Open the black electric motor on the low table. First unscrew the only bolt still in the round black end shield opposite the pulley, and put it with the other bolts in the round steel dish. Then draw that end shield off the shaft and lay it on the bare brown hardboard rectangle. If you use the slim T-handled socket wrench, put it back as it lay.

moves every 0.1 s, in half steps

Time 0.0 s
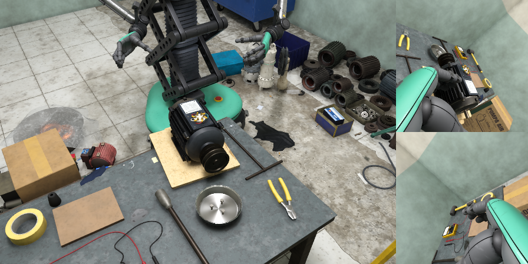C542 R440647517550514414413502450096t515488623i521606624m504606625r487607622l472604602e379588585 L539661549402515484482488598096t515512623i521394624m504394625r487393622l472396602e590600644

hold
Rm500498500
Ri498500500m500481499r500489501l500498501
Ri496500500m500456485r500458494l502476507
Ri495500500m502445462r502437467l506446496
Rm502459456r503449447l507439468
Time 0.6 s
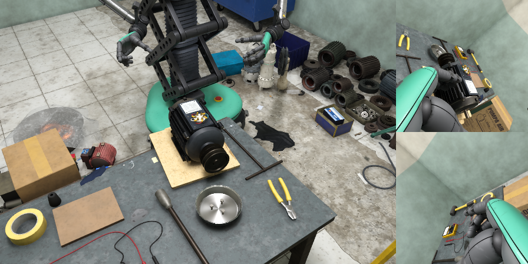C542 R440647517550514414413502450076t515488623i517605624m505553599r488550603l476563606e379588585 L539661549402515484482488598096t515512623i521394624m504394625r487393622l472396602e590600644

Ri498500500m502482469r502476457l505461455
Rl501489465
Rm500499494r500500496l500501484
Rm500500495r500500498l500501494
Rr500501496l501500497
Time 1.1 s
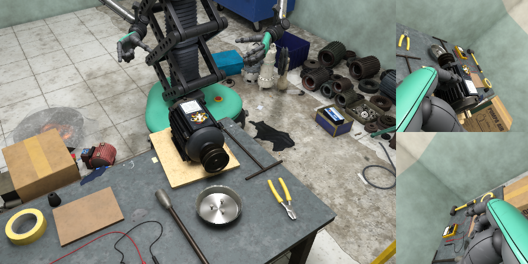C542 R440647517550514414413502450072t515488623i516605624m506544575r490539570l478539561e379588585 L539661549402515484482488598096t515512623i521394624m504394625r487393622l472396602e590600644

R506500497499498497500r500501496
R517502493501494494500r500500498
R528506490501490489500r500500499
R539508486500486487500e508514502
R549508483502484483500e511518501
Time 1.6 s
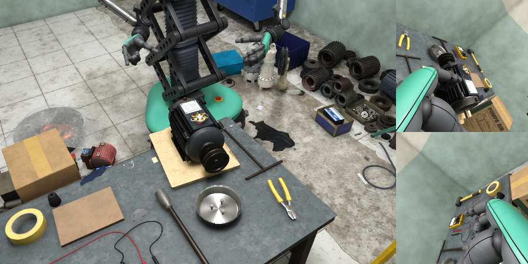C542 R448648515557509419418510443072t515488623i515606624m506544574r490540567l479539560e380590585 L539661549402515484482488598096t515512623i521394624m504394625r487393622l472396602e590600644

R561506482503480481500e511520492
R572508479503474477500e514524487
R582508477505470473500e518528487
R593506478508468472500e520530483
R602506481509464473500e522534480
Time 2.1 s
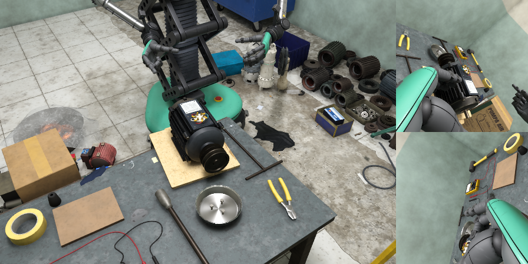C542 R471649510577497436440530426072t515488623i515606624m506544574r490540567l479539560e385598582 L539661549402516484482488598096t515512623i521394624m504394625r487393622l472396602e590599644

R610506483512460472500e525536477
R617504487515458472500e530536473
R624502492518454473500e534536466
R628504497522450475500e539538460
R630506502525448477500e543538452
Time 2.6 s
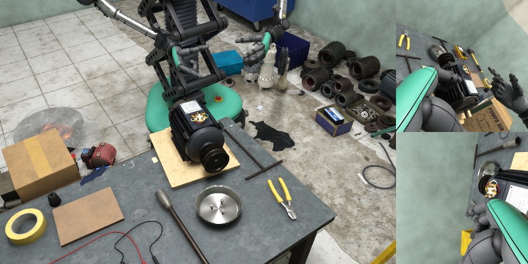C542 R504650509594482470483553417072t515488623i515606624m506544574r490540567l479539560e395608574 L539661549402516484482488598096t515512623i521394624m504394625r487393622l472396602e590600644

R631508508531446480500e548536446
R632508515536444487500e554534440
R629506520538442493500e559530434
R620506524539442498500e566524430
R610506528541442508500e568516430
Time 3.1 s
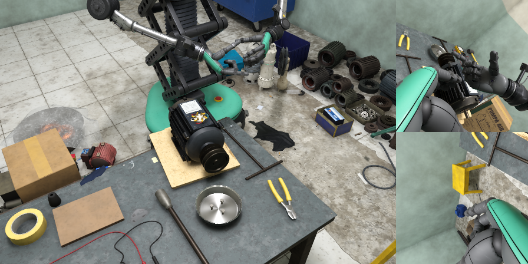C542 R539651516596476512527577442072t515488623i515606624m506544574r490540567l479539560e410617557 L539661549402516484482488598096t515512623i521394624m504394625r487393622l472396602e590600644

R597502530538444513500e570508426
R579506526536446526500e570498417
R566500521534448534500e571488415
R551496515531452541500e574478415
R532494508525456547500e573468416
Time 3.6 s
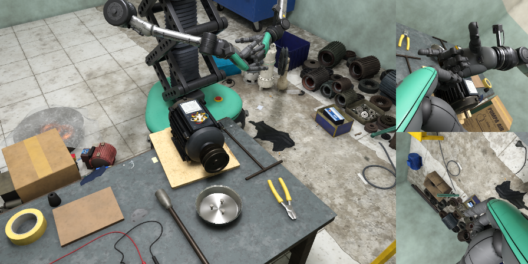C542 R557651523587491549520596483072t515488623i515606624m506544574r490540567l479539560e430616537 L539661549402515484482488598096t515512623i521394624m504394625r487393622l472396602e590600644

R514490498520462553500e571458420
R500486487514468559500
R489482478508474563500
R481482476502478566500e571440438
R474488475492482571500e572434445
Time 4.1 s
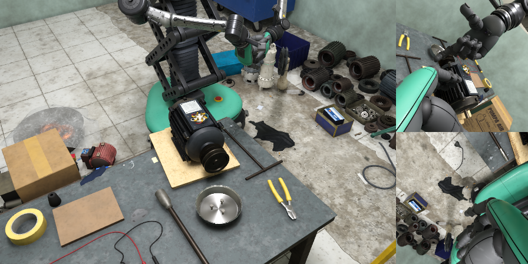C542 R554649520567529568468594491072t515488623i515606624m506544574r490540567l479539560e448603519 L539661549402515484482488598096t515512623i521394624m504394625r487393622l472396602e590600644

R471500478483486572500e577434457
R470514480472490571500e578436471
R473526479464494565500e575444485
R474528475460496556500e568452495
R477524470458498546500e560460502
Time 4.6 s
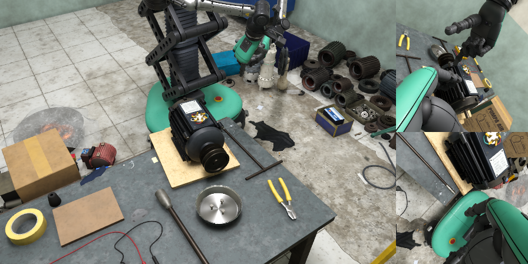C542 R546656514532577555424555466072t515488623i515606624m506544574r490540567l479539560e467588512 L539661549402515484482488598096t515512623i521394624m504394625r487393622l472396602e590600644

R478518464456498538500e552464504
R481510459456498533500e546468506
R483502455458498528500e541472508
R487494455461500523500e534474509
R489488456464500517500e529476509
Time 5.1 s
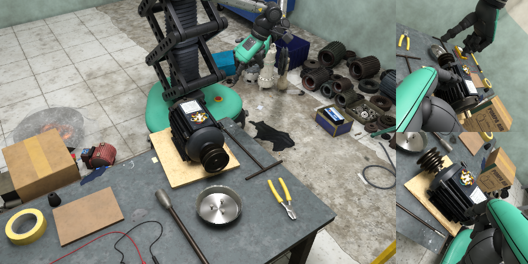C542 R541658501509597521414518452072t515488623i515606624m506544574r490540567l479539560e478580514 L539661549402515484482488598096t515512623i521394624m504394625r487393622l472396602e590600644

R492486460468500515500e525480508
R493484465474500511500e520484506
R496486473480500508500e516488504
R497490480486500506500
R499494488491500504500
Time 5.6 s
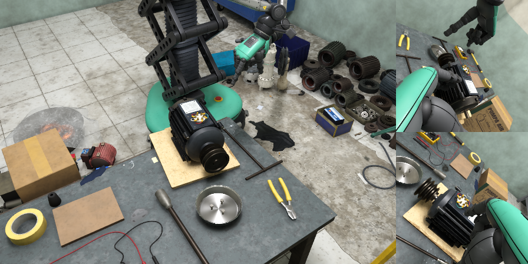C542 R539655492500600501414501450072t515488623i515606624m506544574r490540567l479539560e483576515 L539661549402515484482488598096t515512623i521394624m504394625r487393622l472396602e590600644

R500496496495500502500
hold
hold
hold
R500506500e496512498 L500504500
R499518502e491536495 L499516502e505512498
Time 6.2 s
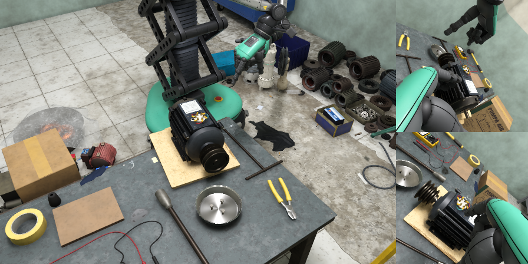C542 R539655492500600500414500450072t515488623i515606624m506544574r490540567l479539560e483577515 L539661549402515484482488598096t515512623i521394624m504394625r487393622l472396602e590600644

R499532502502500501500e488560494 L499528502e509524496
R499542502e488574489 L500538500502500501500e512534495
R500550500e489582490 L500548500e512544495
R500558500500500500500e490586493 L500556500e508550493
R499554502e492580494 L500552500e508548493
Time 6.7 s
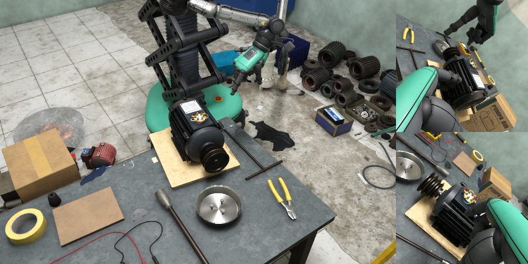C542 R539668492499600501414500450072t515488623i515606624m506544574r490540567l479539560e481596514 L539673549402515485483487598096t515512623i521394624m504394625r487393622l472396602e592610643

R501542503e492570489 L500542500e511542497
R500538500500500500500e494564486 L499538502e513540498
R500542500e496560482 L499540502e513540498
R500544500e499552477 L500542500502500501500e513542498
R500540500e499544472 L498540499e513542498
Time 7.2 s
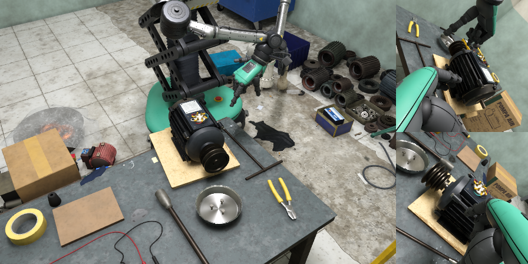C542 R539680492499600501414500450072t515488623i515606624m506544574r490540567l479539560e479613509 L539685549402515485483487598096t515512623i521394624m504394625r487393622l472396602e595621642

R500538500e501538469 L500540500e513542498
R500538500e503536468 L500540500e513542498
R500540500e503536468 L500540500e513542496
R498542499e505536469 L500540500e513542496
R500540500e505536469 L500540500e513542498
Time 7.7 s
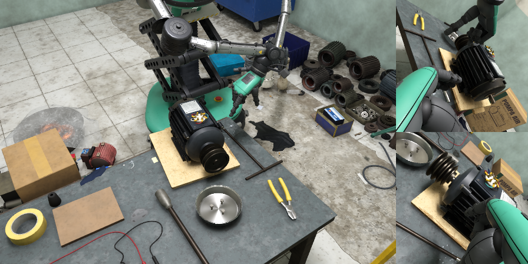C542 R539691492499600501414500450072t515488623i515606624m506544574r490540567l479539560e480624501 L539696549402515485483486598096t515512623i521394624m504394625r487393622l472396602e599633641

R500536500e505536469 L500538500e513542498
R500536500e505534469 L500536500498500499500e515540497
R501534498e505534469 L501534498e515540497
R501526498500500500500e505534469 L501530498e517536498
R501514498e503526472 L501518498e517526498
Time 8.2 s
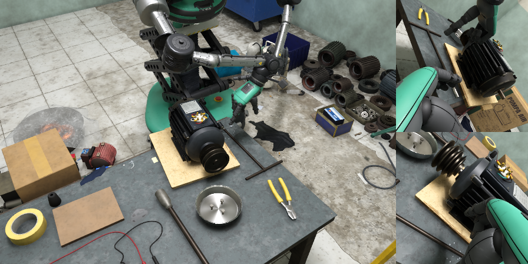C542 R539700492500600501414500450072t515488623i515606624m506544574r490540567l479539560e481633492 L539706549402516484482487598096t515512623i521394624m504394625r487393622l472396602e603643640

R501502498498500499500e501508485 L501504498497500501500e510510498
R500496500
hold
hold
R500504500
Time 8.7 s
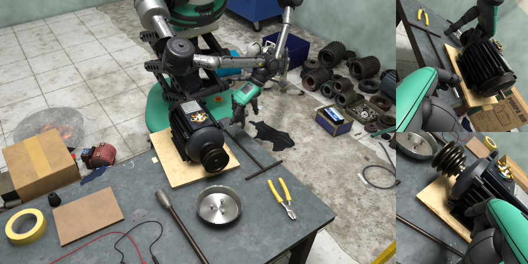C542 R539700492500600500414500450072t515488623i515606624m506544574r490540567l479539560e481634490 L539706549402515484482488598096t515512623i521394624m504394625r487393622l472396602e604644640

Rt500501500i500499500
R498508499t500507502i500493502
R496516498t500512501i500489501
R495522497502498501500t500514500i500485498 L500500500
R495524497500496500500t500511497i500488494
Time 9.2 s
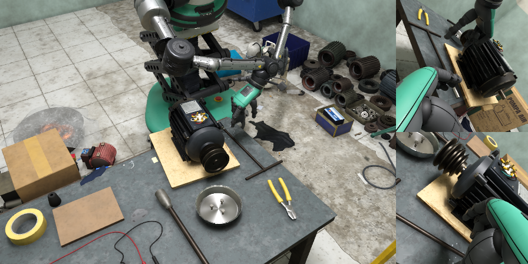C542 R538703491500600500414500449053t515500625i516593625m506544574r490540567l479539560e481635491 L539707549402515484482488598096t515512623i521394624m504394625r487393622l472396602e604645640

R495524497t500509492i500489487
R495522497500498500500t500511485i500488485
R495522497t501510486i501489489
R495522497500498500500t501511490i501490495
R495522497500496500500t501512496i501491499
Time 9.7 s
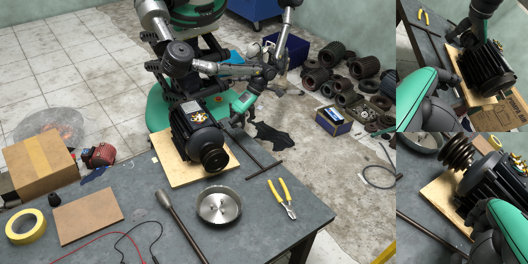C542 R537709490500600500415500447027t516516608i516574608m506544574r490540567l479539560e480638491 L539706549402515484482488598096t515512623i521394624m504394625r487393622l472396602e604644640

R495522497t501509498i501495500
R495522497500498500500t500503499i500497500
R495522497500498500500i500499500
R496522498500498500500t500499500
R496522498500498500500t500501500i500499500e502502501
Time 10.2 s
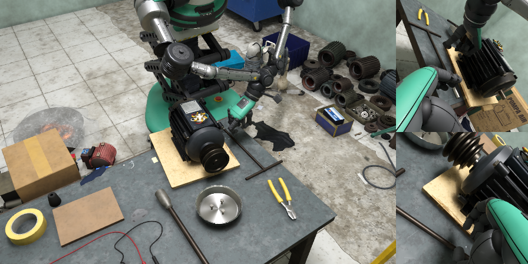C542 R536715490500600500416500445017t517524606i517568608m506544574r490540567l479539560e479640492 L539707549402515484482488598096t515512623i521394624m504394625r487393622l472396602e604645640

R496520498t500505498i501493497m500500499r500501498l500501498
R496518498500498500500t500502500i500499500m500500501r500500499l500500499
R496518498i500501500m500500501
R496518498m500500501l500500501
R496518498
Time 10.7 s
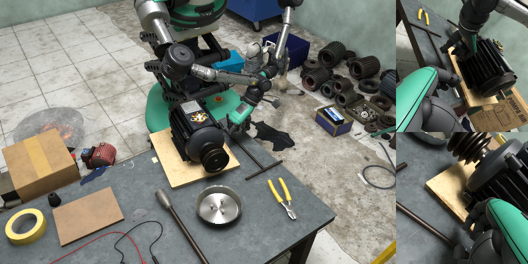C542 R535721489499600500417500444014t517526606i517567607m506543575r490540566l479539559e480641493 L539706549402515484482488598096t515512623i521394624m504394625r487393622l472396602e604645640

R498516499
R498516499
R496518498
R496518498
R496516498
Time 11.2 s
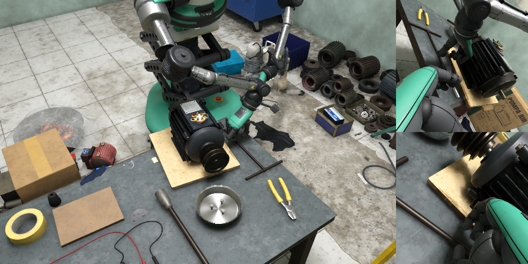C542 R534725488499600500417500444014t517526606i517567607m506543575r490540566l478539560e480643494 L539707549402515484482488598096t515512623i521394624m504394625r487393622l472396602e604645640

R498510499
hold
hold
R500512500
R500522500
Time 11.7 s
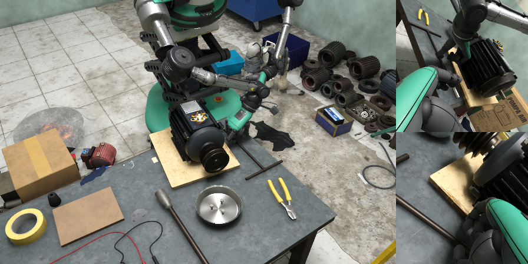C542 R534728488500600500417500444014t517526606i517567607m506543575r490540566l478539560e480645495 L539707549402515484482488598096t515512623i521394624m504394625r487393622l472396602e604645640

R499518502
hold
hold
hold
R500502500
R500504500
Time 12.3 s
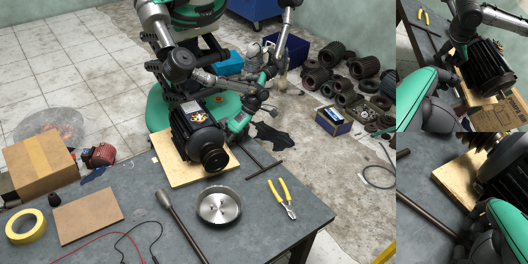C542 R534730488500600500417500444014t517526606i517567607m506543575r490540566l478539560e481646496 L539707549402515484482488598096t515512623i521394624m504394625r487393622l472396602e604645640

R500508500
R500508500
R500508500
R500508500
R499508502
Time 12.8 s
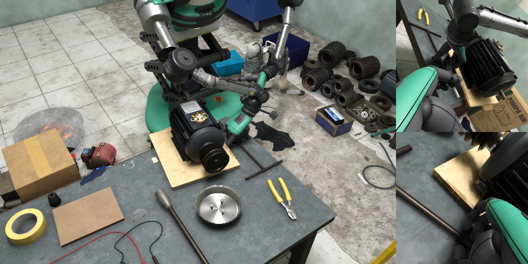C542 R534733488499600500417500444014t517526606i517567607m506543575r490540566l478539560e481647497 L539707549402515484482488598096t515512623i521394624m504394625r487393622l472396602e604645640

R497508501
R498510499
R500500500
R497498501t501500500
Ri500501501
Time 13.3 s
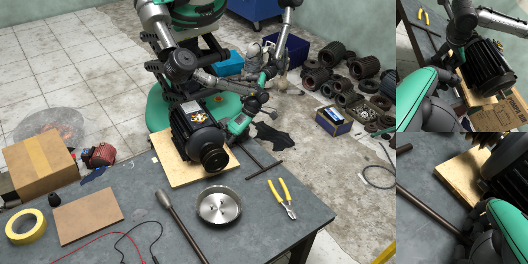C542 R534733489499600500417499444014t517526606i518567607m506543574r490540566l478539560e482647497 L539707549402515484482488598096t515512623i521394624m504394625r487393622l472396602e604645640

Ri499502501
hold
Ri499502501
R498500499t500502500i500499500
Rt500505500i500495500
Ri501495500
Rt500504500i501495500
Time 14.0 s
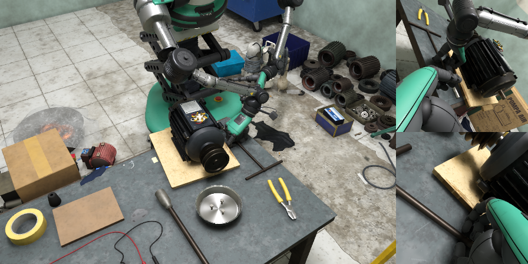C542 R534733488499600500417499444008t517530606i518563608m506543574r490540566l478539560e481647497 L539707549402515484482488598096t515512623i521394624m504394625r487393622l472396602e604645640

Ri501495500
Rt500502500i500495500
R500500500t500502500i500495500
Rt500503500i500495500
Rt500503500i501495500
Rt500500499i500499499
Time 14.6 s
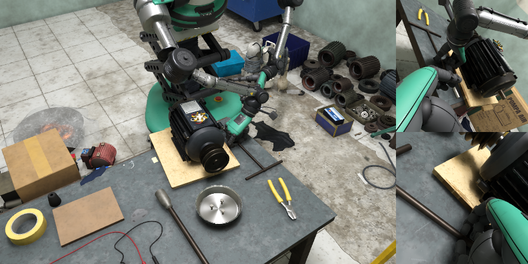C542 R534733488499600500417500444001t517534607i519556608m506543574r490540566l478539560e481647497 L539707549402515484482488598096t515512623i521394624m504394625r487393622l472396602e604645640

Rt501504497i501495497m500500498r500501498l501500499
R500502500t501509495i501492494m500500497r500500497l501500497
Rt501511495i502490494m500500497
R500502500i502490495m500500497r500500497l501500497
Rt501510495i502490495m500500497r500500497
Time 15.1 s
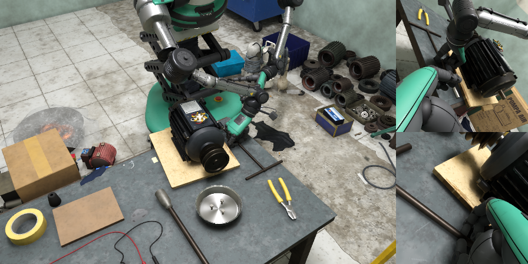C542 R534733488500600500417500444000t518535605i519555607m506543570r490540562l479539556e481647497 L539707549402515484482488598096t515512623i521394624m504394625r487393622l472396602e604645640

R500502500m500500497l500500498
Rm500500497r500500497l500500498
hold
Rm500500497r500501497l500501498
hold
Rm500500497l500501498
hold
Rm500501498r500501499l500501499
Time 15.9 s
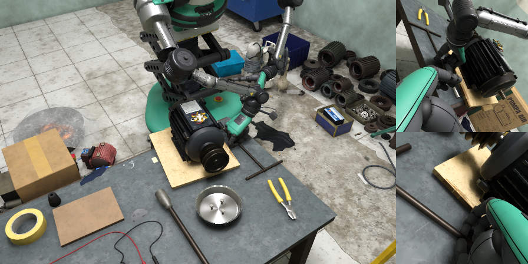C542 R534733488500600500417500444000t518536605i519555607m506544564r490541557l478541552e481647497 L539707549402515484482488598096t515512623i521394624m504394625r487393622l472396602e604645640

R500500500
R500496500
R500490500r499501499l500501499
R498484499
R496478498
R490482493500492500500
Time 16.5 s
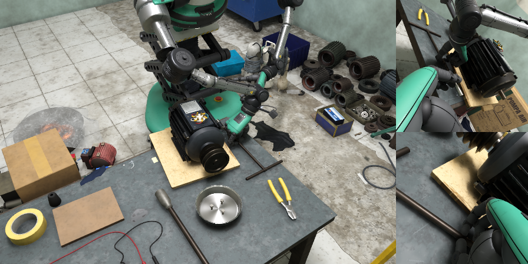C542 R534730488500600500417500444000t518535606i519555607m506544563r490542556l478542551e480646496 L539707549402515484482488598096t515512623i521394624m504394625r487393622l472396602e604645640

R485488490500484500500
R481492488500484500500
R484496492500486500500
R487498491500490500500
R490498493500492500500
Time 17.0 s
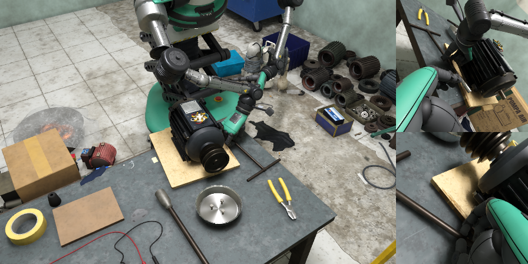C542 R530729485499600500425500434000t518535606i519555607m506544563r490542556l478542551e475644492 L539707549402515484482488598096t515512623i521394624m504394625r487393622l472396602e604645640

R493498496500494500500
hold
hold
R500504500
R500508500
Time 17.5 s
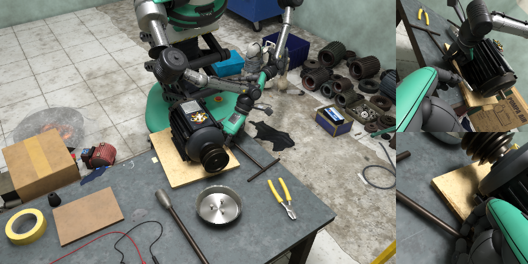C542 R529729485499600500426499432000t518535606i519555607m506544563r490542556l478542551e474644492 L539707549402515484482488598096t515512623i521394624m504394625r487393622l472396602e604645640

R500510500
R500514500
hold
hold
R500500500500500500500
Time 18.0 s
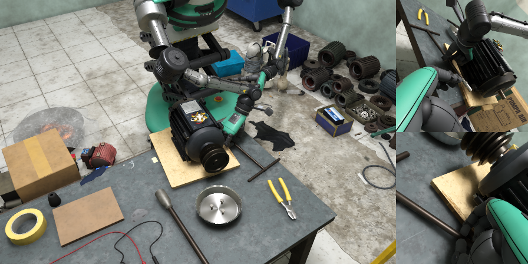C542 R529729485499600499426498433000t518535606i519554607m506544563r490542556l478542551e474644492 L539707549402515484482488598096t515512623i521394624m504394625r487393622l472396602e604645640

hold
hold
hold
R500498500500500500500
hold
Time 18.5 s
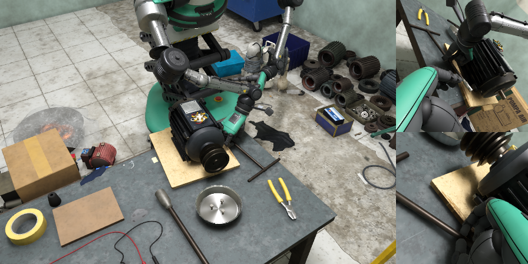C542 R529729485498600498426497433000t518535606i519554607m506544563r490542556l478542551e475644492 L539707549402515484482488598096t515512623i521394624m504394625r487393622l472396602e604645640

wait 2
Rm500501500r500501500
R500500500t501505498i501495498
Rt500499500i500499500m500499500r500499500
Ri500501500m500499500r500499500
Rt500499499i500502499
Rt500498499i500503499
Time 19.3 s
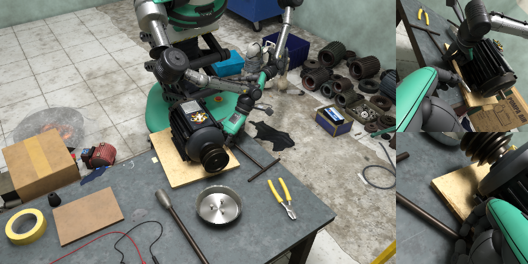C542 R529729485498600498426497433001t518534606i519555607m506544563r490542556l478542551e475644492 L539707549402515484482488598096t515512623i521394624m504394625r487393622l472396602e604645640

Rt500496500i500504500
Rt500495501i499508501m500499505r500499504l500499501
Rt500497501m500500506r500499503l501497503
Ri499505500m500500506r500499507l501498506
Ri499503500m500500506l501499504
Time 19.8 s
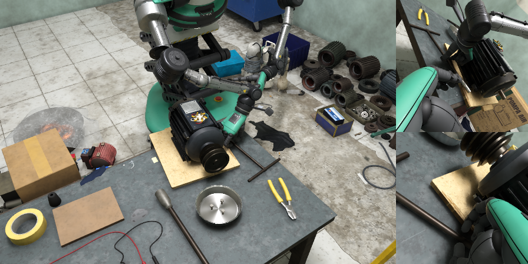C542 R529729485498600498426497433010t518529606i518563607m506544569r490540560l478540554e475644492 L539707549402515484482488598096t515512623i521394624m504394625r487393622l472396602e604645640

Rm500500505r500500503l500500502
Rt499500500i499502501m500500504r500500502l500500502
Rr500500502
Rr500500502
Rr500500502l500500502
R499498502501500498500
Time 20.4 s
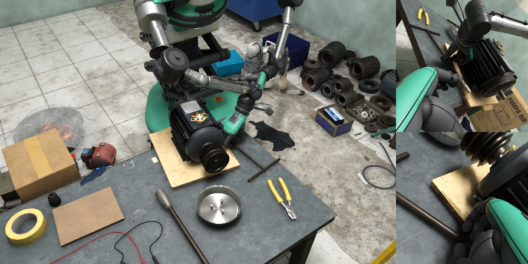C542 R529729485498600498426498433010t517529606i517565608m506543574r490540566l478540558e475644492 L539707549402515484482488598096t515512623i521394624m504394625r487393622l472396602e604645640

R499494502504500497500
R503484499504500497500l501499501
R507468495
R521460491i500499500
R539464486
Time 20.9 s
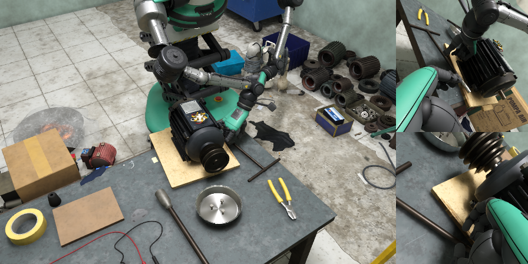C542 R532722484500600500426500432011t517529606i517566608m506544574r490540566l479539560e474642491 L539706549402515484482488598096t515512623i521394624m504394625r487393622l472396602e604645640

R549470485
R549474485
R541478486
R533484488
R528488490
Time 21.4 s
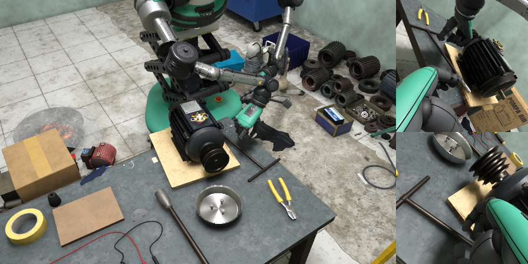C542 R543716480499600501426500433011t517529606i517565608m506544574r490540566l479539560e483640494 L539707549402515484482488598096t515512623i521394624m504394625r487393622l472396602e604645640

R523490491
R513492496e512490502
R505496498
hold
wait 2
Rt501497505i499505507m500500506r500500501
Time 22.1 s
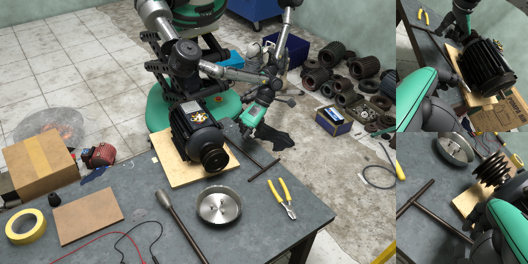C542 R546715479499600500426500433011t517529606i517565608m506544574r490540566l479539560e486638494 L539707549402515484482488598096t515512623i521394624m504394625r487393622l472396602e604645640

Rt501486515i499517516m499506525r500499515l501498506
Rt499471518i501531516m497530545r498512541l500502528
Rt499468511i503532507m499554542r496547553l496528546
Rt499474502i502515501m502555525r497560538l493557538
Rt498486498i503508498m499536506r499553514l493559515
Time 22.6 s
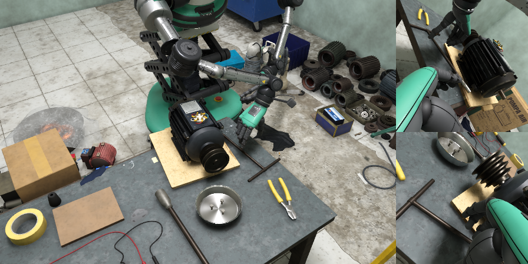C542 R546715479499600500426500433087t517494624i519602625m505591625r486579622l476564607e486638494 L539707549402515484482488598096t515512623i521394624m504394625r487393622l472396602e604645640

Rm499516500r501523500l497536497
Rr501511498l500514495
Rl500507496
Rr500504499
hold
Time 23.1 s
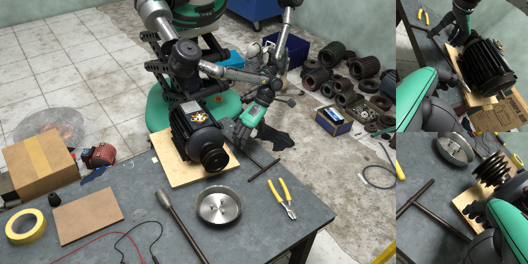C542 R546715479499600500426500433096t515488623i521605624m504606625r488606622l472603603e486638494 L539707549402515484482488598096t515512623i521394624m504394625r487393622l472396602e604645640

Rl500501500
Rl500499501
Rl500500501
Rt500502501i500499501m500499500r500499500
Rt500511501i500488502m500494500r500493500l500497502
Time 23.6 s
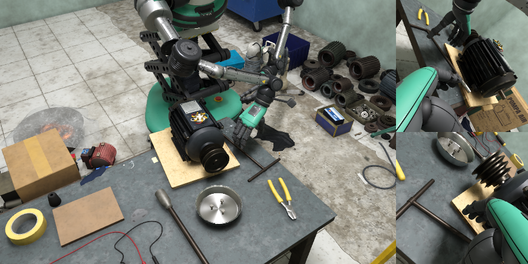C542 R546715479499600500426500433096t515489623i521605624m504606625r487606621l472603603e486638494 L539707549402515484482488598096t515512623i521394624m504394625r487393622l472396602e604645640

Rt500516501i500483501m500488500r500488500l500493504
Rt500513500m500488500r500488500l500490505
Rt500507500i500490500m500488500r500488500l500491504
Rt500506500i500489500m500488500r500488500l500491503
Rt500504498i500487500m500488500r500488500l500490501
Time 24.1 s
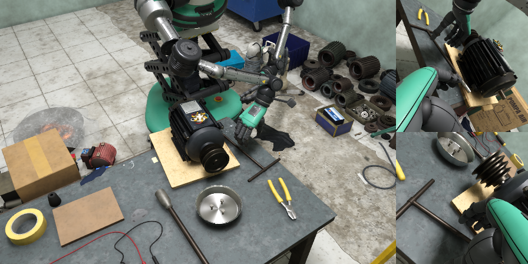C542 R546715479499600500426500433062t515507626i521582625m504587625r488586621l472589609e486638494 L539707549402515484482488598096t515512623i521394624m504394625r487393622l472396602e604645640

Rt500500498i500488500m500488500r500488500l500488501
Rt500504499i500488500m500488500r500488500l500489500
Rt500510500i500489500m500488500r500488500l500489500
Rt500512500i500495500m500488500r500489500l500489500
Rt500512500i500496500m500495500r500495500l500496500
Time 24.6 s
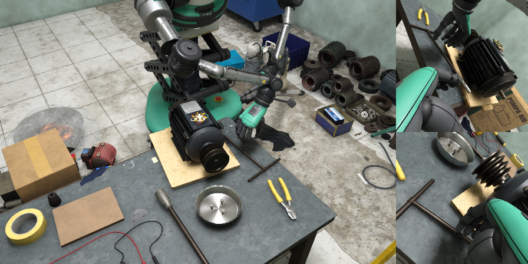C542 R546715479499600500426500433035t515517624i521566625m504568625r488568622l472571610e486638494 L539707549402515484482488598096t515512623i521394624m504394625r487393622l472396602e604645640

Rt500511500m500495500r500496500l500495500
Ri499500500m500499500
Rt500504499i500496499m500496499
Rt500501500i500499500m500499500
Rt500501500
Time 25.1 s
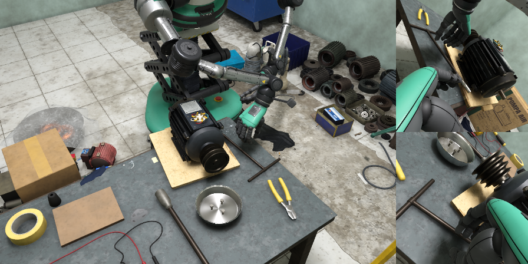C542 R546715479499600500426500433023t515526624i521563625m504564625r488565621l472567609e486638494 L539707549402515484482488598096t515512623i521394624m504394625r487393622l472396602e604645640

Rt501509498i500497499m500499499
Rt500502500i500501500m500500501
Rt500503500i500499500m500499500
Rt500508498i500496499m500497499
Rt500501500i500500501m500500499
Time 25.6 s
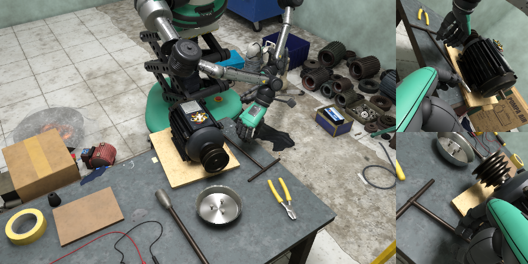C542 R546715479499600500426500433012t516534623i521560624m504562624r488565621l472567609e486638494 L539707549402515484482488598096t515512623i521394624m504394625r487393622l472396602e604645640

Rt500497501i500503500m500502500
Ri500504501
R496500498m500501501
R489504494500504504500
R482506491501506507500
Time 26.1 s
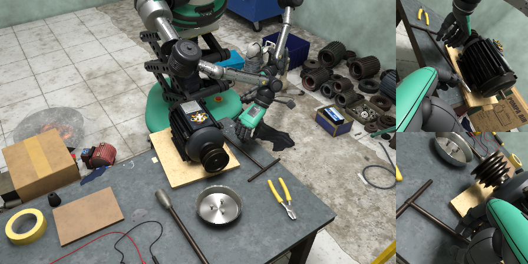C542 R544716478497600500425498434021t515529624i521564625m504565625r488565621l472567609e486638495 L539707549402515484482488598096t515512623i521394624m504394625r487393622l472396602e604645640

R482506491501504507500
R483506489502504505500
R484506492502506505500
R484508492499506506500
R486510493499504506500
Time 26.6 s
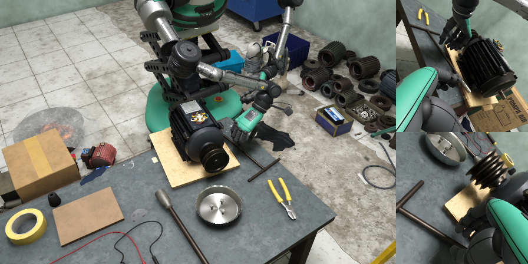C542 R540718476492600501422494437021t515529624i521564625m504565625r488565621l472567609e486639495 L539707549402515484482488598096t515512623i521394624m504394625r487393622l472396602e604645640

R489514492500502504500
R493516496
R496518498
R498520499
R500514500
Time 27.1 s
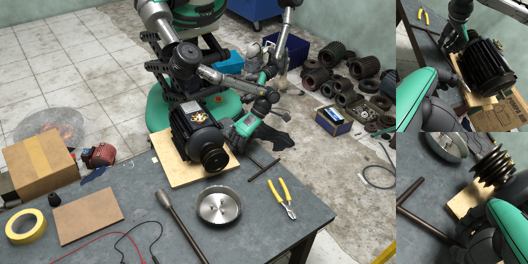C542 R538723475490600502422493438021t515529624i521564625m504565625r488565621l472567609e486642497 L539707549402515484482488598096t515512623i521394624m504394625r487393622l472396602e604645640

R500506500
hold
hold
R500500500
R500512500
R500522500
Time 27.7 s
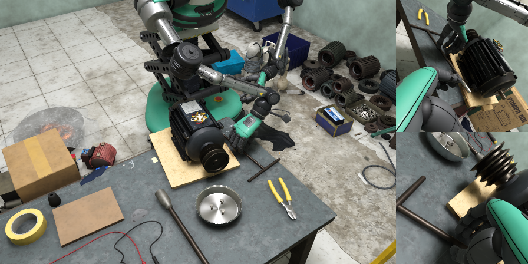C542 R538725475490600502422493438021t515529624i521564625m504565625r488565621l472567609e487643497 L539707549402515484482488598096t515512623i521394624m504394625r487393622l472396602e604645640

R499518502
hold
hold
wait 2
R500500500
R500504500
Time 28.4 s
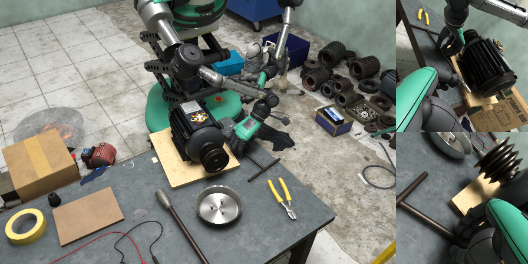C542 R538727475490600502422493438021t515529624i521564625m504565625r488565621l472567609e487644499 L539707549402515484482488598096t515512623i521394624m504394625r487393622l472396602e604645640

R500508500
R500510500
R500510500
R500500500
hold
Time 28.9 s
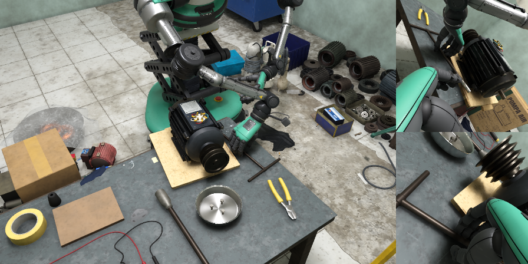C542 R539728475491600502422494438020t515529624i521564625m504565625r488565621l472567609e488644499 L539707549402515484482488598096t515512623i521394624m504394625r487393622l472396602e604645640

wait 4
Ri500499500m500499500l500499500
R497500501t500504500i500495500m500495500r500495500l500494500
Ri500495500m500495500
Rt500505500i500494500m500495500r500495500l501494500
Rt500504500i500494500m500495500r500495500l501494500
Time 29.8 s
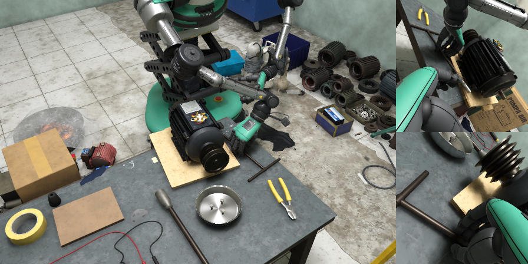C542 R538728475491600502422494438012t515532624i521559626m504560625r488560622l472561610e487644499 L539707549402515484482488598096t515512623i521394624m504394625r487393622l472396602e604645640

Rt500504500i500494500m500495500r500495500l500494500
Rt500504500i500499499m500494499r500495500l500494500
Rm500494499
R500502500t501506498i500495498m500498499r500499499l500496500
Rt502516494i499489497m500497498r500497499
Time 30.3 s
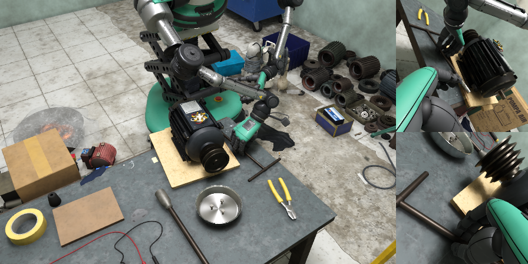C542 R538728475491600502422494438006t515535625i521556625m504555626r487556622l472553610e487644499 L539707549402515484482488598096t515512623i521394624m504394625r487393622l472396602e604645640

Rt503525489i499485495m501494496r501496498
R500502500t503525490
R498502499i499486495m501494497l501499500
Rt502519492i499487495l501497499
R500502500t502517492l501498499
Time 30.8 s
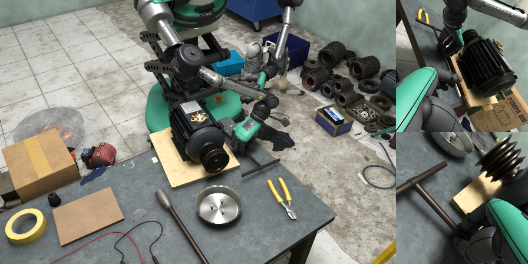C542 R538728475490600502422493438000t516543622i522552625m505551623r488553620l473551610e488645499 L539707549402515484482488598096t515512623i521394624m504394625r487393622l472396602e604645640

Rt502518492i498487495m500497499
hold
R500504500
Rt502519491m500497499r499500500
hold
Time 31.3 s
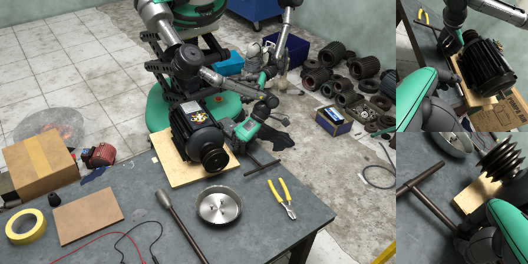C542 R539728475491600501422493438000t516543622i521551625m505549623r488553620l472550609e488645499 L539707549402515484482488598096t515512623i521394624m504394625r487393622l472396602e604645640

hold
hold
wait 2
R499494502
R499488502
R500482500t503520491i499486494
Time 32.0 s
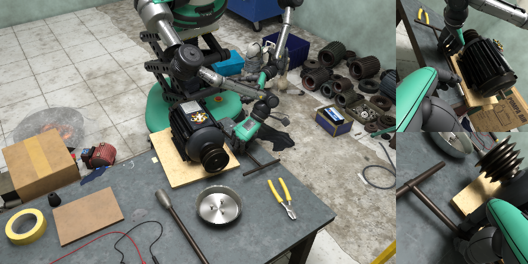C542 R538727475490600502422493438000t516543622i521552625m505549623r487554621l472550609e487644499 L539707549402515484482488598096t515512623i521394624m504394625r487393622l472396602e604645640

R500478500i499485494r501499500
R500478500
R500478500
R500478500m500497499
R500478500
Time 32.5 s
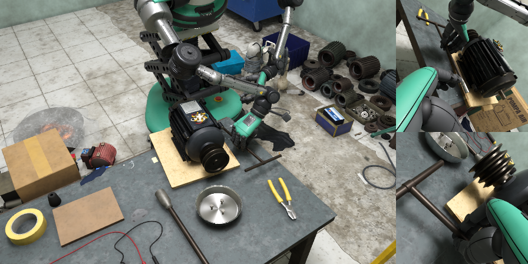C542 R538722475490600501422493438000t516542622i522552626m505549623r488553621l473550609e486642497 L539707549402515484482488598096t515512623i521394624m504394625r487393622l472396602e604645640

R500480500t502521491
R500480500i498485493
R500480500
R500482500
R499488502t502523490i495487495
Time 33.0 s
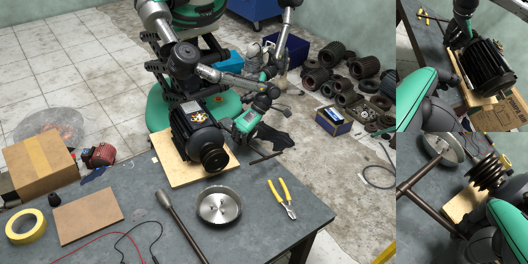C542 R538718475491600501422494438000t517542623i525549625m504549623r488554621l473551609e484641495 L539707549402515484482488598096t515512623i521394624m504394625r487393622l472396602e604645640

Rt502523489i494488495r500498499l500499500
Ri494487494
Ri496484493l501499500
Rm500497498
hold
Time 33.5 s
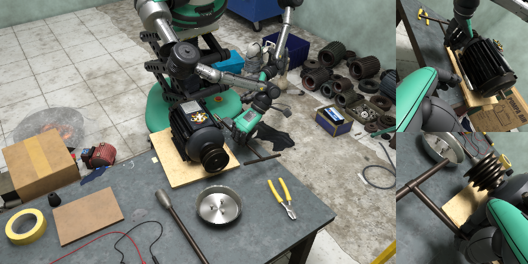C542 R538718475490600502422493438000t515543623i517553626m504548623r488553620l473550609e484641495 L539707549402515484482488598096t515512623i521394624m504394625r487393622l472396602e604645640

hold
R500482500l499500500 Lt500495501i500505501m500506500r500506500l500504502
R500466500503500499500 Lt500489501i500511501m500511500r500511500l500508504
R500448500504498497500e487474482 Lt500489501i500512501m500512500r500512500l500508504
R499438502504496497500e484468478 Lt500487500i500512500m500512500r500512500
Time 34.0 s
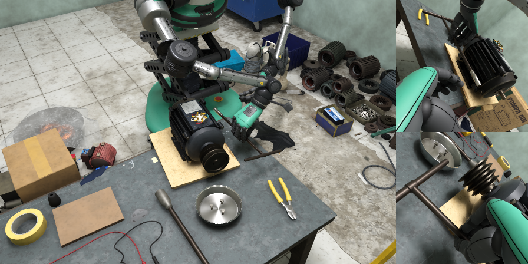C542 R538710475492600503423495437000t515543623i517553626m504548623r488552620l472551609e482638493 L539707549402515484482488598080t515501624i521406626m504405625r488405622l472403606e604645640

R499432502504496497500l499499500e484468478 Lt500488500i500511500m500512500r500512500l501506503
R500432500505496498500e487462477 Lt500488500i500511500m500512500r500512500l501510503
R500428500505498498500e491446477 Lt500494500i500506500r500507500l500509502
R498426499505498498500e493434478 Lt500486499i500506500m500503500r500505500l500509501
R496428498505496498500e492428480 Lt500499500i500502500m500502500r500502500l500501500
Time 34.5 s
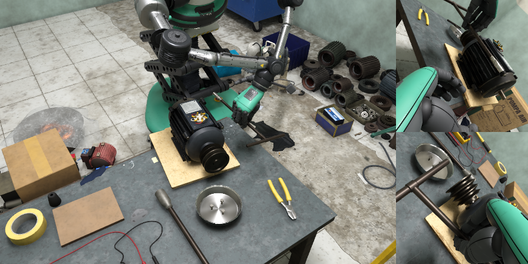C542 R538691475494600507425500434000t515543623i517553626m504548623r488552620l471550610e479625486 L539707549402515484482488598050t515484624i521420626m504418625r488419622l473416609e604645640

R495434497505496498500e492432485 Lt500497500i500504500m500504500r500504500l500505500
R496458498e496456491 Lt501484497i500511498m500507499e494506508
R498482499i502482493l499499500 Lt500499500i500502500m500502500r500502500l500501500e484512517
Ri502482492 Ll500501500e481514519
Le478514520
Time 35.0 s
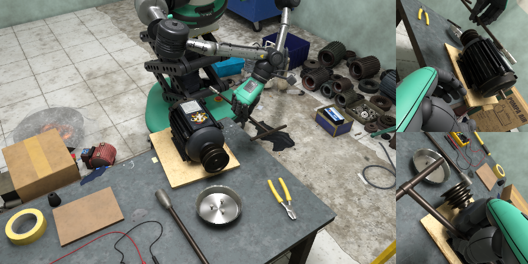C542 R538685475494599509426502433000t517542623i523551626m504548623r488552620l470551610e478616484 L539707548402515484482488598044t515482624i521423625m504422625r488422622l473419609e602647643

R500494500t501523489i496484493l501499499 Le476514519
R496480498501490498500i496487494m500498499e491480495 L493498501504498500500
R493462496504480497500e478456491 L488496498510494498500
R489452494505474496500i495486494l502498500e472444490 L479494496514488498500
R488454494505472496500i498484493l503498500e464452490 L473492495519484499500
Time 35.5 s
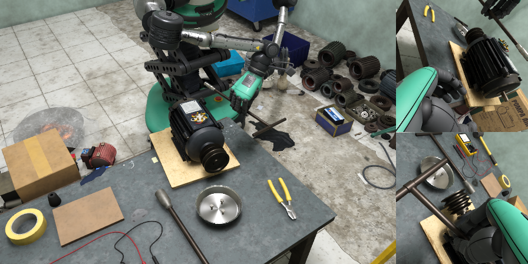C542 R536677474495599510437505423000t515543623i518553626m504548623r488552620l470551610e474608483 L536706548404517479476480595046t515484624i521423626m504422625r488422622l473420609e599647646

R489458492505470496500i500482493l504498499e460466490 L464492495523482499500
R487462491505470496500i502481492l502498499e457474491 L459490492528480499500
R485466490505470496500l500499500e456478493 L459488492530480500500
R486470488505472496500l499500500e457480496 L459486492530478500500
R488476489505472498500i500482492l500499500 L459488492530478498500
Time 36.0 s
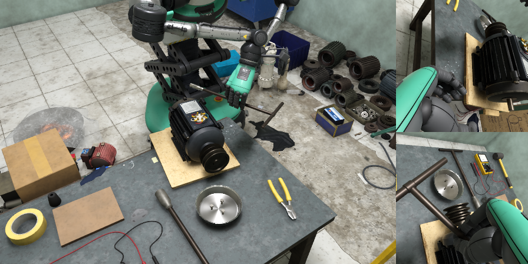C542 R532669471495599513460510409000t515543623i520552626m504548623r488552620l471551610e463601481 L526703545409525467459457580046t515484624i521423626m504422625r488422622l473420609e601645645

R489482492505470498500i500483493 L460490490530478498500e510512467
R490486493504470497500 L460490490530478498500
R490486493503470499500 L458490489530478498500
R490486493503470499500i503480492 L458490489530480498500
R491488491503470499500 L459492488530480498500
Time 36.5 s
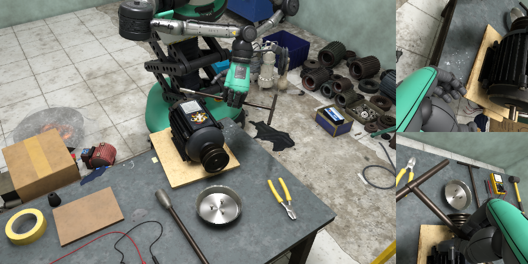C542 R530666469492599515488514402000t515543623i519553626m504548623r488552620l472550610e453599480 L515701542417537458445438555046t515484624i521423626m504422625r488422622l473420609e599653637

R491490491504472497500 L459494483530478498500
R491490491504472497500t501522490i499482492l499499499 L455494479530478500500
R489488490503470499500 L452494475530478498500e434570441
R489488492503470499500 L450496474530478498500e425568432
R490490493503472499500t500523489i495487494l501498499 L450496471530478498500
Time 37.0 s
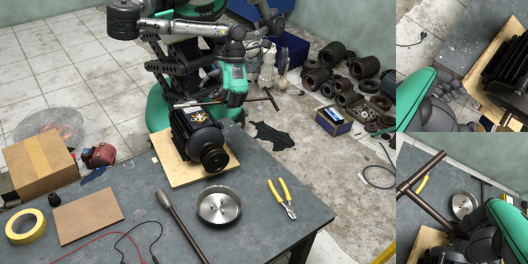C542 R527664467488598515515517403000t517542623i525549625m504547623r488553621l471551610e445599481 L503701535426550454436427524046t515484624i521423626m504422625r488422622l473420609e583671624

R490494493503474499500 L451500468530478498500
R492490494503478499500l503498499 L452498466530480498500
R494492495503482499500i497484493 L451498468532480499500e407526427
R496494495501486498500 L453498469530480500500e414516431
R496494498501490498500 L457498471526480498500e429506433
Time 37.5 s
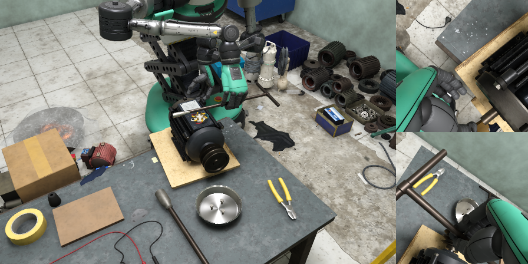C542 R525663465486598515532518407000t516543623i527549625m504547623r488553621l472552610e439599482 L490701527436563457434426490046t515484624i521423626m504422625r488422622l473420609e559681605

R496496498501494498500i493487494l502499499 L464498474522484498500e443498441
L470498480518488500500e461494450
L478500486515490501500e475492458
Rt503519491i497485493r500497499l501501500 L483498489512492499500e485492465
L489498492
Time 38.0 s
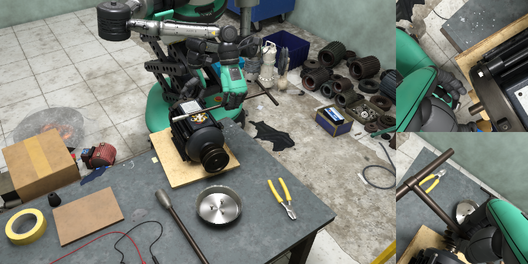C542 R525663464486598515534519408000t515544622i523550625m504548623r488554621l473552609e438600482 L484701522441570460435429473046t515484624i521423626m504422625r488422622l473420609e549680592

hold
Rr501496498 L500500500500500500500
hold
Rl499500500
L499498502
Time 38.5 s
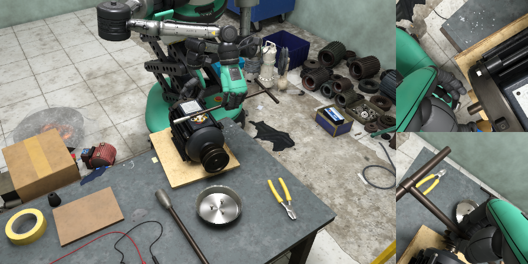C542 R525663465486598515534519408000t515544622i525549625m504548623r488554621l474553609e438600482 L484701522441570460435429473046t515484624i521423626m504422625r488422622l473420609e548680591

R499494502
L498496504
hold
Ri494486493l501500500
L500500500
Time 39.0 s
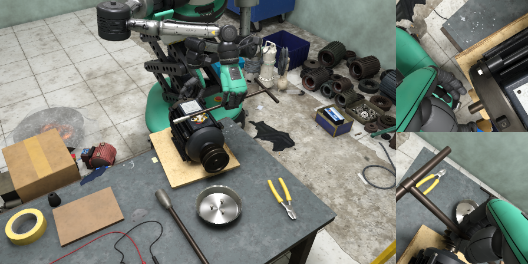C542 R525663465486598515534519408000t515544622i524549625m504548623r488554621l473553609e437600482 L484700522441570460435429473046t515484624i521423626m504422625r488422622l473420609e548680591

hold
L496504495t500497500i500503500m500504500r500504500l500503500e502498492
L486514488t501490499i500505499m500503499e506494480
L476524481t500499500i500501500m500501500r500501500l500500499e506490467
L472530476t500493499i500505499m500502499r500501500l500501500e504488462
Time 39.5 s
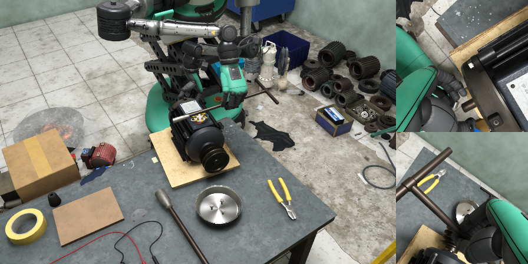C542 R525663465486598515534519408000t515544622i523549625m504548623r488553621l474553609e437600482 L480705519441570460435429473039t516479624i521426625m504424625r488424622l473422609e549678587

L471530478t499503500i500500501m500501500e502486462
L473526479e502484465
L480520483m500500501e502486470
L490510493i500499500e502492483
L498502499
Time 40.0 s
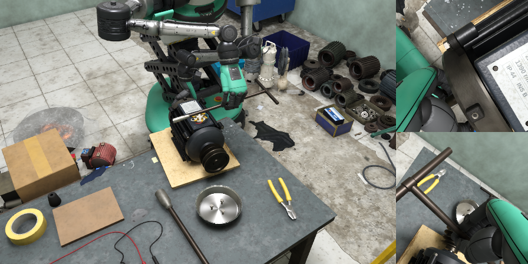C542 R525663465486598515534519408000t515544622i523549625m504548623r488553621l474553609e437600482 L475710515441570460435429473040t515480624i521426626m504426625r488425622l473423609e549675579

hold
Rr501496498
hold
hold
L500500500
hold
Ri496485493
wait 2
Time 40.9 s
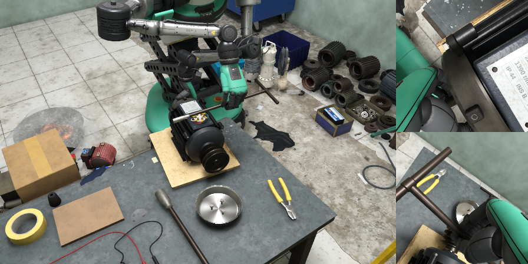C542 R525663465486598515534519408000t515544622i524549625m504548623r489553621l474553609e437600482 L475710514441570460435429473040t515480624i521426626m504426626r488425622l473423609e549675579

Ri495484492 Lt500496501i500506500m500505500r500505500l500504500
Rt503519491
Lt500496501i500507500m500505500r500505500l500504500
Ri497485493 Lt500495500i500507500m500506500r500505500l500505500
Lt500494500i500507500m500505500r500505500l500505500
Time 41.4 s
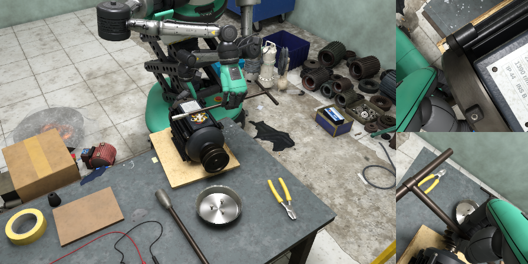C542 R525663465486598515534519408000t514544622i522550625m504548623r489552620l474553609e437600482 L475710514441570460435429473028t515476625i521434626m504432626r488431622l472428609e549675579

Lt500494500i500507500m500506500r500505500l500505500
Rr500498499 Lt500494500i500507500m500506500r500505500l500505500
Lt500494500i500502500m500506500r500505500l500505500
Lt500494500i500502499m500506500r500505500l500505500
Lt500494500i500501499m500506500r500505500l500506500
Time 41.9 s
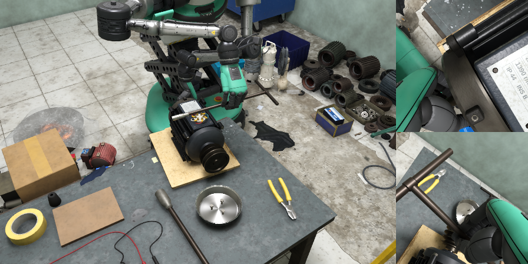C542 R525663465486598515534519408000t514544622i522550625m504548623r489552620l474553609e437600482 L475710514441570460435429473011t515467625i521439626m504441626r488439622l472437609e549675579

Lt500494499m500506499r500505500l500506500
Lt500494499m500506499r500505500l500506500
Lt500494500r500505500l500506500
Lt500496500m500503500r500505500l500505500
Lt500499499i500504499m500499500r500504500
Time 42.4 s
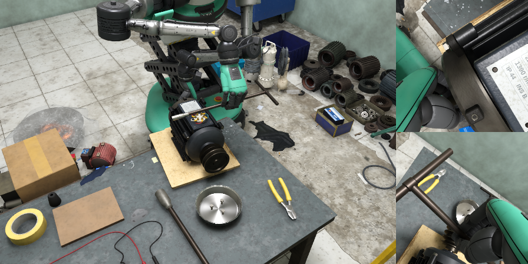C542 R525663465486598515534519408000t514544622i522550625m504548623r489552620l474553609e437600482 L475710514441570460435429473000t515458625i521439626m504449625r488447622l472446610e549675579

Lt502485493i499511496m500503498
Lt504470483i499520492m501508496
Lt507459471i498527487m501513493
Rl499500500 Lt505469478i499523489m501510494
L502496501t506469476i497526487
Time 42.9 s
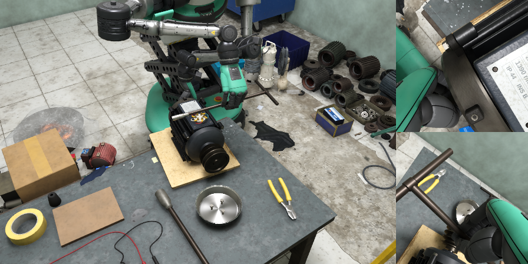C542 R525663465486598515534519408000t514544622i522550625m504548623r489552620l473553609e437600482 L475710514441570460435429473000t516446619i522442625m505453623r488449622l472447609e549675579

R501496503 L510496503501504498500t506471477e516496495
Rl501500500 L519496507501510498500t504470477i498528486l500501500e527494492
L529496509502514496500
L541496512501518494500i497526487
R501496503 L554496517502520492500t504468476m498507496
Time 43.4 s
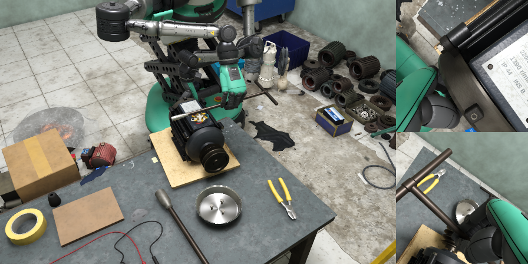C542 R524663464487598515534519408000t514544622i522550625m504548623r489552620l473554610e437600482 L476711516437571467432430480000t518448619i522442625m507454622r488450622l472448609e553674578

R504496502 L563496517503522490500
R504496502 L566496512500522491500
L564496506500522491500m499507496
L558496501500520491500e549486496
L555496495500518491500
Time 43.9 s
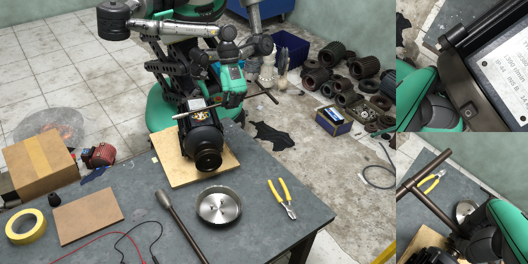C542 R525662465487598515534518408000t514544622i522550625m504548623r489552620l474554610e437600482 L487711521436575481425434494000t516448619i520443625m505454622r488450622l472448609e564673579

L549496492501514494500
L547496493500512496500
L539496494500510496500
Rl499500500 L535496493500506496500
R502498501
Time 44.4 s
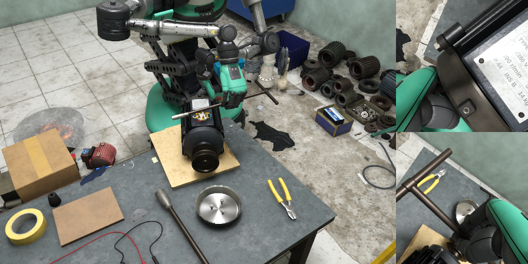C542 R525662465487598515534518408000t514544622i522550625m504548623r489552620l473554610e437600482 L492711521437577489423436503000t516449620i520443625m505455622r488450622l472448609e569671579

hold
Rl501499500
R502498501
L529496492499500497500
L535496493500504496500
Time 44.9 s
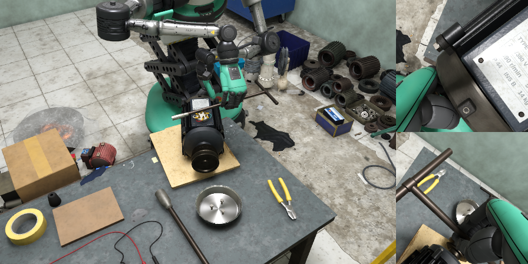C542 R524663465487598515534518408000t514544622i522550625m504548623r489552620l473554610e437600482 L492711521437577489423437504000t516449620i520443625m505455622r488450622l472448609e569671579

L544496494500506496500
L553496494501510494500t506466475
L557496494499514493500
L560496493499518493500
L565494491500520491500
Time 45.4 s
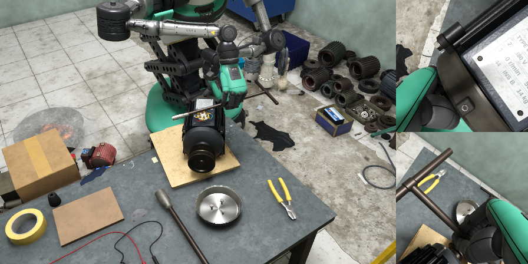C542 R525663465487598515534518408000t514544622i522550625m504548623r489552620l473554610e437600482 L500711522439579497421440514000t516449620i520443625m505455622r488450622l472448609e575669579

R502496501 L568494486498522490500e548474498
L569494480497522492500e548472498
L568494474497520492500e544472498
L566494473496520491500
L564494472496522491500
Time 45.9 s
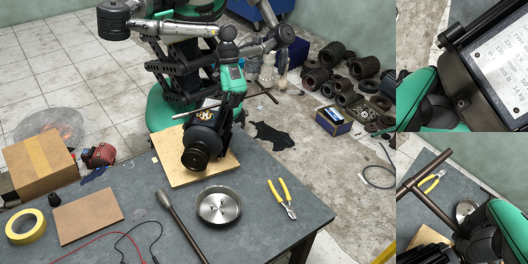C542 R525662465486598515534518408000t514544622i522550625m504548623r489552620l473554610e437600482 L512712521445583508422445531000t516449620i520443625m505455622r488450622l472448609e585664579

Rl500499499 L561494473497522492500
L559494474497518492500
L552494473497516492500
Rl501500500 L546494472497512494500
Ri497484493 L542494472496510495500
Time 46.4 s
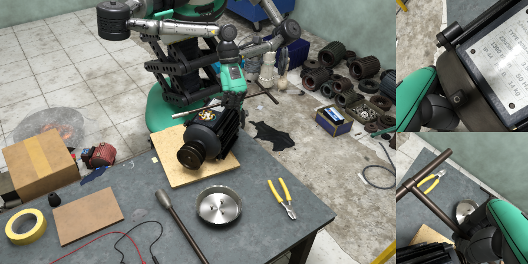C542 R525662465486598515534518408000t514544622i522550625m504548623r489552620l473554609e437600482 L522712518452586516427450546000t516449620i520444625m505455622r488450622l472448609e590659580

L537492472497506496500
Ri497483492 L528492476499504497500
Ri495483491 L522494480
Ri496483492
Ri498484493
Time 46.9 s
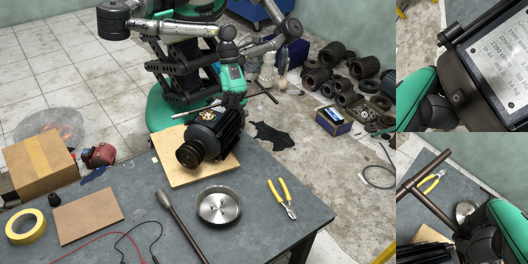C542 R525662465486598515534518408000t514544622i521550625m504548623r489552620l473555610e437600482 L524712517454587518428451550000t516450620i520444625m505455621r488450622l472448609e591658580

hold
L518492482t503478487i500515494m500504498
L516494486t500496498i500503499m500501500
L513494489500500500500t500501500i499499500m500499500r500499500l500499500
Ri498483492 L509496491t499500500i499498500m500498500r500498500l500498500
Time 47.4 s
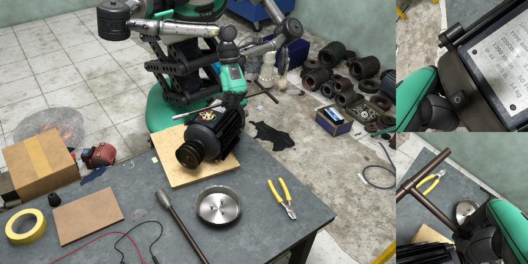C542 R525662465486598515534518408000t514544622i521551626m504548623r489552620l473555610e437600482 L525712516454587518428451550000t516452621i521443625m505456622r488449622l472448609e592658580

R500498500 L506496497t500500499i499498499m500496500r500497500l500497500
L503496499t499500499i500498500m500495501r500497500l500497500
L502498501t499509501i500493500m501484502r500491500l500491500
R500496500i499484493 Lt498519503i500487501m500478503r500487500l500487500
Lt498523504i500485501m500477504r500483500l500483500
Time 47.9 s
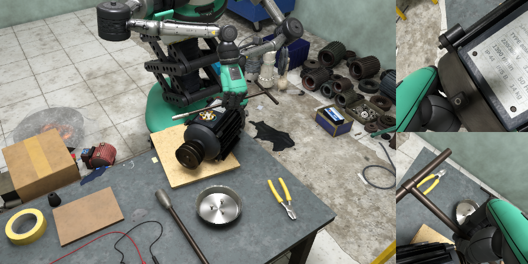C542 R525663465486598515534519408000t514544622i520551625m504548623r489552620l473555610e437600482 L525712516454587518428451550008t516461622i520434625m506442623r488440622l472438609e592658580

Lt499517502i500491500m499485502r500487500l500490500
Ri502484494m501497499r500499500l499500500 Lt500510501i501498500m499493502r500492500l500492500
Rr499501501 Lm499497501
hold
Ri502484493m500496498
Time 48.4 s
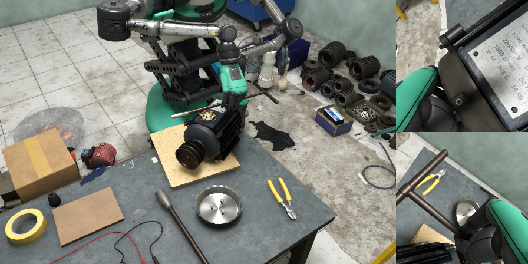C542 R525663465486598515534519408000t514543622i518551626m505548624r488552620l472555610e437600482 L525712516454587518428451550037t515479624i521427625m504427625r488427622l472425610e592658580

Rt504520491r500499500 L499498502
Rl499499500
Lt500502500i500499500m500498500r500499500l500498500
R499496502 L511496513t500507500i500493500m500493500r500493500l500492500
Ri501483493l499499500 L524490528t500507500m500493500e528488524
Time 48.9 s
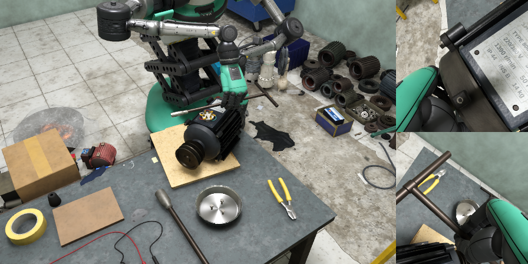C542 R525663465486598515534519408000t513544622i518552626m504548624r488551620l471555610e437600482 L526712517454587518428451550041t515481624i521425626m504425625r488425622l472422610e592658581

L533486540
Ri499483492l500498500 L539486547t500501500i499500500m500499500r500499500l501500500
Rt503519491i495483491l502497499 L539486545501498503500t500505500i500496500m500495500r500495500l500496500
Ri494484492r500499500l502496499 L539486538501494507500t500506500i500494500m500494500r500494500l500495500
Rl503496499 L537484533498486512500
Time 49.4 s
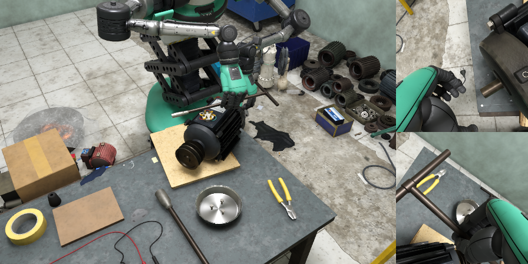C542 R525663465486598515534519408000t514545622i522550625m504548623r488551620l471554610e437600482 L536708528451586517428450548057t515489624i521417626m504417625r488416622l472414610e602654593

Rt503519492l502498499 L536486535497478519500
Rr500499500 L539486534497474523500e534470578
R501496503 L539486534499472524500e533462580
R508496511499496502500t503519491l501499500 L540484532497472523500
R517498523501492503500r500499500 L541484535497474523500
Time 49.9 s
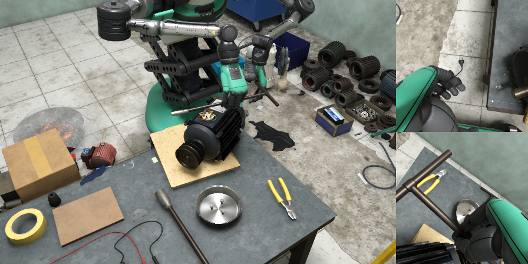C542 R525663466486598514535519408000t515545622i522551625m504548623r488549621l472554610e438600482 L545704536433574500430437533062t515491624i521414625m504414625r487414622l472412610e610646614

R528500537500488504500 L541486535497474523500
R534502547498486504500 L541486535496474525500
R544502559498484504500r500498499 L539486534496474525500
R551502567500480504500e563492497 L538486536499472524500
R554502573499478506500e566490498 L538486536499472524500
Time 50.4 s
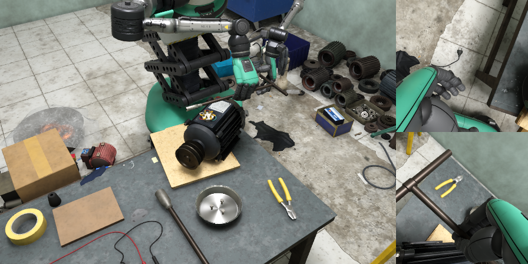C542 R535664479480597512547520414000t515545622i522551625m504548623r488549621l472554610e450599480 L556700545421557480439423518062t515491624i521414625m504414625r487414622l472412610e613630634

R554502573499478506500e567492501 L538488536497474523500
R554502573500478504500i497482491l502498499e570498505 L535490536495474522500
R553502571500480504500e572500508 L534490538497474523500
R552504572500480504500e572500513 L539490543497474523500
R549508575500478504500l501499500e572502517 L541490546496474525500
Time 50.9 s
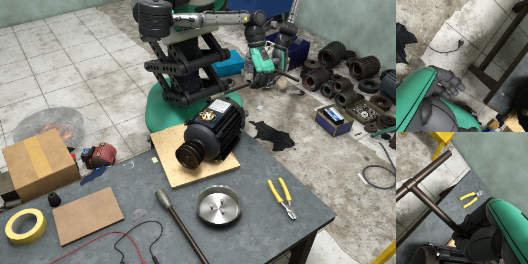C542 R550666498472596506561523424000t515545622i522550625m504548623r488548620l473554610e469598482 L565697554418539458454411507062t515491624i521414625m504414625r487414622l472412610e611610646

R545510578500478504500i497481491e569504520 L546492551497474523500
R540514579501482503500e566510521 L550494555499472524500
R535516579502484501500l501498499e562512523 L551494558497472523500
R530518581502484501500e559510526 L550494560497472523500
R527520582502484501500e557510530 L545494560497474523500
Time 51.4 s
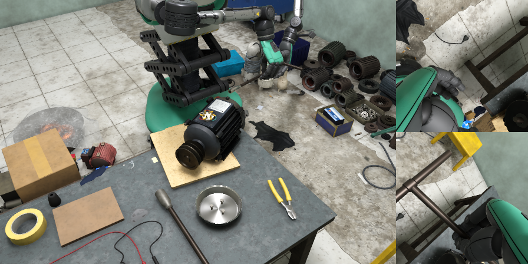C542 R560671520468595502573525436000t515545622i522551626m504548623r488548620l473554610e487601488 L579694569426520436474404500062t515492624i521414625m504414625r487414622l472412610e604596654

R524524583502486501500l501499500 L545496562494474524500e463498546
R525524581502486501500 L542498558495474522500e460508547
R524522583502484501500e550542533 L538498552496476521500e463512541
R523526577502484501500l501498499e542570531 L531498545497480519500e467512533
R519530571502486501500e535578532 L524498535497484514500e473512526
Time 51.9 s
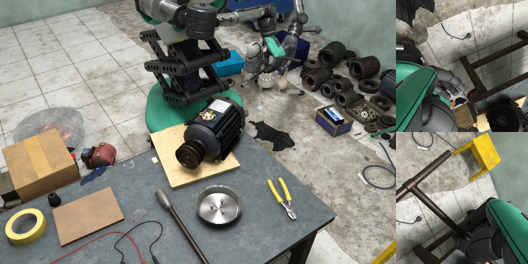C542 R567678541466594498581528448000t514545622i522551626m504548623r488548620l473554610e501610497 L590693583440504420493400500062t515492624i521414625m504414625r487414622l472412610e594597665

R514536555502490501500e523570530 L519498528499488511500e478510520
R508542536500494500500l501499500e510562523 L516498522500490509500e484508514
R502548514e498558512 L509498514
R496550503501498498500e488556505 L502500505499498502500
R496544495e483552502
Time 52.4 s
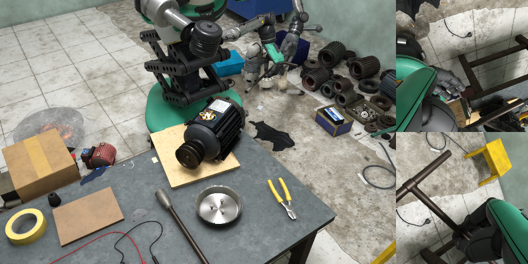C542 R568690549466594497583529452000t514545622i522551626m504548623r488548620l473554610e503628503 L594693587446500416500400500062t515492624i521414625m504414625r487414622l472412610e591598669

R496534495e484546505 L500498500
R496520498e489530503
Rr500500501
R500498500
Rr500499500
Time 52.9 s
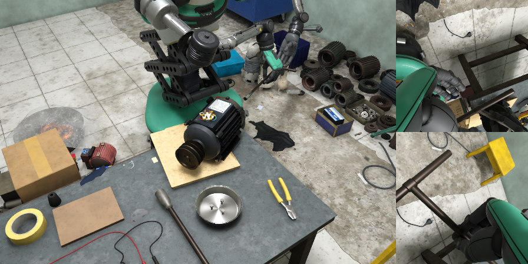C542 R568696549466594497583529452000t514545622i522551626m504548623r488549621l473554610e501634504 L594693587446500416500400500062t515492624i521414625m504414625r487414622l472412610e591598669

Rr501497499l502498499
Rl501498499
Lt500498500i500501500m500502500r500501500
R500496500502500501500l500499500 Lt500495500m500501500r500502500l500502500
R500496500504500500500e493514501 Lt501488500i500505500m500503500
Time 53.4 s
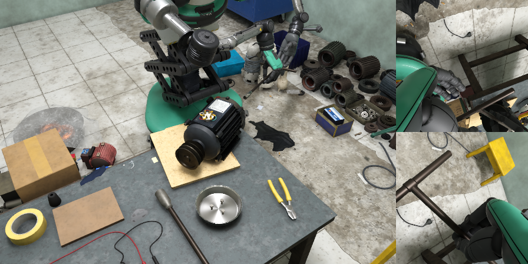C542 R568696549466594498583529453000t514545622i522551626m504548623r488547621l473553610e501634504 L594693587446500416500400500060t515490624i521415625m504415625r488415622l472413610e591598669

R499496502506498501500e487524500 L490500493t500499500i499500500m500501500r500502500e498506504
R497496501507496499500l501498499e485522499 L481502481t500503500i500501500m500501500e495512506
R497498501507496499500 L474500473500498500500e495516506
R497498501506498501500e488518501 L470500466e497516505
R499496502506498501500r500499500l501499500e489522503 L470500462e505514498
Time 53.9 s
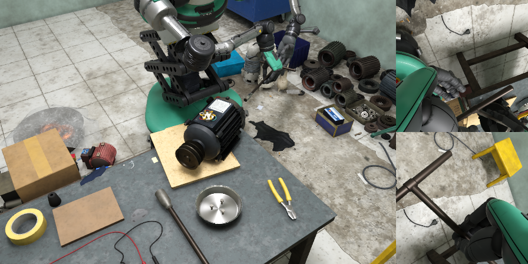C542 R567695549465594502584532456000t514545622i522551626m504548623r488547621l473553610e497639503 L589693582447500415500400500057t515489624i521417626m504417625r488417622l472414610e590602670

Re489520503 L473500461
R500498500503500499500 L473500461
R498498499 L475500462
Rl501498499 L476498463
R500496500 L480498469
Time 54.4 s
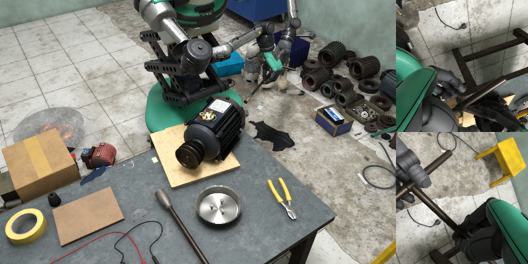C542 R567696549465594505584533458000t514545622i522551626m504548623r488547622l473554610e496642504 L582693571447500416500400500057t515489624i521417626m504417625r488417622l472414610e595604666

L487500482
hold
Rl501499500
hold
L500498500t500498500i500501500m500502500r500502500
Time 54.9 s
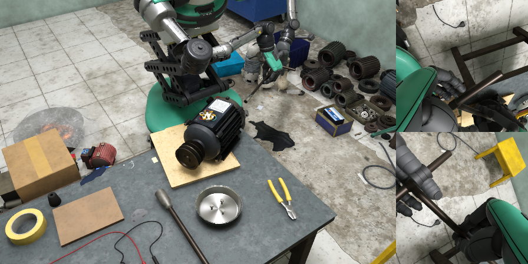C542 R567695549465594505584533458000t514545622i522551626m504548623r488547621l473554610e496642504 L580694569447500415500400500057t515489624i521417626m504417625r488417622l472414610e596605665

Rl501498499 L500500500t500495500i500505500m500505500r500505500l500504500
L500502500t500495500m500505500
L500502500t500495500i500505500m500505500r500505500
Rl501499500 Lt500496500i500505500m500505500r500505500l500503500
Lt500496500i500505500m500505500r500505500l500503500
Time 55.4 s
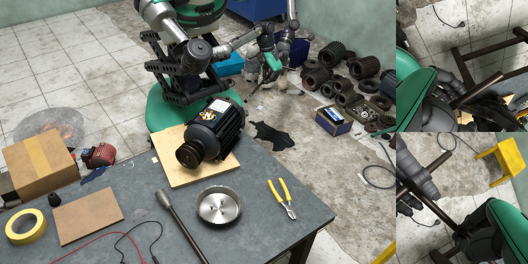C542 R567696549465594505584533458000t514545622i522551626m504548623r488547621l473554610e496642504 L580694569447500415500400500045t515483624i521423626m504423626r488423622l472419610e596605665

Lt500497500i500505500m500505500r500505500l500503500
Rl501498499 Lt500497500i500506500m500505500r500506500l500503500
Lt500497500i500506500m500505500r500506500l500503500
Lt500496500i500506500m500505500r500506500l500503500
Rl501499500 Lt500496500i500506500m500505500r500506500l500504500
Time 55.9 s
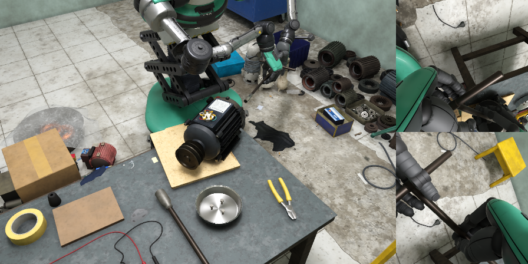C542 R567695549465594505584533458000t514545622i522551626m504548623r488547621l473553610e496642504 L580694569447500415500400500032t515478624i521432626m504431626r488432622l472424610e596605665

Lt500496500i500506500m500506500r500506500
Lt500496500i500506500m500506500r500506500l500504500
Rl501498499 Lt500496500i500506500m500506500r500506500l500504500
Lt500496500i500506500m500506500r500506500l500504500
Lt499496500i500506500m500506500r500506500l500505500
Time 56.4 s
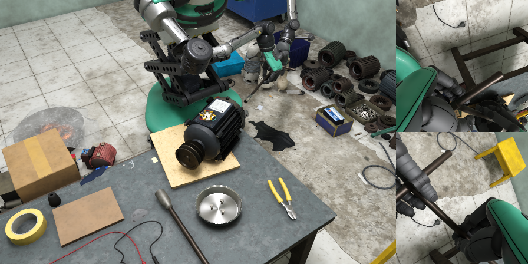C542 R567695549465594505584533458000t514545622i522551626m504548623r488547621l473554610e496642504 L580694569447500415500400500017t516473624i521441626m504440626r488442622l472430610e596605665

Rl500499500 Lt499496500i500506500m500506500r500506500l500506500
R500500500t502512495i498487495m500498499 Lt500495500i500506499m500506499r500506500l500506500
Rt500503499i499497499m500499500r500499500l500499500 Lt500495500i500505499m500506499l500506500
Rt500499500i500501500m500501500r500501500l501500500 Lt500495500m500501499l501506500
Rt500499500m500502500r500501500l500502500 Lt500497500l501507500
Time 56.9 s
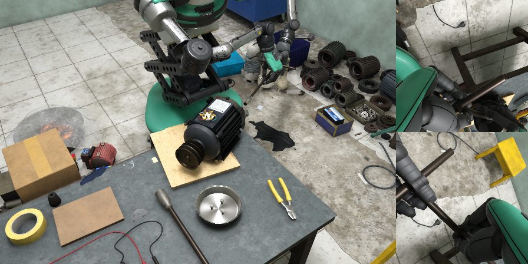C542 R567696549465594505584533458000t514544623i521552626m504548624r488548622l473554610e496642504 L580694569447500415500400500004t515467625i521449625m504447626r488449622l472439610e596605665

Rt500498500i501501500m500503500r500502499l499503500 Lt501492497i499504498m500503498r500504499l500510499
Rt500499500i500501500r500502499l500503500 Lt502483493i499510496m500507497l500510499
Rt499500500i500501499m500502500 Lt502480492i499511495m500509496
Rt500501500 Lt501483493r500501500
Rr501498499 Lt499485494i499506497m501511495
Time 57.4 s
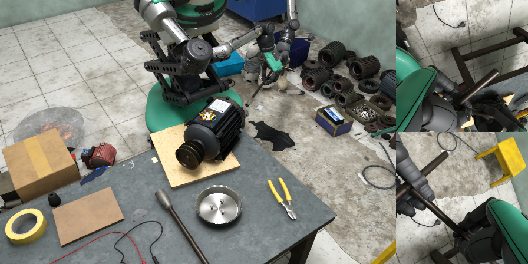C542 R567696549465594505584533458000t515543623i522555626m504551624r488553622l473558610e496642504 L580694569447500415500400500000t517461623i521453624m503446625r488453621l472451609e596605665

hold
Rr501497499 Li499507497
Rr501496498 Lt499485495i499508497
hold
R497496496r500495498 Li500509496m502512495
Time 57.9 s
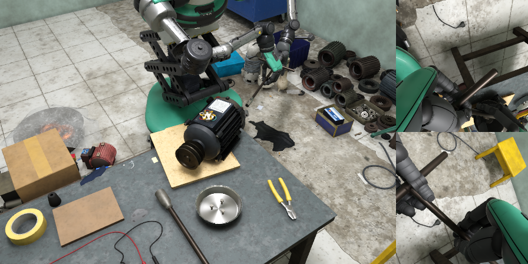C542 R567696549465594505584533458000t515543623i522555625m504551624r489553622l473558610e495642504 L580694569447500415500400500000t516462623i520452624m503446626r488453621l472451609e596605665

R488498485 Lt500483494i500510496
R481498472499500502500r500495498
R478498464
R477498461t499501499
R476500463r500496498 Lt498482493
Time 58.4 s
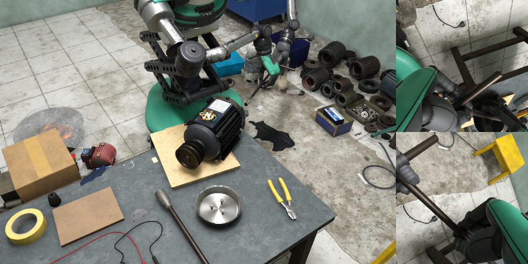C542 R563696541465593505584534458000t515543623i522555625m504551624r488551622l473558610e489642499 L580694568447500416500400500000t517463624i522453624m505447626r488453621l472451609e597605665

R476500463
R478498464
R478498464
R476498463 Ll502501500
R476500463e468490479
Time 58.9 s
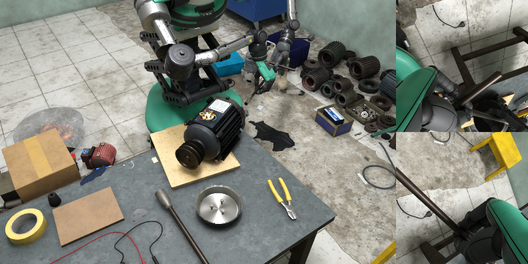C542 R557696532465593505584534458000t515543622i522555625m504551624r488550621l473558610e480641494 L580694568447500415500400500000t517463624i522453624m505447626r488453621l473450609e597605665

R479500467r501498499
R483500473
Rr501499500
R497498496r500499500 L499500502
R500498500
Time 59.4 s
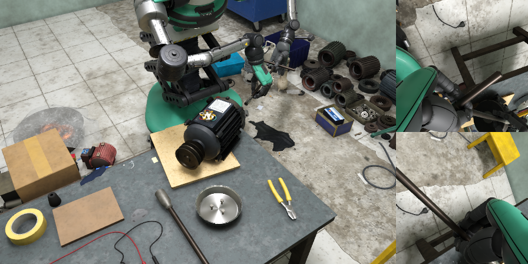C542 R553696526465593505584534458000t515543622i522555625m504551624r489550622l473558610e475640491 L580694569447500415500400500000t517463624i522453624m505447626r488453621l474451609e596605665

Lt497482493i498509496
Rt500493502i499496500m500499502r499500500l499495499 L500498500
Rt501499501i499497499m500501501l499494499
Rt502510497i499492497m500499500r500498499l500496499
Rt503522491i499488495m501495497r500496498
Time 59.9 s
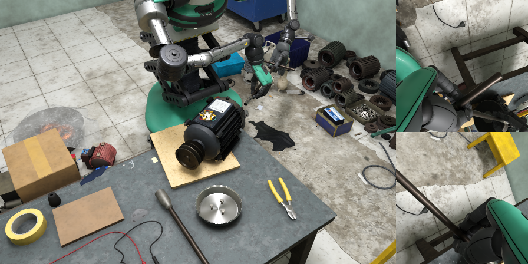C542 R553696526465593505584534458000t515541623i521552625m504551625r488552622l472553609e475640491 L580694569447500415500400500000t516463624i520453624m505447626r488453621l474451609e596605665

Rt503522490i499488495l501497500
Rl501499500
Rl501498499
Rr501496498l501497499
Rl501498499
R499498497 L498498499t496483493i500508496m500512493l500501499
R496496491 L495500493
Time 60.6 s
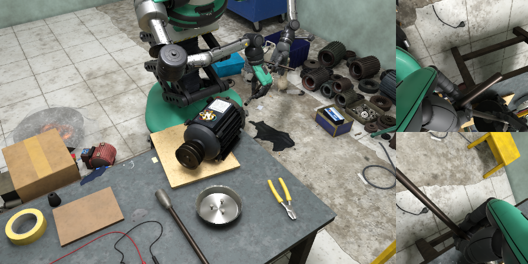C542 R553696525465593504584534458000t515544622i521551625m505550624r487551622l472552609e475640491 L580694568447500415500400500000t516463624i521454624m506447626r488453621l473451609e597605665

R492494485 L492500485
R490496481l500499500 L491500482i499506497
R489496483 L490500481
R490494484 L490502484
R492494485l501498499 L491500486
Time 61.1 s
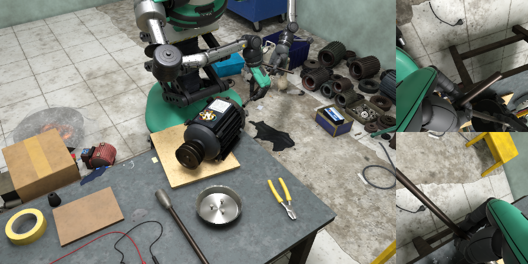C542 R551695521465593504584534458000t515544622i521551625m505550624r487551622l472553609e471639489 L578695563446500416500400500000t516463624i521454624m506447626r488453621l474450609e600607662

R496496491 L495500493
Rr501497499
Rl501499500 L500498500
L500498500
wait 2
R497498496 L496498498
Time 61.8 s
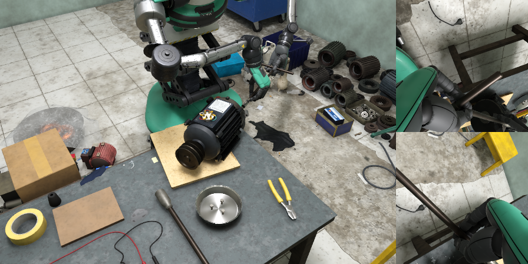C542 R550695520465593504584534458000t515544622i521552625m505550624r488551622l472553609e470639488 L578695563447500415500400500000t516463624i521454624m506447626r488453621l474450609e600607661

R497498494 L496498495
R495498493 L495500493
R495498493 L495500493
R495498493l501498499 L495498493
R495496493 L495498493
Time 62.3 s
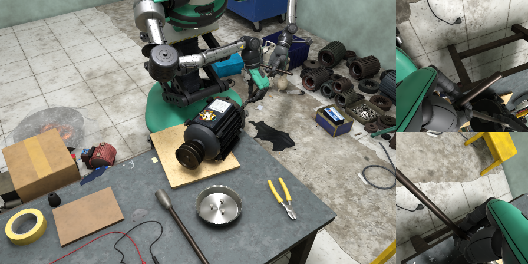C542 R549695518465593504584534458000t515544622i521552625m505550624r488551622l472552609e469639488 L576695561447500415500400500000t516463624i521454624m506447626r488453621l474450609e602608660

R495496493 L495498493
R496498491500502500500l500499500 L493498492t496480492i499508497m499513493l499500500
R495498493 Lt496477490i499509496m499514492l499501500
Lt497475489i499510495m500515492
hold
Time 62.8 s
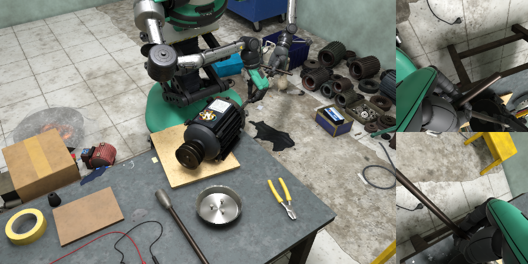C542 R548695517465593505584534458000t516544622i521552625m505549624r488551622l473553610e468639488 L576695560447500415500400500000t515463624i520454624m503448625r488453621l472451609e602608659

Rl499498499 Ll501502499
hold
hold
L494496495498500499500
L492496494497500496500
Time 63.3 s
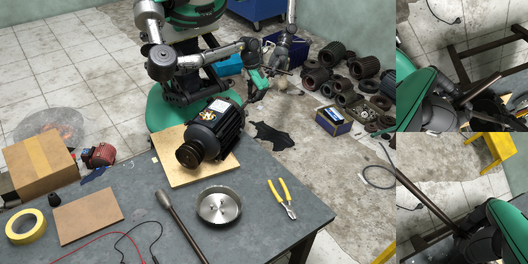C542 R548695517465593505584534458000t515544622i521552625m505549624r488551622l472553609e468639488 L576695560447500415499400501000t516463624i522454624m505447625r488453621l473452608e602608660

Rl500498500 L492496494497500494500
R497496496 L495496493497500494500
L495496493495500493500
Ri499487494 L494498495495500493500
Rl500497499 L494496495495500493500
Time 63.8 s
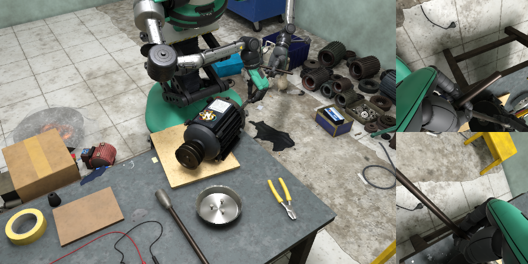C542 R548695517464593504584534458000t516544622i522552625m505549624r488551622l472552610e467639488 L576695560447500415493400505000t516463624i522454624m505447625r488453621l473452608e601609661

R499498497 L494496495497500494500
L494496495498500495500
Ri498488495 L494496495497500496500
hold
hold
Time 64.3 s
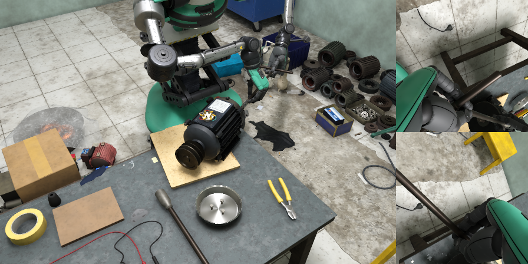C542 R548695517464593504584534458000t516544622i522551625m505549623r488551622l472552609e468639488 L576695560447500415490401506000t516463624i522454624m505447625r488453621l473452608e600609662

hold
hold
Rm500496498
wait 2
Ri497487494
L494498495497500496500
Rt503520491l501498499 L496498495497500494500
Rt503520491 L496496495497500494500
L496496495496500491500
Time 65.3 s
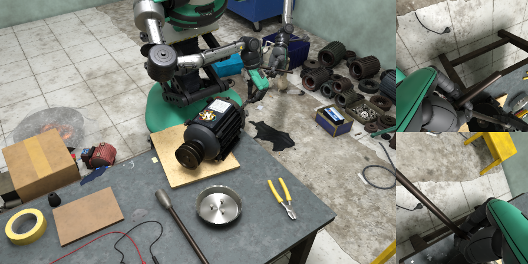C542 R548695517464593504584534458000t515543623i519552625m505548623r488551622l473552609e468639488 L576695560447500415486401509000t516463624i522454624m505447625r488453621l473452608e599610663

Rl500499500 L496496495494500490500
L496496495492500489500
Rr500498499 L496496495492502489500
Rl499499500 L496496495493502487500
L496496495493500487500
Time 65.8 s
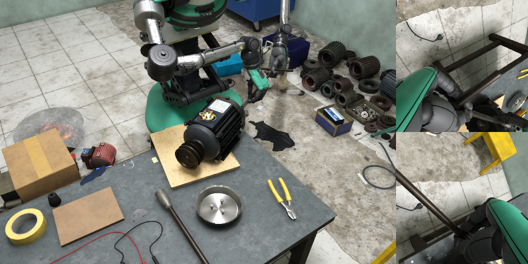C542 R548695517464593504584534458000t515543623i519552625m505548623r487551622l472552609e468638488 L576695560447500415476404515000t516463624i522454624m505447625r488453621l473452608e596613666

L494496495492500489500
Rl500498500 L496494495494500490500
L496494495497500492500
R498498499
Rl501497499
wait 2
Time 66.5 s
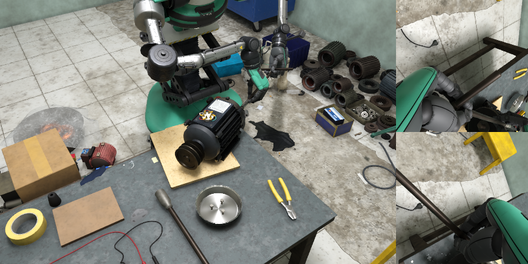C542 R548695517464593504584534458000t515543623i519552625m505548623r487550622l471552610e468638488 L576694560447501415470406518000t516463624i522454624m505447625r488453621l473452608e592615668

L496496498499500502500t499466482i497516492m501517490l501501500
L496498495501500503500t500464480i497517490m501518489
Rr500499500 L496498495503500506500t500463480i497518490m501519489
L496498495505500507500i497519489m502519489
R498498499 L497498496506500510500
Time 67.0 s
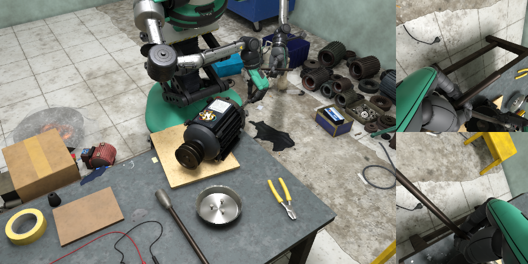C542 R548695517464593504584534458000t515543623i519552625m505548623r487551622l471552610e468638488 L576695560447500415475405516000t516462624i521454624m504447625r488453621l473452609e594614667

Rr500498499 L495498497508500511500
L496498495507500513500
Rl500497499 L496498495507500513500
L496496495509500514500
Rr500499500 L496496495509500514500
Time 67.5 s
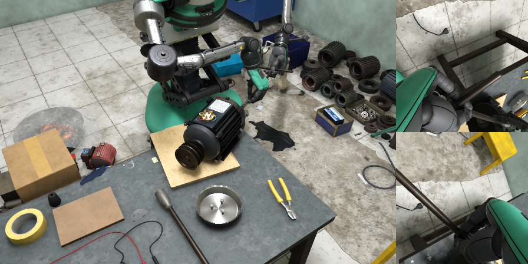C542 R548695517464593504584534458000t515543623i519552625m505548623r487550622l471552610e467638488 L576694560447500415486401509000t516462624i521455624m504447625r488453621l473452609e598610663

Rl501496499 L496498495509500514500
L496498495508500511500
Rr501498499 L496498495506500510500
L497498496504500509500t500466482i497517491m501519489l500502499
L498498499503500506500t498473488i498513494m501517491l500501499
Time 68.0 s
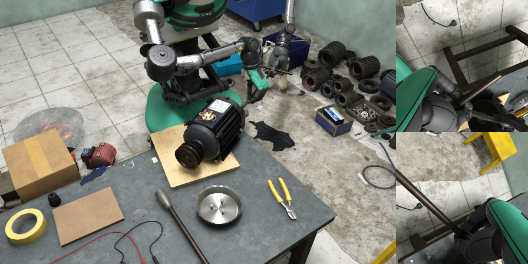C542 R548695516464593505584534458000t514543623i518552625m505548623r487550622l470552610e467638487 L576694559447499415496400503000t516462624i521454624m504447625r488453621l473452609e601609660

R501498503l503496498 L496498498504500505500t498471486i498514493m501518490
Lt499467483i498517491l500501500
L497498496t501462479i498519489m501519489
Rr500499500
Rl504496499
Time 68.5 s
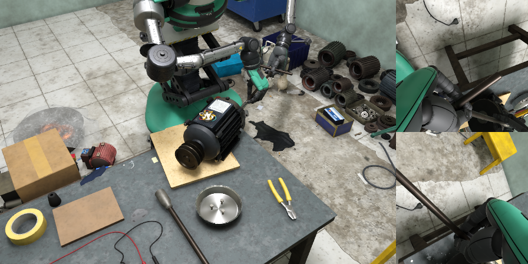C542 R548695516465593505584534458000t514543623i518551625m505548623r487550623l469552610e467638487 L576694559447500415498400502000t515462624i521455624m504447625r488453621l473452609e602608659

Lt501463480
R501498503
Rl505496498
Lt499480492i499510495m501510495
Lt500499500i500501500m500501500l500499500
Lt500501500i500499500m500499500r500499500
Lt500501500i501499500m500498500r500498500l500498500
L498500499t499502499i500498499m500498499r500497500l499498500
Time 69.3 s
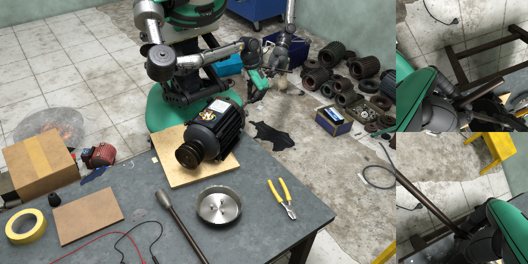C542 R548695517465593504584534458000t514543623i518551625m505548623r487550623l471552610e467638487 L575694559447500415498400502001t516466624i521454624m504445626r488452621l473450609e602608659

Rl504497499 Lt499502499i500493501m500497499r500496500l499497500
L499500502500500500500t499505500i500487500m500493500r500491500l499493500
Lt500502501i500485500r500491500l500491500
Rl503496498 Lt500500501i500486499m501497499r500491500l500492500
Li500490500l500494500
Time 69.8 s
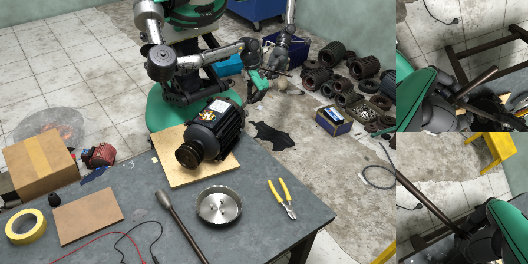C542 R548696517464593505584534458000t515543623i518552625m505548623r487550623l471552610e467639488 L575695559447500415498400502017t515468624i521436624m504437625r488440621l472440609e602608659

Li500499501l500496500
Rl503497499 Lt500499500i500504502m500501500
Li500506501m500502500
Li500505500
Rr500499500 Li500504499m500502500
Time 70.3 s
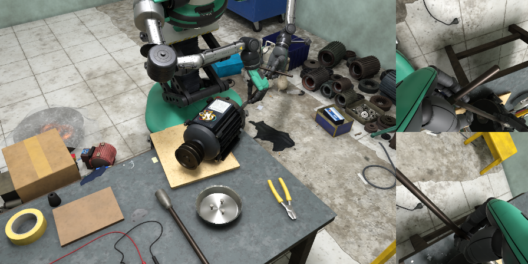C542 R548696517464593505584534458000t515543623i518552625m505549623r487551623l471552610e467639488 L575695559447500415498400502014t515467625i521438626m504438625r488439621l472437609e602608659

L499498497i500504499
L497498494m499502500
Rr500498499 L493498492
L491498491
L491498491
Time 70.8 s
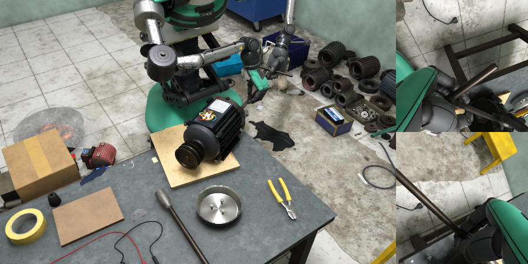C542 R548695517464593505584534458000t515543623i518552625m505549623r487550623l471552610e467639488 L574694557447500415498400502012t515467625i521441625m503440625r488439621l472437609e603609658

L493498492
L494498490
L492498489i501500500m501501500
Rl502497499 L492498489
L493498492
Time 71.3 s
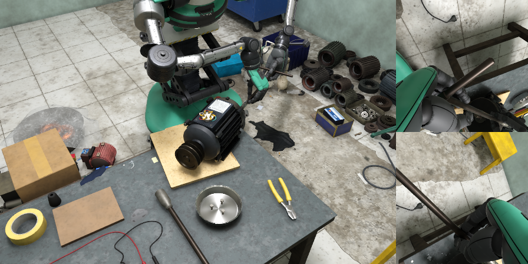C542 R548695517464593505584534458000t515543623i518552625m505549623r487550623l471552610e467639488 L572695554447500415498400502012t515467625i522440625m504440626r488439621l472437609e605610656

L493498492m500501499
L494498490i499500500
Rl503496499 L494498490
L494498490
L493498492
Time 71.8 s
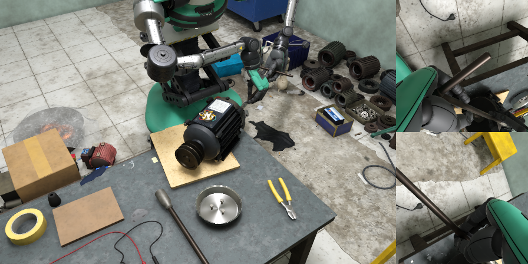C542 R548695517464593505584534458000t515543623i518552625m505549623r487550623l471552610e467639488 L571694552447500415498400502012t515467625i521440625m504440625r488439621l472437609e607611653

L493500492m501500500
L493500492
L494498490
L493498492
L493498492m499500500
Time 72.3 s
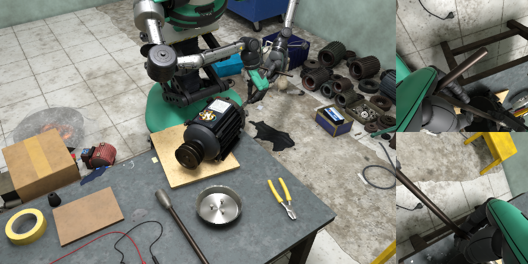C542 R548695517464593504584534458000t515543623i518552625m505549623r487550623l471552610e467639488 L569695549447500415498400502012t515467625i521440625m505439625r488439621l472437609e608612651

Rl502496498 L493498492
hold
hold
Rl504496499 Lt500499500
Lt500494500i500505500m500504500r500504500l500505500
hold
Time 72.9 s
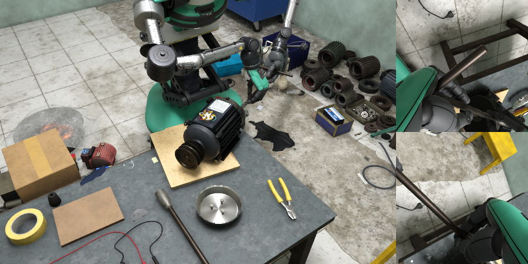C542 R548695516464593505584534458000t515543623i518552625m505549623r487550623l470552610e467638488 L569694549447500415498400502008t515464625i521442626m504441625r487441621l472439609e609612650

Lt500494500i500505500m500504500r500504500l501505500
Lt500495499i500500499m500505500r500504500l501505500
Lt500498499i500502499m501500500r500506500l500506500
Lt502479491i499513495m501505497l500504500
Lt505463479i498523490m501509494
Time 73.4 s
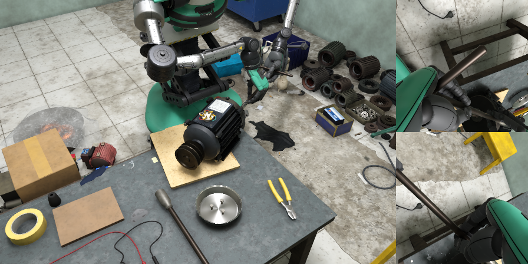C542 R548695516464593505584534458000t515543623i518552625m505549623r487550623l470552610e467638487 L569694548447500415498400502000t516459624i521445625m504444625r487448621l472447609e609612650

Lt507455469i498528486m500514493
Lt507456469
Li498517490r500501500l500501500
Rl504495498 Lt508457470i498517490r500502500
Li498518490l500502500
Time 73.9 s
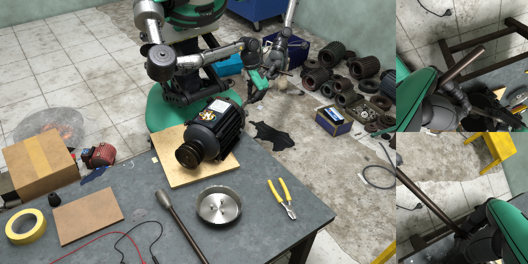C542 R548695516465593505584534458000t514543623i518552625m505549623r487550623l470552610e467638487 L569693548447498415499400503000t513455622i521454622m503450622r487450621l472448609e608612651

hold
L496514503506500501500l501501500
L496514503509500505500i498519489m502507496
L496516503513500509500t511457470i498520488m502509496r500502500l501501500
Rl505495498 L496516503516502513500
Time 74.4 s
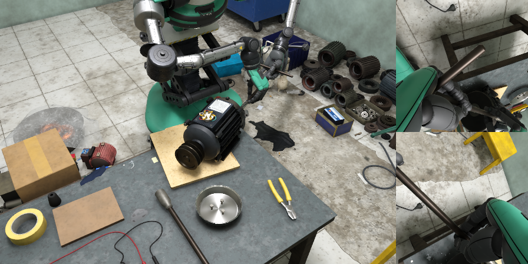C542 R548695516465593505584534458000t514543623i518552625m505549623r487550623l470552610e467638487 L569693548447497415506400500000t512455622i521454623m502451623r487451621l472450609e609612650

L496514503518502516500
L494512503521502520500t511456469i498520488r500501500l501501500
L494510503522502523500t511455469
L495510502523502525500l501501500
Rl505495498 L496510500526500527500i498520489
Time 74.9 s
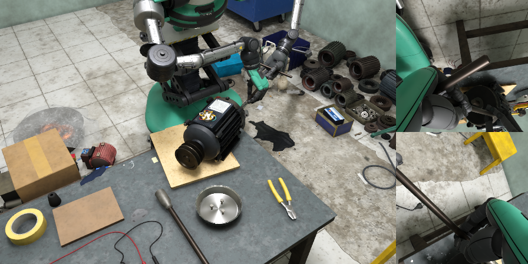C542 R548695517465593505584534458000t514543623i518552625m505549623r487550623l470552610e467638487 L569693548447495415527404489000t511457623i520456622m503453622r487453621l471451609e610613648

L493510501527500526500m502508496l502502499
L493508501526502520500t512452467
L494510499521504511500
L494508499518504505500
R500498500i501487494 L499498497499500497500l500501500
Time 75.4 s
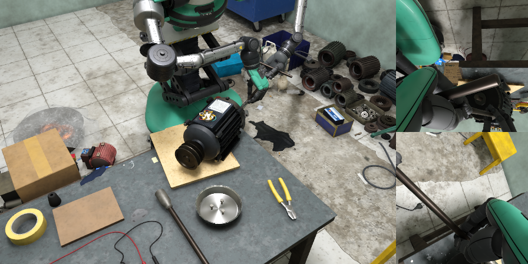C542 R548695517465593504584534458000t515543623i518552625m505549623r487550623l470552610e467638487 L569694549449494414543412481000t510460624i520459621m503455623r487453621l474451609e611614645

L499496497
Rl505495498
R500498500i501488495
hold
hold
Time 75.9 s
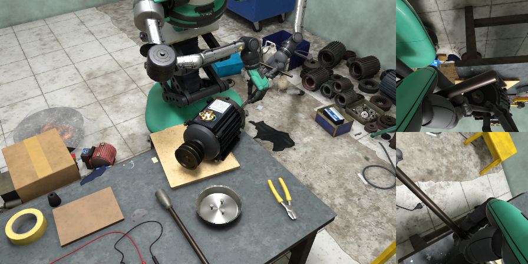C542 R548695516465593505584534458000t515544623i521552625m505548623r487550623l471552610e467638487 L570693548449490415539409487000t510457624i520460621m502452624r487453621l472451609e611614646

Rt503520491i499490496 L495504502515500506500t512452467i498517489m503510494
Ri499491496 L495504502519502512500t512450467
Rl505495498 L494504499523502517500
Ri499490496 L494504499526500520500
L493504501527502526500i498516490
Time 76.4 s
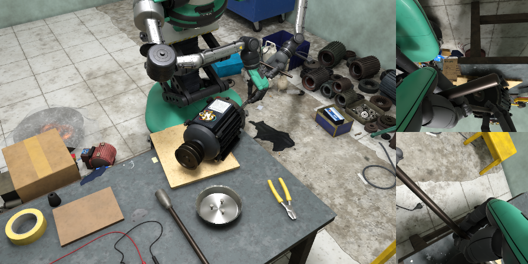C542 R548695516465593505584534458000t515544623i521552625m505549623r487550623l471552610e467638487 L570693548449490414546413482000t509457624i520461621m503453624r487453621l473450609e612615645

L491504500529502531500
Rr500498499 L491502500533502533500
L491502500534502534500
L491502500533502533500
L491502500528504528500
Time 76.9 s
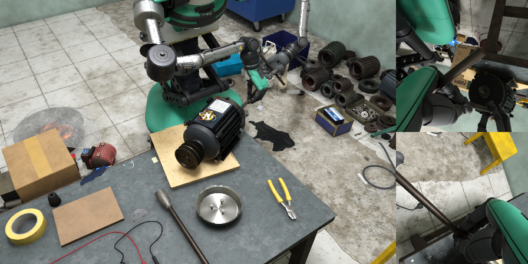C542 R548695517464593505584534458000t515543623i521552625m505548623r486550623l472552610e467639487 L569693548451493413564429470000t511452623i520458622m503450625r487453621l473452609e613617642

Rl504495498 L493500496520504522500t512455469i498519488l500501500
L493500496516502517500
L492500498514502512500
Rl503495498 L492500498511504508500t511455468
L492498498507504504500
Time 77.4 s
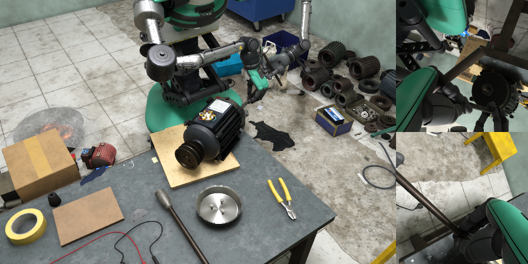C542 R548695517465593505584534458000t515543623i521552625m505548623r486550623l473552610e467638487 L570694548451494413572441464000t511452623i520458622m503450625r487453621l473453609e614618640

hold
hold
R500498500l502495498
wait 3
Rr501497499
R500498500
hold
Lt510455468m502512493
Rt502520490i500491496 Lt510455467i500519488
R500500500500500500500t501512494i500495498m500498499r500498499l502497499 Li499519488
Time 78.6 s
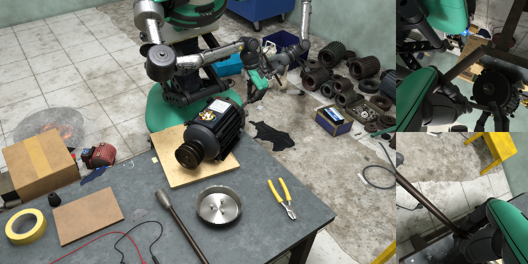C542 R548695517465593505584534458000t515543623i521552625m505548623r487550623l472552610e467639487 L569693548451493413572441464000t512452623i520458622m505448626r487453621l473453609e614618640

R500500500t500501499i500501500m499500500r500499500l500499500
Rt499498500i500503501m500501500r500501500l500501500 L496502495t510455468
Rt499497500i500503500m500502500r500502500l500502500
Ri500503500m500503500r500503500 Lm499515491
Rt499499500m500502500l500502500 Lt511455468i498518489
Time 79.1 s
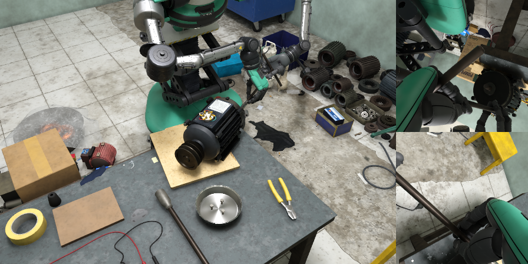C542 R548695517465593505584534458000t515540623i522555625m504550623r486552623l472554610e467639487 L569693549451492413572440465000t512452623i520459622m506448626r487453621l473453609e614619639

Rt500501500l500501500
Rt500499501m500503501r501504499l500506500 L496498495
Rm500504501r501505499 Lt511455468i497519488
Rl501504499
Rt501499501i499500500m500502501r500502500l501500499
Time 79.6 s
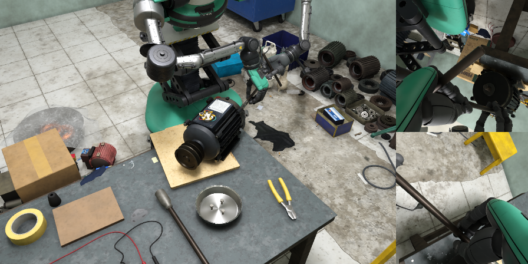C542 R548695517465593505584534458002t514539624i522556625m504555624r487558622l473560610e467639487 L569694549451493413572441464000t512452623i521458622m505448626r487453621l473453609e614619640

Rl500499499 Li497519488
Rt501499501m500501501r500499499
R498500499t500499500
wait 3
R511498513
R521498529
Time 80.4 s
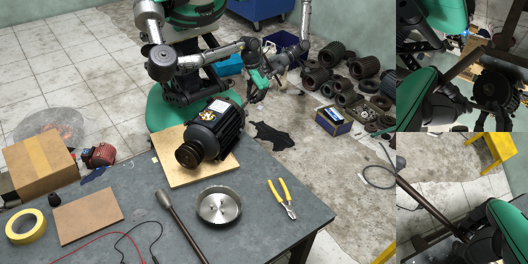C542 R549695519465593505584534458004t515537624i521556625m504556625r487557621l472559609e468639488 L569693548451493413572441464000t512452623i521458622m505448626r487453621l473453609e614619640

R528500542
R530500547
R530498550
R530500550
R530500550e547502522
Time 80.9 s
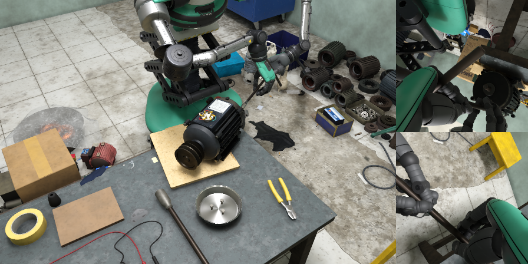C542 R558695532464593505584534458004t515537624i521556625m504556625r487557621l472559609e480642493 L569694548451493413572441464000t512452623i521458622m505448626r487453621l473453609e614619640

R528498546
R524498537
R518500530
R511500517
hold
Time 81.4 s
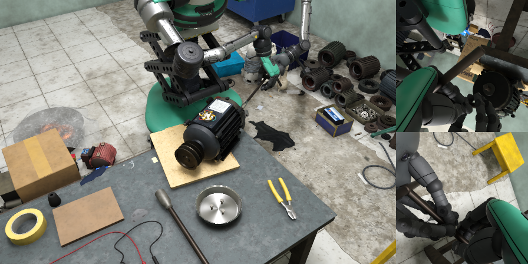C542 R563695540464593505584534458004t515537624i521556625m504556625r487557621l472559609e488642498 L569693548451493413572441464000t512452623i521458622m505448626r487453621l473453609e614619640

hold
hold
Ri500495500m500495500r500496500l500495500
hold
Rm500498500r500495500l500495500
Rt501507498i500498498m500500499r500495500l500496500
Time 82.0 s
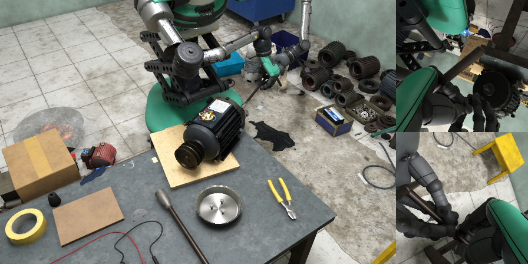C542 R563695539465593505584534458000t515537624i521552625m504552625r487552621l472554609e488642498 L569693548451493413572441464000t512452623i521458622m505448626r487453621l473453609e614619640

Rt502515495i500495497m500499498
Rt503523490i499491495m500496497
R500498500t503523490r501496498
Rt503522490i499491496m500497498l500499500
Rt503521491m500498499l501499500
L500500500500500500500e501502503
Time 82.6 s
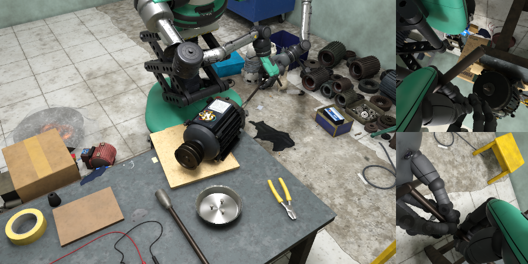C542 R562695540464593505584534458000t515542623i520551624m504549623r487550622l472552609e488642498 L569693548451493413572441464000t512452623i521458622m505448626r487453621l473453609e614619639

Rl501498499
Ri500490496
hold
Rm500498499l501499500 L500498500500500500500e501500503
hold
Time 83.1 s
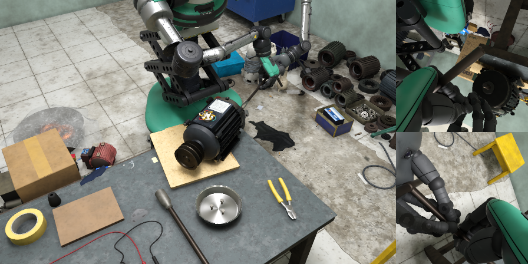C542 R562695539465593505584534459000t515542623i520551624m504549623r487550622l472551609e488641499 L570693548451490413573440466000t512451623i521458623m505447626r487453621l473453609e613620640

Rt503521491i500489495 Li498519488
Rt503520490i500490495 Lt509456468
Rm501497499 Li499520488m500515492
Ri499491496l501498499 Lt509457468i500519489
Li501520489m500515492
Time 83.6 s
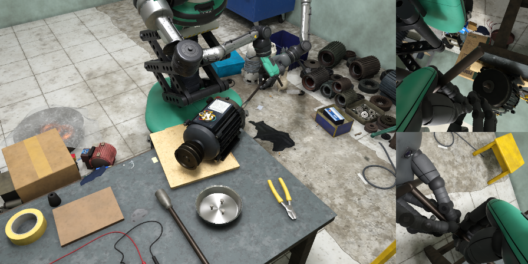C542 R562695540465593505584534458000t515543622i522550624m505549623r487550622l472551609e488641499 L570693548451489413573440466000t512450623i520457623m506446627r487453621l473453609e613620640

Rt502519491i499492496 Lt510458467m498514492
Ri498491496 Lt510464472i503517491m498511494r500498501l499499500
Rt502520491l501499500 Lt507486489i506502499m501499499r499490501l498489502
Lt504515499i507483505m500486502r500485501l499483501
Ri498490496 Lt503526501i507476506m499483503r499480501l500482500
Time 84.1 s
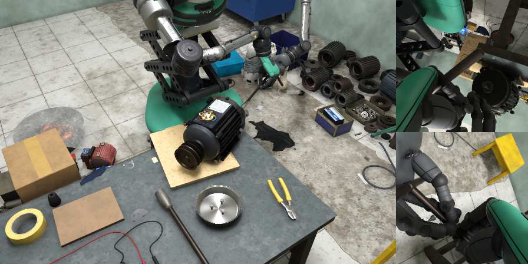C542 R562695540465593505584534459000t515543622i522551624m505549623r487550622l472552610e488641499 L570693548452490413573440466000t511452620i523456623m501444626r487445622l471444610e613620640

Rt503520491 Lt502529502i504476505m499486502r500488500
Rt503520491i498489495 Lt501518502i500480501m500493500l501492499
Rl502498499 Lt501505501i497486497m501498499r501498499
Lt501498501i498497498m501500499
Li498504499m501501499
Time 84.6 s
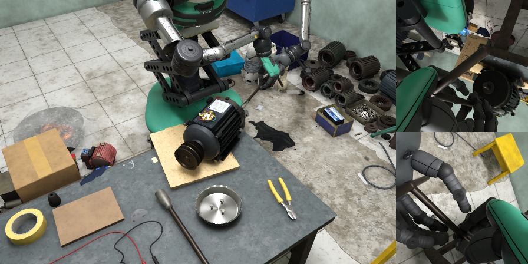C542 R563695539464593505584534459000t515543622i520551624m505549623r487550622l473552609e488641499 L570693548451491413572440465034t514477623i525426626m501429627r487432622l472430609e613620640

Rl501499499 Li498506500m501501499
Lt500499501m501501499
Lm502501499
Rl501499500 Li499500500
Li499500500
Lt501499500
hold
Li499500500m500501500
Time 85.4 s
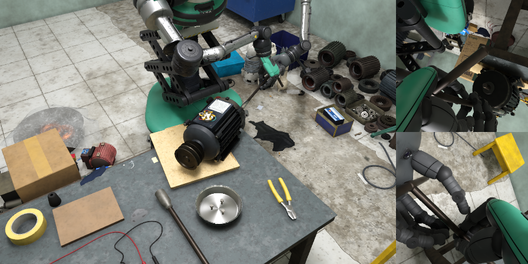C542 R563695539464593505584534458000t515543622i520551624m505549623r487551622l472552609e488641499 L570693548451491413572440465028t515475624i522432626m504431626r488432622l472430609e613620640

L505498507501500498500t500502501i499498500m500499500r500498500l500498500
L512498520501502498500
L520498535502504496500
L530498547503504495500
L533498553503504495500
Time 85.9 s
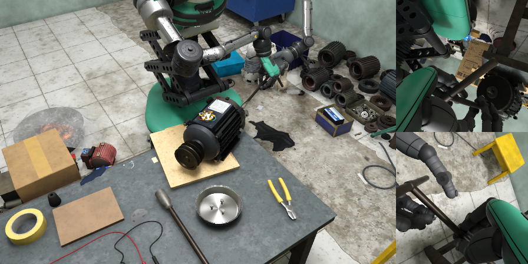C542 R563695539464593505584534458000t515543622i520551624m505549623r487551622l472552609e488641499 L575693556449495414570439462032t514477625i521430626m504430626r488430622l472428609e612616644

L535498554503504495500
L531498552503504495500
L530498547503504495500
L526500541503504495500
L522500532
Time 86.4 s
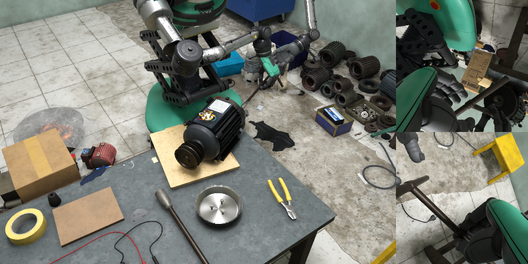C542 R562696539464593505584534458000t515543622i520551624m505549623r487551622l472552609e488641499 L583693569446499416565437458032t514477625i521430626m504430626r488430622l472428609e610609649

L511498522501502498500
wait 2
Ri499488495 L500500500
hold
Lt500501500i500499500m500500499
Lt500508501i499490501m501510493r500505498l500501500
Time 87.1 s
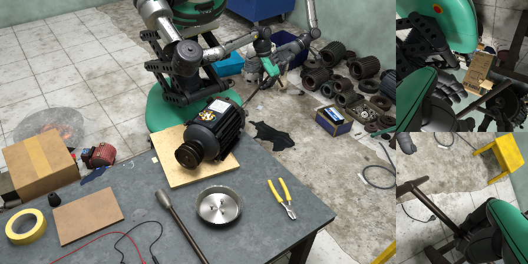C542 R563696539464593505584534458000t515543622i519552625m505549623r487551622l472552609e488641499 L584693571445500416565436458032t514477625i521430626m504430626r488430622l472428609e609608649

Lt500521501i497477501m501520478r501522485l503514496
Lt500530499i495470498m502524461r502528467l507531479
Lt501527497i496475496m502515460r502523454l507531461
Li497487497m501505476r501508463l504516461
Lm500502491r501501479l500502476
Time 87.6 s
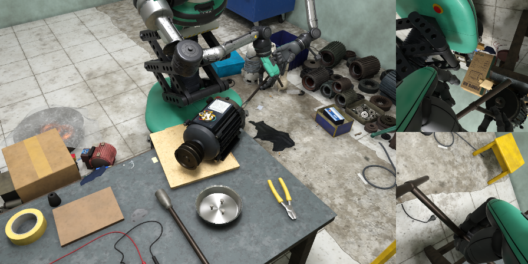C542 R563696539464593505584534458000t515543622i519552625m505549623r487551622l472552609e488641499 L584693571445500416565437458069t515510624i516395624m506456579r490460574l479462572e609608649

Ri501488495 Lm500500495l500500491
Rt503519491i501489495l500499499 Lr500500498l500500498
Ri500488495 L495498502t500490501i500505501r500500498l500500496
Ri498488494 L487498507t500484501i500510501
L484498510t500485501i500511501r500500499
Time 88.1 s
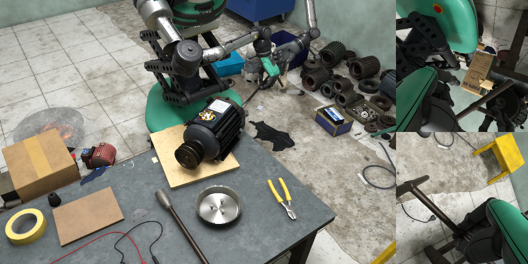C542 R563696539464593505584534458000t515543622i521551625m505549623r487551622l472552609e488641499 L583693572445500416565436458059t515503624i515400625m506456574r490460566l478461561e609607650

Rt503520491i499487494l501500500 L483496511t500487500i500513500
Ri500488495 L483496511t500487500i500513500
L481496510t500486500i500513500
Ri497487494 L481498510t500487500i500513500
L483498511t500490500i500512500
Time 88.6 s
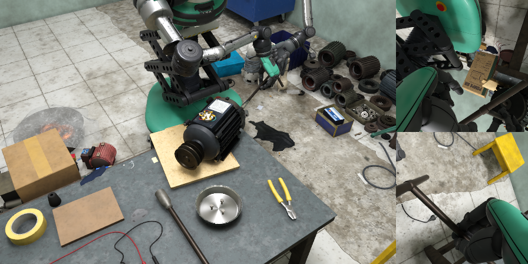C542 R562696539464593505584534458000t516544622i523551625m505549623r487551622l473553609e488641499 L578692574445500416565436458029t515482624i515421625m506456574r490460566l478461560e608605651

Ri496486493 L483498511t500492500i500512500
L483498511t500492500i500511500
L481496510t500491500i500511500
Ri503488495 L483496511t500490500i501511500
L481498510t500495499i500506499l500500499
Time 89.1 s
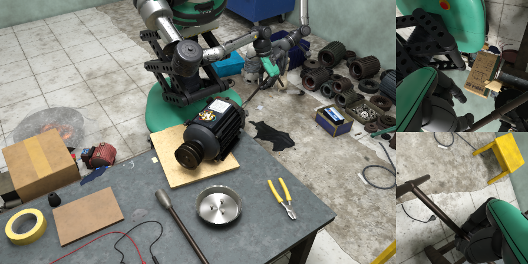C542 R563696539465593505584534458000t514543622i518552624m505549623r487551622l472553609e488641499 L574692577446500416565436458007t515469625i516438626m506456574r490460566l478461560e607603652

Rr501495498 L483498511t502479493i504521492m500500497r500500498l501500498
L486498509t500498500i500502500m501500500r500500501l501500500
Lt501490497i501509497m500500499r500500499l500500499
Lt501486494i501514494m500500497r500500497l500500497
Rl501499500 Lt500499500i499500500m500500501r500500501l500500501
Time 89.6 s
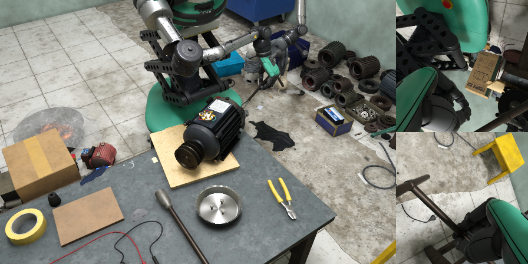C542 R562696539464593505584534458000t515544622i522552625m505549623r487551622l473553609e488641499 L571692579446500416565436458000t516459622i517449623m506456572r490460564l479461558e607602653

Lt500503501i500497501m500500499r500500499l500500499
Ri498487494r501494497 L494498490t499504502i499495502m500500503r500500502l500500502
Rl501499499 L483498473t500501500i500499500m500500499r500499499l500500499
L475498462t500498500m500500501r500500501l500500501
Rr502494497l502499500 L473498461t500502501i500498501m500500501r500500501
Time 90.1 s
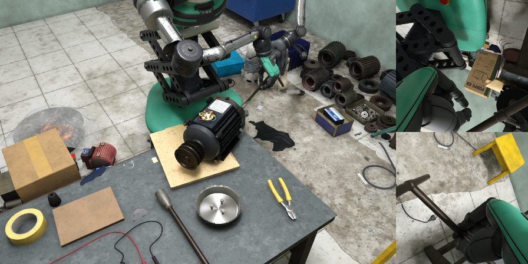C542 R562696539464593505584534458000t515544622i521552625m505549623r487550622l473553609e488641499 L568692574445500416565437458000t515461623i517446624m506456573r490460565l478461558e608604652

Rl502500500 L480498469
Li499497501
Rr501495498
L499500502
Rl500501500
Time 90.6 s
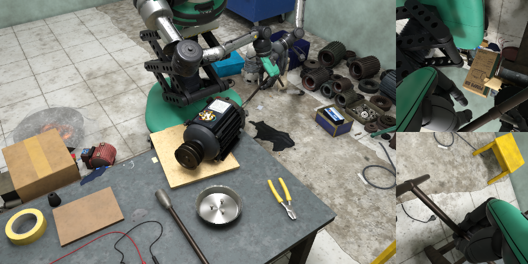C542 R562696539465593505584534458000t515544622i521552625m505549623r488550622l475554609e488641499 L565692570445500416565436458000t515464625i516443625m506456574r490460566l478461559e609606650

L503488499
L510468494
L520458488
L527458483
Ri498486494 L533466479
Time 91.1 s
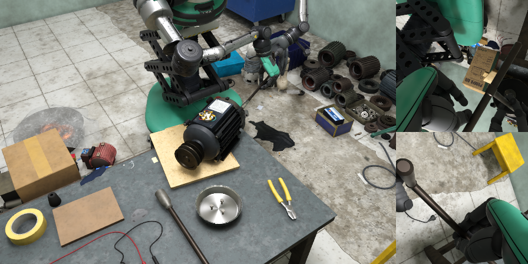C542 R563695539465593505584534458000t515545622i521552625m505549623r488549621l474555609e488641499 L570683567445500416565436458000t515464625i516442625m506456574r490460566l478461559e607602652

L540476476
L542486472
Ri500486494l501499499 L544496471
Rr500498499 L543506473
Ri500487494l498499500 L541518474
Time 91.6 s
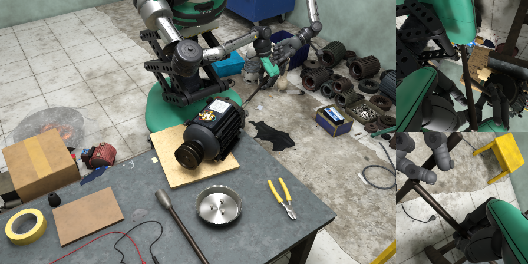C542 R562696539465593505584534458000t515545622i521552625m505550623r488548621l475556609e488641499 L582682560445500416565437458000t515464624i516442625m506456574r490460566l478461559e609605650

Rl498501500 L534528477
Rl499500500 L530536482
Rl500498499 L524542485
Rl500499500 L514548490
Rt503516493i499488495m500497499 L506550497
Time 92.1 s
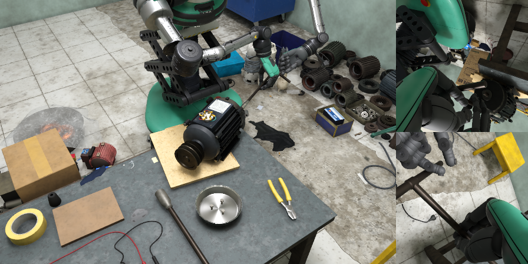C542 R562696539464593505584534458000t515546622i521553625m505550624r488549622l473556609e488641499 L588694556445500416565437458000t515464625i516443625m506456574r490460566l478461559e612615643

Rt503518492i499487495 L496550503
Rm500496498l500499500 L486548509
Ri500486494 L477546513i500499501
L473540517
Rt503518491 L466532523
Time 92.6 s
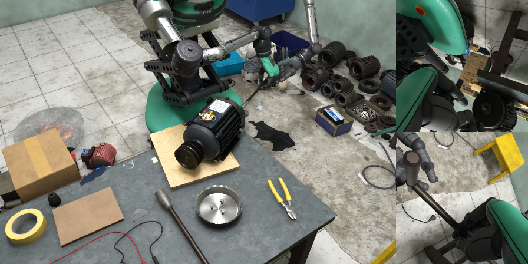C542 R562696539465593505584534458000t515546622i523552625m504550624r488549621l473556609e488641499 L584706559445500416565436458000t515464625i516443626m506456574r490460566l478461559e612622640

Rl500498499 L459522526
Rl501498499 L457512527
L456500529
Rl501499500 L456490529
L459480526
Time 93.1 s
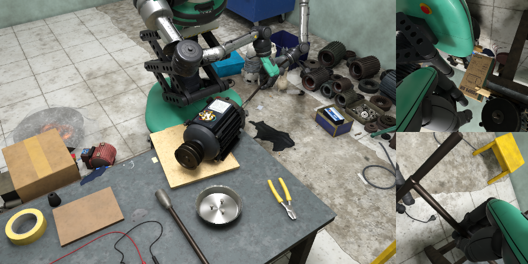C542 R562696539465593505584534458000t515546622i523552625m504550624r488548621l473555609e488641499 L572707566446500416565436458000t515464625i516443626m506456574r490460566l478461559e612620643

Rl501499500 L463470524
L469462520
Ri497487494 L476456517
L484450510
Ri497486494 L493448505
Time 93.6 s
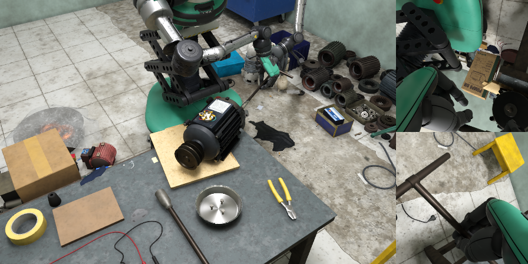C542 R563695539465593505584534458000t515547622i522552625m504550624r488548621l473556609e488641499 L565696570446500416565436458000t516464625i516442626m506456574r490460566l478461559e610609648

L503448499t499500500
L511448492
L518452487
L527458483e492484511
L533466479
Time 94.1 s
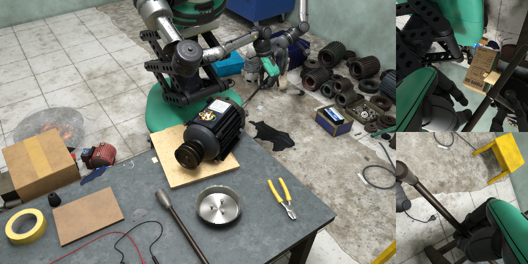C542 R563695539465593505584534458000t514547622i521553625m504550624r488548621l473556609e488641499 L570683567446500416565436458000t515463624i516442626m506456574r490460566l478461559e608601651

L540476476t499501500
Rr500499500 L543486473
L544496471
L542508472
Rr500498499 L541518474t501501500
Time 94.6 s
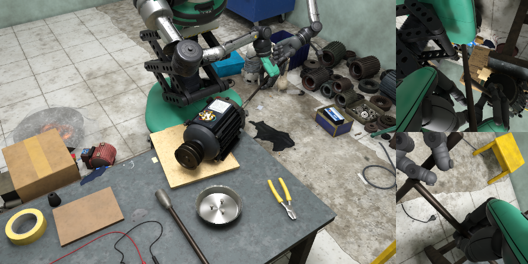C542 R563696539464593505584534458000t514547622i521553626m504550624r488548622l473556609e488641499 L582682560445500416565437458000t514464624i516442626m506456574r490460566l478461559e609605649

L536528478
L530536482
Rr500497499l500498499 L524542485i500501499
L514548490t500499500
Rr501496498 L506552497
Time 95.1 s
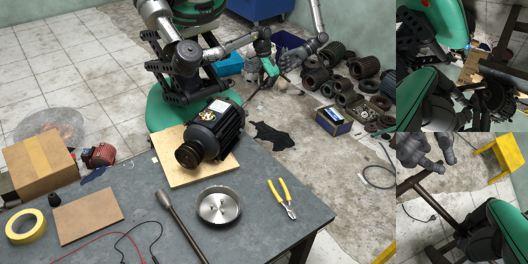C542 R562696540464593505584534458000t514546622i521553626m504550624r487548622l473555609e488641499 L588693556445500416565437458000t515464624i516444625m506456574r490460566l478461559e612615643

Rr501495498l500499500 L496552503
L486548509i499498501
Rr501496498 L477544513
L473538517i499498501
Rl501498499 L466532523i500498500
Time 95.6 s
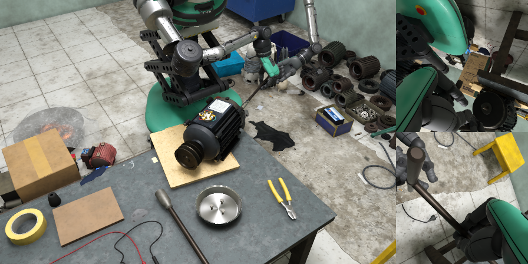C542 R562696539465593505584534458000t514546622i521553625m504550624r488547621l473556609e488641499 L584706559445500416565436458000t515464624i516443626m506456574r490460566l478461559e612622641

L460522524
L457512527
Rl500499500 L456500529
L456490529
Ri499485493 L459480526
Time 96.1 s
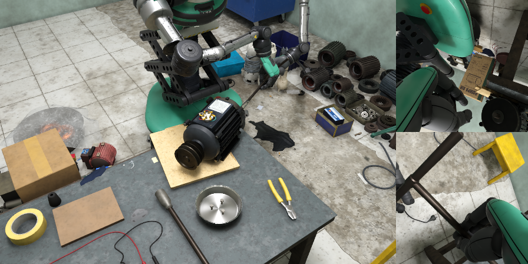C542 R562696539465593505584534458000t514547622i521553625m504550624r488547621l472555609e488641499 L572707566446500416565436458000t515464624i516442625m506456574r490460566l478461559e611620644

L463470524
Rr500498499 L468462522
Ri499487494 L476456517i500501500
L484452510
L491448504
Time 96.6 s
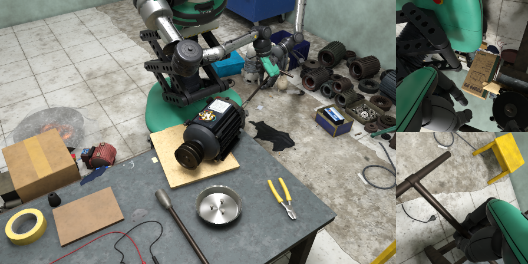C542 R563695539465593505584534458000t514546622i520553625m504550624r487546621l472555609e488641499 L566696570446500416565437458000t515463624i516442625m506456574r490460566l478461559e610609648

Ri500486494 L497458501t500501500
L500478500
hold
hold
Lt499501500
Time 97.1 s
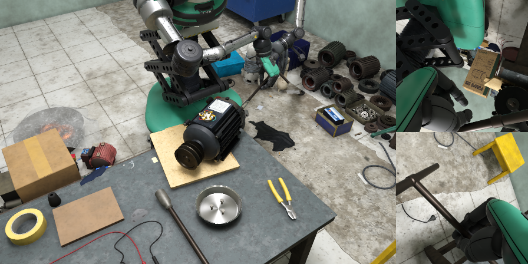C542 R563696539465593505584534458000t515547622i522552625m504550624r487547621l472555609e488641499 L566692570446500416565436458000t515463624i516443625m506456574r490460566l478461559e609605649

Re505512494 L505486496
Rl501498499 L514464491
L526454484
Rr501498499 L536452478
Rl500499500 L541466474
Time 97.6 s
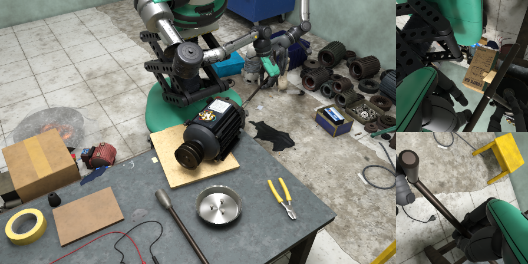C542 R563695539465593505584534458000t515547621i522552625m504550624r488546621l472555609e488642498 L572682566445500416565436458000t515464624i516443625m506456574r490460566l478461559e608600650

L547480470
L551496468
Rl501498499 L550510470
L544524471t501501501
L540536476
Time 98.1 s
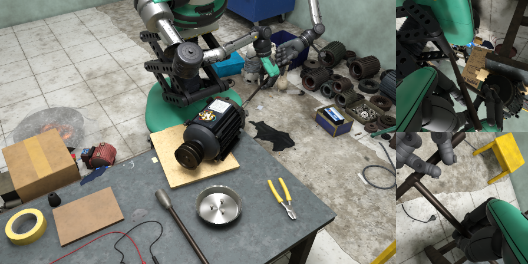C542 R563696539465593505584534458000t515547621i522552625m504550624r488546621l472556609e488642498 L585685558445500416565437458000t515465625i516442625m506456574r490460566l478461559e610607648

L531546480
L521554486t500499500
R502494501l500499500 L507558495
L496558503
L483556511
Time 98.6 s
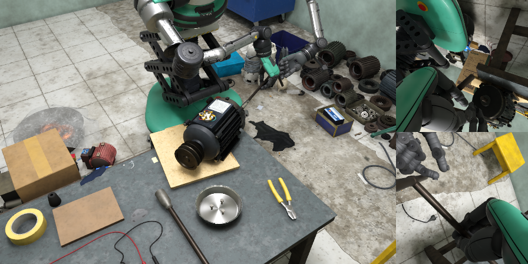C542 R563696540464593505584534458000t515547621i522552625m504550624r488547622l472556609e488642498 L588700557445500416565437458000t515464625i516444625m506456574r490460566l478461559e612620642

L473550517i500498500
R500496500 L463540524
Rl501498499 L456530529i499498501
L450516530
L449500532
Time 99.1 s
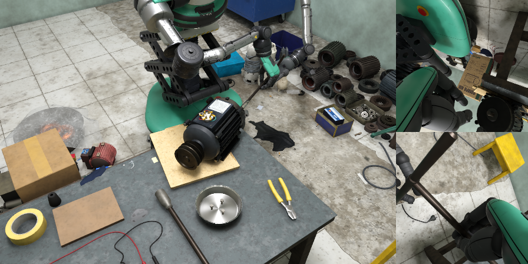C542 R563696540465593505584534458000t515547621i522552625m504550624r488547621l473555609e488642498 L577708563445500416565436458000t515464625i516442626m506456574r490460566l478461559e612623643

Rl500499500 L451486533
L455474531
L460460524
L469450520
L479444514i500501499
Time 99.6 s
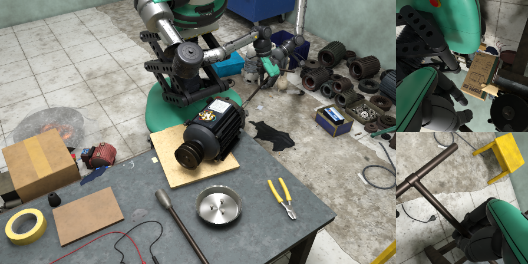C542 R563695539465593505584534458000t515547621i522552625m504550624r488546621l472555609e488642498 L566699570446500416565436458000t515464625i516442626m506456574r490460566l478461559e611612647

L491440504t499500499
R502498501 L505440496
L516442490
L527450483
L537458476e493486510
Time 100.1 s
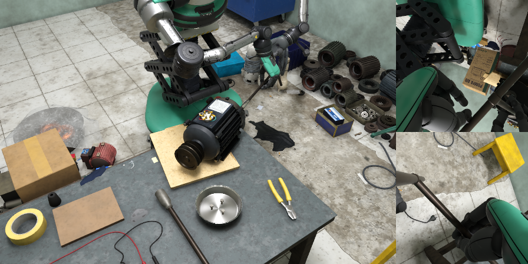C542 R563696539465593505584534458000t515547621i522552625m504550624r488546621l472556609e488642498 L570684568446500416565437458000t515463624i516443625m506456574r490460566l478461559e609599649

L543470473t500502500
L550484470
Rl501498499 L551500468t500502501
L550514470
L544526471
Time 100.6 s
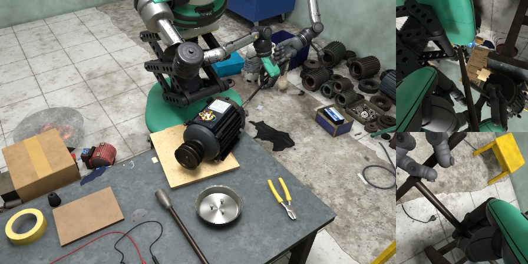C542 R563696540464593505584534458000t515547621i522552625m504550624r488546621l472555609e488642498 L583683560445500416565437458000t514465624i516443625m506456574r490460566l478461559e610604648

Rl500499500 L537538476t501500500
L528548481t501499500
R499494502 L517556489
Rl501498499 L504560497i500499501
L493558505
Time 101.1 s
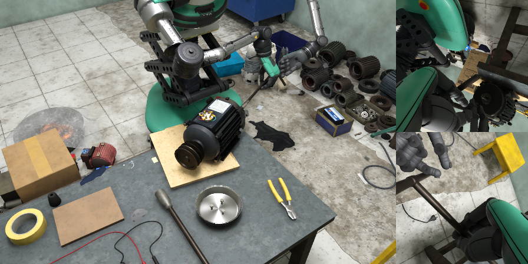C542 R563696540464593505584534458000t515547621i522552625m504550624r488547622l472555609e488642498 L588698557445500416565437458000t515464625i516443625m506456574r490460566l478461559e612618643

L480554512
Rl500499500 L469548520
L459538526
L453524530
L450510530
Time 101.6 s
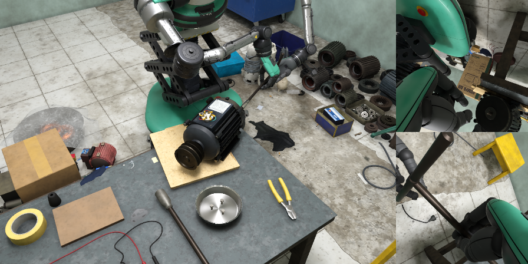C542 R563696540465593505584534458000t515547621i522552625m504550624r488547621l472556609e488642498 L579708563445500416565436458000t515464625i516443626m506456574r490460566l478461559e611623643

Rl501498499 L449498532i499498500
L451482533
L456468529
Rl500499500 L463458524
L473448517i500501500
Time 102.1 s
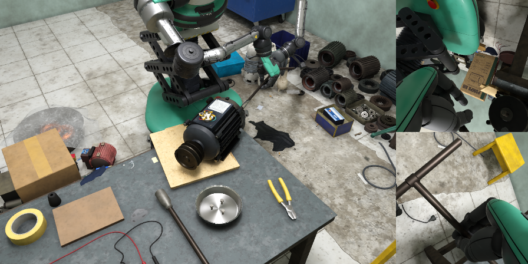C542 R563695540465593505584534458000t515547621i522552625m504550624r488546621l472555609e488642498 L567701570446500416565436458000t516464625i516441626m506456574r490460566l478461559e611614646

R502498501 L483442511
L494440503t499500500
Rl501498499 L507440495e490456511
L521444486e488466514
L531452480t499500500
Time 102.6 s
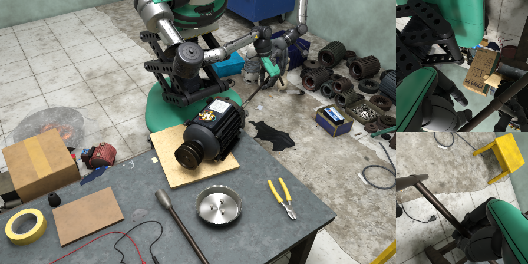C542 R563696540465593505584534458000t515547621i522552625m504550624r488546621l473555609e489642499 L569685569446500416565436458000t515463624i516442626m506456574r490460566l478461559e609600649

Rl500499500 L540462476
L546474472t499501500
L551488468
L551502468t500501500
L548516469
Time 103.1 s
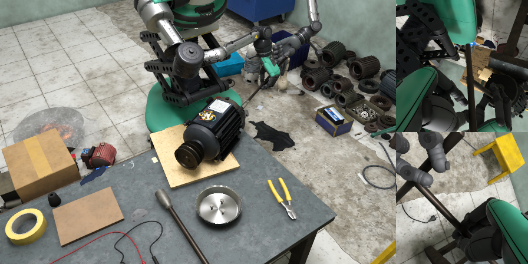C542 R563696540464593505584534458000t515547621i522552625m504550624r488546621l472556609e489642499 L582682561445500416565437458000t514464624i516442626m506456574r490460566l478461559e610602648

L534520477t501501500
Rl501498499 L516510490
Lt501500500
L500498500
Rl500499500
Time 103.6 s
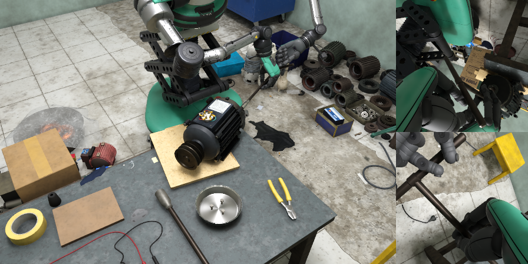C542 R563696540464593505584534458000t515548621i522552625m504550624r488546621l472555609e489642499 L585684559445500416565437458000t515464624i516442626m506456574r490460566l478461559e611607647

L505510496i500500499
L514526490
Rl501498499 L520540488
L516548490
L506552497
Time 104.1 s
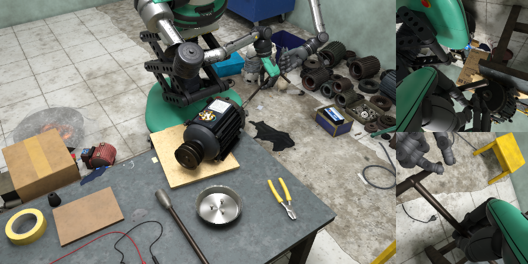C542 R563696540464593505584535458000t515547621i522552625m504550624r488547622l473555609e489643499 L589693556445500416565437458000t515464624i516444625m506456574r490460566l478461559e612615644

Rl500499500 L496552503i500499501
R502494501 L486550509
L477544513
L470538518
Rr501497498 L465532524i500498500
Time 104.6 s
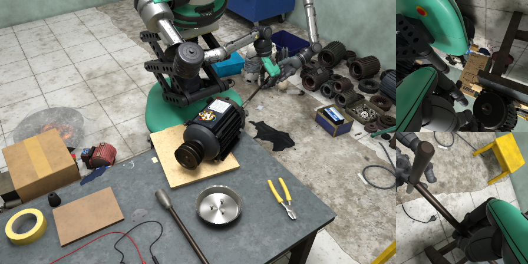C542 R563696540465593505584534458000t515547621i522552625m504550624r488547621l472556609e489642499 L584706560445500416565436458000t515464624i516443625m506456574r490460566l478461559e612623642

L460520524i499498500
L457510527
Rr500498499 L456500529i499499501
Rr500499499 L456490529
L459480526
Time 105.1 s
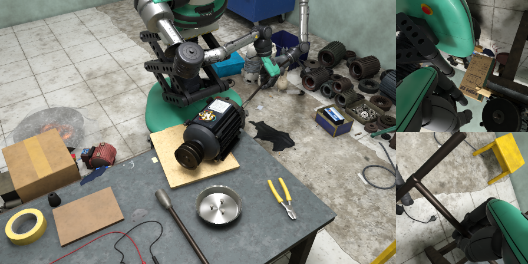C542 R563696540465593505584534458000t515547621i522552625m504550624r488547621l472555609e489642499 L572707567446500416565436458000t515464624i516442626m506456574r490460566l478461559e611620645

Rr500498499 L463470524
Rr500498499 L469460520
L476454515i500501499
L484462510t499500500
L493480505
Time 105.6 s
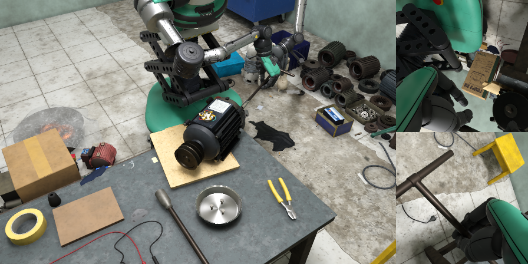C542 R563695540465593505584534458000t515548621i522552625m504550624r488546621l472555609e489642499 L566697571446500416565436458000t515464624i516443625m506456574r490460566l478461559e611609647

hold
hold
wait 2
R500496500
R502494501
hold
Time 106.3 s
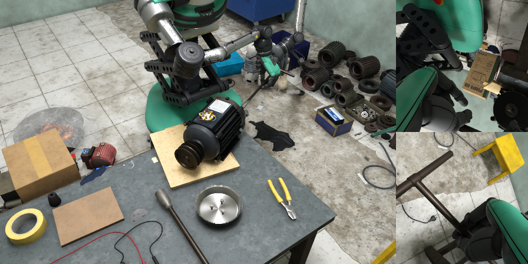C542 R563695540465593505584534458000t515548621i522552625m504550624r488547621l472555609e489642499 L566697571446500416565436458000t515464624i516443625m506456574r490460566l478461559e611608647

hold
hold
L511500517
Re502500501 L522504536e494488512
L531506552e488488519
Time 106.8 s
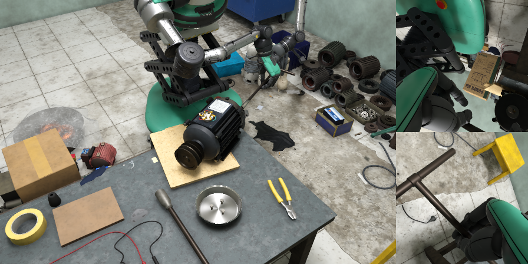C542 R563695540465593505584534458000t515548621i522552625m504550624r488547621l472555609e489642499 L569698576445500416565436458000t515464624i516443625m506456574r490460566l478461559e610607648

R501496503l500498500 L535508559t500503500i499497500e487490520
R507496513 L522508557497506496500t500509500i499491500
R514496525 L506506544496512491500t500514500i499486500
R518492530l500498499 L492504528492518485500t500515500i499485500
R521484525498502499500l501498499 L486500510489524478500i500490500
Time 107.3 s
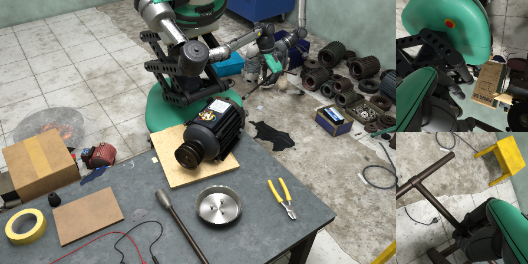C542 R567694545464593505584534458000t515548621i522552625m504550624r488545620l472553609e493643502 L572699588437501422555429455022t515479624i515428625m506456574r490460566l478461559e608604651

R521468511498508499500 L478498500490526477500
R520450497500512500500e521476502 L471498496490526477500
R517432477500518500500e519444485 L468498492490528477500
R509422462498522499500e511422470 L467498490490528477500
R487434439496524498500e486436459 L467498485489526478500
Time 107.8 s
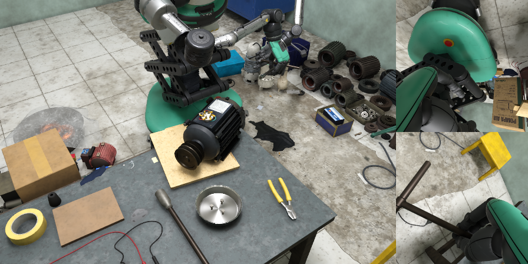C542 R570679540466594509577533445000t515548621i522552625m504550624r488545620l473552609e498632500 L563699586421509440526416453026t515482624i515425625m506456574r490460566l478461559e608602651

R463454420496524498500e454466454 L467500481489526478500
R449470408496524500500e436484453 L468500474490528477500
R444476408494524499500e431488455 L470500471488528476500
R444482408494524499500e428490460 L473500466487526477500
R443480407494522499500e426490464 L474500459489526478500
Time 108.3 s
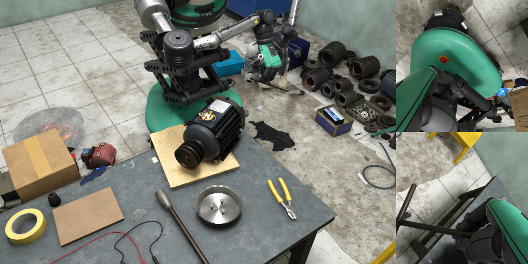C542 R557672516470595512563529428000t515547621i522553625m504550624r488545620l473552609e482627488 L555700579411521460496408460026t515482624i515425625m506456574r490460566l478461559e610606649

R442480409496522500500e425486470 L476502456490526477500
R442482409496524500500e427488475 L478506452490526477500
R444480408494524499500e429486481 L479504450488526476500
R443482407494522499500e429486485 L479504450488526476500
R444480408494522499500e431484489 L479504449489526478500
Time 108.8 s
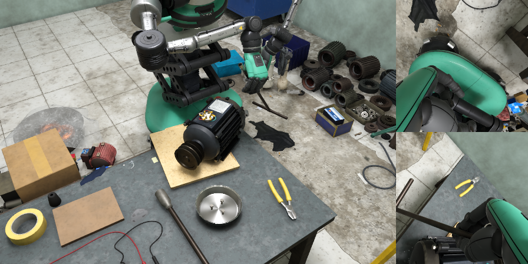C542 R541668490474596513546524415000t515548621i523553626m504550624r488545620l473552609e462623482 L549702567410538479468409474026t515482624i515425625m506456574r490460566l478461559e613619642

R443480410494522499500e434486493 L479504449489526478500
R446482413495522497500e439488495 L477506449488526476500
R451482420496520498500e446488499 L477504449488526476500
R458484433496516498500e459490501 L477504449488526476500
R466486448496512498500e470490502 L477504449489526478500
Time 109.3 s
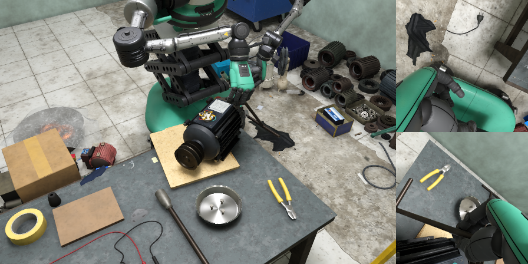C542 R528664470477596513531520407000t515548621i523553626m504550624r488545620l473552609e447620481 L544705553417555496445417495026t515482624i515425625m506456574r490460566l478461559e613636627

R474490459496510498500 L477506449489526478500
R480490469498508499500 L479504450488526476500
R490494484498504499500 L477506454488526476500
L476506456488526476500e485530429
R500496500 L474508455487526477500e482526427
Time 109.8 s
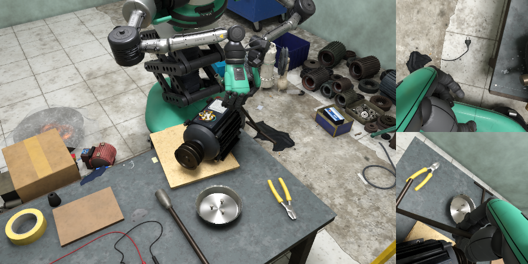C542 R525663464478597513526519405000t515548621i523553626m504550624r488545620l473552609e443619481 L538707541431572509430431519026t515482624i515425625m506456574r490460566l478461559e609647609

L472510454489526478500e476524429
R499496502 L473510457489524478500
Rt502516493 L474510464491522479500
L478512473490518484500
L483510477493514487500
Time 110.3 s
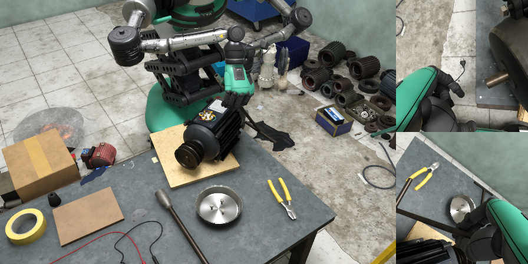C542 R525663464478597513526519405000t515548622i523553626m504550624r488545620l473552609e443619481 L532711531447584514425446540026t515482624i515425625m506456574r490460566l478461559e603653593

L487506482494512490500
L489504487495510493500
L494502495
L499500497499500497500
hold
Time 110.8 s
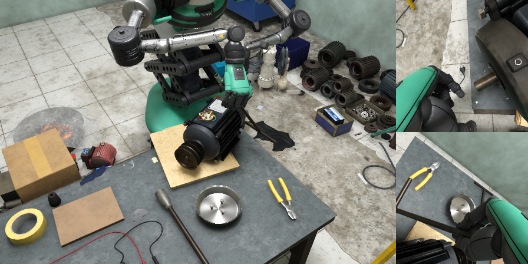C542 R525663464478597513526519405000t515548622i523553626m504550624r488545620l473552609e443619481 L531712528453587515425451545026t515482624i515425625m506456574r490460566l478461559e600654588

L499498502
L499498502
hold
hold
R500498500
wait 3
R500496500501500494500
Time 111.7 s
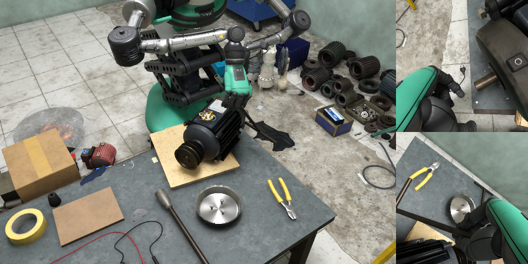C542 R525663464478597513526519405000t515548622i523553626m504550624r488545620l473552609e443619481 L531712528453587515425451545026t515482624i515425625m506456574r490460566l478461559e600654588

R500498500504500488500
R500500500506500485500
R501500498506500480500 L498498499
R502500496506502476500 L491498486
R499500497508502472500 L483498473
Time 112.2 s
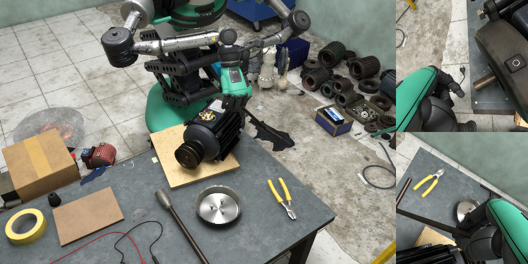C542 R526664464492598517529519406000t515548622i523553626m504550624r488545620l473552609e437621482 L530712527453587515425451545026t515482624i515425625m506456574r490460566l478461559e600654587

R499502497508500472500 L477498466
R500502496508500472500 L478496464e480500465
R502502496508500472500 L480496465
R502502496508500472500 L482496470
R499502497508500472500 L489498483
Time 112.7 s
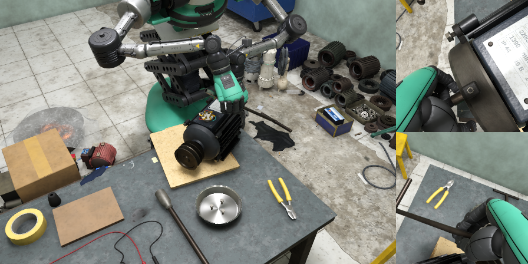C542 R527666463515596524533518407000t515548622i522553626m504550624r488545620l473552609e426623486 L525712519453587516425451544026t515482624i515425625m506456573r490460566l478461559e594655579

R499502497507500474500
R497502496507500479500
R496502495505500482500
R497502496503500486500
R499500497503502490500 Lm499500502
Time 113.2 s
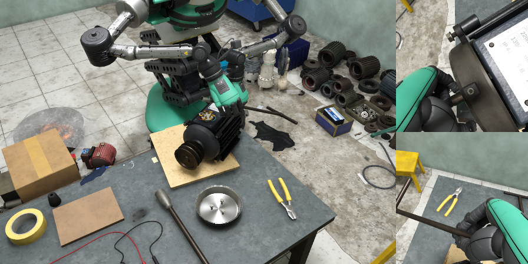C542 R528667462531591528537516408000t515548622i522553626m504550624r488545620l473552609e419624490 L525712519453587514424452544026t515482624i515425625m506456573r490460566l478461559e594655579

hold
R501498498502500496500
hold
hold
Lm500500502
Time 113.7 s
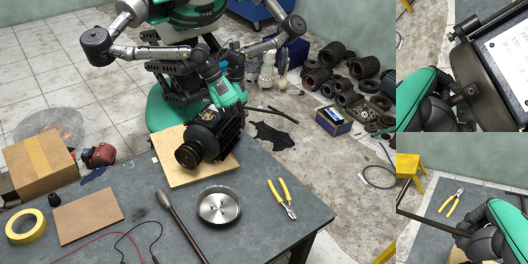C542 R528667462533590529537517408000t515548622i522553626m504550624r488545620l473552609e419624490 L525712519452587514424451544026t515482624i515425625m506456574r490460566l478461559e594655579

hold
Lm501500502
R500500500
hold
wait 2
Lt501497500i500502500m500500501
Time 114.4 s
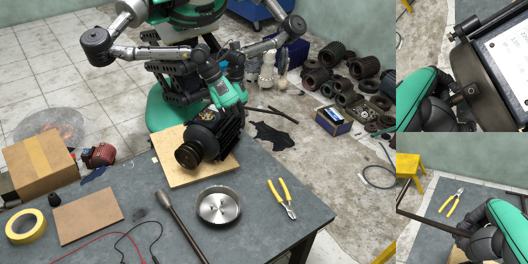C542 R528667462533590529537517408000t515548622i522553626m504550624r488545620l473552609e419624490 L525712519452587514424452544026t515482624i515425625m507457574r490460566l478461559e594655579

Lt501495500i500505500m499500500
Lt500495500
Lt500496500i500504500
Lt500496500i500504500
Lt500496500i500504500m500500501
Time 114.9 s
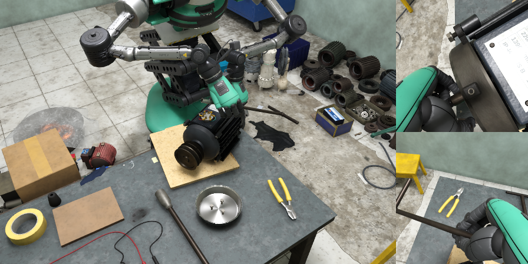C542 R528667462533590529537517408000t515548622i522553626m504550624r488545620l473552609e419624490 L525712518452587514424451544018t515476624i515430625m506456574r490460566l478461559e594655579

Lt500496500i500505500
Lt500496500i500505500
Lt500496500i500505500
Lt500496500i500505500
Lt499496500i500505500
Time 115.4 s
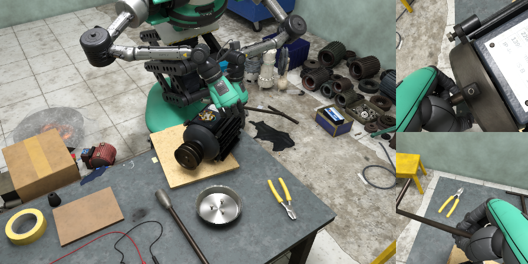C542 R528667462533590529537517408000t515548622i522553626m504550624r488545620l473552609e419624490 L525712518452587514424451544008t515470624i516437626m506456574r490460566l478461559e594655579

Lt499496500i500505500
Lt500496500i500501500
Lt500495500
Lt500495500
Lt500495500
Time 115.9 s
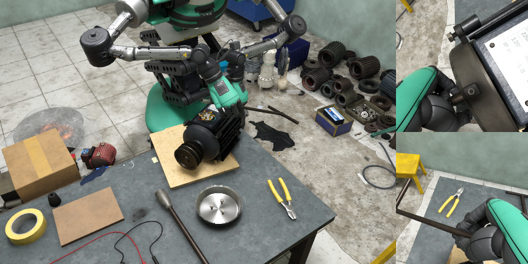C542 R528667462533590529537517408000t515548622i522553626m504550624r488545620l473552609e419624490 L525712518452587514424451544001t515463624i516439626m506456574r490460566l478461559e594655579

Lt500495500
Lt500495500
Lt501496498i501507498
Lt502482491i503522491m500500498r500500498l501500499
Lt505467480i508536480m500500497r500500497l501500497
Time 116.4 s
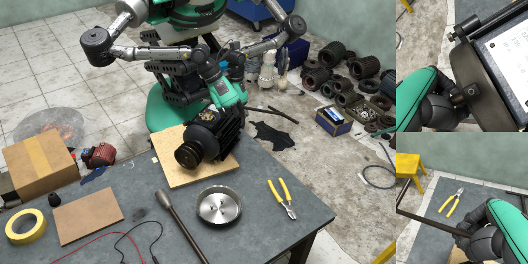C542 R528667462533590529537517408000t515548622i522553626m504550624r488545620l473552609e419624490 L526712518452587514424451544000t516454622i516443625m506457573r490460565l478461559e594655579

Lt506461472i510543470m500500497
R498496499 Lt505469479i509536476m500500497r500500497l501499497
Lt505469478i509539474m500500497r500500497l501499498
Rt502516492 Lt506466475i510542470l500500498
Lm500500497r500500497l500500498
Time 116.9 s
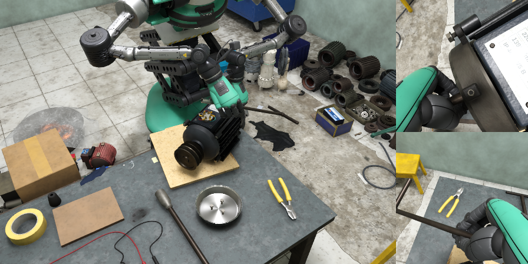C542 R528667462533590529537517408000t515548622i522553626m504550624r488545620l473552609e419624490 L526712518452587514424451544000t516450620i516443624m506455569r490460561l479460555e594655579

L489494494m500500497l500500498
L484494496499500502500m500500497r500499497l500499498
L478494500501494503500m500500497l500499498
L466494505503490504500
L454496510502488505500r499499499l500499499
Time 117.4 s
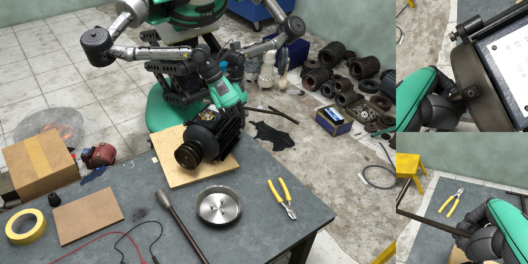C542 R528667462533590530537517408000t515548622i522553626m504550624r488545620l473552609e419624490 L525712518451586512422450539000t516447619i516441625m506452565r491459557l479459552e593656579

L439496513503484508500l500499499
R497496501 L431494516503482508500t506473479m500502499r499499499
L424492517503480508500t505476481r500498499e460522481
Re498492499 L430492513503480506500
L451492508503488504500m500502499
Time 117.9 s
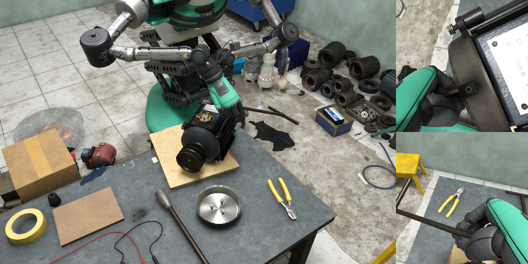C542 R528667462533590530536517408000t515548622i522553626m504550624r488545620l473552609e419624490 L513712521443582504420444521000t516442617i516436624m506453564r490457556l478458551e586661577

R497494501
L480492503
Lt505477481i510548471m500501499
L499498502500500500500t504483486i508542478m500499498r500499498l500499498
Lt503490492i507536485
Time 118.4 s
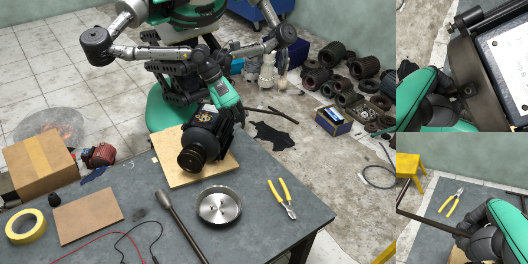C542 R528667462533590530537517408000t515548621i522553626m504550624r488545620l473552609e419623490 L511712521442581503421442519000t516443617i516437624m507454562r490457555l478458550e585662578

Lt502496496i505527491m500499497r499499498
Lt501501499i503517496r499499498l500499498
L492492503t500507501i502508499m500499498
R499494502 Lt499512503i500501502m500501500r500499499l500500501
Li500501501m500502503r500501503l501502503
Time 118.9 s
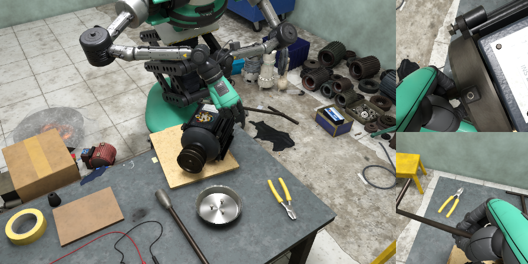C542 R528667462533590530537517408000t515548621i522553626m504550624r488545620l473552609e419623490 L512713521442581503420443518000t516454619i516438626m507453559r490456553l477457548e585662578

L496492500497504496500t501492496i503520492m500502506r500502505l501502505
L503490499496510495500t504470484i508541478l501502504
L512488495494516495500t507460474i510547467m500500503r500500501l501501502
L521482491492522494500t505471480i508539473m500499499r500499498l500499499
L518484491494520495500t504480486i507533481m500500497l500499498
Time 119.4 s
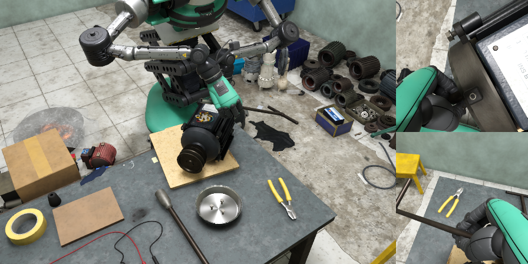C542 R528667462533590530537517408000t515548621i522553626m504550624r488545620l473552609e419623490 L514712520445583507421445529000t515447617i516443624m507455565r490458557l478459552e588660578

L504490497495510497500t505480486m500500497r500499498
L488488501497496501500t507471478i510540471m500500498r500499498l500499498
L469488507500484504500i510540471r500499499l500500499
L451488508501476507500t507470479i510541471
L436490510500476509500t507473481m500501500l501500501
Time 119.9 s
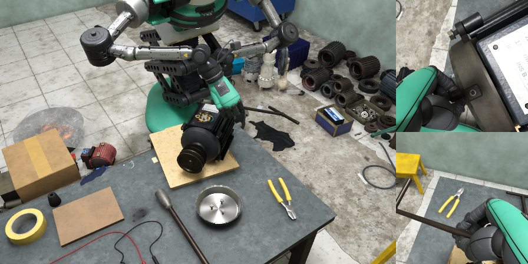C542 R529667462533590530537517409000t515548621i522553626m504550624r488545620l473552609e419623489 L512711520443582502420444523000t515442615i516438624m507454562r490456555l477458550e586662578

R496496503 L429490510500476509500t506477483l501500501e457520487
R496494503 L424486508500476509500t506479484m500501501
L430486504499478506500t506478484i511549471
L436488501499478506500i510549471r500501500
L444488500499480506500
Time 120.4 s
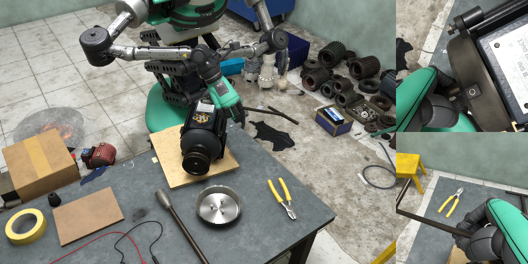C542 R528667462533590530537517408000t515548621i522553626m504550624r488545620l473552609e419623490 L498711521438578489422438504000t516440615i516436624m507454562r490456555l478458551e575667577

L451488499498484504500
L455488499498488504500t505480484i509548473m500501500r500499499
L462486500499490502500t504487489i508542480m500500498r500499498l500499498
L470486498499494502500t503493494i506535486m500499498
R497496501 L474486498497498501500t502500499i504528492m500499498r499499498
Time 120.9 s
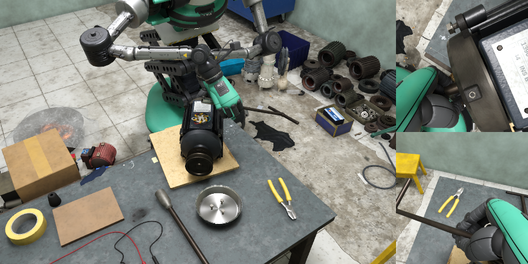C542 R528667462533590530537517408000t515548621i522553626m504550624r488545620l473552609e419624490 L492711520437575482424435494000t515441615i515436624m507454561r490456554l478457549e570670577

Lt501507502i503519497m500499498r499499498l500499498
Lt500513504i502510500m500499498
Lt500515505i501505501m500501500r500499500l500500501
Lt500504502i502515497m500502504r500501504l501502504
Lt503481491i507537485m500502506r500502505l501503505
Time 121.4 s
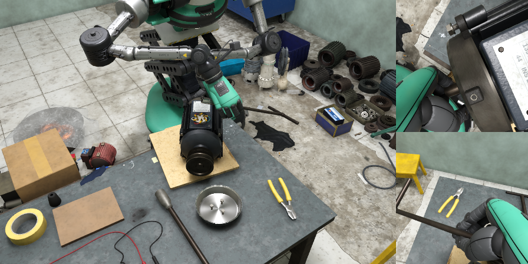C542 R528667462533590530537517408000t515548621i522553626m504550624r488545620l473552609e419623490 L491711520436575481425434494000t516457620i515431627m507454560r490456554l477457549e569670577

Lt506463476i511553468r500501503
Lt506467477i512549468m500500501l501500501
Lt504478485i510541475m500499498r500499498l500499498
Lt503487491i508537483
Lt501495496i506531489m499500497r500499498l500499498
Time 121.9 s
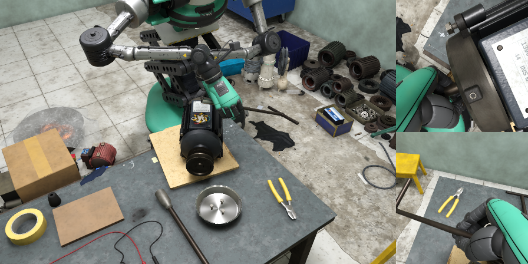C542 R528667462533590530537517408000t515548621i522553626m504550624r488545620l473552609e419624490 L491711520436575481425434494000t517442615i515437624m507454564r490457556l478458551e569670577

Lt500502499i504523494m499499497r500499498l500499498
Lt499508502i502515498r500499498
Lt499515505i501505501m500499498r500499498l500499498
Lt499515505i500504501m500501501r499500500l501500501
Lt501494498i504525492m500502504r500501503l501502503
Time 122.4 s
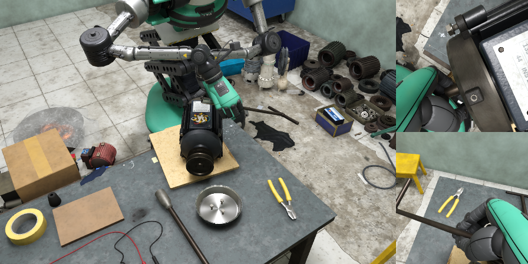C542 R528667462533590530537517408000t515548621i522553626m504550624r488545620l473552609e419623490 L491711520436575481425434494000t516457620i515431627m506453561r490456554l477457548e569670577

Lt504471484i509546477r500502504l501502504
Lt506461475i512553466r500501502l501501502
Lt505473481i510544471m501500500
Lt504481487i509539478m500499497r500499498l500499498
Lt502490492i507535485
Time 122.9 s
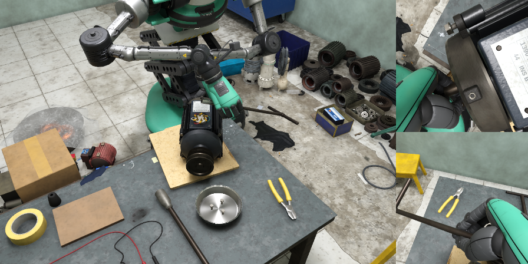C542 R528667462533590530537517408000t515548621i522553626m504550624r488545620l473552609e419624490 L491711520436575481425434494000t517442615i515437624m507455563r490457557l478459551e569670577

Lt501498497i505528491r500499498l500499498
Lt500504501i504520496m500499498r500499498l500499498
Lt499511504i502511500m500499498r500499498
Lt499516505i501503502r500499498l500499499
Lt500506502i501514497m500502503r500501501l501501502
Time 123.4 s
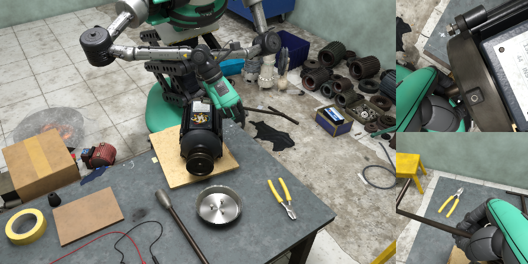C542 R528667462533590530537517408000t515548621i522553626m504550624r488545620l473552609e419624490 L491712520436575481425434494000t516453618i516432627m506453560r490456554l478457548e569670577

Lt503483491i506537484m500502505r500501503l501502504
Lt506464478i511552468
Lt505467479i511548468m500500502l500500501
Lt504477484i510541474m500499498r499499499l500499499
Lt502486490i508537481r500499498l500499498
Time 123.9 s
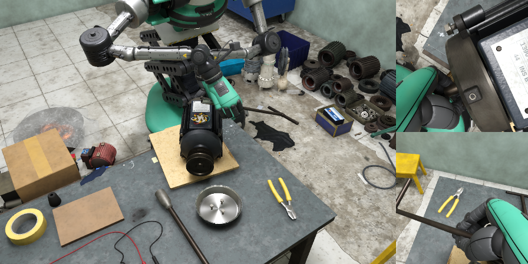C542 R528667462533590530537517408000t515548621i522553626m504550624r488545620l473552609e419623490 L490711520436574481425434495000t518441614i515437624m506455564r490457557l478458551e569670577

L485486499t501494495i506532488r500499498l500499498
L479488498499500497500t500501499i504525493m500499497r500499498l500499498
L470488498498498499500t500508503i503516498r499499498l500499498e476496481
L458488494498496499500t498514505i501507501m500499498r499499498e468498479
L446488490497494501500t498515506i500504502m500501501r499500500l500500501e457500478
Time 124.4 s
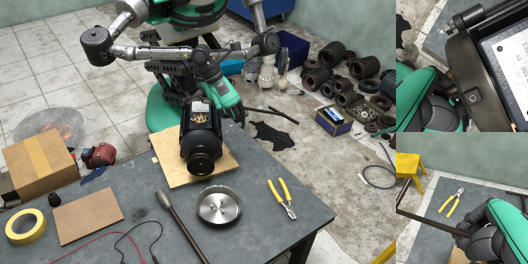C542 R528667462533590530537517408000t515548621i522553626m504550624r488545620l473552609e419624490 L488712519436574480425434492000t517450617i516436626m506453560r489456554l477457548e567670576

R497494501 L446490487500492500500t500496498i503522493m500502504r500501503l501502503
L442492486499490502500t504473485i509544478m500502505r500502504l501502504
L440492485499486502500t507462474i513553465r501501502
R497494501 L443490484497484501500t505473481i510539473m500499500r500499499l501500500
L446490483497484501500t503481487i507533481m500499497r500499498l500499498
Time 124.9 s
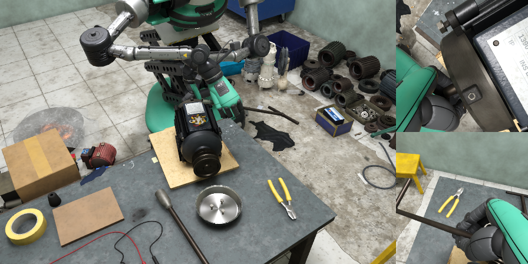C542 R528667462533590530537517408000t515548621i522553626m504550624r488545620l473552609e419624490 L478712516438573471428432483000t517445616i516440624m507455564r490457557l478459552e556671574

L452492484499484502500t502490493i506528488r500499498
L459490483499486502500t501498497i504521494m500499497r500499498l500499498
L466488482498490499500t500505500i503513498m500499498r500499498l500499498
L470486484498492499500t499512504i501504502m500499498r500499498e461496493
L475484487t498515505i498500503m500500501r500500499l501500500e466498496
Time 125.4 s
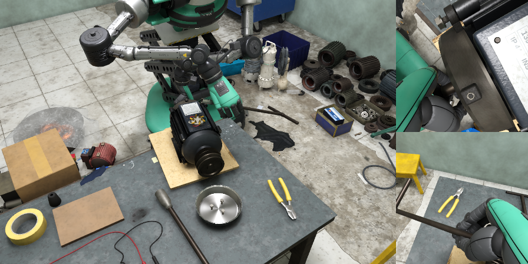C542 R528667462533590530537517408000t515548621i522553626m504550624r488545620l473552609e419624490 L472713513441572463432431474000t517450616i518437626m507454559r490456554l477457549e548672574

L477484488498500499500t499506503i499510499m500501505r500501503l501501503
R497496501 Lt502481492i505536485m500502506r500502504l501502504
Lt506463478i511554468
Lt506465477i512547467m500500501r500500501l501500501
Lt504475483i509538475m500499498r500499498l500499499
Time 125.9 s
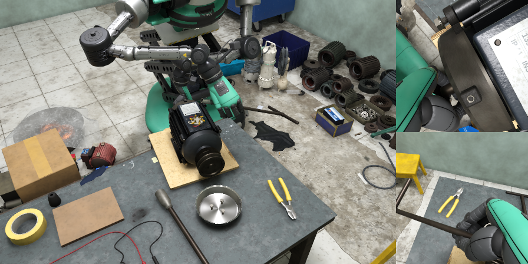C542 R528667462533590530537517408000t515548621i522553626m504550624r488545620l473552609e419624490 L471713512441571462433430474000t517446616i516441624m507456565r490458558l478459552e547673574

Lt503483488i507533482l500499498
Lt502492494i506528489m500500497r499499498
Lt501499497i504520494m500499497r499499498l500499498
Lt500506501i503512499r500499498
Lt499513504i501503502m500499497r500499498l500499498
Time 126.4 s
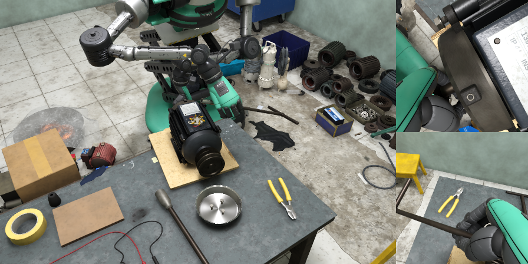C542 R528667462533590530537517408000t515548621i522553626m504550624r488545620l473552609e419624490 L470713512441571462433430474000t517448615i518440625m507454561r490456555l478457549e547673574

Lt498515505i498499503m499500500r500500499l500501500
Lt500496499i501519494m499501504r500501503l501502503
Lt504473486i508543478m500502505l501502504
Lt507461475i512553464m500501503l501501502
Lt505473482i510538473m500499499r500500499l500499500
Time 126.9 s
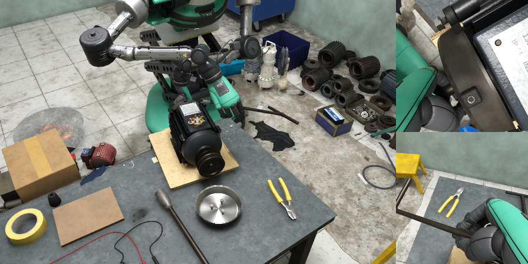C542 R528667462533590530537517408000t515548621i522553626m504550624r488545620l473552609e419624490 L470713512441571462433430474000t517447616i516442624m507456564r490457557l478459552e547673574

Lt503481488i507532482m500500497r500499498l500499498
Lt502491493i506527489m500500497r500499498
Lt501498497i504520494m500499497r500499498l500499498
Lt500506501i503512499m500499497r499499498l500499498
Lt499512504i501503502r499499498
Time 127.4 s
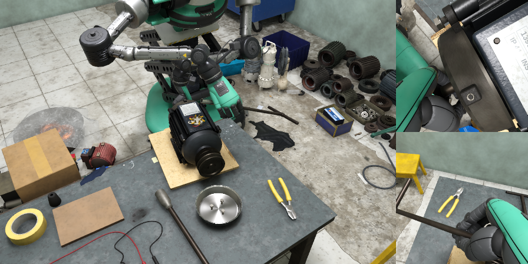C542 R528667462533590530537517408000t515548621i522553626m504550624r488545620l473552609e419624490 L470713512441571462433430474000t517448615i518440625m507454561r490456554l477457549e547673574

Lt498515505i498498503m500500499r500500499l501500500
Lt499506503i499508499m500501504r500501503l501501503
Lt503482492i505533485m500502505r500502504l501502504
Lt506463479i510551469
Lt506465477i512546468m500500501r500500501l501500501
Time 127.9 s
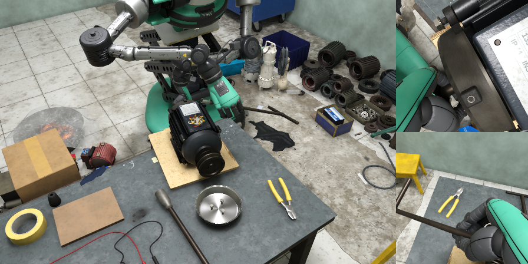C542 R528667462533590530537517408000t515548621i522553626m504550624r488545620l473552609e419624490 L470713512441571462433430474000t517448616i516443624m507456564r490458557l478459552e547673574

Lt503477485i508534479m500499498r500499498l500499498
Lt502485491i506530486
Lt501494495i505523491m500500497r500499498
Lt500501499i503516497m500499497r500499498l500499498
Lt499508502i502507501r500499498
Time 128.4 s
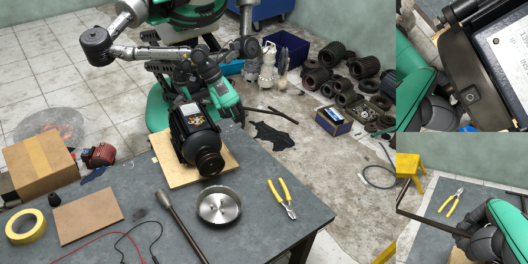C542 R528667462533590530537517408000t515548621i522553626m504550624r488545620l473552609e419624490 L470713512441571462433430474000t517447616i516441624m507455562r490457555l478458550e547672574

Lt499515505i501498504m500499497r500499498
Lt499510503i501504500m500500501r500500501l501501502
L489482494t502487494i505530487m500501504r500501503l501502503
Lt506466480i510553470l501501503
L482478491501500498500t506464477i513551465m500500502
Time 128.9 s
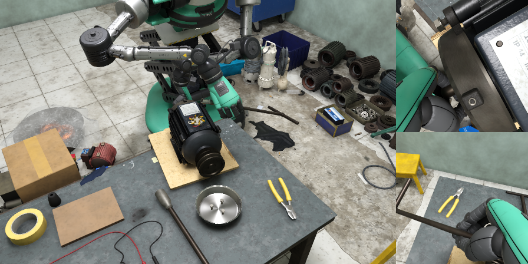C542 R528667462533590530537517408000t515548621i522553626m504550624r488545620l473552609e419624490 L470713512440571462434430474000t517449616i516443624m507455563r490457557l478459551e547673574

L477482488500496500500t504475484i509536476m500499499r500499498l500499499e470494493
L471484482499494502500t502484490i507531484m500500497l500499498e459498501
L462486478498492504500t502493495i506527490m499500497e448498504
L460486477496492503500t500501499i504519495m499499497r499499498l500499498e453496500
Lt500508502i503511499m500499497r499499498e470494493
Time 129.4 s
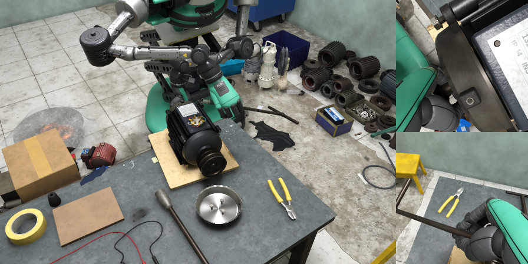C542 R528667462533590530537517408000t515548621i522553626m504550624r488545620l473552609e419624490 L466713509441568457439427470000t517446615i516440624m506454561r490456555l478457549e540674577

Lt499514505i501502503l500499498
L488482494499502497500t498515505i498499503m500501501r500500501l500501501
L486482493t500501501i501514496m500502505r500501503l501502504
L477480483497498501500t503477489i507541481m500502506r500502504e470490493
L471480478496494503500t506461475i511552465e459490497
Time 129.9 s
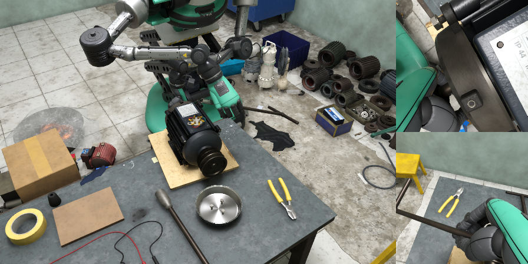C542 R528667462533590530537517408000t515548621i522553626m504550624r488545620l473552609e419624490 L466713508440567455440426469000t517452617i516442625m507456564r490457557l478459551e539674578

L472480481t505468478i510540470m500499500r501500500l501500500e463490492
Lt504478486i508532481m500500497r500499498l500499498
L486484493502500496500t502488492i506528488m500500497
Lt501496496i504521494m500499497r499499498l500499498
Lt500503500i503514498m500499497r500499498l500499498
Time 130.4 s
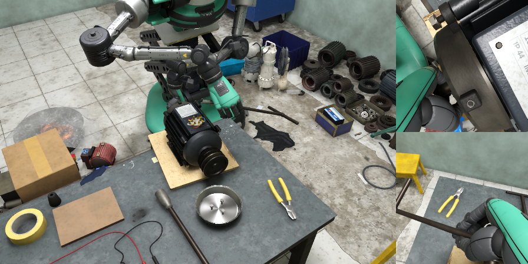C542 R528667462533590530537517408000t515548621i522553626m504550624r488545620l473552609e419624490 L463713507441565453443425468000t517446616i517440624m507455562r490457556l478458550e536674579

Lt499510503i501505502r500499498
L489482492t498515505i497498503m500499498r500499498
Lt498512505i498501501m500500502r500501501l501501502
Lt501490496i503526490m500501505r500502504l501502504
Lt505468483i509546475m500502506
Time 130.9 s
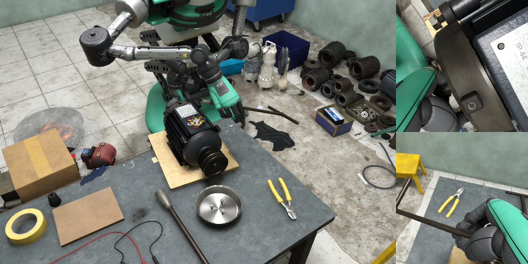C542 R528667462533590530537517408000t515548621i522553626m504550624r488545620l473552609e419624490 L463713507440565453443424468000t516458620i516435628m507455562r490457556l478458550e536674579

Lt507460474i510549465m500501503r500500502
Lt505473482i508537475m500499498r500499498l500499499
Lt504481488i507531483m500500497l500499498
Lt503491493i506526489m500500497
Lt502498497i504519494m500499497r500499498l500499498
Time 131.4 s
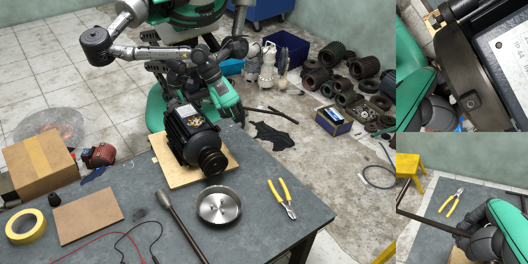C542 R528667462533590530537517408000t515548621i522553626m504550624r488545620l473552609e419624490 L463713506440565453443424468000t515446616i516441624m507455562r490457556l478458551e536674579

Lt501505501i502510499m500499497r500499498l500499498
Lt500512504i501501503r500499498
Lt499514504i498498503m499500500r499500500l501500500
Lt500503502i501510498m499501504r500501503l501501503
Lt503479491i506535484m500501506r500502504l501502504
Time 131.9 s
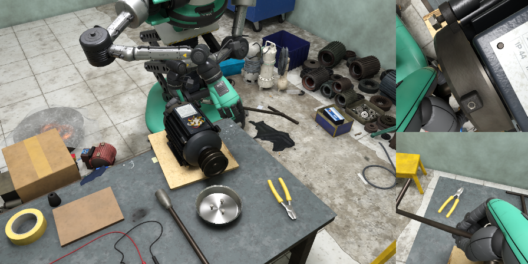C542 R528667462533590530537517408000t515548621i522553626m504550624r488545620l473552609e419624490 L463713507440565453443424468001t515459619i516432628m506455561r490457555l478458550e536674579

Lt506462477i510550467m500501504r500501503
Lt506466478i510542470m500500501r499500500l500500501
Lt504477485i508534479m500500497r500499498l500499498
Lt503486490i507529486
Lt502494495i505523492m500499497r500499498l500499498
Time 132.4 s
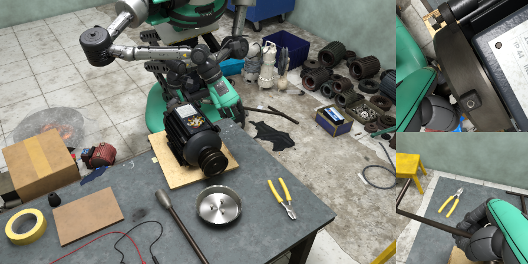C542 R528667462533590530537517408000t515548621i522553626m504550624r488545620l473552609e419624490 L463713506440565453443424468000t516446616i516441624m507455563r490457556l478458551e536674579

Lt500502499i503515497m500499497r500499498l500499498
Lt500508502i502506501r500499498
Lt499515504i500498503m500499498r500499498l500499499
Lt499513504i500499502m500501502r500500501l501501502
Lt501491497i503522492m500502505r500502504l501502504
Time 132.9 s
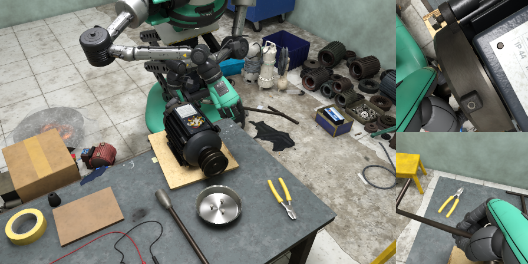C542 R528667462533590530537517408000t515548621i522553626m504550624r488545620l473552609e419624490 L463713507440565453443424468002t515460619i515432628m507454560r490456554l478457549e536674579

Lt505469484i509543476m500502505
Lt507460475i511549465r500501502l501500501
Lt506471480i509538472m500499500r500499499
Lt505477484i509534479m500499497r500499498l500499498
Lt504487490i507530486r500499498
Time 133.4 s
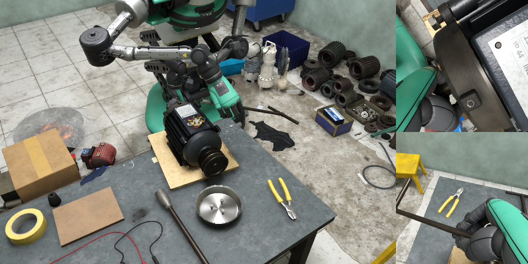C542 R528667462533590530537517408000t515548621i522553626m504550624r488545620l473552609e419624490 L463713506440565453443424468000t516445615i516441623m507455564r490457557l478458551e536674579

Lt502494494i505523491r499499498l500499498
Lt501501498i503516496m500499497r499499498l500499498
Lt500508502i502506501r499499498
Lt500514505i501498504r500499498l500499498
Lt499514505i500497503m500501502r500500501l500501501
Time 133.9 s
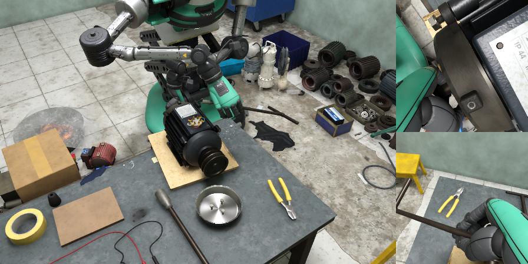C542 R528667462533590530537517408000t515548621i522553626m504550624r488545620l473552609e419624490 L463713507440565453443425468000t516454617i517436627m507454560r490456554l478457549e536674579

Lt501497499i502515495m500502505r500501503l501502504
Lt504474487i507540480m500502505r500502504
Lt507459475i511551465m500500503r500501502
Lt505470480i509539472m500499500l501500500
Lt504478486i508532481m500500497r500499498l500499498
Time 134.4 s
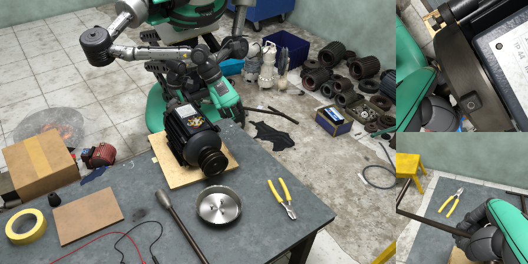C542 R528667462533590530537517408000t515548621i522553626m504550624r488545620l473552609e419624490 L463713506440565453443424468000t516447615i516442623m507455565r490458558l478459552e536674579

Lt503488491i507527487m500500497
Lt502495496i505521493m500500497r500499498l500499498
Lt501502500i503513498m500499497r500499498l500499498
Lt499510503i498504502r500499498
Lt498517506i489493504m500499499r500499498
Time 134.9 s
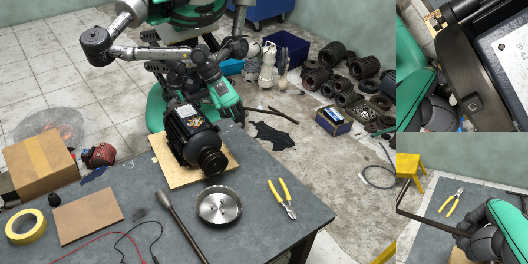C542 R528667462533590530537517408000t515548621i522553626m504550624r488545620l473552609e419624490 L463713506441565453443425468000t516449615i522441626m507455560r490456554l478457549e536674579

Lt499514505i495498502m500500503r500501501l501501502
Lt501489495i502525489m499501505r500502504l501502504
Lt505466482i508546474
Lt507460475i508550464m500500502r500500501l501500501
Lt506472481i505536473m500500499l500499499
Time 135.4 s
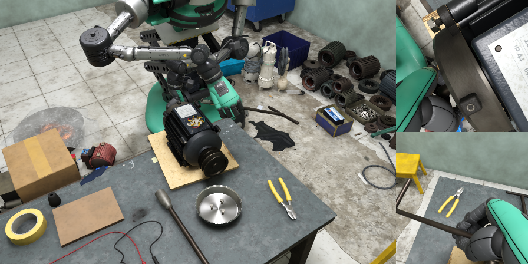C542 R528667462533590530537517408000t515548621i522553626m504550624r488545620l473552609e419624490 L463713506440565453443424468000t513448616i518445623m506455565r490458558l478459552e536674579

Lt507480487i507530482m500500497r500499498l500499498
Lt507489492i505523489m500500497r500499498
Lt506496496i504515495m500500497r499499498l500499498
Lt505503500i503508500m500499497r499499498
Lt503510503i499500503r500499498l500499498
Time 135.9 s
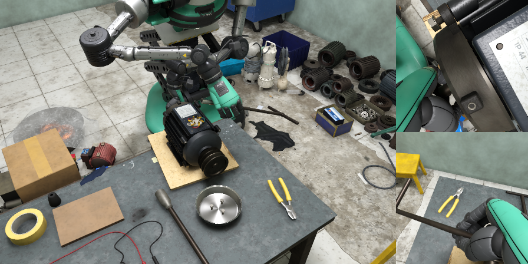C542 R528667462533590530537517408000t515548621i522553626m504550624r488545620l473552609e419624490 L463713507440565453443425468000t514446613i525447623m506454561r490456555l478457550e536674579

Lt500516506i493494504l500500499
Lt501506504i497506499l500500501
Lt503482493i503530485m500502503r500501502l501501503
Lt507464479i508546469r500501503
Lt506467478i509542469m500501502r500501502
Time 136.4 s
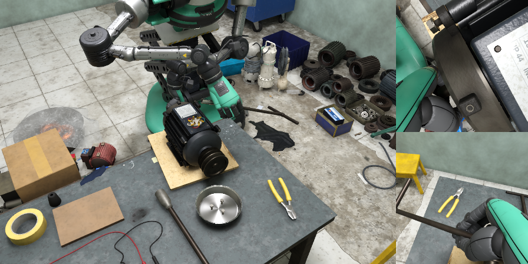C542 R528667462533590530537517408000t515548621i522553626m504550624r488545620l473552609e419624490 L463713506440565453443424468000t515449616i516444624m507455563r490457556l478458551e536674579

Lt505475483i509535477m500499498r499499499l500500499
Lt504483488i508530484r499499498
Lt503491493i506523490r500499498l500499498
Lt502499497i504516495m500499497r500499498l500499498
Lt501506501i503507500r500499498
Lt500513504i501498504r500499498l500499498
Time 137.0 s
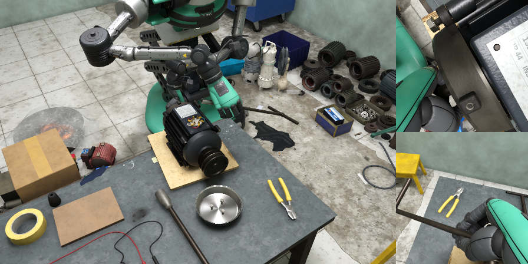C542 R528667462533590530537517408000t515548621i522553626m504550624r488545620l473552609e419624490 L463713506440565453442425468000t516450615i519442625m507453561r490456554l477457549e536674579

Ri497485493 Lt499513504i498497503m500501500r500500501l501501501
Lt501498500i501515495m500502504r500501504l501502504
Lt503475488i506542479m500502505r500502505
Rt503515493i500483493 Lt507460475i510553463m500501503r500501503
Lt505469479i508538471r499500500l501500500
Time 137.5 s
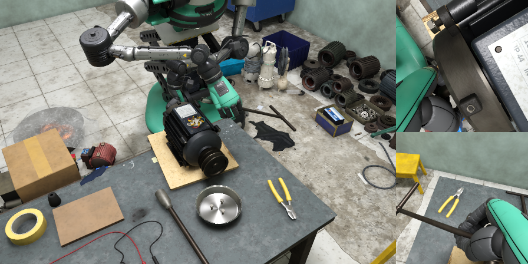C542 R528667462533590530537517408000t514548621i519555626m504550624r488545620l473552609e419624490 L463713506440565453443424468000t514449616i517445623m507456565r490458558l478459552e536674579

Lt506477485i509532480m500500497r500499498l500499498
Lt505486490i507527486
Lt504493495i505521492m500500497r500499498l500499498
Rt502515493 Lt502501498i504513497m500500497r500499498l500499498
Lt501508502i502505501r499499498
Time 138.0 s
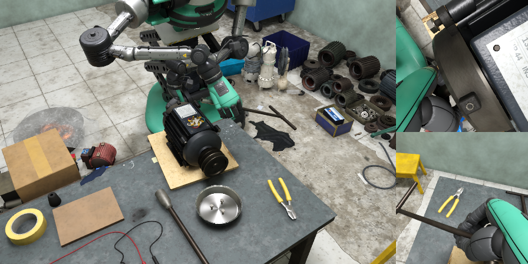C542 R528667462533590530537517408000t514548621i519554626m504550624r488545620l473552609e419624490 L463713506440565453442425468000t514450615i517443624m507455563r490456555l478457549e536674578

Lt500515504i501496504m500499497r500499498
Lm499500500r500500501l501501501
Lt502492497i503520492m500501503r500502503l501502504
Lt505469484i508545475m500501504r500502504
Lt507460476i508550464m500500502r500501502l501501502
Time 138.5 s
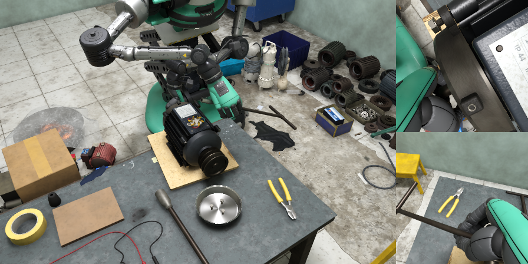C542 R528667462533590530537517408000t514548622i519554626m504550624r488545620l473552609e419624490 L463713506440565453443425468000t514450615i518446623m507456565r490458558l478459552e536674579

Rt501515493 Lt505471481i506536473m500500499r500499499
Lt506479486i507529482m500500497r500499498l500499498
Lt507489493i505521491m500500497r500499498
Lt507498498i503506500m500499497r500499498l500499498
Lt506504502i503500504r499499498l500499498
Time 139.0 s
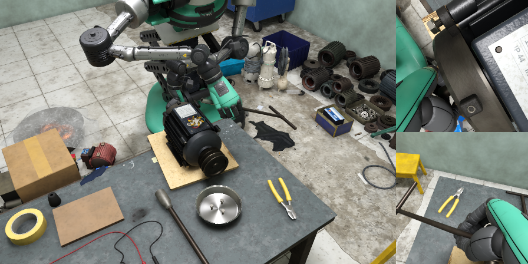C542 R528667462533590530537517408000t514548622i519554626m504550624r488545620l473552609e419624490 L463713506440565453443425468000t511445613i522451621m507454562r490456555l478458550e536674579

Rt501514493 Lt504511504i500495505r499499498
Lt500518506i495490505m500500498
Lt500514505m500501501r500501501l501501502
Lt502491497i501521492m500502504r500502504l501502504
Lt505469484i506542476
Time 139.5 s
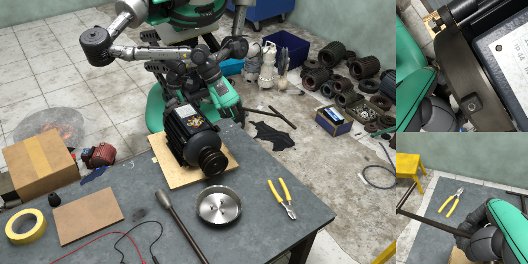C542 R528667462533590530537517408000t514548621i519554626m504550624r488545620l473552609e419624490 L463713506440565453443425468000t514453617i522442626m507455564r490458557l478459552e536674579

Rt500515493 Lt508461476i507548465m500501502r500500501l500500502
Lt506472482i505536473m500499499r500499499l500499499
Lt508483489i506524486m500500497r500499498l500499498
Rt500514493 Lt507492495i504509498m500499497r500499498
Lt506498499i503503501r500499498l500499498
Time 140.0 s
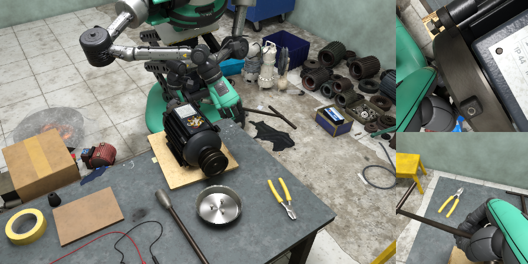C542 R528667462533590530537517408000t513548621i519554626m504550624r488545620l473552609e419624490 L463714506440565453443424468000t508444613i518454619m506454564r490457556l478458551e536674579

Lt505505503i503498503r500499498l500499498
Lt504512505i501492505m500499497r500499498
Lt501518507i496489506m500500498
L491482495500502496500m500501501r500501502l501501502
Rt499514493 Lt501494498i500516494m500502504r500502504l501502504
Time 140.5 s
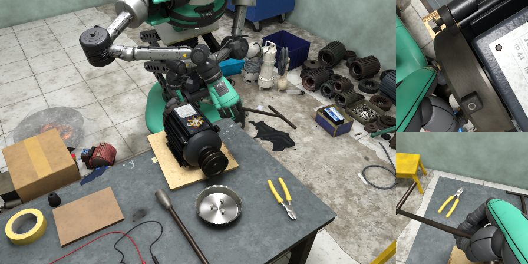C542 R528667462533590530537517408000t513547621i519554626m504550624r488545620l473552609e419624490 L463713506440565453443425468001t513460620i520435628m507454562r490457555l478458550e536674579

Lt505471486i505538479m500502504
Lt508460474i507548465m500501502
Lt506470480i507537473m500500499r500499499l500499499
L490482497t508480487i508528483m500500497r500499498l500499498
Lt507492495i504509497m500499497r500499498
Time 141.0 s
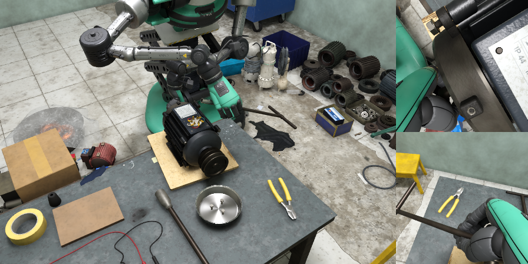C542 R528667462533590530537517408000t513547621i519554626m504550624r488545620l473552609e419624490 L463714506440565453442425468000t509443614i519458616m506454564r490457557l478458551e536674579

Lt506498500i503501502r500499498l500499498
Lt505505503i502496503r500499498l500499498
Lt503512506i501491505m500500497r500499498
Lt500518507i496488505r499499498
Lm500501501r500501501l501501502
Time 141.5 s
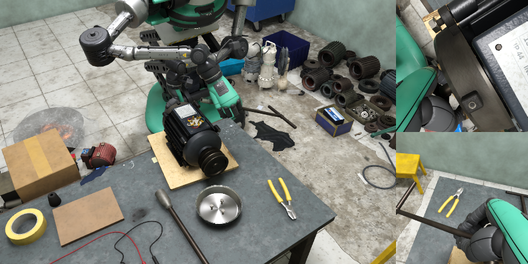C542 R528667462533590530537517408000t513547621i519554626m504550624r488545620l473552609e419623490 L463713506440565453443424469000t512457620i520439625m506454561r490456554l477457549e535674579

Rt498514494 Lt502496499i500512496m500502504r500502504l501502504
Lt505473486i505534483m500502504
Lt509459472i508546468m500501502
Rt498514493 Lt507470479i508536475m500499498r500499498l500499499
Lt508480488i509528484m500500497l500499498
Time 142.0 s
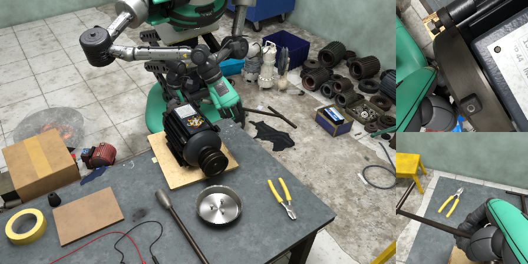C542 R528667462533590530537517408000t513547622i519554626m504550624r488545620l473552609e419624490 L463713506441565453442425468000t509443614i519456616m507455564r490457557l478459552e536674578

Rm500495498 Lt507492495i505513495m500499497
Lt505499500i503503502r500499498l500499498
Lt504506503i503497505r499499498l500499498
Lt504513505i502491506m500500497r499499498
Lt501516506i498491505
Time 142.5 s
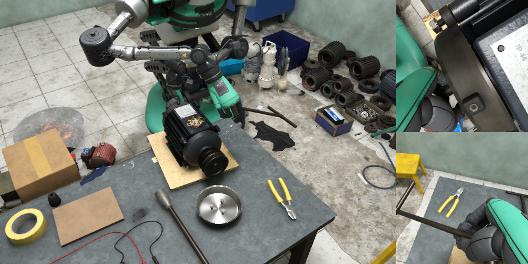C542 R528667462533590530537517408000t513547621i519554626m503550624r488545620l473552609e419624490 L463713506440565453443424468000t512452618i522441626m507454562r489456554l477457549e536674579

Lt501507502i499503499m500501502r500501503l501501503
L493484496t503482491i502529486m500502504r500502504l501502504
Lt507464477i506545470
Rt498514493 Lt507466477i510541470m500500501r500500501l501500500
Lt507475484i510533479m500499497r500499498l500499498
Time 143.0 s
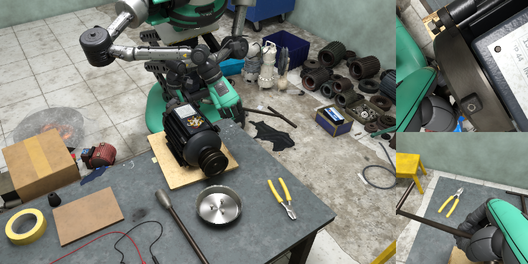C542 R528667462533590530537517408000t513547621i519554626m503550624r488545620l473552609e419624490 L463713506441565453442425468000t509443614i518454618m507455564r490458558l478459552e536674578

Lt507486491i508523488
Lt506496498i501506499m500499497r500499498l500499498
Lt505503502i503499503r500499498l500499498
Lt504509505i503493505r500499498
Lt503516507i501487507m500500497r500499498l500499498
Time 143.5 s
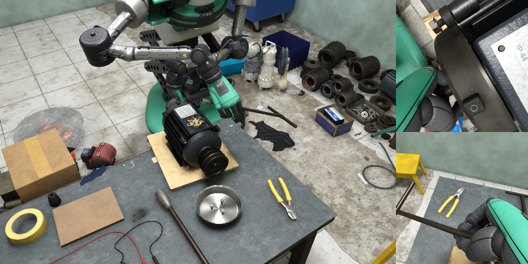C542 R528667462533590530537517408000t513547621i519554626m503550624r488545620l473552609e419624490 L463713506440565453443424468000t511448616i522446624m506454562r490456554l477457549e536674579

Lt501516506m500501500r500500501l501501501
Rt497514493 Lt501504502i499506499m500502503r500501503l501502504
Lt504479490i503531485m500502505r500502504
Lt507462477i506546470m500501503
Lt507465476i510541470m500499500r499500500l501500500
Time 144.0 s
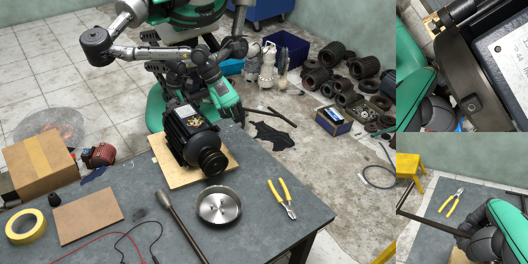C542 R528667462533590530537517408000t513547621i519554626m503550624r488545620l473552609e419624490 L463713506440565453442425468000t510448617i517446623m507456565r490458558l478459553e535674578

Lt507474483i510533478m500500497r500499498l500499498
Lt508486491i508523488m500500497
Lt506496498i501505500m500499498r500499498l500499498
Lt505503502i503498503m500499497r500499498l500499498
Lt504509505i502493505r500499498
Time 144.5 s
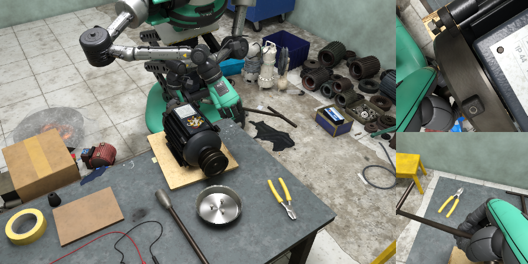C542 R528667462533590530537517408000t512547621i519554626m503550624r488545620l473552609e419624490 L463713506440565453443424468000t510444615i520453620m506453563r490456555l478458549e536674579

Lt503517507i501487506r500499498l500499498
Li499490505m500501500r500500501l501500501
Lt501504502i499505499m500502503r500501503l501502504
Lt504478490i503529487m500502504r500502504
Lt508462476i507545471
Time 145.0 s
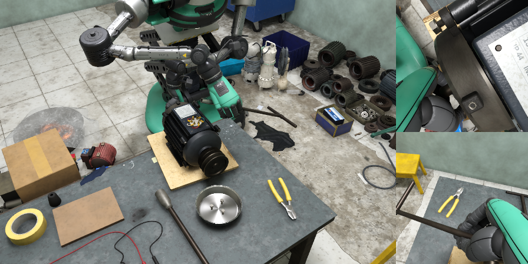C542 R528667462533590530537517408000t512547621i519554626m503550624r488545620l473552609e419624490 L463713506441565453442425468000t512451619i516444624m506456565r490458558l478459552e535674578

Lt508465475i511541470m500500501r499500500l501500500
Lt507475483i510534478m500500497r500499498l500499498
Lt507484490i508526486
Lt506495497i503509498m500499498r500499498l500499498
Rt496514493 Lt505502501i504500504m500499497r500499498l500499498
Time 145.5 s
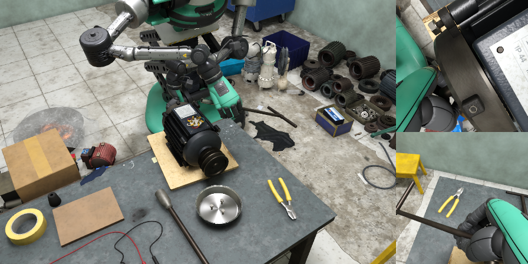C542 R528667462533590530537517408000t512547621i519554626m503550624r488545620l473552609e419624490 L463713506440565453442425468000t508445615i518453619m506454564r490457556l478458550e536674579

Lt504509503i503495505r500499498
Lt503516506i502489506r500499498l500499498
Lm500501500r500500501l501500501
Lt501503502i499506499m500502503r500501503l501502504
Lt504479491i503530486m500502505r500502504
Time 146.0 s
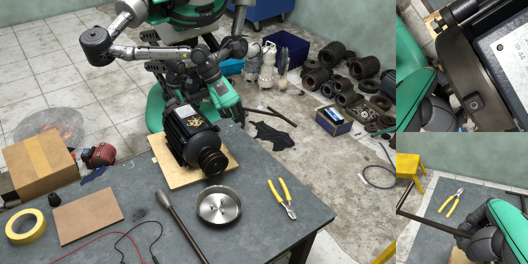C542 R528667462533590530537517408000t512548621i519554626m503550624r488545620l473552609e419624490 L463713506441565453442425468000t512457620i520438627m506455563r490457556l478459551e535674579

Lt508462477i507546470m500501503
Lt507465476i511542469m500499500r499500500l501500500
Lt507475483i510534478m500500497r500499498l500499498
Lt507485490i508524487m500500497
Lt506496498i502506499m500499498r500499498l500499498
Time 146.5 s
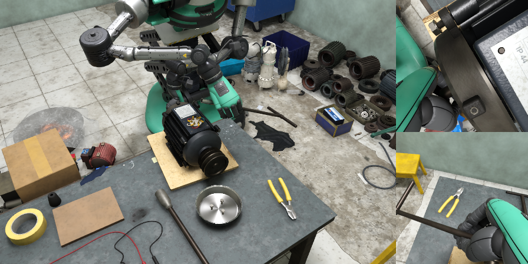C542 R528667462533590530537517408000t512548621i519554626m503550624r488545620l473552609e419624490 L463713506440565453442425468000t509444614i519457617m506455564r490457556l478458551e536674579

Lt505502502i503499503m500499497r499499498l500499498
L493480496t504505503i503497503m500500498
L499482502500504496500t503515505i502490505m500501501r500502502l501502502
L505486503500506496500t500528507i500482506m500504506r500503507l501503505e511496488
L510492507502506496500t498532506i498479504m500501508r500503511l501502507e519496485
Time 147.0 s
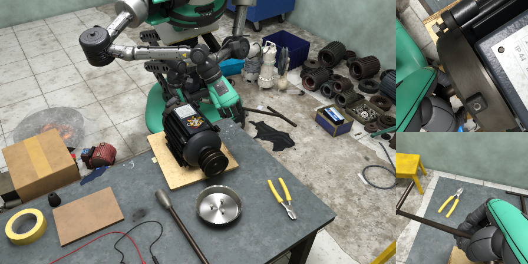C542 R528667462533590530537517408000t512548621i519554626m503550624r488545620l473552609e419623490 L463712507439565454442424470002t511464621i521437626m506456566r490459559l478460553e537674578

L513500509502506496500t501522503i498484501m500501506r500501508l500501505e521498491
L515504510i497491500m500500505e521500495
L511506508501504498500t503503501i498498499m500500505r500500502l500500502e517502498
Lt502500501i498502499m500500506r500500501
L502500501t502499501i498502499m500499506l501500502
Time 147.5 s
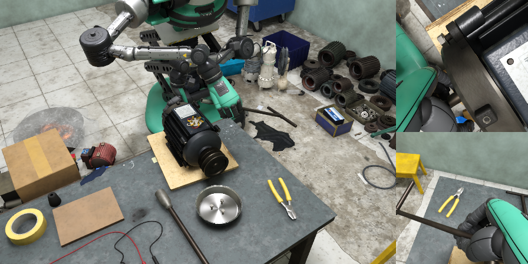C542 R528667462533590530537517408000t512548621i519554626m503550624r488545620l473552609e419624490 L466713509439566456440425472022t513479623i517427626m506457575r490460566l478461558e541674577

hold
Li499501500
Li499501500m500500501l500500501
Lt501499501
L499498506500502500500i499501500
L499496520500506500500m500500499
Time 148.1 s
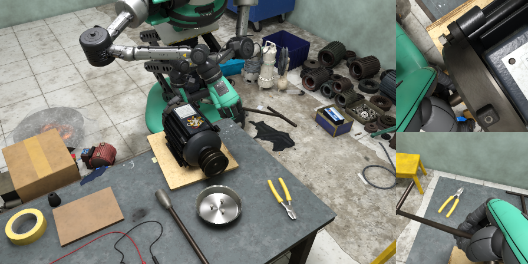C542 R528667462533590530537517408000t512548621i519554626m503550624r488545620l473552609e419624490 L466713510438566457439425472021t514478624i515428626m506456578r490460566l478461559e542674578

L501494528500508500500m500500498
L508488529500506500500m500500497
L519478528500504500500
L534468529m500500498
L548456529e547504513
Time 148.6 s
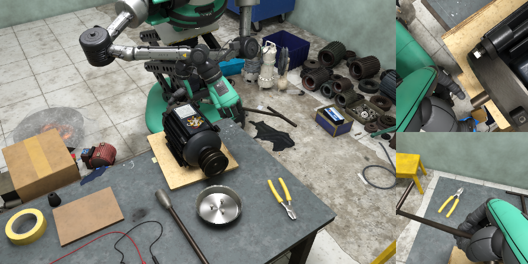C542 R528667462533590530537517408000t512548621i519554626m503550624r488545620l473552609e419624490 L471708518436566460438425475020t515478625i515429626m506456575r490460566l478461559e547676582

L563448535e545510530
L578446541498498504500t501495500i500506500e538518561
L588458544500494513500t500489500i500511500
L595468543500488522500t500487500i500512500
L600476541499486529500t501490498i501511497m500500499r500500499e558506614
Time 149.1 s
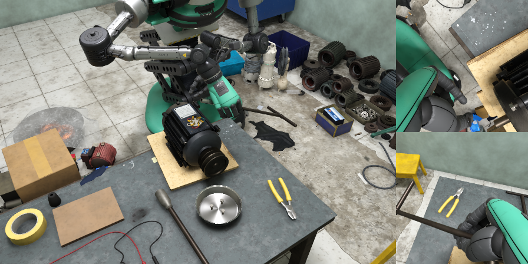C542 R528667462533590530537517408000t512548621i519554626m503550624r488545620l473552609e419623490 L493696529431558456450418472004t515467625i515440626m506456574r490460566l478461559e561680598

L600480541500484530500t500499500i500503500m500501500r501500500e531502636
L602484542500484530500t500499500i500501500m500501500r501500500e528488632
L602484542499484529500t502482493i503517493m500500498r500500498l500500499
L602484542499484529500t500500501i500501500m500499500r499500500l501500500
L597484539499486529500t500496499i500504499
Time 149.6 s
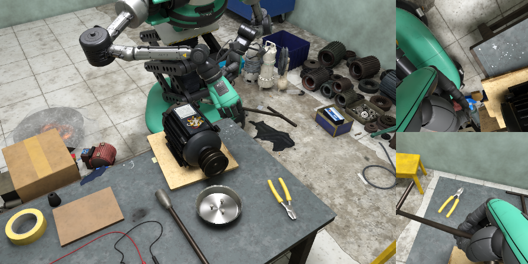C542 R528667462533590530537517408000t512548621i519554626m503550624r488545620l473552609e419624490 L521691540425538445479408466000t515461623i517447624m506456573r490460565l479461559e572675632

L592486535500488527500t500499500i500501500m500500497r500500497l501500497
L583488532499488524500t500502501i499496501m500500501r500500501l500500501
L567488528499488520500r500500501l500500501
L553488523499490515500m500500502e513458549
L543490518499494511500t500501500
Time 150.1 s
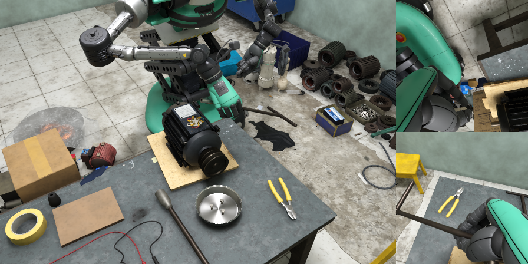C542 R528667462533590530537517408000t512548621i519554626m503550624r488545620l473552609e419624490 L539687547425524438499406465000t515463625i516443625m506456574r490460566l479461560e579661651

L529494513500496509500
L514498507
hold
hold
R501498503501504498500
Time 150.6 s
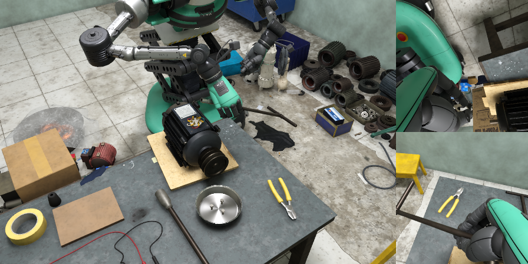C542 R528667462533590529536517408000t512548621i519553626m503550624r488545620l473552609e419624490 L542687548425521437503406465000t515464624i516443625m506456574r490460566l479461560e580658654

R503502508501510498500
R503506511503516499500
R504506513505518498500
R506508514505522498500
R507510517504526500500
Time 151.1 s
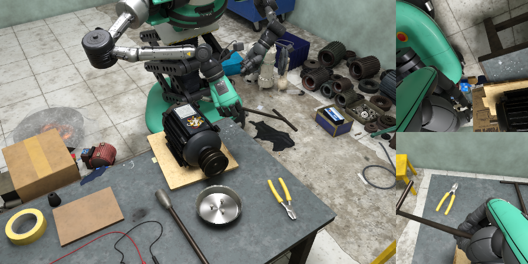C542 R529670465538589526520520404000t512548621i519553626m503550625r488545620l473552609e420625489 L542687548425521437503406465000t515464624i516443625m506456574r490460566l479461560e579658654

R508512520504528500500
R509512521505528498500
R509512518505528498500
R509512518507528499500
R508512520506526501500e524508492
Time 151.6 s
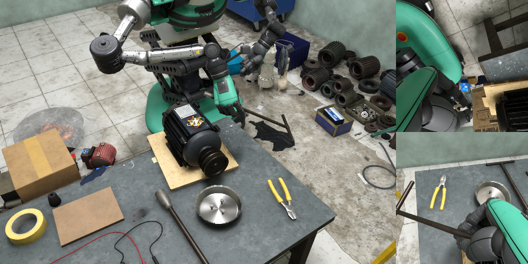C542 R532674470544587521494526404000t512548621i519553626m503550625r488545620l473552609e426629488 L542687548425521437503406465000t515464624i516443625m506456574r490460566l479461560e580658654

R508512520504526500500
R507512517505528498500 L500498500
R505514516505528498500
R506516519504528500500
R506516519504528500500
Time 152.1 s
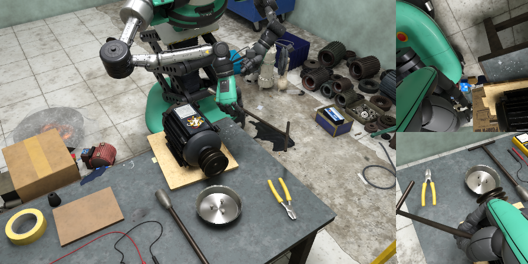C542 R534678474548587513470530410000t512548621i519554626m503550625r488545620l473552609e433633487 L542687548425521437503406465000t515464624i516443625m506456574r490460566l479461560e580658654

R506518519504528500500
R505520516504528500500
R504522518505526498500
R503524520505526498500e526516502
R503524520504528500500e528516503
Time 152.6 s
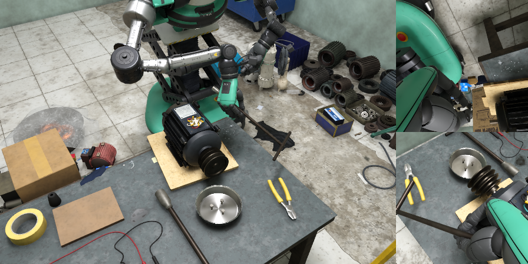C542 R535685479550586505448535422000t512548621i519554626m503550625r488545620l473552609e440639487 L542687548425521437503406465000t515464624i516443625m506456574r490460566l479461560e580659654

R503526520504528500500e529520506
R503528520504528500500
R502530517504528500500
R501528516503526499500
R501528516503526499500
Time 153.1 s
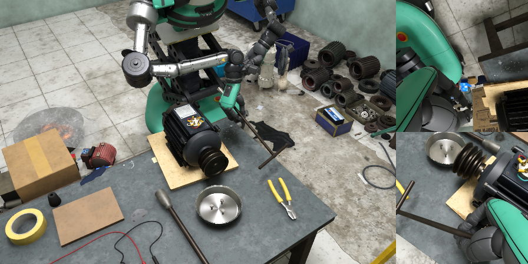C542 R536694483550587496430538440000t512548621i519554626m503550625r488545620l473552609e447645489 L542687548425521437503406465000t515464624i516443625m506456574r490460566l479461560e580658654

R502526517504526500500
R502524514504524500500
R501520512503520499500
R502514510501516498500
R500510509500512500500
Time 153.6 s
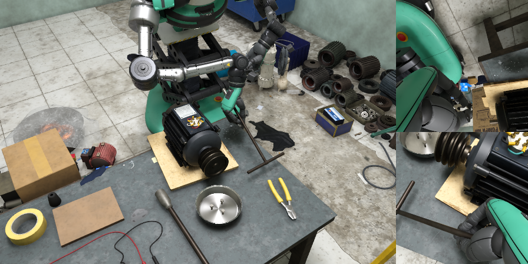C542 R537700486548587490419540456000t512548621i519554626m503550625r488545620l473552609e451651493 L542687548425521437503406465000t515464624i516443625m506456574r490460566l479461560e580658654

R499508506500508500500
R500504504500504500500
hold
hold
hold
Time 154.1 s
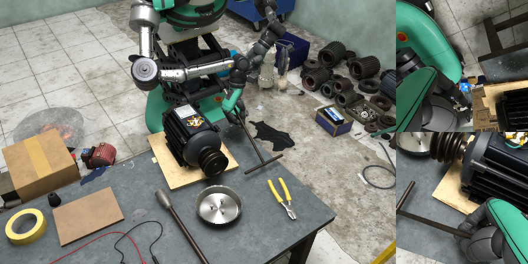C542 R537701487548587489418540459000t512548621i519554626m503550625r488545620l473552609e452652494 L542687548425521437503406465000t515464624i516443625m506456574r490460566l479461560e580658654

hold
R498496499
hold
R500494500
hold
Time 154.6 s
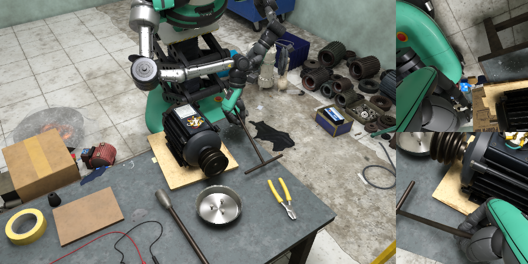C542 R537701486548587489418540459000t512548621i519554626m503550625r488545620l473552609e452652493 L542687548425521437503406465000t515464624i516443625m506456574r490460566l479461560e580658654

hold
hold
R501514503
R501530503
R501532503
R502520501
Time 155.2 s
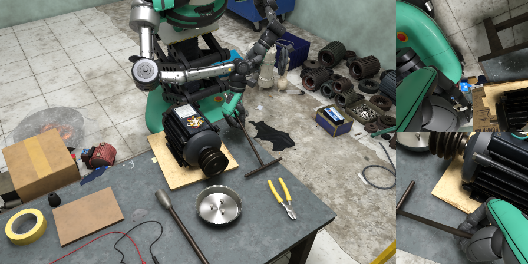C542 R537706487548587489418540459000t512548621i519554626m503550625r488545620l473552609e452654495 L542687548425521437503406465000t515464624i516443625m506456574r490460566l479461560e580658654

R501514503499498502500
R498512504
R497510505500498504500
R497510505500496509500
R495512506501494512500t496513494i500483493
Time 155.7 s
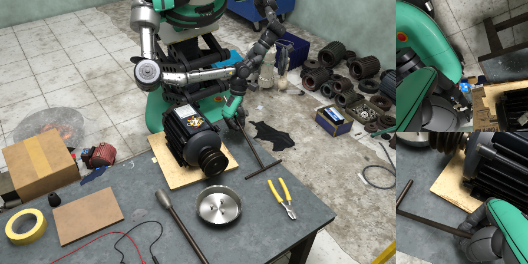C542 R537710488544589491417536457000t512548621i519553626m503550625r488545620l473552609e454655496 L542687548425521437503406465000t515464624i516443625m506456574r490460566l479461560e580658654

R493516510502492514500
R492520511503488520500
R494524512504488522500t497514493i502481492m501494497
R494526511505488525500
R494528508503488524500t497515493i501483493
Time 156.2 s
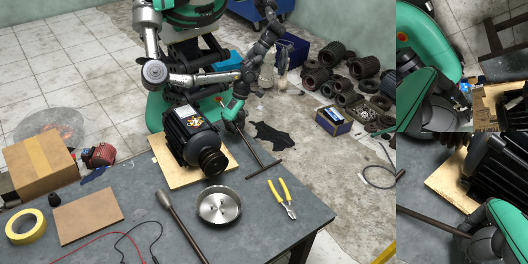C542 R534717491527596497416522450000t512547622i522551625m503550625r488545620l473552609e460656497 L542687548425521437503406465000t515464624i516443625m506456574r490460566l479461560e580658654

R495526509504488522500i498488495e532496503
R495524509503488520500i498490495
R497518505502490517500t497515493i498489495
R498516504502492514500i498487495
R499510502502494510500i498488495
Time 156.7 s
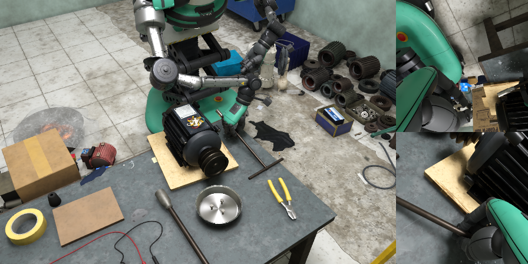C542 R533723493510599502418509443000t512548622i522552625m503551625r488545620l473552609e467656498 L542687548425521437503406465000t515464624i516443625m506456574r490460566l479461560e580658654

R496508503503496508500i498487494
Ri498486494
Ri498488495
R500498500i498488495
R500498500500498500500t498515493
hold
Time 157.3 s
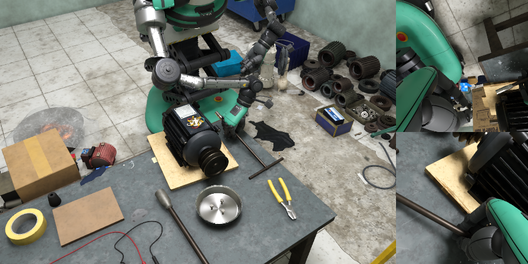C542 R532725493506600503419507442000t512548622i522551625m503551625r488545620l473552609e469656499 L542687548425521437503406465000t515464624i516443625m506456574r490460566l479461560e580658654

Ri498487494
R500498500
R500502500
R499506502
R499506502
R499506502
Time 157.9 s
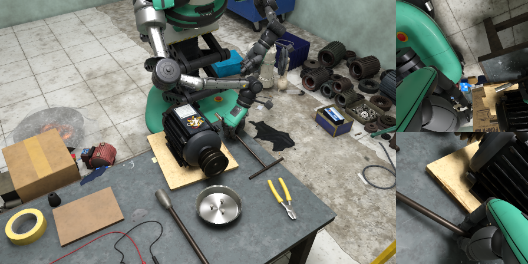C542 R532726493506600503419507441000t512548622i521551625m503551625r488545620l473552609e469656499 L542687548425521437503406465000t515464624i516443625m506456574r490460566l479461560e580658654

R499506502t499515493
R499508502
R499508502
R499506502
hold
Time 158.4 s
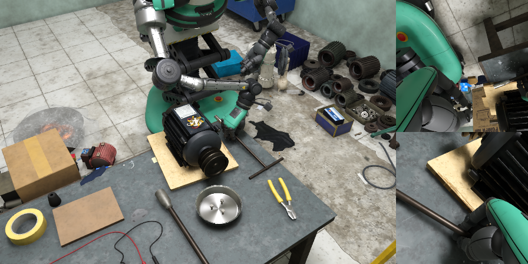C542 R532728493506600503419507441000t512548622i521551625m503551625r488545620l473552609e469657500 L542687548425521437503406466000t515464624i516443625m506456574r490460566l479461560e580658654

Rl499500500
Rt500515493
hold
R500502500t500511495i499490497m501495498
Rt500504498i500497499m500498499
Rt500499500i500501500m500501500r500501500l500501500
Ri500502500m500502500r500502500l500502500
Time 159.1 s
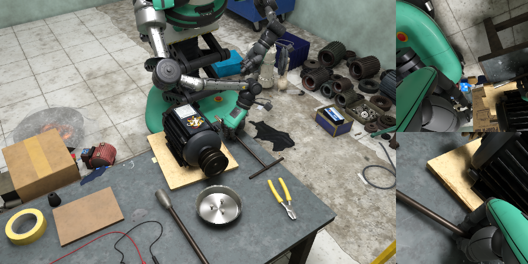C542 R532728493506600503419507441000t512547622i522551625m503551625r488545620l472553609e469657500 L542687548425521437503406466000t515464624i516443625m506456574r490460566l479461560e580658654

Rt500499500i500502500m500503500r500503500l500503500
Rt500498500i500503500m500503500r500503500l500503500
Rt499497500i500503500
Rt500498500i500504500
Rt500498500i500505500m500503500r500502500l500502500
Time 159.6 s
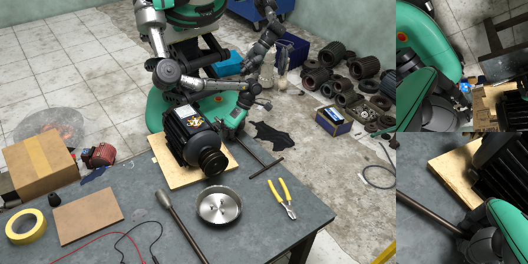C542 R532728493506600503420507441000t512545622i521553624m503553624r488549620l472557609e469657500 L542687548425521437503406465000t515464624i516443625m506456574r490460566l479461560e580658654

Rt501494502i499507501m500506501r499509501l499504500
Rt502492502i499508501m500506501l500504500
Rt503492503i499508502m501506502r500508501l500504500
Rt503491502i500509502m501507502r500507501l501504500
Rt502493501i500509502m501507501
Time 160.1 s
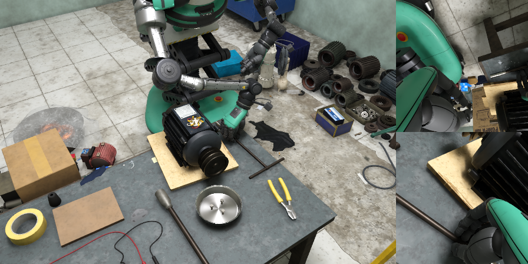C542 R532728493506600503420507441012t515533625i520559625m504560625r487561621l472563609e469657500 L542686548425521437503406466000t515464624i516443625m506456574r490460566l479461560e580658654

Rt501496500m501507501r500502500
Rt499500500i500508502m500505501
Rt499500499i500510501m500506500r500502500l500503500
Rt499498499i501512501m500508500r500504500l500504500
Ri501512501r500504500
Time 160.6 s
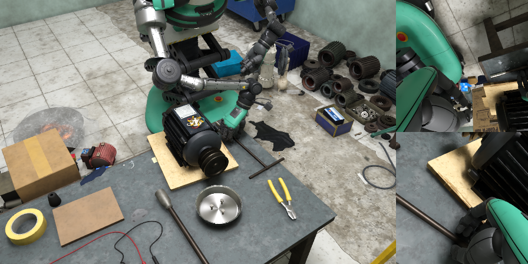C542 R532728493506600503420507441022t515529624i521565625m505568625r487565621l472567609e469657500 L542687548425521437503406466000t515464624i516443625m506456574r490460566l479461560e580658654

Ri501510501m500505501
Rm499502501
Rm499500501
hold
Ri500504501m500499501
Ri500503502m500498501
R499504502i500502502 L500498500
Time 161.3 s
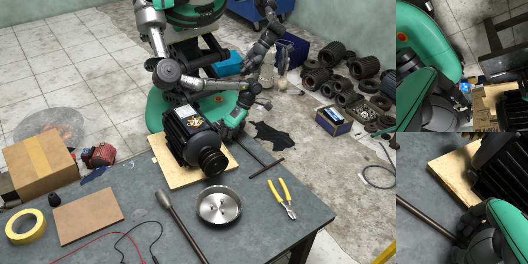C542 R532728493506600503419506441026t515528624i521570625m504569626r487566621l472568609e469657500 L542687548425521437503406466000t515464624i516443625m506456574r490460566l479461560e580658654

R502492501i500501502m500498501e493508521 L500488500498500499500e499488502
R504472497499500497500i500501501m500498500e488506548 L501470498e499470502
R502450496i500498499e489490564 L500452500498500499500e500454500
R500440500i500496498m500499499e494478567 L499444502e500448500
R499446502i500496498e497476566 L500446500e500448500
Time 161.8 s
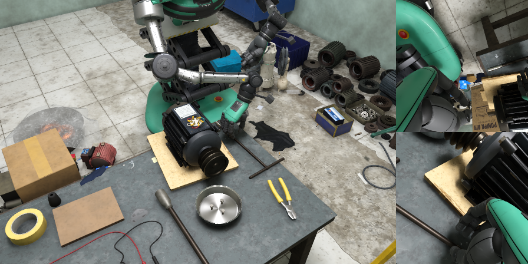C542 R533718493507600503419507441024t515528624i521568626m504566626r487566621l472568609e467655512 L542677548426521436502406467000t515464624i516443625m506456574r490460566l479461560e580650654

R502456501e503470560 L500454500e499450502
R501462503i500499500e506468557 L500460500e497452501
R498466504e509468561 L499464502e497454501
R498476504499500502500e512466563 L499474502502500501500e495454502
R498494504e515480558 Le495468502
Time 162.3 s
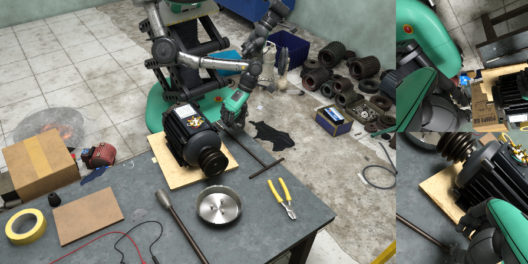C542 R532708493506600503419507441023t515528624i521566625m504566625r487566621l472568609e468647528 L542666548425521437502406466000t515464624i516443625m506456574r490460566l479461560e579637655

R498504504500500500500e510498537 L500500500
L500504500
R503498499
hold
hold
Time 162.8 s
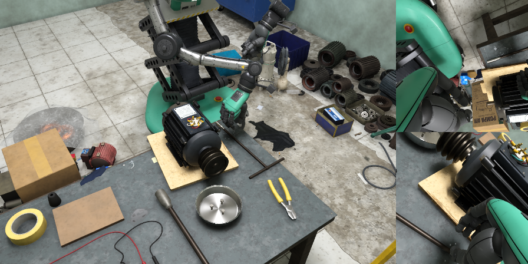C542 R532709493506600504419507441023t515528624i521566625m504566625r487566621l472568609e469646532 L542667548425521437503406466000t515464624i516443625m506456574r490460566l479461560e579636655

Rt500497501i500504501m500498499
R500498500t500486503i499516503m500487489r501491495l501497499 L500498500
Rt500472502i496529501m501481472r502478480l504483491
Rt501466498i495533497m502483460r503473458l507471473
Rt500474496i495523496m502492463r500485458l506476457
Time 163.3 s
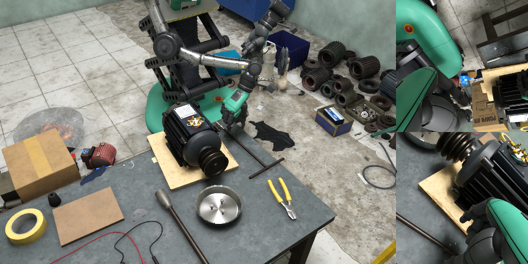C542 R532709493506600503419507441052t515502626i518594627m505546597r489543599l477549598e469646532 L542667548425521437503406466000t515464624i516443625m506456574r490460566l479461560e579636655

Rm501498479r501497469l502489465
Rt500494498m500499491r500503488l500500482
Ri500501500m500499497r501500494l500500495
Rt500506501i500499500r500500496l500501496
R499492502502504496500t500512502i500493502
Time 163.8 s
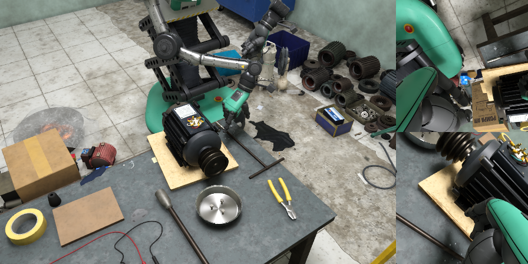C542 R532709493506600503419507441069t515489623i515604624m506544575r490540567l479538562e469646532 L542667548425521437503406466000t515464624i516443625m506456574r490460566l479461560e579636655

R497482505502508492500t500516501i500489501
R494470508502514488500t500513500i500490500
R492462511504518484500t500511500i500493499
R489454512505522478500t500512500i500492499
R490448515506524476500t500515500i500489500
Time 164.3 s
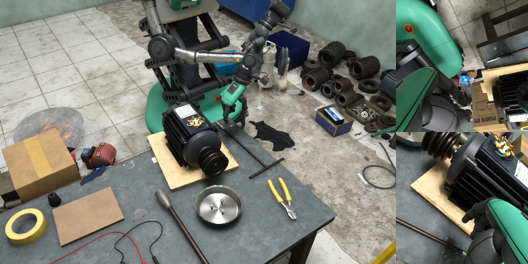C542 R531700496520598504414520453041t515510624i515589625m506543575r490540566l478539560e463649535 L542667548425521437503406466000t515464624i516443625m506456574r490460566l479461560e579636655

R487446516507526474500t500513500i500488500
R489446517507528474500t500510500i500488500e467508507
R486450518507528474500t500507500i500488500e450496471
R482454518507526474500t500498500i500498500e444494469
R477458517507526474500t501507498i501491498m500500498r500500499l501500498e449502498
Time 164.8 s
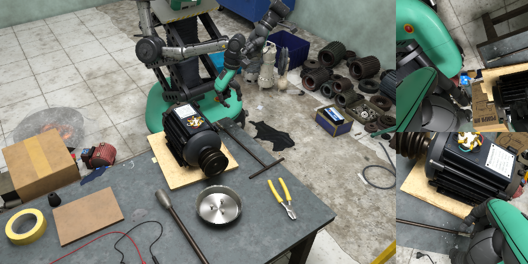C542 R528686500544590501413543477018t515524624i515572626m506543574r490540566l478539560e452650533 L542667548425521437503406466000t515464624i516443625m506456574r490460566l479461560e579636655

R475462518508526475500t500502500i500496500m500500499r500500501l501500499
R473470517508526475500t500505499i500494499r501500500
R472478515507526474500t499497501i499503501m500500501r500500501
R473484513505526473500t500501500i500499500
R471486512505528473500t501510498i501490498m500500499r500500498l500500499
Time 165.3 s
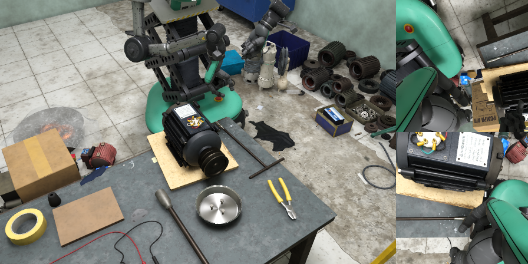C542 R521678504564576493423564500014t515526624i515569625m506543574r490540566l479539559e440653543 L542667548425521437503406466000t515464624i516443625m506456574r490460566l479461560e579635655

R468488513507528474500t500501500i500499500m500500501r499500500l500500501
R468490513507526474500t500498501i500501501m500500501r500500501
R467492512505526473500i499505501r500500501l500500501e469502585
R464496513505526473500e472498593
R463498515505528473500t500499500e464488587
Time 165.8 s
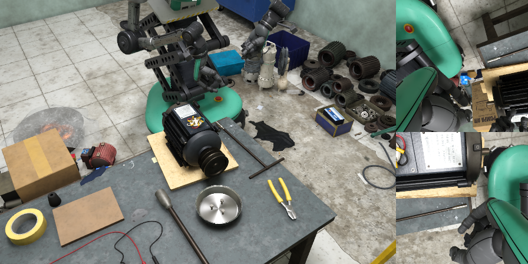C542 R513676507578559479445580521012t515528625i515567625m506543575r490540566l479539560e430654563 L542667548425521437503406466000t515464624i516443625m506456574r490460566l479461560e579636655

R463498515505528473500
R461496514507526474500
R461498514506526476500
R464498513505528473500
R466498514505528473500
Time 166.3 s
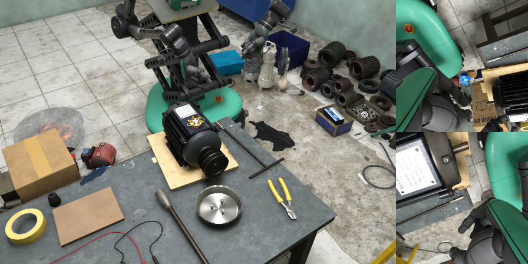C542 R503675510582541461473589537013t515527625i515567625m506543575r490540566l479539560e420647585 L542667548425521437503406466000t515464624i516443625m506456574r490460566l479461560e579636655

R466498514505526473500
R466500514505526473500
R468502513505528473500
R471504512507528474500
R476508512506526476500
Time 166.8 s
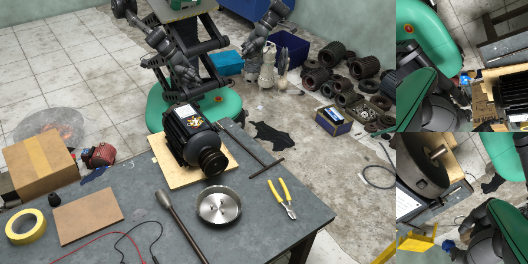C542 R494674513578524442506589544013t515527624i515567625m506543575r490540566l479539560e419635605 L542667548425521437503406466000t515464624i516443625m506456574r490460566l479461560e579636655

R478512511504526475500e492456541
R480518512505528473500e481458528
R480526512505528473500e463460515
R487534511505526473500e453470496
R493538510505526473500e448480479
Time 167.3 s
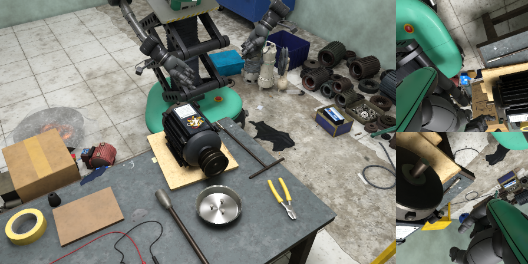C542 R489680515566509425538582543013t515527624i515567625m506543575r490540566l479539560e412624611 L542666548425521437503406466000t515464624i516443625m506456574r490460566l479461560e579635655

R497542510506526476500e449490469
R500542509505524478500e454500458
R501536507505520482500e471504469
R499530506506516485500e498508490
R500522504504512488500e525510513
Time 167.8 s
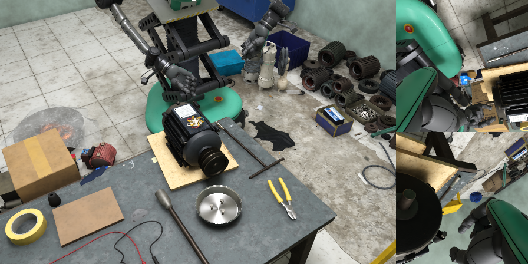C542 R488689516550502413561570537013t515527624i515567625m506543575r490540566l479539560e404624604 L542667548425521437502406466000t515464624i516443625m506456574r490460566l479461560e579635655

R501518503501510489500e538510527
Re528506519
R502502501501502498500
hold
R500500500
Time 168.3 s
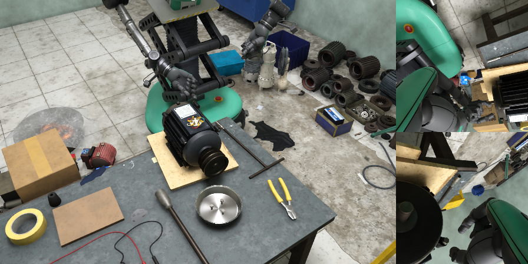C542 R488692517546500411566567534013t515527624i515567625m506543575r490540566l479539560e409626607 L542667548425521437503406466000t515464624i516443625m506456574r490460566l479461560e579635655

Rt500502500
R502502496t500503500i500499500
R502502492t501510498i501492498m500500498r500500498l500500499e492506489
R501502489t500501500i500497500m500500499r500500499l501500500e489508483
R501504489t500506498i500495499l500500499e490508484
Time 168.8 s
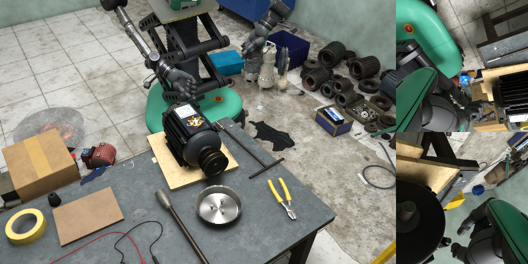C542 R489692515546500411566567534005t516533624i516562625m506543573r490540565l479539559e408627605 L542667548425521437503406466000t515464624i516443625m506456574r490460566l479461560e579636655

R502504492t499497501i499504501m500500501r500500501l500500501e496508487
R502504492t500503499i500498499l500499500e497508489
R503502490t501510497i502490497m500500498r500500498l500500498e496508487
R504502488t500497501i500500501m499500500r500500501l501500500e494508486
R504500488i499504502m500500501r500500501e496506487
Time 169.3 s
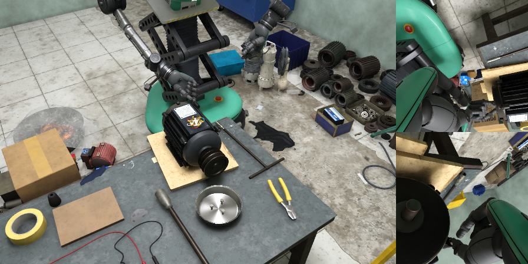C542 R489693512546500411566567534000t516536623i516559624m506543573r490540565l479539559e407629602 L542667548425521437503406466000t515464624i516443625m506456574r490460566l479461560e579636655

R503502490l500500501e494506486
R505500491e492506485
R505500491t500499500e493508483
R506498489e492506485
R504498493e495504488
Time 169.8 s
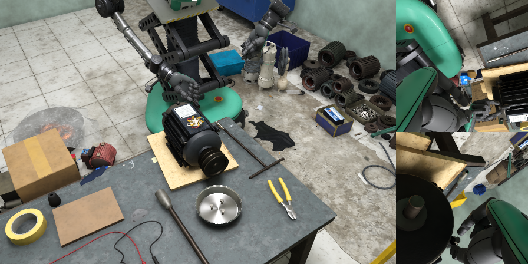C542 R491693509546500411566567534008t515530625i515563626m507543575r490540566l478539559e405631598 L542667548425521437503406466000t515464624i516443625m506456574r490460566l479461560e579636655

Re498502495
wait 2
Rt500505500i501495500
Rt500506500
Ri501494500
Rt500505500i500494500
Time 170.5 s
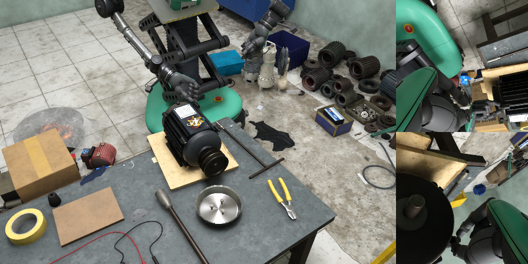C542 R491693509546500411566567534001t515535625i516559626m507543575r490540566l478539559e405631597 L542667548425521437503406466000t515464624i516443625m506456574r490460566l479461560e579636655

Rt500500499i500496500
Rt500505498i500495498m500500499r500500499
Rt501509497i502492496m500500497r500500497l501500498
Rt501511497i502490496
Rm500500497r500500497l501501497
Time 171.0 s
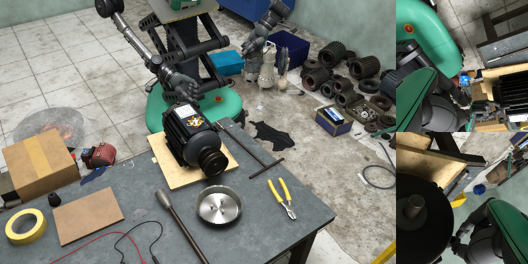C542 R491693509546500411566567534000t515536624i516557625m507543572r490540564l479539558e405631597 L542667548425521437503406466000t515464624i516443625m506456574r490460566l479461560e579636655

Rm500500497r500500497
Rm500500497r500500497l501500498
Rm500500497r500500497l500500498
hold
Rm500500497r500500497l500500498
hold
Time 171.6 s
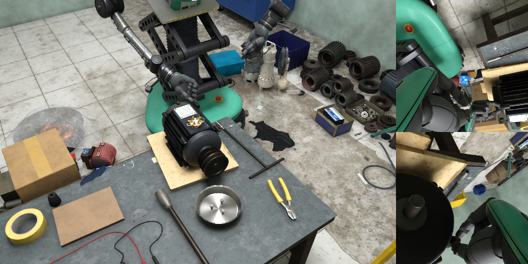C542 R491693509546500411566567534000t515536624i516557625m507544567r490540559l479540554e405631597 L542667548425521437503406466000t515464624i516443625m506456574r490460566l479461560e579636655

Rm500500497r500501498l500501498
hold
Rm500501497r500501499l500501498
Rt500508497i501492497m500501498
Rt500503499i500497499m499500500l501500500
Rt500499500i500501500m500499502l500500501
Rt500499500i500501500r500500501
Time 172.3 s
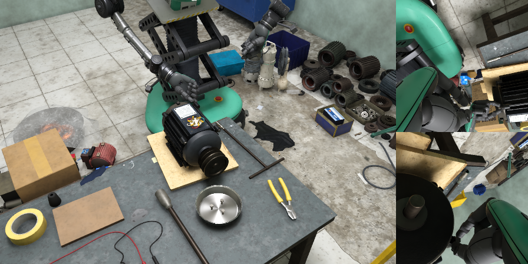C542 R491693509546500411566567534001t515535624i516558625m506544564r491541557l479541552e405631597 L542667548425521437503406466000t515464624i516443625m506456574r490460566l479461560e579636655

Rt500498500i500502500
Rt500498500i500502500
hold
Rm500500501r500499501l500499501
Rm500501503r500499504l501499504
Ri499501500m500500504l500499503
Rm500500504r500499503
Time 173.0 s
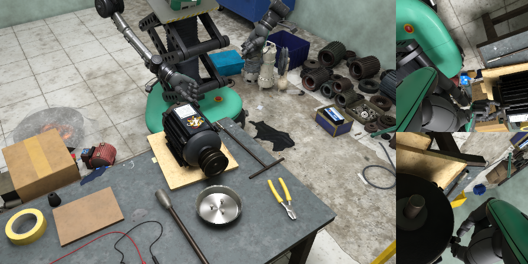C542 R491693509546500411566567534004t515533624i516561626m507544569r491540562l478540555e405631597 L542667548425521437503406466000t515464624i516443625m506456574r490460566l479461560e579636655

Rm499501504r500500502l500500502
Rm499501503r500500502
R500500500501500498500m500500502
R500500500507500486500m500500502r499500502l500500502
R500500500517500468500
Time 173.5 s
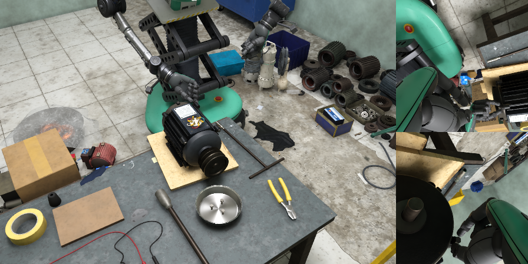C542 R491693509546500411571560537005t515533624i515561626m506544573r490540564l478540558e407631599 L542667548425521437503406466000t515464624i516443625m506456574r490460566l479461560e579636655

R502500501521500459500m500500502r500500502
R502498501521500455500m500499501r500501501l501500501
R500500500523500451500m500499501
R501500498528500447500
R501500498529500445500l500499500
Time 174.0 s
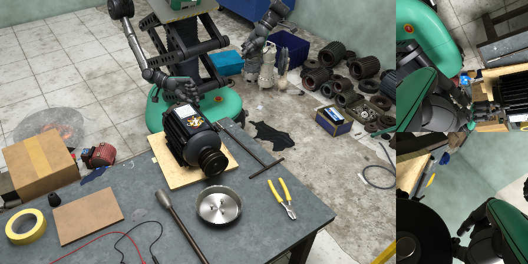C542 R491693510546500411588513546005t513533624i515561626m506543574r490540566l479540559e415636601 L542667548425521437503406466000t515464624i516443625m506456574r490460566l479461560e579636655

R498500499529502445500
R499502497529502445500
R501500498495500509500t504499501
R500502500t506497501
Rt506497501
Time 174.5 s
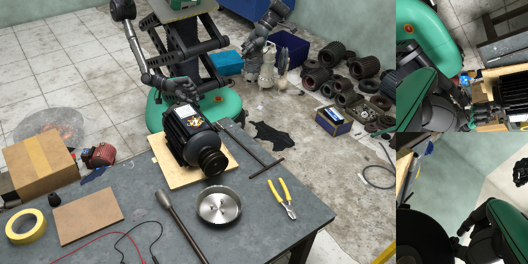C542 R491692510546500411589500546003t513534624i515561626m506543574r490540566l479539559e417638600 L542667548425521437503406466000t515464624i516443625m506456574r490460566l479461560e579636655

Rt505497501
hold
R500502500498498504500
R498502499493498514500e479492493
R498502499488500528500t505498500e461484489
R498502499484500535500e456482486
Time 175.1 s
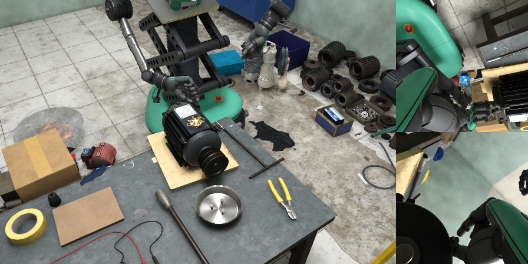C542 R491692510546500411588515545004t517533624i515561626m506543574r490540566l479539559e414636599 L542667548425521437503406466000t515464624i516443625m506456574r490460566l479461560e579635655

R498502499481500535500t503497500
R498500499481500535500
R500498500482500534500t501497501
R499500502491498522500t500498501
Rt498500500 L500500500
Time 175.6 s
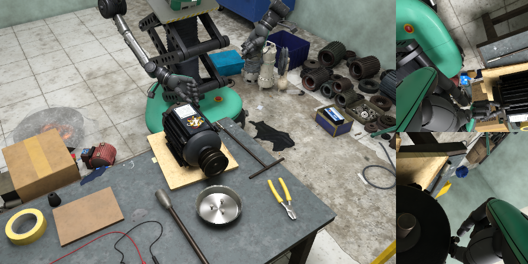C542 R491693510546500411580543542007t518530625i515561626m506543574r490540566l479539559e407633598 L542667548425521437503406466000t515464624i516443625m506456574r490460566l479461560e579636655

R500498500500500500500t497502500
hold
hold
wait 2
R500502500
hold
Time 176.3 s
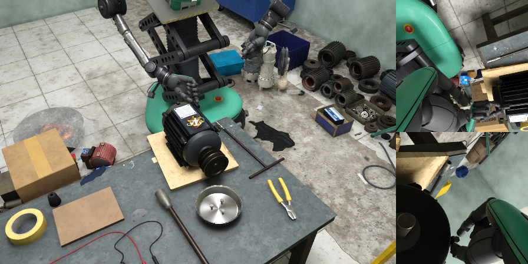C542 R491693510546500411580543541005t516532625i515561626m506543574r490540566l479539559e407632598 L542667548425521437503406466000t515464624i516443625m506456574r490460566l479461560e579636655

hold
R500500500
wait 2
Rt500507500i501494500
hold
Rt500507500i501494500
Rt500504498i500497499
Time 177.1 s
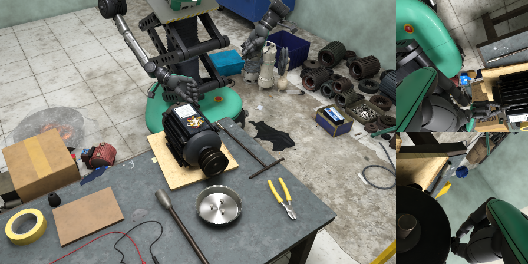C542 R491693510546500411580543541000t515535626i516557626m506543574r490540566l479539559e408633598 L542667548425521437503406466000t515464624i516443625m506456574r490460566l479461560e579636655

Rt500509497i501493498m500500499r500500499
Rt501513495i502489496m500500497r500500497l501500497
hold
Rm500500497r500500497
Rm500500497r500500497l501501497
Rm500500497
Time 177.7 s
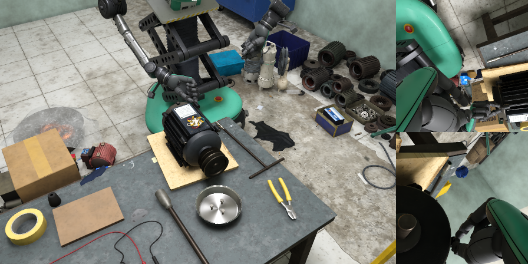C542 R491693510546500411580543541000t515536625i517556626m506544570r490540562l479539556e408633598 L542667548425521437503406466000t515464624i516443625m506456574r490460566l479461560e579636655

Rm500500497r500500497
Rm500500497r500501497l500500498
hold
Rm500500497r500501497l500500498
hold
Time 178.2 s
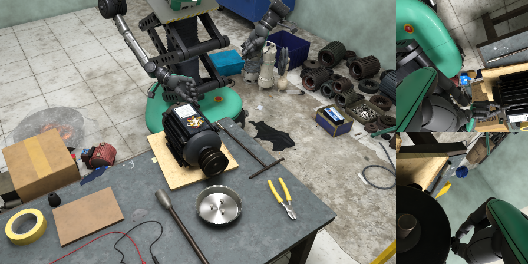C542 R491693510546500411580543541000t515536625i517556626m506544566r490541557l479540552e408633598 L542667548425521437503406466000t515464624i516443625m506456574r490460566l479461560e579636655

Rm500500497r499501498l500501499
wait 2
Rm500501499r500502499l500501499
R500500500499500502500
R500500500498500504500
hold
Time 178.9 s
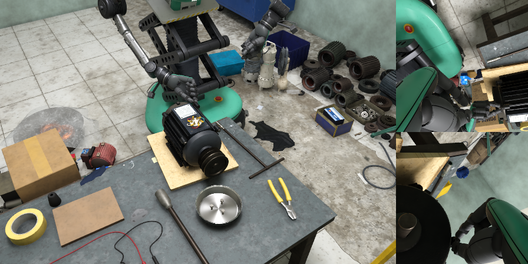C542 R491693510546500411580544541000t515536625i517556626m506545563r490543556l478541551e407632598 L542667548425521437503406466000t515464624i516443625m506456574r490460566l479461560e579636655

hold
Rt501509497i501492497
Rt500503499i500497499
Rt500499500i500501500
Rt500499500i500501500
Rt500499500i500502500
Rt500498500i500502500
Rt500497500i500504500
Rm500500501
Rt500499500i499502500m500500502r500499502l500499503
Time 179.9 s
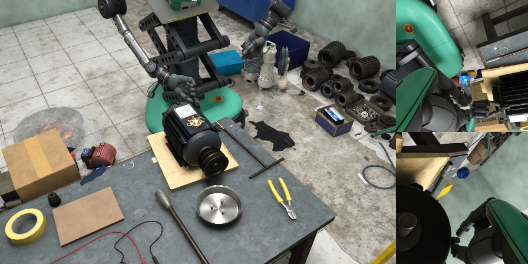C542 R491693510546500411580544541006t515531625i516561626m506545563r490543556l478541551e407632598 L542667548425521437503406466000t515464624i516443625m506456574r490460566l479461560e579636655

Rt500501500m500499507r500498506l501497504
Rm500499505r500498504l501498506
Rm500498505r500498506l500499503
Rm500499504r500499505l500500502
Rr500499505l500500502
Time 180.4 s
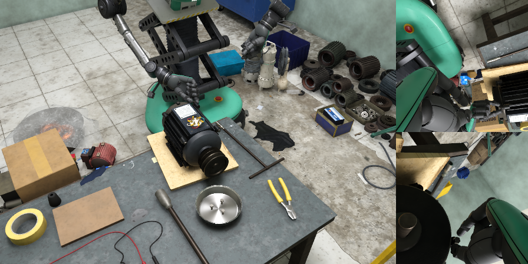C542 R491693510546500411580544541005t515532625i515562626m507542570r490540563l478539556e407632598 L542667548425521437503406466000t515464624i516443625m506456574r490460566l479461560e579636655

Rr500500502
R500500500502500496500m500500502r500500501l501500502
R500500500509500482500m500501502l501500502
R500500500517500468500
R500500500520500461500l500500501
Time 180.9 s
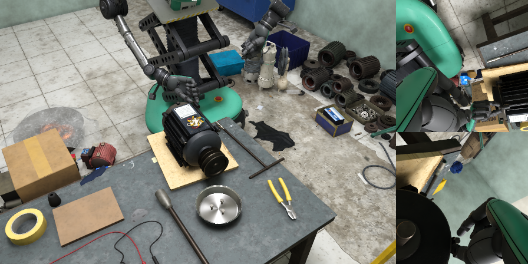C542 R491693510546500411584532544005t515532625i515562626m507543574r490540566l479539559e409634598 L542667548425521437503406466000t515464624i516443625m506456574r490460566l479461560e579636655

R500500500521500459500
R499500497519500460500
R498500499520502458500
R500502500521502459500t503500500
R501504498521500459500t505499500
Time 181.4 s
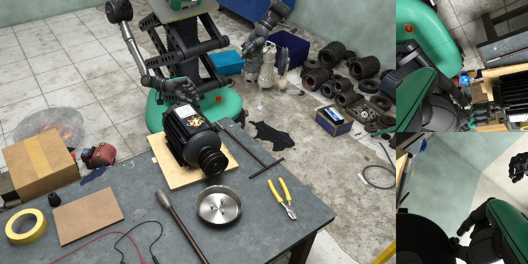C542 R491693510546500411588489546003t511534624i515562626m507543574r490540566l479539560e414638596 L542667548425521437503406466000t515464624i516443625m506456574r490460566l479461560e579636655

R500500500496500507500t506498500
Rt508497500
Rt507497500
Rt506497501
hold
R498502499499500502500
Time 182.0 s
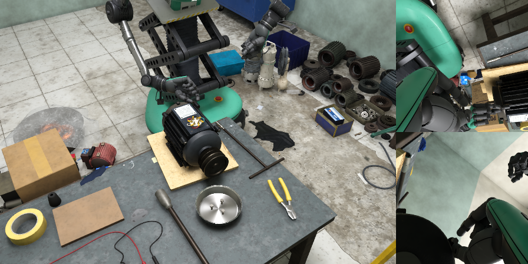C542 R491692510546500411589493546004t514533624i515562626m507543574r490540566l479539560e414638597 L542667548425521437503406466000t515464624i516443625m506456574r490460566l479461560e579636655

R498504499493500514500
R498504499488500528500t506497501
R496502498484500535500
R496502498481498535500
R498502499481498535500t503497500e476484499
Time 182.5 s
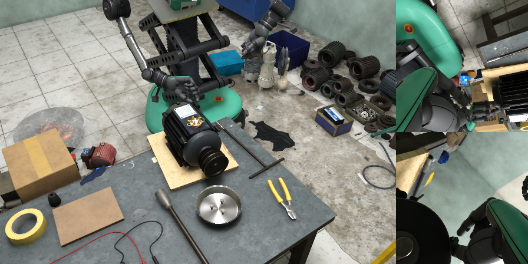C542 R491692510546499411587522545004t518533624i515562626m507543574r490540566l479539560e411635598 L542667548425521437503406466000t515464624i516443625m506456574r490460566l479461560e579636655

R498500499484500535500e467484490
R498500499491500522500t501497500
R500500500496500507500t499498501
R500498500
Rt498499501
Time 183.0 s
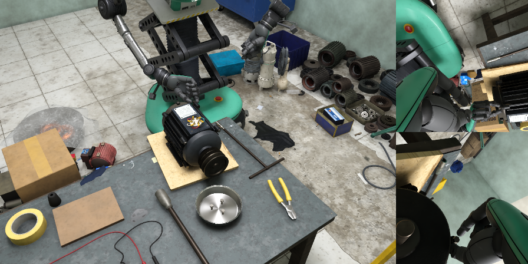C542 R491692510546500411583535542007t518530625i515562626m507543574r490540566l479539560e407633597 L542667548425521437503406466000t515464624i516443625m506456574r490460566l479461560e579636655

Rt498503500i501496500
Rt498507500i501494500
Rt498508499i500494499
Rt499507499i500496499
Rt499503499i500496499
Rt500507498i501492498m500500499r500500499l500500499
Rt501511496i502488496m500500497r500500497l501500497
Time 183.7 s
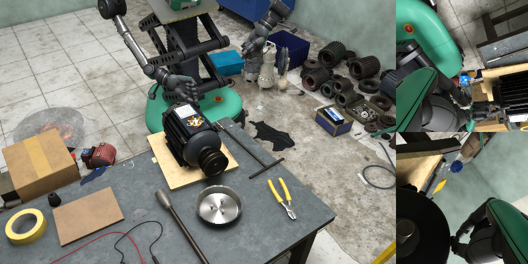C542 R491692510546500411583535543000t515536625i516558626m507544574r490540566l479539559e407633597 L542667548425521437503406466000t515464624i516443625m506456574r490460566l479461560e579636655

Ri502488496
Rt501511496i502488496m500500497r500500497l501501497
Rm500500497r500500497l501501497
Rm500500497
Rm500500497r500500497l500500498
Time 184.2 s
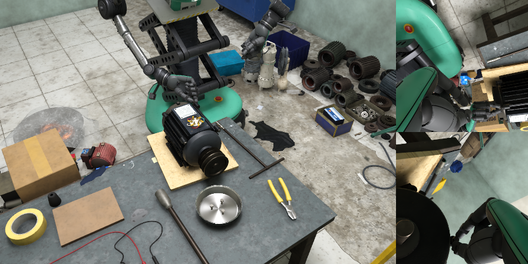C542 R491692510546500411583535543000t515537624i516557626m507544569r490540561l479540554e407633597 L542667548425521437503406466000t515464624i516443625m506456574r490460566l479461560e579636655

Rt501510497i502490496m500500497r500500497l500500498
Rt501508498i502491497m500500497
Rm500500497r500501498l500501499
Rm500501498
Rr499502499
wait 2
Rt501509497i501490497r500501499l500501499
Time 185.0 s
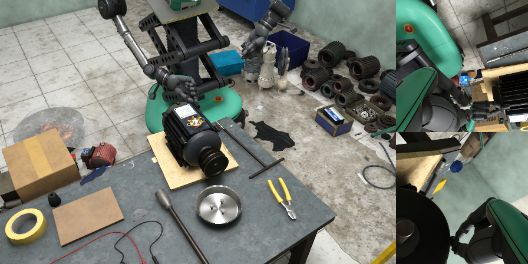C542 R491692510546500411583535543000t515536625i517557626m507545564r490542557l479541552e407633597 L542667548425521437503406466000t515464624i516443625m506456574r490460566l479461560e579636655

R500500500499500502500m500500499
R500500500498500504500t501510497
R500500500498500504500i502489496
Rr500501499
hold
Rt501511497m500500499
hold
Rt500506498i500495498
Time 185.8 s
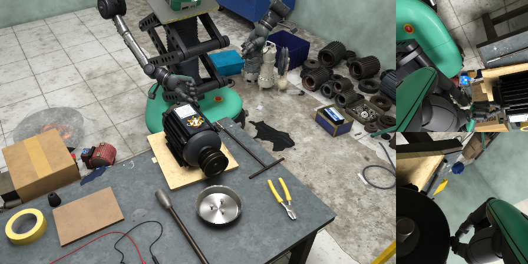C542 R491692510546500411583537542000t515536625i517557626m507545563r490543556l478542551e407633597 L542667548425521437503406466000t515464624i516443625m506456574r490460566l479461560e579636655

Rt500500499i500499500m500500501
Rt500499500i500501500
Rt500498500i500501500
Rt500498500i500502499
Rt500497500i500502500
Ri500503500
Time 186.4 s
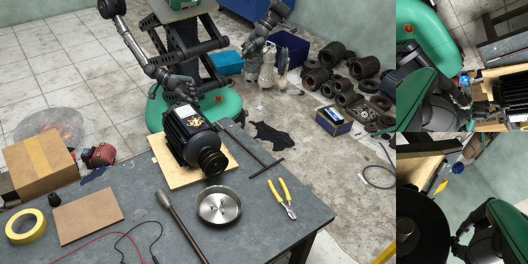C542 R491693510546500411583537542004t515533625i517559626m507545564r490543556l478542551e407633597 L542667548425521437503406466000t515464624i516443625m506456574r490460566l479461560e579636655

Rm500500502r500499502l500499501
Ri499501500m500498504r500497504l500500503
Rt500501500m500499503r500499505l500499504
Rm500498505r500499503
Rm500498504r500500502l501497504
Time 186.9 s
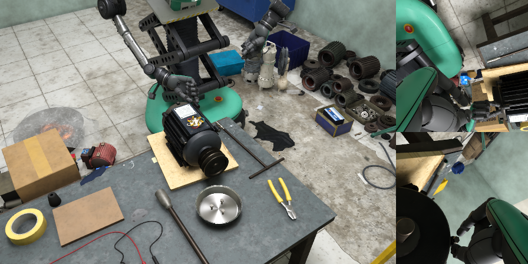C542 R491693510546500411583537542005t515532625i516562626m507543568r490541561l478541555e407633597 L542667548425521437503406466000t515464624i516443625m506456574r490460566l479461560e579636655

Rm500499504r500500502l501498503
Rr500500502l501499503
R500500500506500488500m499501502r500500502
R500502500517500468500r500500502
R500502500524500454500m500501502r500500502l500500501
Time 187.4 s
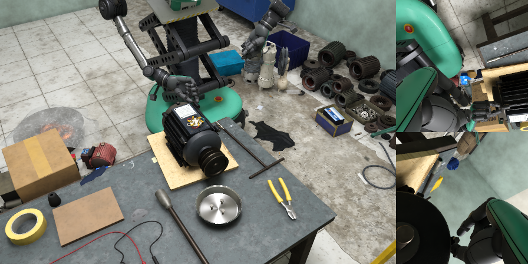C542 R491693510546500411586526544004t515533625i516561626m506542572r490541564l479539559e409634597 L542667548425521437503406466000t515464624i516443625m506456574r490460566l479461560e579636655

R502502501527500449500r500500502
R500500500526500446500
R500502500526502446500m500501501r500499501
R501504498521502459500t504499500
R499504497510500480500t506498500
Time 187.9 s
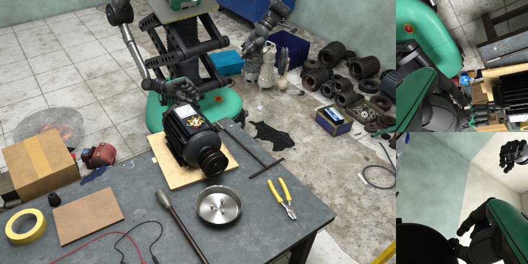C542 R491692510545499411586475544003t509534624i516561626m507544574r490540566l479539559e415640595 L542667548425521437503406466000t515464624i516443625m506456574r490460566l479461560e579636655

R498506499t508497501
R500500500498500504500t509497501
Rt510496501
Rt510496501
Rt509496501
Rt510496501
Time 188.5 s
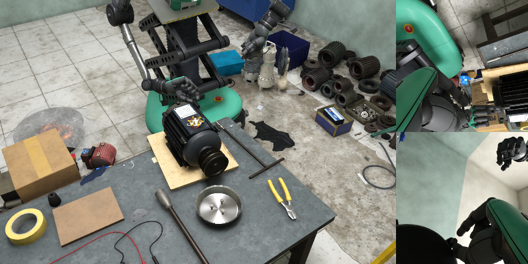C542 R491692510545499411586475544004t513533624i516561626m507544574r490540566l479539559e415640595 L542667548425521437503406466000t515464624i516443625m506456574r490460566l479461560e579636655

R498506499498500508500
R498506499491500522500
R498506499485500533500
R498506499483500536500t509496501
R498504499483498536500
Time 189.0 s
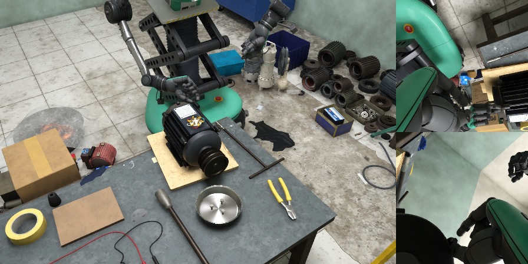C542 R491692510545499411589496545005t517533624i516561626m507544574r490540566l479539559e413637597 L542667548425521437503406466000t515464624i516443625m506456574r490460566l479461560e579636655

R498504499481498535500
R497504496485500528500t505497501
Rt503497501
Rt502497501
Rt501497501
Rt500497501
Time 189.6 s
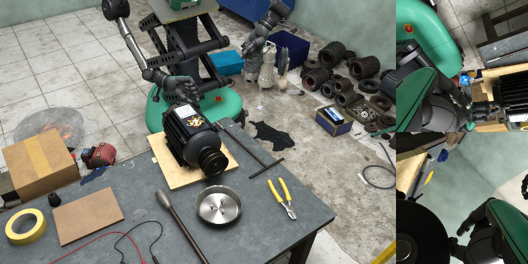C542 R491692510545499411588517544005t519532625i516561626m507544574r490540566l479539559e411635598 L542667548425521437503406466000t515464624i516443625m506456574r490460566l479461560e579636655

Rt497499500i500494500
R498500499t497500500
Ri501493500
Rt499501499i501494499
Rt499506499i501494498m500500499r500500499
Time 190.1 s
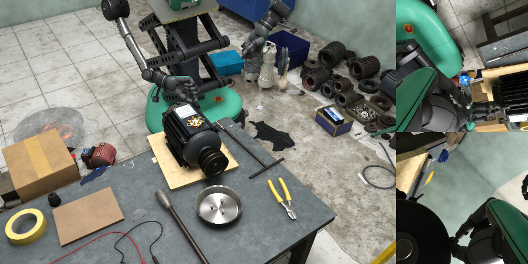C542 R491692510545499411588517544002t516533625i516556627m507544574r490540566l479539559e410635598 L542667548425521437503406466000t515464624i516443625m506456574r490460566l479461560e579636655

Rt500510497i502490496m500500497r500500497l501500498
Rt501510497i502489495
Rt501510497i502488496m500500497r500500497l501501497
R500500500m500500497r500500497l501500497
Rm500500497r500500497
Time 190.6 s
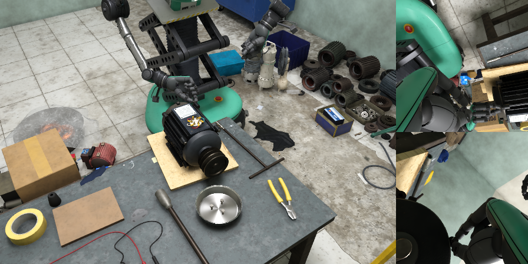C542 R491692510545499411588517544000t515535624i516555626m507544570r490540562l479539556e410635598 L542667548425521437503406466000t515464624i516443625m506456574r490460566l479461560e579636655

Rm500500497r500500497l500500498
hold
Rm500500497r500501497l500500498
hold
Rm500500497l500501498
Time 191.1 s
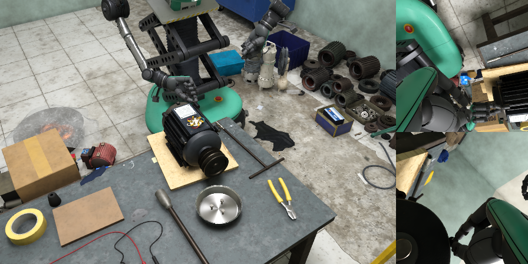C542 R491692510545499411588517544000t515535624i516555626m507544565r491541558l479539553e410635598 L542667548425521437503406466000t515464624i516443625m506456574r490460566l479461560e579636655

hold
Rm500501498r499501499
hold
Rm500501499r499501499l500501499
hold
R500500500495500509500
R500500500489500521500r500502499l500501499
R500500500487500529500
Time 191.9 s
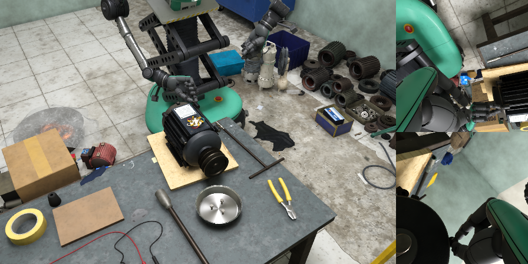C542 R491692510545499411586526544000t515535624i516555626m507545563r490542556l478541551e410634598 L542667548425521437503406466000t515464624i516443625m506456574r490460566l479461560e579636655

R500500500489500526500
hold
hold
Rt499506498i501492497
Rt499504499i501495498m500499501r500499502l501499502
Rt500502500i501497499m500500501r500500501l500500501
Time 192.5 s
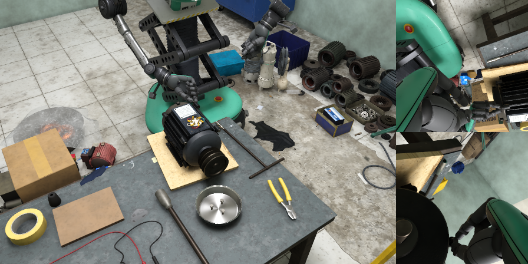C542 R491692510545500411583537542001t516535624i516555626m507545564r490543557l478541551e408633598 L542667548425521437503406466000t515464624i516443625m506456574r490460566l479461560e579636655

Rt500501500i500499500m500501500r500500499l500500499
Rt500499500i500501500m500501499r500501499l500501499
Ri500501500m500500499
Rt500498500i500502500
Rt500497500i499502500
Rt500494500i499507499m500500502r500498503l500499501
Rt500496500m500498506r500499504l501498504
Rt500499500m500497506r500499505l501497506
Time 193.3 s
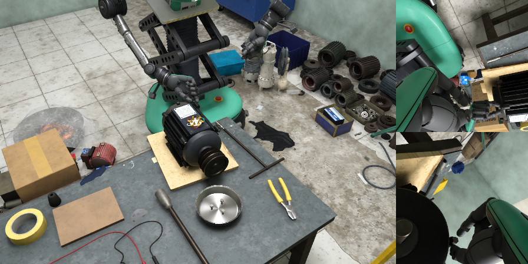C542 R491692510545500411583537542010t515528624i516562625m507545565r490542558l478541552e408633598 L542667548425521437503406466000t515464624i516443625m506456574r490460566l479461560e579636655

Rt500502500m499499506r500499502l500499503
Rm499501504r500497504l500500502
Rm500501504r500498504l500500502
Rm500500502r500500505
Ri500499500m500500502r500500502
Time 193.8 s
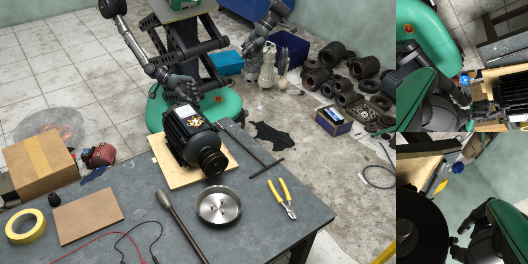C542 R491692510545500411583537542009t515530624i515564625m506544573r490540565l478540557e408633598 L542667548425521437503406466000t515464624i516443625m506456574r490460566l479461560e579636655

Rr500500501l501500502
R500500500498500504500
R500500500495500509500m500500501
R498500499494500512500
R498500499491500518500
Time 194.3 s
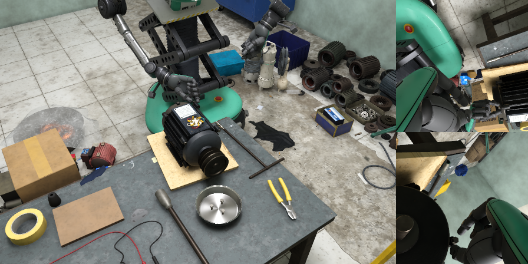C542 R491693510545499411581543541008t515530624i516564625m506544574r490540566l479540559e407632598 L542667548425521437503406466000t515464624i516443625m506456574r490460566l479461560e579636655

R500502500489498521500
R500502500488498523500
R498502499491500522500
R497502501493500519500
R498500499493500514500
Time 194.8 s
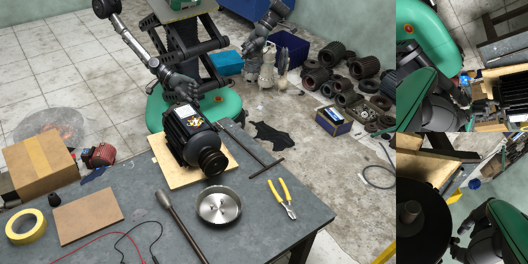C542 R491693510546500411570562536008t515530624i516564625m506544574r490540566l479540559e402631594 L542667548425521437503406466000t515464624i516443625m506456574r490460566l479461560e579636655

R500500500494500512500
R500500500495500509500
hold
hold
hold
R502504501
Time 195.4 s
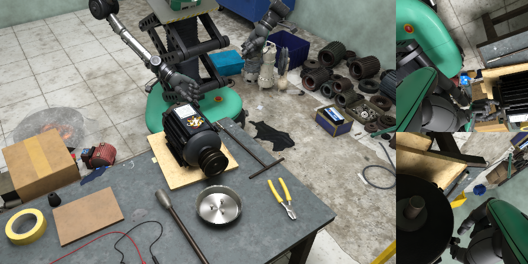C542 R491693510546499411566567534008t515530624i516564625m506544574r490540566l479540559e400630592 L542667548425521437503406466000t515464624i516443625m506456574r490460566l479461560e579636655

R504508500
R506508501
R505506503
hold
hold
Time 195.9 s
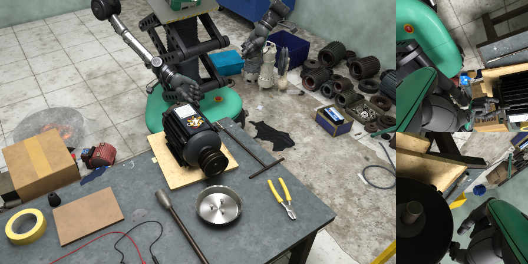C542 R492695510546499411566567534011t515527625i516564625m506544574r490540566l479540559e402632593 L542667548425521437503406466000t515464624i516443625m506456574r490460566l479461560e579636655

Rt500503499
Rt500504499
hold
Rt500505499
hold
Rt499506499
R502498501
Rt499507499
R504498502
R504498502
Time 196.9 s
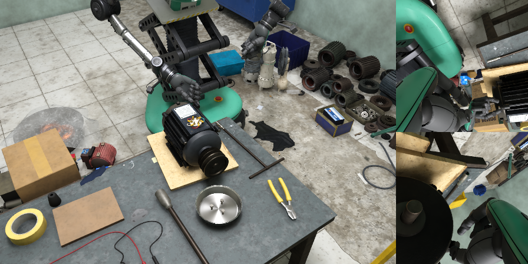C542 R492695510546500411566567534010t515528625i516564625m506544574r490540566l479540559e402631593 L542667548425521437503406466000t515464624i516443625m506456574r490460566l479461560e579636655

Rt499507498
hold
Rt499507498
hold
Rt499508498
hold
R505500503t498508498
R507500504
R509500505
R509500505t498509498
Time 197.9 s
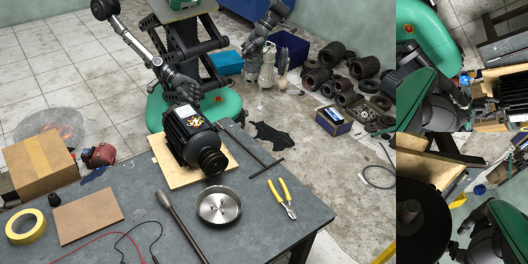C542 R492694510546499411566567533011t516527625i516564625m506544574r490540566l479540559e402632592 L542667548425521437502406466000t515464624i516443625m506456574r490460566l479461560e579636655

hold
Rt498511497
hold
Rt498512497
Rt499512497
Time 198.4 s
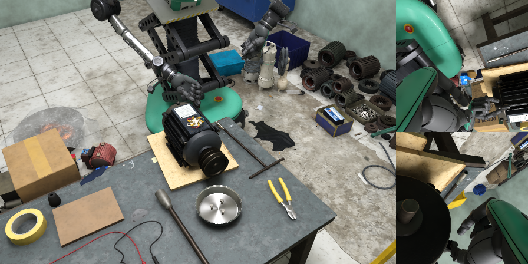C542 R493694510546499411566567533010t513528624i516564625m506544574r490540566l479540559e402632592 L542667548425521437503406466000t515464624i516443625m506456574r490460566l479461560e579636655

Rt500512497
Rt502512497
hold
R503502504t504511498
Rt505511498
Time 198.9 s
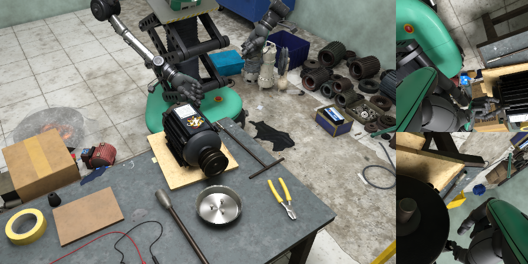C542 R494694511546499411566567534007t511532624i516564625m506544574r490540566l479540559e402632592 L542667548425521437503406466000t515464624i516443625m506456574r490460566l479461560e579636655

Rt506510498
R502504501
Rt507507498
hold
R497504501t508504499
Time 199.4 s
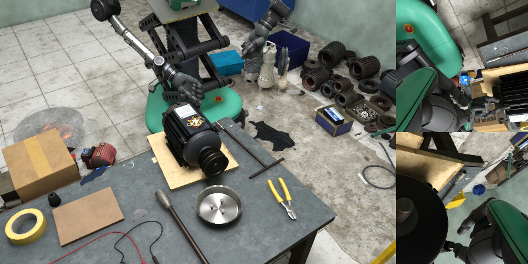C542 R494694511546499411566567534004t512535623i516564625m506544574r490540566l479540559e402632592 L542667548425521437503406466000t515464624i516443625m506456574r490460566l479461560e579636655

hold
Rt509502500
R499504502t509501500
R503500504t509501500
R509502505t509501500
R516508508t507501500
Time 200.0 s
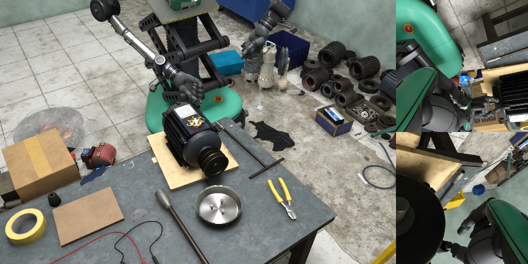C542 R495694512546499411566567534006t517532624i516564625m506544574r490540566l479540559e402632591 L542667548425521437503406466000t515464624i516443625m506456574r490460566l479461560e579636655

R503498504t506501500
R467468485t503499500
R449456476t499496501
R462478478t499489503
R487502491500500500500t495495501
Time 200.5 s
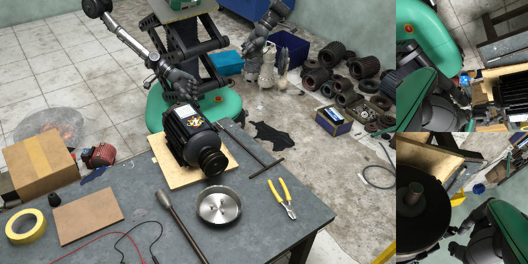C542 R490689509546500411566567534007t520532624i515564625m506544574r490540566l479540559e395627588 L542667548425521437502406466000t515464624i516443625m506456574r490460566l479461560e579636655

R496510498t495498500
R496508498
R496508498
R496508498i500498500
hold
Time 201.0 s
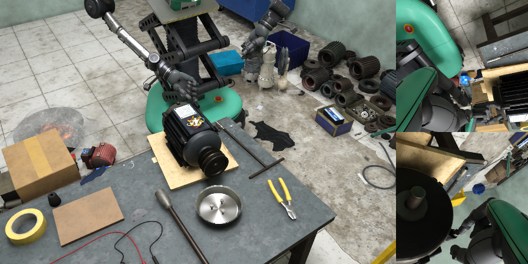C542 R490690509546500411566567534010t515530624i515566626m506544574r490540566l479540559e397628590 L542667548425521437503406466000t515464624i516443625m506456574r490460566l479461560e579636655

Ri501496499
hold
Ri501495499
R496504498i501495499
Ri501494499
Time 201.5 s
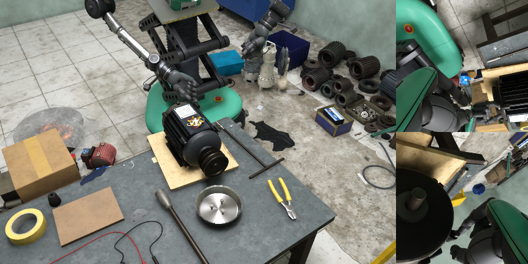C542 R490691509546500411566567534010t515530624i515566626m506544574r490540566l479540559e397628590 L542667548425521437503406466000t515464624i516443625m506456574r490460566l479461560e579636655

R495504497
R493506496i501493498
hold
hold
Ri501492498
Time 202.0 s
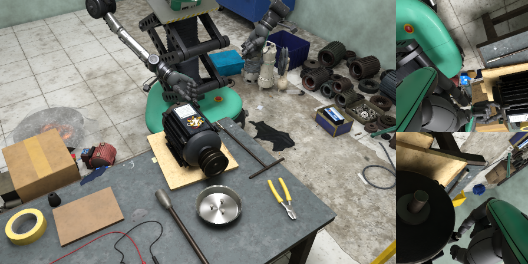C542 R489691509546500411566567534010t515530624i515566626m506544574r490540566l479540559e398629591 L542667548425521437503406466000t515464624i516443625m506456574r490460566l479461560e579636655

hold
Ri502491498
hold
R496502495i502490498
R494502495i501490498
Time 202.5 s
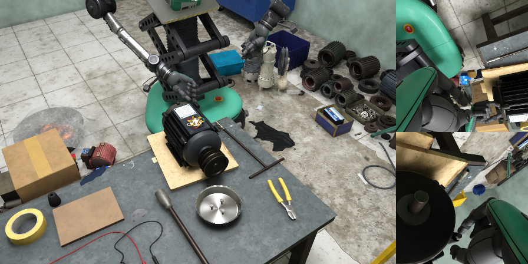C542 R489692509546500411566567534009t515530624i515565626m506544574r490540566l479540559e398629591 L542667548425521437503406466000t515464624i516443625m506456574r490460566l479461560e579636655

R491502495
Ri501489497
hold
R496498495i502488497
hold
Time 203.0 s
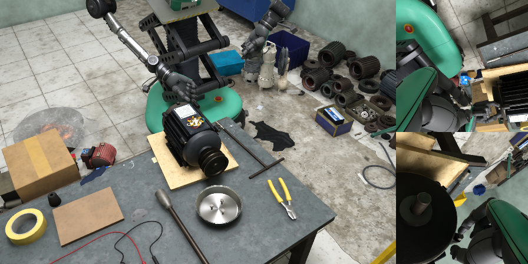C542 R488692509546500411566567535009t515530624i515566626m506544574r490540566l479540559e398629591 L542667548425521437503406466000t515464624i516443625m506456574r490460566l479461560e579636655

Ri502488497
hold
Ri502487496
hold
Ri502486496
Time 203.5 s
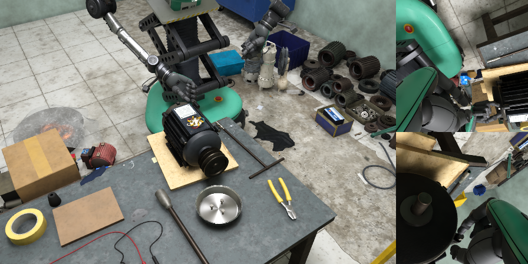C542 R488692508546500411566567534009t515530624i515565626m506544574r490540566l479540559e398629591 L542667548425521437503406466000t515464624i516443625m506456574r490460566l479461560e579636655

hold
hold
hold
R501502498
R503508499
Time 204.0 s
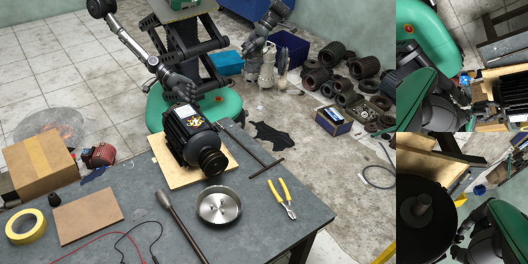C542 R489693508546500411566567534007t515530624i516561625m506544574r490540566l479540559e399629591 L542667548425521437503406466000t515464624i516443625m506456574r490460566l479461560e579636655

R510508503i501488496
R515508506
R517506507i500496499
R514506507i499500500
R509502505i498507502
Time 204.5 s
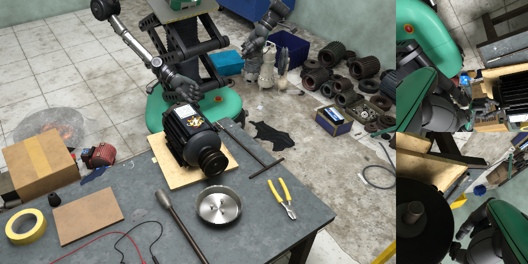C542 R492695510546500411566567534007t516527625i517553622m506544574r490540566l479540559e402632592 L542667548425521437503406466000t515464624i516443625m506456574r490460566l479461560e579636655

R507498504i498510503
R507496504t499504499
R507496504t498505499i499505501
R507496504t498507499
R507498504t498508499
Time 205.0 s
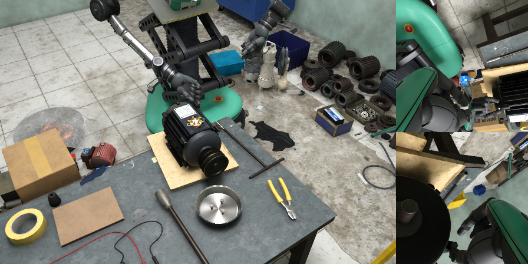C542 R493694510546500411566567534012t514526625i515563625m506544575r490540566l479540559e401632592 L542667548425521437503406466000t515464624i516443625m506456574r490460566l479461560e579636655

R507500504t500509498
R505502503
R508500506t502509498
R510498507t503507499
R514502507t504505499
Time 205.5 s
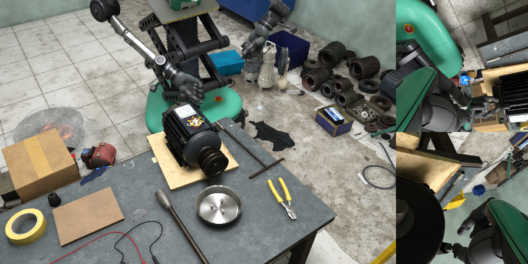C542 R496694512546500411566567534004t514534623i515563625m506544575r490540566l479540559e401632591 L542667548425521437503406466000t515464624i516443625m506456574r490460566l479461560e579636655

R512502506t503501500
R481478493t501496501
R453452478t500495501
R458466480t499495501
R480494490
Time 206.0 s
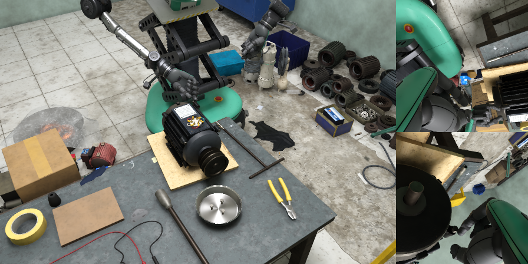C542 R490688509546500411566567535008t515531624i515563625m506544575r490540566l479540559e394627587 L542667548425521437502406466000t515464624i516443625m506456574r490460566l479461560e579636655

R493508496
R496510498
R498510499i500501501
R496510498
R495512497
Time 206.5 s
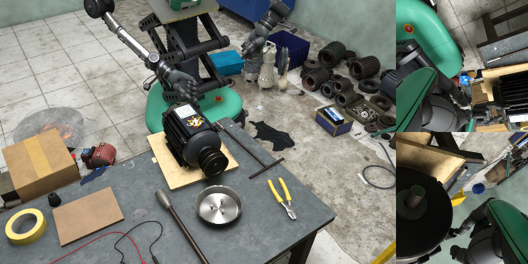C542 R490690509546500411566567534010t515530624i515565626m506544575r490540566l479540559e397628589 L542667548425521437503406466000t515464624i516443625m506456574r490460566l479461560e579636655

R495510497
R494508495
R494506495i501496499
Ri501495498
R496500495i501494498
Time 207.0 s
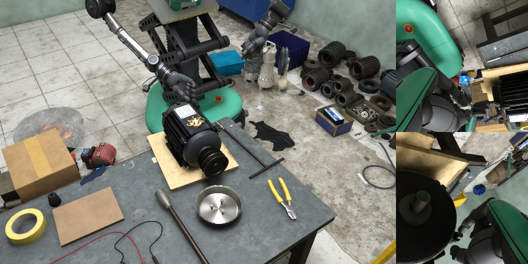C542 R489692508546500411566567534011t515530624i515568626m506544575r490540566l479540559e398629590 L542667548425521437503406466000t515464624i516443625m506456574r490460566l479461560e579636655

R496500495i501493498
Ri501492498
Ri501491498
Ri501491498
Ri501490498
R502504501
R505508503i501489498
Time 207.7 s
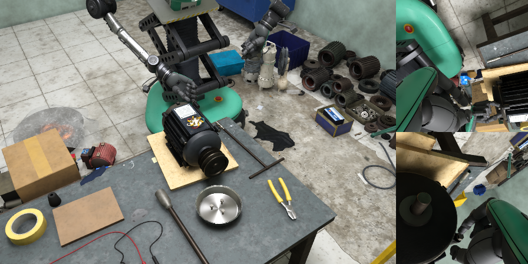C542 R489693509546500411566567534009t515530624i515564625m506544574r490540566l479540559e398629591 L542667548425521437503406466000t515464624i516443625m506456574r490460566l479461560e579636655

R510506503i501490498
R512500504
R509498505
Ri500498499
hold
Ri500501500
Rt500503500i500502501
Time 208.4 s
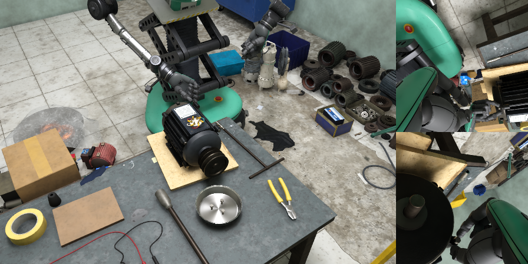C542 R491693509546500411566567534006t515530624i516559624m506544574r490540566l479540559e399630591 L542667548425521437503406466000t515464624i516443625m506456574r490460566l479461560e579636655

Rt500505500i499504501
Rt500505500i499504501
Rt500505500
Rt500505500
Rt500505500
Rt500503499i500497499m500500499
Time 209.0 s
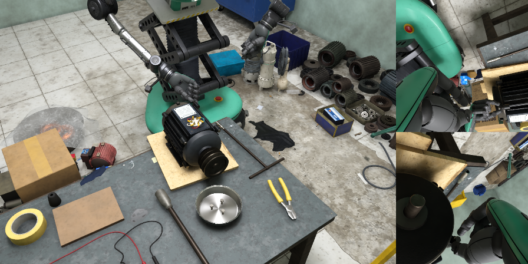C542 R491693509546500411566567534002t515536625i515562625m506544575r490540566l479540559e399630591 L542667548425521437503406466000t515464624i516443625m506456574r490460566l479461560e579636655

Rt501508497i501492498m500500497r500501498l500500499
Rt501514495i502487496r500500497l500500497
Rt501516493i502487495m500500497r500500497
Rt502516494i502487496m500500497r500500497
Rt502516494m500500497r500500497l501501498
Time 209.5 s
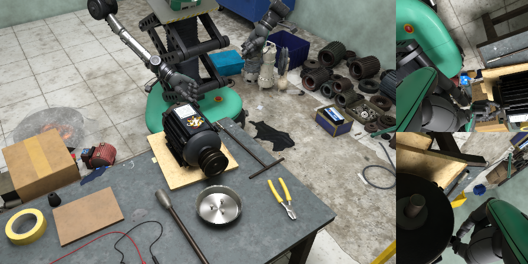C542 R491693509546500411566567534000t515538624i516557624m506544570r490540562l479540556e399630591 L542667548425521437503406466000t515464624i516443625m506456574r490460566l479461560e579636655

Rm500500497r500500497l501501498
Ri502488495m500500497r500500497l501501498
Rm500500497r500501497l500500498
hold
R500500500497500505500m500500497r500501498l500500498
R500500500495500509500
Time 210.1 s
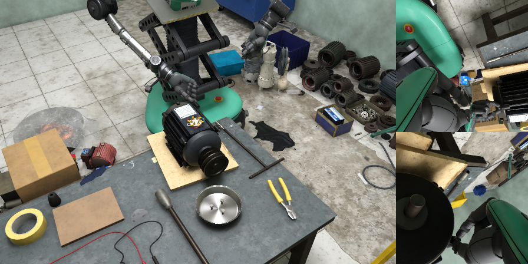C542 R491693509546500411565568533000t515537624i516557624m507544566r490541558l479541553e399630590 L542667548425521437503406466000t515464624i516443625m506456574r490460566l479461560e579636655

R499500502495500509500
R499500502495500509500m500501498r499501499l500501499
R499500502496500507500
R499500502497500505500
R500500500497500505500r500502499
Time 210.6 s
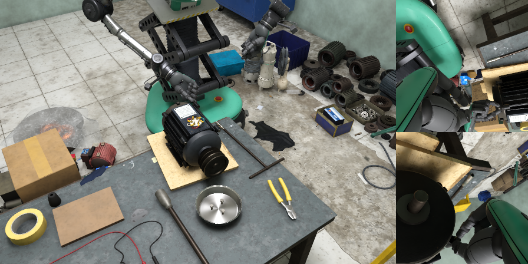C542 R491693509546500411560574531000t515537624i516557624m507545563r490542556l478542551e396629585 L542667548425521437503406466000t515464624i516443625m506456574r490460566l479461560e579636655

hold
R499500502499500502500
hold
R498500504
R497500505
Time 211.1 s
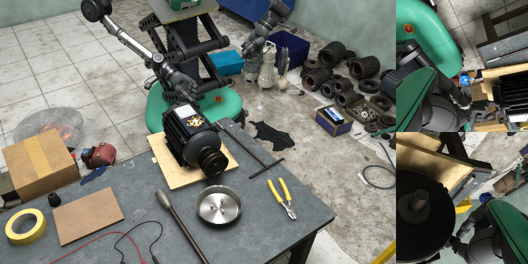C542 R490693510546500411559575530000t515538624i516556624m507545563r490543556l478542551e395629584 L542667548425521437503406466000t515464624i516443625m506456574r490460566l479461560e579636655

hold
Rt501511496i501494498
Rt501509496i501493497
Rt500496502i499506503m500498512r500497510l501497508
Rt500499502i499503503
hold
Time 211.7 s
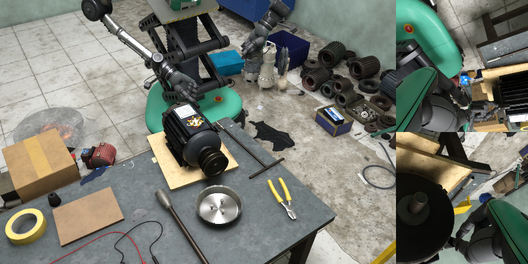C542 R490693511546500411558575530000t515543623i516557625m507543572r490540563l479539557e395629586 L542667548425521437503406466000t515464624i516443625m506456574r490460566l479461560e579636655

R500500500t500500501i501496500
Rt500500501i501494500r500500501
Rt500502499i501495498
Rt501510497i502489496m500500497r500500498l500501498
Rt501507498i501492497r500500497
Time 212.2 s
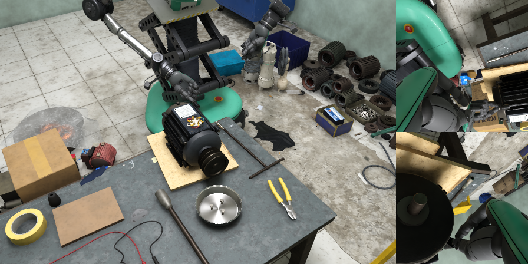C542 R490693511546500411558575530000t515543624i517554625m507543574r490540565l479539559e396629587 L542667548425521437503406466000t515464624i516443625m506456574r490460566l479461560e579636655

R500500500t501507498m500500497l500500498
Rt501508497i501491497m500500497r500500497l500500498
Rt501509496i502490496m500500497l500500498
Rt501510496i502489496m500500497r500501497l501501498
Rt501510496i502490496m500500498
Rt501504498i501495498m499500500r500500501l501500500
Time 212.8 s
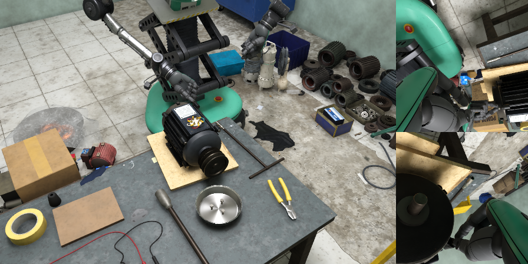C542 R490693511546500411559575530000t515543624i517553625m507543568r490541560l479540555e396629587 L542667548425521437503406466000t515464624i516443625m506456574r490460566l479461560e579636655

Rt500494500i499504500m500500504r500499503l500499502
Rt500487500i498511500m500500506r500499505l500498503
Rt500487501m500500505r500500504
Ri499508501r500500502l500500502
Rt500497500r500500501
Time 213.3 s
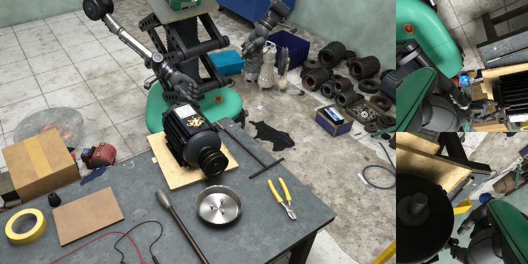C542 R490693511546500411559575530009t515530624i515564626m506543574r490540565l479539558e396629587 L542667548425521437503406466000t515464624i516443625m506456574r490460566l479461560e579636655

hold
Rl500500501
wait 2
Rt500501501
R502498496502500496500
R504496493505500491500t500501500
R504496493507500486500
R502498496509500482500
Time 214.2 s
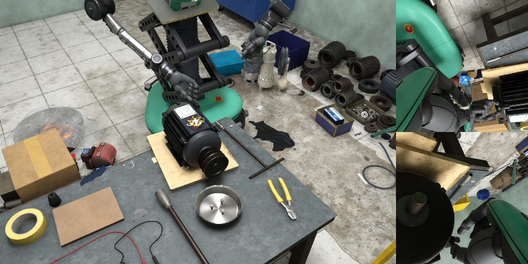C542 R490693510546500411563571532008t515531624i515564626m506543574r490540566l479539559e398630589 L542667548425521437503406466000t515464624i516443625m506456574r490460566l479461560e579636655

R501500498512500477500
R501500498514500473500
R502500496513500475500
R502500496511500479500
R502500496508500480500
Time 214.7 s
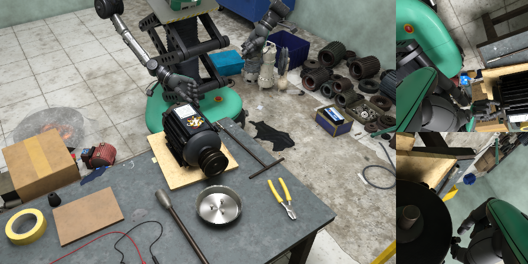C542 R491693509546500411576551540008t515531624i515564626m506543574r490540566l479539559e405632596 L542667548425521437503406466000t515464624i516443625m506456574r490460566l479461560e579636655

R501500498507500483500
R501498498506500488500
R501498498505500491500
hold
R500500500
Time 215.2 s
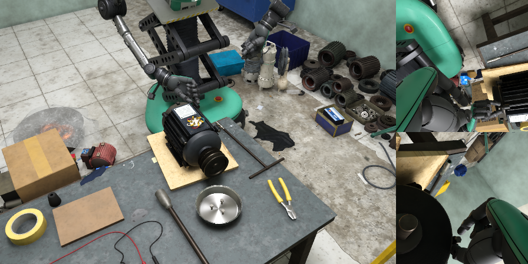C542 R491693509546500411581541542008t515531624i515564626m506543574r490540566l479539559e407633597 L542667548425521437503406466000t515464624i516443625m506456574r490460566l479461560e579636655

hold
hold
Rt500502500i500496500
Rt500504500i501494500
Ri501494500
Rt500504500i501494500
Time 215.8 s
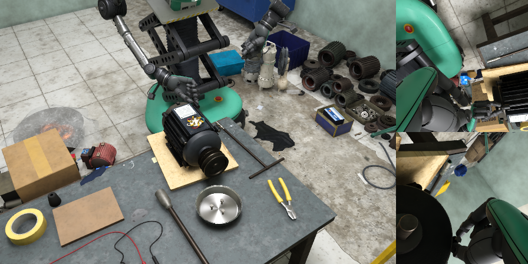C542 R491693509546499411581541542002t515534624i516559626m506543574r490540566l479539559e408633597 L542667548425521437503406466000t515464624i516443625m506456574r490460566l479461560e579636655

Rt500499500i501494500
Rt500503499i500494498
Rt501513495i502485493m500500498r500501498l500501498
Rt503523491i504477488m500500497r500500497l501500497
Rt503525490i505475488m500500497l501501497
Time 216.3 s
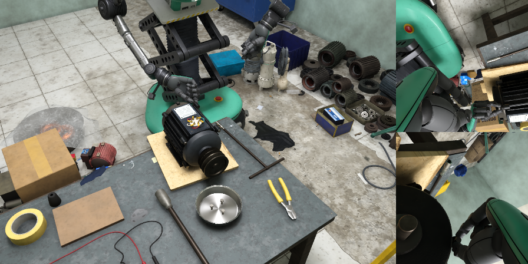C542 R491693509546500411581541542000t514536623i516556625m506544572r490540563l479539557e408633597 L542667548425521437503406466000t515464624i516443625m506456574r490460566l479461560e579636655

Rm500500497r500500497l501501497
Rm500500497r500500497
Rt505523491m500500497l500500498
Rt507521491m500500497r500500497l500500498
hold
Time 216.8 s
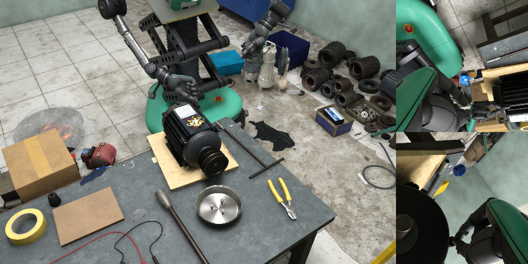C542 R492692510547499412581541542000t511546620i517551624m506544567r491540559l479540554e407633597 L542667548425521437503406466000t515464624i516443625m506456574r490460566l479461560e579636655

R494506495499502506500t507518492m500500497r500501497l500501498
R492504494496502512500t506511496i504479490m500500497l500501498
R492502494493502514500
R494502495490502520500t505490505i499504501m500500509r499499509l500498508
R494504495489502526500t505494505
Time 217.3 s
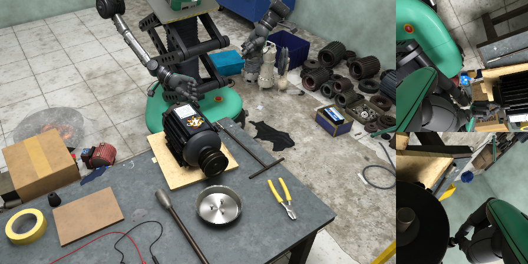C542 R492693510546500411575553539000t509546621i516554625m506543570r490540562l479539556e406632597 L542667548425521437503406466000t515464624i516443625m506456574r490460566l479461560e579636655

R494502495488500528500
R493502496487500525500t506498503
R495502497488500523500t507502499i501491497m500500499r500501499l501501499
R495502497492502520500t508512495i503481493m500500497r500500497l501500497
R495502497493502517500t509519490i505474488l501500497
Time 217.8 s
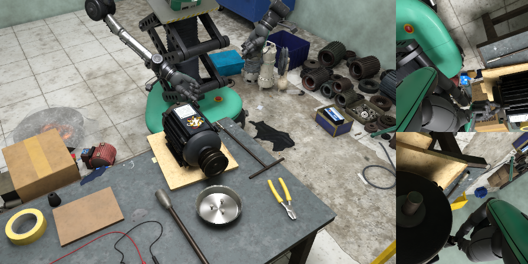C542 R491693510546500411563571533000t509546622i516555625m506544572r490540564l479539558e398630588 L542667548425521437503406466000t515464624i516443625m506456574r490460566l479461560e579636655

R495504497493500514500t508518491m500500497r500500497l501500497
R494502495494500511500t508517492m500500497r500500497
Rm500500497l501500498
R493500496498502504500t508514494m500500497r500500497l500500498
Rm500500497l500500498
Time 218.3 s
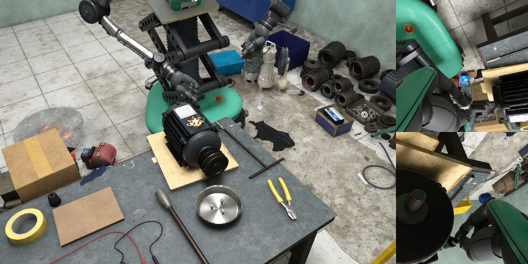C542 R491693510546500411558576530000t509550620i516554625m506544568r490540560l479539554e394629581 L542667548425521437503406466000t515464624i516443625m506456574r490460566l479461560e579636655

Rm500500497r500501497l500500498
Rm500500497r500501497l500501498
Rm500500497
R500500500500500500500m500500497r500501498l500501499
Rm500501498l500501499
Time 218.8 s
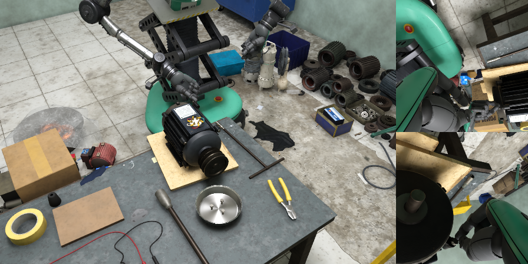C542 R492693510546500411558575530000t509549620i517553625m506544564r490541557l478540552e394629581 L542667548425521437503406466000t515464624i516443625m506456574r490460566l479461560e579636655

Rr500501499
R496498498r500502499l500501499
R500500500
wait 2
Rt508514492
R500500500i505479489
Rt508513492i505480490
Rt507513492
Ri506482491
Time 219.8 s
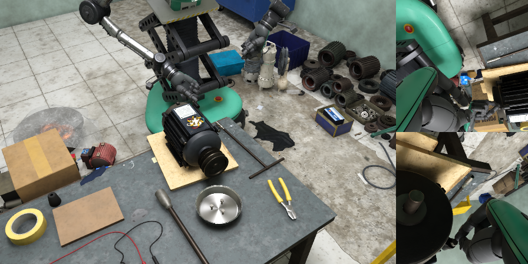C542 R492693510546500411558575530000t509548619i517551624m506545563r490543556l478542551e394630580 L542667548425521437503406466000t515464624i516443625m506456574r490460566l479461560e579636655

Rt507513493
Rt506510494i504484492
Rt505499499i504496498m500498503r499500503l500499501
Rt504485502i501510502m500497506r500496505l501498506
Rt504480503i501516504m500499510r500497509l501497506
Rt502481503i498516503m500500508l501499507
Rt503486504i499508501
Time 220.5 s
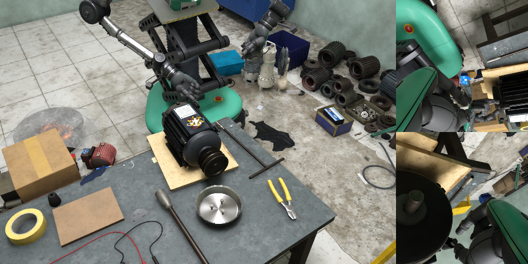C542 R492693510546500411558576530009t512530621i518565627m506543572r490540564l479539557e394630581 L542667548425521437503406466000t515464624i516443625m506456574r490460566l479461560e579636655

Rt502496502i499501499l500500502
Rt501501501i499498499r500500501
Rt501504500
Ri499498500
Rt500502501
R498498499501500498500t500501501
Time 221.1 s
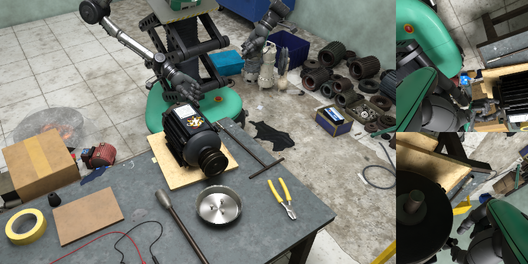C542 R492693510546500411558575530010t514529624i516565626m507543574r490540566l478539559e394630580 L542667548425521437503406466000t515464624i516443625m506456574r490460566l479461560e579636655

R494496495503500495500
R494496495505500491500t500501500
R496498495506500489500i499500499
R498500499504500488500
R500498500503502490500i499500500
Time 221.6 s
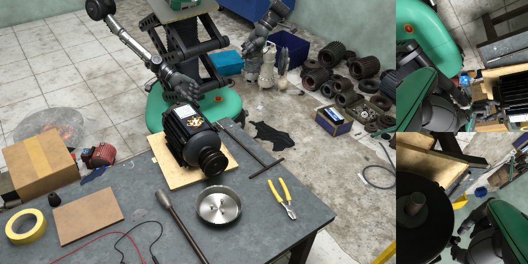C542 R491693509546500411565569533009t514530624i515564625m507543574r490540566l478539559e398630589 L542667548425521437503406466000t515464624i516443625m506456574r490460566l479461560e579636655

R500498500504502493500
hold
hold
hold
Ri501496500
Rt501504500i501493500
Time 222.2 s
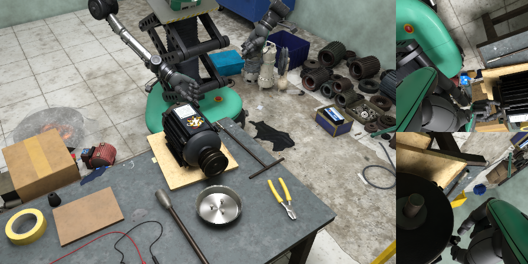C542 R491693509546500411566567534009t514530624i515564626m507543574r490540566l478539559e400630591 L542667548425521437503406466000t515464624i516443625m506456574r490460566l479461560e579636655

Ri501493500
Ri500493500
Rt500503500i500497499
Rt500503501i500498499
Rt500503500
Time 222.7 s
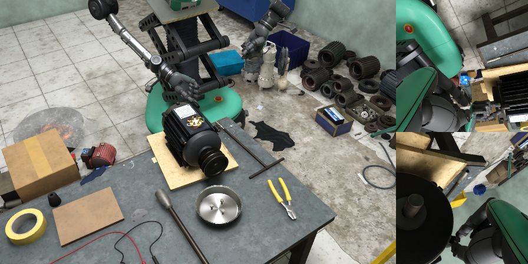C542 R491693509546500411566567534001t515534624i516557627m507543574r490540566l478539559e400630591 L542667548425521437503406466000t515464624i516443625m506456574r490460566l479461560e579636655

Rt500501499i501490497
Rt500506498i502486496m500500498r500501498l500501499
Rt501508497i503485495m500500497r500500497l501500497
Rt501509497i502487496m500500497l501501497
Rm500500497r500500497
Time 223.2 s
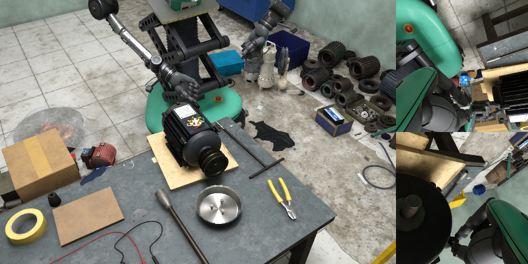C542 R491693510546500411566567534000t515534624i516554626m507543571r490540563l479539557e400630592 L542667548425521437503406466000t515464624i516443625m506456574r490460566l479461560e579636655

Rm500500497r500500497l501501498
Rm500500497l500500498
Rt503508498m500500497r500500497l500500498
R500500500500500500500
Rm500500497r500501497l500501498
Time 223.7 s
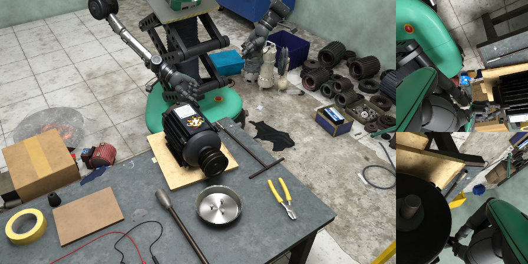C542 R491693510546500411566567535000t514535624i516553626m507544567r490540559l479540554e400630591 L542667548425521437503406466000t515464624i516443625m506456574r490460566l479461560e579636655

hold
Rt504508498i502491497m500500497r500501498l500501498
R500500500
hold
Rm500502499r499501499l500501499
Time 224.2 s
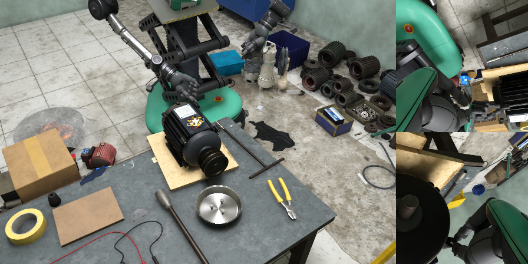C542 R492693510546500411566567535000t514535624i517551626m507545563r490542557l478542551e400630591 L542667548425521437503406466000t515464624i516443625m506456574r490460566l479461560e579636655

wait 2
Rt502504499i500496499m500499500
Rt499500500i500501500r501500500l500499500
Rt500499500
Rt500498500i500501500
Rt501498500i500502501
Rt501497500i500503501
Rt501492500i498512500m500499504r500499504l501499502
Rt501494500i498514498m500499506l501498505
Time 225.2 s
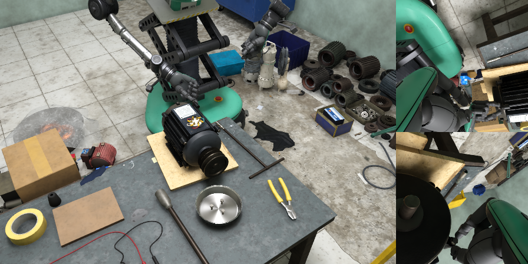C542 R492693510546500411566567534008t514528624i516558627m507543565r491541558l478541552e400630591 L542667548425521437503406466000t515464624i516443625m506456574r490460566l479461560e579636655

Rt501497500i498510498m500500506r499499503l501498505
Rt500501500i499503499m500500503r499499505l500499502
Rt500503500i500498500m500500502l500500502
Rt500504500m500500502r500500504
Rt500504500r500500502
Rm500500502r500500502l501500502
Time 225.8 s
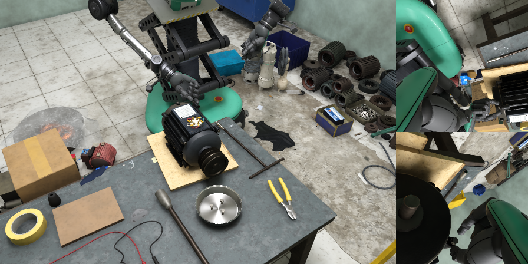C542 R492693510546500411566567534008t515530624i516564625m507543571r490540565l478539557e400630591 L542667548425521437503406466000t515464624i516443625m506456574r490460566l479461560e579636655

Rm500500502
R498498499502502501500m500500502
R496498495506506501500m499500502l500500501
R498496495511510501500m499500502
R501494498514512503500
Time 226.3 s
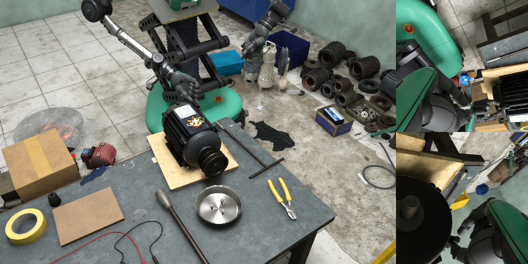C542 R491692509541505409567565534007t515531624i516563625m506543574r490540566l479539559e395629584 L542667548425521437503406466000t515464624i516443625m506456574r490460566l479461560e579636655

R504492502518514505500
R503494504522518505500
R503494504525520504500
R504494502529518501500
R504494502529516497500
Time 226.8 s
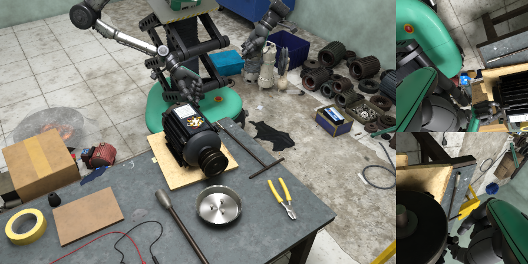C542 R492692509526527407572559537007t515531624i516563625m506543574r490540566l479539559e389628564 L542667548425521437503406466000t515464624i516443625m506456574r490460566l479461560e579636655

R503496499529514492500
R501496498530514491500
R501496498525512491500
R501496498522510493500e496490469
R499498497518508496500
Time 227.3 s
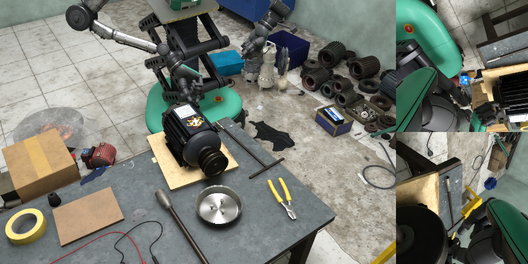C542 R492691509519547414580544541007t515531624i516563625m506543574r490540566l479539559e388626556 L542667548425521437503406466000t515464624i516443625m506456574r490460566l479461560e579636655

R499500497513506496500e497490467
R498504499511504497500
R499502497508502497500
hold
hold
hold
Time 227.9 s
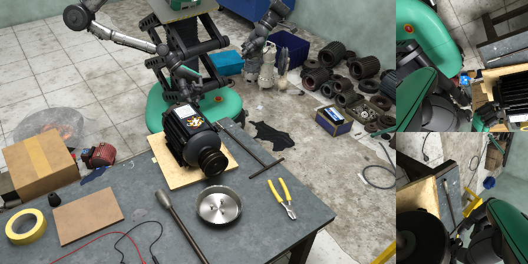C542 R491692509518553417582539542007t515531624i516563625m506543574r490540566l479539559e388624551 L542667548425521437503406466000t515464624i516443625m506456574r490460566l479461560e579636655

Rt500504500i500497500
hold
Rt500504500
Rt500504500i500497500
Rt500499500
Ri500497501
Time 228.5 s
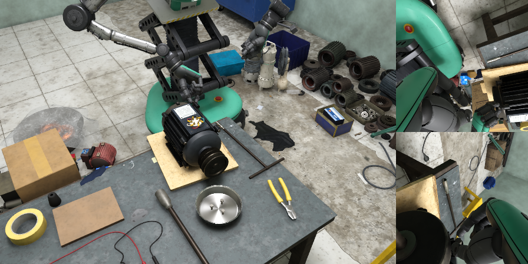C542 R491692509518553417582539542002t515534625i516559625m506543574r490540566l479539559e388624551 L542667548425521437503406466000t515464624i516443625m506456574r490460566l479461560e579636655

Ri500497501
Ri500496500
Ri501493500
Rt501503499i501495499
Rt501508498i502492497m500500499r500501499l500500499
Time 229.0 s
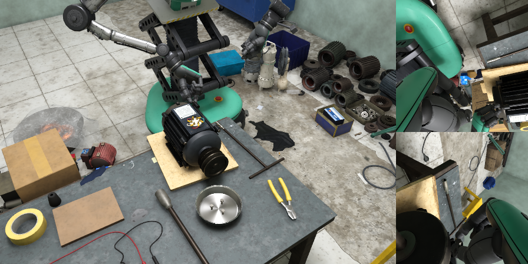C542 R492692509518553417582539542001t515533624i516556626m506543574r490540566l479539559e388624551 L542667548425521437503406466000t515464624i516443625m506456574r490460566l479461560e579636655

Rt501513496i502487494m501500497r500500497l501500497
Rt501514496i502485494
Rm500500497r500500497l501501497
Rm500500497r500500497l501501498
Rm500500497r500500497l500500498
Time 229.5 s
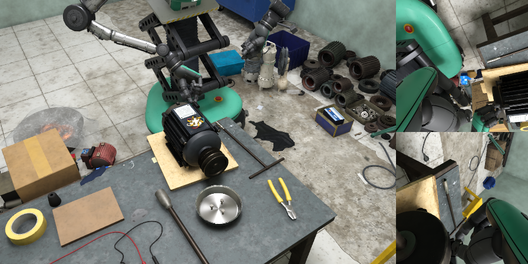C542 R492692509518553417582539542000t515535624i516555626m506543570r490540562l479540555e388624551 L542667548425521437503406466000t515464624i516443625m506456574r490460566l479461560e579636655

Rm500500497r500500497l500500498
Re498496486
Rm500500497r500501497l500501498e499490472
Re501490469
R500500500495500509500
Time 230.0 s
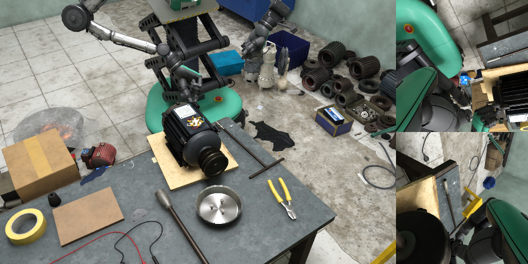C542 R492692509518553417582539542000t515535624i516555626m506543566r490541558l479541552e388623546 L542667548425521437503406466000t515464624i516443625m506456574r490460566l479461560e579636655

R500500500489500521500m500501498r500501498l500501499e517520489
R502500501484500530500
R502500501483500532500
R501500503484500530500m500501498r499501499l500501499
R501500503484500530500
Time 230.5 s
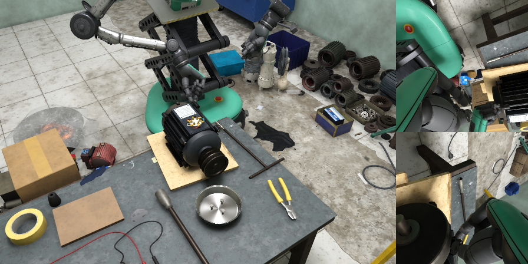C542 R492692509505544410569563535000t515536624i516555626m506545564r490542556l478542551e394631547 L542667548425521437503406466000t515464624i516443625m506456574r490460566l479461560e579636655

R502500501485500533500
R502500501485500533500
R503500504484498530500
R501502503484498530500
R502502501484500530500
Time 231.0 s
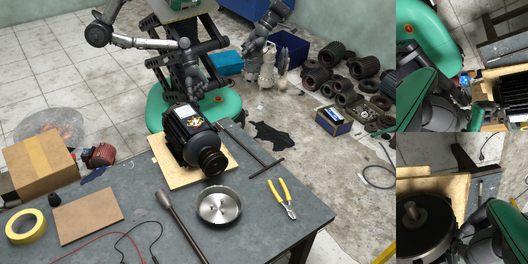C542 R491693509495530405547585525000t515536624i516556626m507545563r490542556l478542551e404641552 L542667548425521437503406466000t515464624i516443625m506456574r490460566l479461560e579636655

R502500501483500532500
R501500503483500532500
R501500503484500530500
R501502503484500530500e539520495
R502502501484500530500e539516477
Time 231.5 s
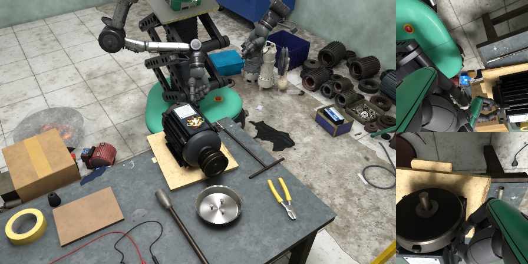C542 R491693510488513402520597511000t516537624i516556626m507545563r490542556l478542551e414648554 L542667548425521437503406466000t515464624i516443625m506456574r490460566l479461560e579636655

R501500498489500521500t499510496i503484493r500501500
Rt499506498i502490496
Rt500507498i502490496m500500501l501499501
Rt500508498i502488496
R501498494i502488495
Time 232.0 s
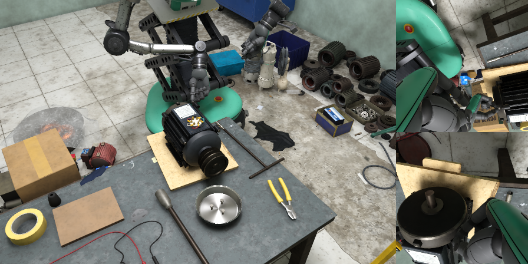C542 R491693510487507401510599506000t517541623i517551625m507545563r490543556l478541551e417649552 L542667548425521437503406466000t515464624i516443625m506456574r490460566l479461560e579636655

Rt499508497
R501498494t498495502i499502501m500499502r500499502l500499501
Rt498500502m500498511r500497510l501498508
R500500500500500500500
Rt499501499i500499499
Rt500506497i501493497m500501501r500500501l500500501
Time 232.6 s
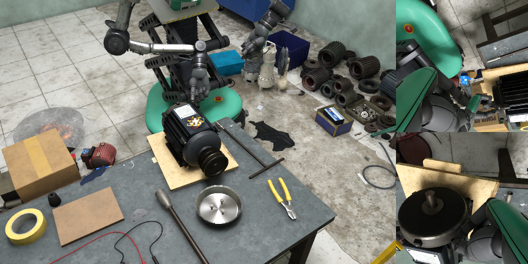C542 R491693511487507401510599506000t516539625i516552626m507543574r490540566l479539559e417649553 L542667548425521437503406466000t515464624i516443625m506456574r490460566l479461560e579636655

Rm500500497r500501498l500500498
Ri501493498r500500497
Rt499507498i501492498m500500497r500500497l500500497
R500500500500500500500t500508497i502491497m500500497r500500497
Rt500509497i502490496m500500497r500500497l501501498
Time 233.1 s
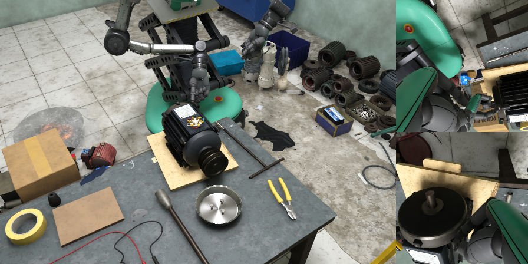C542 R491693511487507401510599506000t516540624i517551625m507544570r490540562l478539556e418650553 L542667548425521437503406466000t515464624i516443625m506456574r490460566l479461560e579636655

Rt500511496i502488495m500500497r500500497l501501498
Rm500500497l501501498
Rr500500498
R501498494t500505497i501495497m500500501r500500501l500500501
R503498490t499495499i499506500m500500505r500501503
Rt499489501i499513501m500500506r500500504l500499506
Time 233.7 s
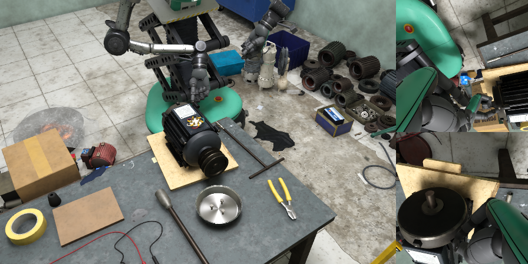C542 R491693510487507401510599506000t516540623i517552624m507543568r490540561l479540555e418650553 L542667548425521437503406466000t515464624i516443625m506456574r490460566l479461560e579636655

Rt499489501i499514501m500500503r500500502
Ri498515502m500500502r500500502
Rt500498500i498512501m500500502r500500502
Ri499505501
R498500499502500496500i499504501m500500502r500500502
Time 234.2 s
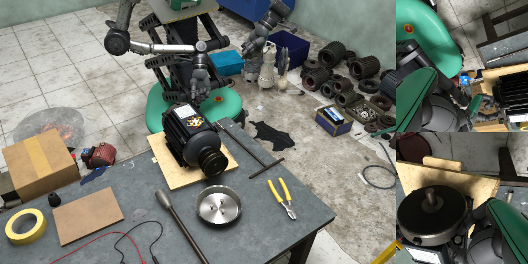C542 R492693509487507401510599506009t515530624i515564625m507543573r490540565l479539560e418650552 L542667548425521437503406466000t515464624i516443625m506456574r490460566l479461560e579636655

R500498500507500486500
R500498500513500475500
R500496500516500470500i500501500
R500494500517500468500t500501500i500499500e462476487
R500494500515500467500i500498500
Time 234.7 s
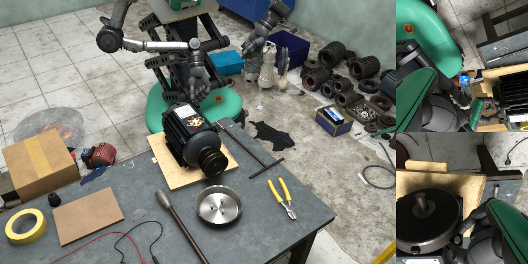C542 R492692509490521403531594517010t515530624i515566626m507543574r490540566l479539560e411646551 L542667548425521437503406466000t515464624i516443625m506456574r490460566l479461560e579636655

R500496500515500467500i500498500
R498496499516502470500
R498496499516500470500
R498496499516500470500
R496498498517500468500e462460478
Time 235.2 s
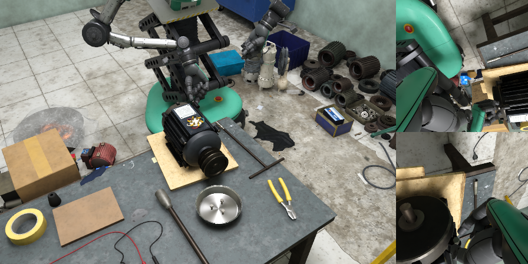C542 R492692510498537407556577529008t515531624i515564626m507543574r490540566l479539560e400638548 L542667548425521437503406466000t515464624i516443625m506456574r490460566l479461560e579636655

R496498498517500468500
R497498496514500469500
R495500497514500469500
R495498497516500470500
R496498495516500470500
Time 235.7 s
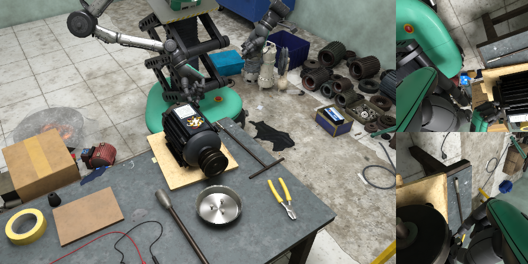C542 R492692509511549413576553539008t515531624i515564626m507543574r490540566l479539560e391626544 L542667548425521437503406466000t515464624i516443625m506456574r490460566l479461560e579636655

R496500495515500472500
R496500498509500482500
hold
hold
Rt500499501
Rt500503500i501495500
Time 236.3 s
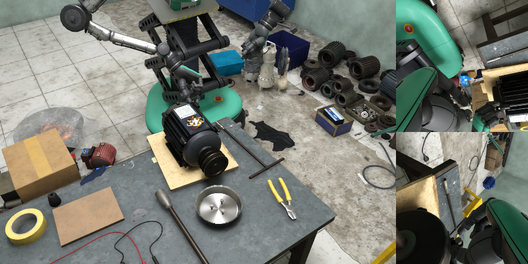C542 R491692509518553417582539543008t515530624i515564626m507543574r490540566l479539560e388621543 L542667548425521437503406466000t515464624i516443625m506456574r490460566l479461560e579636655

Rt500504500
Rt500505500i501495500
Rt500504500i500495500
Rt500504500i500495500
Rt500499500i501494500
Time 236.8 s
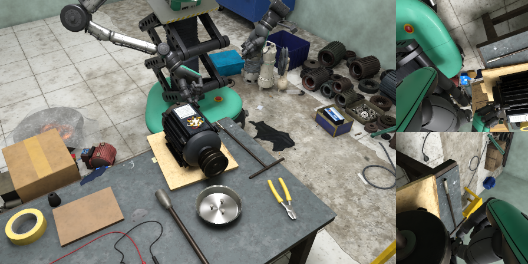C542 R491692509518553417582539543001t515535625i516558627m507543574r490540566l479539560e388621543 L542667548425521437503406466000t515464624i516443625m506456574r490460566l479461560e579636655

Rt500505498i501494497m500500499
Rt501513495i502487494m500500497r500500497l500500498
Rt502521492i503481490
Ri504480492m500500497r500500497l501500497
Rm500500497r500500497
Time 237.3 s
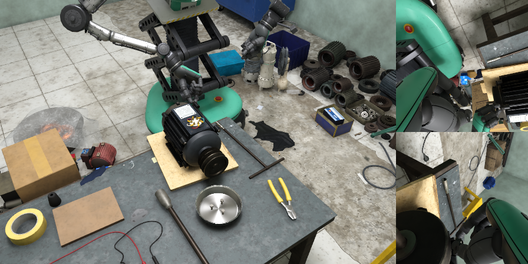C542 R492692509518553417582539543000t515537624i517556625m507544571r490540563l479539557e388622543 L542667548425521437503406466000t515464624i516443625m506456574r490460566l479461560e579636655

Rm500500497l501501498
Rt502518493m500500497r500500497l501500498
Ri501481491m500500497r500500497l500500498
hold
R502500501495500509500m500500497r500501497l500500498
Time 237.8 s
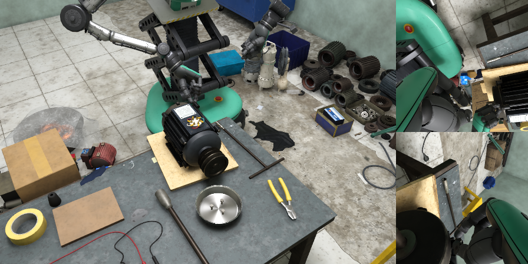C542 R491692509517553417581540542000t514537623i519556626m507544567r490540559l479540554e388622543 L542667548425521437503406466000t515464624i516443625m506456574r490460566l479461560e579636655

R502502501489500521500
R504502502485500528500t505518494m500500497l500501498
R504502502484500530500e529538501
R504502502483498532500m500501498r499501499
R503502499483498532500
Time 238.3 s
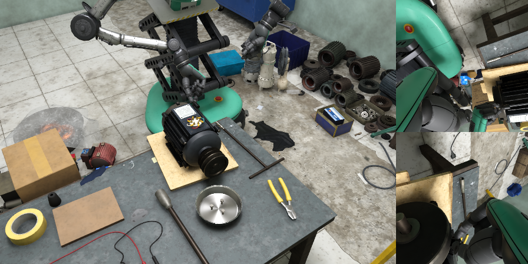C542 R492692509505543410567565535000t515536624i519555625m507544563r490541556l478541552e394630544 L542667548425521437503406466000t515464624i516443625m506456574r490460566l479461560e579636655

R503502499486500531500t505520492r499502499l500501499
R503502499486500531500
R503502499483500532500
R503502499483500532500
R505500496484500530500t501517493
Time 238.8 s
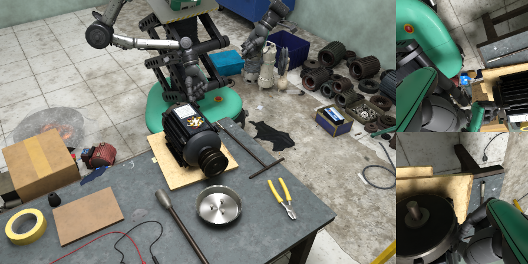C542 R491693510494530405545586524000t518540623i519550623m507545563r490543556l478542551e404641549 L542667548425521437502406466000t515464624i516443625m506456574r490460566l479461560e579636655

R506502497484500530500t499512495i500490495e542530506
R505502496482500529500t499513495i500489495m500500501
R505500494482498529500t497498501i497507502m499499512r501497510l501497508
R507500495484498530500t497501501
R508500493484500530500
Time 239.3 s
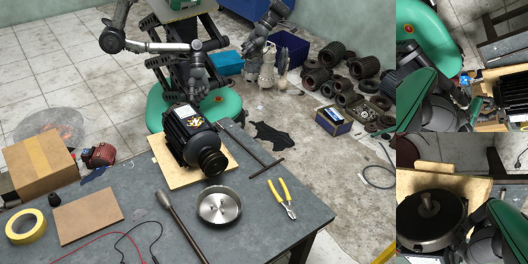C542 R491693510488513402517598510000t517538624i517552624m506543573r491540565l479539558e414647552 L542666548425521437502406466000t515464624i516443625m506456574r490460566l479461560e579636655

R508500493486500522500t499501500i499502501
Rt499508497i500495498m500500498r499501499l500501499e515506492
Rt500515494i502487495m501500497r500500497l501500497
Rt500517493i502486494m501500497l501500497
Rm500500497r500500497l501501497
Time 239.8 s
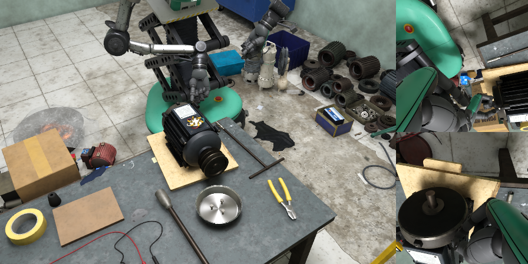C542 R491693510486507401510599506000t518542623i517552624m507544571r491540563l479539556e418649552 L542667548425521437502406466000t515464624i516443625m506456574r490460566l479461560e579636655

Rm500500497r500500497l500500498
Rm500500497l500500498
Rt499511495i502489495m500500499
R506500489t498502499i500498499m500500502r500500502l500500502
R504498488503498490500t498492501i499508501m500500505r500500504l500500503
R503496490509500478500t497490502i498511502m500500505
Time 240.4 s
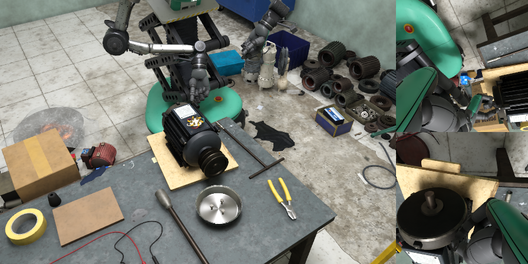C542 R491693510487510401514599508000t518539623i517552623m506544572r491540563l479539557e417649552 L542667548425521437503406466000t515464624i516443625m506456574r490460566l479461560e579636655

R505494491514500469500t497489502i498513502m500500502l500500502
R505494491515500467500t497491501i497514503m500500502r500500502l500500502
R502496492515500467500t499497500i497511502m500500501
R499496497517500468500t500501500i499502501l500500502e461472484
R498496499517500468500i500497500
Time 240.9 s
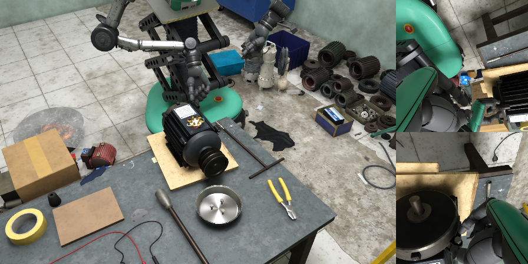C542 R492692509492527404542588522010t515530625i515566626m506544574r491540566l479539559e408643550 L542667548425521437503406466000t515464624i516443625m506456574r490460566l479461560e579636655

R498496499517500468500
R498496499517500468500
R499496497514500469500i500499499
R498496499514500469500
R496498498516500470500e464458479
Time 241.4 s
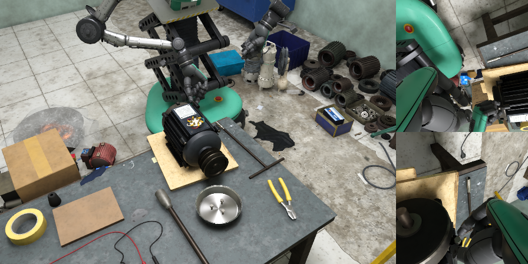C542 R492692509503542409565568533007t515531625i515562625m506544574r491540566l479539560e397634546 L542667548425521437503406466000t515464624i516443625m506456574r490460566l479461560e579636655

R496498498517500468500
R496498498517500468500
R497498496514500469500
R496498495514500469500
R496498498512500477500
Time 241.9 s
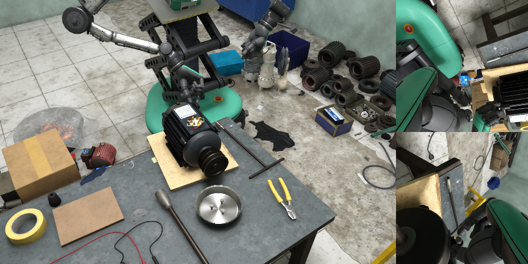C542 R492692508516552416581542542007t515531625i515562625m506544574r491540566l479539560e389623543 L542667548425521437503406466000t515464624i516443625m506456574r490460566l479461560e579636655

hold
hold
Rt500501499
Rt500506500i500496501
Rt500505500i500496500
Rt500504500i501495500
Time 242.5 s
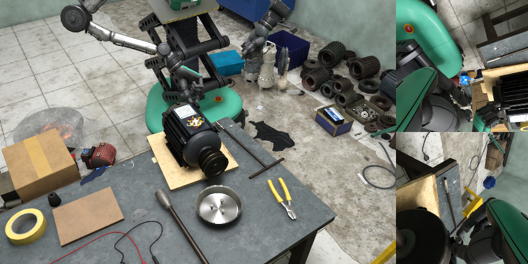C542 R492692508518553417582539542002t515534625i516559626m506544574r491540566l479539560e388622543 L542667548425521437503406466000t515464624i516443625m506456574r490460566l479461560e579636655

R500500500t500499500i501493500
Rt500504499i500496499
Rt501511497i501491497m500500498r499501499l500500498
Rt502517495i503487494m500500497r500500497l501500497
Rt502518494i503486494m500500497
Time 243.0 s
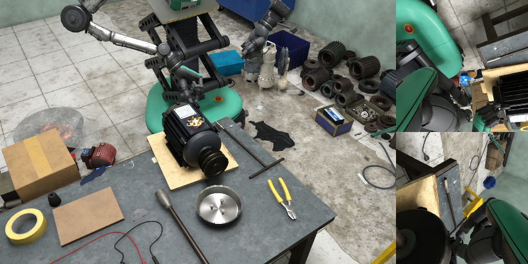C542 R492692508518553417582539542000t515536625i517557625m506544572r490540564l479539558e388622543 L542667548425521437503406466000t515464624i516443625m506456574r490460566l479461560e579636655

Rt502518494i503485494m500500497r500500497l501501497
Rt501513496i501490496m500500497r500500497
Rt501508498i500494498m500500497l500500498
Rt501510497i500492498m500500497r500500497l500500498
Rt501512496i500490497m500500497l500500498
R500500500496500507500t501511497i500491497m500500497r500501497l500501498
R503500499490500520500t501513496i501489496m500500497l500501498
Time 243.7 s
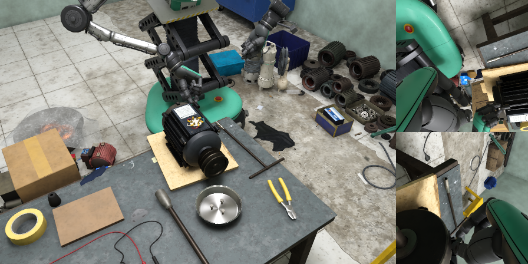C542 R492692508516552416581542542000t515536625i516557626m507544566r491540559l479540553e388622543 L542667548425521437503406466000t515464624i516443625m506456574r490460566l479461560e579636655

R504500500485500528500t502514495i502488495m500500497l500501498
R504500500483500532500t502513496i502489496m500501498r499501499
R503502499483498532500t502515495i502488496m500501498l500501499
R503502499483498532500t501516494i502487495r499501499e533540506
R503502499483500532500t501518494i502485494r500501499
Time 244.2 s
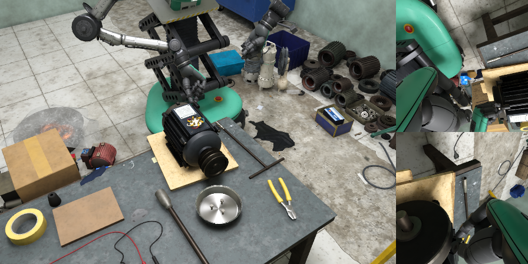C542 R492693508504542409565568534000t516536625i516556625m507545563r490542557l478542551e396632545 L542667548425521437503406466000t515464624i516443625m506456574r490460566l479461560e579636655

R504500500483500532500r500502499
R504500500483500532500t501517494
R503502499483500532500
R503502499484500530500e541532508
R503502499484500530500
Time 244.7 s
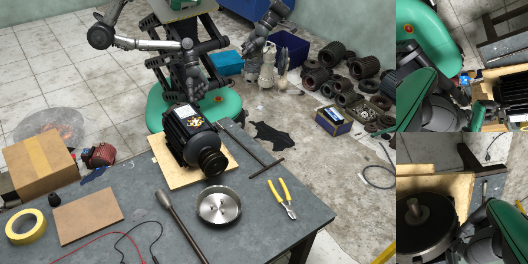C542 R492693508493528404543588522000t517536625i516556625m507545563r490543556l478542551e406642548 L542667548425521437503406466000t515464624i516443625m506456574r490460566l479461560e579636655

R501502498483500532500
R501502498483500532500
R502502496483500532500
R502504496483500532500e540520501
R501502498488500523500
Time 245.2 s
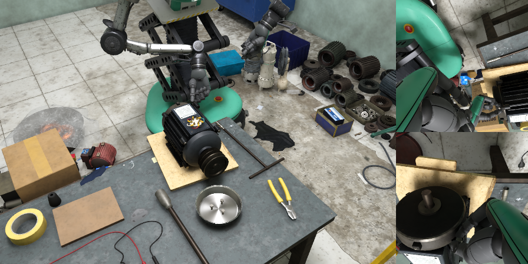C542 R492693508488510401515598508000t517536625i516556625m507545563r490543556l478542551e416649551 L542667548425521437502406466000t515464624i516443625m506456574r490460566l479461560e579636655

R501500498494500511500t498517494
hold
hold
hold
R500500500
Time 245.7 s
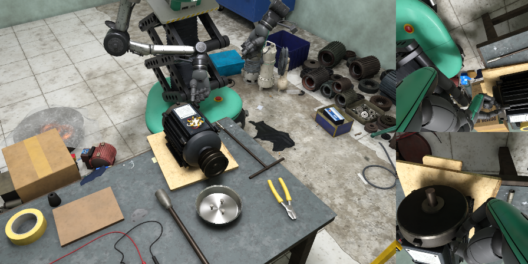C542 R492693508487507401510599506000t517537625i516556625m507545563r490543556l478542551e418649551 L542667548425521437503406466000t515464624i516443625m506456574r490460566l479461560e579636655

R499500502
R498500504
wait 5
Rt499509497i501493497
Rt501500500i500500501
Rt500499500i500501500
Rt500499500i500502500
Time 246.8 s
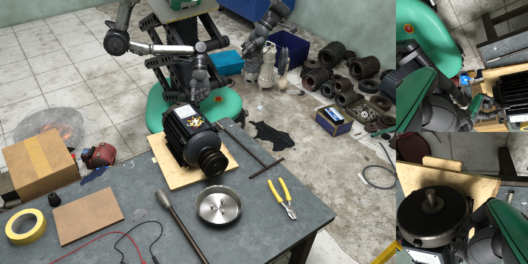C542 R492693509487507401511599506001t516535625i516557626m507545562r490543556l478542551e418649551 L542667548425521437503406466000t515464624i516443625m506456574r490460566l479461560e579636655

Rt500498499i500502499
Rt500498500i500503500
Rt499496499i499506500m500499504r500498503l501498502
Rt499497500i499508501r500499503l500499503
Ri499509501m500499508r500498506l501498506
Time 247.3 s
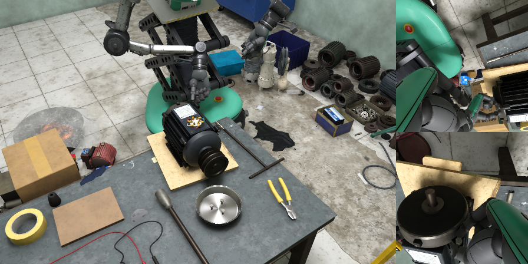C542 R492693509487507401511599506005t515531624i516558624m507544565r490542558l478541553e418649551 L542667548425521437503406466000t515464624i516443625m506456574r490460566l479461560e579636655

Ri499509501m500500505r500500504l500499504
R500500500504500493500i499510502r500499502
R500498500510500480500t500501500i498510502m499500502r500500502l500500502
R498496499514500473500i498509502m499500502r500500502
R498496499516500470500m500500502r500500502
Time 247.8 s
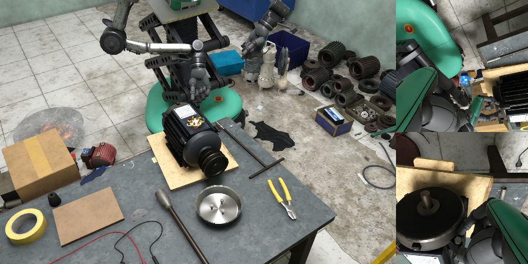C542 R492693509489515402522597512008t515531625i515565625m506544572r490541563l478539558e414647551 L542667548425521437503406466000t515464624i516443625m506456574r490460566l479461560e579636655

R499496497517500468500m500500502r500500502l501500501e463476485
R501494498517500468500i500498500m500500502
R501494498516500470500i501495500l500500501
R498496499516502470500i501494500r500499501
R498496499514502469500
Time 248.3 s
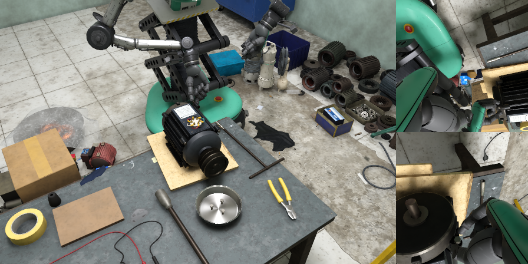C542 R492692509495532405549583526008t515531625i515565626m506544574r490541565l478539559e404640548 L542667548425521437503406466000t515464624i516443625m506456574r490460566l479461560e579636655

R498496499515500467500i500498499e461462480
R499496497517500468500
R497498496516500470500
R497498496516500470500
R496498498514500469500
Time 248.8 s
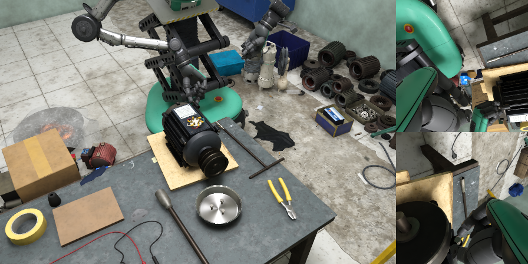C542 R492692509506546411570561536007t515531625i515562625m506544574r490540566l478539559e394630543 L542667548425521437503406466000t515464624i516443625m506456574r490460566l479461560e579636655

R496498498515500467500
R496498495517500468500
R497500496512500477500
R498500499506500489500
hold
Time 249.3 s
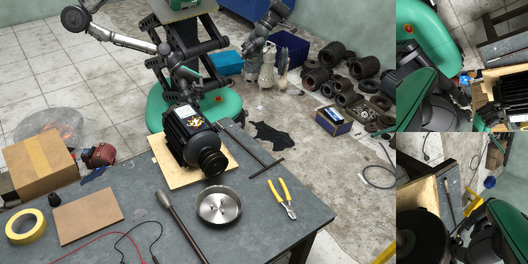C542 R492692508517553417582539542007t515531625i515562625m506544574r490540566l478539559e388622542 L542667548425521437503406466000t515464624i516443625m506456574r490460566l479461560e579636655

hold
Rt500503500i500498500
Rt500505500i500496501
Rt500505500
Rt500505500i501495500
Rt500500499i501493500
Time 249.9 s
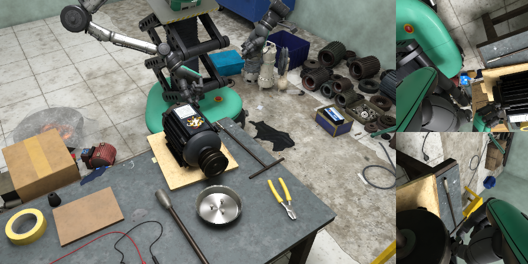C542 R492692508517553417582539542002t515535625i516559626m506544574r490540566l478539559e388622542 L542667548425521437503406466000t515464624i516443625m506456574r490460566l479461560e579636655

Rt500504498i501494498
Rt501511497i502489496m500500498r500500498l501500499
Rt502517495i503484493m500500497r500500497l501500497
Rt502517494i503484493m500500497
Rt501517494m500500497r500500497
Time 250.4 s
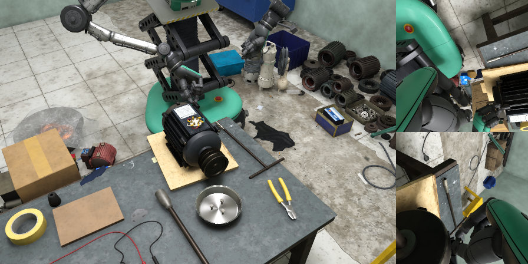C542 R492692509517553417582539542000t516536624i517556626m506544572r490540563l479540557e388622542 L542667548425521437503406466000t515464624i516443625m506456574r490460566l479461560e579636655

R501500498497500501500t501514495i501487495m500500497r500500497l501500498
R501500498494500512500m500500497l501501498
R503502499487498525500t501515495i501485494m500500497r500500497l500500498
R504502500484498530500t502516495i503484494m500500497l500500498
R504502500483500532500m500500497r500501497l500500498e531540505
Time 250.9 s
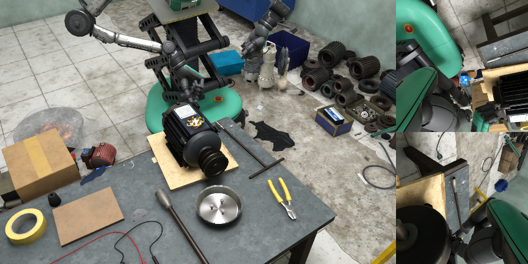C542 R492692508510548413575554539000t516537624i516556625m506544567r490540559l479540554e391627543 L542667548425521437503406466000t515464624i516443625m506456574r490460566l479461560e579636655

R502502501483500532500t501516494m500500497l500501498
R502502501483500532500
R502502501485500533500t499513495i501486495m500501498r500501499l500501499
R502502501486500531500t501511496i501488495m500501498l500501499
R502502501484500530500t501513496i502486495r499501499
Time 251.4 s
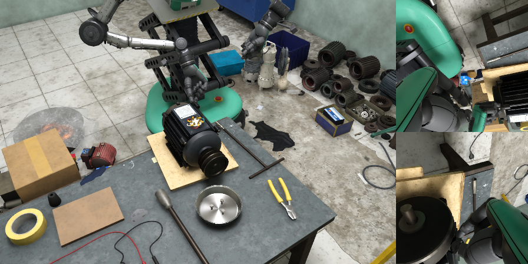C542 R492693509498536407555578529000t515537624i516557626m506545563r490541557l478541552e400637546 L542667548425521437503406466000t515464624i516443625m506456574r490460566l479461560e579636655

R503502499483500532500t502514495i503485494r499501499
R503502499483500532500e542532506
R502502501484500530500t502515495r500501499
R502502501484500530500t502516495i502484494
R502504501486500531500
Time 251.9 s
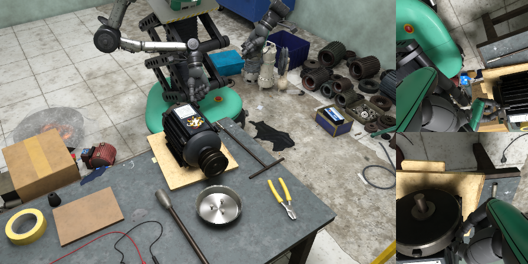C542 R492693509490519402530594515000t515537624i517556626m506545563r490542556l478542551e411645549 L542667548425521437503406466000t515464624i516443625m506456574r490460566l479461560e579636655

R502504501486500531500
R500504500485500528500
R499502502491500518500
R497500505e506502497
hold
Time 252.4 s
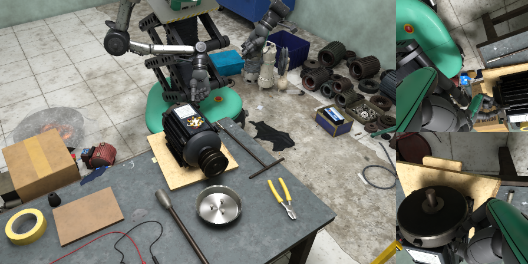C542 R492693509487507401511599506000t515537624i517556626m506545563r490543556l478542551e418649551 L542667548425521437503406466000t515464624i516443625m506456574r490460566l479461560e579636655

R499500502500500500500
hold
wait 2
R499500502
R498500504
R497500505
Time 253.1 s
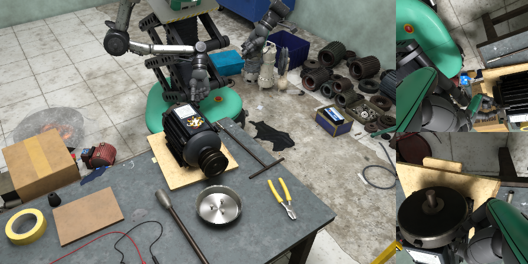C542 R491693510487507401511599506000t515537625i517556626m506545563r490543556l478542551e418649551 L542667548425521437503406466000t515464624i516443625m506456574r490460566l479461560e579636655

R495498504e498498487
R496498503t503516494
hold
R499500502
hold
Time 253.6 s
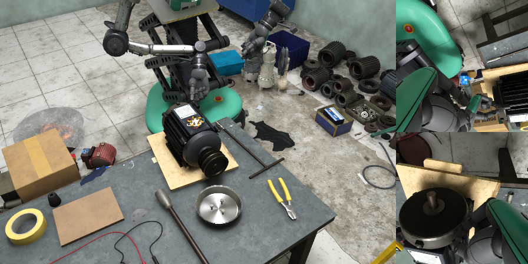C542 R491693510487507401511599506000t516537624i517557626m506545563r490543556l478542551e417649549 L542667548425521437503406466000t515464624i516443625m506456574r490460566l479461560e579636655

hold
hold
Re503498490
Re504496475
Re506494467
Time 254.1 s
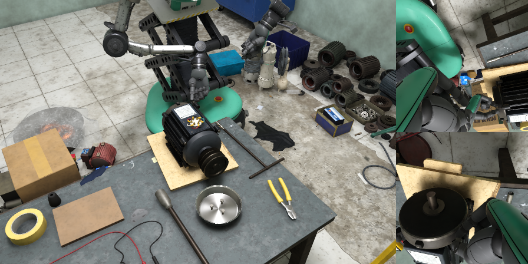C542 R491693511487507401511599506000t516537624i517557626m506545563r490543556l478542551e418648547 L542667548425521437503406466000t515464624i516443625m506456574r490460566l479461560e579636655

R498500504
R494498512
R491496518501500503500
R495494513501498507500e498502512
R501490507501494512500e501506519
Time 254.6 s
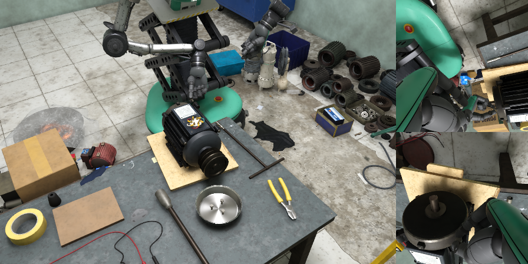C542 R490692513488507401507600506000t516537624i517557626m506545563r490543556l478542551e417648546 L542667548425521437503406466000t515464624i516443625m506456574r490460566l479461560e579636655

R505486503502492517500e506508523
R510480503504490522500e510510528
R512474502506488528500e515512535
R512470502506488532500e519514541
R512470502505486534500t504516494e522514543
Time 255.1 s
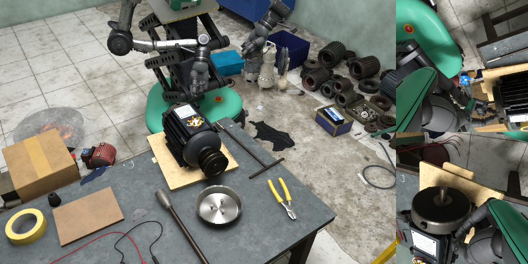C542 R493686514496510401482598510000t516537624i517557626m506545563r490543556l478542551e420651554 L542667548425521437503406466000t515464624i516443625m506456574r490460566l479461560e579636655

R513470500505486534500e525512542
R512470499507486535500e528510542
R513470498507486535500e528508542
R512474495504486536500e529508540
R512476490504486536500e530508538
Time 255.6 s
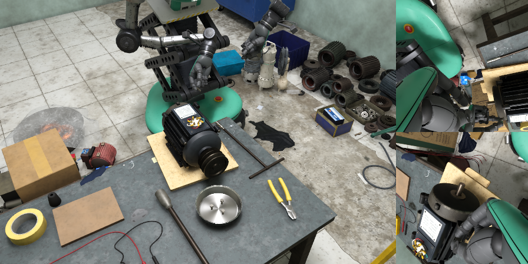C542 R496679513505515401449586510000t517537624i517557626m506545563r490543556l478542551e427653566 L542667548425521437503406466000t515464624i516443625m506456574r490460566l479461560e579636655

R511476488507486535500e528506519
R511476483507486535500e525506495
R513478475505486534500
R511482470505486534500
R511482465505486534500t501515495e525506491
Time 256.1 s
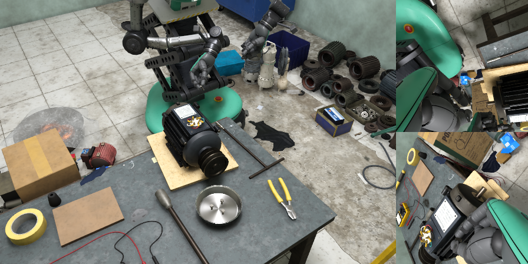C542 R499674507512523404423564506000t517537624i517557626m506545563r490543556l478542551e434655565 L542667548425521437503406466000t515464624i516443625m506456574r490460566l479461560e579636655

R510484460507486535500e524504492
R511486458507486535500e523504490
R509486457505486534500e521502491
R509488457505486534500e518502482
R509486457504486536500
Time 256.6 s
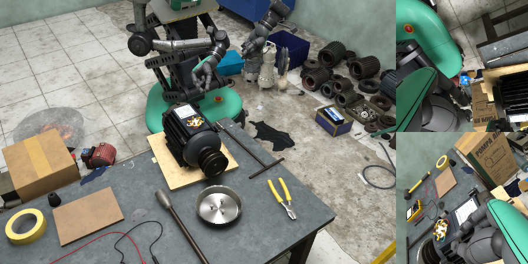C542 R502670496515533407407536498000t517537624i517557626m506545563r490543556l478542551e440656562 L542667548425521437503406466000t515464624i516443625m506456574r490460566l479461560e579636655

R509488457506486537500
R509488457507486535500
R509488457507484535500
R511488458507484535500
R512490456506486532500
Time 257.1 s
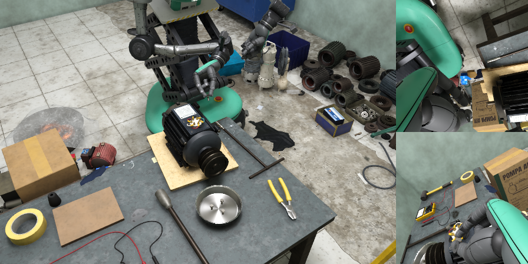C542 R505667484514543411401504486000t517537624i517557626m506545563r490543556l478542551e443656552 L542667548425521437503406466000t515464624i516443625m506456574r490460566l479461560e579636655

R512492456505486534500e511498474
R511492458507486535500e510498480
R511494458508484531500e506498485
R511492454511478526500e497498494
R508496455516474522500e487496491
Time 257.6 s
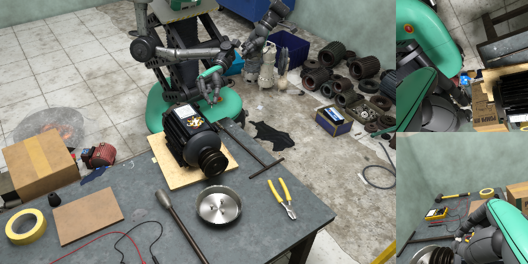C542 R508666472515555418408478469000t517537624i517557626m506545563r490543556l478542551e445655547 L542667548425521437503406466000t515464624i516443625m506456574r490460566l479461560e579636655

R506496454518472518500
R509498453518472518500
R510500451519472519500
R510502451519472519500
R509502453519472519500
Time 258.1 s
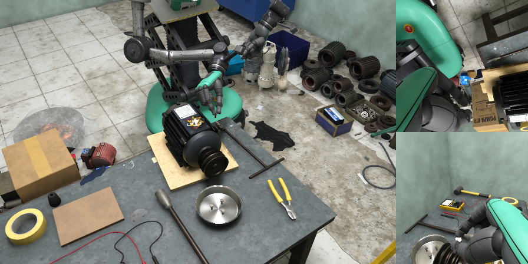C542 R511667460523571433424470442000t517537624i517557626m506545563r490543556l478542551e441653539 L542667548425521437503406466000t515464624i516443625m506456574r490460566l479461560e579636655

R509502453518472518500
R512502452518472518500
R512502452519472519500e494482456
R512502452519472519500e502486465
R510502451518474521500e517494484
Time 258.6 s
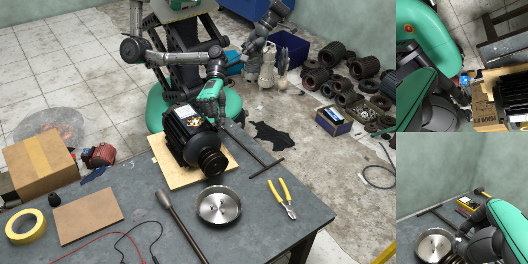C542 R514669447523585453448470420000t517537624i517557626m506545563r490543556l478542551e440649529 L542667548425521437503406466000t515464624i516443625m506456574r490460566l479461560e579636655

R512504452518472518500e530500495
R512506455518472518500e534500495
R512510456518472518500e538498493
R511516454518474518500e544494489
R512526447519474519500e549488480
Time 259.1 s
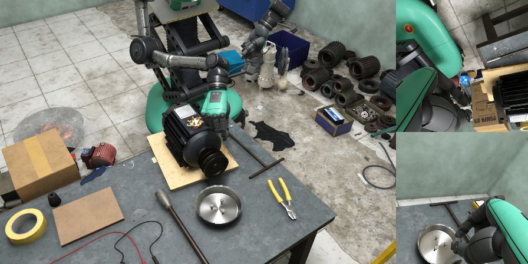C542 R517672435516595473475478406000t517537624i517557626m506545563r490543556l478542551e449648527 L542667548425521437503406466000t515464624i516443625m506456574r490460566l479461560e579636655

R514536442518472521500e552480470
R515544438517472520500e562476472
R513548441518474518500e569470475
R512550447516476517500e569462471
R512546455514478516500e559454465
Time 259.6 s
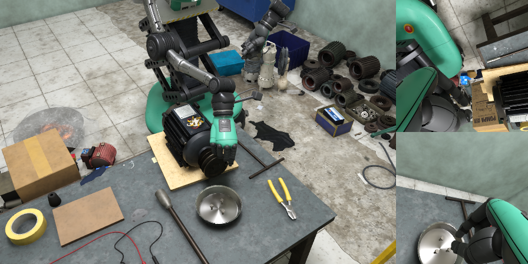C542 R520685420502600492502492400000t517537624i517557626m506545563r490543556l478542551e466640519 L542667548425521437503406466000t515464624i516443625m506456574r490460566l479461560e579636655

R510540464511482513500e546452463
R506532471509486509500e535450464
R505524478507488508500e528450467
R504516484503492506500e520460474
R503508495501496503500e511482488
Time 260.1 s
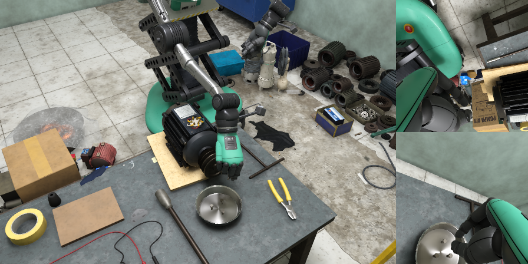C542 R521692414495600499513500401000t517537624i517557626m506545563r490543556l478542551e475627510 L542667548425521437503406466000t515464624i516443625m506456574r490460566l479461560e579636655

Re502496496
hold
Rt501516494
R500500500
hold
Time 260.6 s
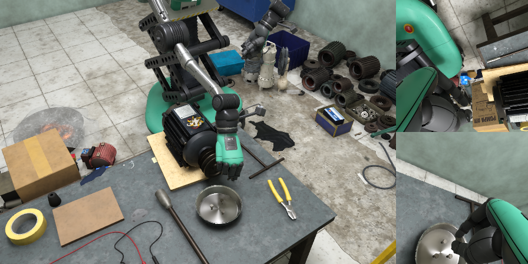C542 R521692414495600499514500401000t516537624i517557626m506545563r490543556l478542551e475626509 L542667548425521437503406466000t515464624i516443625m506456574r490460566l479461560e579636655

R500512500502500501500e505516503 L499508502502500501500e503508499
R499532502e511546508 L499526502e505524498
R501552503e514576512 L500544500502500501500e507538499
R502558501502500501500e512584511 L501552498e509542500
R500556500e511582508 L500554500e509544500
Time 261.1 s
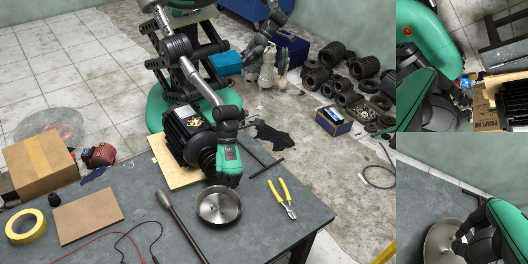C542 R521704414494600501514501401000t516537624i517557626m506545563r490543556l478542551e478639511 L542677548425521437503407465000t515464624i516443625m506456574r490460566l479461560e580642654

R500544500e511582510 L499546502500500500500e509542500
R500536500e508580511 L499538502e509542500
R501530498e507578508 L500534500e509540500
R502520496498500499500e508576506 L499526497498500499500e512540499
R502504496e506562505 L499512497e512530499
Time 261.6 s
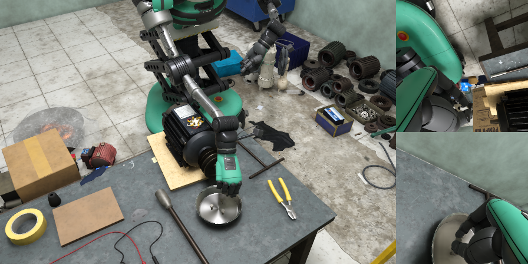C542 R521713414494600500513501401000t516537624i517557626m506545563r490543556l478542551e480661514 L542687548426522437503406465000t515464624i516443625m506456574r490460566l479461560e583654654

R503492499498500499500 L500500500498500499500
R503488499
L499498502
hold
hold
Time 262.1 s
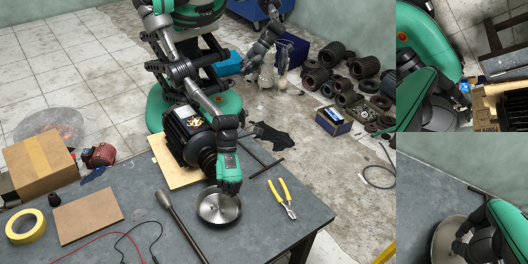C542 R521711414495600499513500401000t516537624i517557626m506545563r490543556l478542551e481664514 L542686548426521437503406465000t515464624i516443625m506456574r490460566l479461560e584655654

R499516488
R500528478e494484472
R499534479
R498536487
R500534496
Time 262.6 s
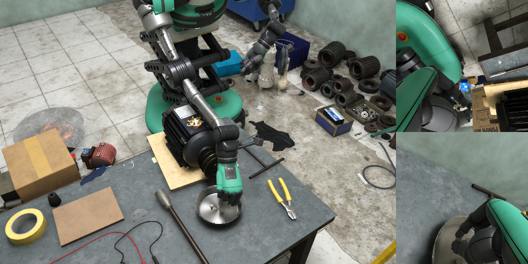C542 R521719410495600499514500401000t516537624i517557626m506545563r490543556l478542551e480661509 L542686548426521437503406465000t515464624i516443625m506456574r490460566l479461560e584656654

R498530499
R500518500
R500506500
hold
hold
R500502500
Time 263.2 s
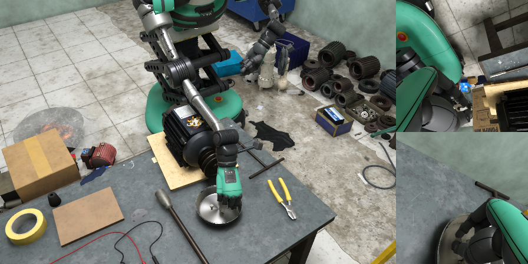C542 R521722410495600499513500401000t516537624i517557626m506545563r490543556l478542551e480660508 L542686548426521437503406465000t515464624i516443625m506456574r490460566l479461560e584655654

R500506500
R500508500
R500508500
R497508501
R497510501
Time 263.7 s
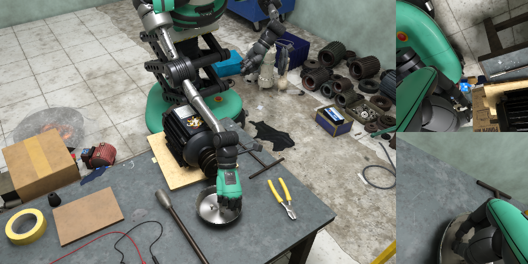C542 R521724410495600499514500401000t516537624i517557626m506545563r490543556l478542551e480660508 L542686548426521437503406465000t515464624i516443625m506456574r490460566l479461560e584655654

R499510502
R500508500
R500500500
hold
hold
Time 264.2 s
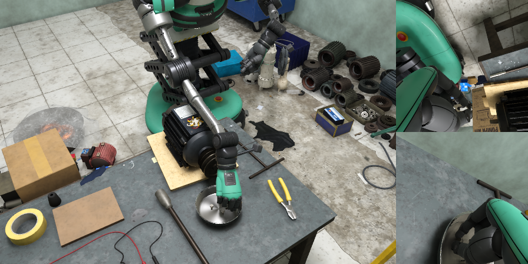C542 R521725409495600499513500401000t516537624i517556626m506545563r490543556l478542551e480660508 L542686548426521437503406465000t515464624i516443625m506456574r490460566l479461560e584656654

hold
hold
hold
hold
R501504503
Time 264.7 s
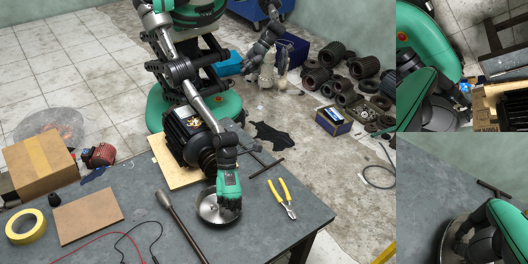C542 R521725409495600499513500401000t516537624i517556626m506545563r490543556l478542551e480660507 L542686548426521437503406465000t515464624i516443625m506456574r490460566l479461560e584656654

R501506503
R499508502t503516494
hold
R500500500
hold
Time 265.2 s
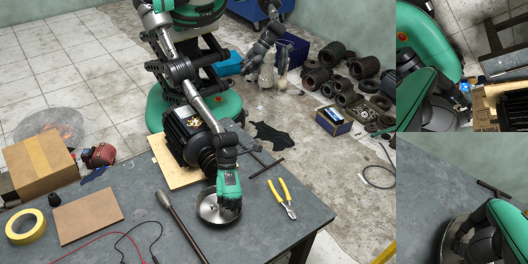C542 R521725409495600499513500401000t516537624i517556626m506545563r490543556l478542551e480660507 L542686548426521437503406465000t515464624i516443625m506456574r490460566l479461560e584655654

hold
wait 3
R499500502t502508497i501492497
Rt500501500i500499500
Rt500499500i500501500
Rt500499500i500502500
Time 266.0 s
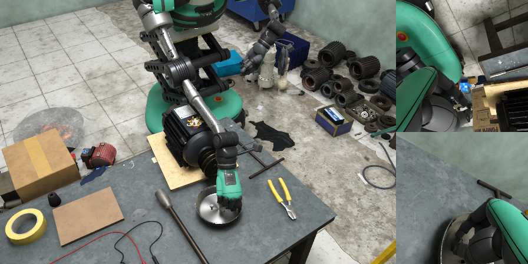C542 R521725410495600499514500401001t516535625i517557626m506545563r490543556l478542551e480660508 L542686548426521437503406465000t515464624i516443625m506456574r490460566l479461560e584655654

Rt500499500i500502500
Rt500498500i500503500
Rt500496500i499506500m500499504r500500503l501498502
Rt499496500i498507500r500499504l501497503
Rt499498500i498506500m500499508r500498507l500498505
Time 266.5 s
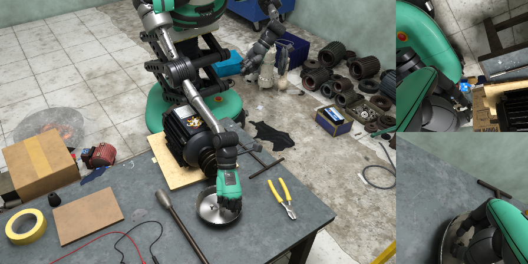C542 R521725410495600499514500401007t516531625i516562625m506544566r490542558l479540553e480660508 L542686548426521437503406465000t515464624i516443625m506456574r490460566l479461560e584656654

R500500500i498504500m500500505
Rm500501504r500500504l500500503
Rm500500502r500500502
Ri499500500m500500502r500500502l501500502
Rm500500502
Rt500505499i500496499m500500502l500500502
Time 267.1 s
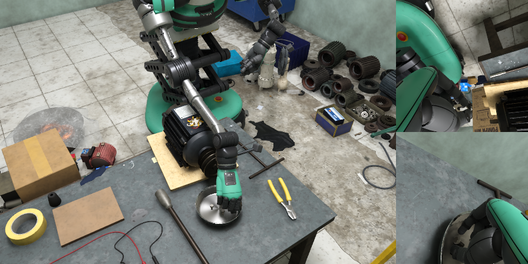C542 R521725410495600499513500401009t515531625i515565625m507544572r490541565l479539558e480660508 L542686548426521437503406465000t515464624i516443625m506456574r490460566l479461560e584656654

Rt501511497i502490497m500500499r500500498l500501499
Rt500499500i500498500m500500501r500500501l500500501
R500492500t500496501e503490499 L500494500
R501474498498500499500t499494501e504468500 L500478500498500499500e500482500
R502452496e505432496 L500462500e499464502
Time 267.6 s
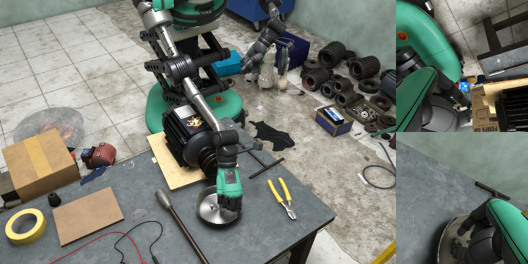C542 R522721409495600499513499401007t515531624i515563625m507544574r490541566l478539560e481657508 L542683548426521437502406466000t515464624i516443625m506456574r490460566l479461560e584654654

R499440497t500499500e505408491 L500450500498500499500e497454501
R499430497498500499500e505404494 L500442500e498450499
R503418495496500498500e502416501 L500448500e497452501
R506406492493500496500e498424504 L500458500e496454500
R507400490493500496500t500501500e495424504 L499462502e493454501
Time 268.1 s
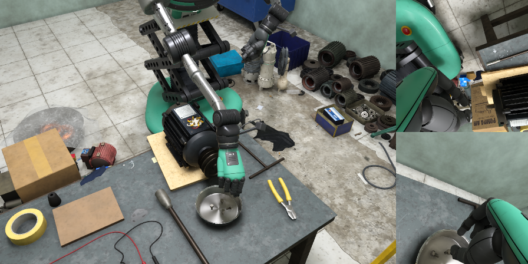C542 R523699407498600495513495401008t515530624i515563625m507544574r490541566l478539560e481634507 L542669548426521436502406467000t515464624i516443625m506456574r490460566l479461560e583641654

R505404491493500496500e495422502 L499462502e493456501
R505400491493500496500e495426504 L499462502e493456501
R504400493493500496500e496428507 L500464500e496456500
R503420495495500497500e493414496 L499474502502500501500e493458501
R501458498496500498500e493422487 Le493470501
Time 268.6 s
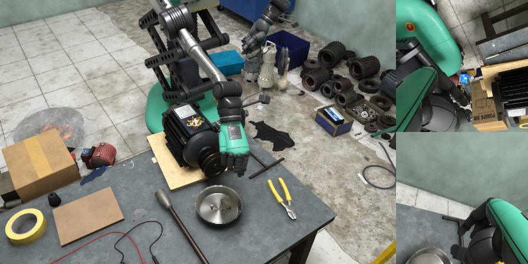C542 R524674405501599489513489402007t515531624i515563625m507544574r490541566l478539560e480613507 L542661548426521437502406466000t515464624i516443625m506456574r490460566l479461560e581630655

Re496462491 L500500500502500501500
hold
R504502497
L500496500
hold
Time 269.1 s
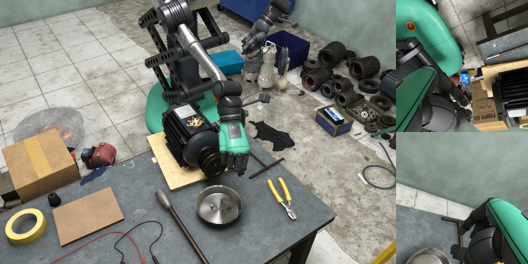C542 R524675405501599489513488402007t515531624i515563625m507544574r490541566l478539560e479608506 L542661548425521437503406465000t515464624i516443625m506456574r490460566l479461560e581628654

R498498499
R496502498498504495500
R494508495496508491500
R489516494494514486500
R484520492492518480500
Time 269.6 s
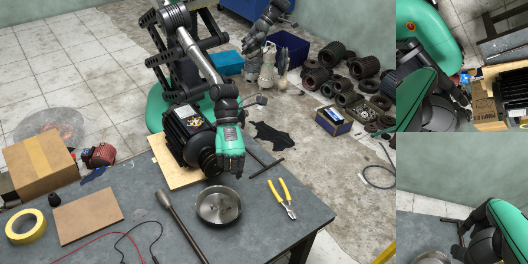C542 R523677404508599485505485401007t515531624i515563625m507544574r490541566l478539560e478610507 L542661548425521437503406466000t515464624i516443625m506456574r490460566l479461560e581628655

R478526491489522474500
R470528489485524468500
R461530493485526463500
R453530496484528458500
R445526501481530454500e464564542
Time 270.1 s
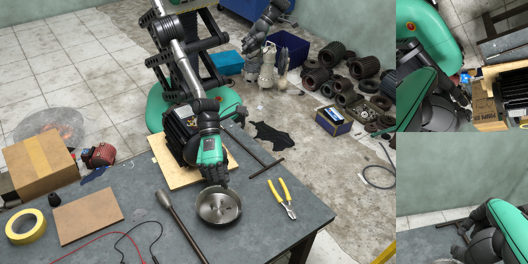C542 R514685401535588468474476406007t515531624i515563625m507544574r490541566l478539560e473624514 L542661548425521437503406466000t515464624i516443625m506456574r490460566l479461560e581628655

R437522508479530450500e456566549
R431516516477526445500e452566556
R424510525479522441500e451562564
R410506539479518441500e442558571
R391506549480514447500e433552576
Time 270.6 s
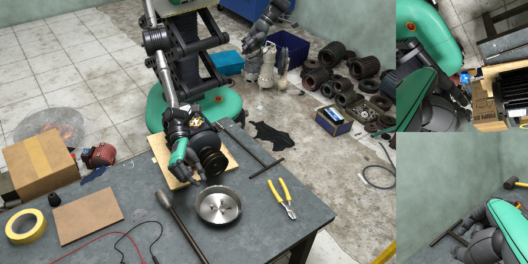C542 R493687407562554444444481419007t515531624i515563625m507544574r490541566l478539560e459641530 L542661548425521437503406466000t515464624i516443625m506456574r490460566l479461560e581628655

R375508561483510455500e426542581
R366506570485504463500e421534583
R364502578489498469500
R367500586493492474500
R379488590495490479500e414500582
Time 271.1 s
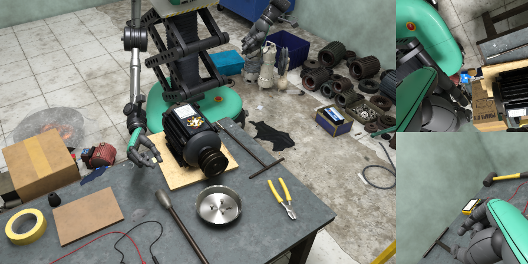C542 R459686427575528440440491421007t515531624i515563625m507544574r490541566l478539560e436648552 L542661548425521437503406466000t515464624i516443625m506456574r490460566l479461560e581628654

R396480590499486481500e423490579
R413476590504482484500e424482573
R430474587507478486500e426474568
R445472584512476486500e433468560
R457472579515476488500e438464553
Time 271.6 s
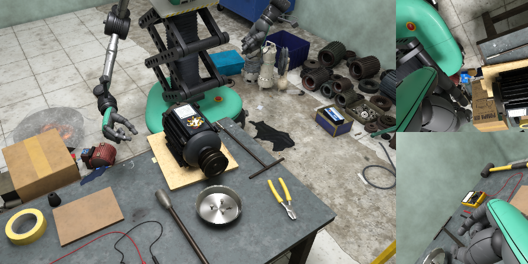C542 R440680451588521457455504411007t515531624i515563625m507544574r490541566l478539560e416643571 L542661548425521437503406466000t515464624i516443625m506456574r490460566l479461560e581628655

R468474574516478490500e445462546
R476476567517480493500e450462539
R483480559517480493500e458464532
R489484551516482495500e466468525
R491486543515486497500e474472520
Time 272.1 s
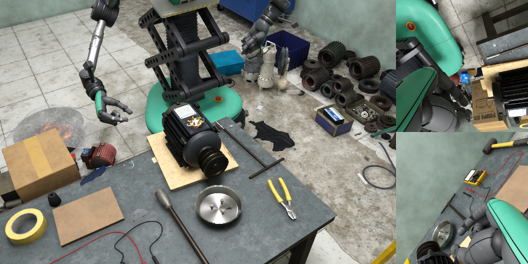C542 R435674468595522476471521407007t515531624i515563625m507544574r490541566l478539560e403633582 L542661548425521437503406466000t515464624i516443625m506456574r490460566l479461560e581628655

R494490533513490498500
R498494521508492497500
R499496511
hold
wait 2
Rt500498500i500503501m500499502
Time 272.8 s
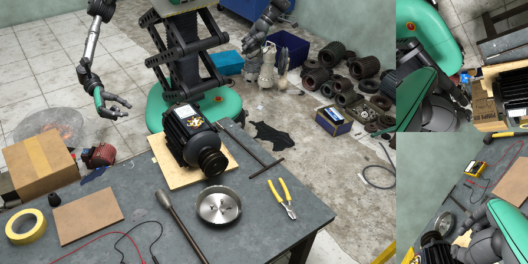C542 R435673473596522481476526407007t515531624i515563625m507544574r490541566l478539560e400629584 L542661548425521437503406466000t515464624i516443625m506456574r490460566l479461560e581628655

Rt500488502i500514502m499500512r500498506l501500501
Rt500475502i500523502m498515536r499502528l502496514
Rt500468500i504533499m496547547r497530551l499512540
Rt500469497i504525498m498559536r497563547l493546546
Rt500479496i505518497m500546514r498563525l492567526
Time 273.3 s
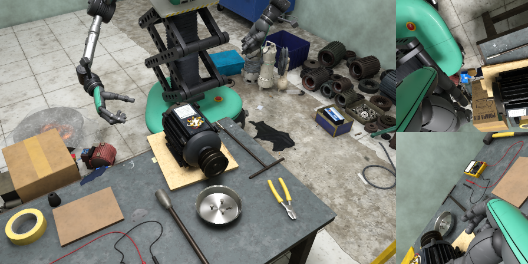C542 R435673472596522481476526407076t515499626i518597626m503583624r488567618l478550601e400629584 L542661548425521437503406466000t515464624i516443625m506456574r490460566l479461560e581628655

Ri503509498m501521502r500534504l492553502
Rm501508500r501512498l499523494
Rr500505499l500507496
hold
Rr500502500
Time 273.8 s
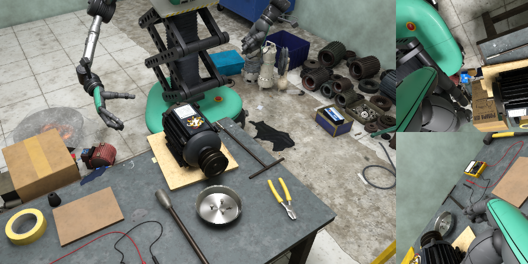C542 R434673472596522481476526407096t515488623i521606624m504606626r487606622l472602604e400629584 L542661548425521437503406466000t515464624i516443625m506456574r490460566l479461560e581628655

hold
hold
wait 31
Rt500511501i500495501m500495499r500495500l500495503 L491512491t500495500i501504500
Rt500517502i500490501m500489500r500489500l500490505 L482526479497502501500
Rt500517501i500488501m500489500r500488500l500489505 L473540470495504502500t500495500i501505500
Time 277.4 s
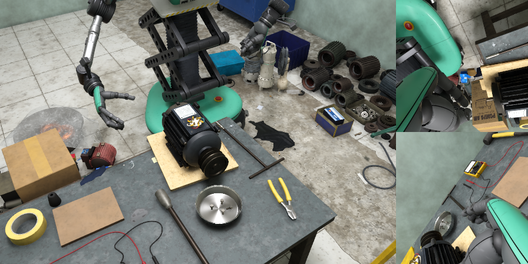C542 R434673473596522481476526407088t515497624i521600625m504601625r488601622l472596607e400629584 L540664546425520437503406466000t515460624i517446626m506456574r490460566l479461560e580630652

R501502503t500514500i500488500m500488500r500488500l500489503 L465548464495506502500t500496499i500505499
R506510510t500511500i500489500m500488500r500488500l500488501 L459560454493508501500t502480492i503520491m500500498r500500498l500500498
R513522518502500501500t500512500i500489500m500488500r500488500l500489500 L453568448491508500500t505463480i508536478m500500497r500500497l500500497
R520534526t500504500i500489500m500488500r500488500l500497499 L449572446493508501500t504469484i506530483m500500497r500500497l501500497
R525544534t500503500i500490500m500490500r500494500l500497500 L447572445493508501500t503479490i503521490m500500497r500500497l501499497
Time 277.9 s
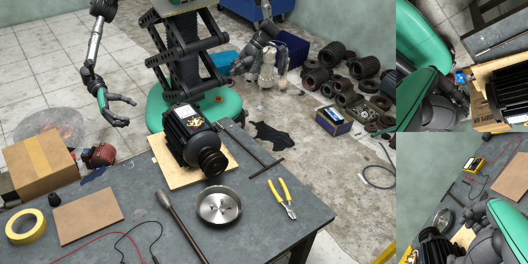C542 R437678476596522481475526407051t515516624i521581626m504582626r488582622l472579609e402630586 L528680533420515442502404473000t512456623i517450625m506456571r490460563l479461557e571641640

R532556542t500502500i500495500m500495500r500495500 L448572444492506503500t504489495i502512495m500500497r500500497
R539562547t500503500i500497500m500497500r500496500e525510517 L449572446493506501500t503498499i501503499m500500497r500500497l500500498
R540564548t500502500i500498500e511502513 L453564453493506501500t502500499i501501500m500500497r500500497l500500498
R537562546t501507499i500495499m500497499e516506513 L458552460493506501500m500500497r500499498l500500498
R533552540t500501500i500499500m499499500 L460542468l500499499
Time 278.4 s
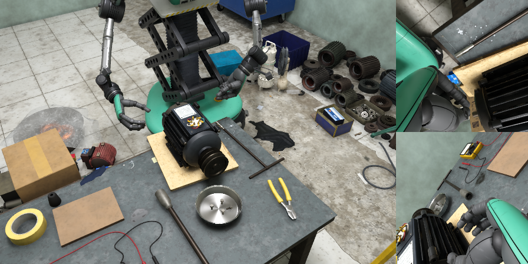C542 R447694488596522481475526407041t515519624i521574625m505575625r488576622l472577609e409633591 L514698520416508447503402480000t514459623i518447626m506456567r490460559l479460554e561647624

R533542533i500501500 L463536472t501498499i500502499m500499500r500498500
R533534528 L463530476m500500501r500499501l500500501
R533530524 L461528480m500500502
R531524518 L463524481
R528518515 L468520483
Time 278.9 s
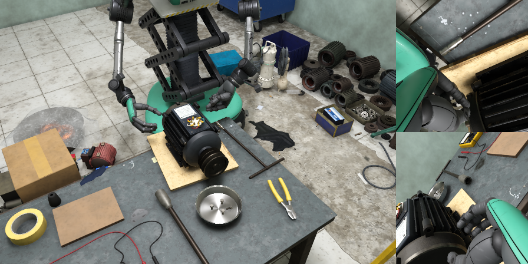C542 R455703495596522481475526407041t515519624i521575625m504575625r488576622l472577609e417637594 L504706514416508447502402481000t514459623i518448625m506456568r490458560l478460554e553649615

R516510508 L482510491r500500501
R505504503 L495502497l501500501
L500500500
Li500502499
Lt501497499
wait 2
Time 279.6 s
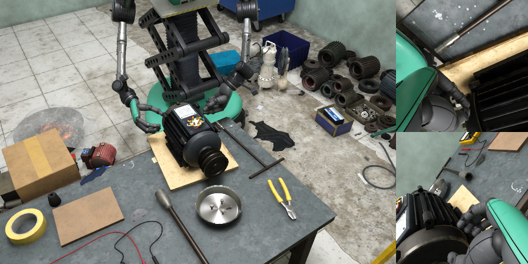C542 R457705496596522481475526407041t515519624i521575625m504575625r488575622l472577609e419637594 L501707512416509447502402480000t514459623i518448625m506456568r490458561l479460555e552649613

R504500500 L494498499
R510502498 L488500498t501504501i500499501m500501507r500501505l500501505
R513502498 L483500498t501501501i500500501
R511502497 L485500499
L489498499
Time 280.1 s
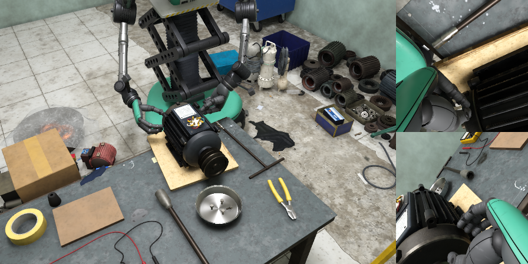C542 R460705495596522481475526407041t515519624i521575625m504575625r488575622l472577609e420638594 L498707512416509447502402481000t515461624i518447626m506457575r490459566l479461560e550649612

R503500499 Lt500498500i500502499
R500500500 L500500500t500501500i500503499
Lt502483493i503521491m500500498r500500499l500500498
R500500500 Lt505465480i507537477m500500497r500500497l500500497
R505500503 L496498498t506460475i509540471m500500497l501500497
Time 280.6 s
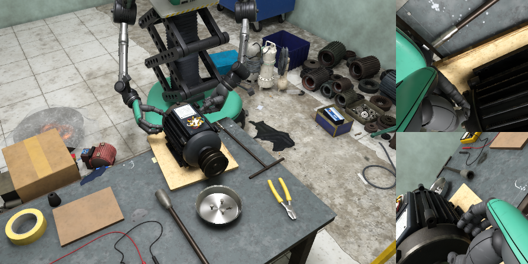C542 R460706495596522481475526407041t515519624i521575625m504575625r488575622l472577609e420638594 L498707512416509447502402480000t512458623i517451625m506457572r490459564l479461558e550649612

R509500505 L490498497t506468482i508533479m500500497r500500497l501499497
R512500506500498500500 L488500496t507478488i506524486m500500497r500500497
R513500505 L491500495t506499499i500497502m500500497l500500498
R515500506m501499500 L493498496t505508503i499489506m500500497r500500497l500500498
R516500504 L495498497t504514506i498483508m500500497l500500498
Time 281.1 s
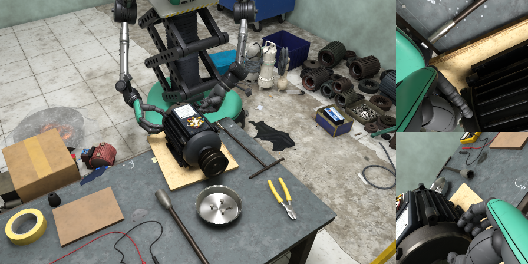C542 R461706496595523480474526407043t515519624i521577625m504577625r488575622l472577609e421638595 L495707511416509447502402480000t509449617i520465618m506456568r491459560l479460554e549649611

R516500504 Lt504513506i499484507m500500497r499499497l500499498
Ri500497500 L500500500i500486506m500500497r499499499
Rm500497500 Lm500500499
Ri500496500 Li501492503m500500501r500499501l500500501
Rm500496500 Lt504507502m500500502r500500502
R519500503i499495500 L498500499t503507502i501492503l500501502
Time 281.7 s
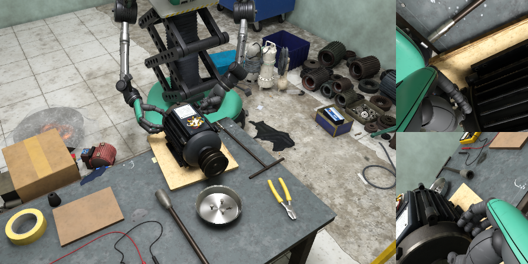C542 R461706496595523480474526407043t515519624i521577625m504577626r488575622l472577609e421638595 L495707511416509447502402480000t509454620i520458622m506456567r490459559l478459554e548649611

R522500505m500496499 L495500497m500500501
R524500506i499495500m500496499 L493498496m500500501
R526500507i500494500m501495499 Lt504497499i502502499r500500501
L493498496t507479490i505519488l501500500
Ri500492499m501493499 Lt510465477i507533474m500500499r500499499l501499499
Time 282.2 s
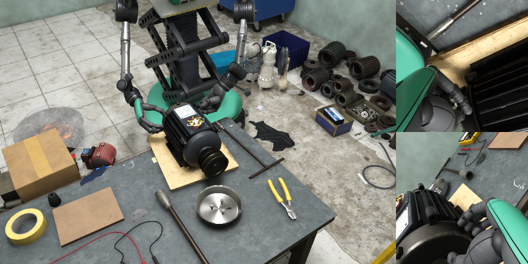C542 R461706497595523478473526407044t515519624i521578626m504578626r488575622l472577609e422638596 L495707510416509447502402481000t509452619i520464618m506456568r490459561l478460555e548649611

Lt511464476i508531474m500500497r500499497l501499498
Ri499491499m500492499 Lt510472480i506521482
R524500506 Lt510479487i503509492m500500498r500499497l500499498
Ri499491499m500492499 Lt509481488i502506495m500501499l500499498
Lt508483489i502508493m500501499
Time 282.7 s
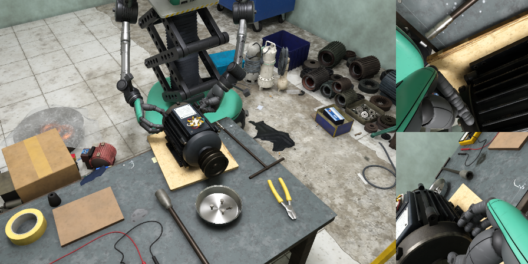C542 R461706496595523478473526407043t515519624i521577625m504577625r488575622l472577609e422638596 L494707510416509447502402480000t512438612i523478609m506452567r490457557l478458552e548649610

Ri499490499 L513500505t508483489m500501499r500499499l500500499
Rm501491499 L523500508t505486491i502507494m500500499r500499498l500500499
Ri499489499 L520500506t503494497i501498502m500501500r500500501l500500501
Lt502513507i497479512m500505504r500504504l501501504
Rm501490499 Lt501526511i496466516m500504504r500502509l501503507
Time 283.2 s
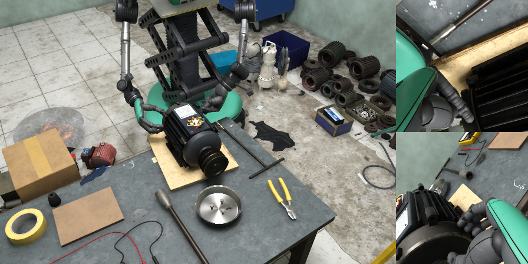C542 R461706496595523478473526407043t515519624i521577625m504577625r488575622l472577609e422638596 L497707511416509447502402480000t511441614i521471614m506453569r490459559l479459553e549649612

Ri499489499 Lt500526510i496467514m500505506r500501505l500502504
R526500507i499488499 Li499475509r500500503
Li500485504r500500502l500500502
Rm500490498 Lt503505501i500496500
Lt502501501r500500502
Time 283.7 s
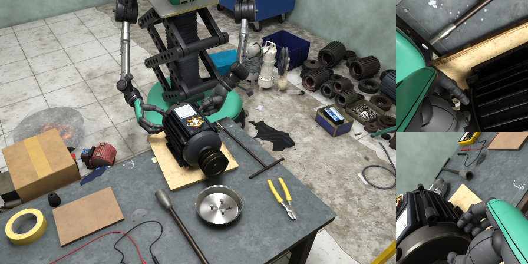C542 R461706496595523478472526407042t515519624i521576626m504576626r488575622l472577609e422638596 L497707511416509447502402480002t512465623i519441626m506456574r490459565l478461558e549649611

Lt502500501r500500502l500500501
Ri499488498 L498498499i499500500
L493498496t501499500
Rm501490497 L491500495i499501500
L493500496t501499500i499501500l501500501
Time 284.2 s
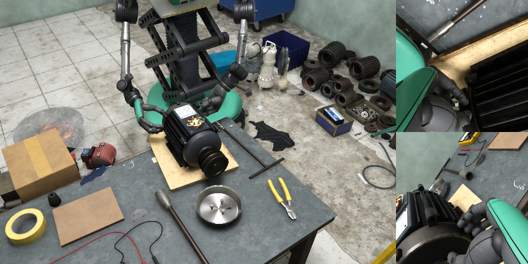C542 R461706496595523478472526407041t515519624i521576626m504575625r488575622l472577609e422638596 L496707510416509447502402480000t514465624i517442626m506456574r490460566l478461559e548649611

L494498495i499501500
Ri499488498 L490498493
L486496493i499500500
L482496491i499500500
L479494489
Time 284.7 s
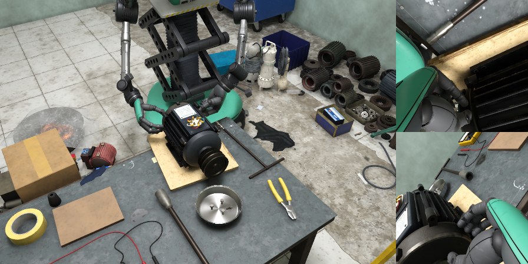C542 R461706496595523478472526407042t515519624i521576626m504576625r488575622l472577609e422638596 L496708510416510447501402480000t514464624i516443625m506456574r490460566l479461560e548649610

R500500500500500500500 L502498501500500500500t501499500i499499500
L502496501499500502500
Ri500489498m501492498
R507498504i500494498m501497499
Ri500495498m501498499
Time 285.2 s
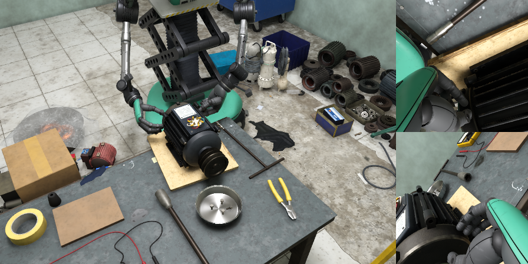C542 R460706495594524477471526408036t515519624i520570625m505570624r488575622l472577609e422638596 L496708510416509447502402480000t515463624i516443625m506456574r490460566l479461560e548649610

Ri500496499m501499500
R505498503i500497499m501500500 L499498502
R502498501i500498500m500501501 L499496502
R499498497i500499500m500502501 L501498503
R501498494m499502501e490500493 L501498503
R503498495i501501500m499503500e486498493 L500500504
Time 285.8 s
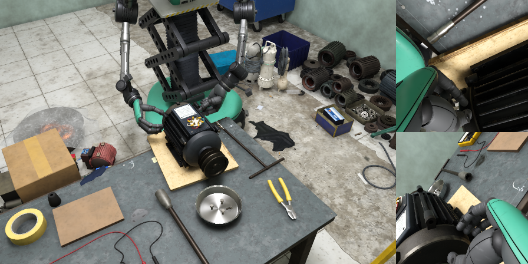C542 R460706495595523478472526407037t515519624i521569624m505572625r488575622l472577609e421638595 L496707510416509447502402480000t515463624i516442625m506456574r490460566l479461560e548649611

R505500498i501504501m499503501e488498496 L497500501i500500501
R506500501i500505501e492498498 Li500500501
Ri500505501 L498500499i500501500
Ri500505501m500501500 Li500499499
Ri500506501
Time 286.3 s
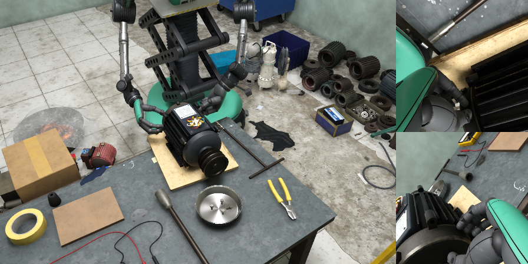C542 R461705495595523478472525408039t515519624i521572625m504575626r488575622l472577609e419638594 L495707511416509447502402480000t515463624i516443626m506456574r490460566l479461560e548649611

hold
R504500500i499507501 L496498498
R510500503 L493498496
R514502503i500508501 L488498494
R520502506 L482498491i500499501
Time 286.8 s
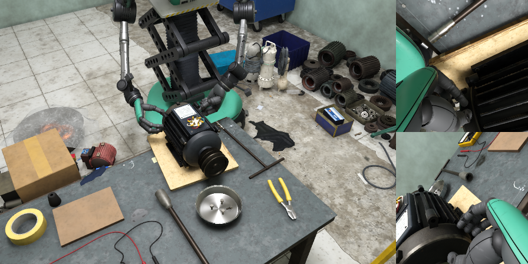C542 R461705496594524477471525408041t515519624i521574625m504575626r488575622l472577609e420637595 L495708511416510447501402480000t515464624i516443624m506456574r490460566l479461560e548649611

R522502505 L479496489i499497501
R526504502 L475494487t501491497i501505498m500500499r500500498l500500499
R528504503m500497499 L473494486t502482494i502513495m500500497r500500497l500500497
R529504501m500496499 L472494485t503476490i504519491
R529504501i499501501m500494499 L470494484t503473488i504523489m500500497r500500497l501500497
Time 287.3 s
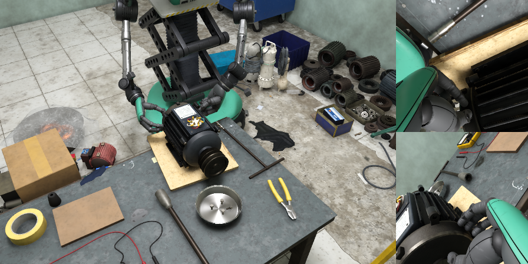C542 R461705497594524475469525408045t515519624i521579625m504580626r488575622l472577609e421637597 L495708511416510447501402480000t515463624i516444624m506456572r490460564l479461557e548649611

R530504500m500493499 Lt503474489i504522490m500500497r500500497l501499498
Ri499499501m500492499 L470492484t502481492i504520491m500500497l501500498
Rm500491499 Lm500500497r500500497l500500498
Ri499498501 Lt502485493i503518492m500500497l500500498
Rm500490498 Lt502487495i503516493m500500497r499500497l500500498
R530506502i499498500 Lt502489495i503515494m500500497r499499497l500499498
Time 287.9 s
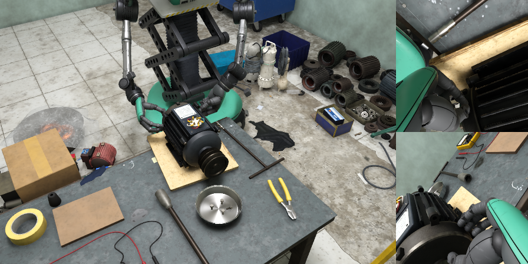C542 R461705496593524474468524408044t515519624i521577626m504578626r488575622l472577609e422637597 L495708511416511447500402480000t516455621i516445624m506456566r490460559l479460553e547649611

Ri499498500m500489498 L468492483t501490496i502513495m500500497
R533506506i499497500 L466492482t501491496m500500497l500499499
R534508509m501488498 L465492480t501490496m500499498r500499499l500499499
R535508511i499496501 L463490481t501489496i502514495
R532508512m501486497 Lt502487495i503516493r500499499
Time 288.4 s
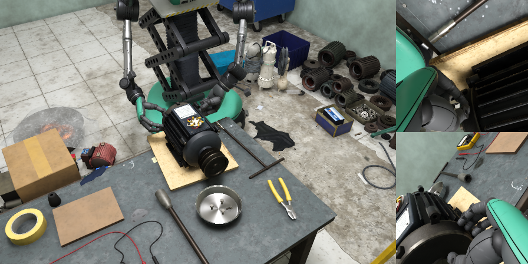C542 R461705497593525473468523408046t515519624i522579626m504580626r488575622l472577609e423637598 L495708511416511446500402480000t516456621i516445624m506455563r490458557l478458551e547649611

R532508512i498493500m500485497 L460490481t502486495r500499499
R532508512i498492500m500483496 L458490485t502487495i503515493
R531508514i498490500m500481496 L457490487t502488495i503515494r500499499
R530510516i498489499m500480495 L456492488t501489496i502514495
R530510516i498488499m500478495 L456492488
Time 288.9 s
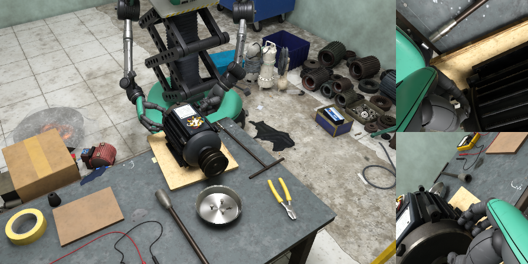C542 R461705498593524473467523408048t515519624i522581626m504582626r488575622l472577609e423637598 L495708511417511446500402480000t516456622i517446624m506455563r490457556l478458551e547649611

R529510518i498486498m500477494 L455492490
R528510519i498485498m500476493 L454490494t501491496i502512495
R527510521i498484498m500474493 L451490495t501494498i502509497
R526508523i498482497m500473492 L450490496t500496499i501507498
R526508525i497481497m500472492 L452490497t500494498i501509497
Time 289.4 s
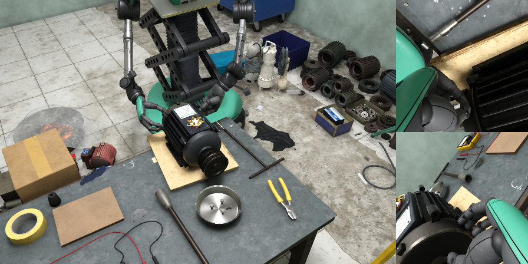C542 R461705498593524473468523408049t515519624i522582626m504583626r488575622l472577609e424637599 L495708511417511445500402480000t517456622i517446624m506455563r490457556l478458551e547649612

Ri497480497m500470491 Lt500492497i501510496
Ri497478496m500469490
Ri498477496m500467489
Ri498476495m501466488 L451490495t499490496i501512495
R526510525i498475495m501465488 Lt500488495i502515494
Ri498474494m501465487 Lt500486494i502516493
Ri498473494
Ri498472494 Li501516493
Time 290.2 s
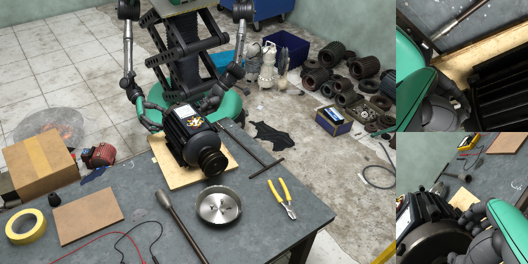C542 R461705498593524473468523408047t515519624i521581626m502581626r488575622l472577609e423637599 L494708511417511445500402480000t517456622i517446624m506455563r490457556l478458551e547649612

Ri498471493m503467487 L453490496
R525510526i498470493 L452490497t501487495i503515494
L451490499
R524508528i498469492 L451490499t500488496i502513495
Ri498468492 L452490497t498489496
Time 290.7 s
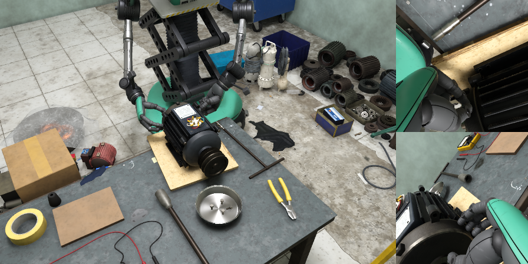C542 R461705498593524473468523408046t515519624i522580626m502580626r488575622l472577609e423637599 L494708512417511445500402480000t519456622i519447624m506455563r490457556l478458551e547649613

Ri498467491 Lt497490496i499511495
Ri497466491 Lt498492497i500510496
Lt498493498i500509497
Lt500491497i502511496
R542500515 Lt499489496i502513495
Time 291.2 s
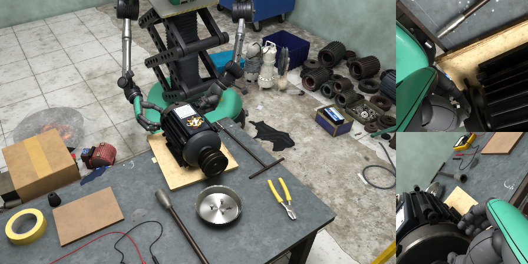C542 R458706500593526473466524409038t515519624i519573625m501571623r487575622l472577609e423636600 L493709514416512447500402479000t518456622i517446624m506455563r490457556l478458551e547650614

R544500514m504476490 Lt499491496i502512495
Ri500474492 Lt499492497i502510496
R541498512497488492500m504478491 L465486484492500503500t499493497
R536498512494488490500 L468486488488500501500t499490496i502513495
R533498510493488487500i501476493m504479492 L470488489488502501500t500487495i503516494
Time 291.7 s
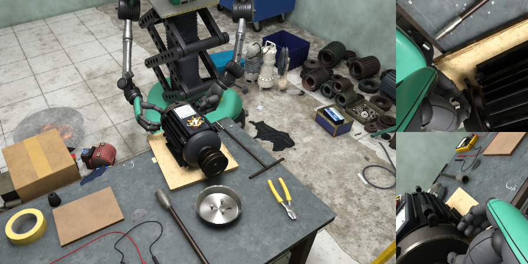C542 R458706499593523473468521408035t515519624i519570624m503568622r488575622l472577609e424637599 L493708514416511447498402483000t517456622i516446624m506455563r490457556l478458551e547650615

R532498512492488489500 L470486489487502500500t500485493i503518492
R534498513492490489500i500481495m502483494 L471484487488500498500
R534498513492490489500i499483495m500485495 L472486490488500498500t498488495i499516493
R535498511495490493500i499485496m499487496 L474486489t499489496i500515494
R534498509i499486497m499488497 L475486487t500490496i501514494
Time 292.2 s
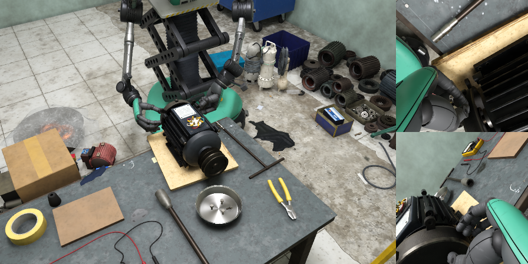C542 R458706499594518472469517406033t515519624i521567624m506566621r488575622l472577609e427639597 L493708514416510446495401489000t515455621i516445624m506455563r490457556l478458551e547650617

R535500507i499488497m499490498 L476486485t501493497i502512495
R535500507i499489498m500491499 L477488483t501496498i502509496
Ri500490498m500492500 Lt501497499i502508497
R531498509i500491498m500493500 Lt501494498i502511496
Ri500491498m500494501 Lt502487495i503518493
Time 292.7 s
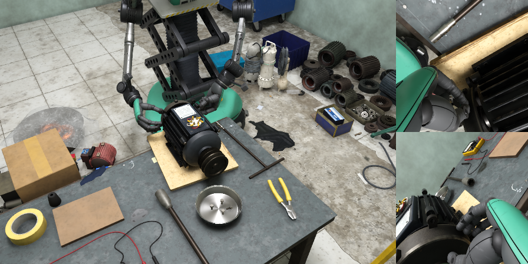C542 R459706499595518473470517406037t515519624i520570625m505571624r488575622l472577609e427639597 L494708513416510446495401490000t516455621i517445624m506455563r490457556l478458551e547650616

Ri500492497m500494501 Lt503481491i504523489
Rm500493501 Lt502482491
Ri500491497 Lt502485493i503519492
Ri500491498 L478490491t501489495i502515494
R521498507m501488498 L480490492t501491496i502513495
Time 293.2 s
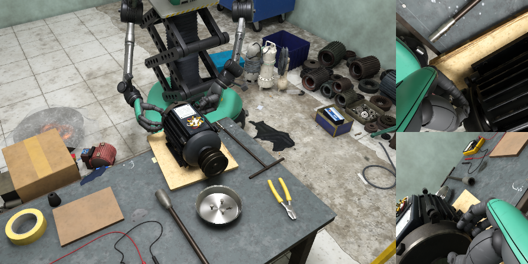C542 R459706499595517473470517406042t515519624i521573625m504578627r488575622l472577609e427639597 L494707513416510446495401490000t515455622i516446624m506455563r490457556l478458551e547650616

R517500502e489502490 L481490493t501493497i502510496
R513498500i500492499m501487497e484500487 L485490494t501495498i502508497
R512498499e483500489 L487492495t501496499i501507498
R510498498m500488496e488502489 L490492497t499508503i499497502m500502508r500502507l501502506
R506498497i500495499 L492494498i498496502
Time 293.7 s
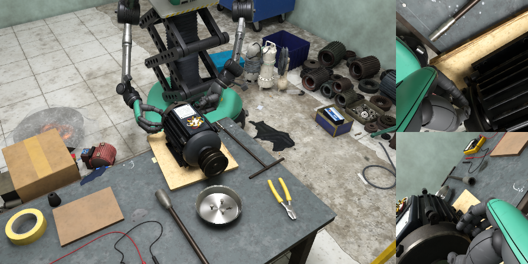C542 R459706498595517474471517406038t515519624i521570625m504574626r488575622l472577609e424639595 L494707513416509446496401490000t515459623i516444625m506456567r490459559l479460554e547650617

R504496497i499497500m500490496 L496494498
R502498501i500499500 Lr500500502
Ri500502500m501493497 L496496500m500500502r500500502l500500502
Ri500503501m501495498 Lm500500502r500500502
R500500500500500500500i500505501 L500500500500500500500i500501500m500500502r500500502l500500502
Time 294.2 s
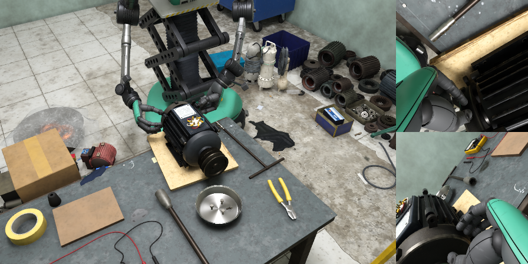C542 R459706497595516475472517405036t515519624i521570625m505570624r488575622l472577609e423639594 L494707513416509446496401490000t515464625i515440626m506457572r490459564l479461559e547650617

Ri500505501m500497499 Lm500500502r500500502
Ri500504500m500499500
Rm500501500 Li500502499
Rm500502501
Rm500503501
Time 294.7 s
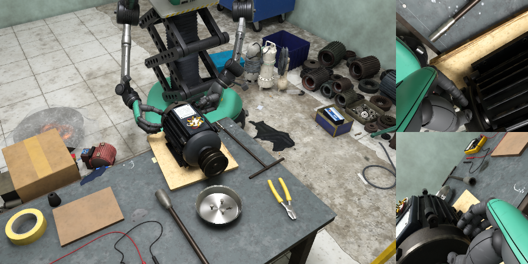C542 R459706497595516475472517405039t515519624i521575625m505570624r488575622l472577609e423639594 L494707513416509446496401490000t515464625i516443626m506457574r490459566l479461559e547650617

R500498500m499503501 L498498499e515498497
Rm499503501 Le540494487
Rm500503501 Le555490481
L498498499e557486478
Le554482474
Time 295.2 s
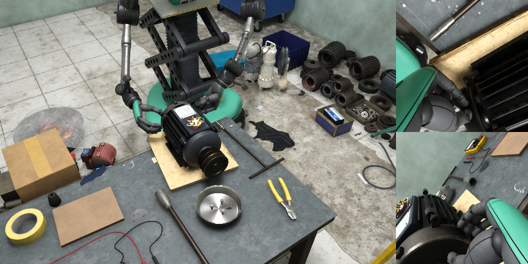C542 R459706497595516475472517405041t515519624i521575625m504575625r488575622l472577609e423639594 L494707513416509446496401490000t515464625i516443625m506457574r490459566l479461559e558648613

Le552480470
Rt500498500i500502500m500502500r500502500l500502500 Le547480470
R488496494 L505500507i500499500e534484486
R475492487 L511500517500498500500e522492509
R476486490495498509500 L503506529501492498500
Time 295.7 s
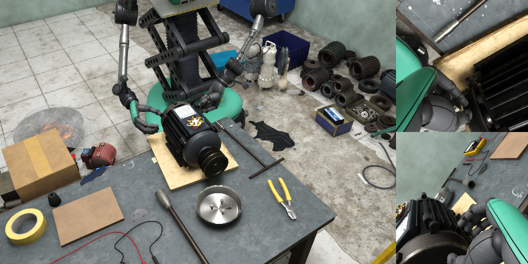C542 R455705495595517475472517405044t515517624i521577625m504577625r488577622l472579609e422639593 L495707516417509445495401490000t515464625i516443625m506457574r490459566l479461559e568643609

R487480495491494518500 L485510537502486496500
R496468500487492525500 L474512532500484496500
R499460502484490530500 L467514519500484496500
R503456504483490532500 L461516502499488497500
R507458504483490532500 L461516489501492498500
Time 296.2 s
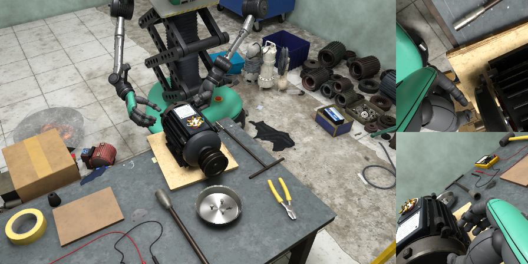C542 R455696496590538479478498402045t515517624i521577625m504577625r488577622l472579609e417634598 L487711520425512435494401489000t515464625i516443625m506457574r490459566l479461559e560647617

R511462506482490531500e471470521 L461516480501494498500
R512464506482490531500e465468515 L461518480501496498500
R515466510484490530500 L463516481501496498500
R518468509484490530500 L468512483501496498500e473502474
R522472509483490532500 L480506490e491500479
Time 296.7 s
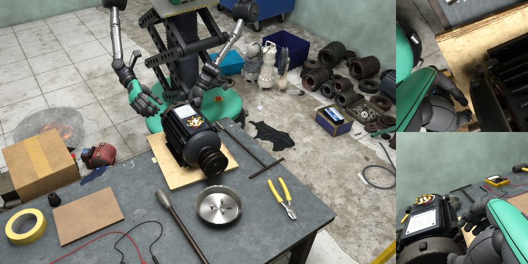C542 R458688498577560479491477403045t515517624i521577625m504577625r488577622l472579609e410626603 L478715515428513432493401489000t515464625i516443625m506457574r490459566l479461559e550649612

R522474509483490532500 L494502495
R526478511484490530500
R528480512482490529500
R529482513482490531500 L502500501
R530486511483490532500
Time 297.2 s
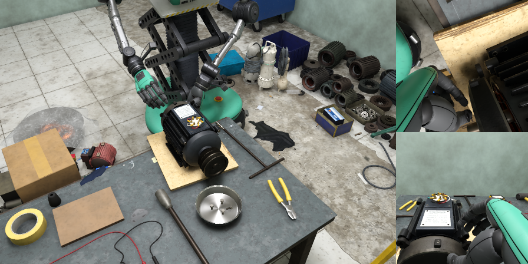C542 R465684501558577474509462408045t515517624i521577625m504577625r488577622l472579609e405621606 L478715515428513432493401488000t515464625i516443625m506457574r490459566l479461559e549649610

R531490509483490532500e409460432
R533494510484490530500e396456396
R532500512485490528500
R530506511487492529500
R526506507489492526500
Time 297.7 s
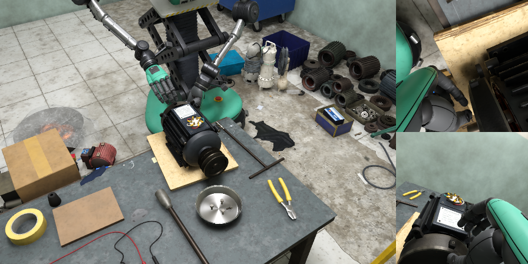C542 R473684503538586466528455415045t515517624i521577625m504577625r488577622l472579609e387613585 L478715515428513432493401488000t515464625i516443625m506457574r490459566l479461559e549648610

R522506505492494520500
R518506505492494516500
R514504503494496512500
hold
R502500501499498502500
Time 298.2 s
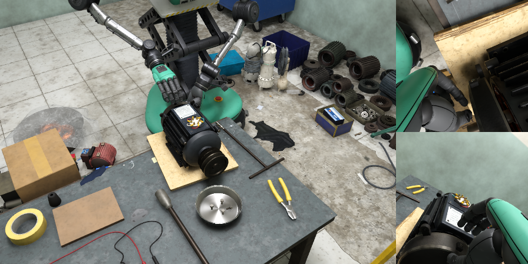C542 R476685504530588463536454419045t515517624i521577625m504577625r488577622l472579609e386616579 L478715515428513432493401488000t515464625i516443625m506457574r490459566l479461559e549648610

hold
hold
hold
R501502498
R501506498
R501508498
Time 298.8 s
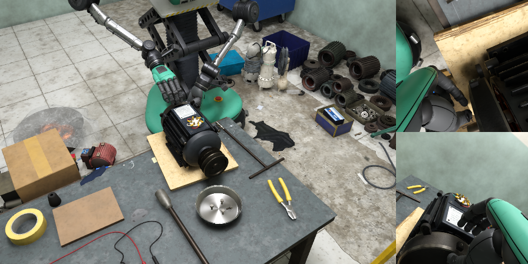C542 R476686504530588463536454419045t515517624i521577625m504577625r488577622l472579609e387616579 L478715515428513432493401488000t515464625i516443625m506457574r490459566l479461559e549648610

R501510498
R500510500
R500510500
R500510500
R500510500
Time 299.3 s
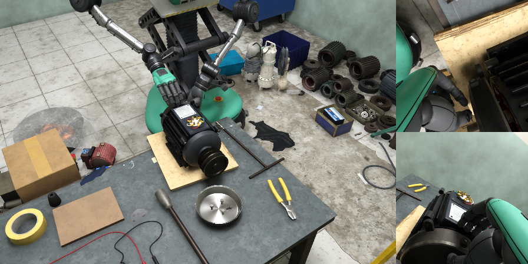C542 R476689503530588463536454419044t515517624i521577625m504576625r488577622l472579609e388618580 L478715515428513432493401488000t515464625i516443625m506457574r490459566l479461559e549648610

R500508500
R500512500
R501500498i500499500
Ri500498500
hold
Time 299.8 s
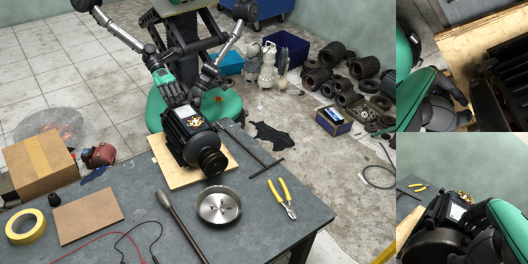C542 R476689503530588462536453419044t515517624i521577625m504576625r488577622l472579609e388618580 L478715515428513432493401488000t515464625i516443625m506457574r490459566l479461559e549648610

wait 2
Rm499502500
R499502497
R497504501i501498500
R496506503i501498501m500503501
R496510503
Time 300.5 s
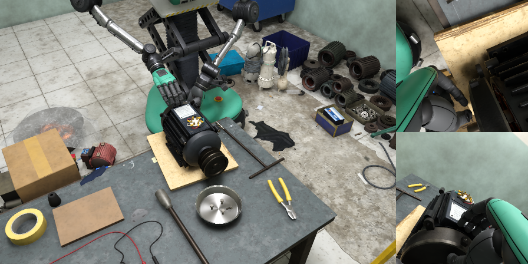C542 R476689504530588462536453420045t515517624i521578625m504577625r488577622l472579609e388618580 L478715515428513432493401488000t515464625i516443625m506457574r490459566l479461559e549648610

R499512502
R500516500i500496500
R501500498500500500500
R499500497502500501500i499495499
Ri499495499m500499500
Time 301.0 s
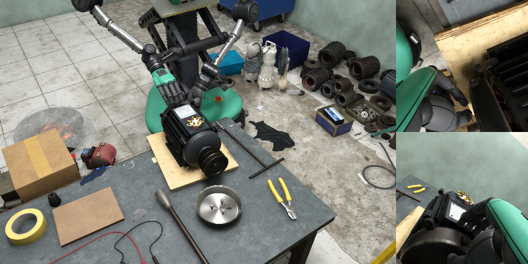C542 R476689504530587461536452420045t515517624i522577626m504577625r488577622l472579609e388618581 L478715515428513432493401488000t515464625i516443625m506457574r490459566l479461559e549648610

hold
hold
R500502500i500502500
hold
R500502500502502501500
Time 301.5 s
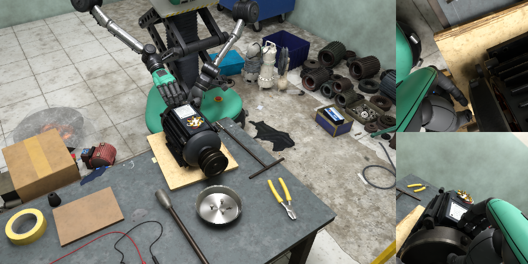C542 R476689504530588462536453420044t515517624i521576625m504576625r488577622l472579609e388618581 L478715515428513432493401488000t515464625i516443625m506457574r490459566l479461559e549648610

R499502502504502502500i500501500
R499502502
R499504502
R499506502
R501506503
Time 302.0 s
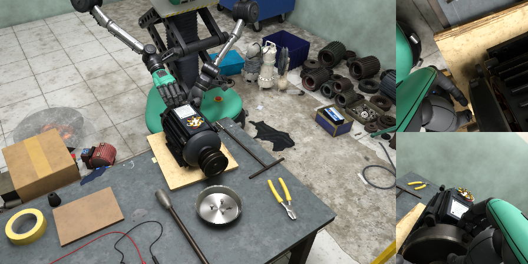C542 R475690504529588463536454419044t515517624i521576625m504577625r488577622l472579609e388618580 L478715515428513432493401488000t515464625i516443625m506457574r490459566l479461559e549648610

R502506501
R500508500
R499510502m501501500
R499512502504500502500
R501512503
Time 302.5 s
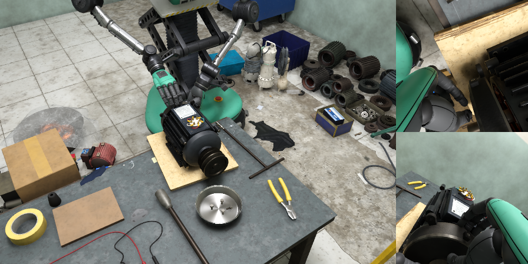C542 R475691504529588462536454419045t515517624i521577625m504578625r488577622l472579609e389619581 L478715515428513432493401488000t515464625i516443625m506457574r490459566l479461559e549648610

R501514503504498500500
Rm500499501
R501500498502500501500
Rm500498501
Rm500498501
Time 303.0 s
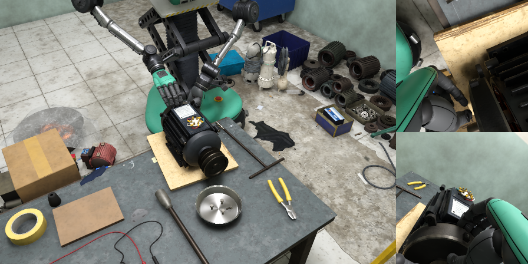C542 R475691504529588462536454419044t515517624i521577625m504576625r488577622l472579609e389619581 L478715515428513432493401488000t515464625i516443625m506457574r490459566l479461559e549648610

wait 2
R500504500
hold
R499506502504498500500
hold
R498506504
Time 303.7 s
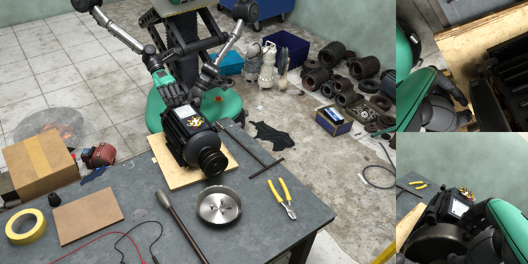C542 R475691504529588463536454419045t515517624i521577625m504577626r488577622l472579609e388618580 L478715515428513432493401488000t515464625i516443625m506457574r490459566l479461559e549648610

hold
R500508504504498500500
R499508506
Rm501497500
R498510504505500503500
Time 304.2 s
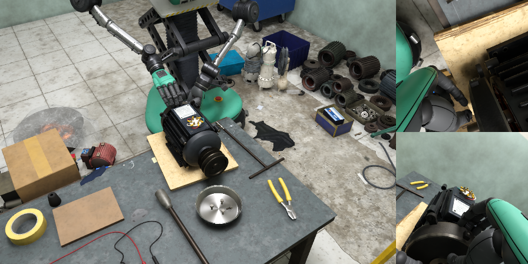C542 R475691505529589464536455418047t515517624i521578625m504580626r488577622l472579609e388618580 L478715515428513432493401488000t515464625i516443625m506457574r490459566l479461559e549648610

R497512505m501495500
R499512506505498503500
Rm500493499
R498510504i500497500
Ri500496500m500493498
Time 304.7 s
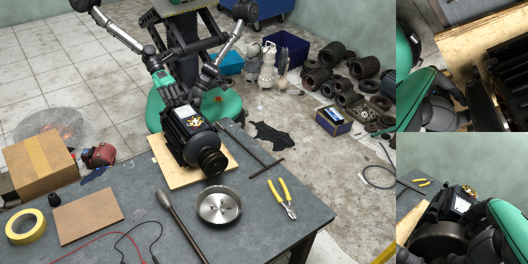C542 R475692506528590466538457418045t515517624i521577625m504576626r488577622l472579609e387618579 L478715515428513432493401488000t515464625i516443625m506457574r490459566l479461559e549648610

hold
hold
Rt500504500i500500501m500498500r500496500l500497500
R500502500504500502500t500506500i500497500r500493500l500493500
R501502498505500503500t502522496i500489498m500494499r500497499
R501502498505500503500t504536487i499479494m500490497r500494499
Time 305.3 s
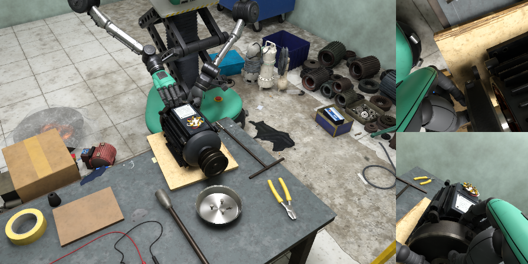C542 R475693506527591468538460417033t515525624i521573625m504573625r487574622l472573609e387617576 L478715515428513432493401488000t515464625i516443625m506457574r490459566l479461559e549648610

R501502498505500503500t504536484i499479494m500490497r500494499
R501500498505498503500t499492502i500499501m500499501r500499500l500502500
R502500496505498503500t499489502
R502502496505500503500t498488502m500500501
R502502496t499493501
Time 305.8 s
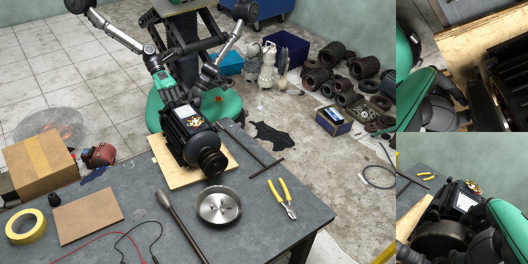C542 R475693505525593473540465415036t515520625i521573626m504570625r487572621l472574609e385616571 L478715515428513432493401488000t515464625i516443625m506457574r490459566l479461559e549648610

R501500498502500501500t500501500m499502500
R501500498i500499499m499504500
hold
Ri500499499m500505501
hold
Rt500504500i500499500m500503501r500498500l500498500
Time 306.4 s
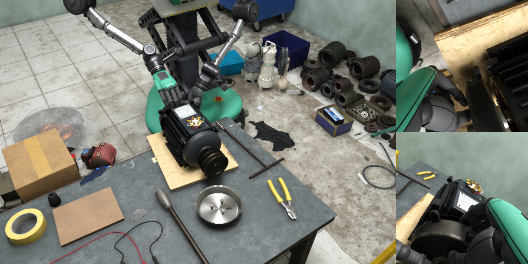C542 R475693505525593474540465415035t515521625i521572625m504570625r487572621l472574609e385616570 L478715515428513432493401488000t515464625i516443625m506457574r490459566l479461559e549648610

Rt500506500i500501500m500502501r500496500l500496500
R501500498m500501500r500496500l500495500
Rt500505500r500501500l500495500
Rt501510497i500495499m500498499r500499500
Rt503529489i499484496m500493498r500496499
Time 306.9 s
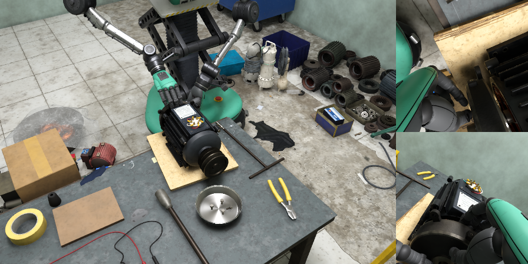C542 R475693505525593474540466415029t515527624i521573625m504569625r487571621l472568609e385616570 L478715515428513432493401488000t515464625i516443625m506457574r490459566l479461559e549648610

Rt505544478i499475493m501487496r501494499
Rt506546474i499472491m501486495r501493498
Ri500471490r501493498l501496499
Rt505544475i500471490m500490496r500493498
Rm500492497
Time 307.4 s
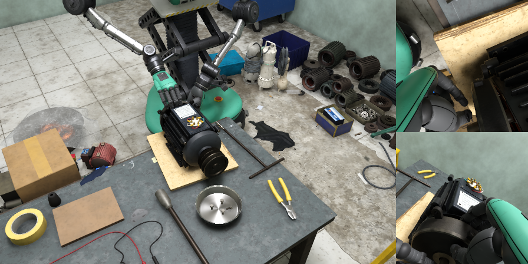C542 R475694505524594475540466415020t516531623i520570625m505563623r488570621l472568609e385616569 L478715515428513432493401488000t515464625i516443625m506457574r490459566l479461559e549648610

Rr500493498
R503496499499500497500
hold
hold
R501496503
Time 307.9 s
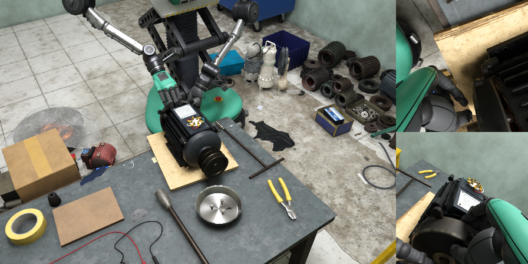C542 R475694505524594475541467415020t516531623i520570625m505562623r487569621l472568609e385616568 L478715515428513432493401488000t515464625i516443625m506457574r490459566l479461559e549648610

R500496504i500474491m500494498
R499496506
R498496508
R498496508
R498496508
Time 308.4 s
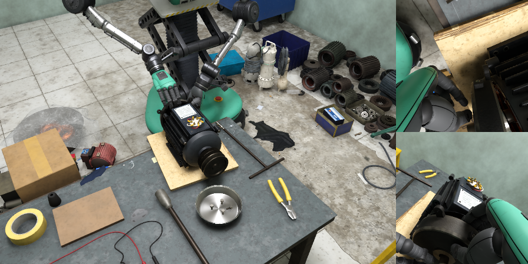C542 R474694507525594475540467415017t516532623i519568624m504560623r487569621l471568609e384615570 L478715515428513432493401488000t515464625i516443625m506457574r490459566l479461559e549648610

hold
Rt504543476m500498500r501493498l503495500
hold
hold
hold
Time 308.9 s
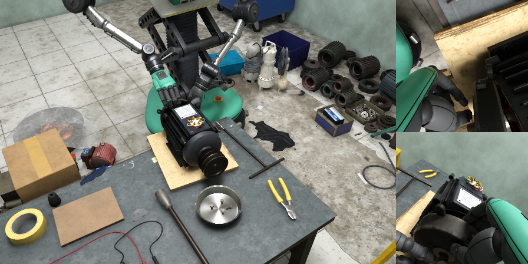C542 R474694507525594475540467415016t516532623i519567624m504559623r488568621l471568609e384615571 L478715515428513432493401488000t515464625i516443625m506457574r490459566l479461559e549648610

L515496510
L530494520
L545490530
L553486537e537496551
L568480542
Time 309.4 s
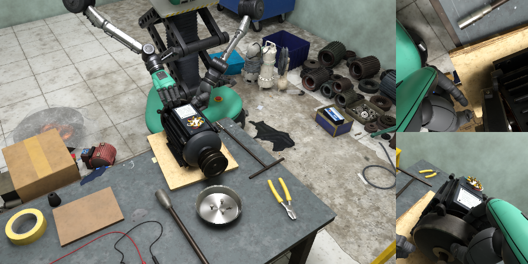C542 R474694507525594475540467415015t516532623i519567624m504559623r488568621l471568609e384615571 L488713522428514432493401488000t515464625i516443625m506457574r490459566l479461559e556648618

Rt502542476m500499499l503495499 L575470546
L577452543504500502500
L571438537508500506500
L568430529510498507500e573462533
L563426526510498507500
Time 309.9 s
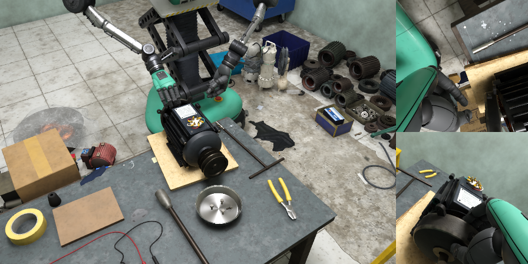C542 R474694507525594475540467415015t516532623i519567624m504559623r488568621l471567609e384615571 L508698532428516432496402481000t515464625i516443625m506457574r490459566l479461559e574641632

Rm500500501r500493498 L563422526510500507500
L563422526510500507500
L564422524510500507500
L561424525510500507500
L558430523511500506500
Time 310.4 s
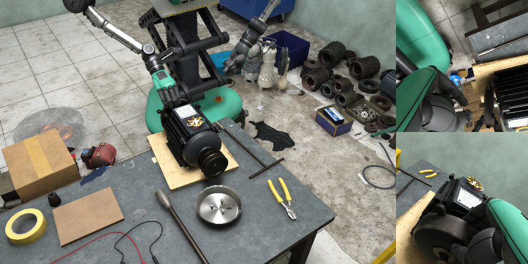C542 R474694507525594475540467415016t516532623i519567624m504560624r488568621l471567609e384615571 L525678539428519433502404472000t515464625i516443625m506457574r490459566l479461559e590627640

L551436520509500505500
L542446515506500505500
L534458513504500505500
Rt501542476i502476491m500499499l504495499 L528466512503500504500
L522474509503500504500e520470506
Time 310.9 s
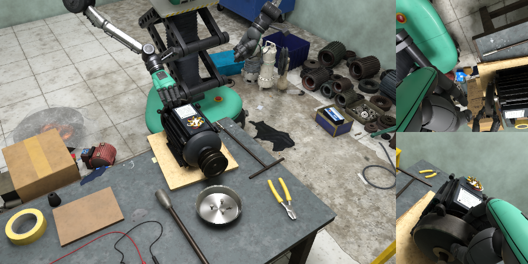C542 R474694507525594475540467415016t516532623i521566624m504559623r488568621l472568609e384615571 L535666543428520434505406466000t515464625i516443625m506457574r490459566l479461559e598616644

L512486504
Ri499479492l503496499 L504496500
hold
Ri498480493m500501500
hold
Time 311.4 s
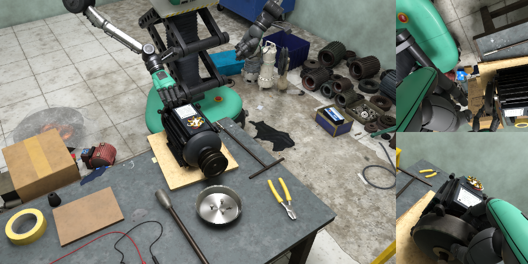C542 R474694508525594475540467415015t516532623i522566624m504560623r488568621l473569609e384615571 L536665543427520434506406466000t515464625i516443625m506457574r490459566l479461559e599614644

R500492500502498501500
R500494500507494504500t501541477m500494497l503496500
R500494500511492506500
R499494502512492506500
R499494506512492506500m500499500
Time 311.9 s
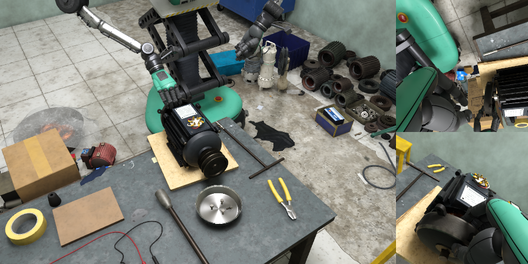C542 R474694508521597485546477414011t515534623i522564623m504555621r488565620l474570609e382612561 L536665543427520434506406466000t515464625i516443625m506457574r490459566l479461559e599614644

R495494509511492506500i499483494l501495499
R494494511507494504500l500495499
R494494511504496505500
R496494512l500494499
R495494509m500499499
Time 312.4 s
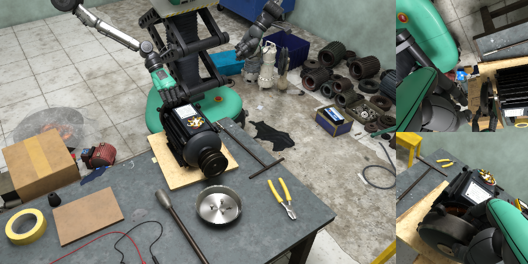C542 R473694511518598492551484415011t514534623i522564623m504556621r488564620l474570609e380607553 L536665543427520434506406466000t515464625i516443625m506457574r490459566l479461559e599614644

R494494511502500501500t503539478r500497500
R494494511l500494500
R494496511r500497500e496494512
R494494511r500496499
R494494512l500493499
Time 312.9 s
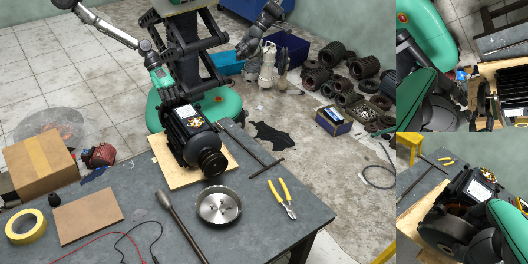C542 R471694514517598493551485415010t514534623i522563623m504555621r488563620l473570609e380606555 L536665543427520434506406466000t515464625i516443625m506457574r490459566l479461559e599614644

R496494512r500496499
R497494510t504539478r500496499
R494494511
R494496512l500493500
R494494511t503540477
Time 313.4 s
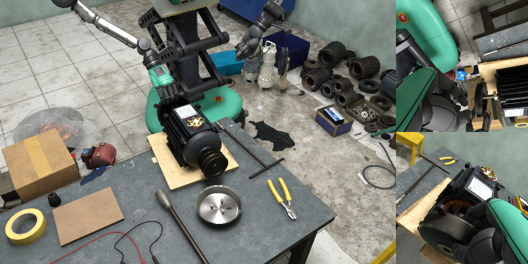C542 R470694517517598493551485415010t515534623i522563623m504555620r487562620l473569609e379605557 L536665543427520434506406466000t515464625i516443625m506457574r490459566l479461559e599614644

R494494511
R494494511l500493499
R496494512
hold
Rr500497499
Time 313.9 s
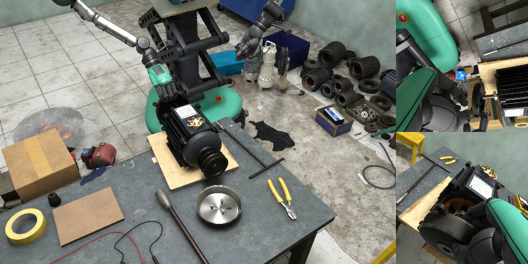C542 R469694519517598493551485415010t515534623i522563623m504555620r487561620l473568609e378604559 L536665543427520434506406466000t515464625i516443625m506457574r490459566l479461559e599614644

hold
hold
hold
Re498488465
Rt504540477e499480436
Ri499484495l499493499e503478429
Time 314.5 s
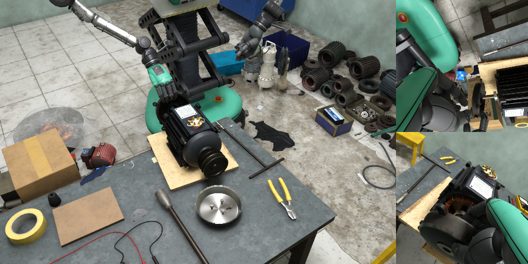C542 R469694519517598493551485415010t516534623i522563623m504555620r487561620l473568609e378602552 L536665543427520434506406466000t515464625i516443625m506457574r490459566l479461559e599614644

Re506478436
Rt503540477e509480439
R497494501i499483494l500494499e511480445
Rr501499500e513482450
Re512486459
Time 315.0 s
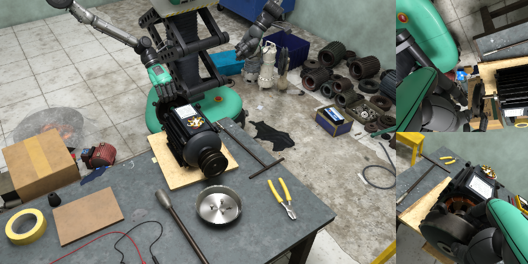C542 R469694519518598493551485415010t516534623i521564623m504555620r488561620l472567609e381598538 L536665543427520434506406466000t515464625i516443625m506457574r490459566l479461559e599614644

Re511488465
Rt502539477e510488467
R500494500498498499500e509488473
R495494504e508486477
R484492514l501494499
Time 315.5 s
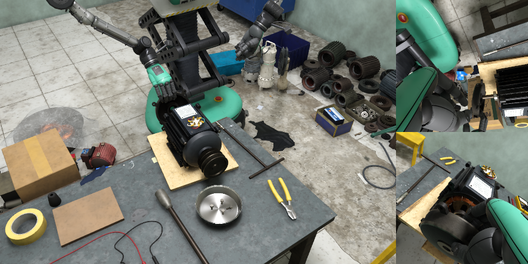C542 R468694519518598493551485416010t516535623i521564623m504555620r488561620l472567609e384595530 L536665543427520434506406466000t515464625i516443625m506457574r490459566l479461559e599614644

R470490518
R460488511500498500500
R452484493500494500500i500484495
R440480476498490499500
R428476460498488499500
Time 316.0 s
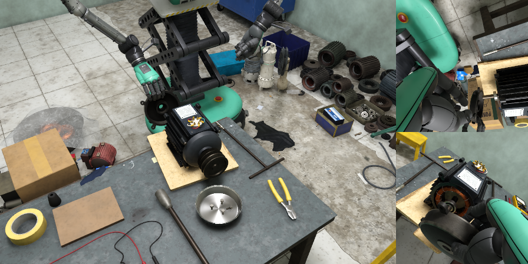C542 R455691518518598494556484418009t516535623i522563623m504555620r488561620l472567609e385583524 L536665543427520434506406466000t515464625i516443625m506457574r490459566l479461559e599614644

R421466452500486500500
R421462443500482500500
R426462434498478499500
R437462431498478499500
R448462430500478500500
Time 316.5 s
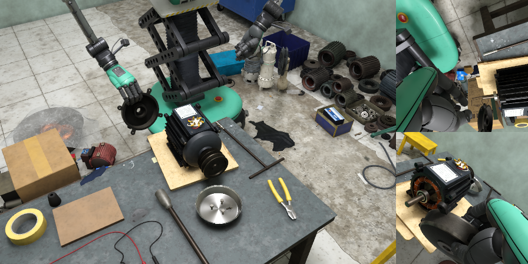C542 R436683502519598497570485430009t516535623i522564623m504555620r488561620l472567609e393559516 L536665543427520434506406466000t515464625i516443625m506457574r490459566l479461559e599614644

R458466438500480500500e531462484
R466470448498484499500t501538478e529476484
R474474459498488499500
R481478467500490500500
R484482478500492500500l501493499
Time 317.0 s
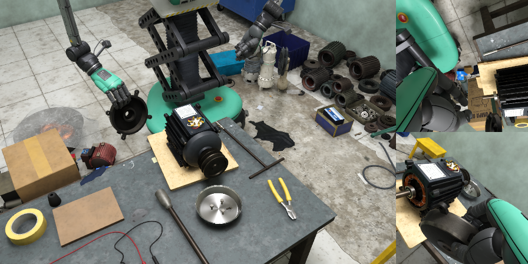C542 R428677490518598500579485440009t516535623i522564623m504555620r488561620l472567609e400552512 L536665543427520434506406466000t515464625i516443625m506457574r490459566l479461559e599614644

R492488489
hold
Ri499484495
hold
R499494497
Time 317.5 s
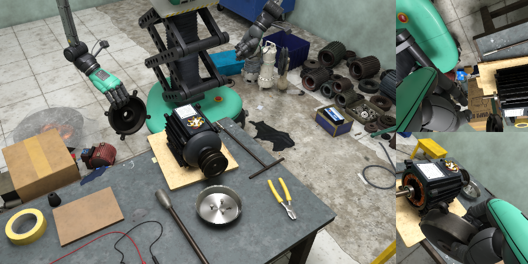C542 R428677489518598500579485441010t516535623i521564623m504555620r488561620l472567609e400552512 L536665543427520434506406466000t515464625i516443625m506457574r490459566l479461559e599614644

R496492487498494504500
R493490474498488508500
R491488461498484512500
R489488452498480517500
R488486442498476521500t502542476i499479494m500495499r500496499
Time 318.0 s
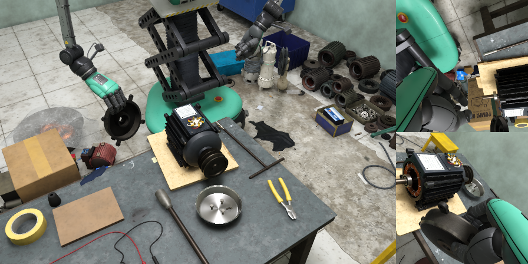C542 R425676479507600501588494453009t516535623i521564623m504555620r488561620l472567609e405550509 L536665543427520434506406466000t515464625i516443625m506457574r490459566l479461559e599614644

R486484436499474524500
R485484434499472524500l502493499
R485484434497472523500i498481493r500497499
R486484436497472523500i499486494m501495498l502492499
R488484437497472523500t501540477i499486495l502493499e543506478
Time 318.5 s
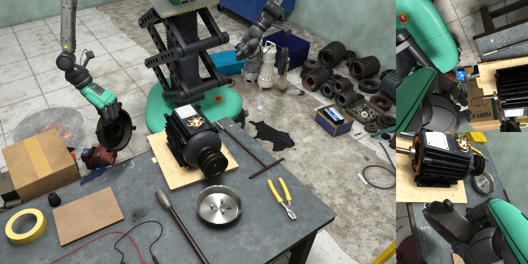C542 R420673461484599499596515477004t517537623i521559623m505553621r488557619l472566609e419549501 L536665543428520434506406466000t515464625i516443625m506457574r490459566l479461559e599614644

R489484440499472524500e533506484
R490482441498472526500e528508485
R494482443497472523500t499539476m500494497r500499500l502493499e524510488
R494482447497474523500e526508489
R495482450499474524500e531508489
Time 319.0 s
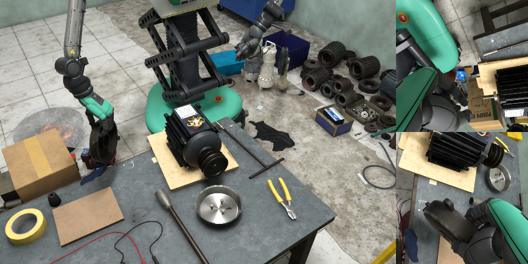C542 R417670445463593490593537501004t517538623i522559623m505554621r488557620l472566609e428553497 L536665543428520434505406466000t515464625i516443625m506457574r490459566l479461559e599614644

R499480450497472523500m500493496l503493498e532508490
R500484457499472524500e532514487
R503482456498472526500e532510490
R504480457496472525500e531508492
R503484463499472524500t498538477m500491496l503494499e531514492
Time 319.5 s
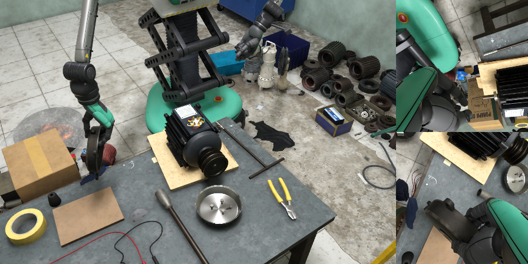C542 R417667433447582477579557523004t517538623i521559623m505555621r488556619l472566608e436557494 L536666543427520434506406466000t515464625i516443625m506457574r490459566l479461559e599614644

R505480460499472524500e526512493
R505480460497474523500e522510496
R502484465497476523500e514514494
R502484470499476520500e509512496
R504484475498480517500m501490495e505508496
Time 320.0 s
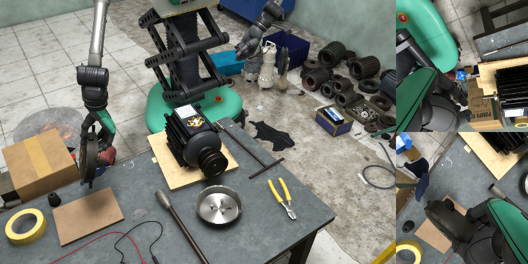C542 R417664422439570463559571538004t517538623i521559623m504555621r488556619l472566609e441561492 L536665543427520434505406466000t515464625i516443625m506457574r490459566l479461559e599614644

R504486479498486512500e503506499
R503490486499490511500e505508498
R501490489500492509500e504504500
Rt497538478i499487496m499489494
R501494503499498502500
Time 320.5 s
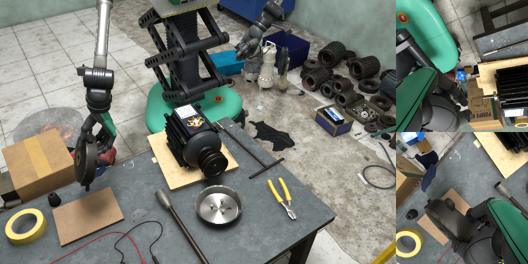C542 R417663419437565458550575542004t517538623i521559623m504555620r488556619l472566609e442563492 L536665543427520434506406466000t515464625i516443625m506457574r490459566l479461559e599614644

hold
hold
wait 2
Rt498537478m502489494r500498500l504494499
R503492504 L501498503
hold
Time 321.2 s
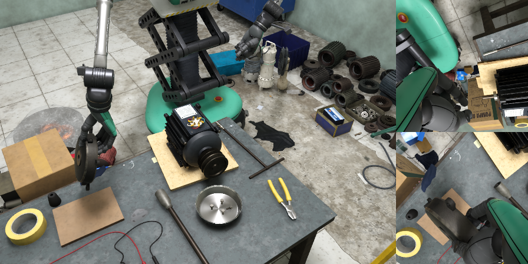C542 R418663419437565458550576542004t517538623i521559623m506556621r488556620l473566609e442562492 L536665543427520434506406466000t515464625i516443625m506457574r490459566l479461559e599614644

Rm499487493r500497499
R500492500499500502500
hold
R501504503e501506498 L499508502e497512501
R503520504502500501500e501518494 L499524502502500501500e496532503
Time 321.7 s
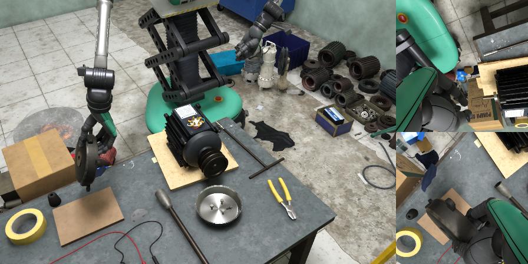C542 R417664419437565458550576542004t516538623i521559623m505555620r488555620l472566609e442563492 L536667543427520434505406466000t515464625i516443625m506457574r490459566l479461559e599614645

R501538503e501530489 L501540503e496552503
R500550500501500503500e502536488 L500550500e498560504
R500552500e503540486 L499556502e497562501
R502540501e504530488 L499546502500500500500e502556501
R501534503e503526490 L499540502e504552500
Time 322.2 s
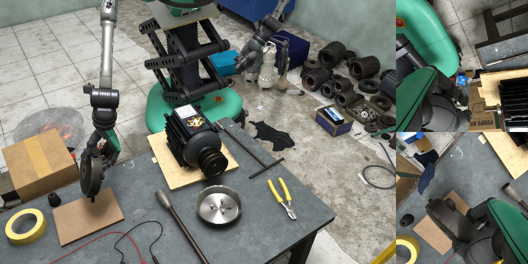C542 R417678419436565459549576543004t516538623i521559623m505555620r488555620l472566609e442573488 L536681544427520434506407464000t515464625i516443625m506457574r490459566l479461559e598629645

R501532503e503526490 L501538503e504548500
R501532503e505526491 L501538503e504548500
R502530501e504524493 L500536500e504548500
R502524501e501520494 L500532500498500499500e504546500
R502510501498500499500t498537478i500487496m500486492l504495499e501512498 L500518500e506542501
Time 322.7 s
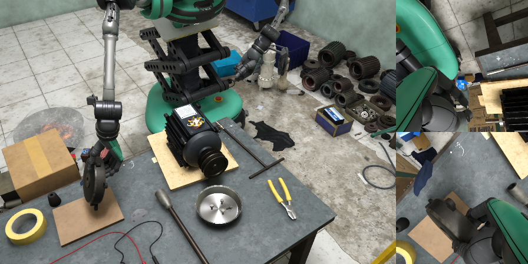C542 R418688419437565458550576543004t516538623i521559624m505555620r488555620l472566609e442581486 L536690544427521434506407465000t515464625i516443625m506457574r490459566l479461559e600643645

R502494501e499502502 L500504500498500499500e504528502
Re499498502 L502496501e501510503
Ri499489496l502496499
hold
R501498503
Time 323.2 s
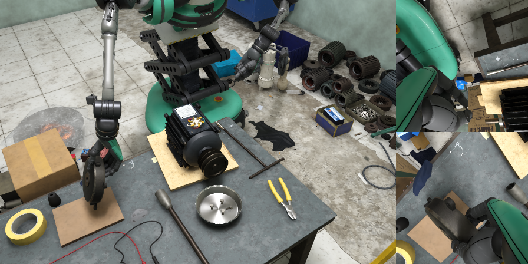C542 R417687419437565458550576542004t518538623i522559623m507556621r488555620l473566608e441581486 L536690543428520434505406465000t515464625i516443625m506457574r490459566l479461559e600646645

R500496500
R487498491
R474502480e472524497 L499500502
R466506473e460536495
R464504470e466538496
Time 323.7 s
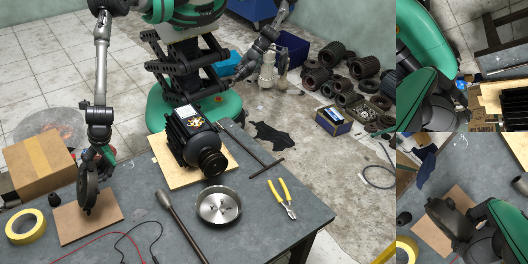C542 R412689414437565458550575542004t518538623i522559623m507556621r488555620l473566608e436586485 L536690543428520434505406465000t515464625i516443625m506457574r490459566l479461559e600646645

R462504469
R462504469
R462504469497500501500m498485491
R465504473
R471504478
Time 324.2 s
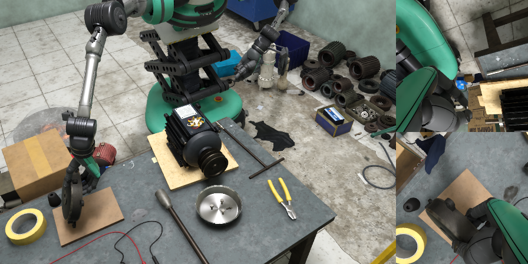C542 R401692406437565458550576542004t516538623i522559623m505556620r488555620l473566608e432599483 L536690543428521434505406465000t515464625i516443625m506457574r490459566l479461559e600646645

R476504481
R483506484
R486508488
R487510491r501497498
R488510494
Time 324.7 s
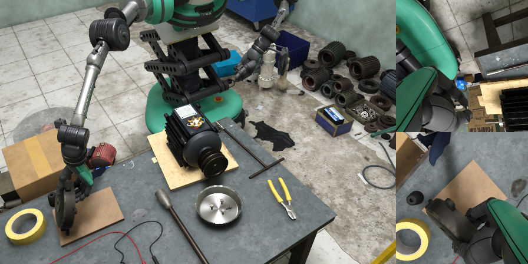C542 R396695402437565458550576542004t516538623i522559623m505556620r488555619l472567608e432610483 L536690543428521434505406465000t515464625i516443625m506457574r490459566l479461559e600646645

R493504496
hold
hold
hold
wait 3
R500494500
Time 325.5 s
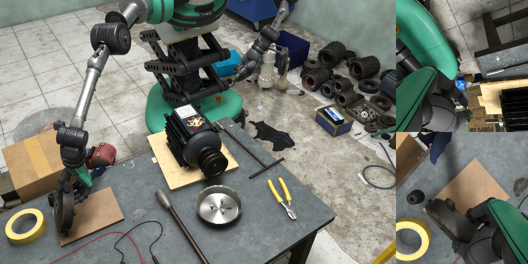C542 R396696402437565458550576542004t516538623i522559623m505556620r489554619l472567608e433614483 L536690543428520434505406465000t515464625i516443625m506457574r490459566l479461559e600646645

hold
hold
hold
hold
R500494500
R500498500
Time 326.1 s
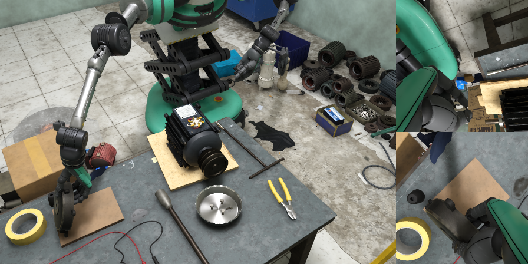C542 R396696401437565458550576542004t516538623i522559623m505556620r489554619l472567608e433614483 L536690543428520434505406465000t515464625i516443625m506457574r490459566l479461559e600646645

R502500501
R502500501
R502498501
R500498500
R501498498
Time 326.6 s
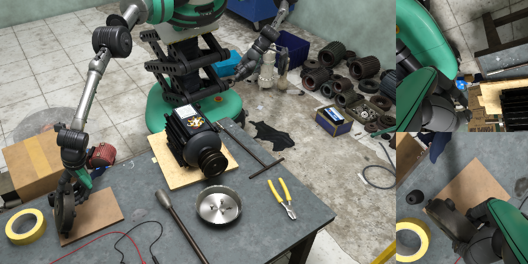C542 R396698401437565458550576542004t516538623i522559623m505555620r489554619l472566608e433616483 L536690543428520434505406465000t515464625i516443625m506457574r490459566l479461559e600646645

R502500501
R502502501
R502494501
R500494500
hold
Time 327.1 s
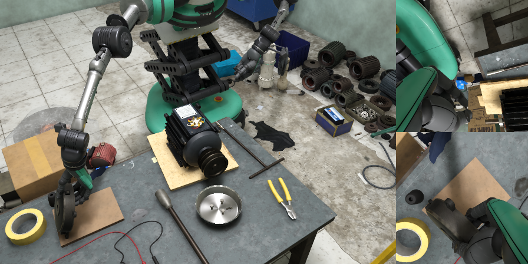C542 R396698401437565458550576541004t516538623i522559623m505555620r489554619l473566608e433616483 L536690543428520434505406465000t515464625i516443625m506457574r490459566l479461559e600646645

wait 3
R500496500
Rt497531483i499492498m500489493l503498500
Rt495524489i500497500m500490495r500499500
R502498501t494517493i500500501m500493497r499500500
R508502502t495512495i500500501m500496499r500501500
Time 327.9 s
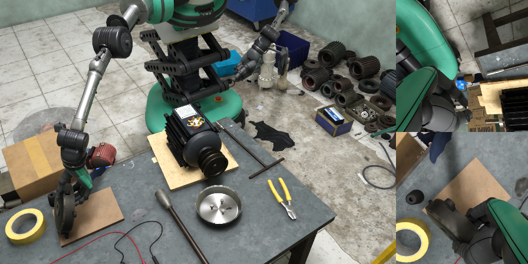C542 R396698402437565458550576541005t516538623i521562625m504555620r488555619l473567609e433617483 L536690543428520434505406465000t515464625i516443625m506457574r490459566l479461559e600646645

R513506505500498500500t496510496i500499500m500498500r500501500l502498500
R517510507498498499500t496508497r500501501l501498500
R518510509t496507498m500499501r500502501
R518512509t496506498i500497499m500500501
R516512508500500500500t497506498m500506504r500500499
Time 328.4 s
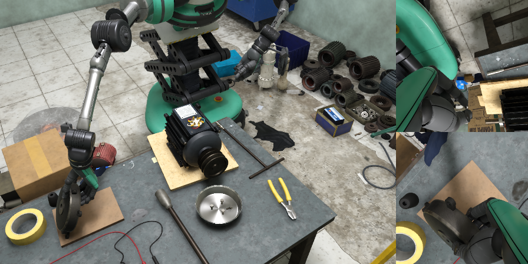C542 R400700403437564457550576541008t515536623i521564625m504554621r488557620l473567609e433611482 L536690544428520434505406465000t515464625i516443625m506457574r490459566l479461559e600646645

R516512508t498507498i500496499m500504503r499502501
R514512507
R514514507498500499500t499508498r500503502l500498500
R514514507r500501501
R512514506
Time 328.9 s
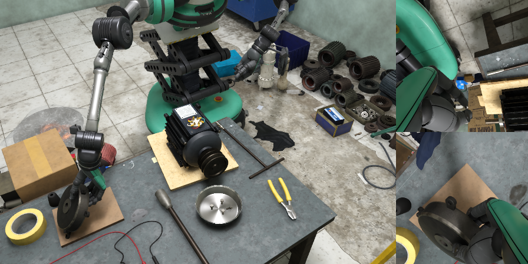C542 R404704405437563456549577540012t514534624i521564625m504558624r488560621l473567609e435609482 L536690544428520434505406465000t515464625i516443625m506457574r490459566l479461559e600646645

R511514506t500509497i500496499r500499500
R512516506500498500500t501509497
R511518506l500497499
R511516506499500497500
R508516506499500497500
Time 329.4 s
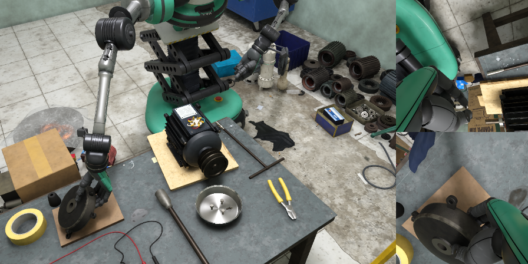C542 R408708406437563455549578539015t514532624i522565625m504558624r488559621l473568609e437610482 L536690544428520434505406465000t515464625i516443625m506457574r490459566l479461559e600646645

R504510505
Rt501512497r500499500l499498500
hold
hold
R500496500500500500500
Rt502513497r500498499l500497500
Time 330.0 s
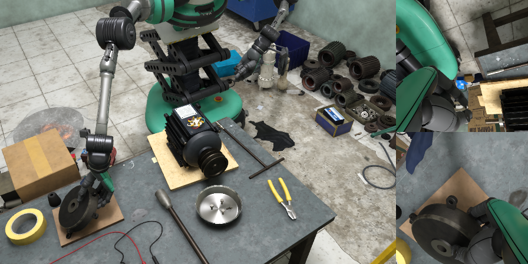C542 R408709407436562454548579538015t514531624i522566625m504558624r488559622l472568609e438609481 L536690544428520434505406465000t515464625i516443625m506457574r490459566l479461559e600646645

hold
hold
R499502502t502511497i500496499r500499500
Rt501505499i500498500r500499500l500499500
Rt500499500i500501500r500501500l500501500
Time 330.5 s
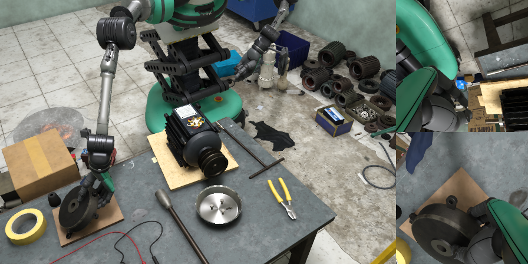C542 R409709407436561454548579538016t514531625i522566625m504558624r487559621l472568609e438609481 L536690544428520434505406465000t515464625i516443625m506457574r490459566l479461559e600646645

Rt500499500m500501500l500501500
R498498499t500499500i500501500m500502500r500502500l500502500
Rt500498500i500501500m500503500r500502500l500502500
Rt500496500i500503500m500505500r500504500l500504500
Rt500490500i500509500m500512501r500513500l500508500
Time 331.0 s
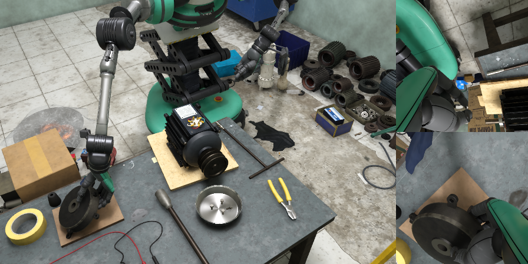C542 R408709407436562454549578539025t514527625i522572626m504563624r487563622l472573609e438610481 L536690543428520434505406465000t515464625i516443625m506457574r490459566l479461559e600646645

Rt501489499i499512499m500514501r501514499l499511500
Ri499510499m500511501r500514500l500508499
Ri499505499r500506500l501502500
Rt500499500l501498500
Ri500498500m500501500r500499500l500497500
Ri500497500l500497500
Ri501496500l500497500
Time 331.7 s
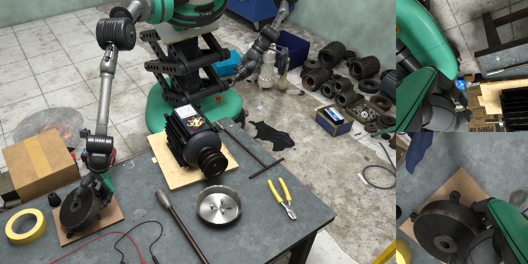C542 R408709407436562454549578539048t515517624i520585625m504576625r488577621l472580609e437610481 L536690543428520434505406465000t515464625i516443625m506457574r490459566l479461559e600646645

R502502501501500498500i501495501
R501510503500500496500l501497500
R503514504500500496500i500496501
R504510502i500496500
R505510503499500497500i500496500
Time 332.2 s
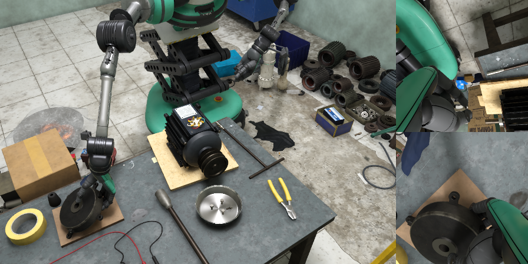C542 R409712407437563454550577539046t515518624i521582625m504576625r488577621l473578609e437612481 L536690543428520434505406465000t515464625i516443625m506457574r490459566l479461559e600646645

R505510503i500496500l500499500
R504510502499500497500
R504510502
R503510504i500497500
R505510503
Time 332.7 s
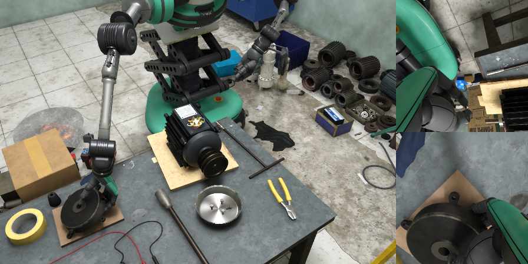C542 R411716408438564454551577538046t515518624i521580625m504576625r488577621l473578609e438614482 L536690543428520434505406465000t515464625i516443625m506457574r490459566l479461559e600646645

R504510502
R504512502l499500500
R503512504l500501500
R503510504l500501500
R502506501
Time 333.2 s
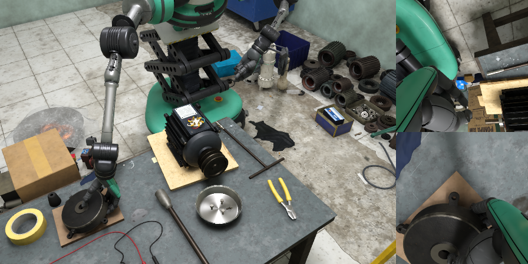C542 R412719408438564454551577538045t515518624i521580625m504576625r488577621l473578609e439617482 L536690543428520434505406465000t515464625i516443625m506457574r490459566l479461559e600646645

hold
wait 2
R499498502
R499500502
R500500500
R500502500
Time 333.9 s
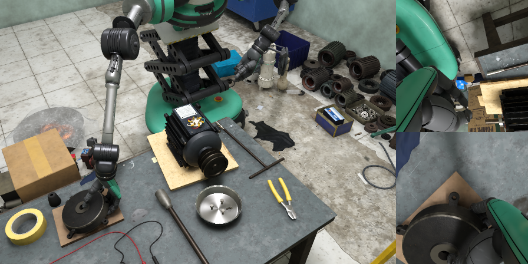C542 R412720408438564454551577538045t515518624i521580625m504575625r488577621l473578609e439618482 L536690544428520434505406465000t515464625i516443625m506457574r490459566l479461559e600646645

R500504500
R499504502i499497501m500502501
R499506502m500503501
R499506502m500504501
R500500500m500505501
Rm500506501
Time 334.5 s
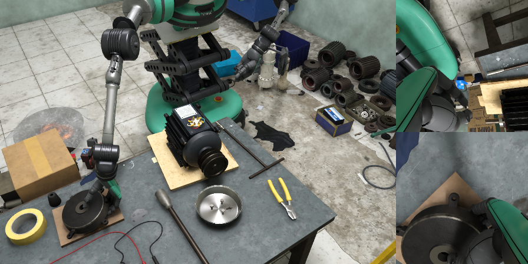C542 R412721408438564454552577538043t515517624i520579626m504573625r488577621l473578609e439618482 L536690544428520434505406465000t515464625i516443625m506457574r490459566l479461559e600646645

Ri500499499m500506501
Rm500507501
Ri500499499
R499500502m499507501
Ri501499500m499508501
R501500503
R504500505
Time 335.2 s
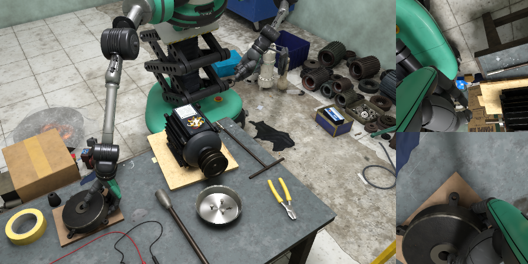C542 R412720409438564454551577538044t515518624i521580625m504574625r488577621l473578609e439618482 L536690543428520434505406465000t515464625i516443625m506457574r490459566l479461559e600646645

R508500506m500509501
R510498507
R511498510
R511500510
R511500508m500509501
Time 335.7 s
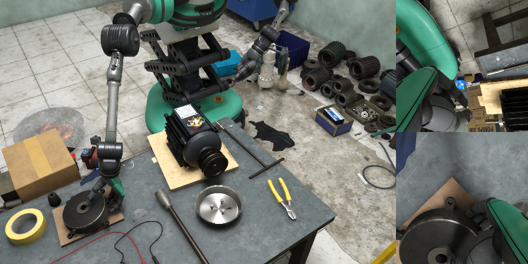C542 R415720411438564454551577538045t515518624i521581625m504575625r488577621l473578609e440615481 L536690544428520434505406465000t515464625i516443625m506457574r490459566l479461559e600646645

R511500508
R513500509i499497501m500509502
R513500509r500498500
R511500508
R510500507
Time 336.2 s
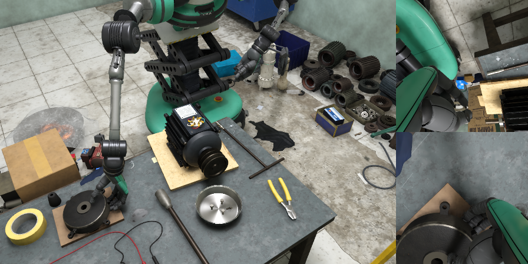C542 R417720413438564454551577538045t515518624i521580626m504577626r488578622l473578609e441612481 L536690544428520434505406465000t515464625i516443625m506457574r490459566l479461559e600646645

R511502508i500498499m500508500r500497500
R511502508
R511502508i500499499r500499500e498496499
R510502507r500501500e496496500
R511502506m500508500e500496500
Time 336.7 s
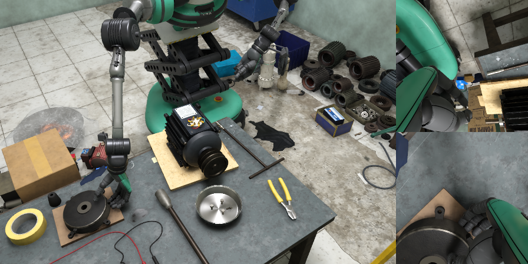C542 R420720414439564454552577538045t515518624i521579625m504577626r488576622l473578609e441610481 L536690544428520434505406465000t515464625i516443625m506457574r490459566l479461559e600646645

R510502507i501500500m500507499e503494499
R510504507e503496499
R508504506i500499500m500506500e502496501
R508502506i500498500e500498500
R506502505m500504501e500498500
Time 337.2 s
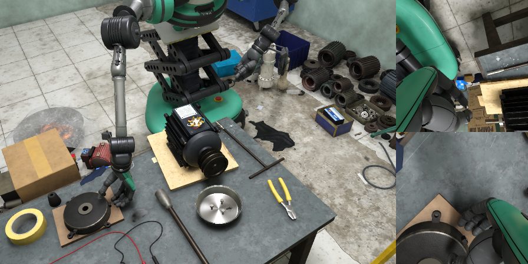C542 R422720416439564454552577538045t515518624i521577625m504579625r488576622l473578609e441609481 L536690543428520434505406465000t515464625i516443625m506457574r490459566l479461559e600646645

Re500498500
Rm500502501
R500500500
Rm499502501
R500498500
R502484501e492486503
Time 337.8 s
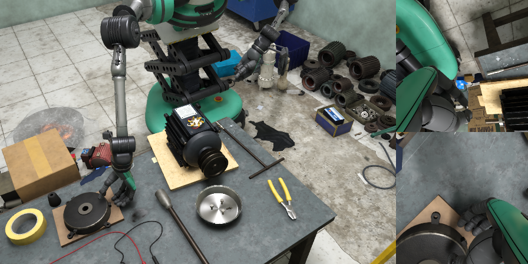C542 R423720417439564454552577538045t515518624i521577625m504578625r488576622l473578609e441608481 L536690543428520434505406465000t515464625i516443625m506457574r490459566l479461559e600646645

R504468502t500496500i500503500m500505501r500504500l500504500e487470504
R507450504t500491500i500509500m500507500r500510500l500509500e486454506
R507438508t500485500i500514500m501511499r500515500l500511500e479444509
R506422510505494496500t500484500i500516500m501513499r500516500l500512498e464434517
R504410513508488493500t500488500e448430527
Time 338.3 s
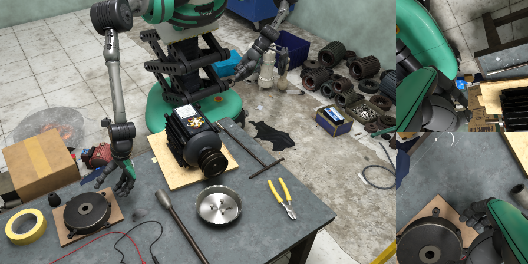C542 R425706418441566453552576540072t515504624i521591625m504591625r488591622l472591609e435595483 L536690543428520434505406465000t515464625i516443625m506457574r490459566l479461559e600646645

R503404515509484491500m500505500l500506498e447430536
R502404513509484491500
R502416514509486491500
R501424512508488493500
R500436509507490495500
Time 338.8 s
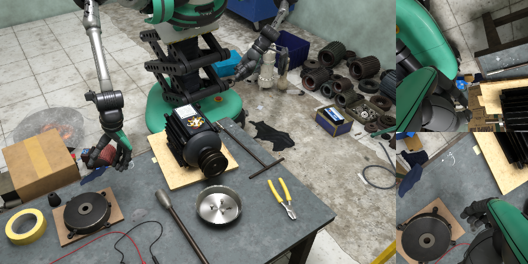C542 R426683422453573450551568553083t515497624i521596625m504596625r488596622l473595607e423579493 L536690543428520434505406465000t515464625i516443625m506457574r490459566l479461559e600646645

R501448507507492495500
R502458505505494496500
R500468504504496497500
R499482502
hold
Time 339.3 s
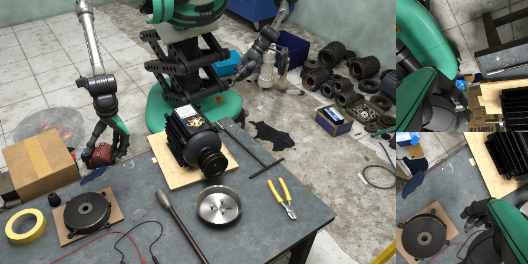C542 R426673423458576451550564558083t515497624i521596625m504596625r488596622l473595607e419575497 L536690544428520434505406465000t515464625i516443625m506457574r490459566l479461559e600646645

hold
hold
R499498502
hold
hold
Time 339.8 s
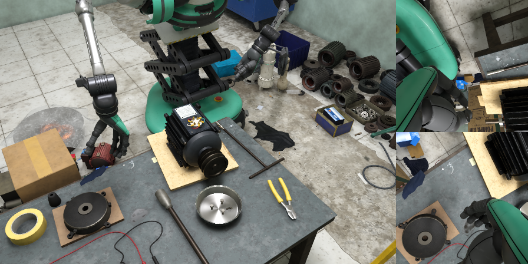C542 R426673423458576451550565558083t515497624i521596625m504596625r488596622l473595607e419575497 L536690543428520434505406465000t515464625i516443625m506457574r490459566l479461559e600646645

hold
hold
hold
hold
hold
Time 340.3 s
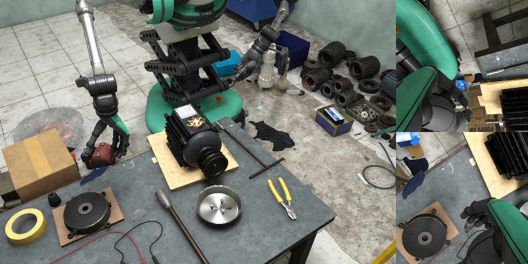C542 R426673423458576451550565558083t515497624i521596625m504596625r488596622l473595607e419575497 L536690543428520434505406465000t515464625i516443625m506457574r490459566l479461559e600646645

hold
hold
hold
hold
hold
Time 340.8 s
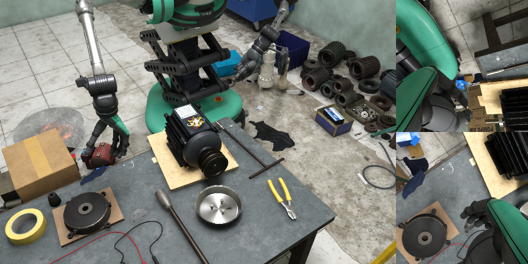C542 R426673423458576451550565558083t515497624i521596625m504596625r488596622l473595607e419575497 L536690543428520434505406465000t515464625i516443625m506457574r490459566l479461559e600646645

done
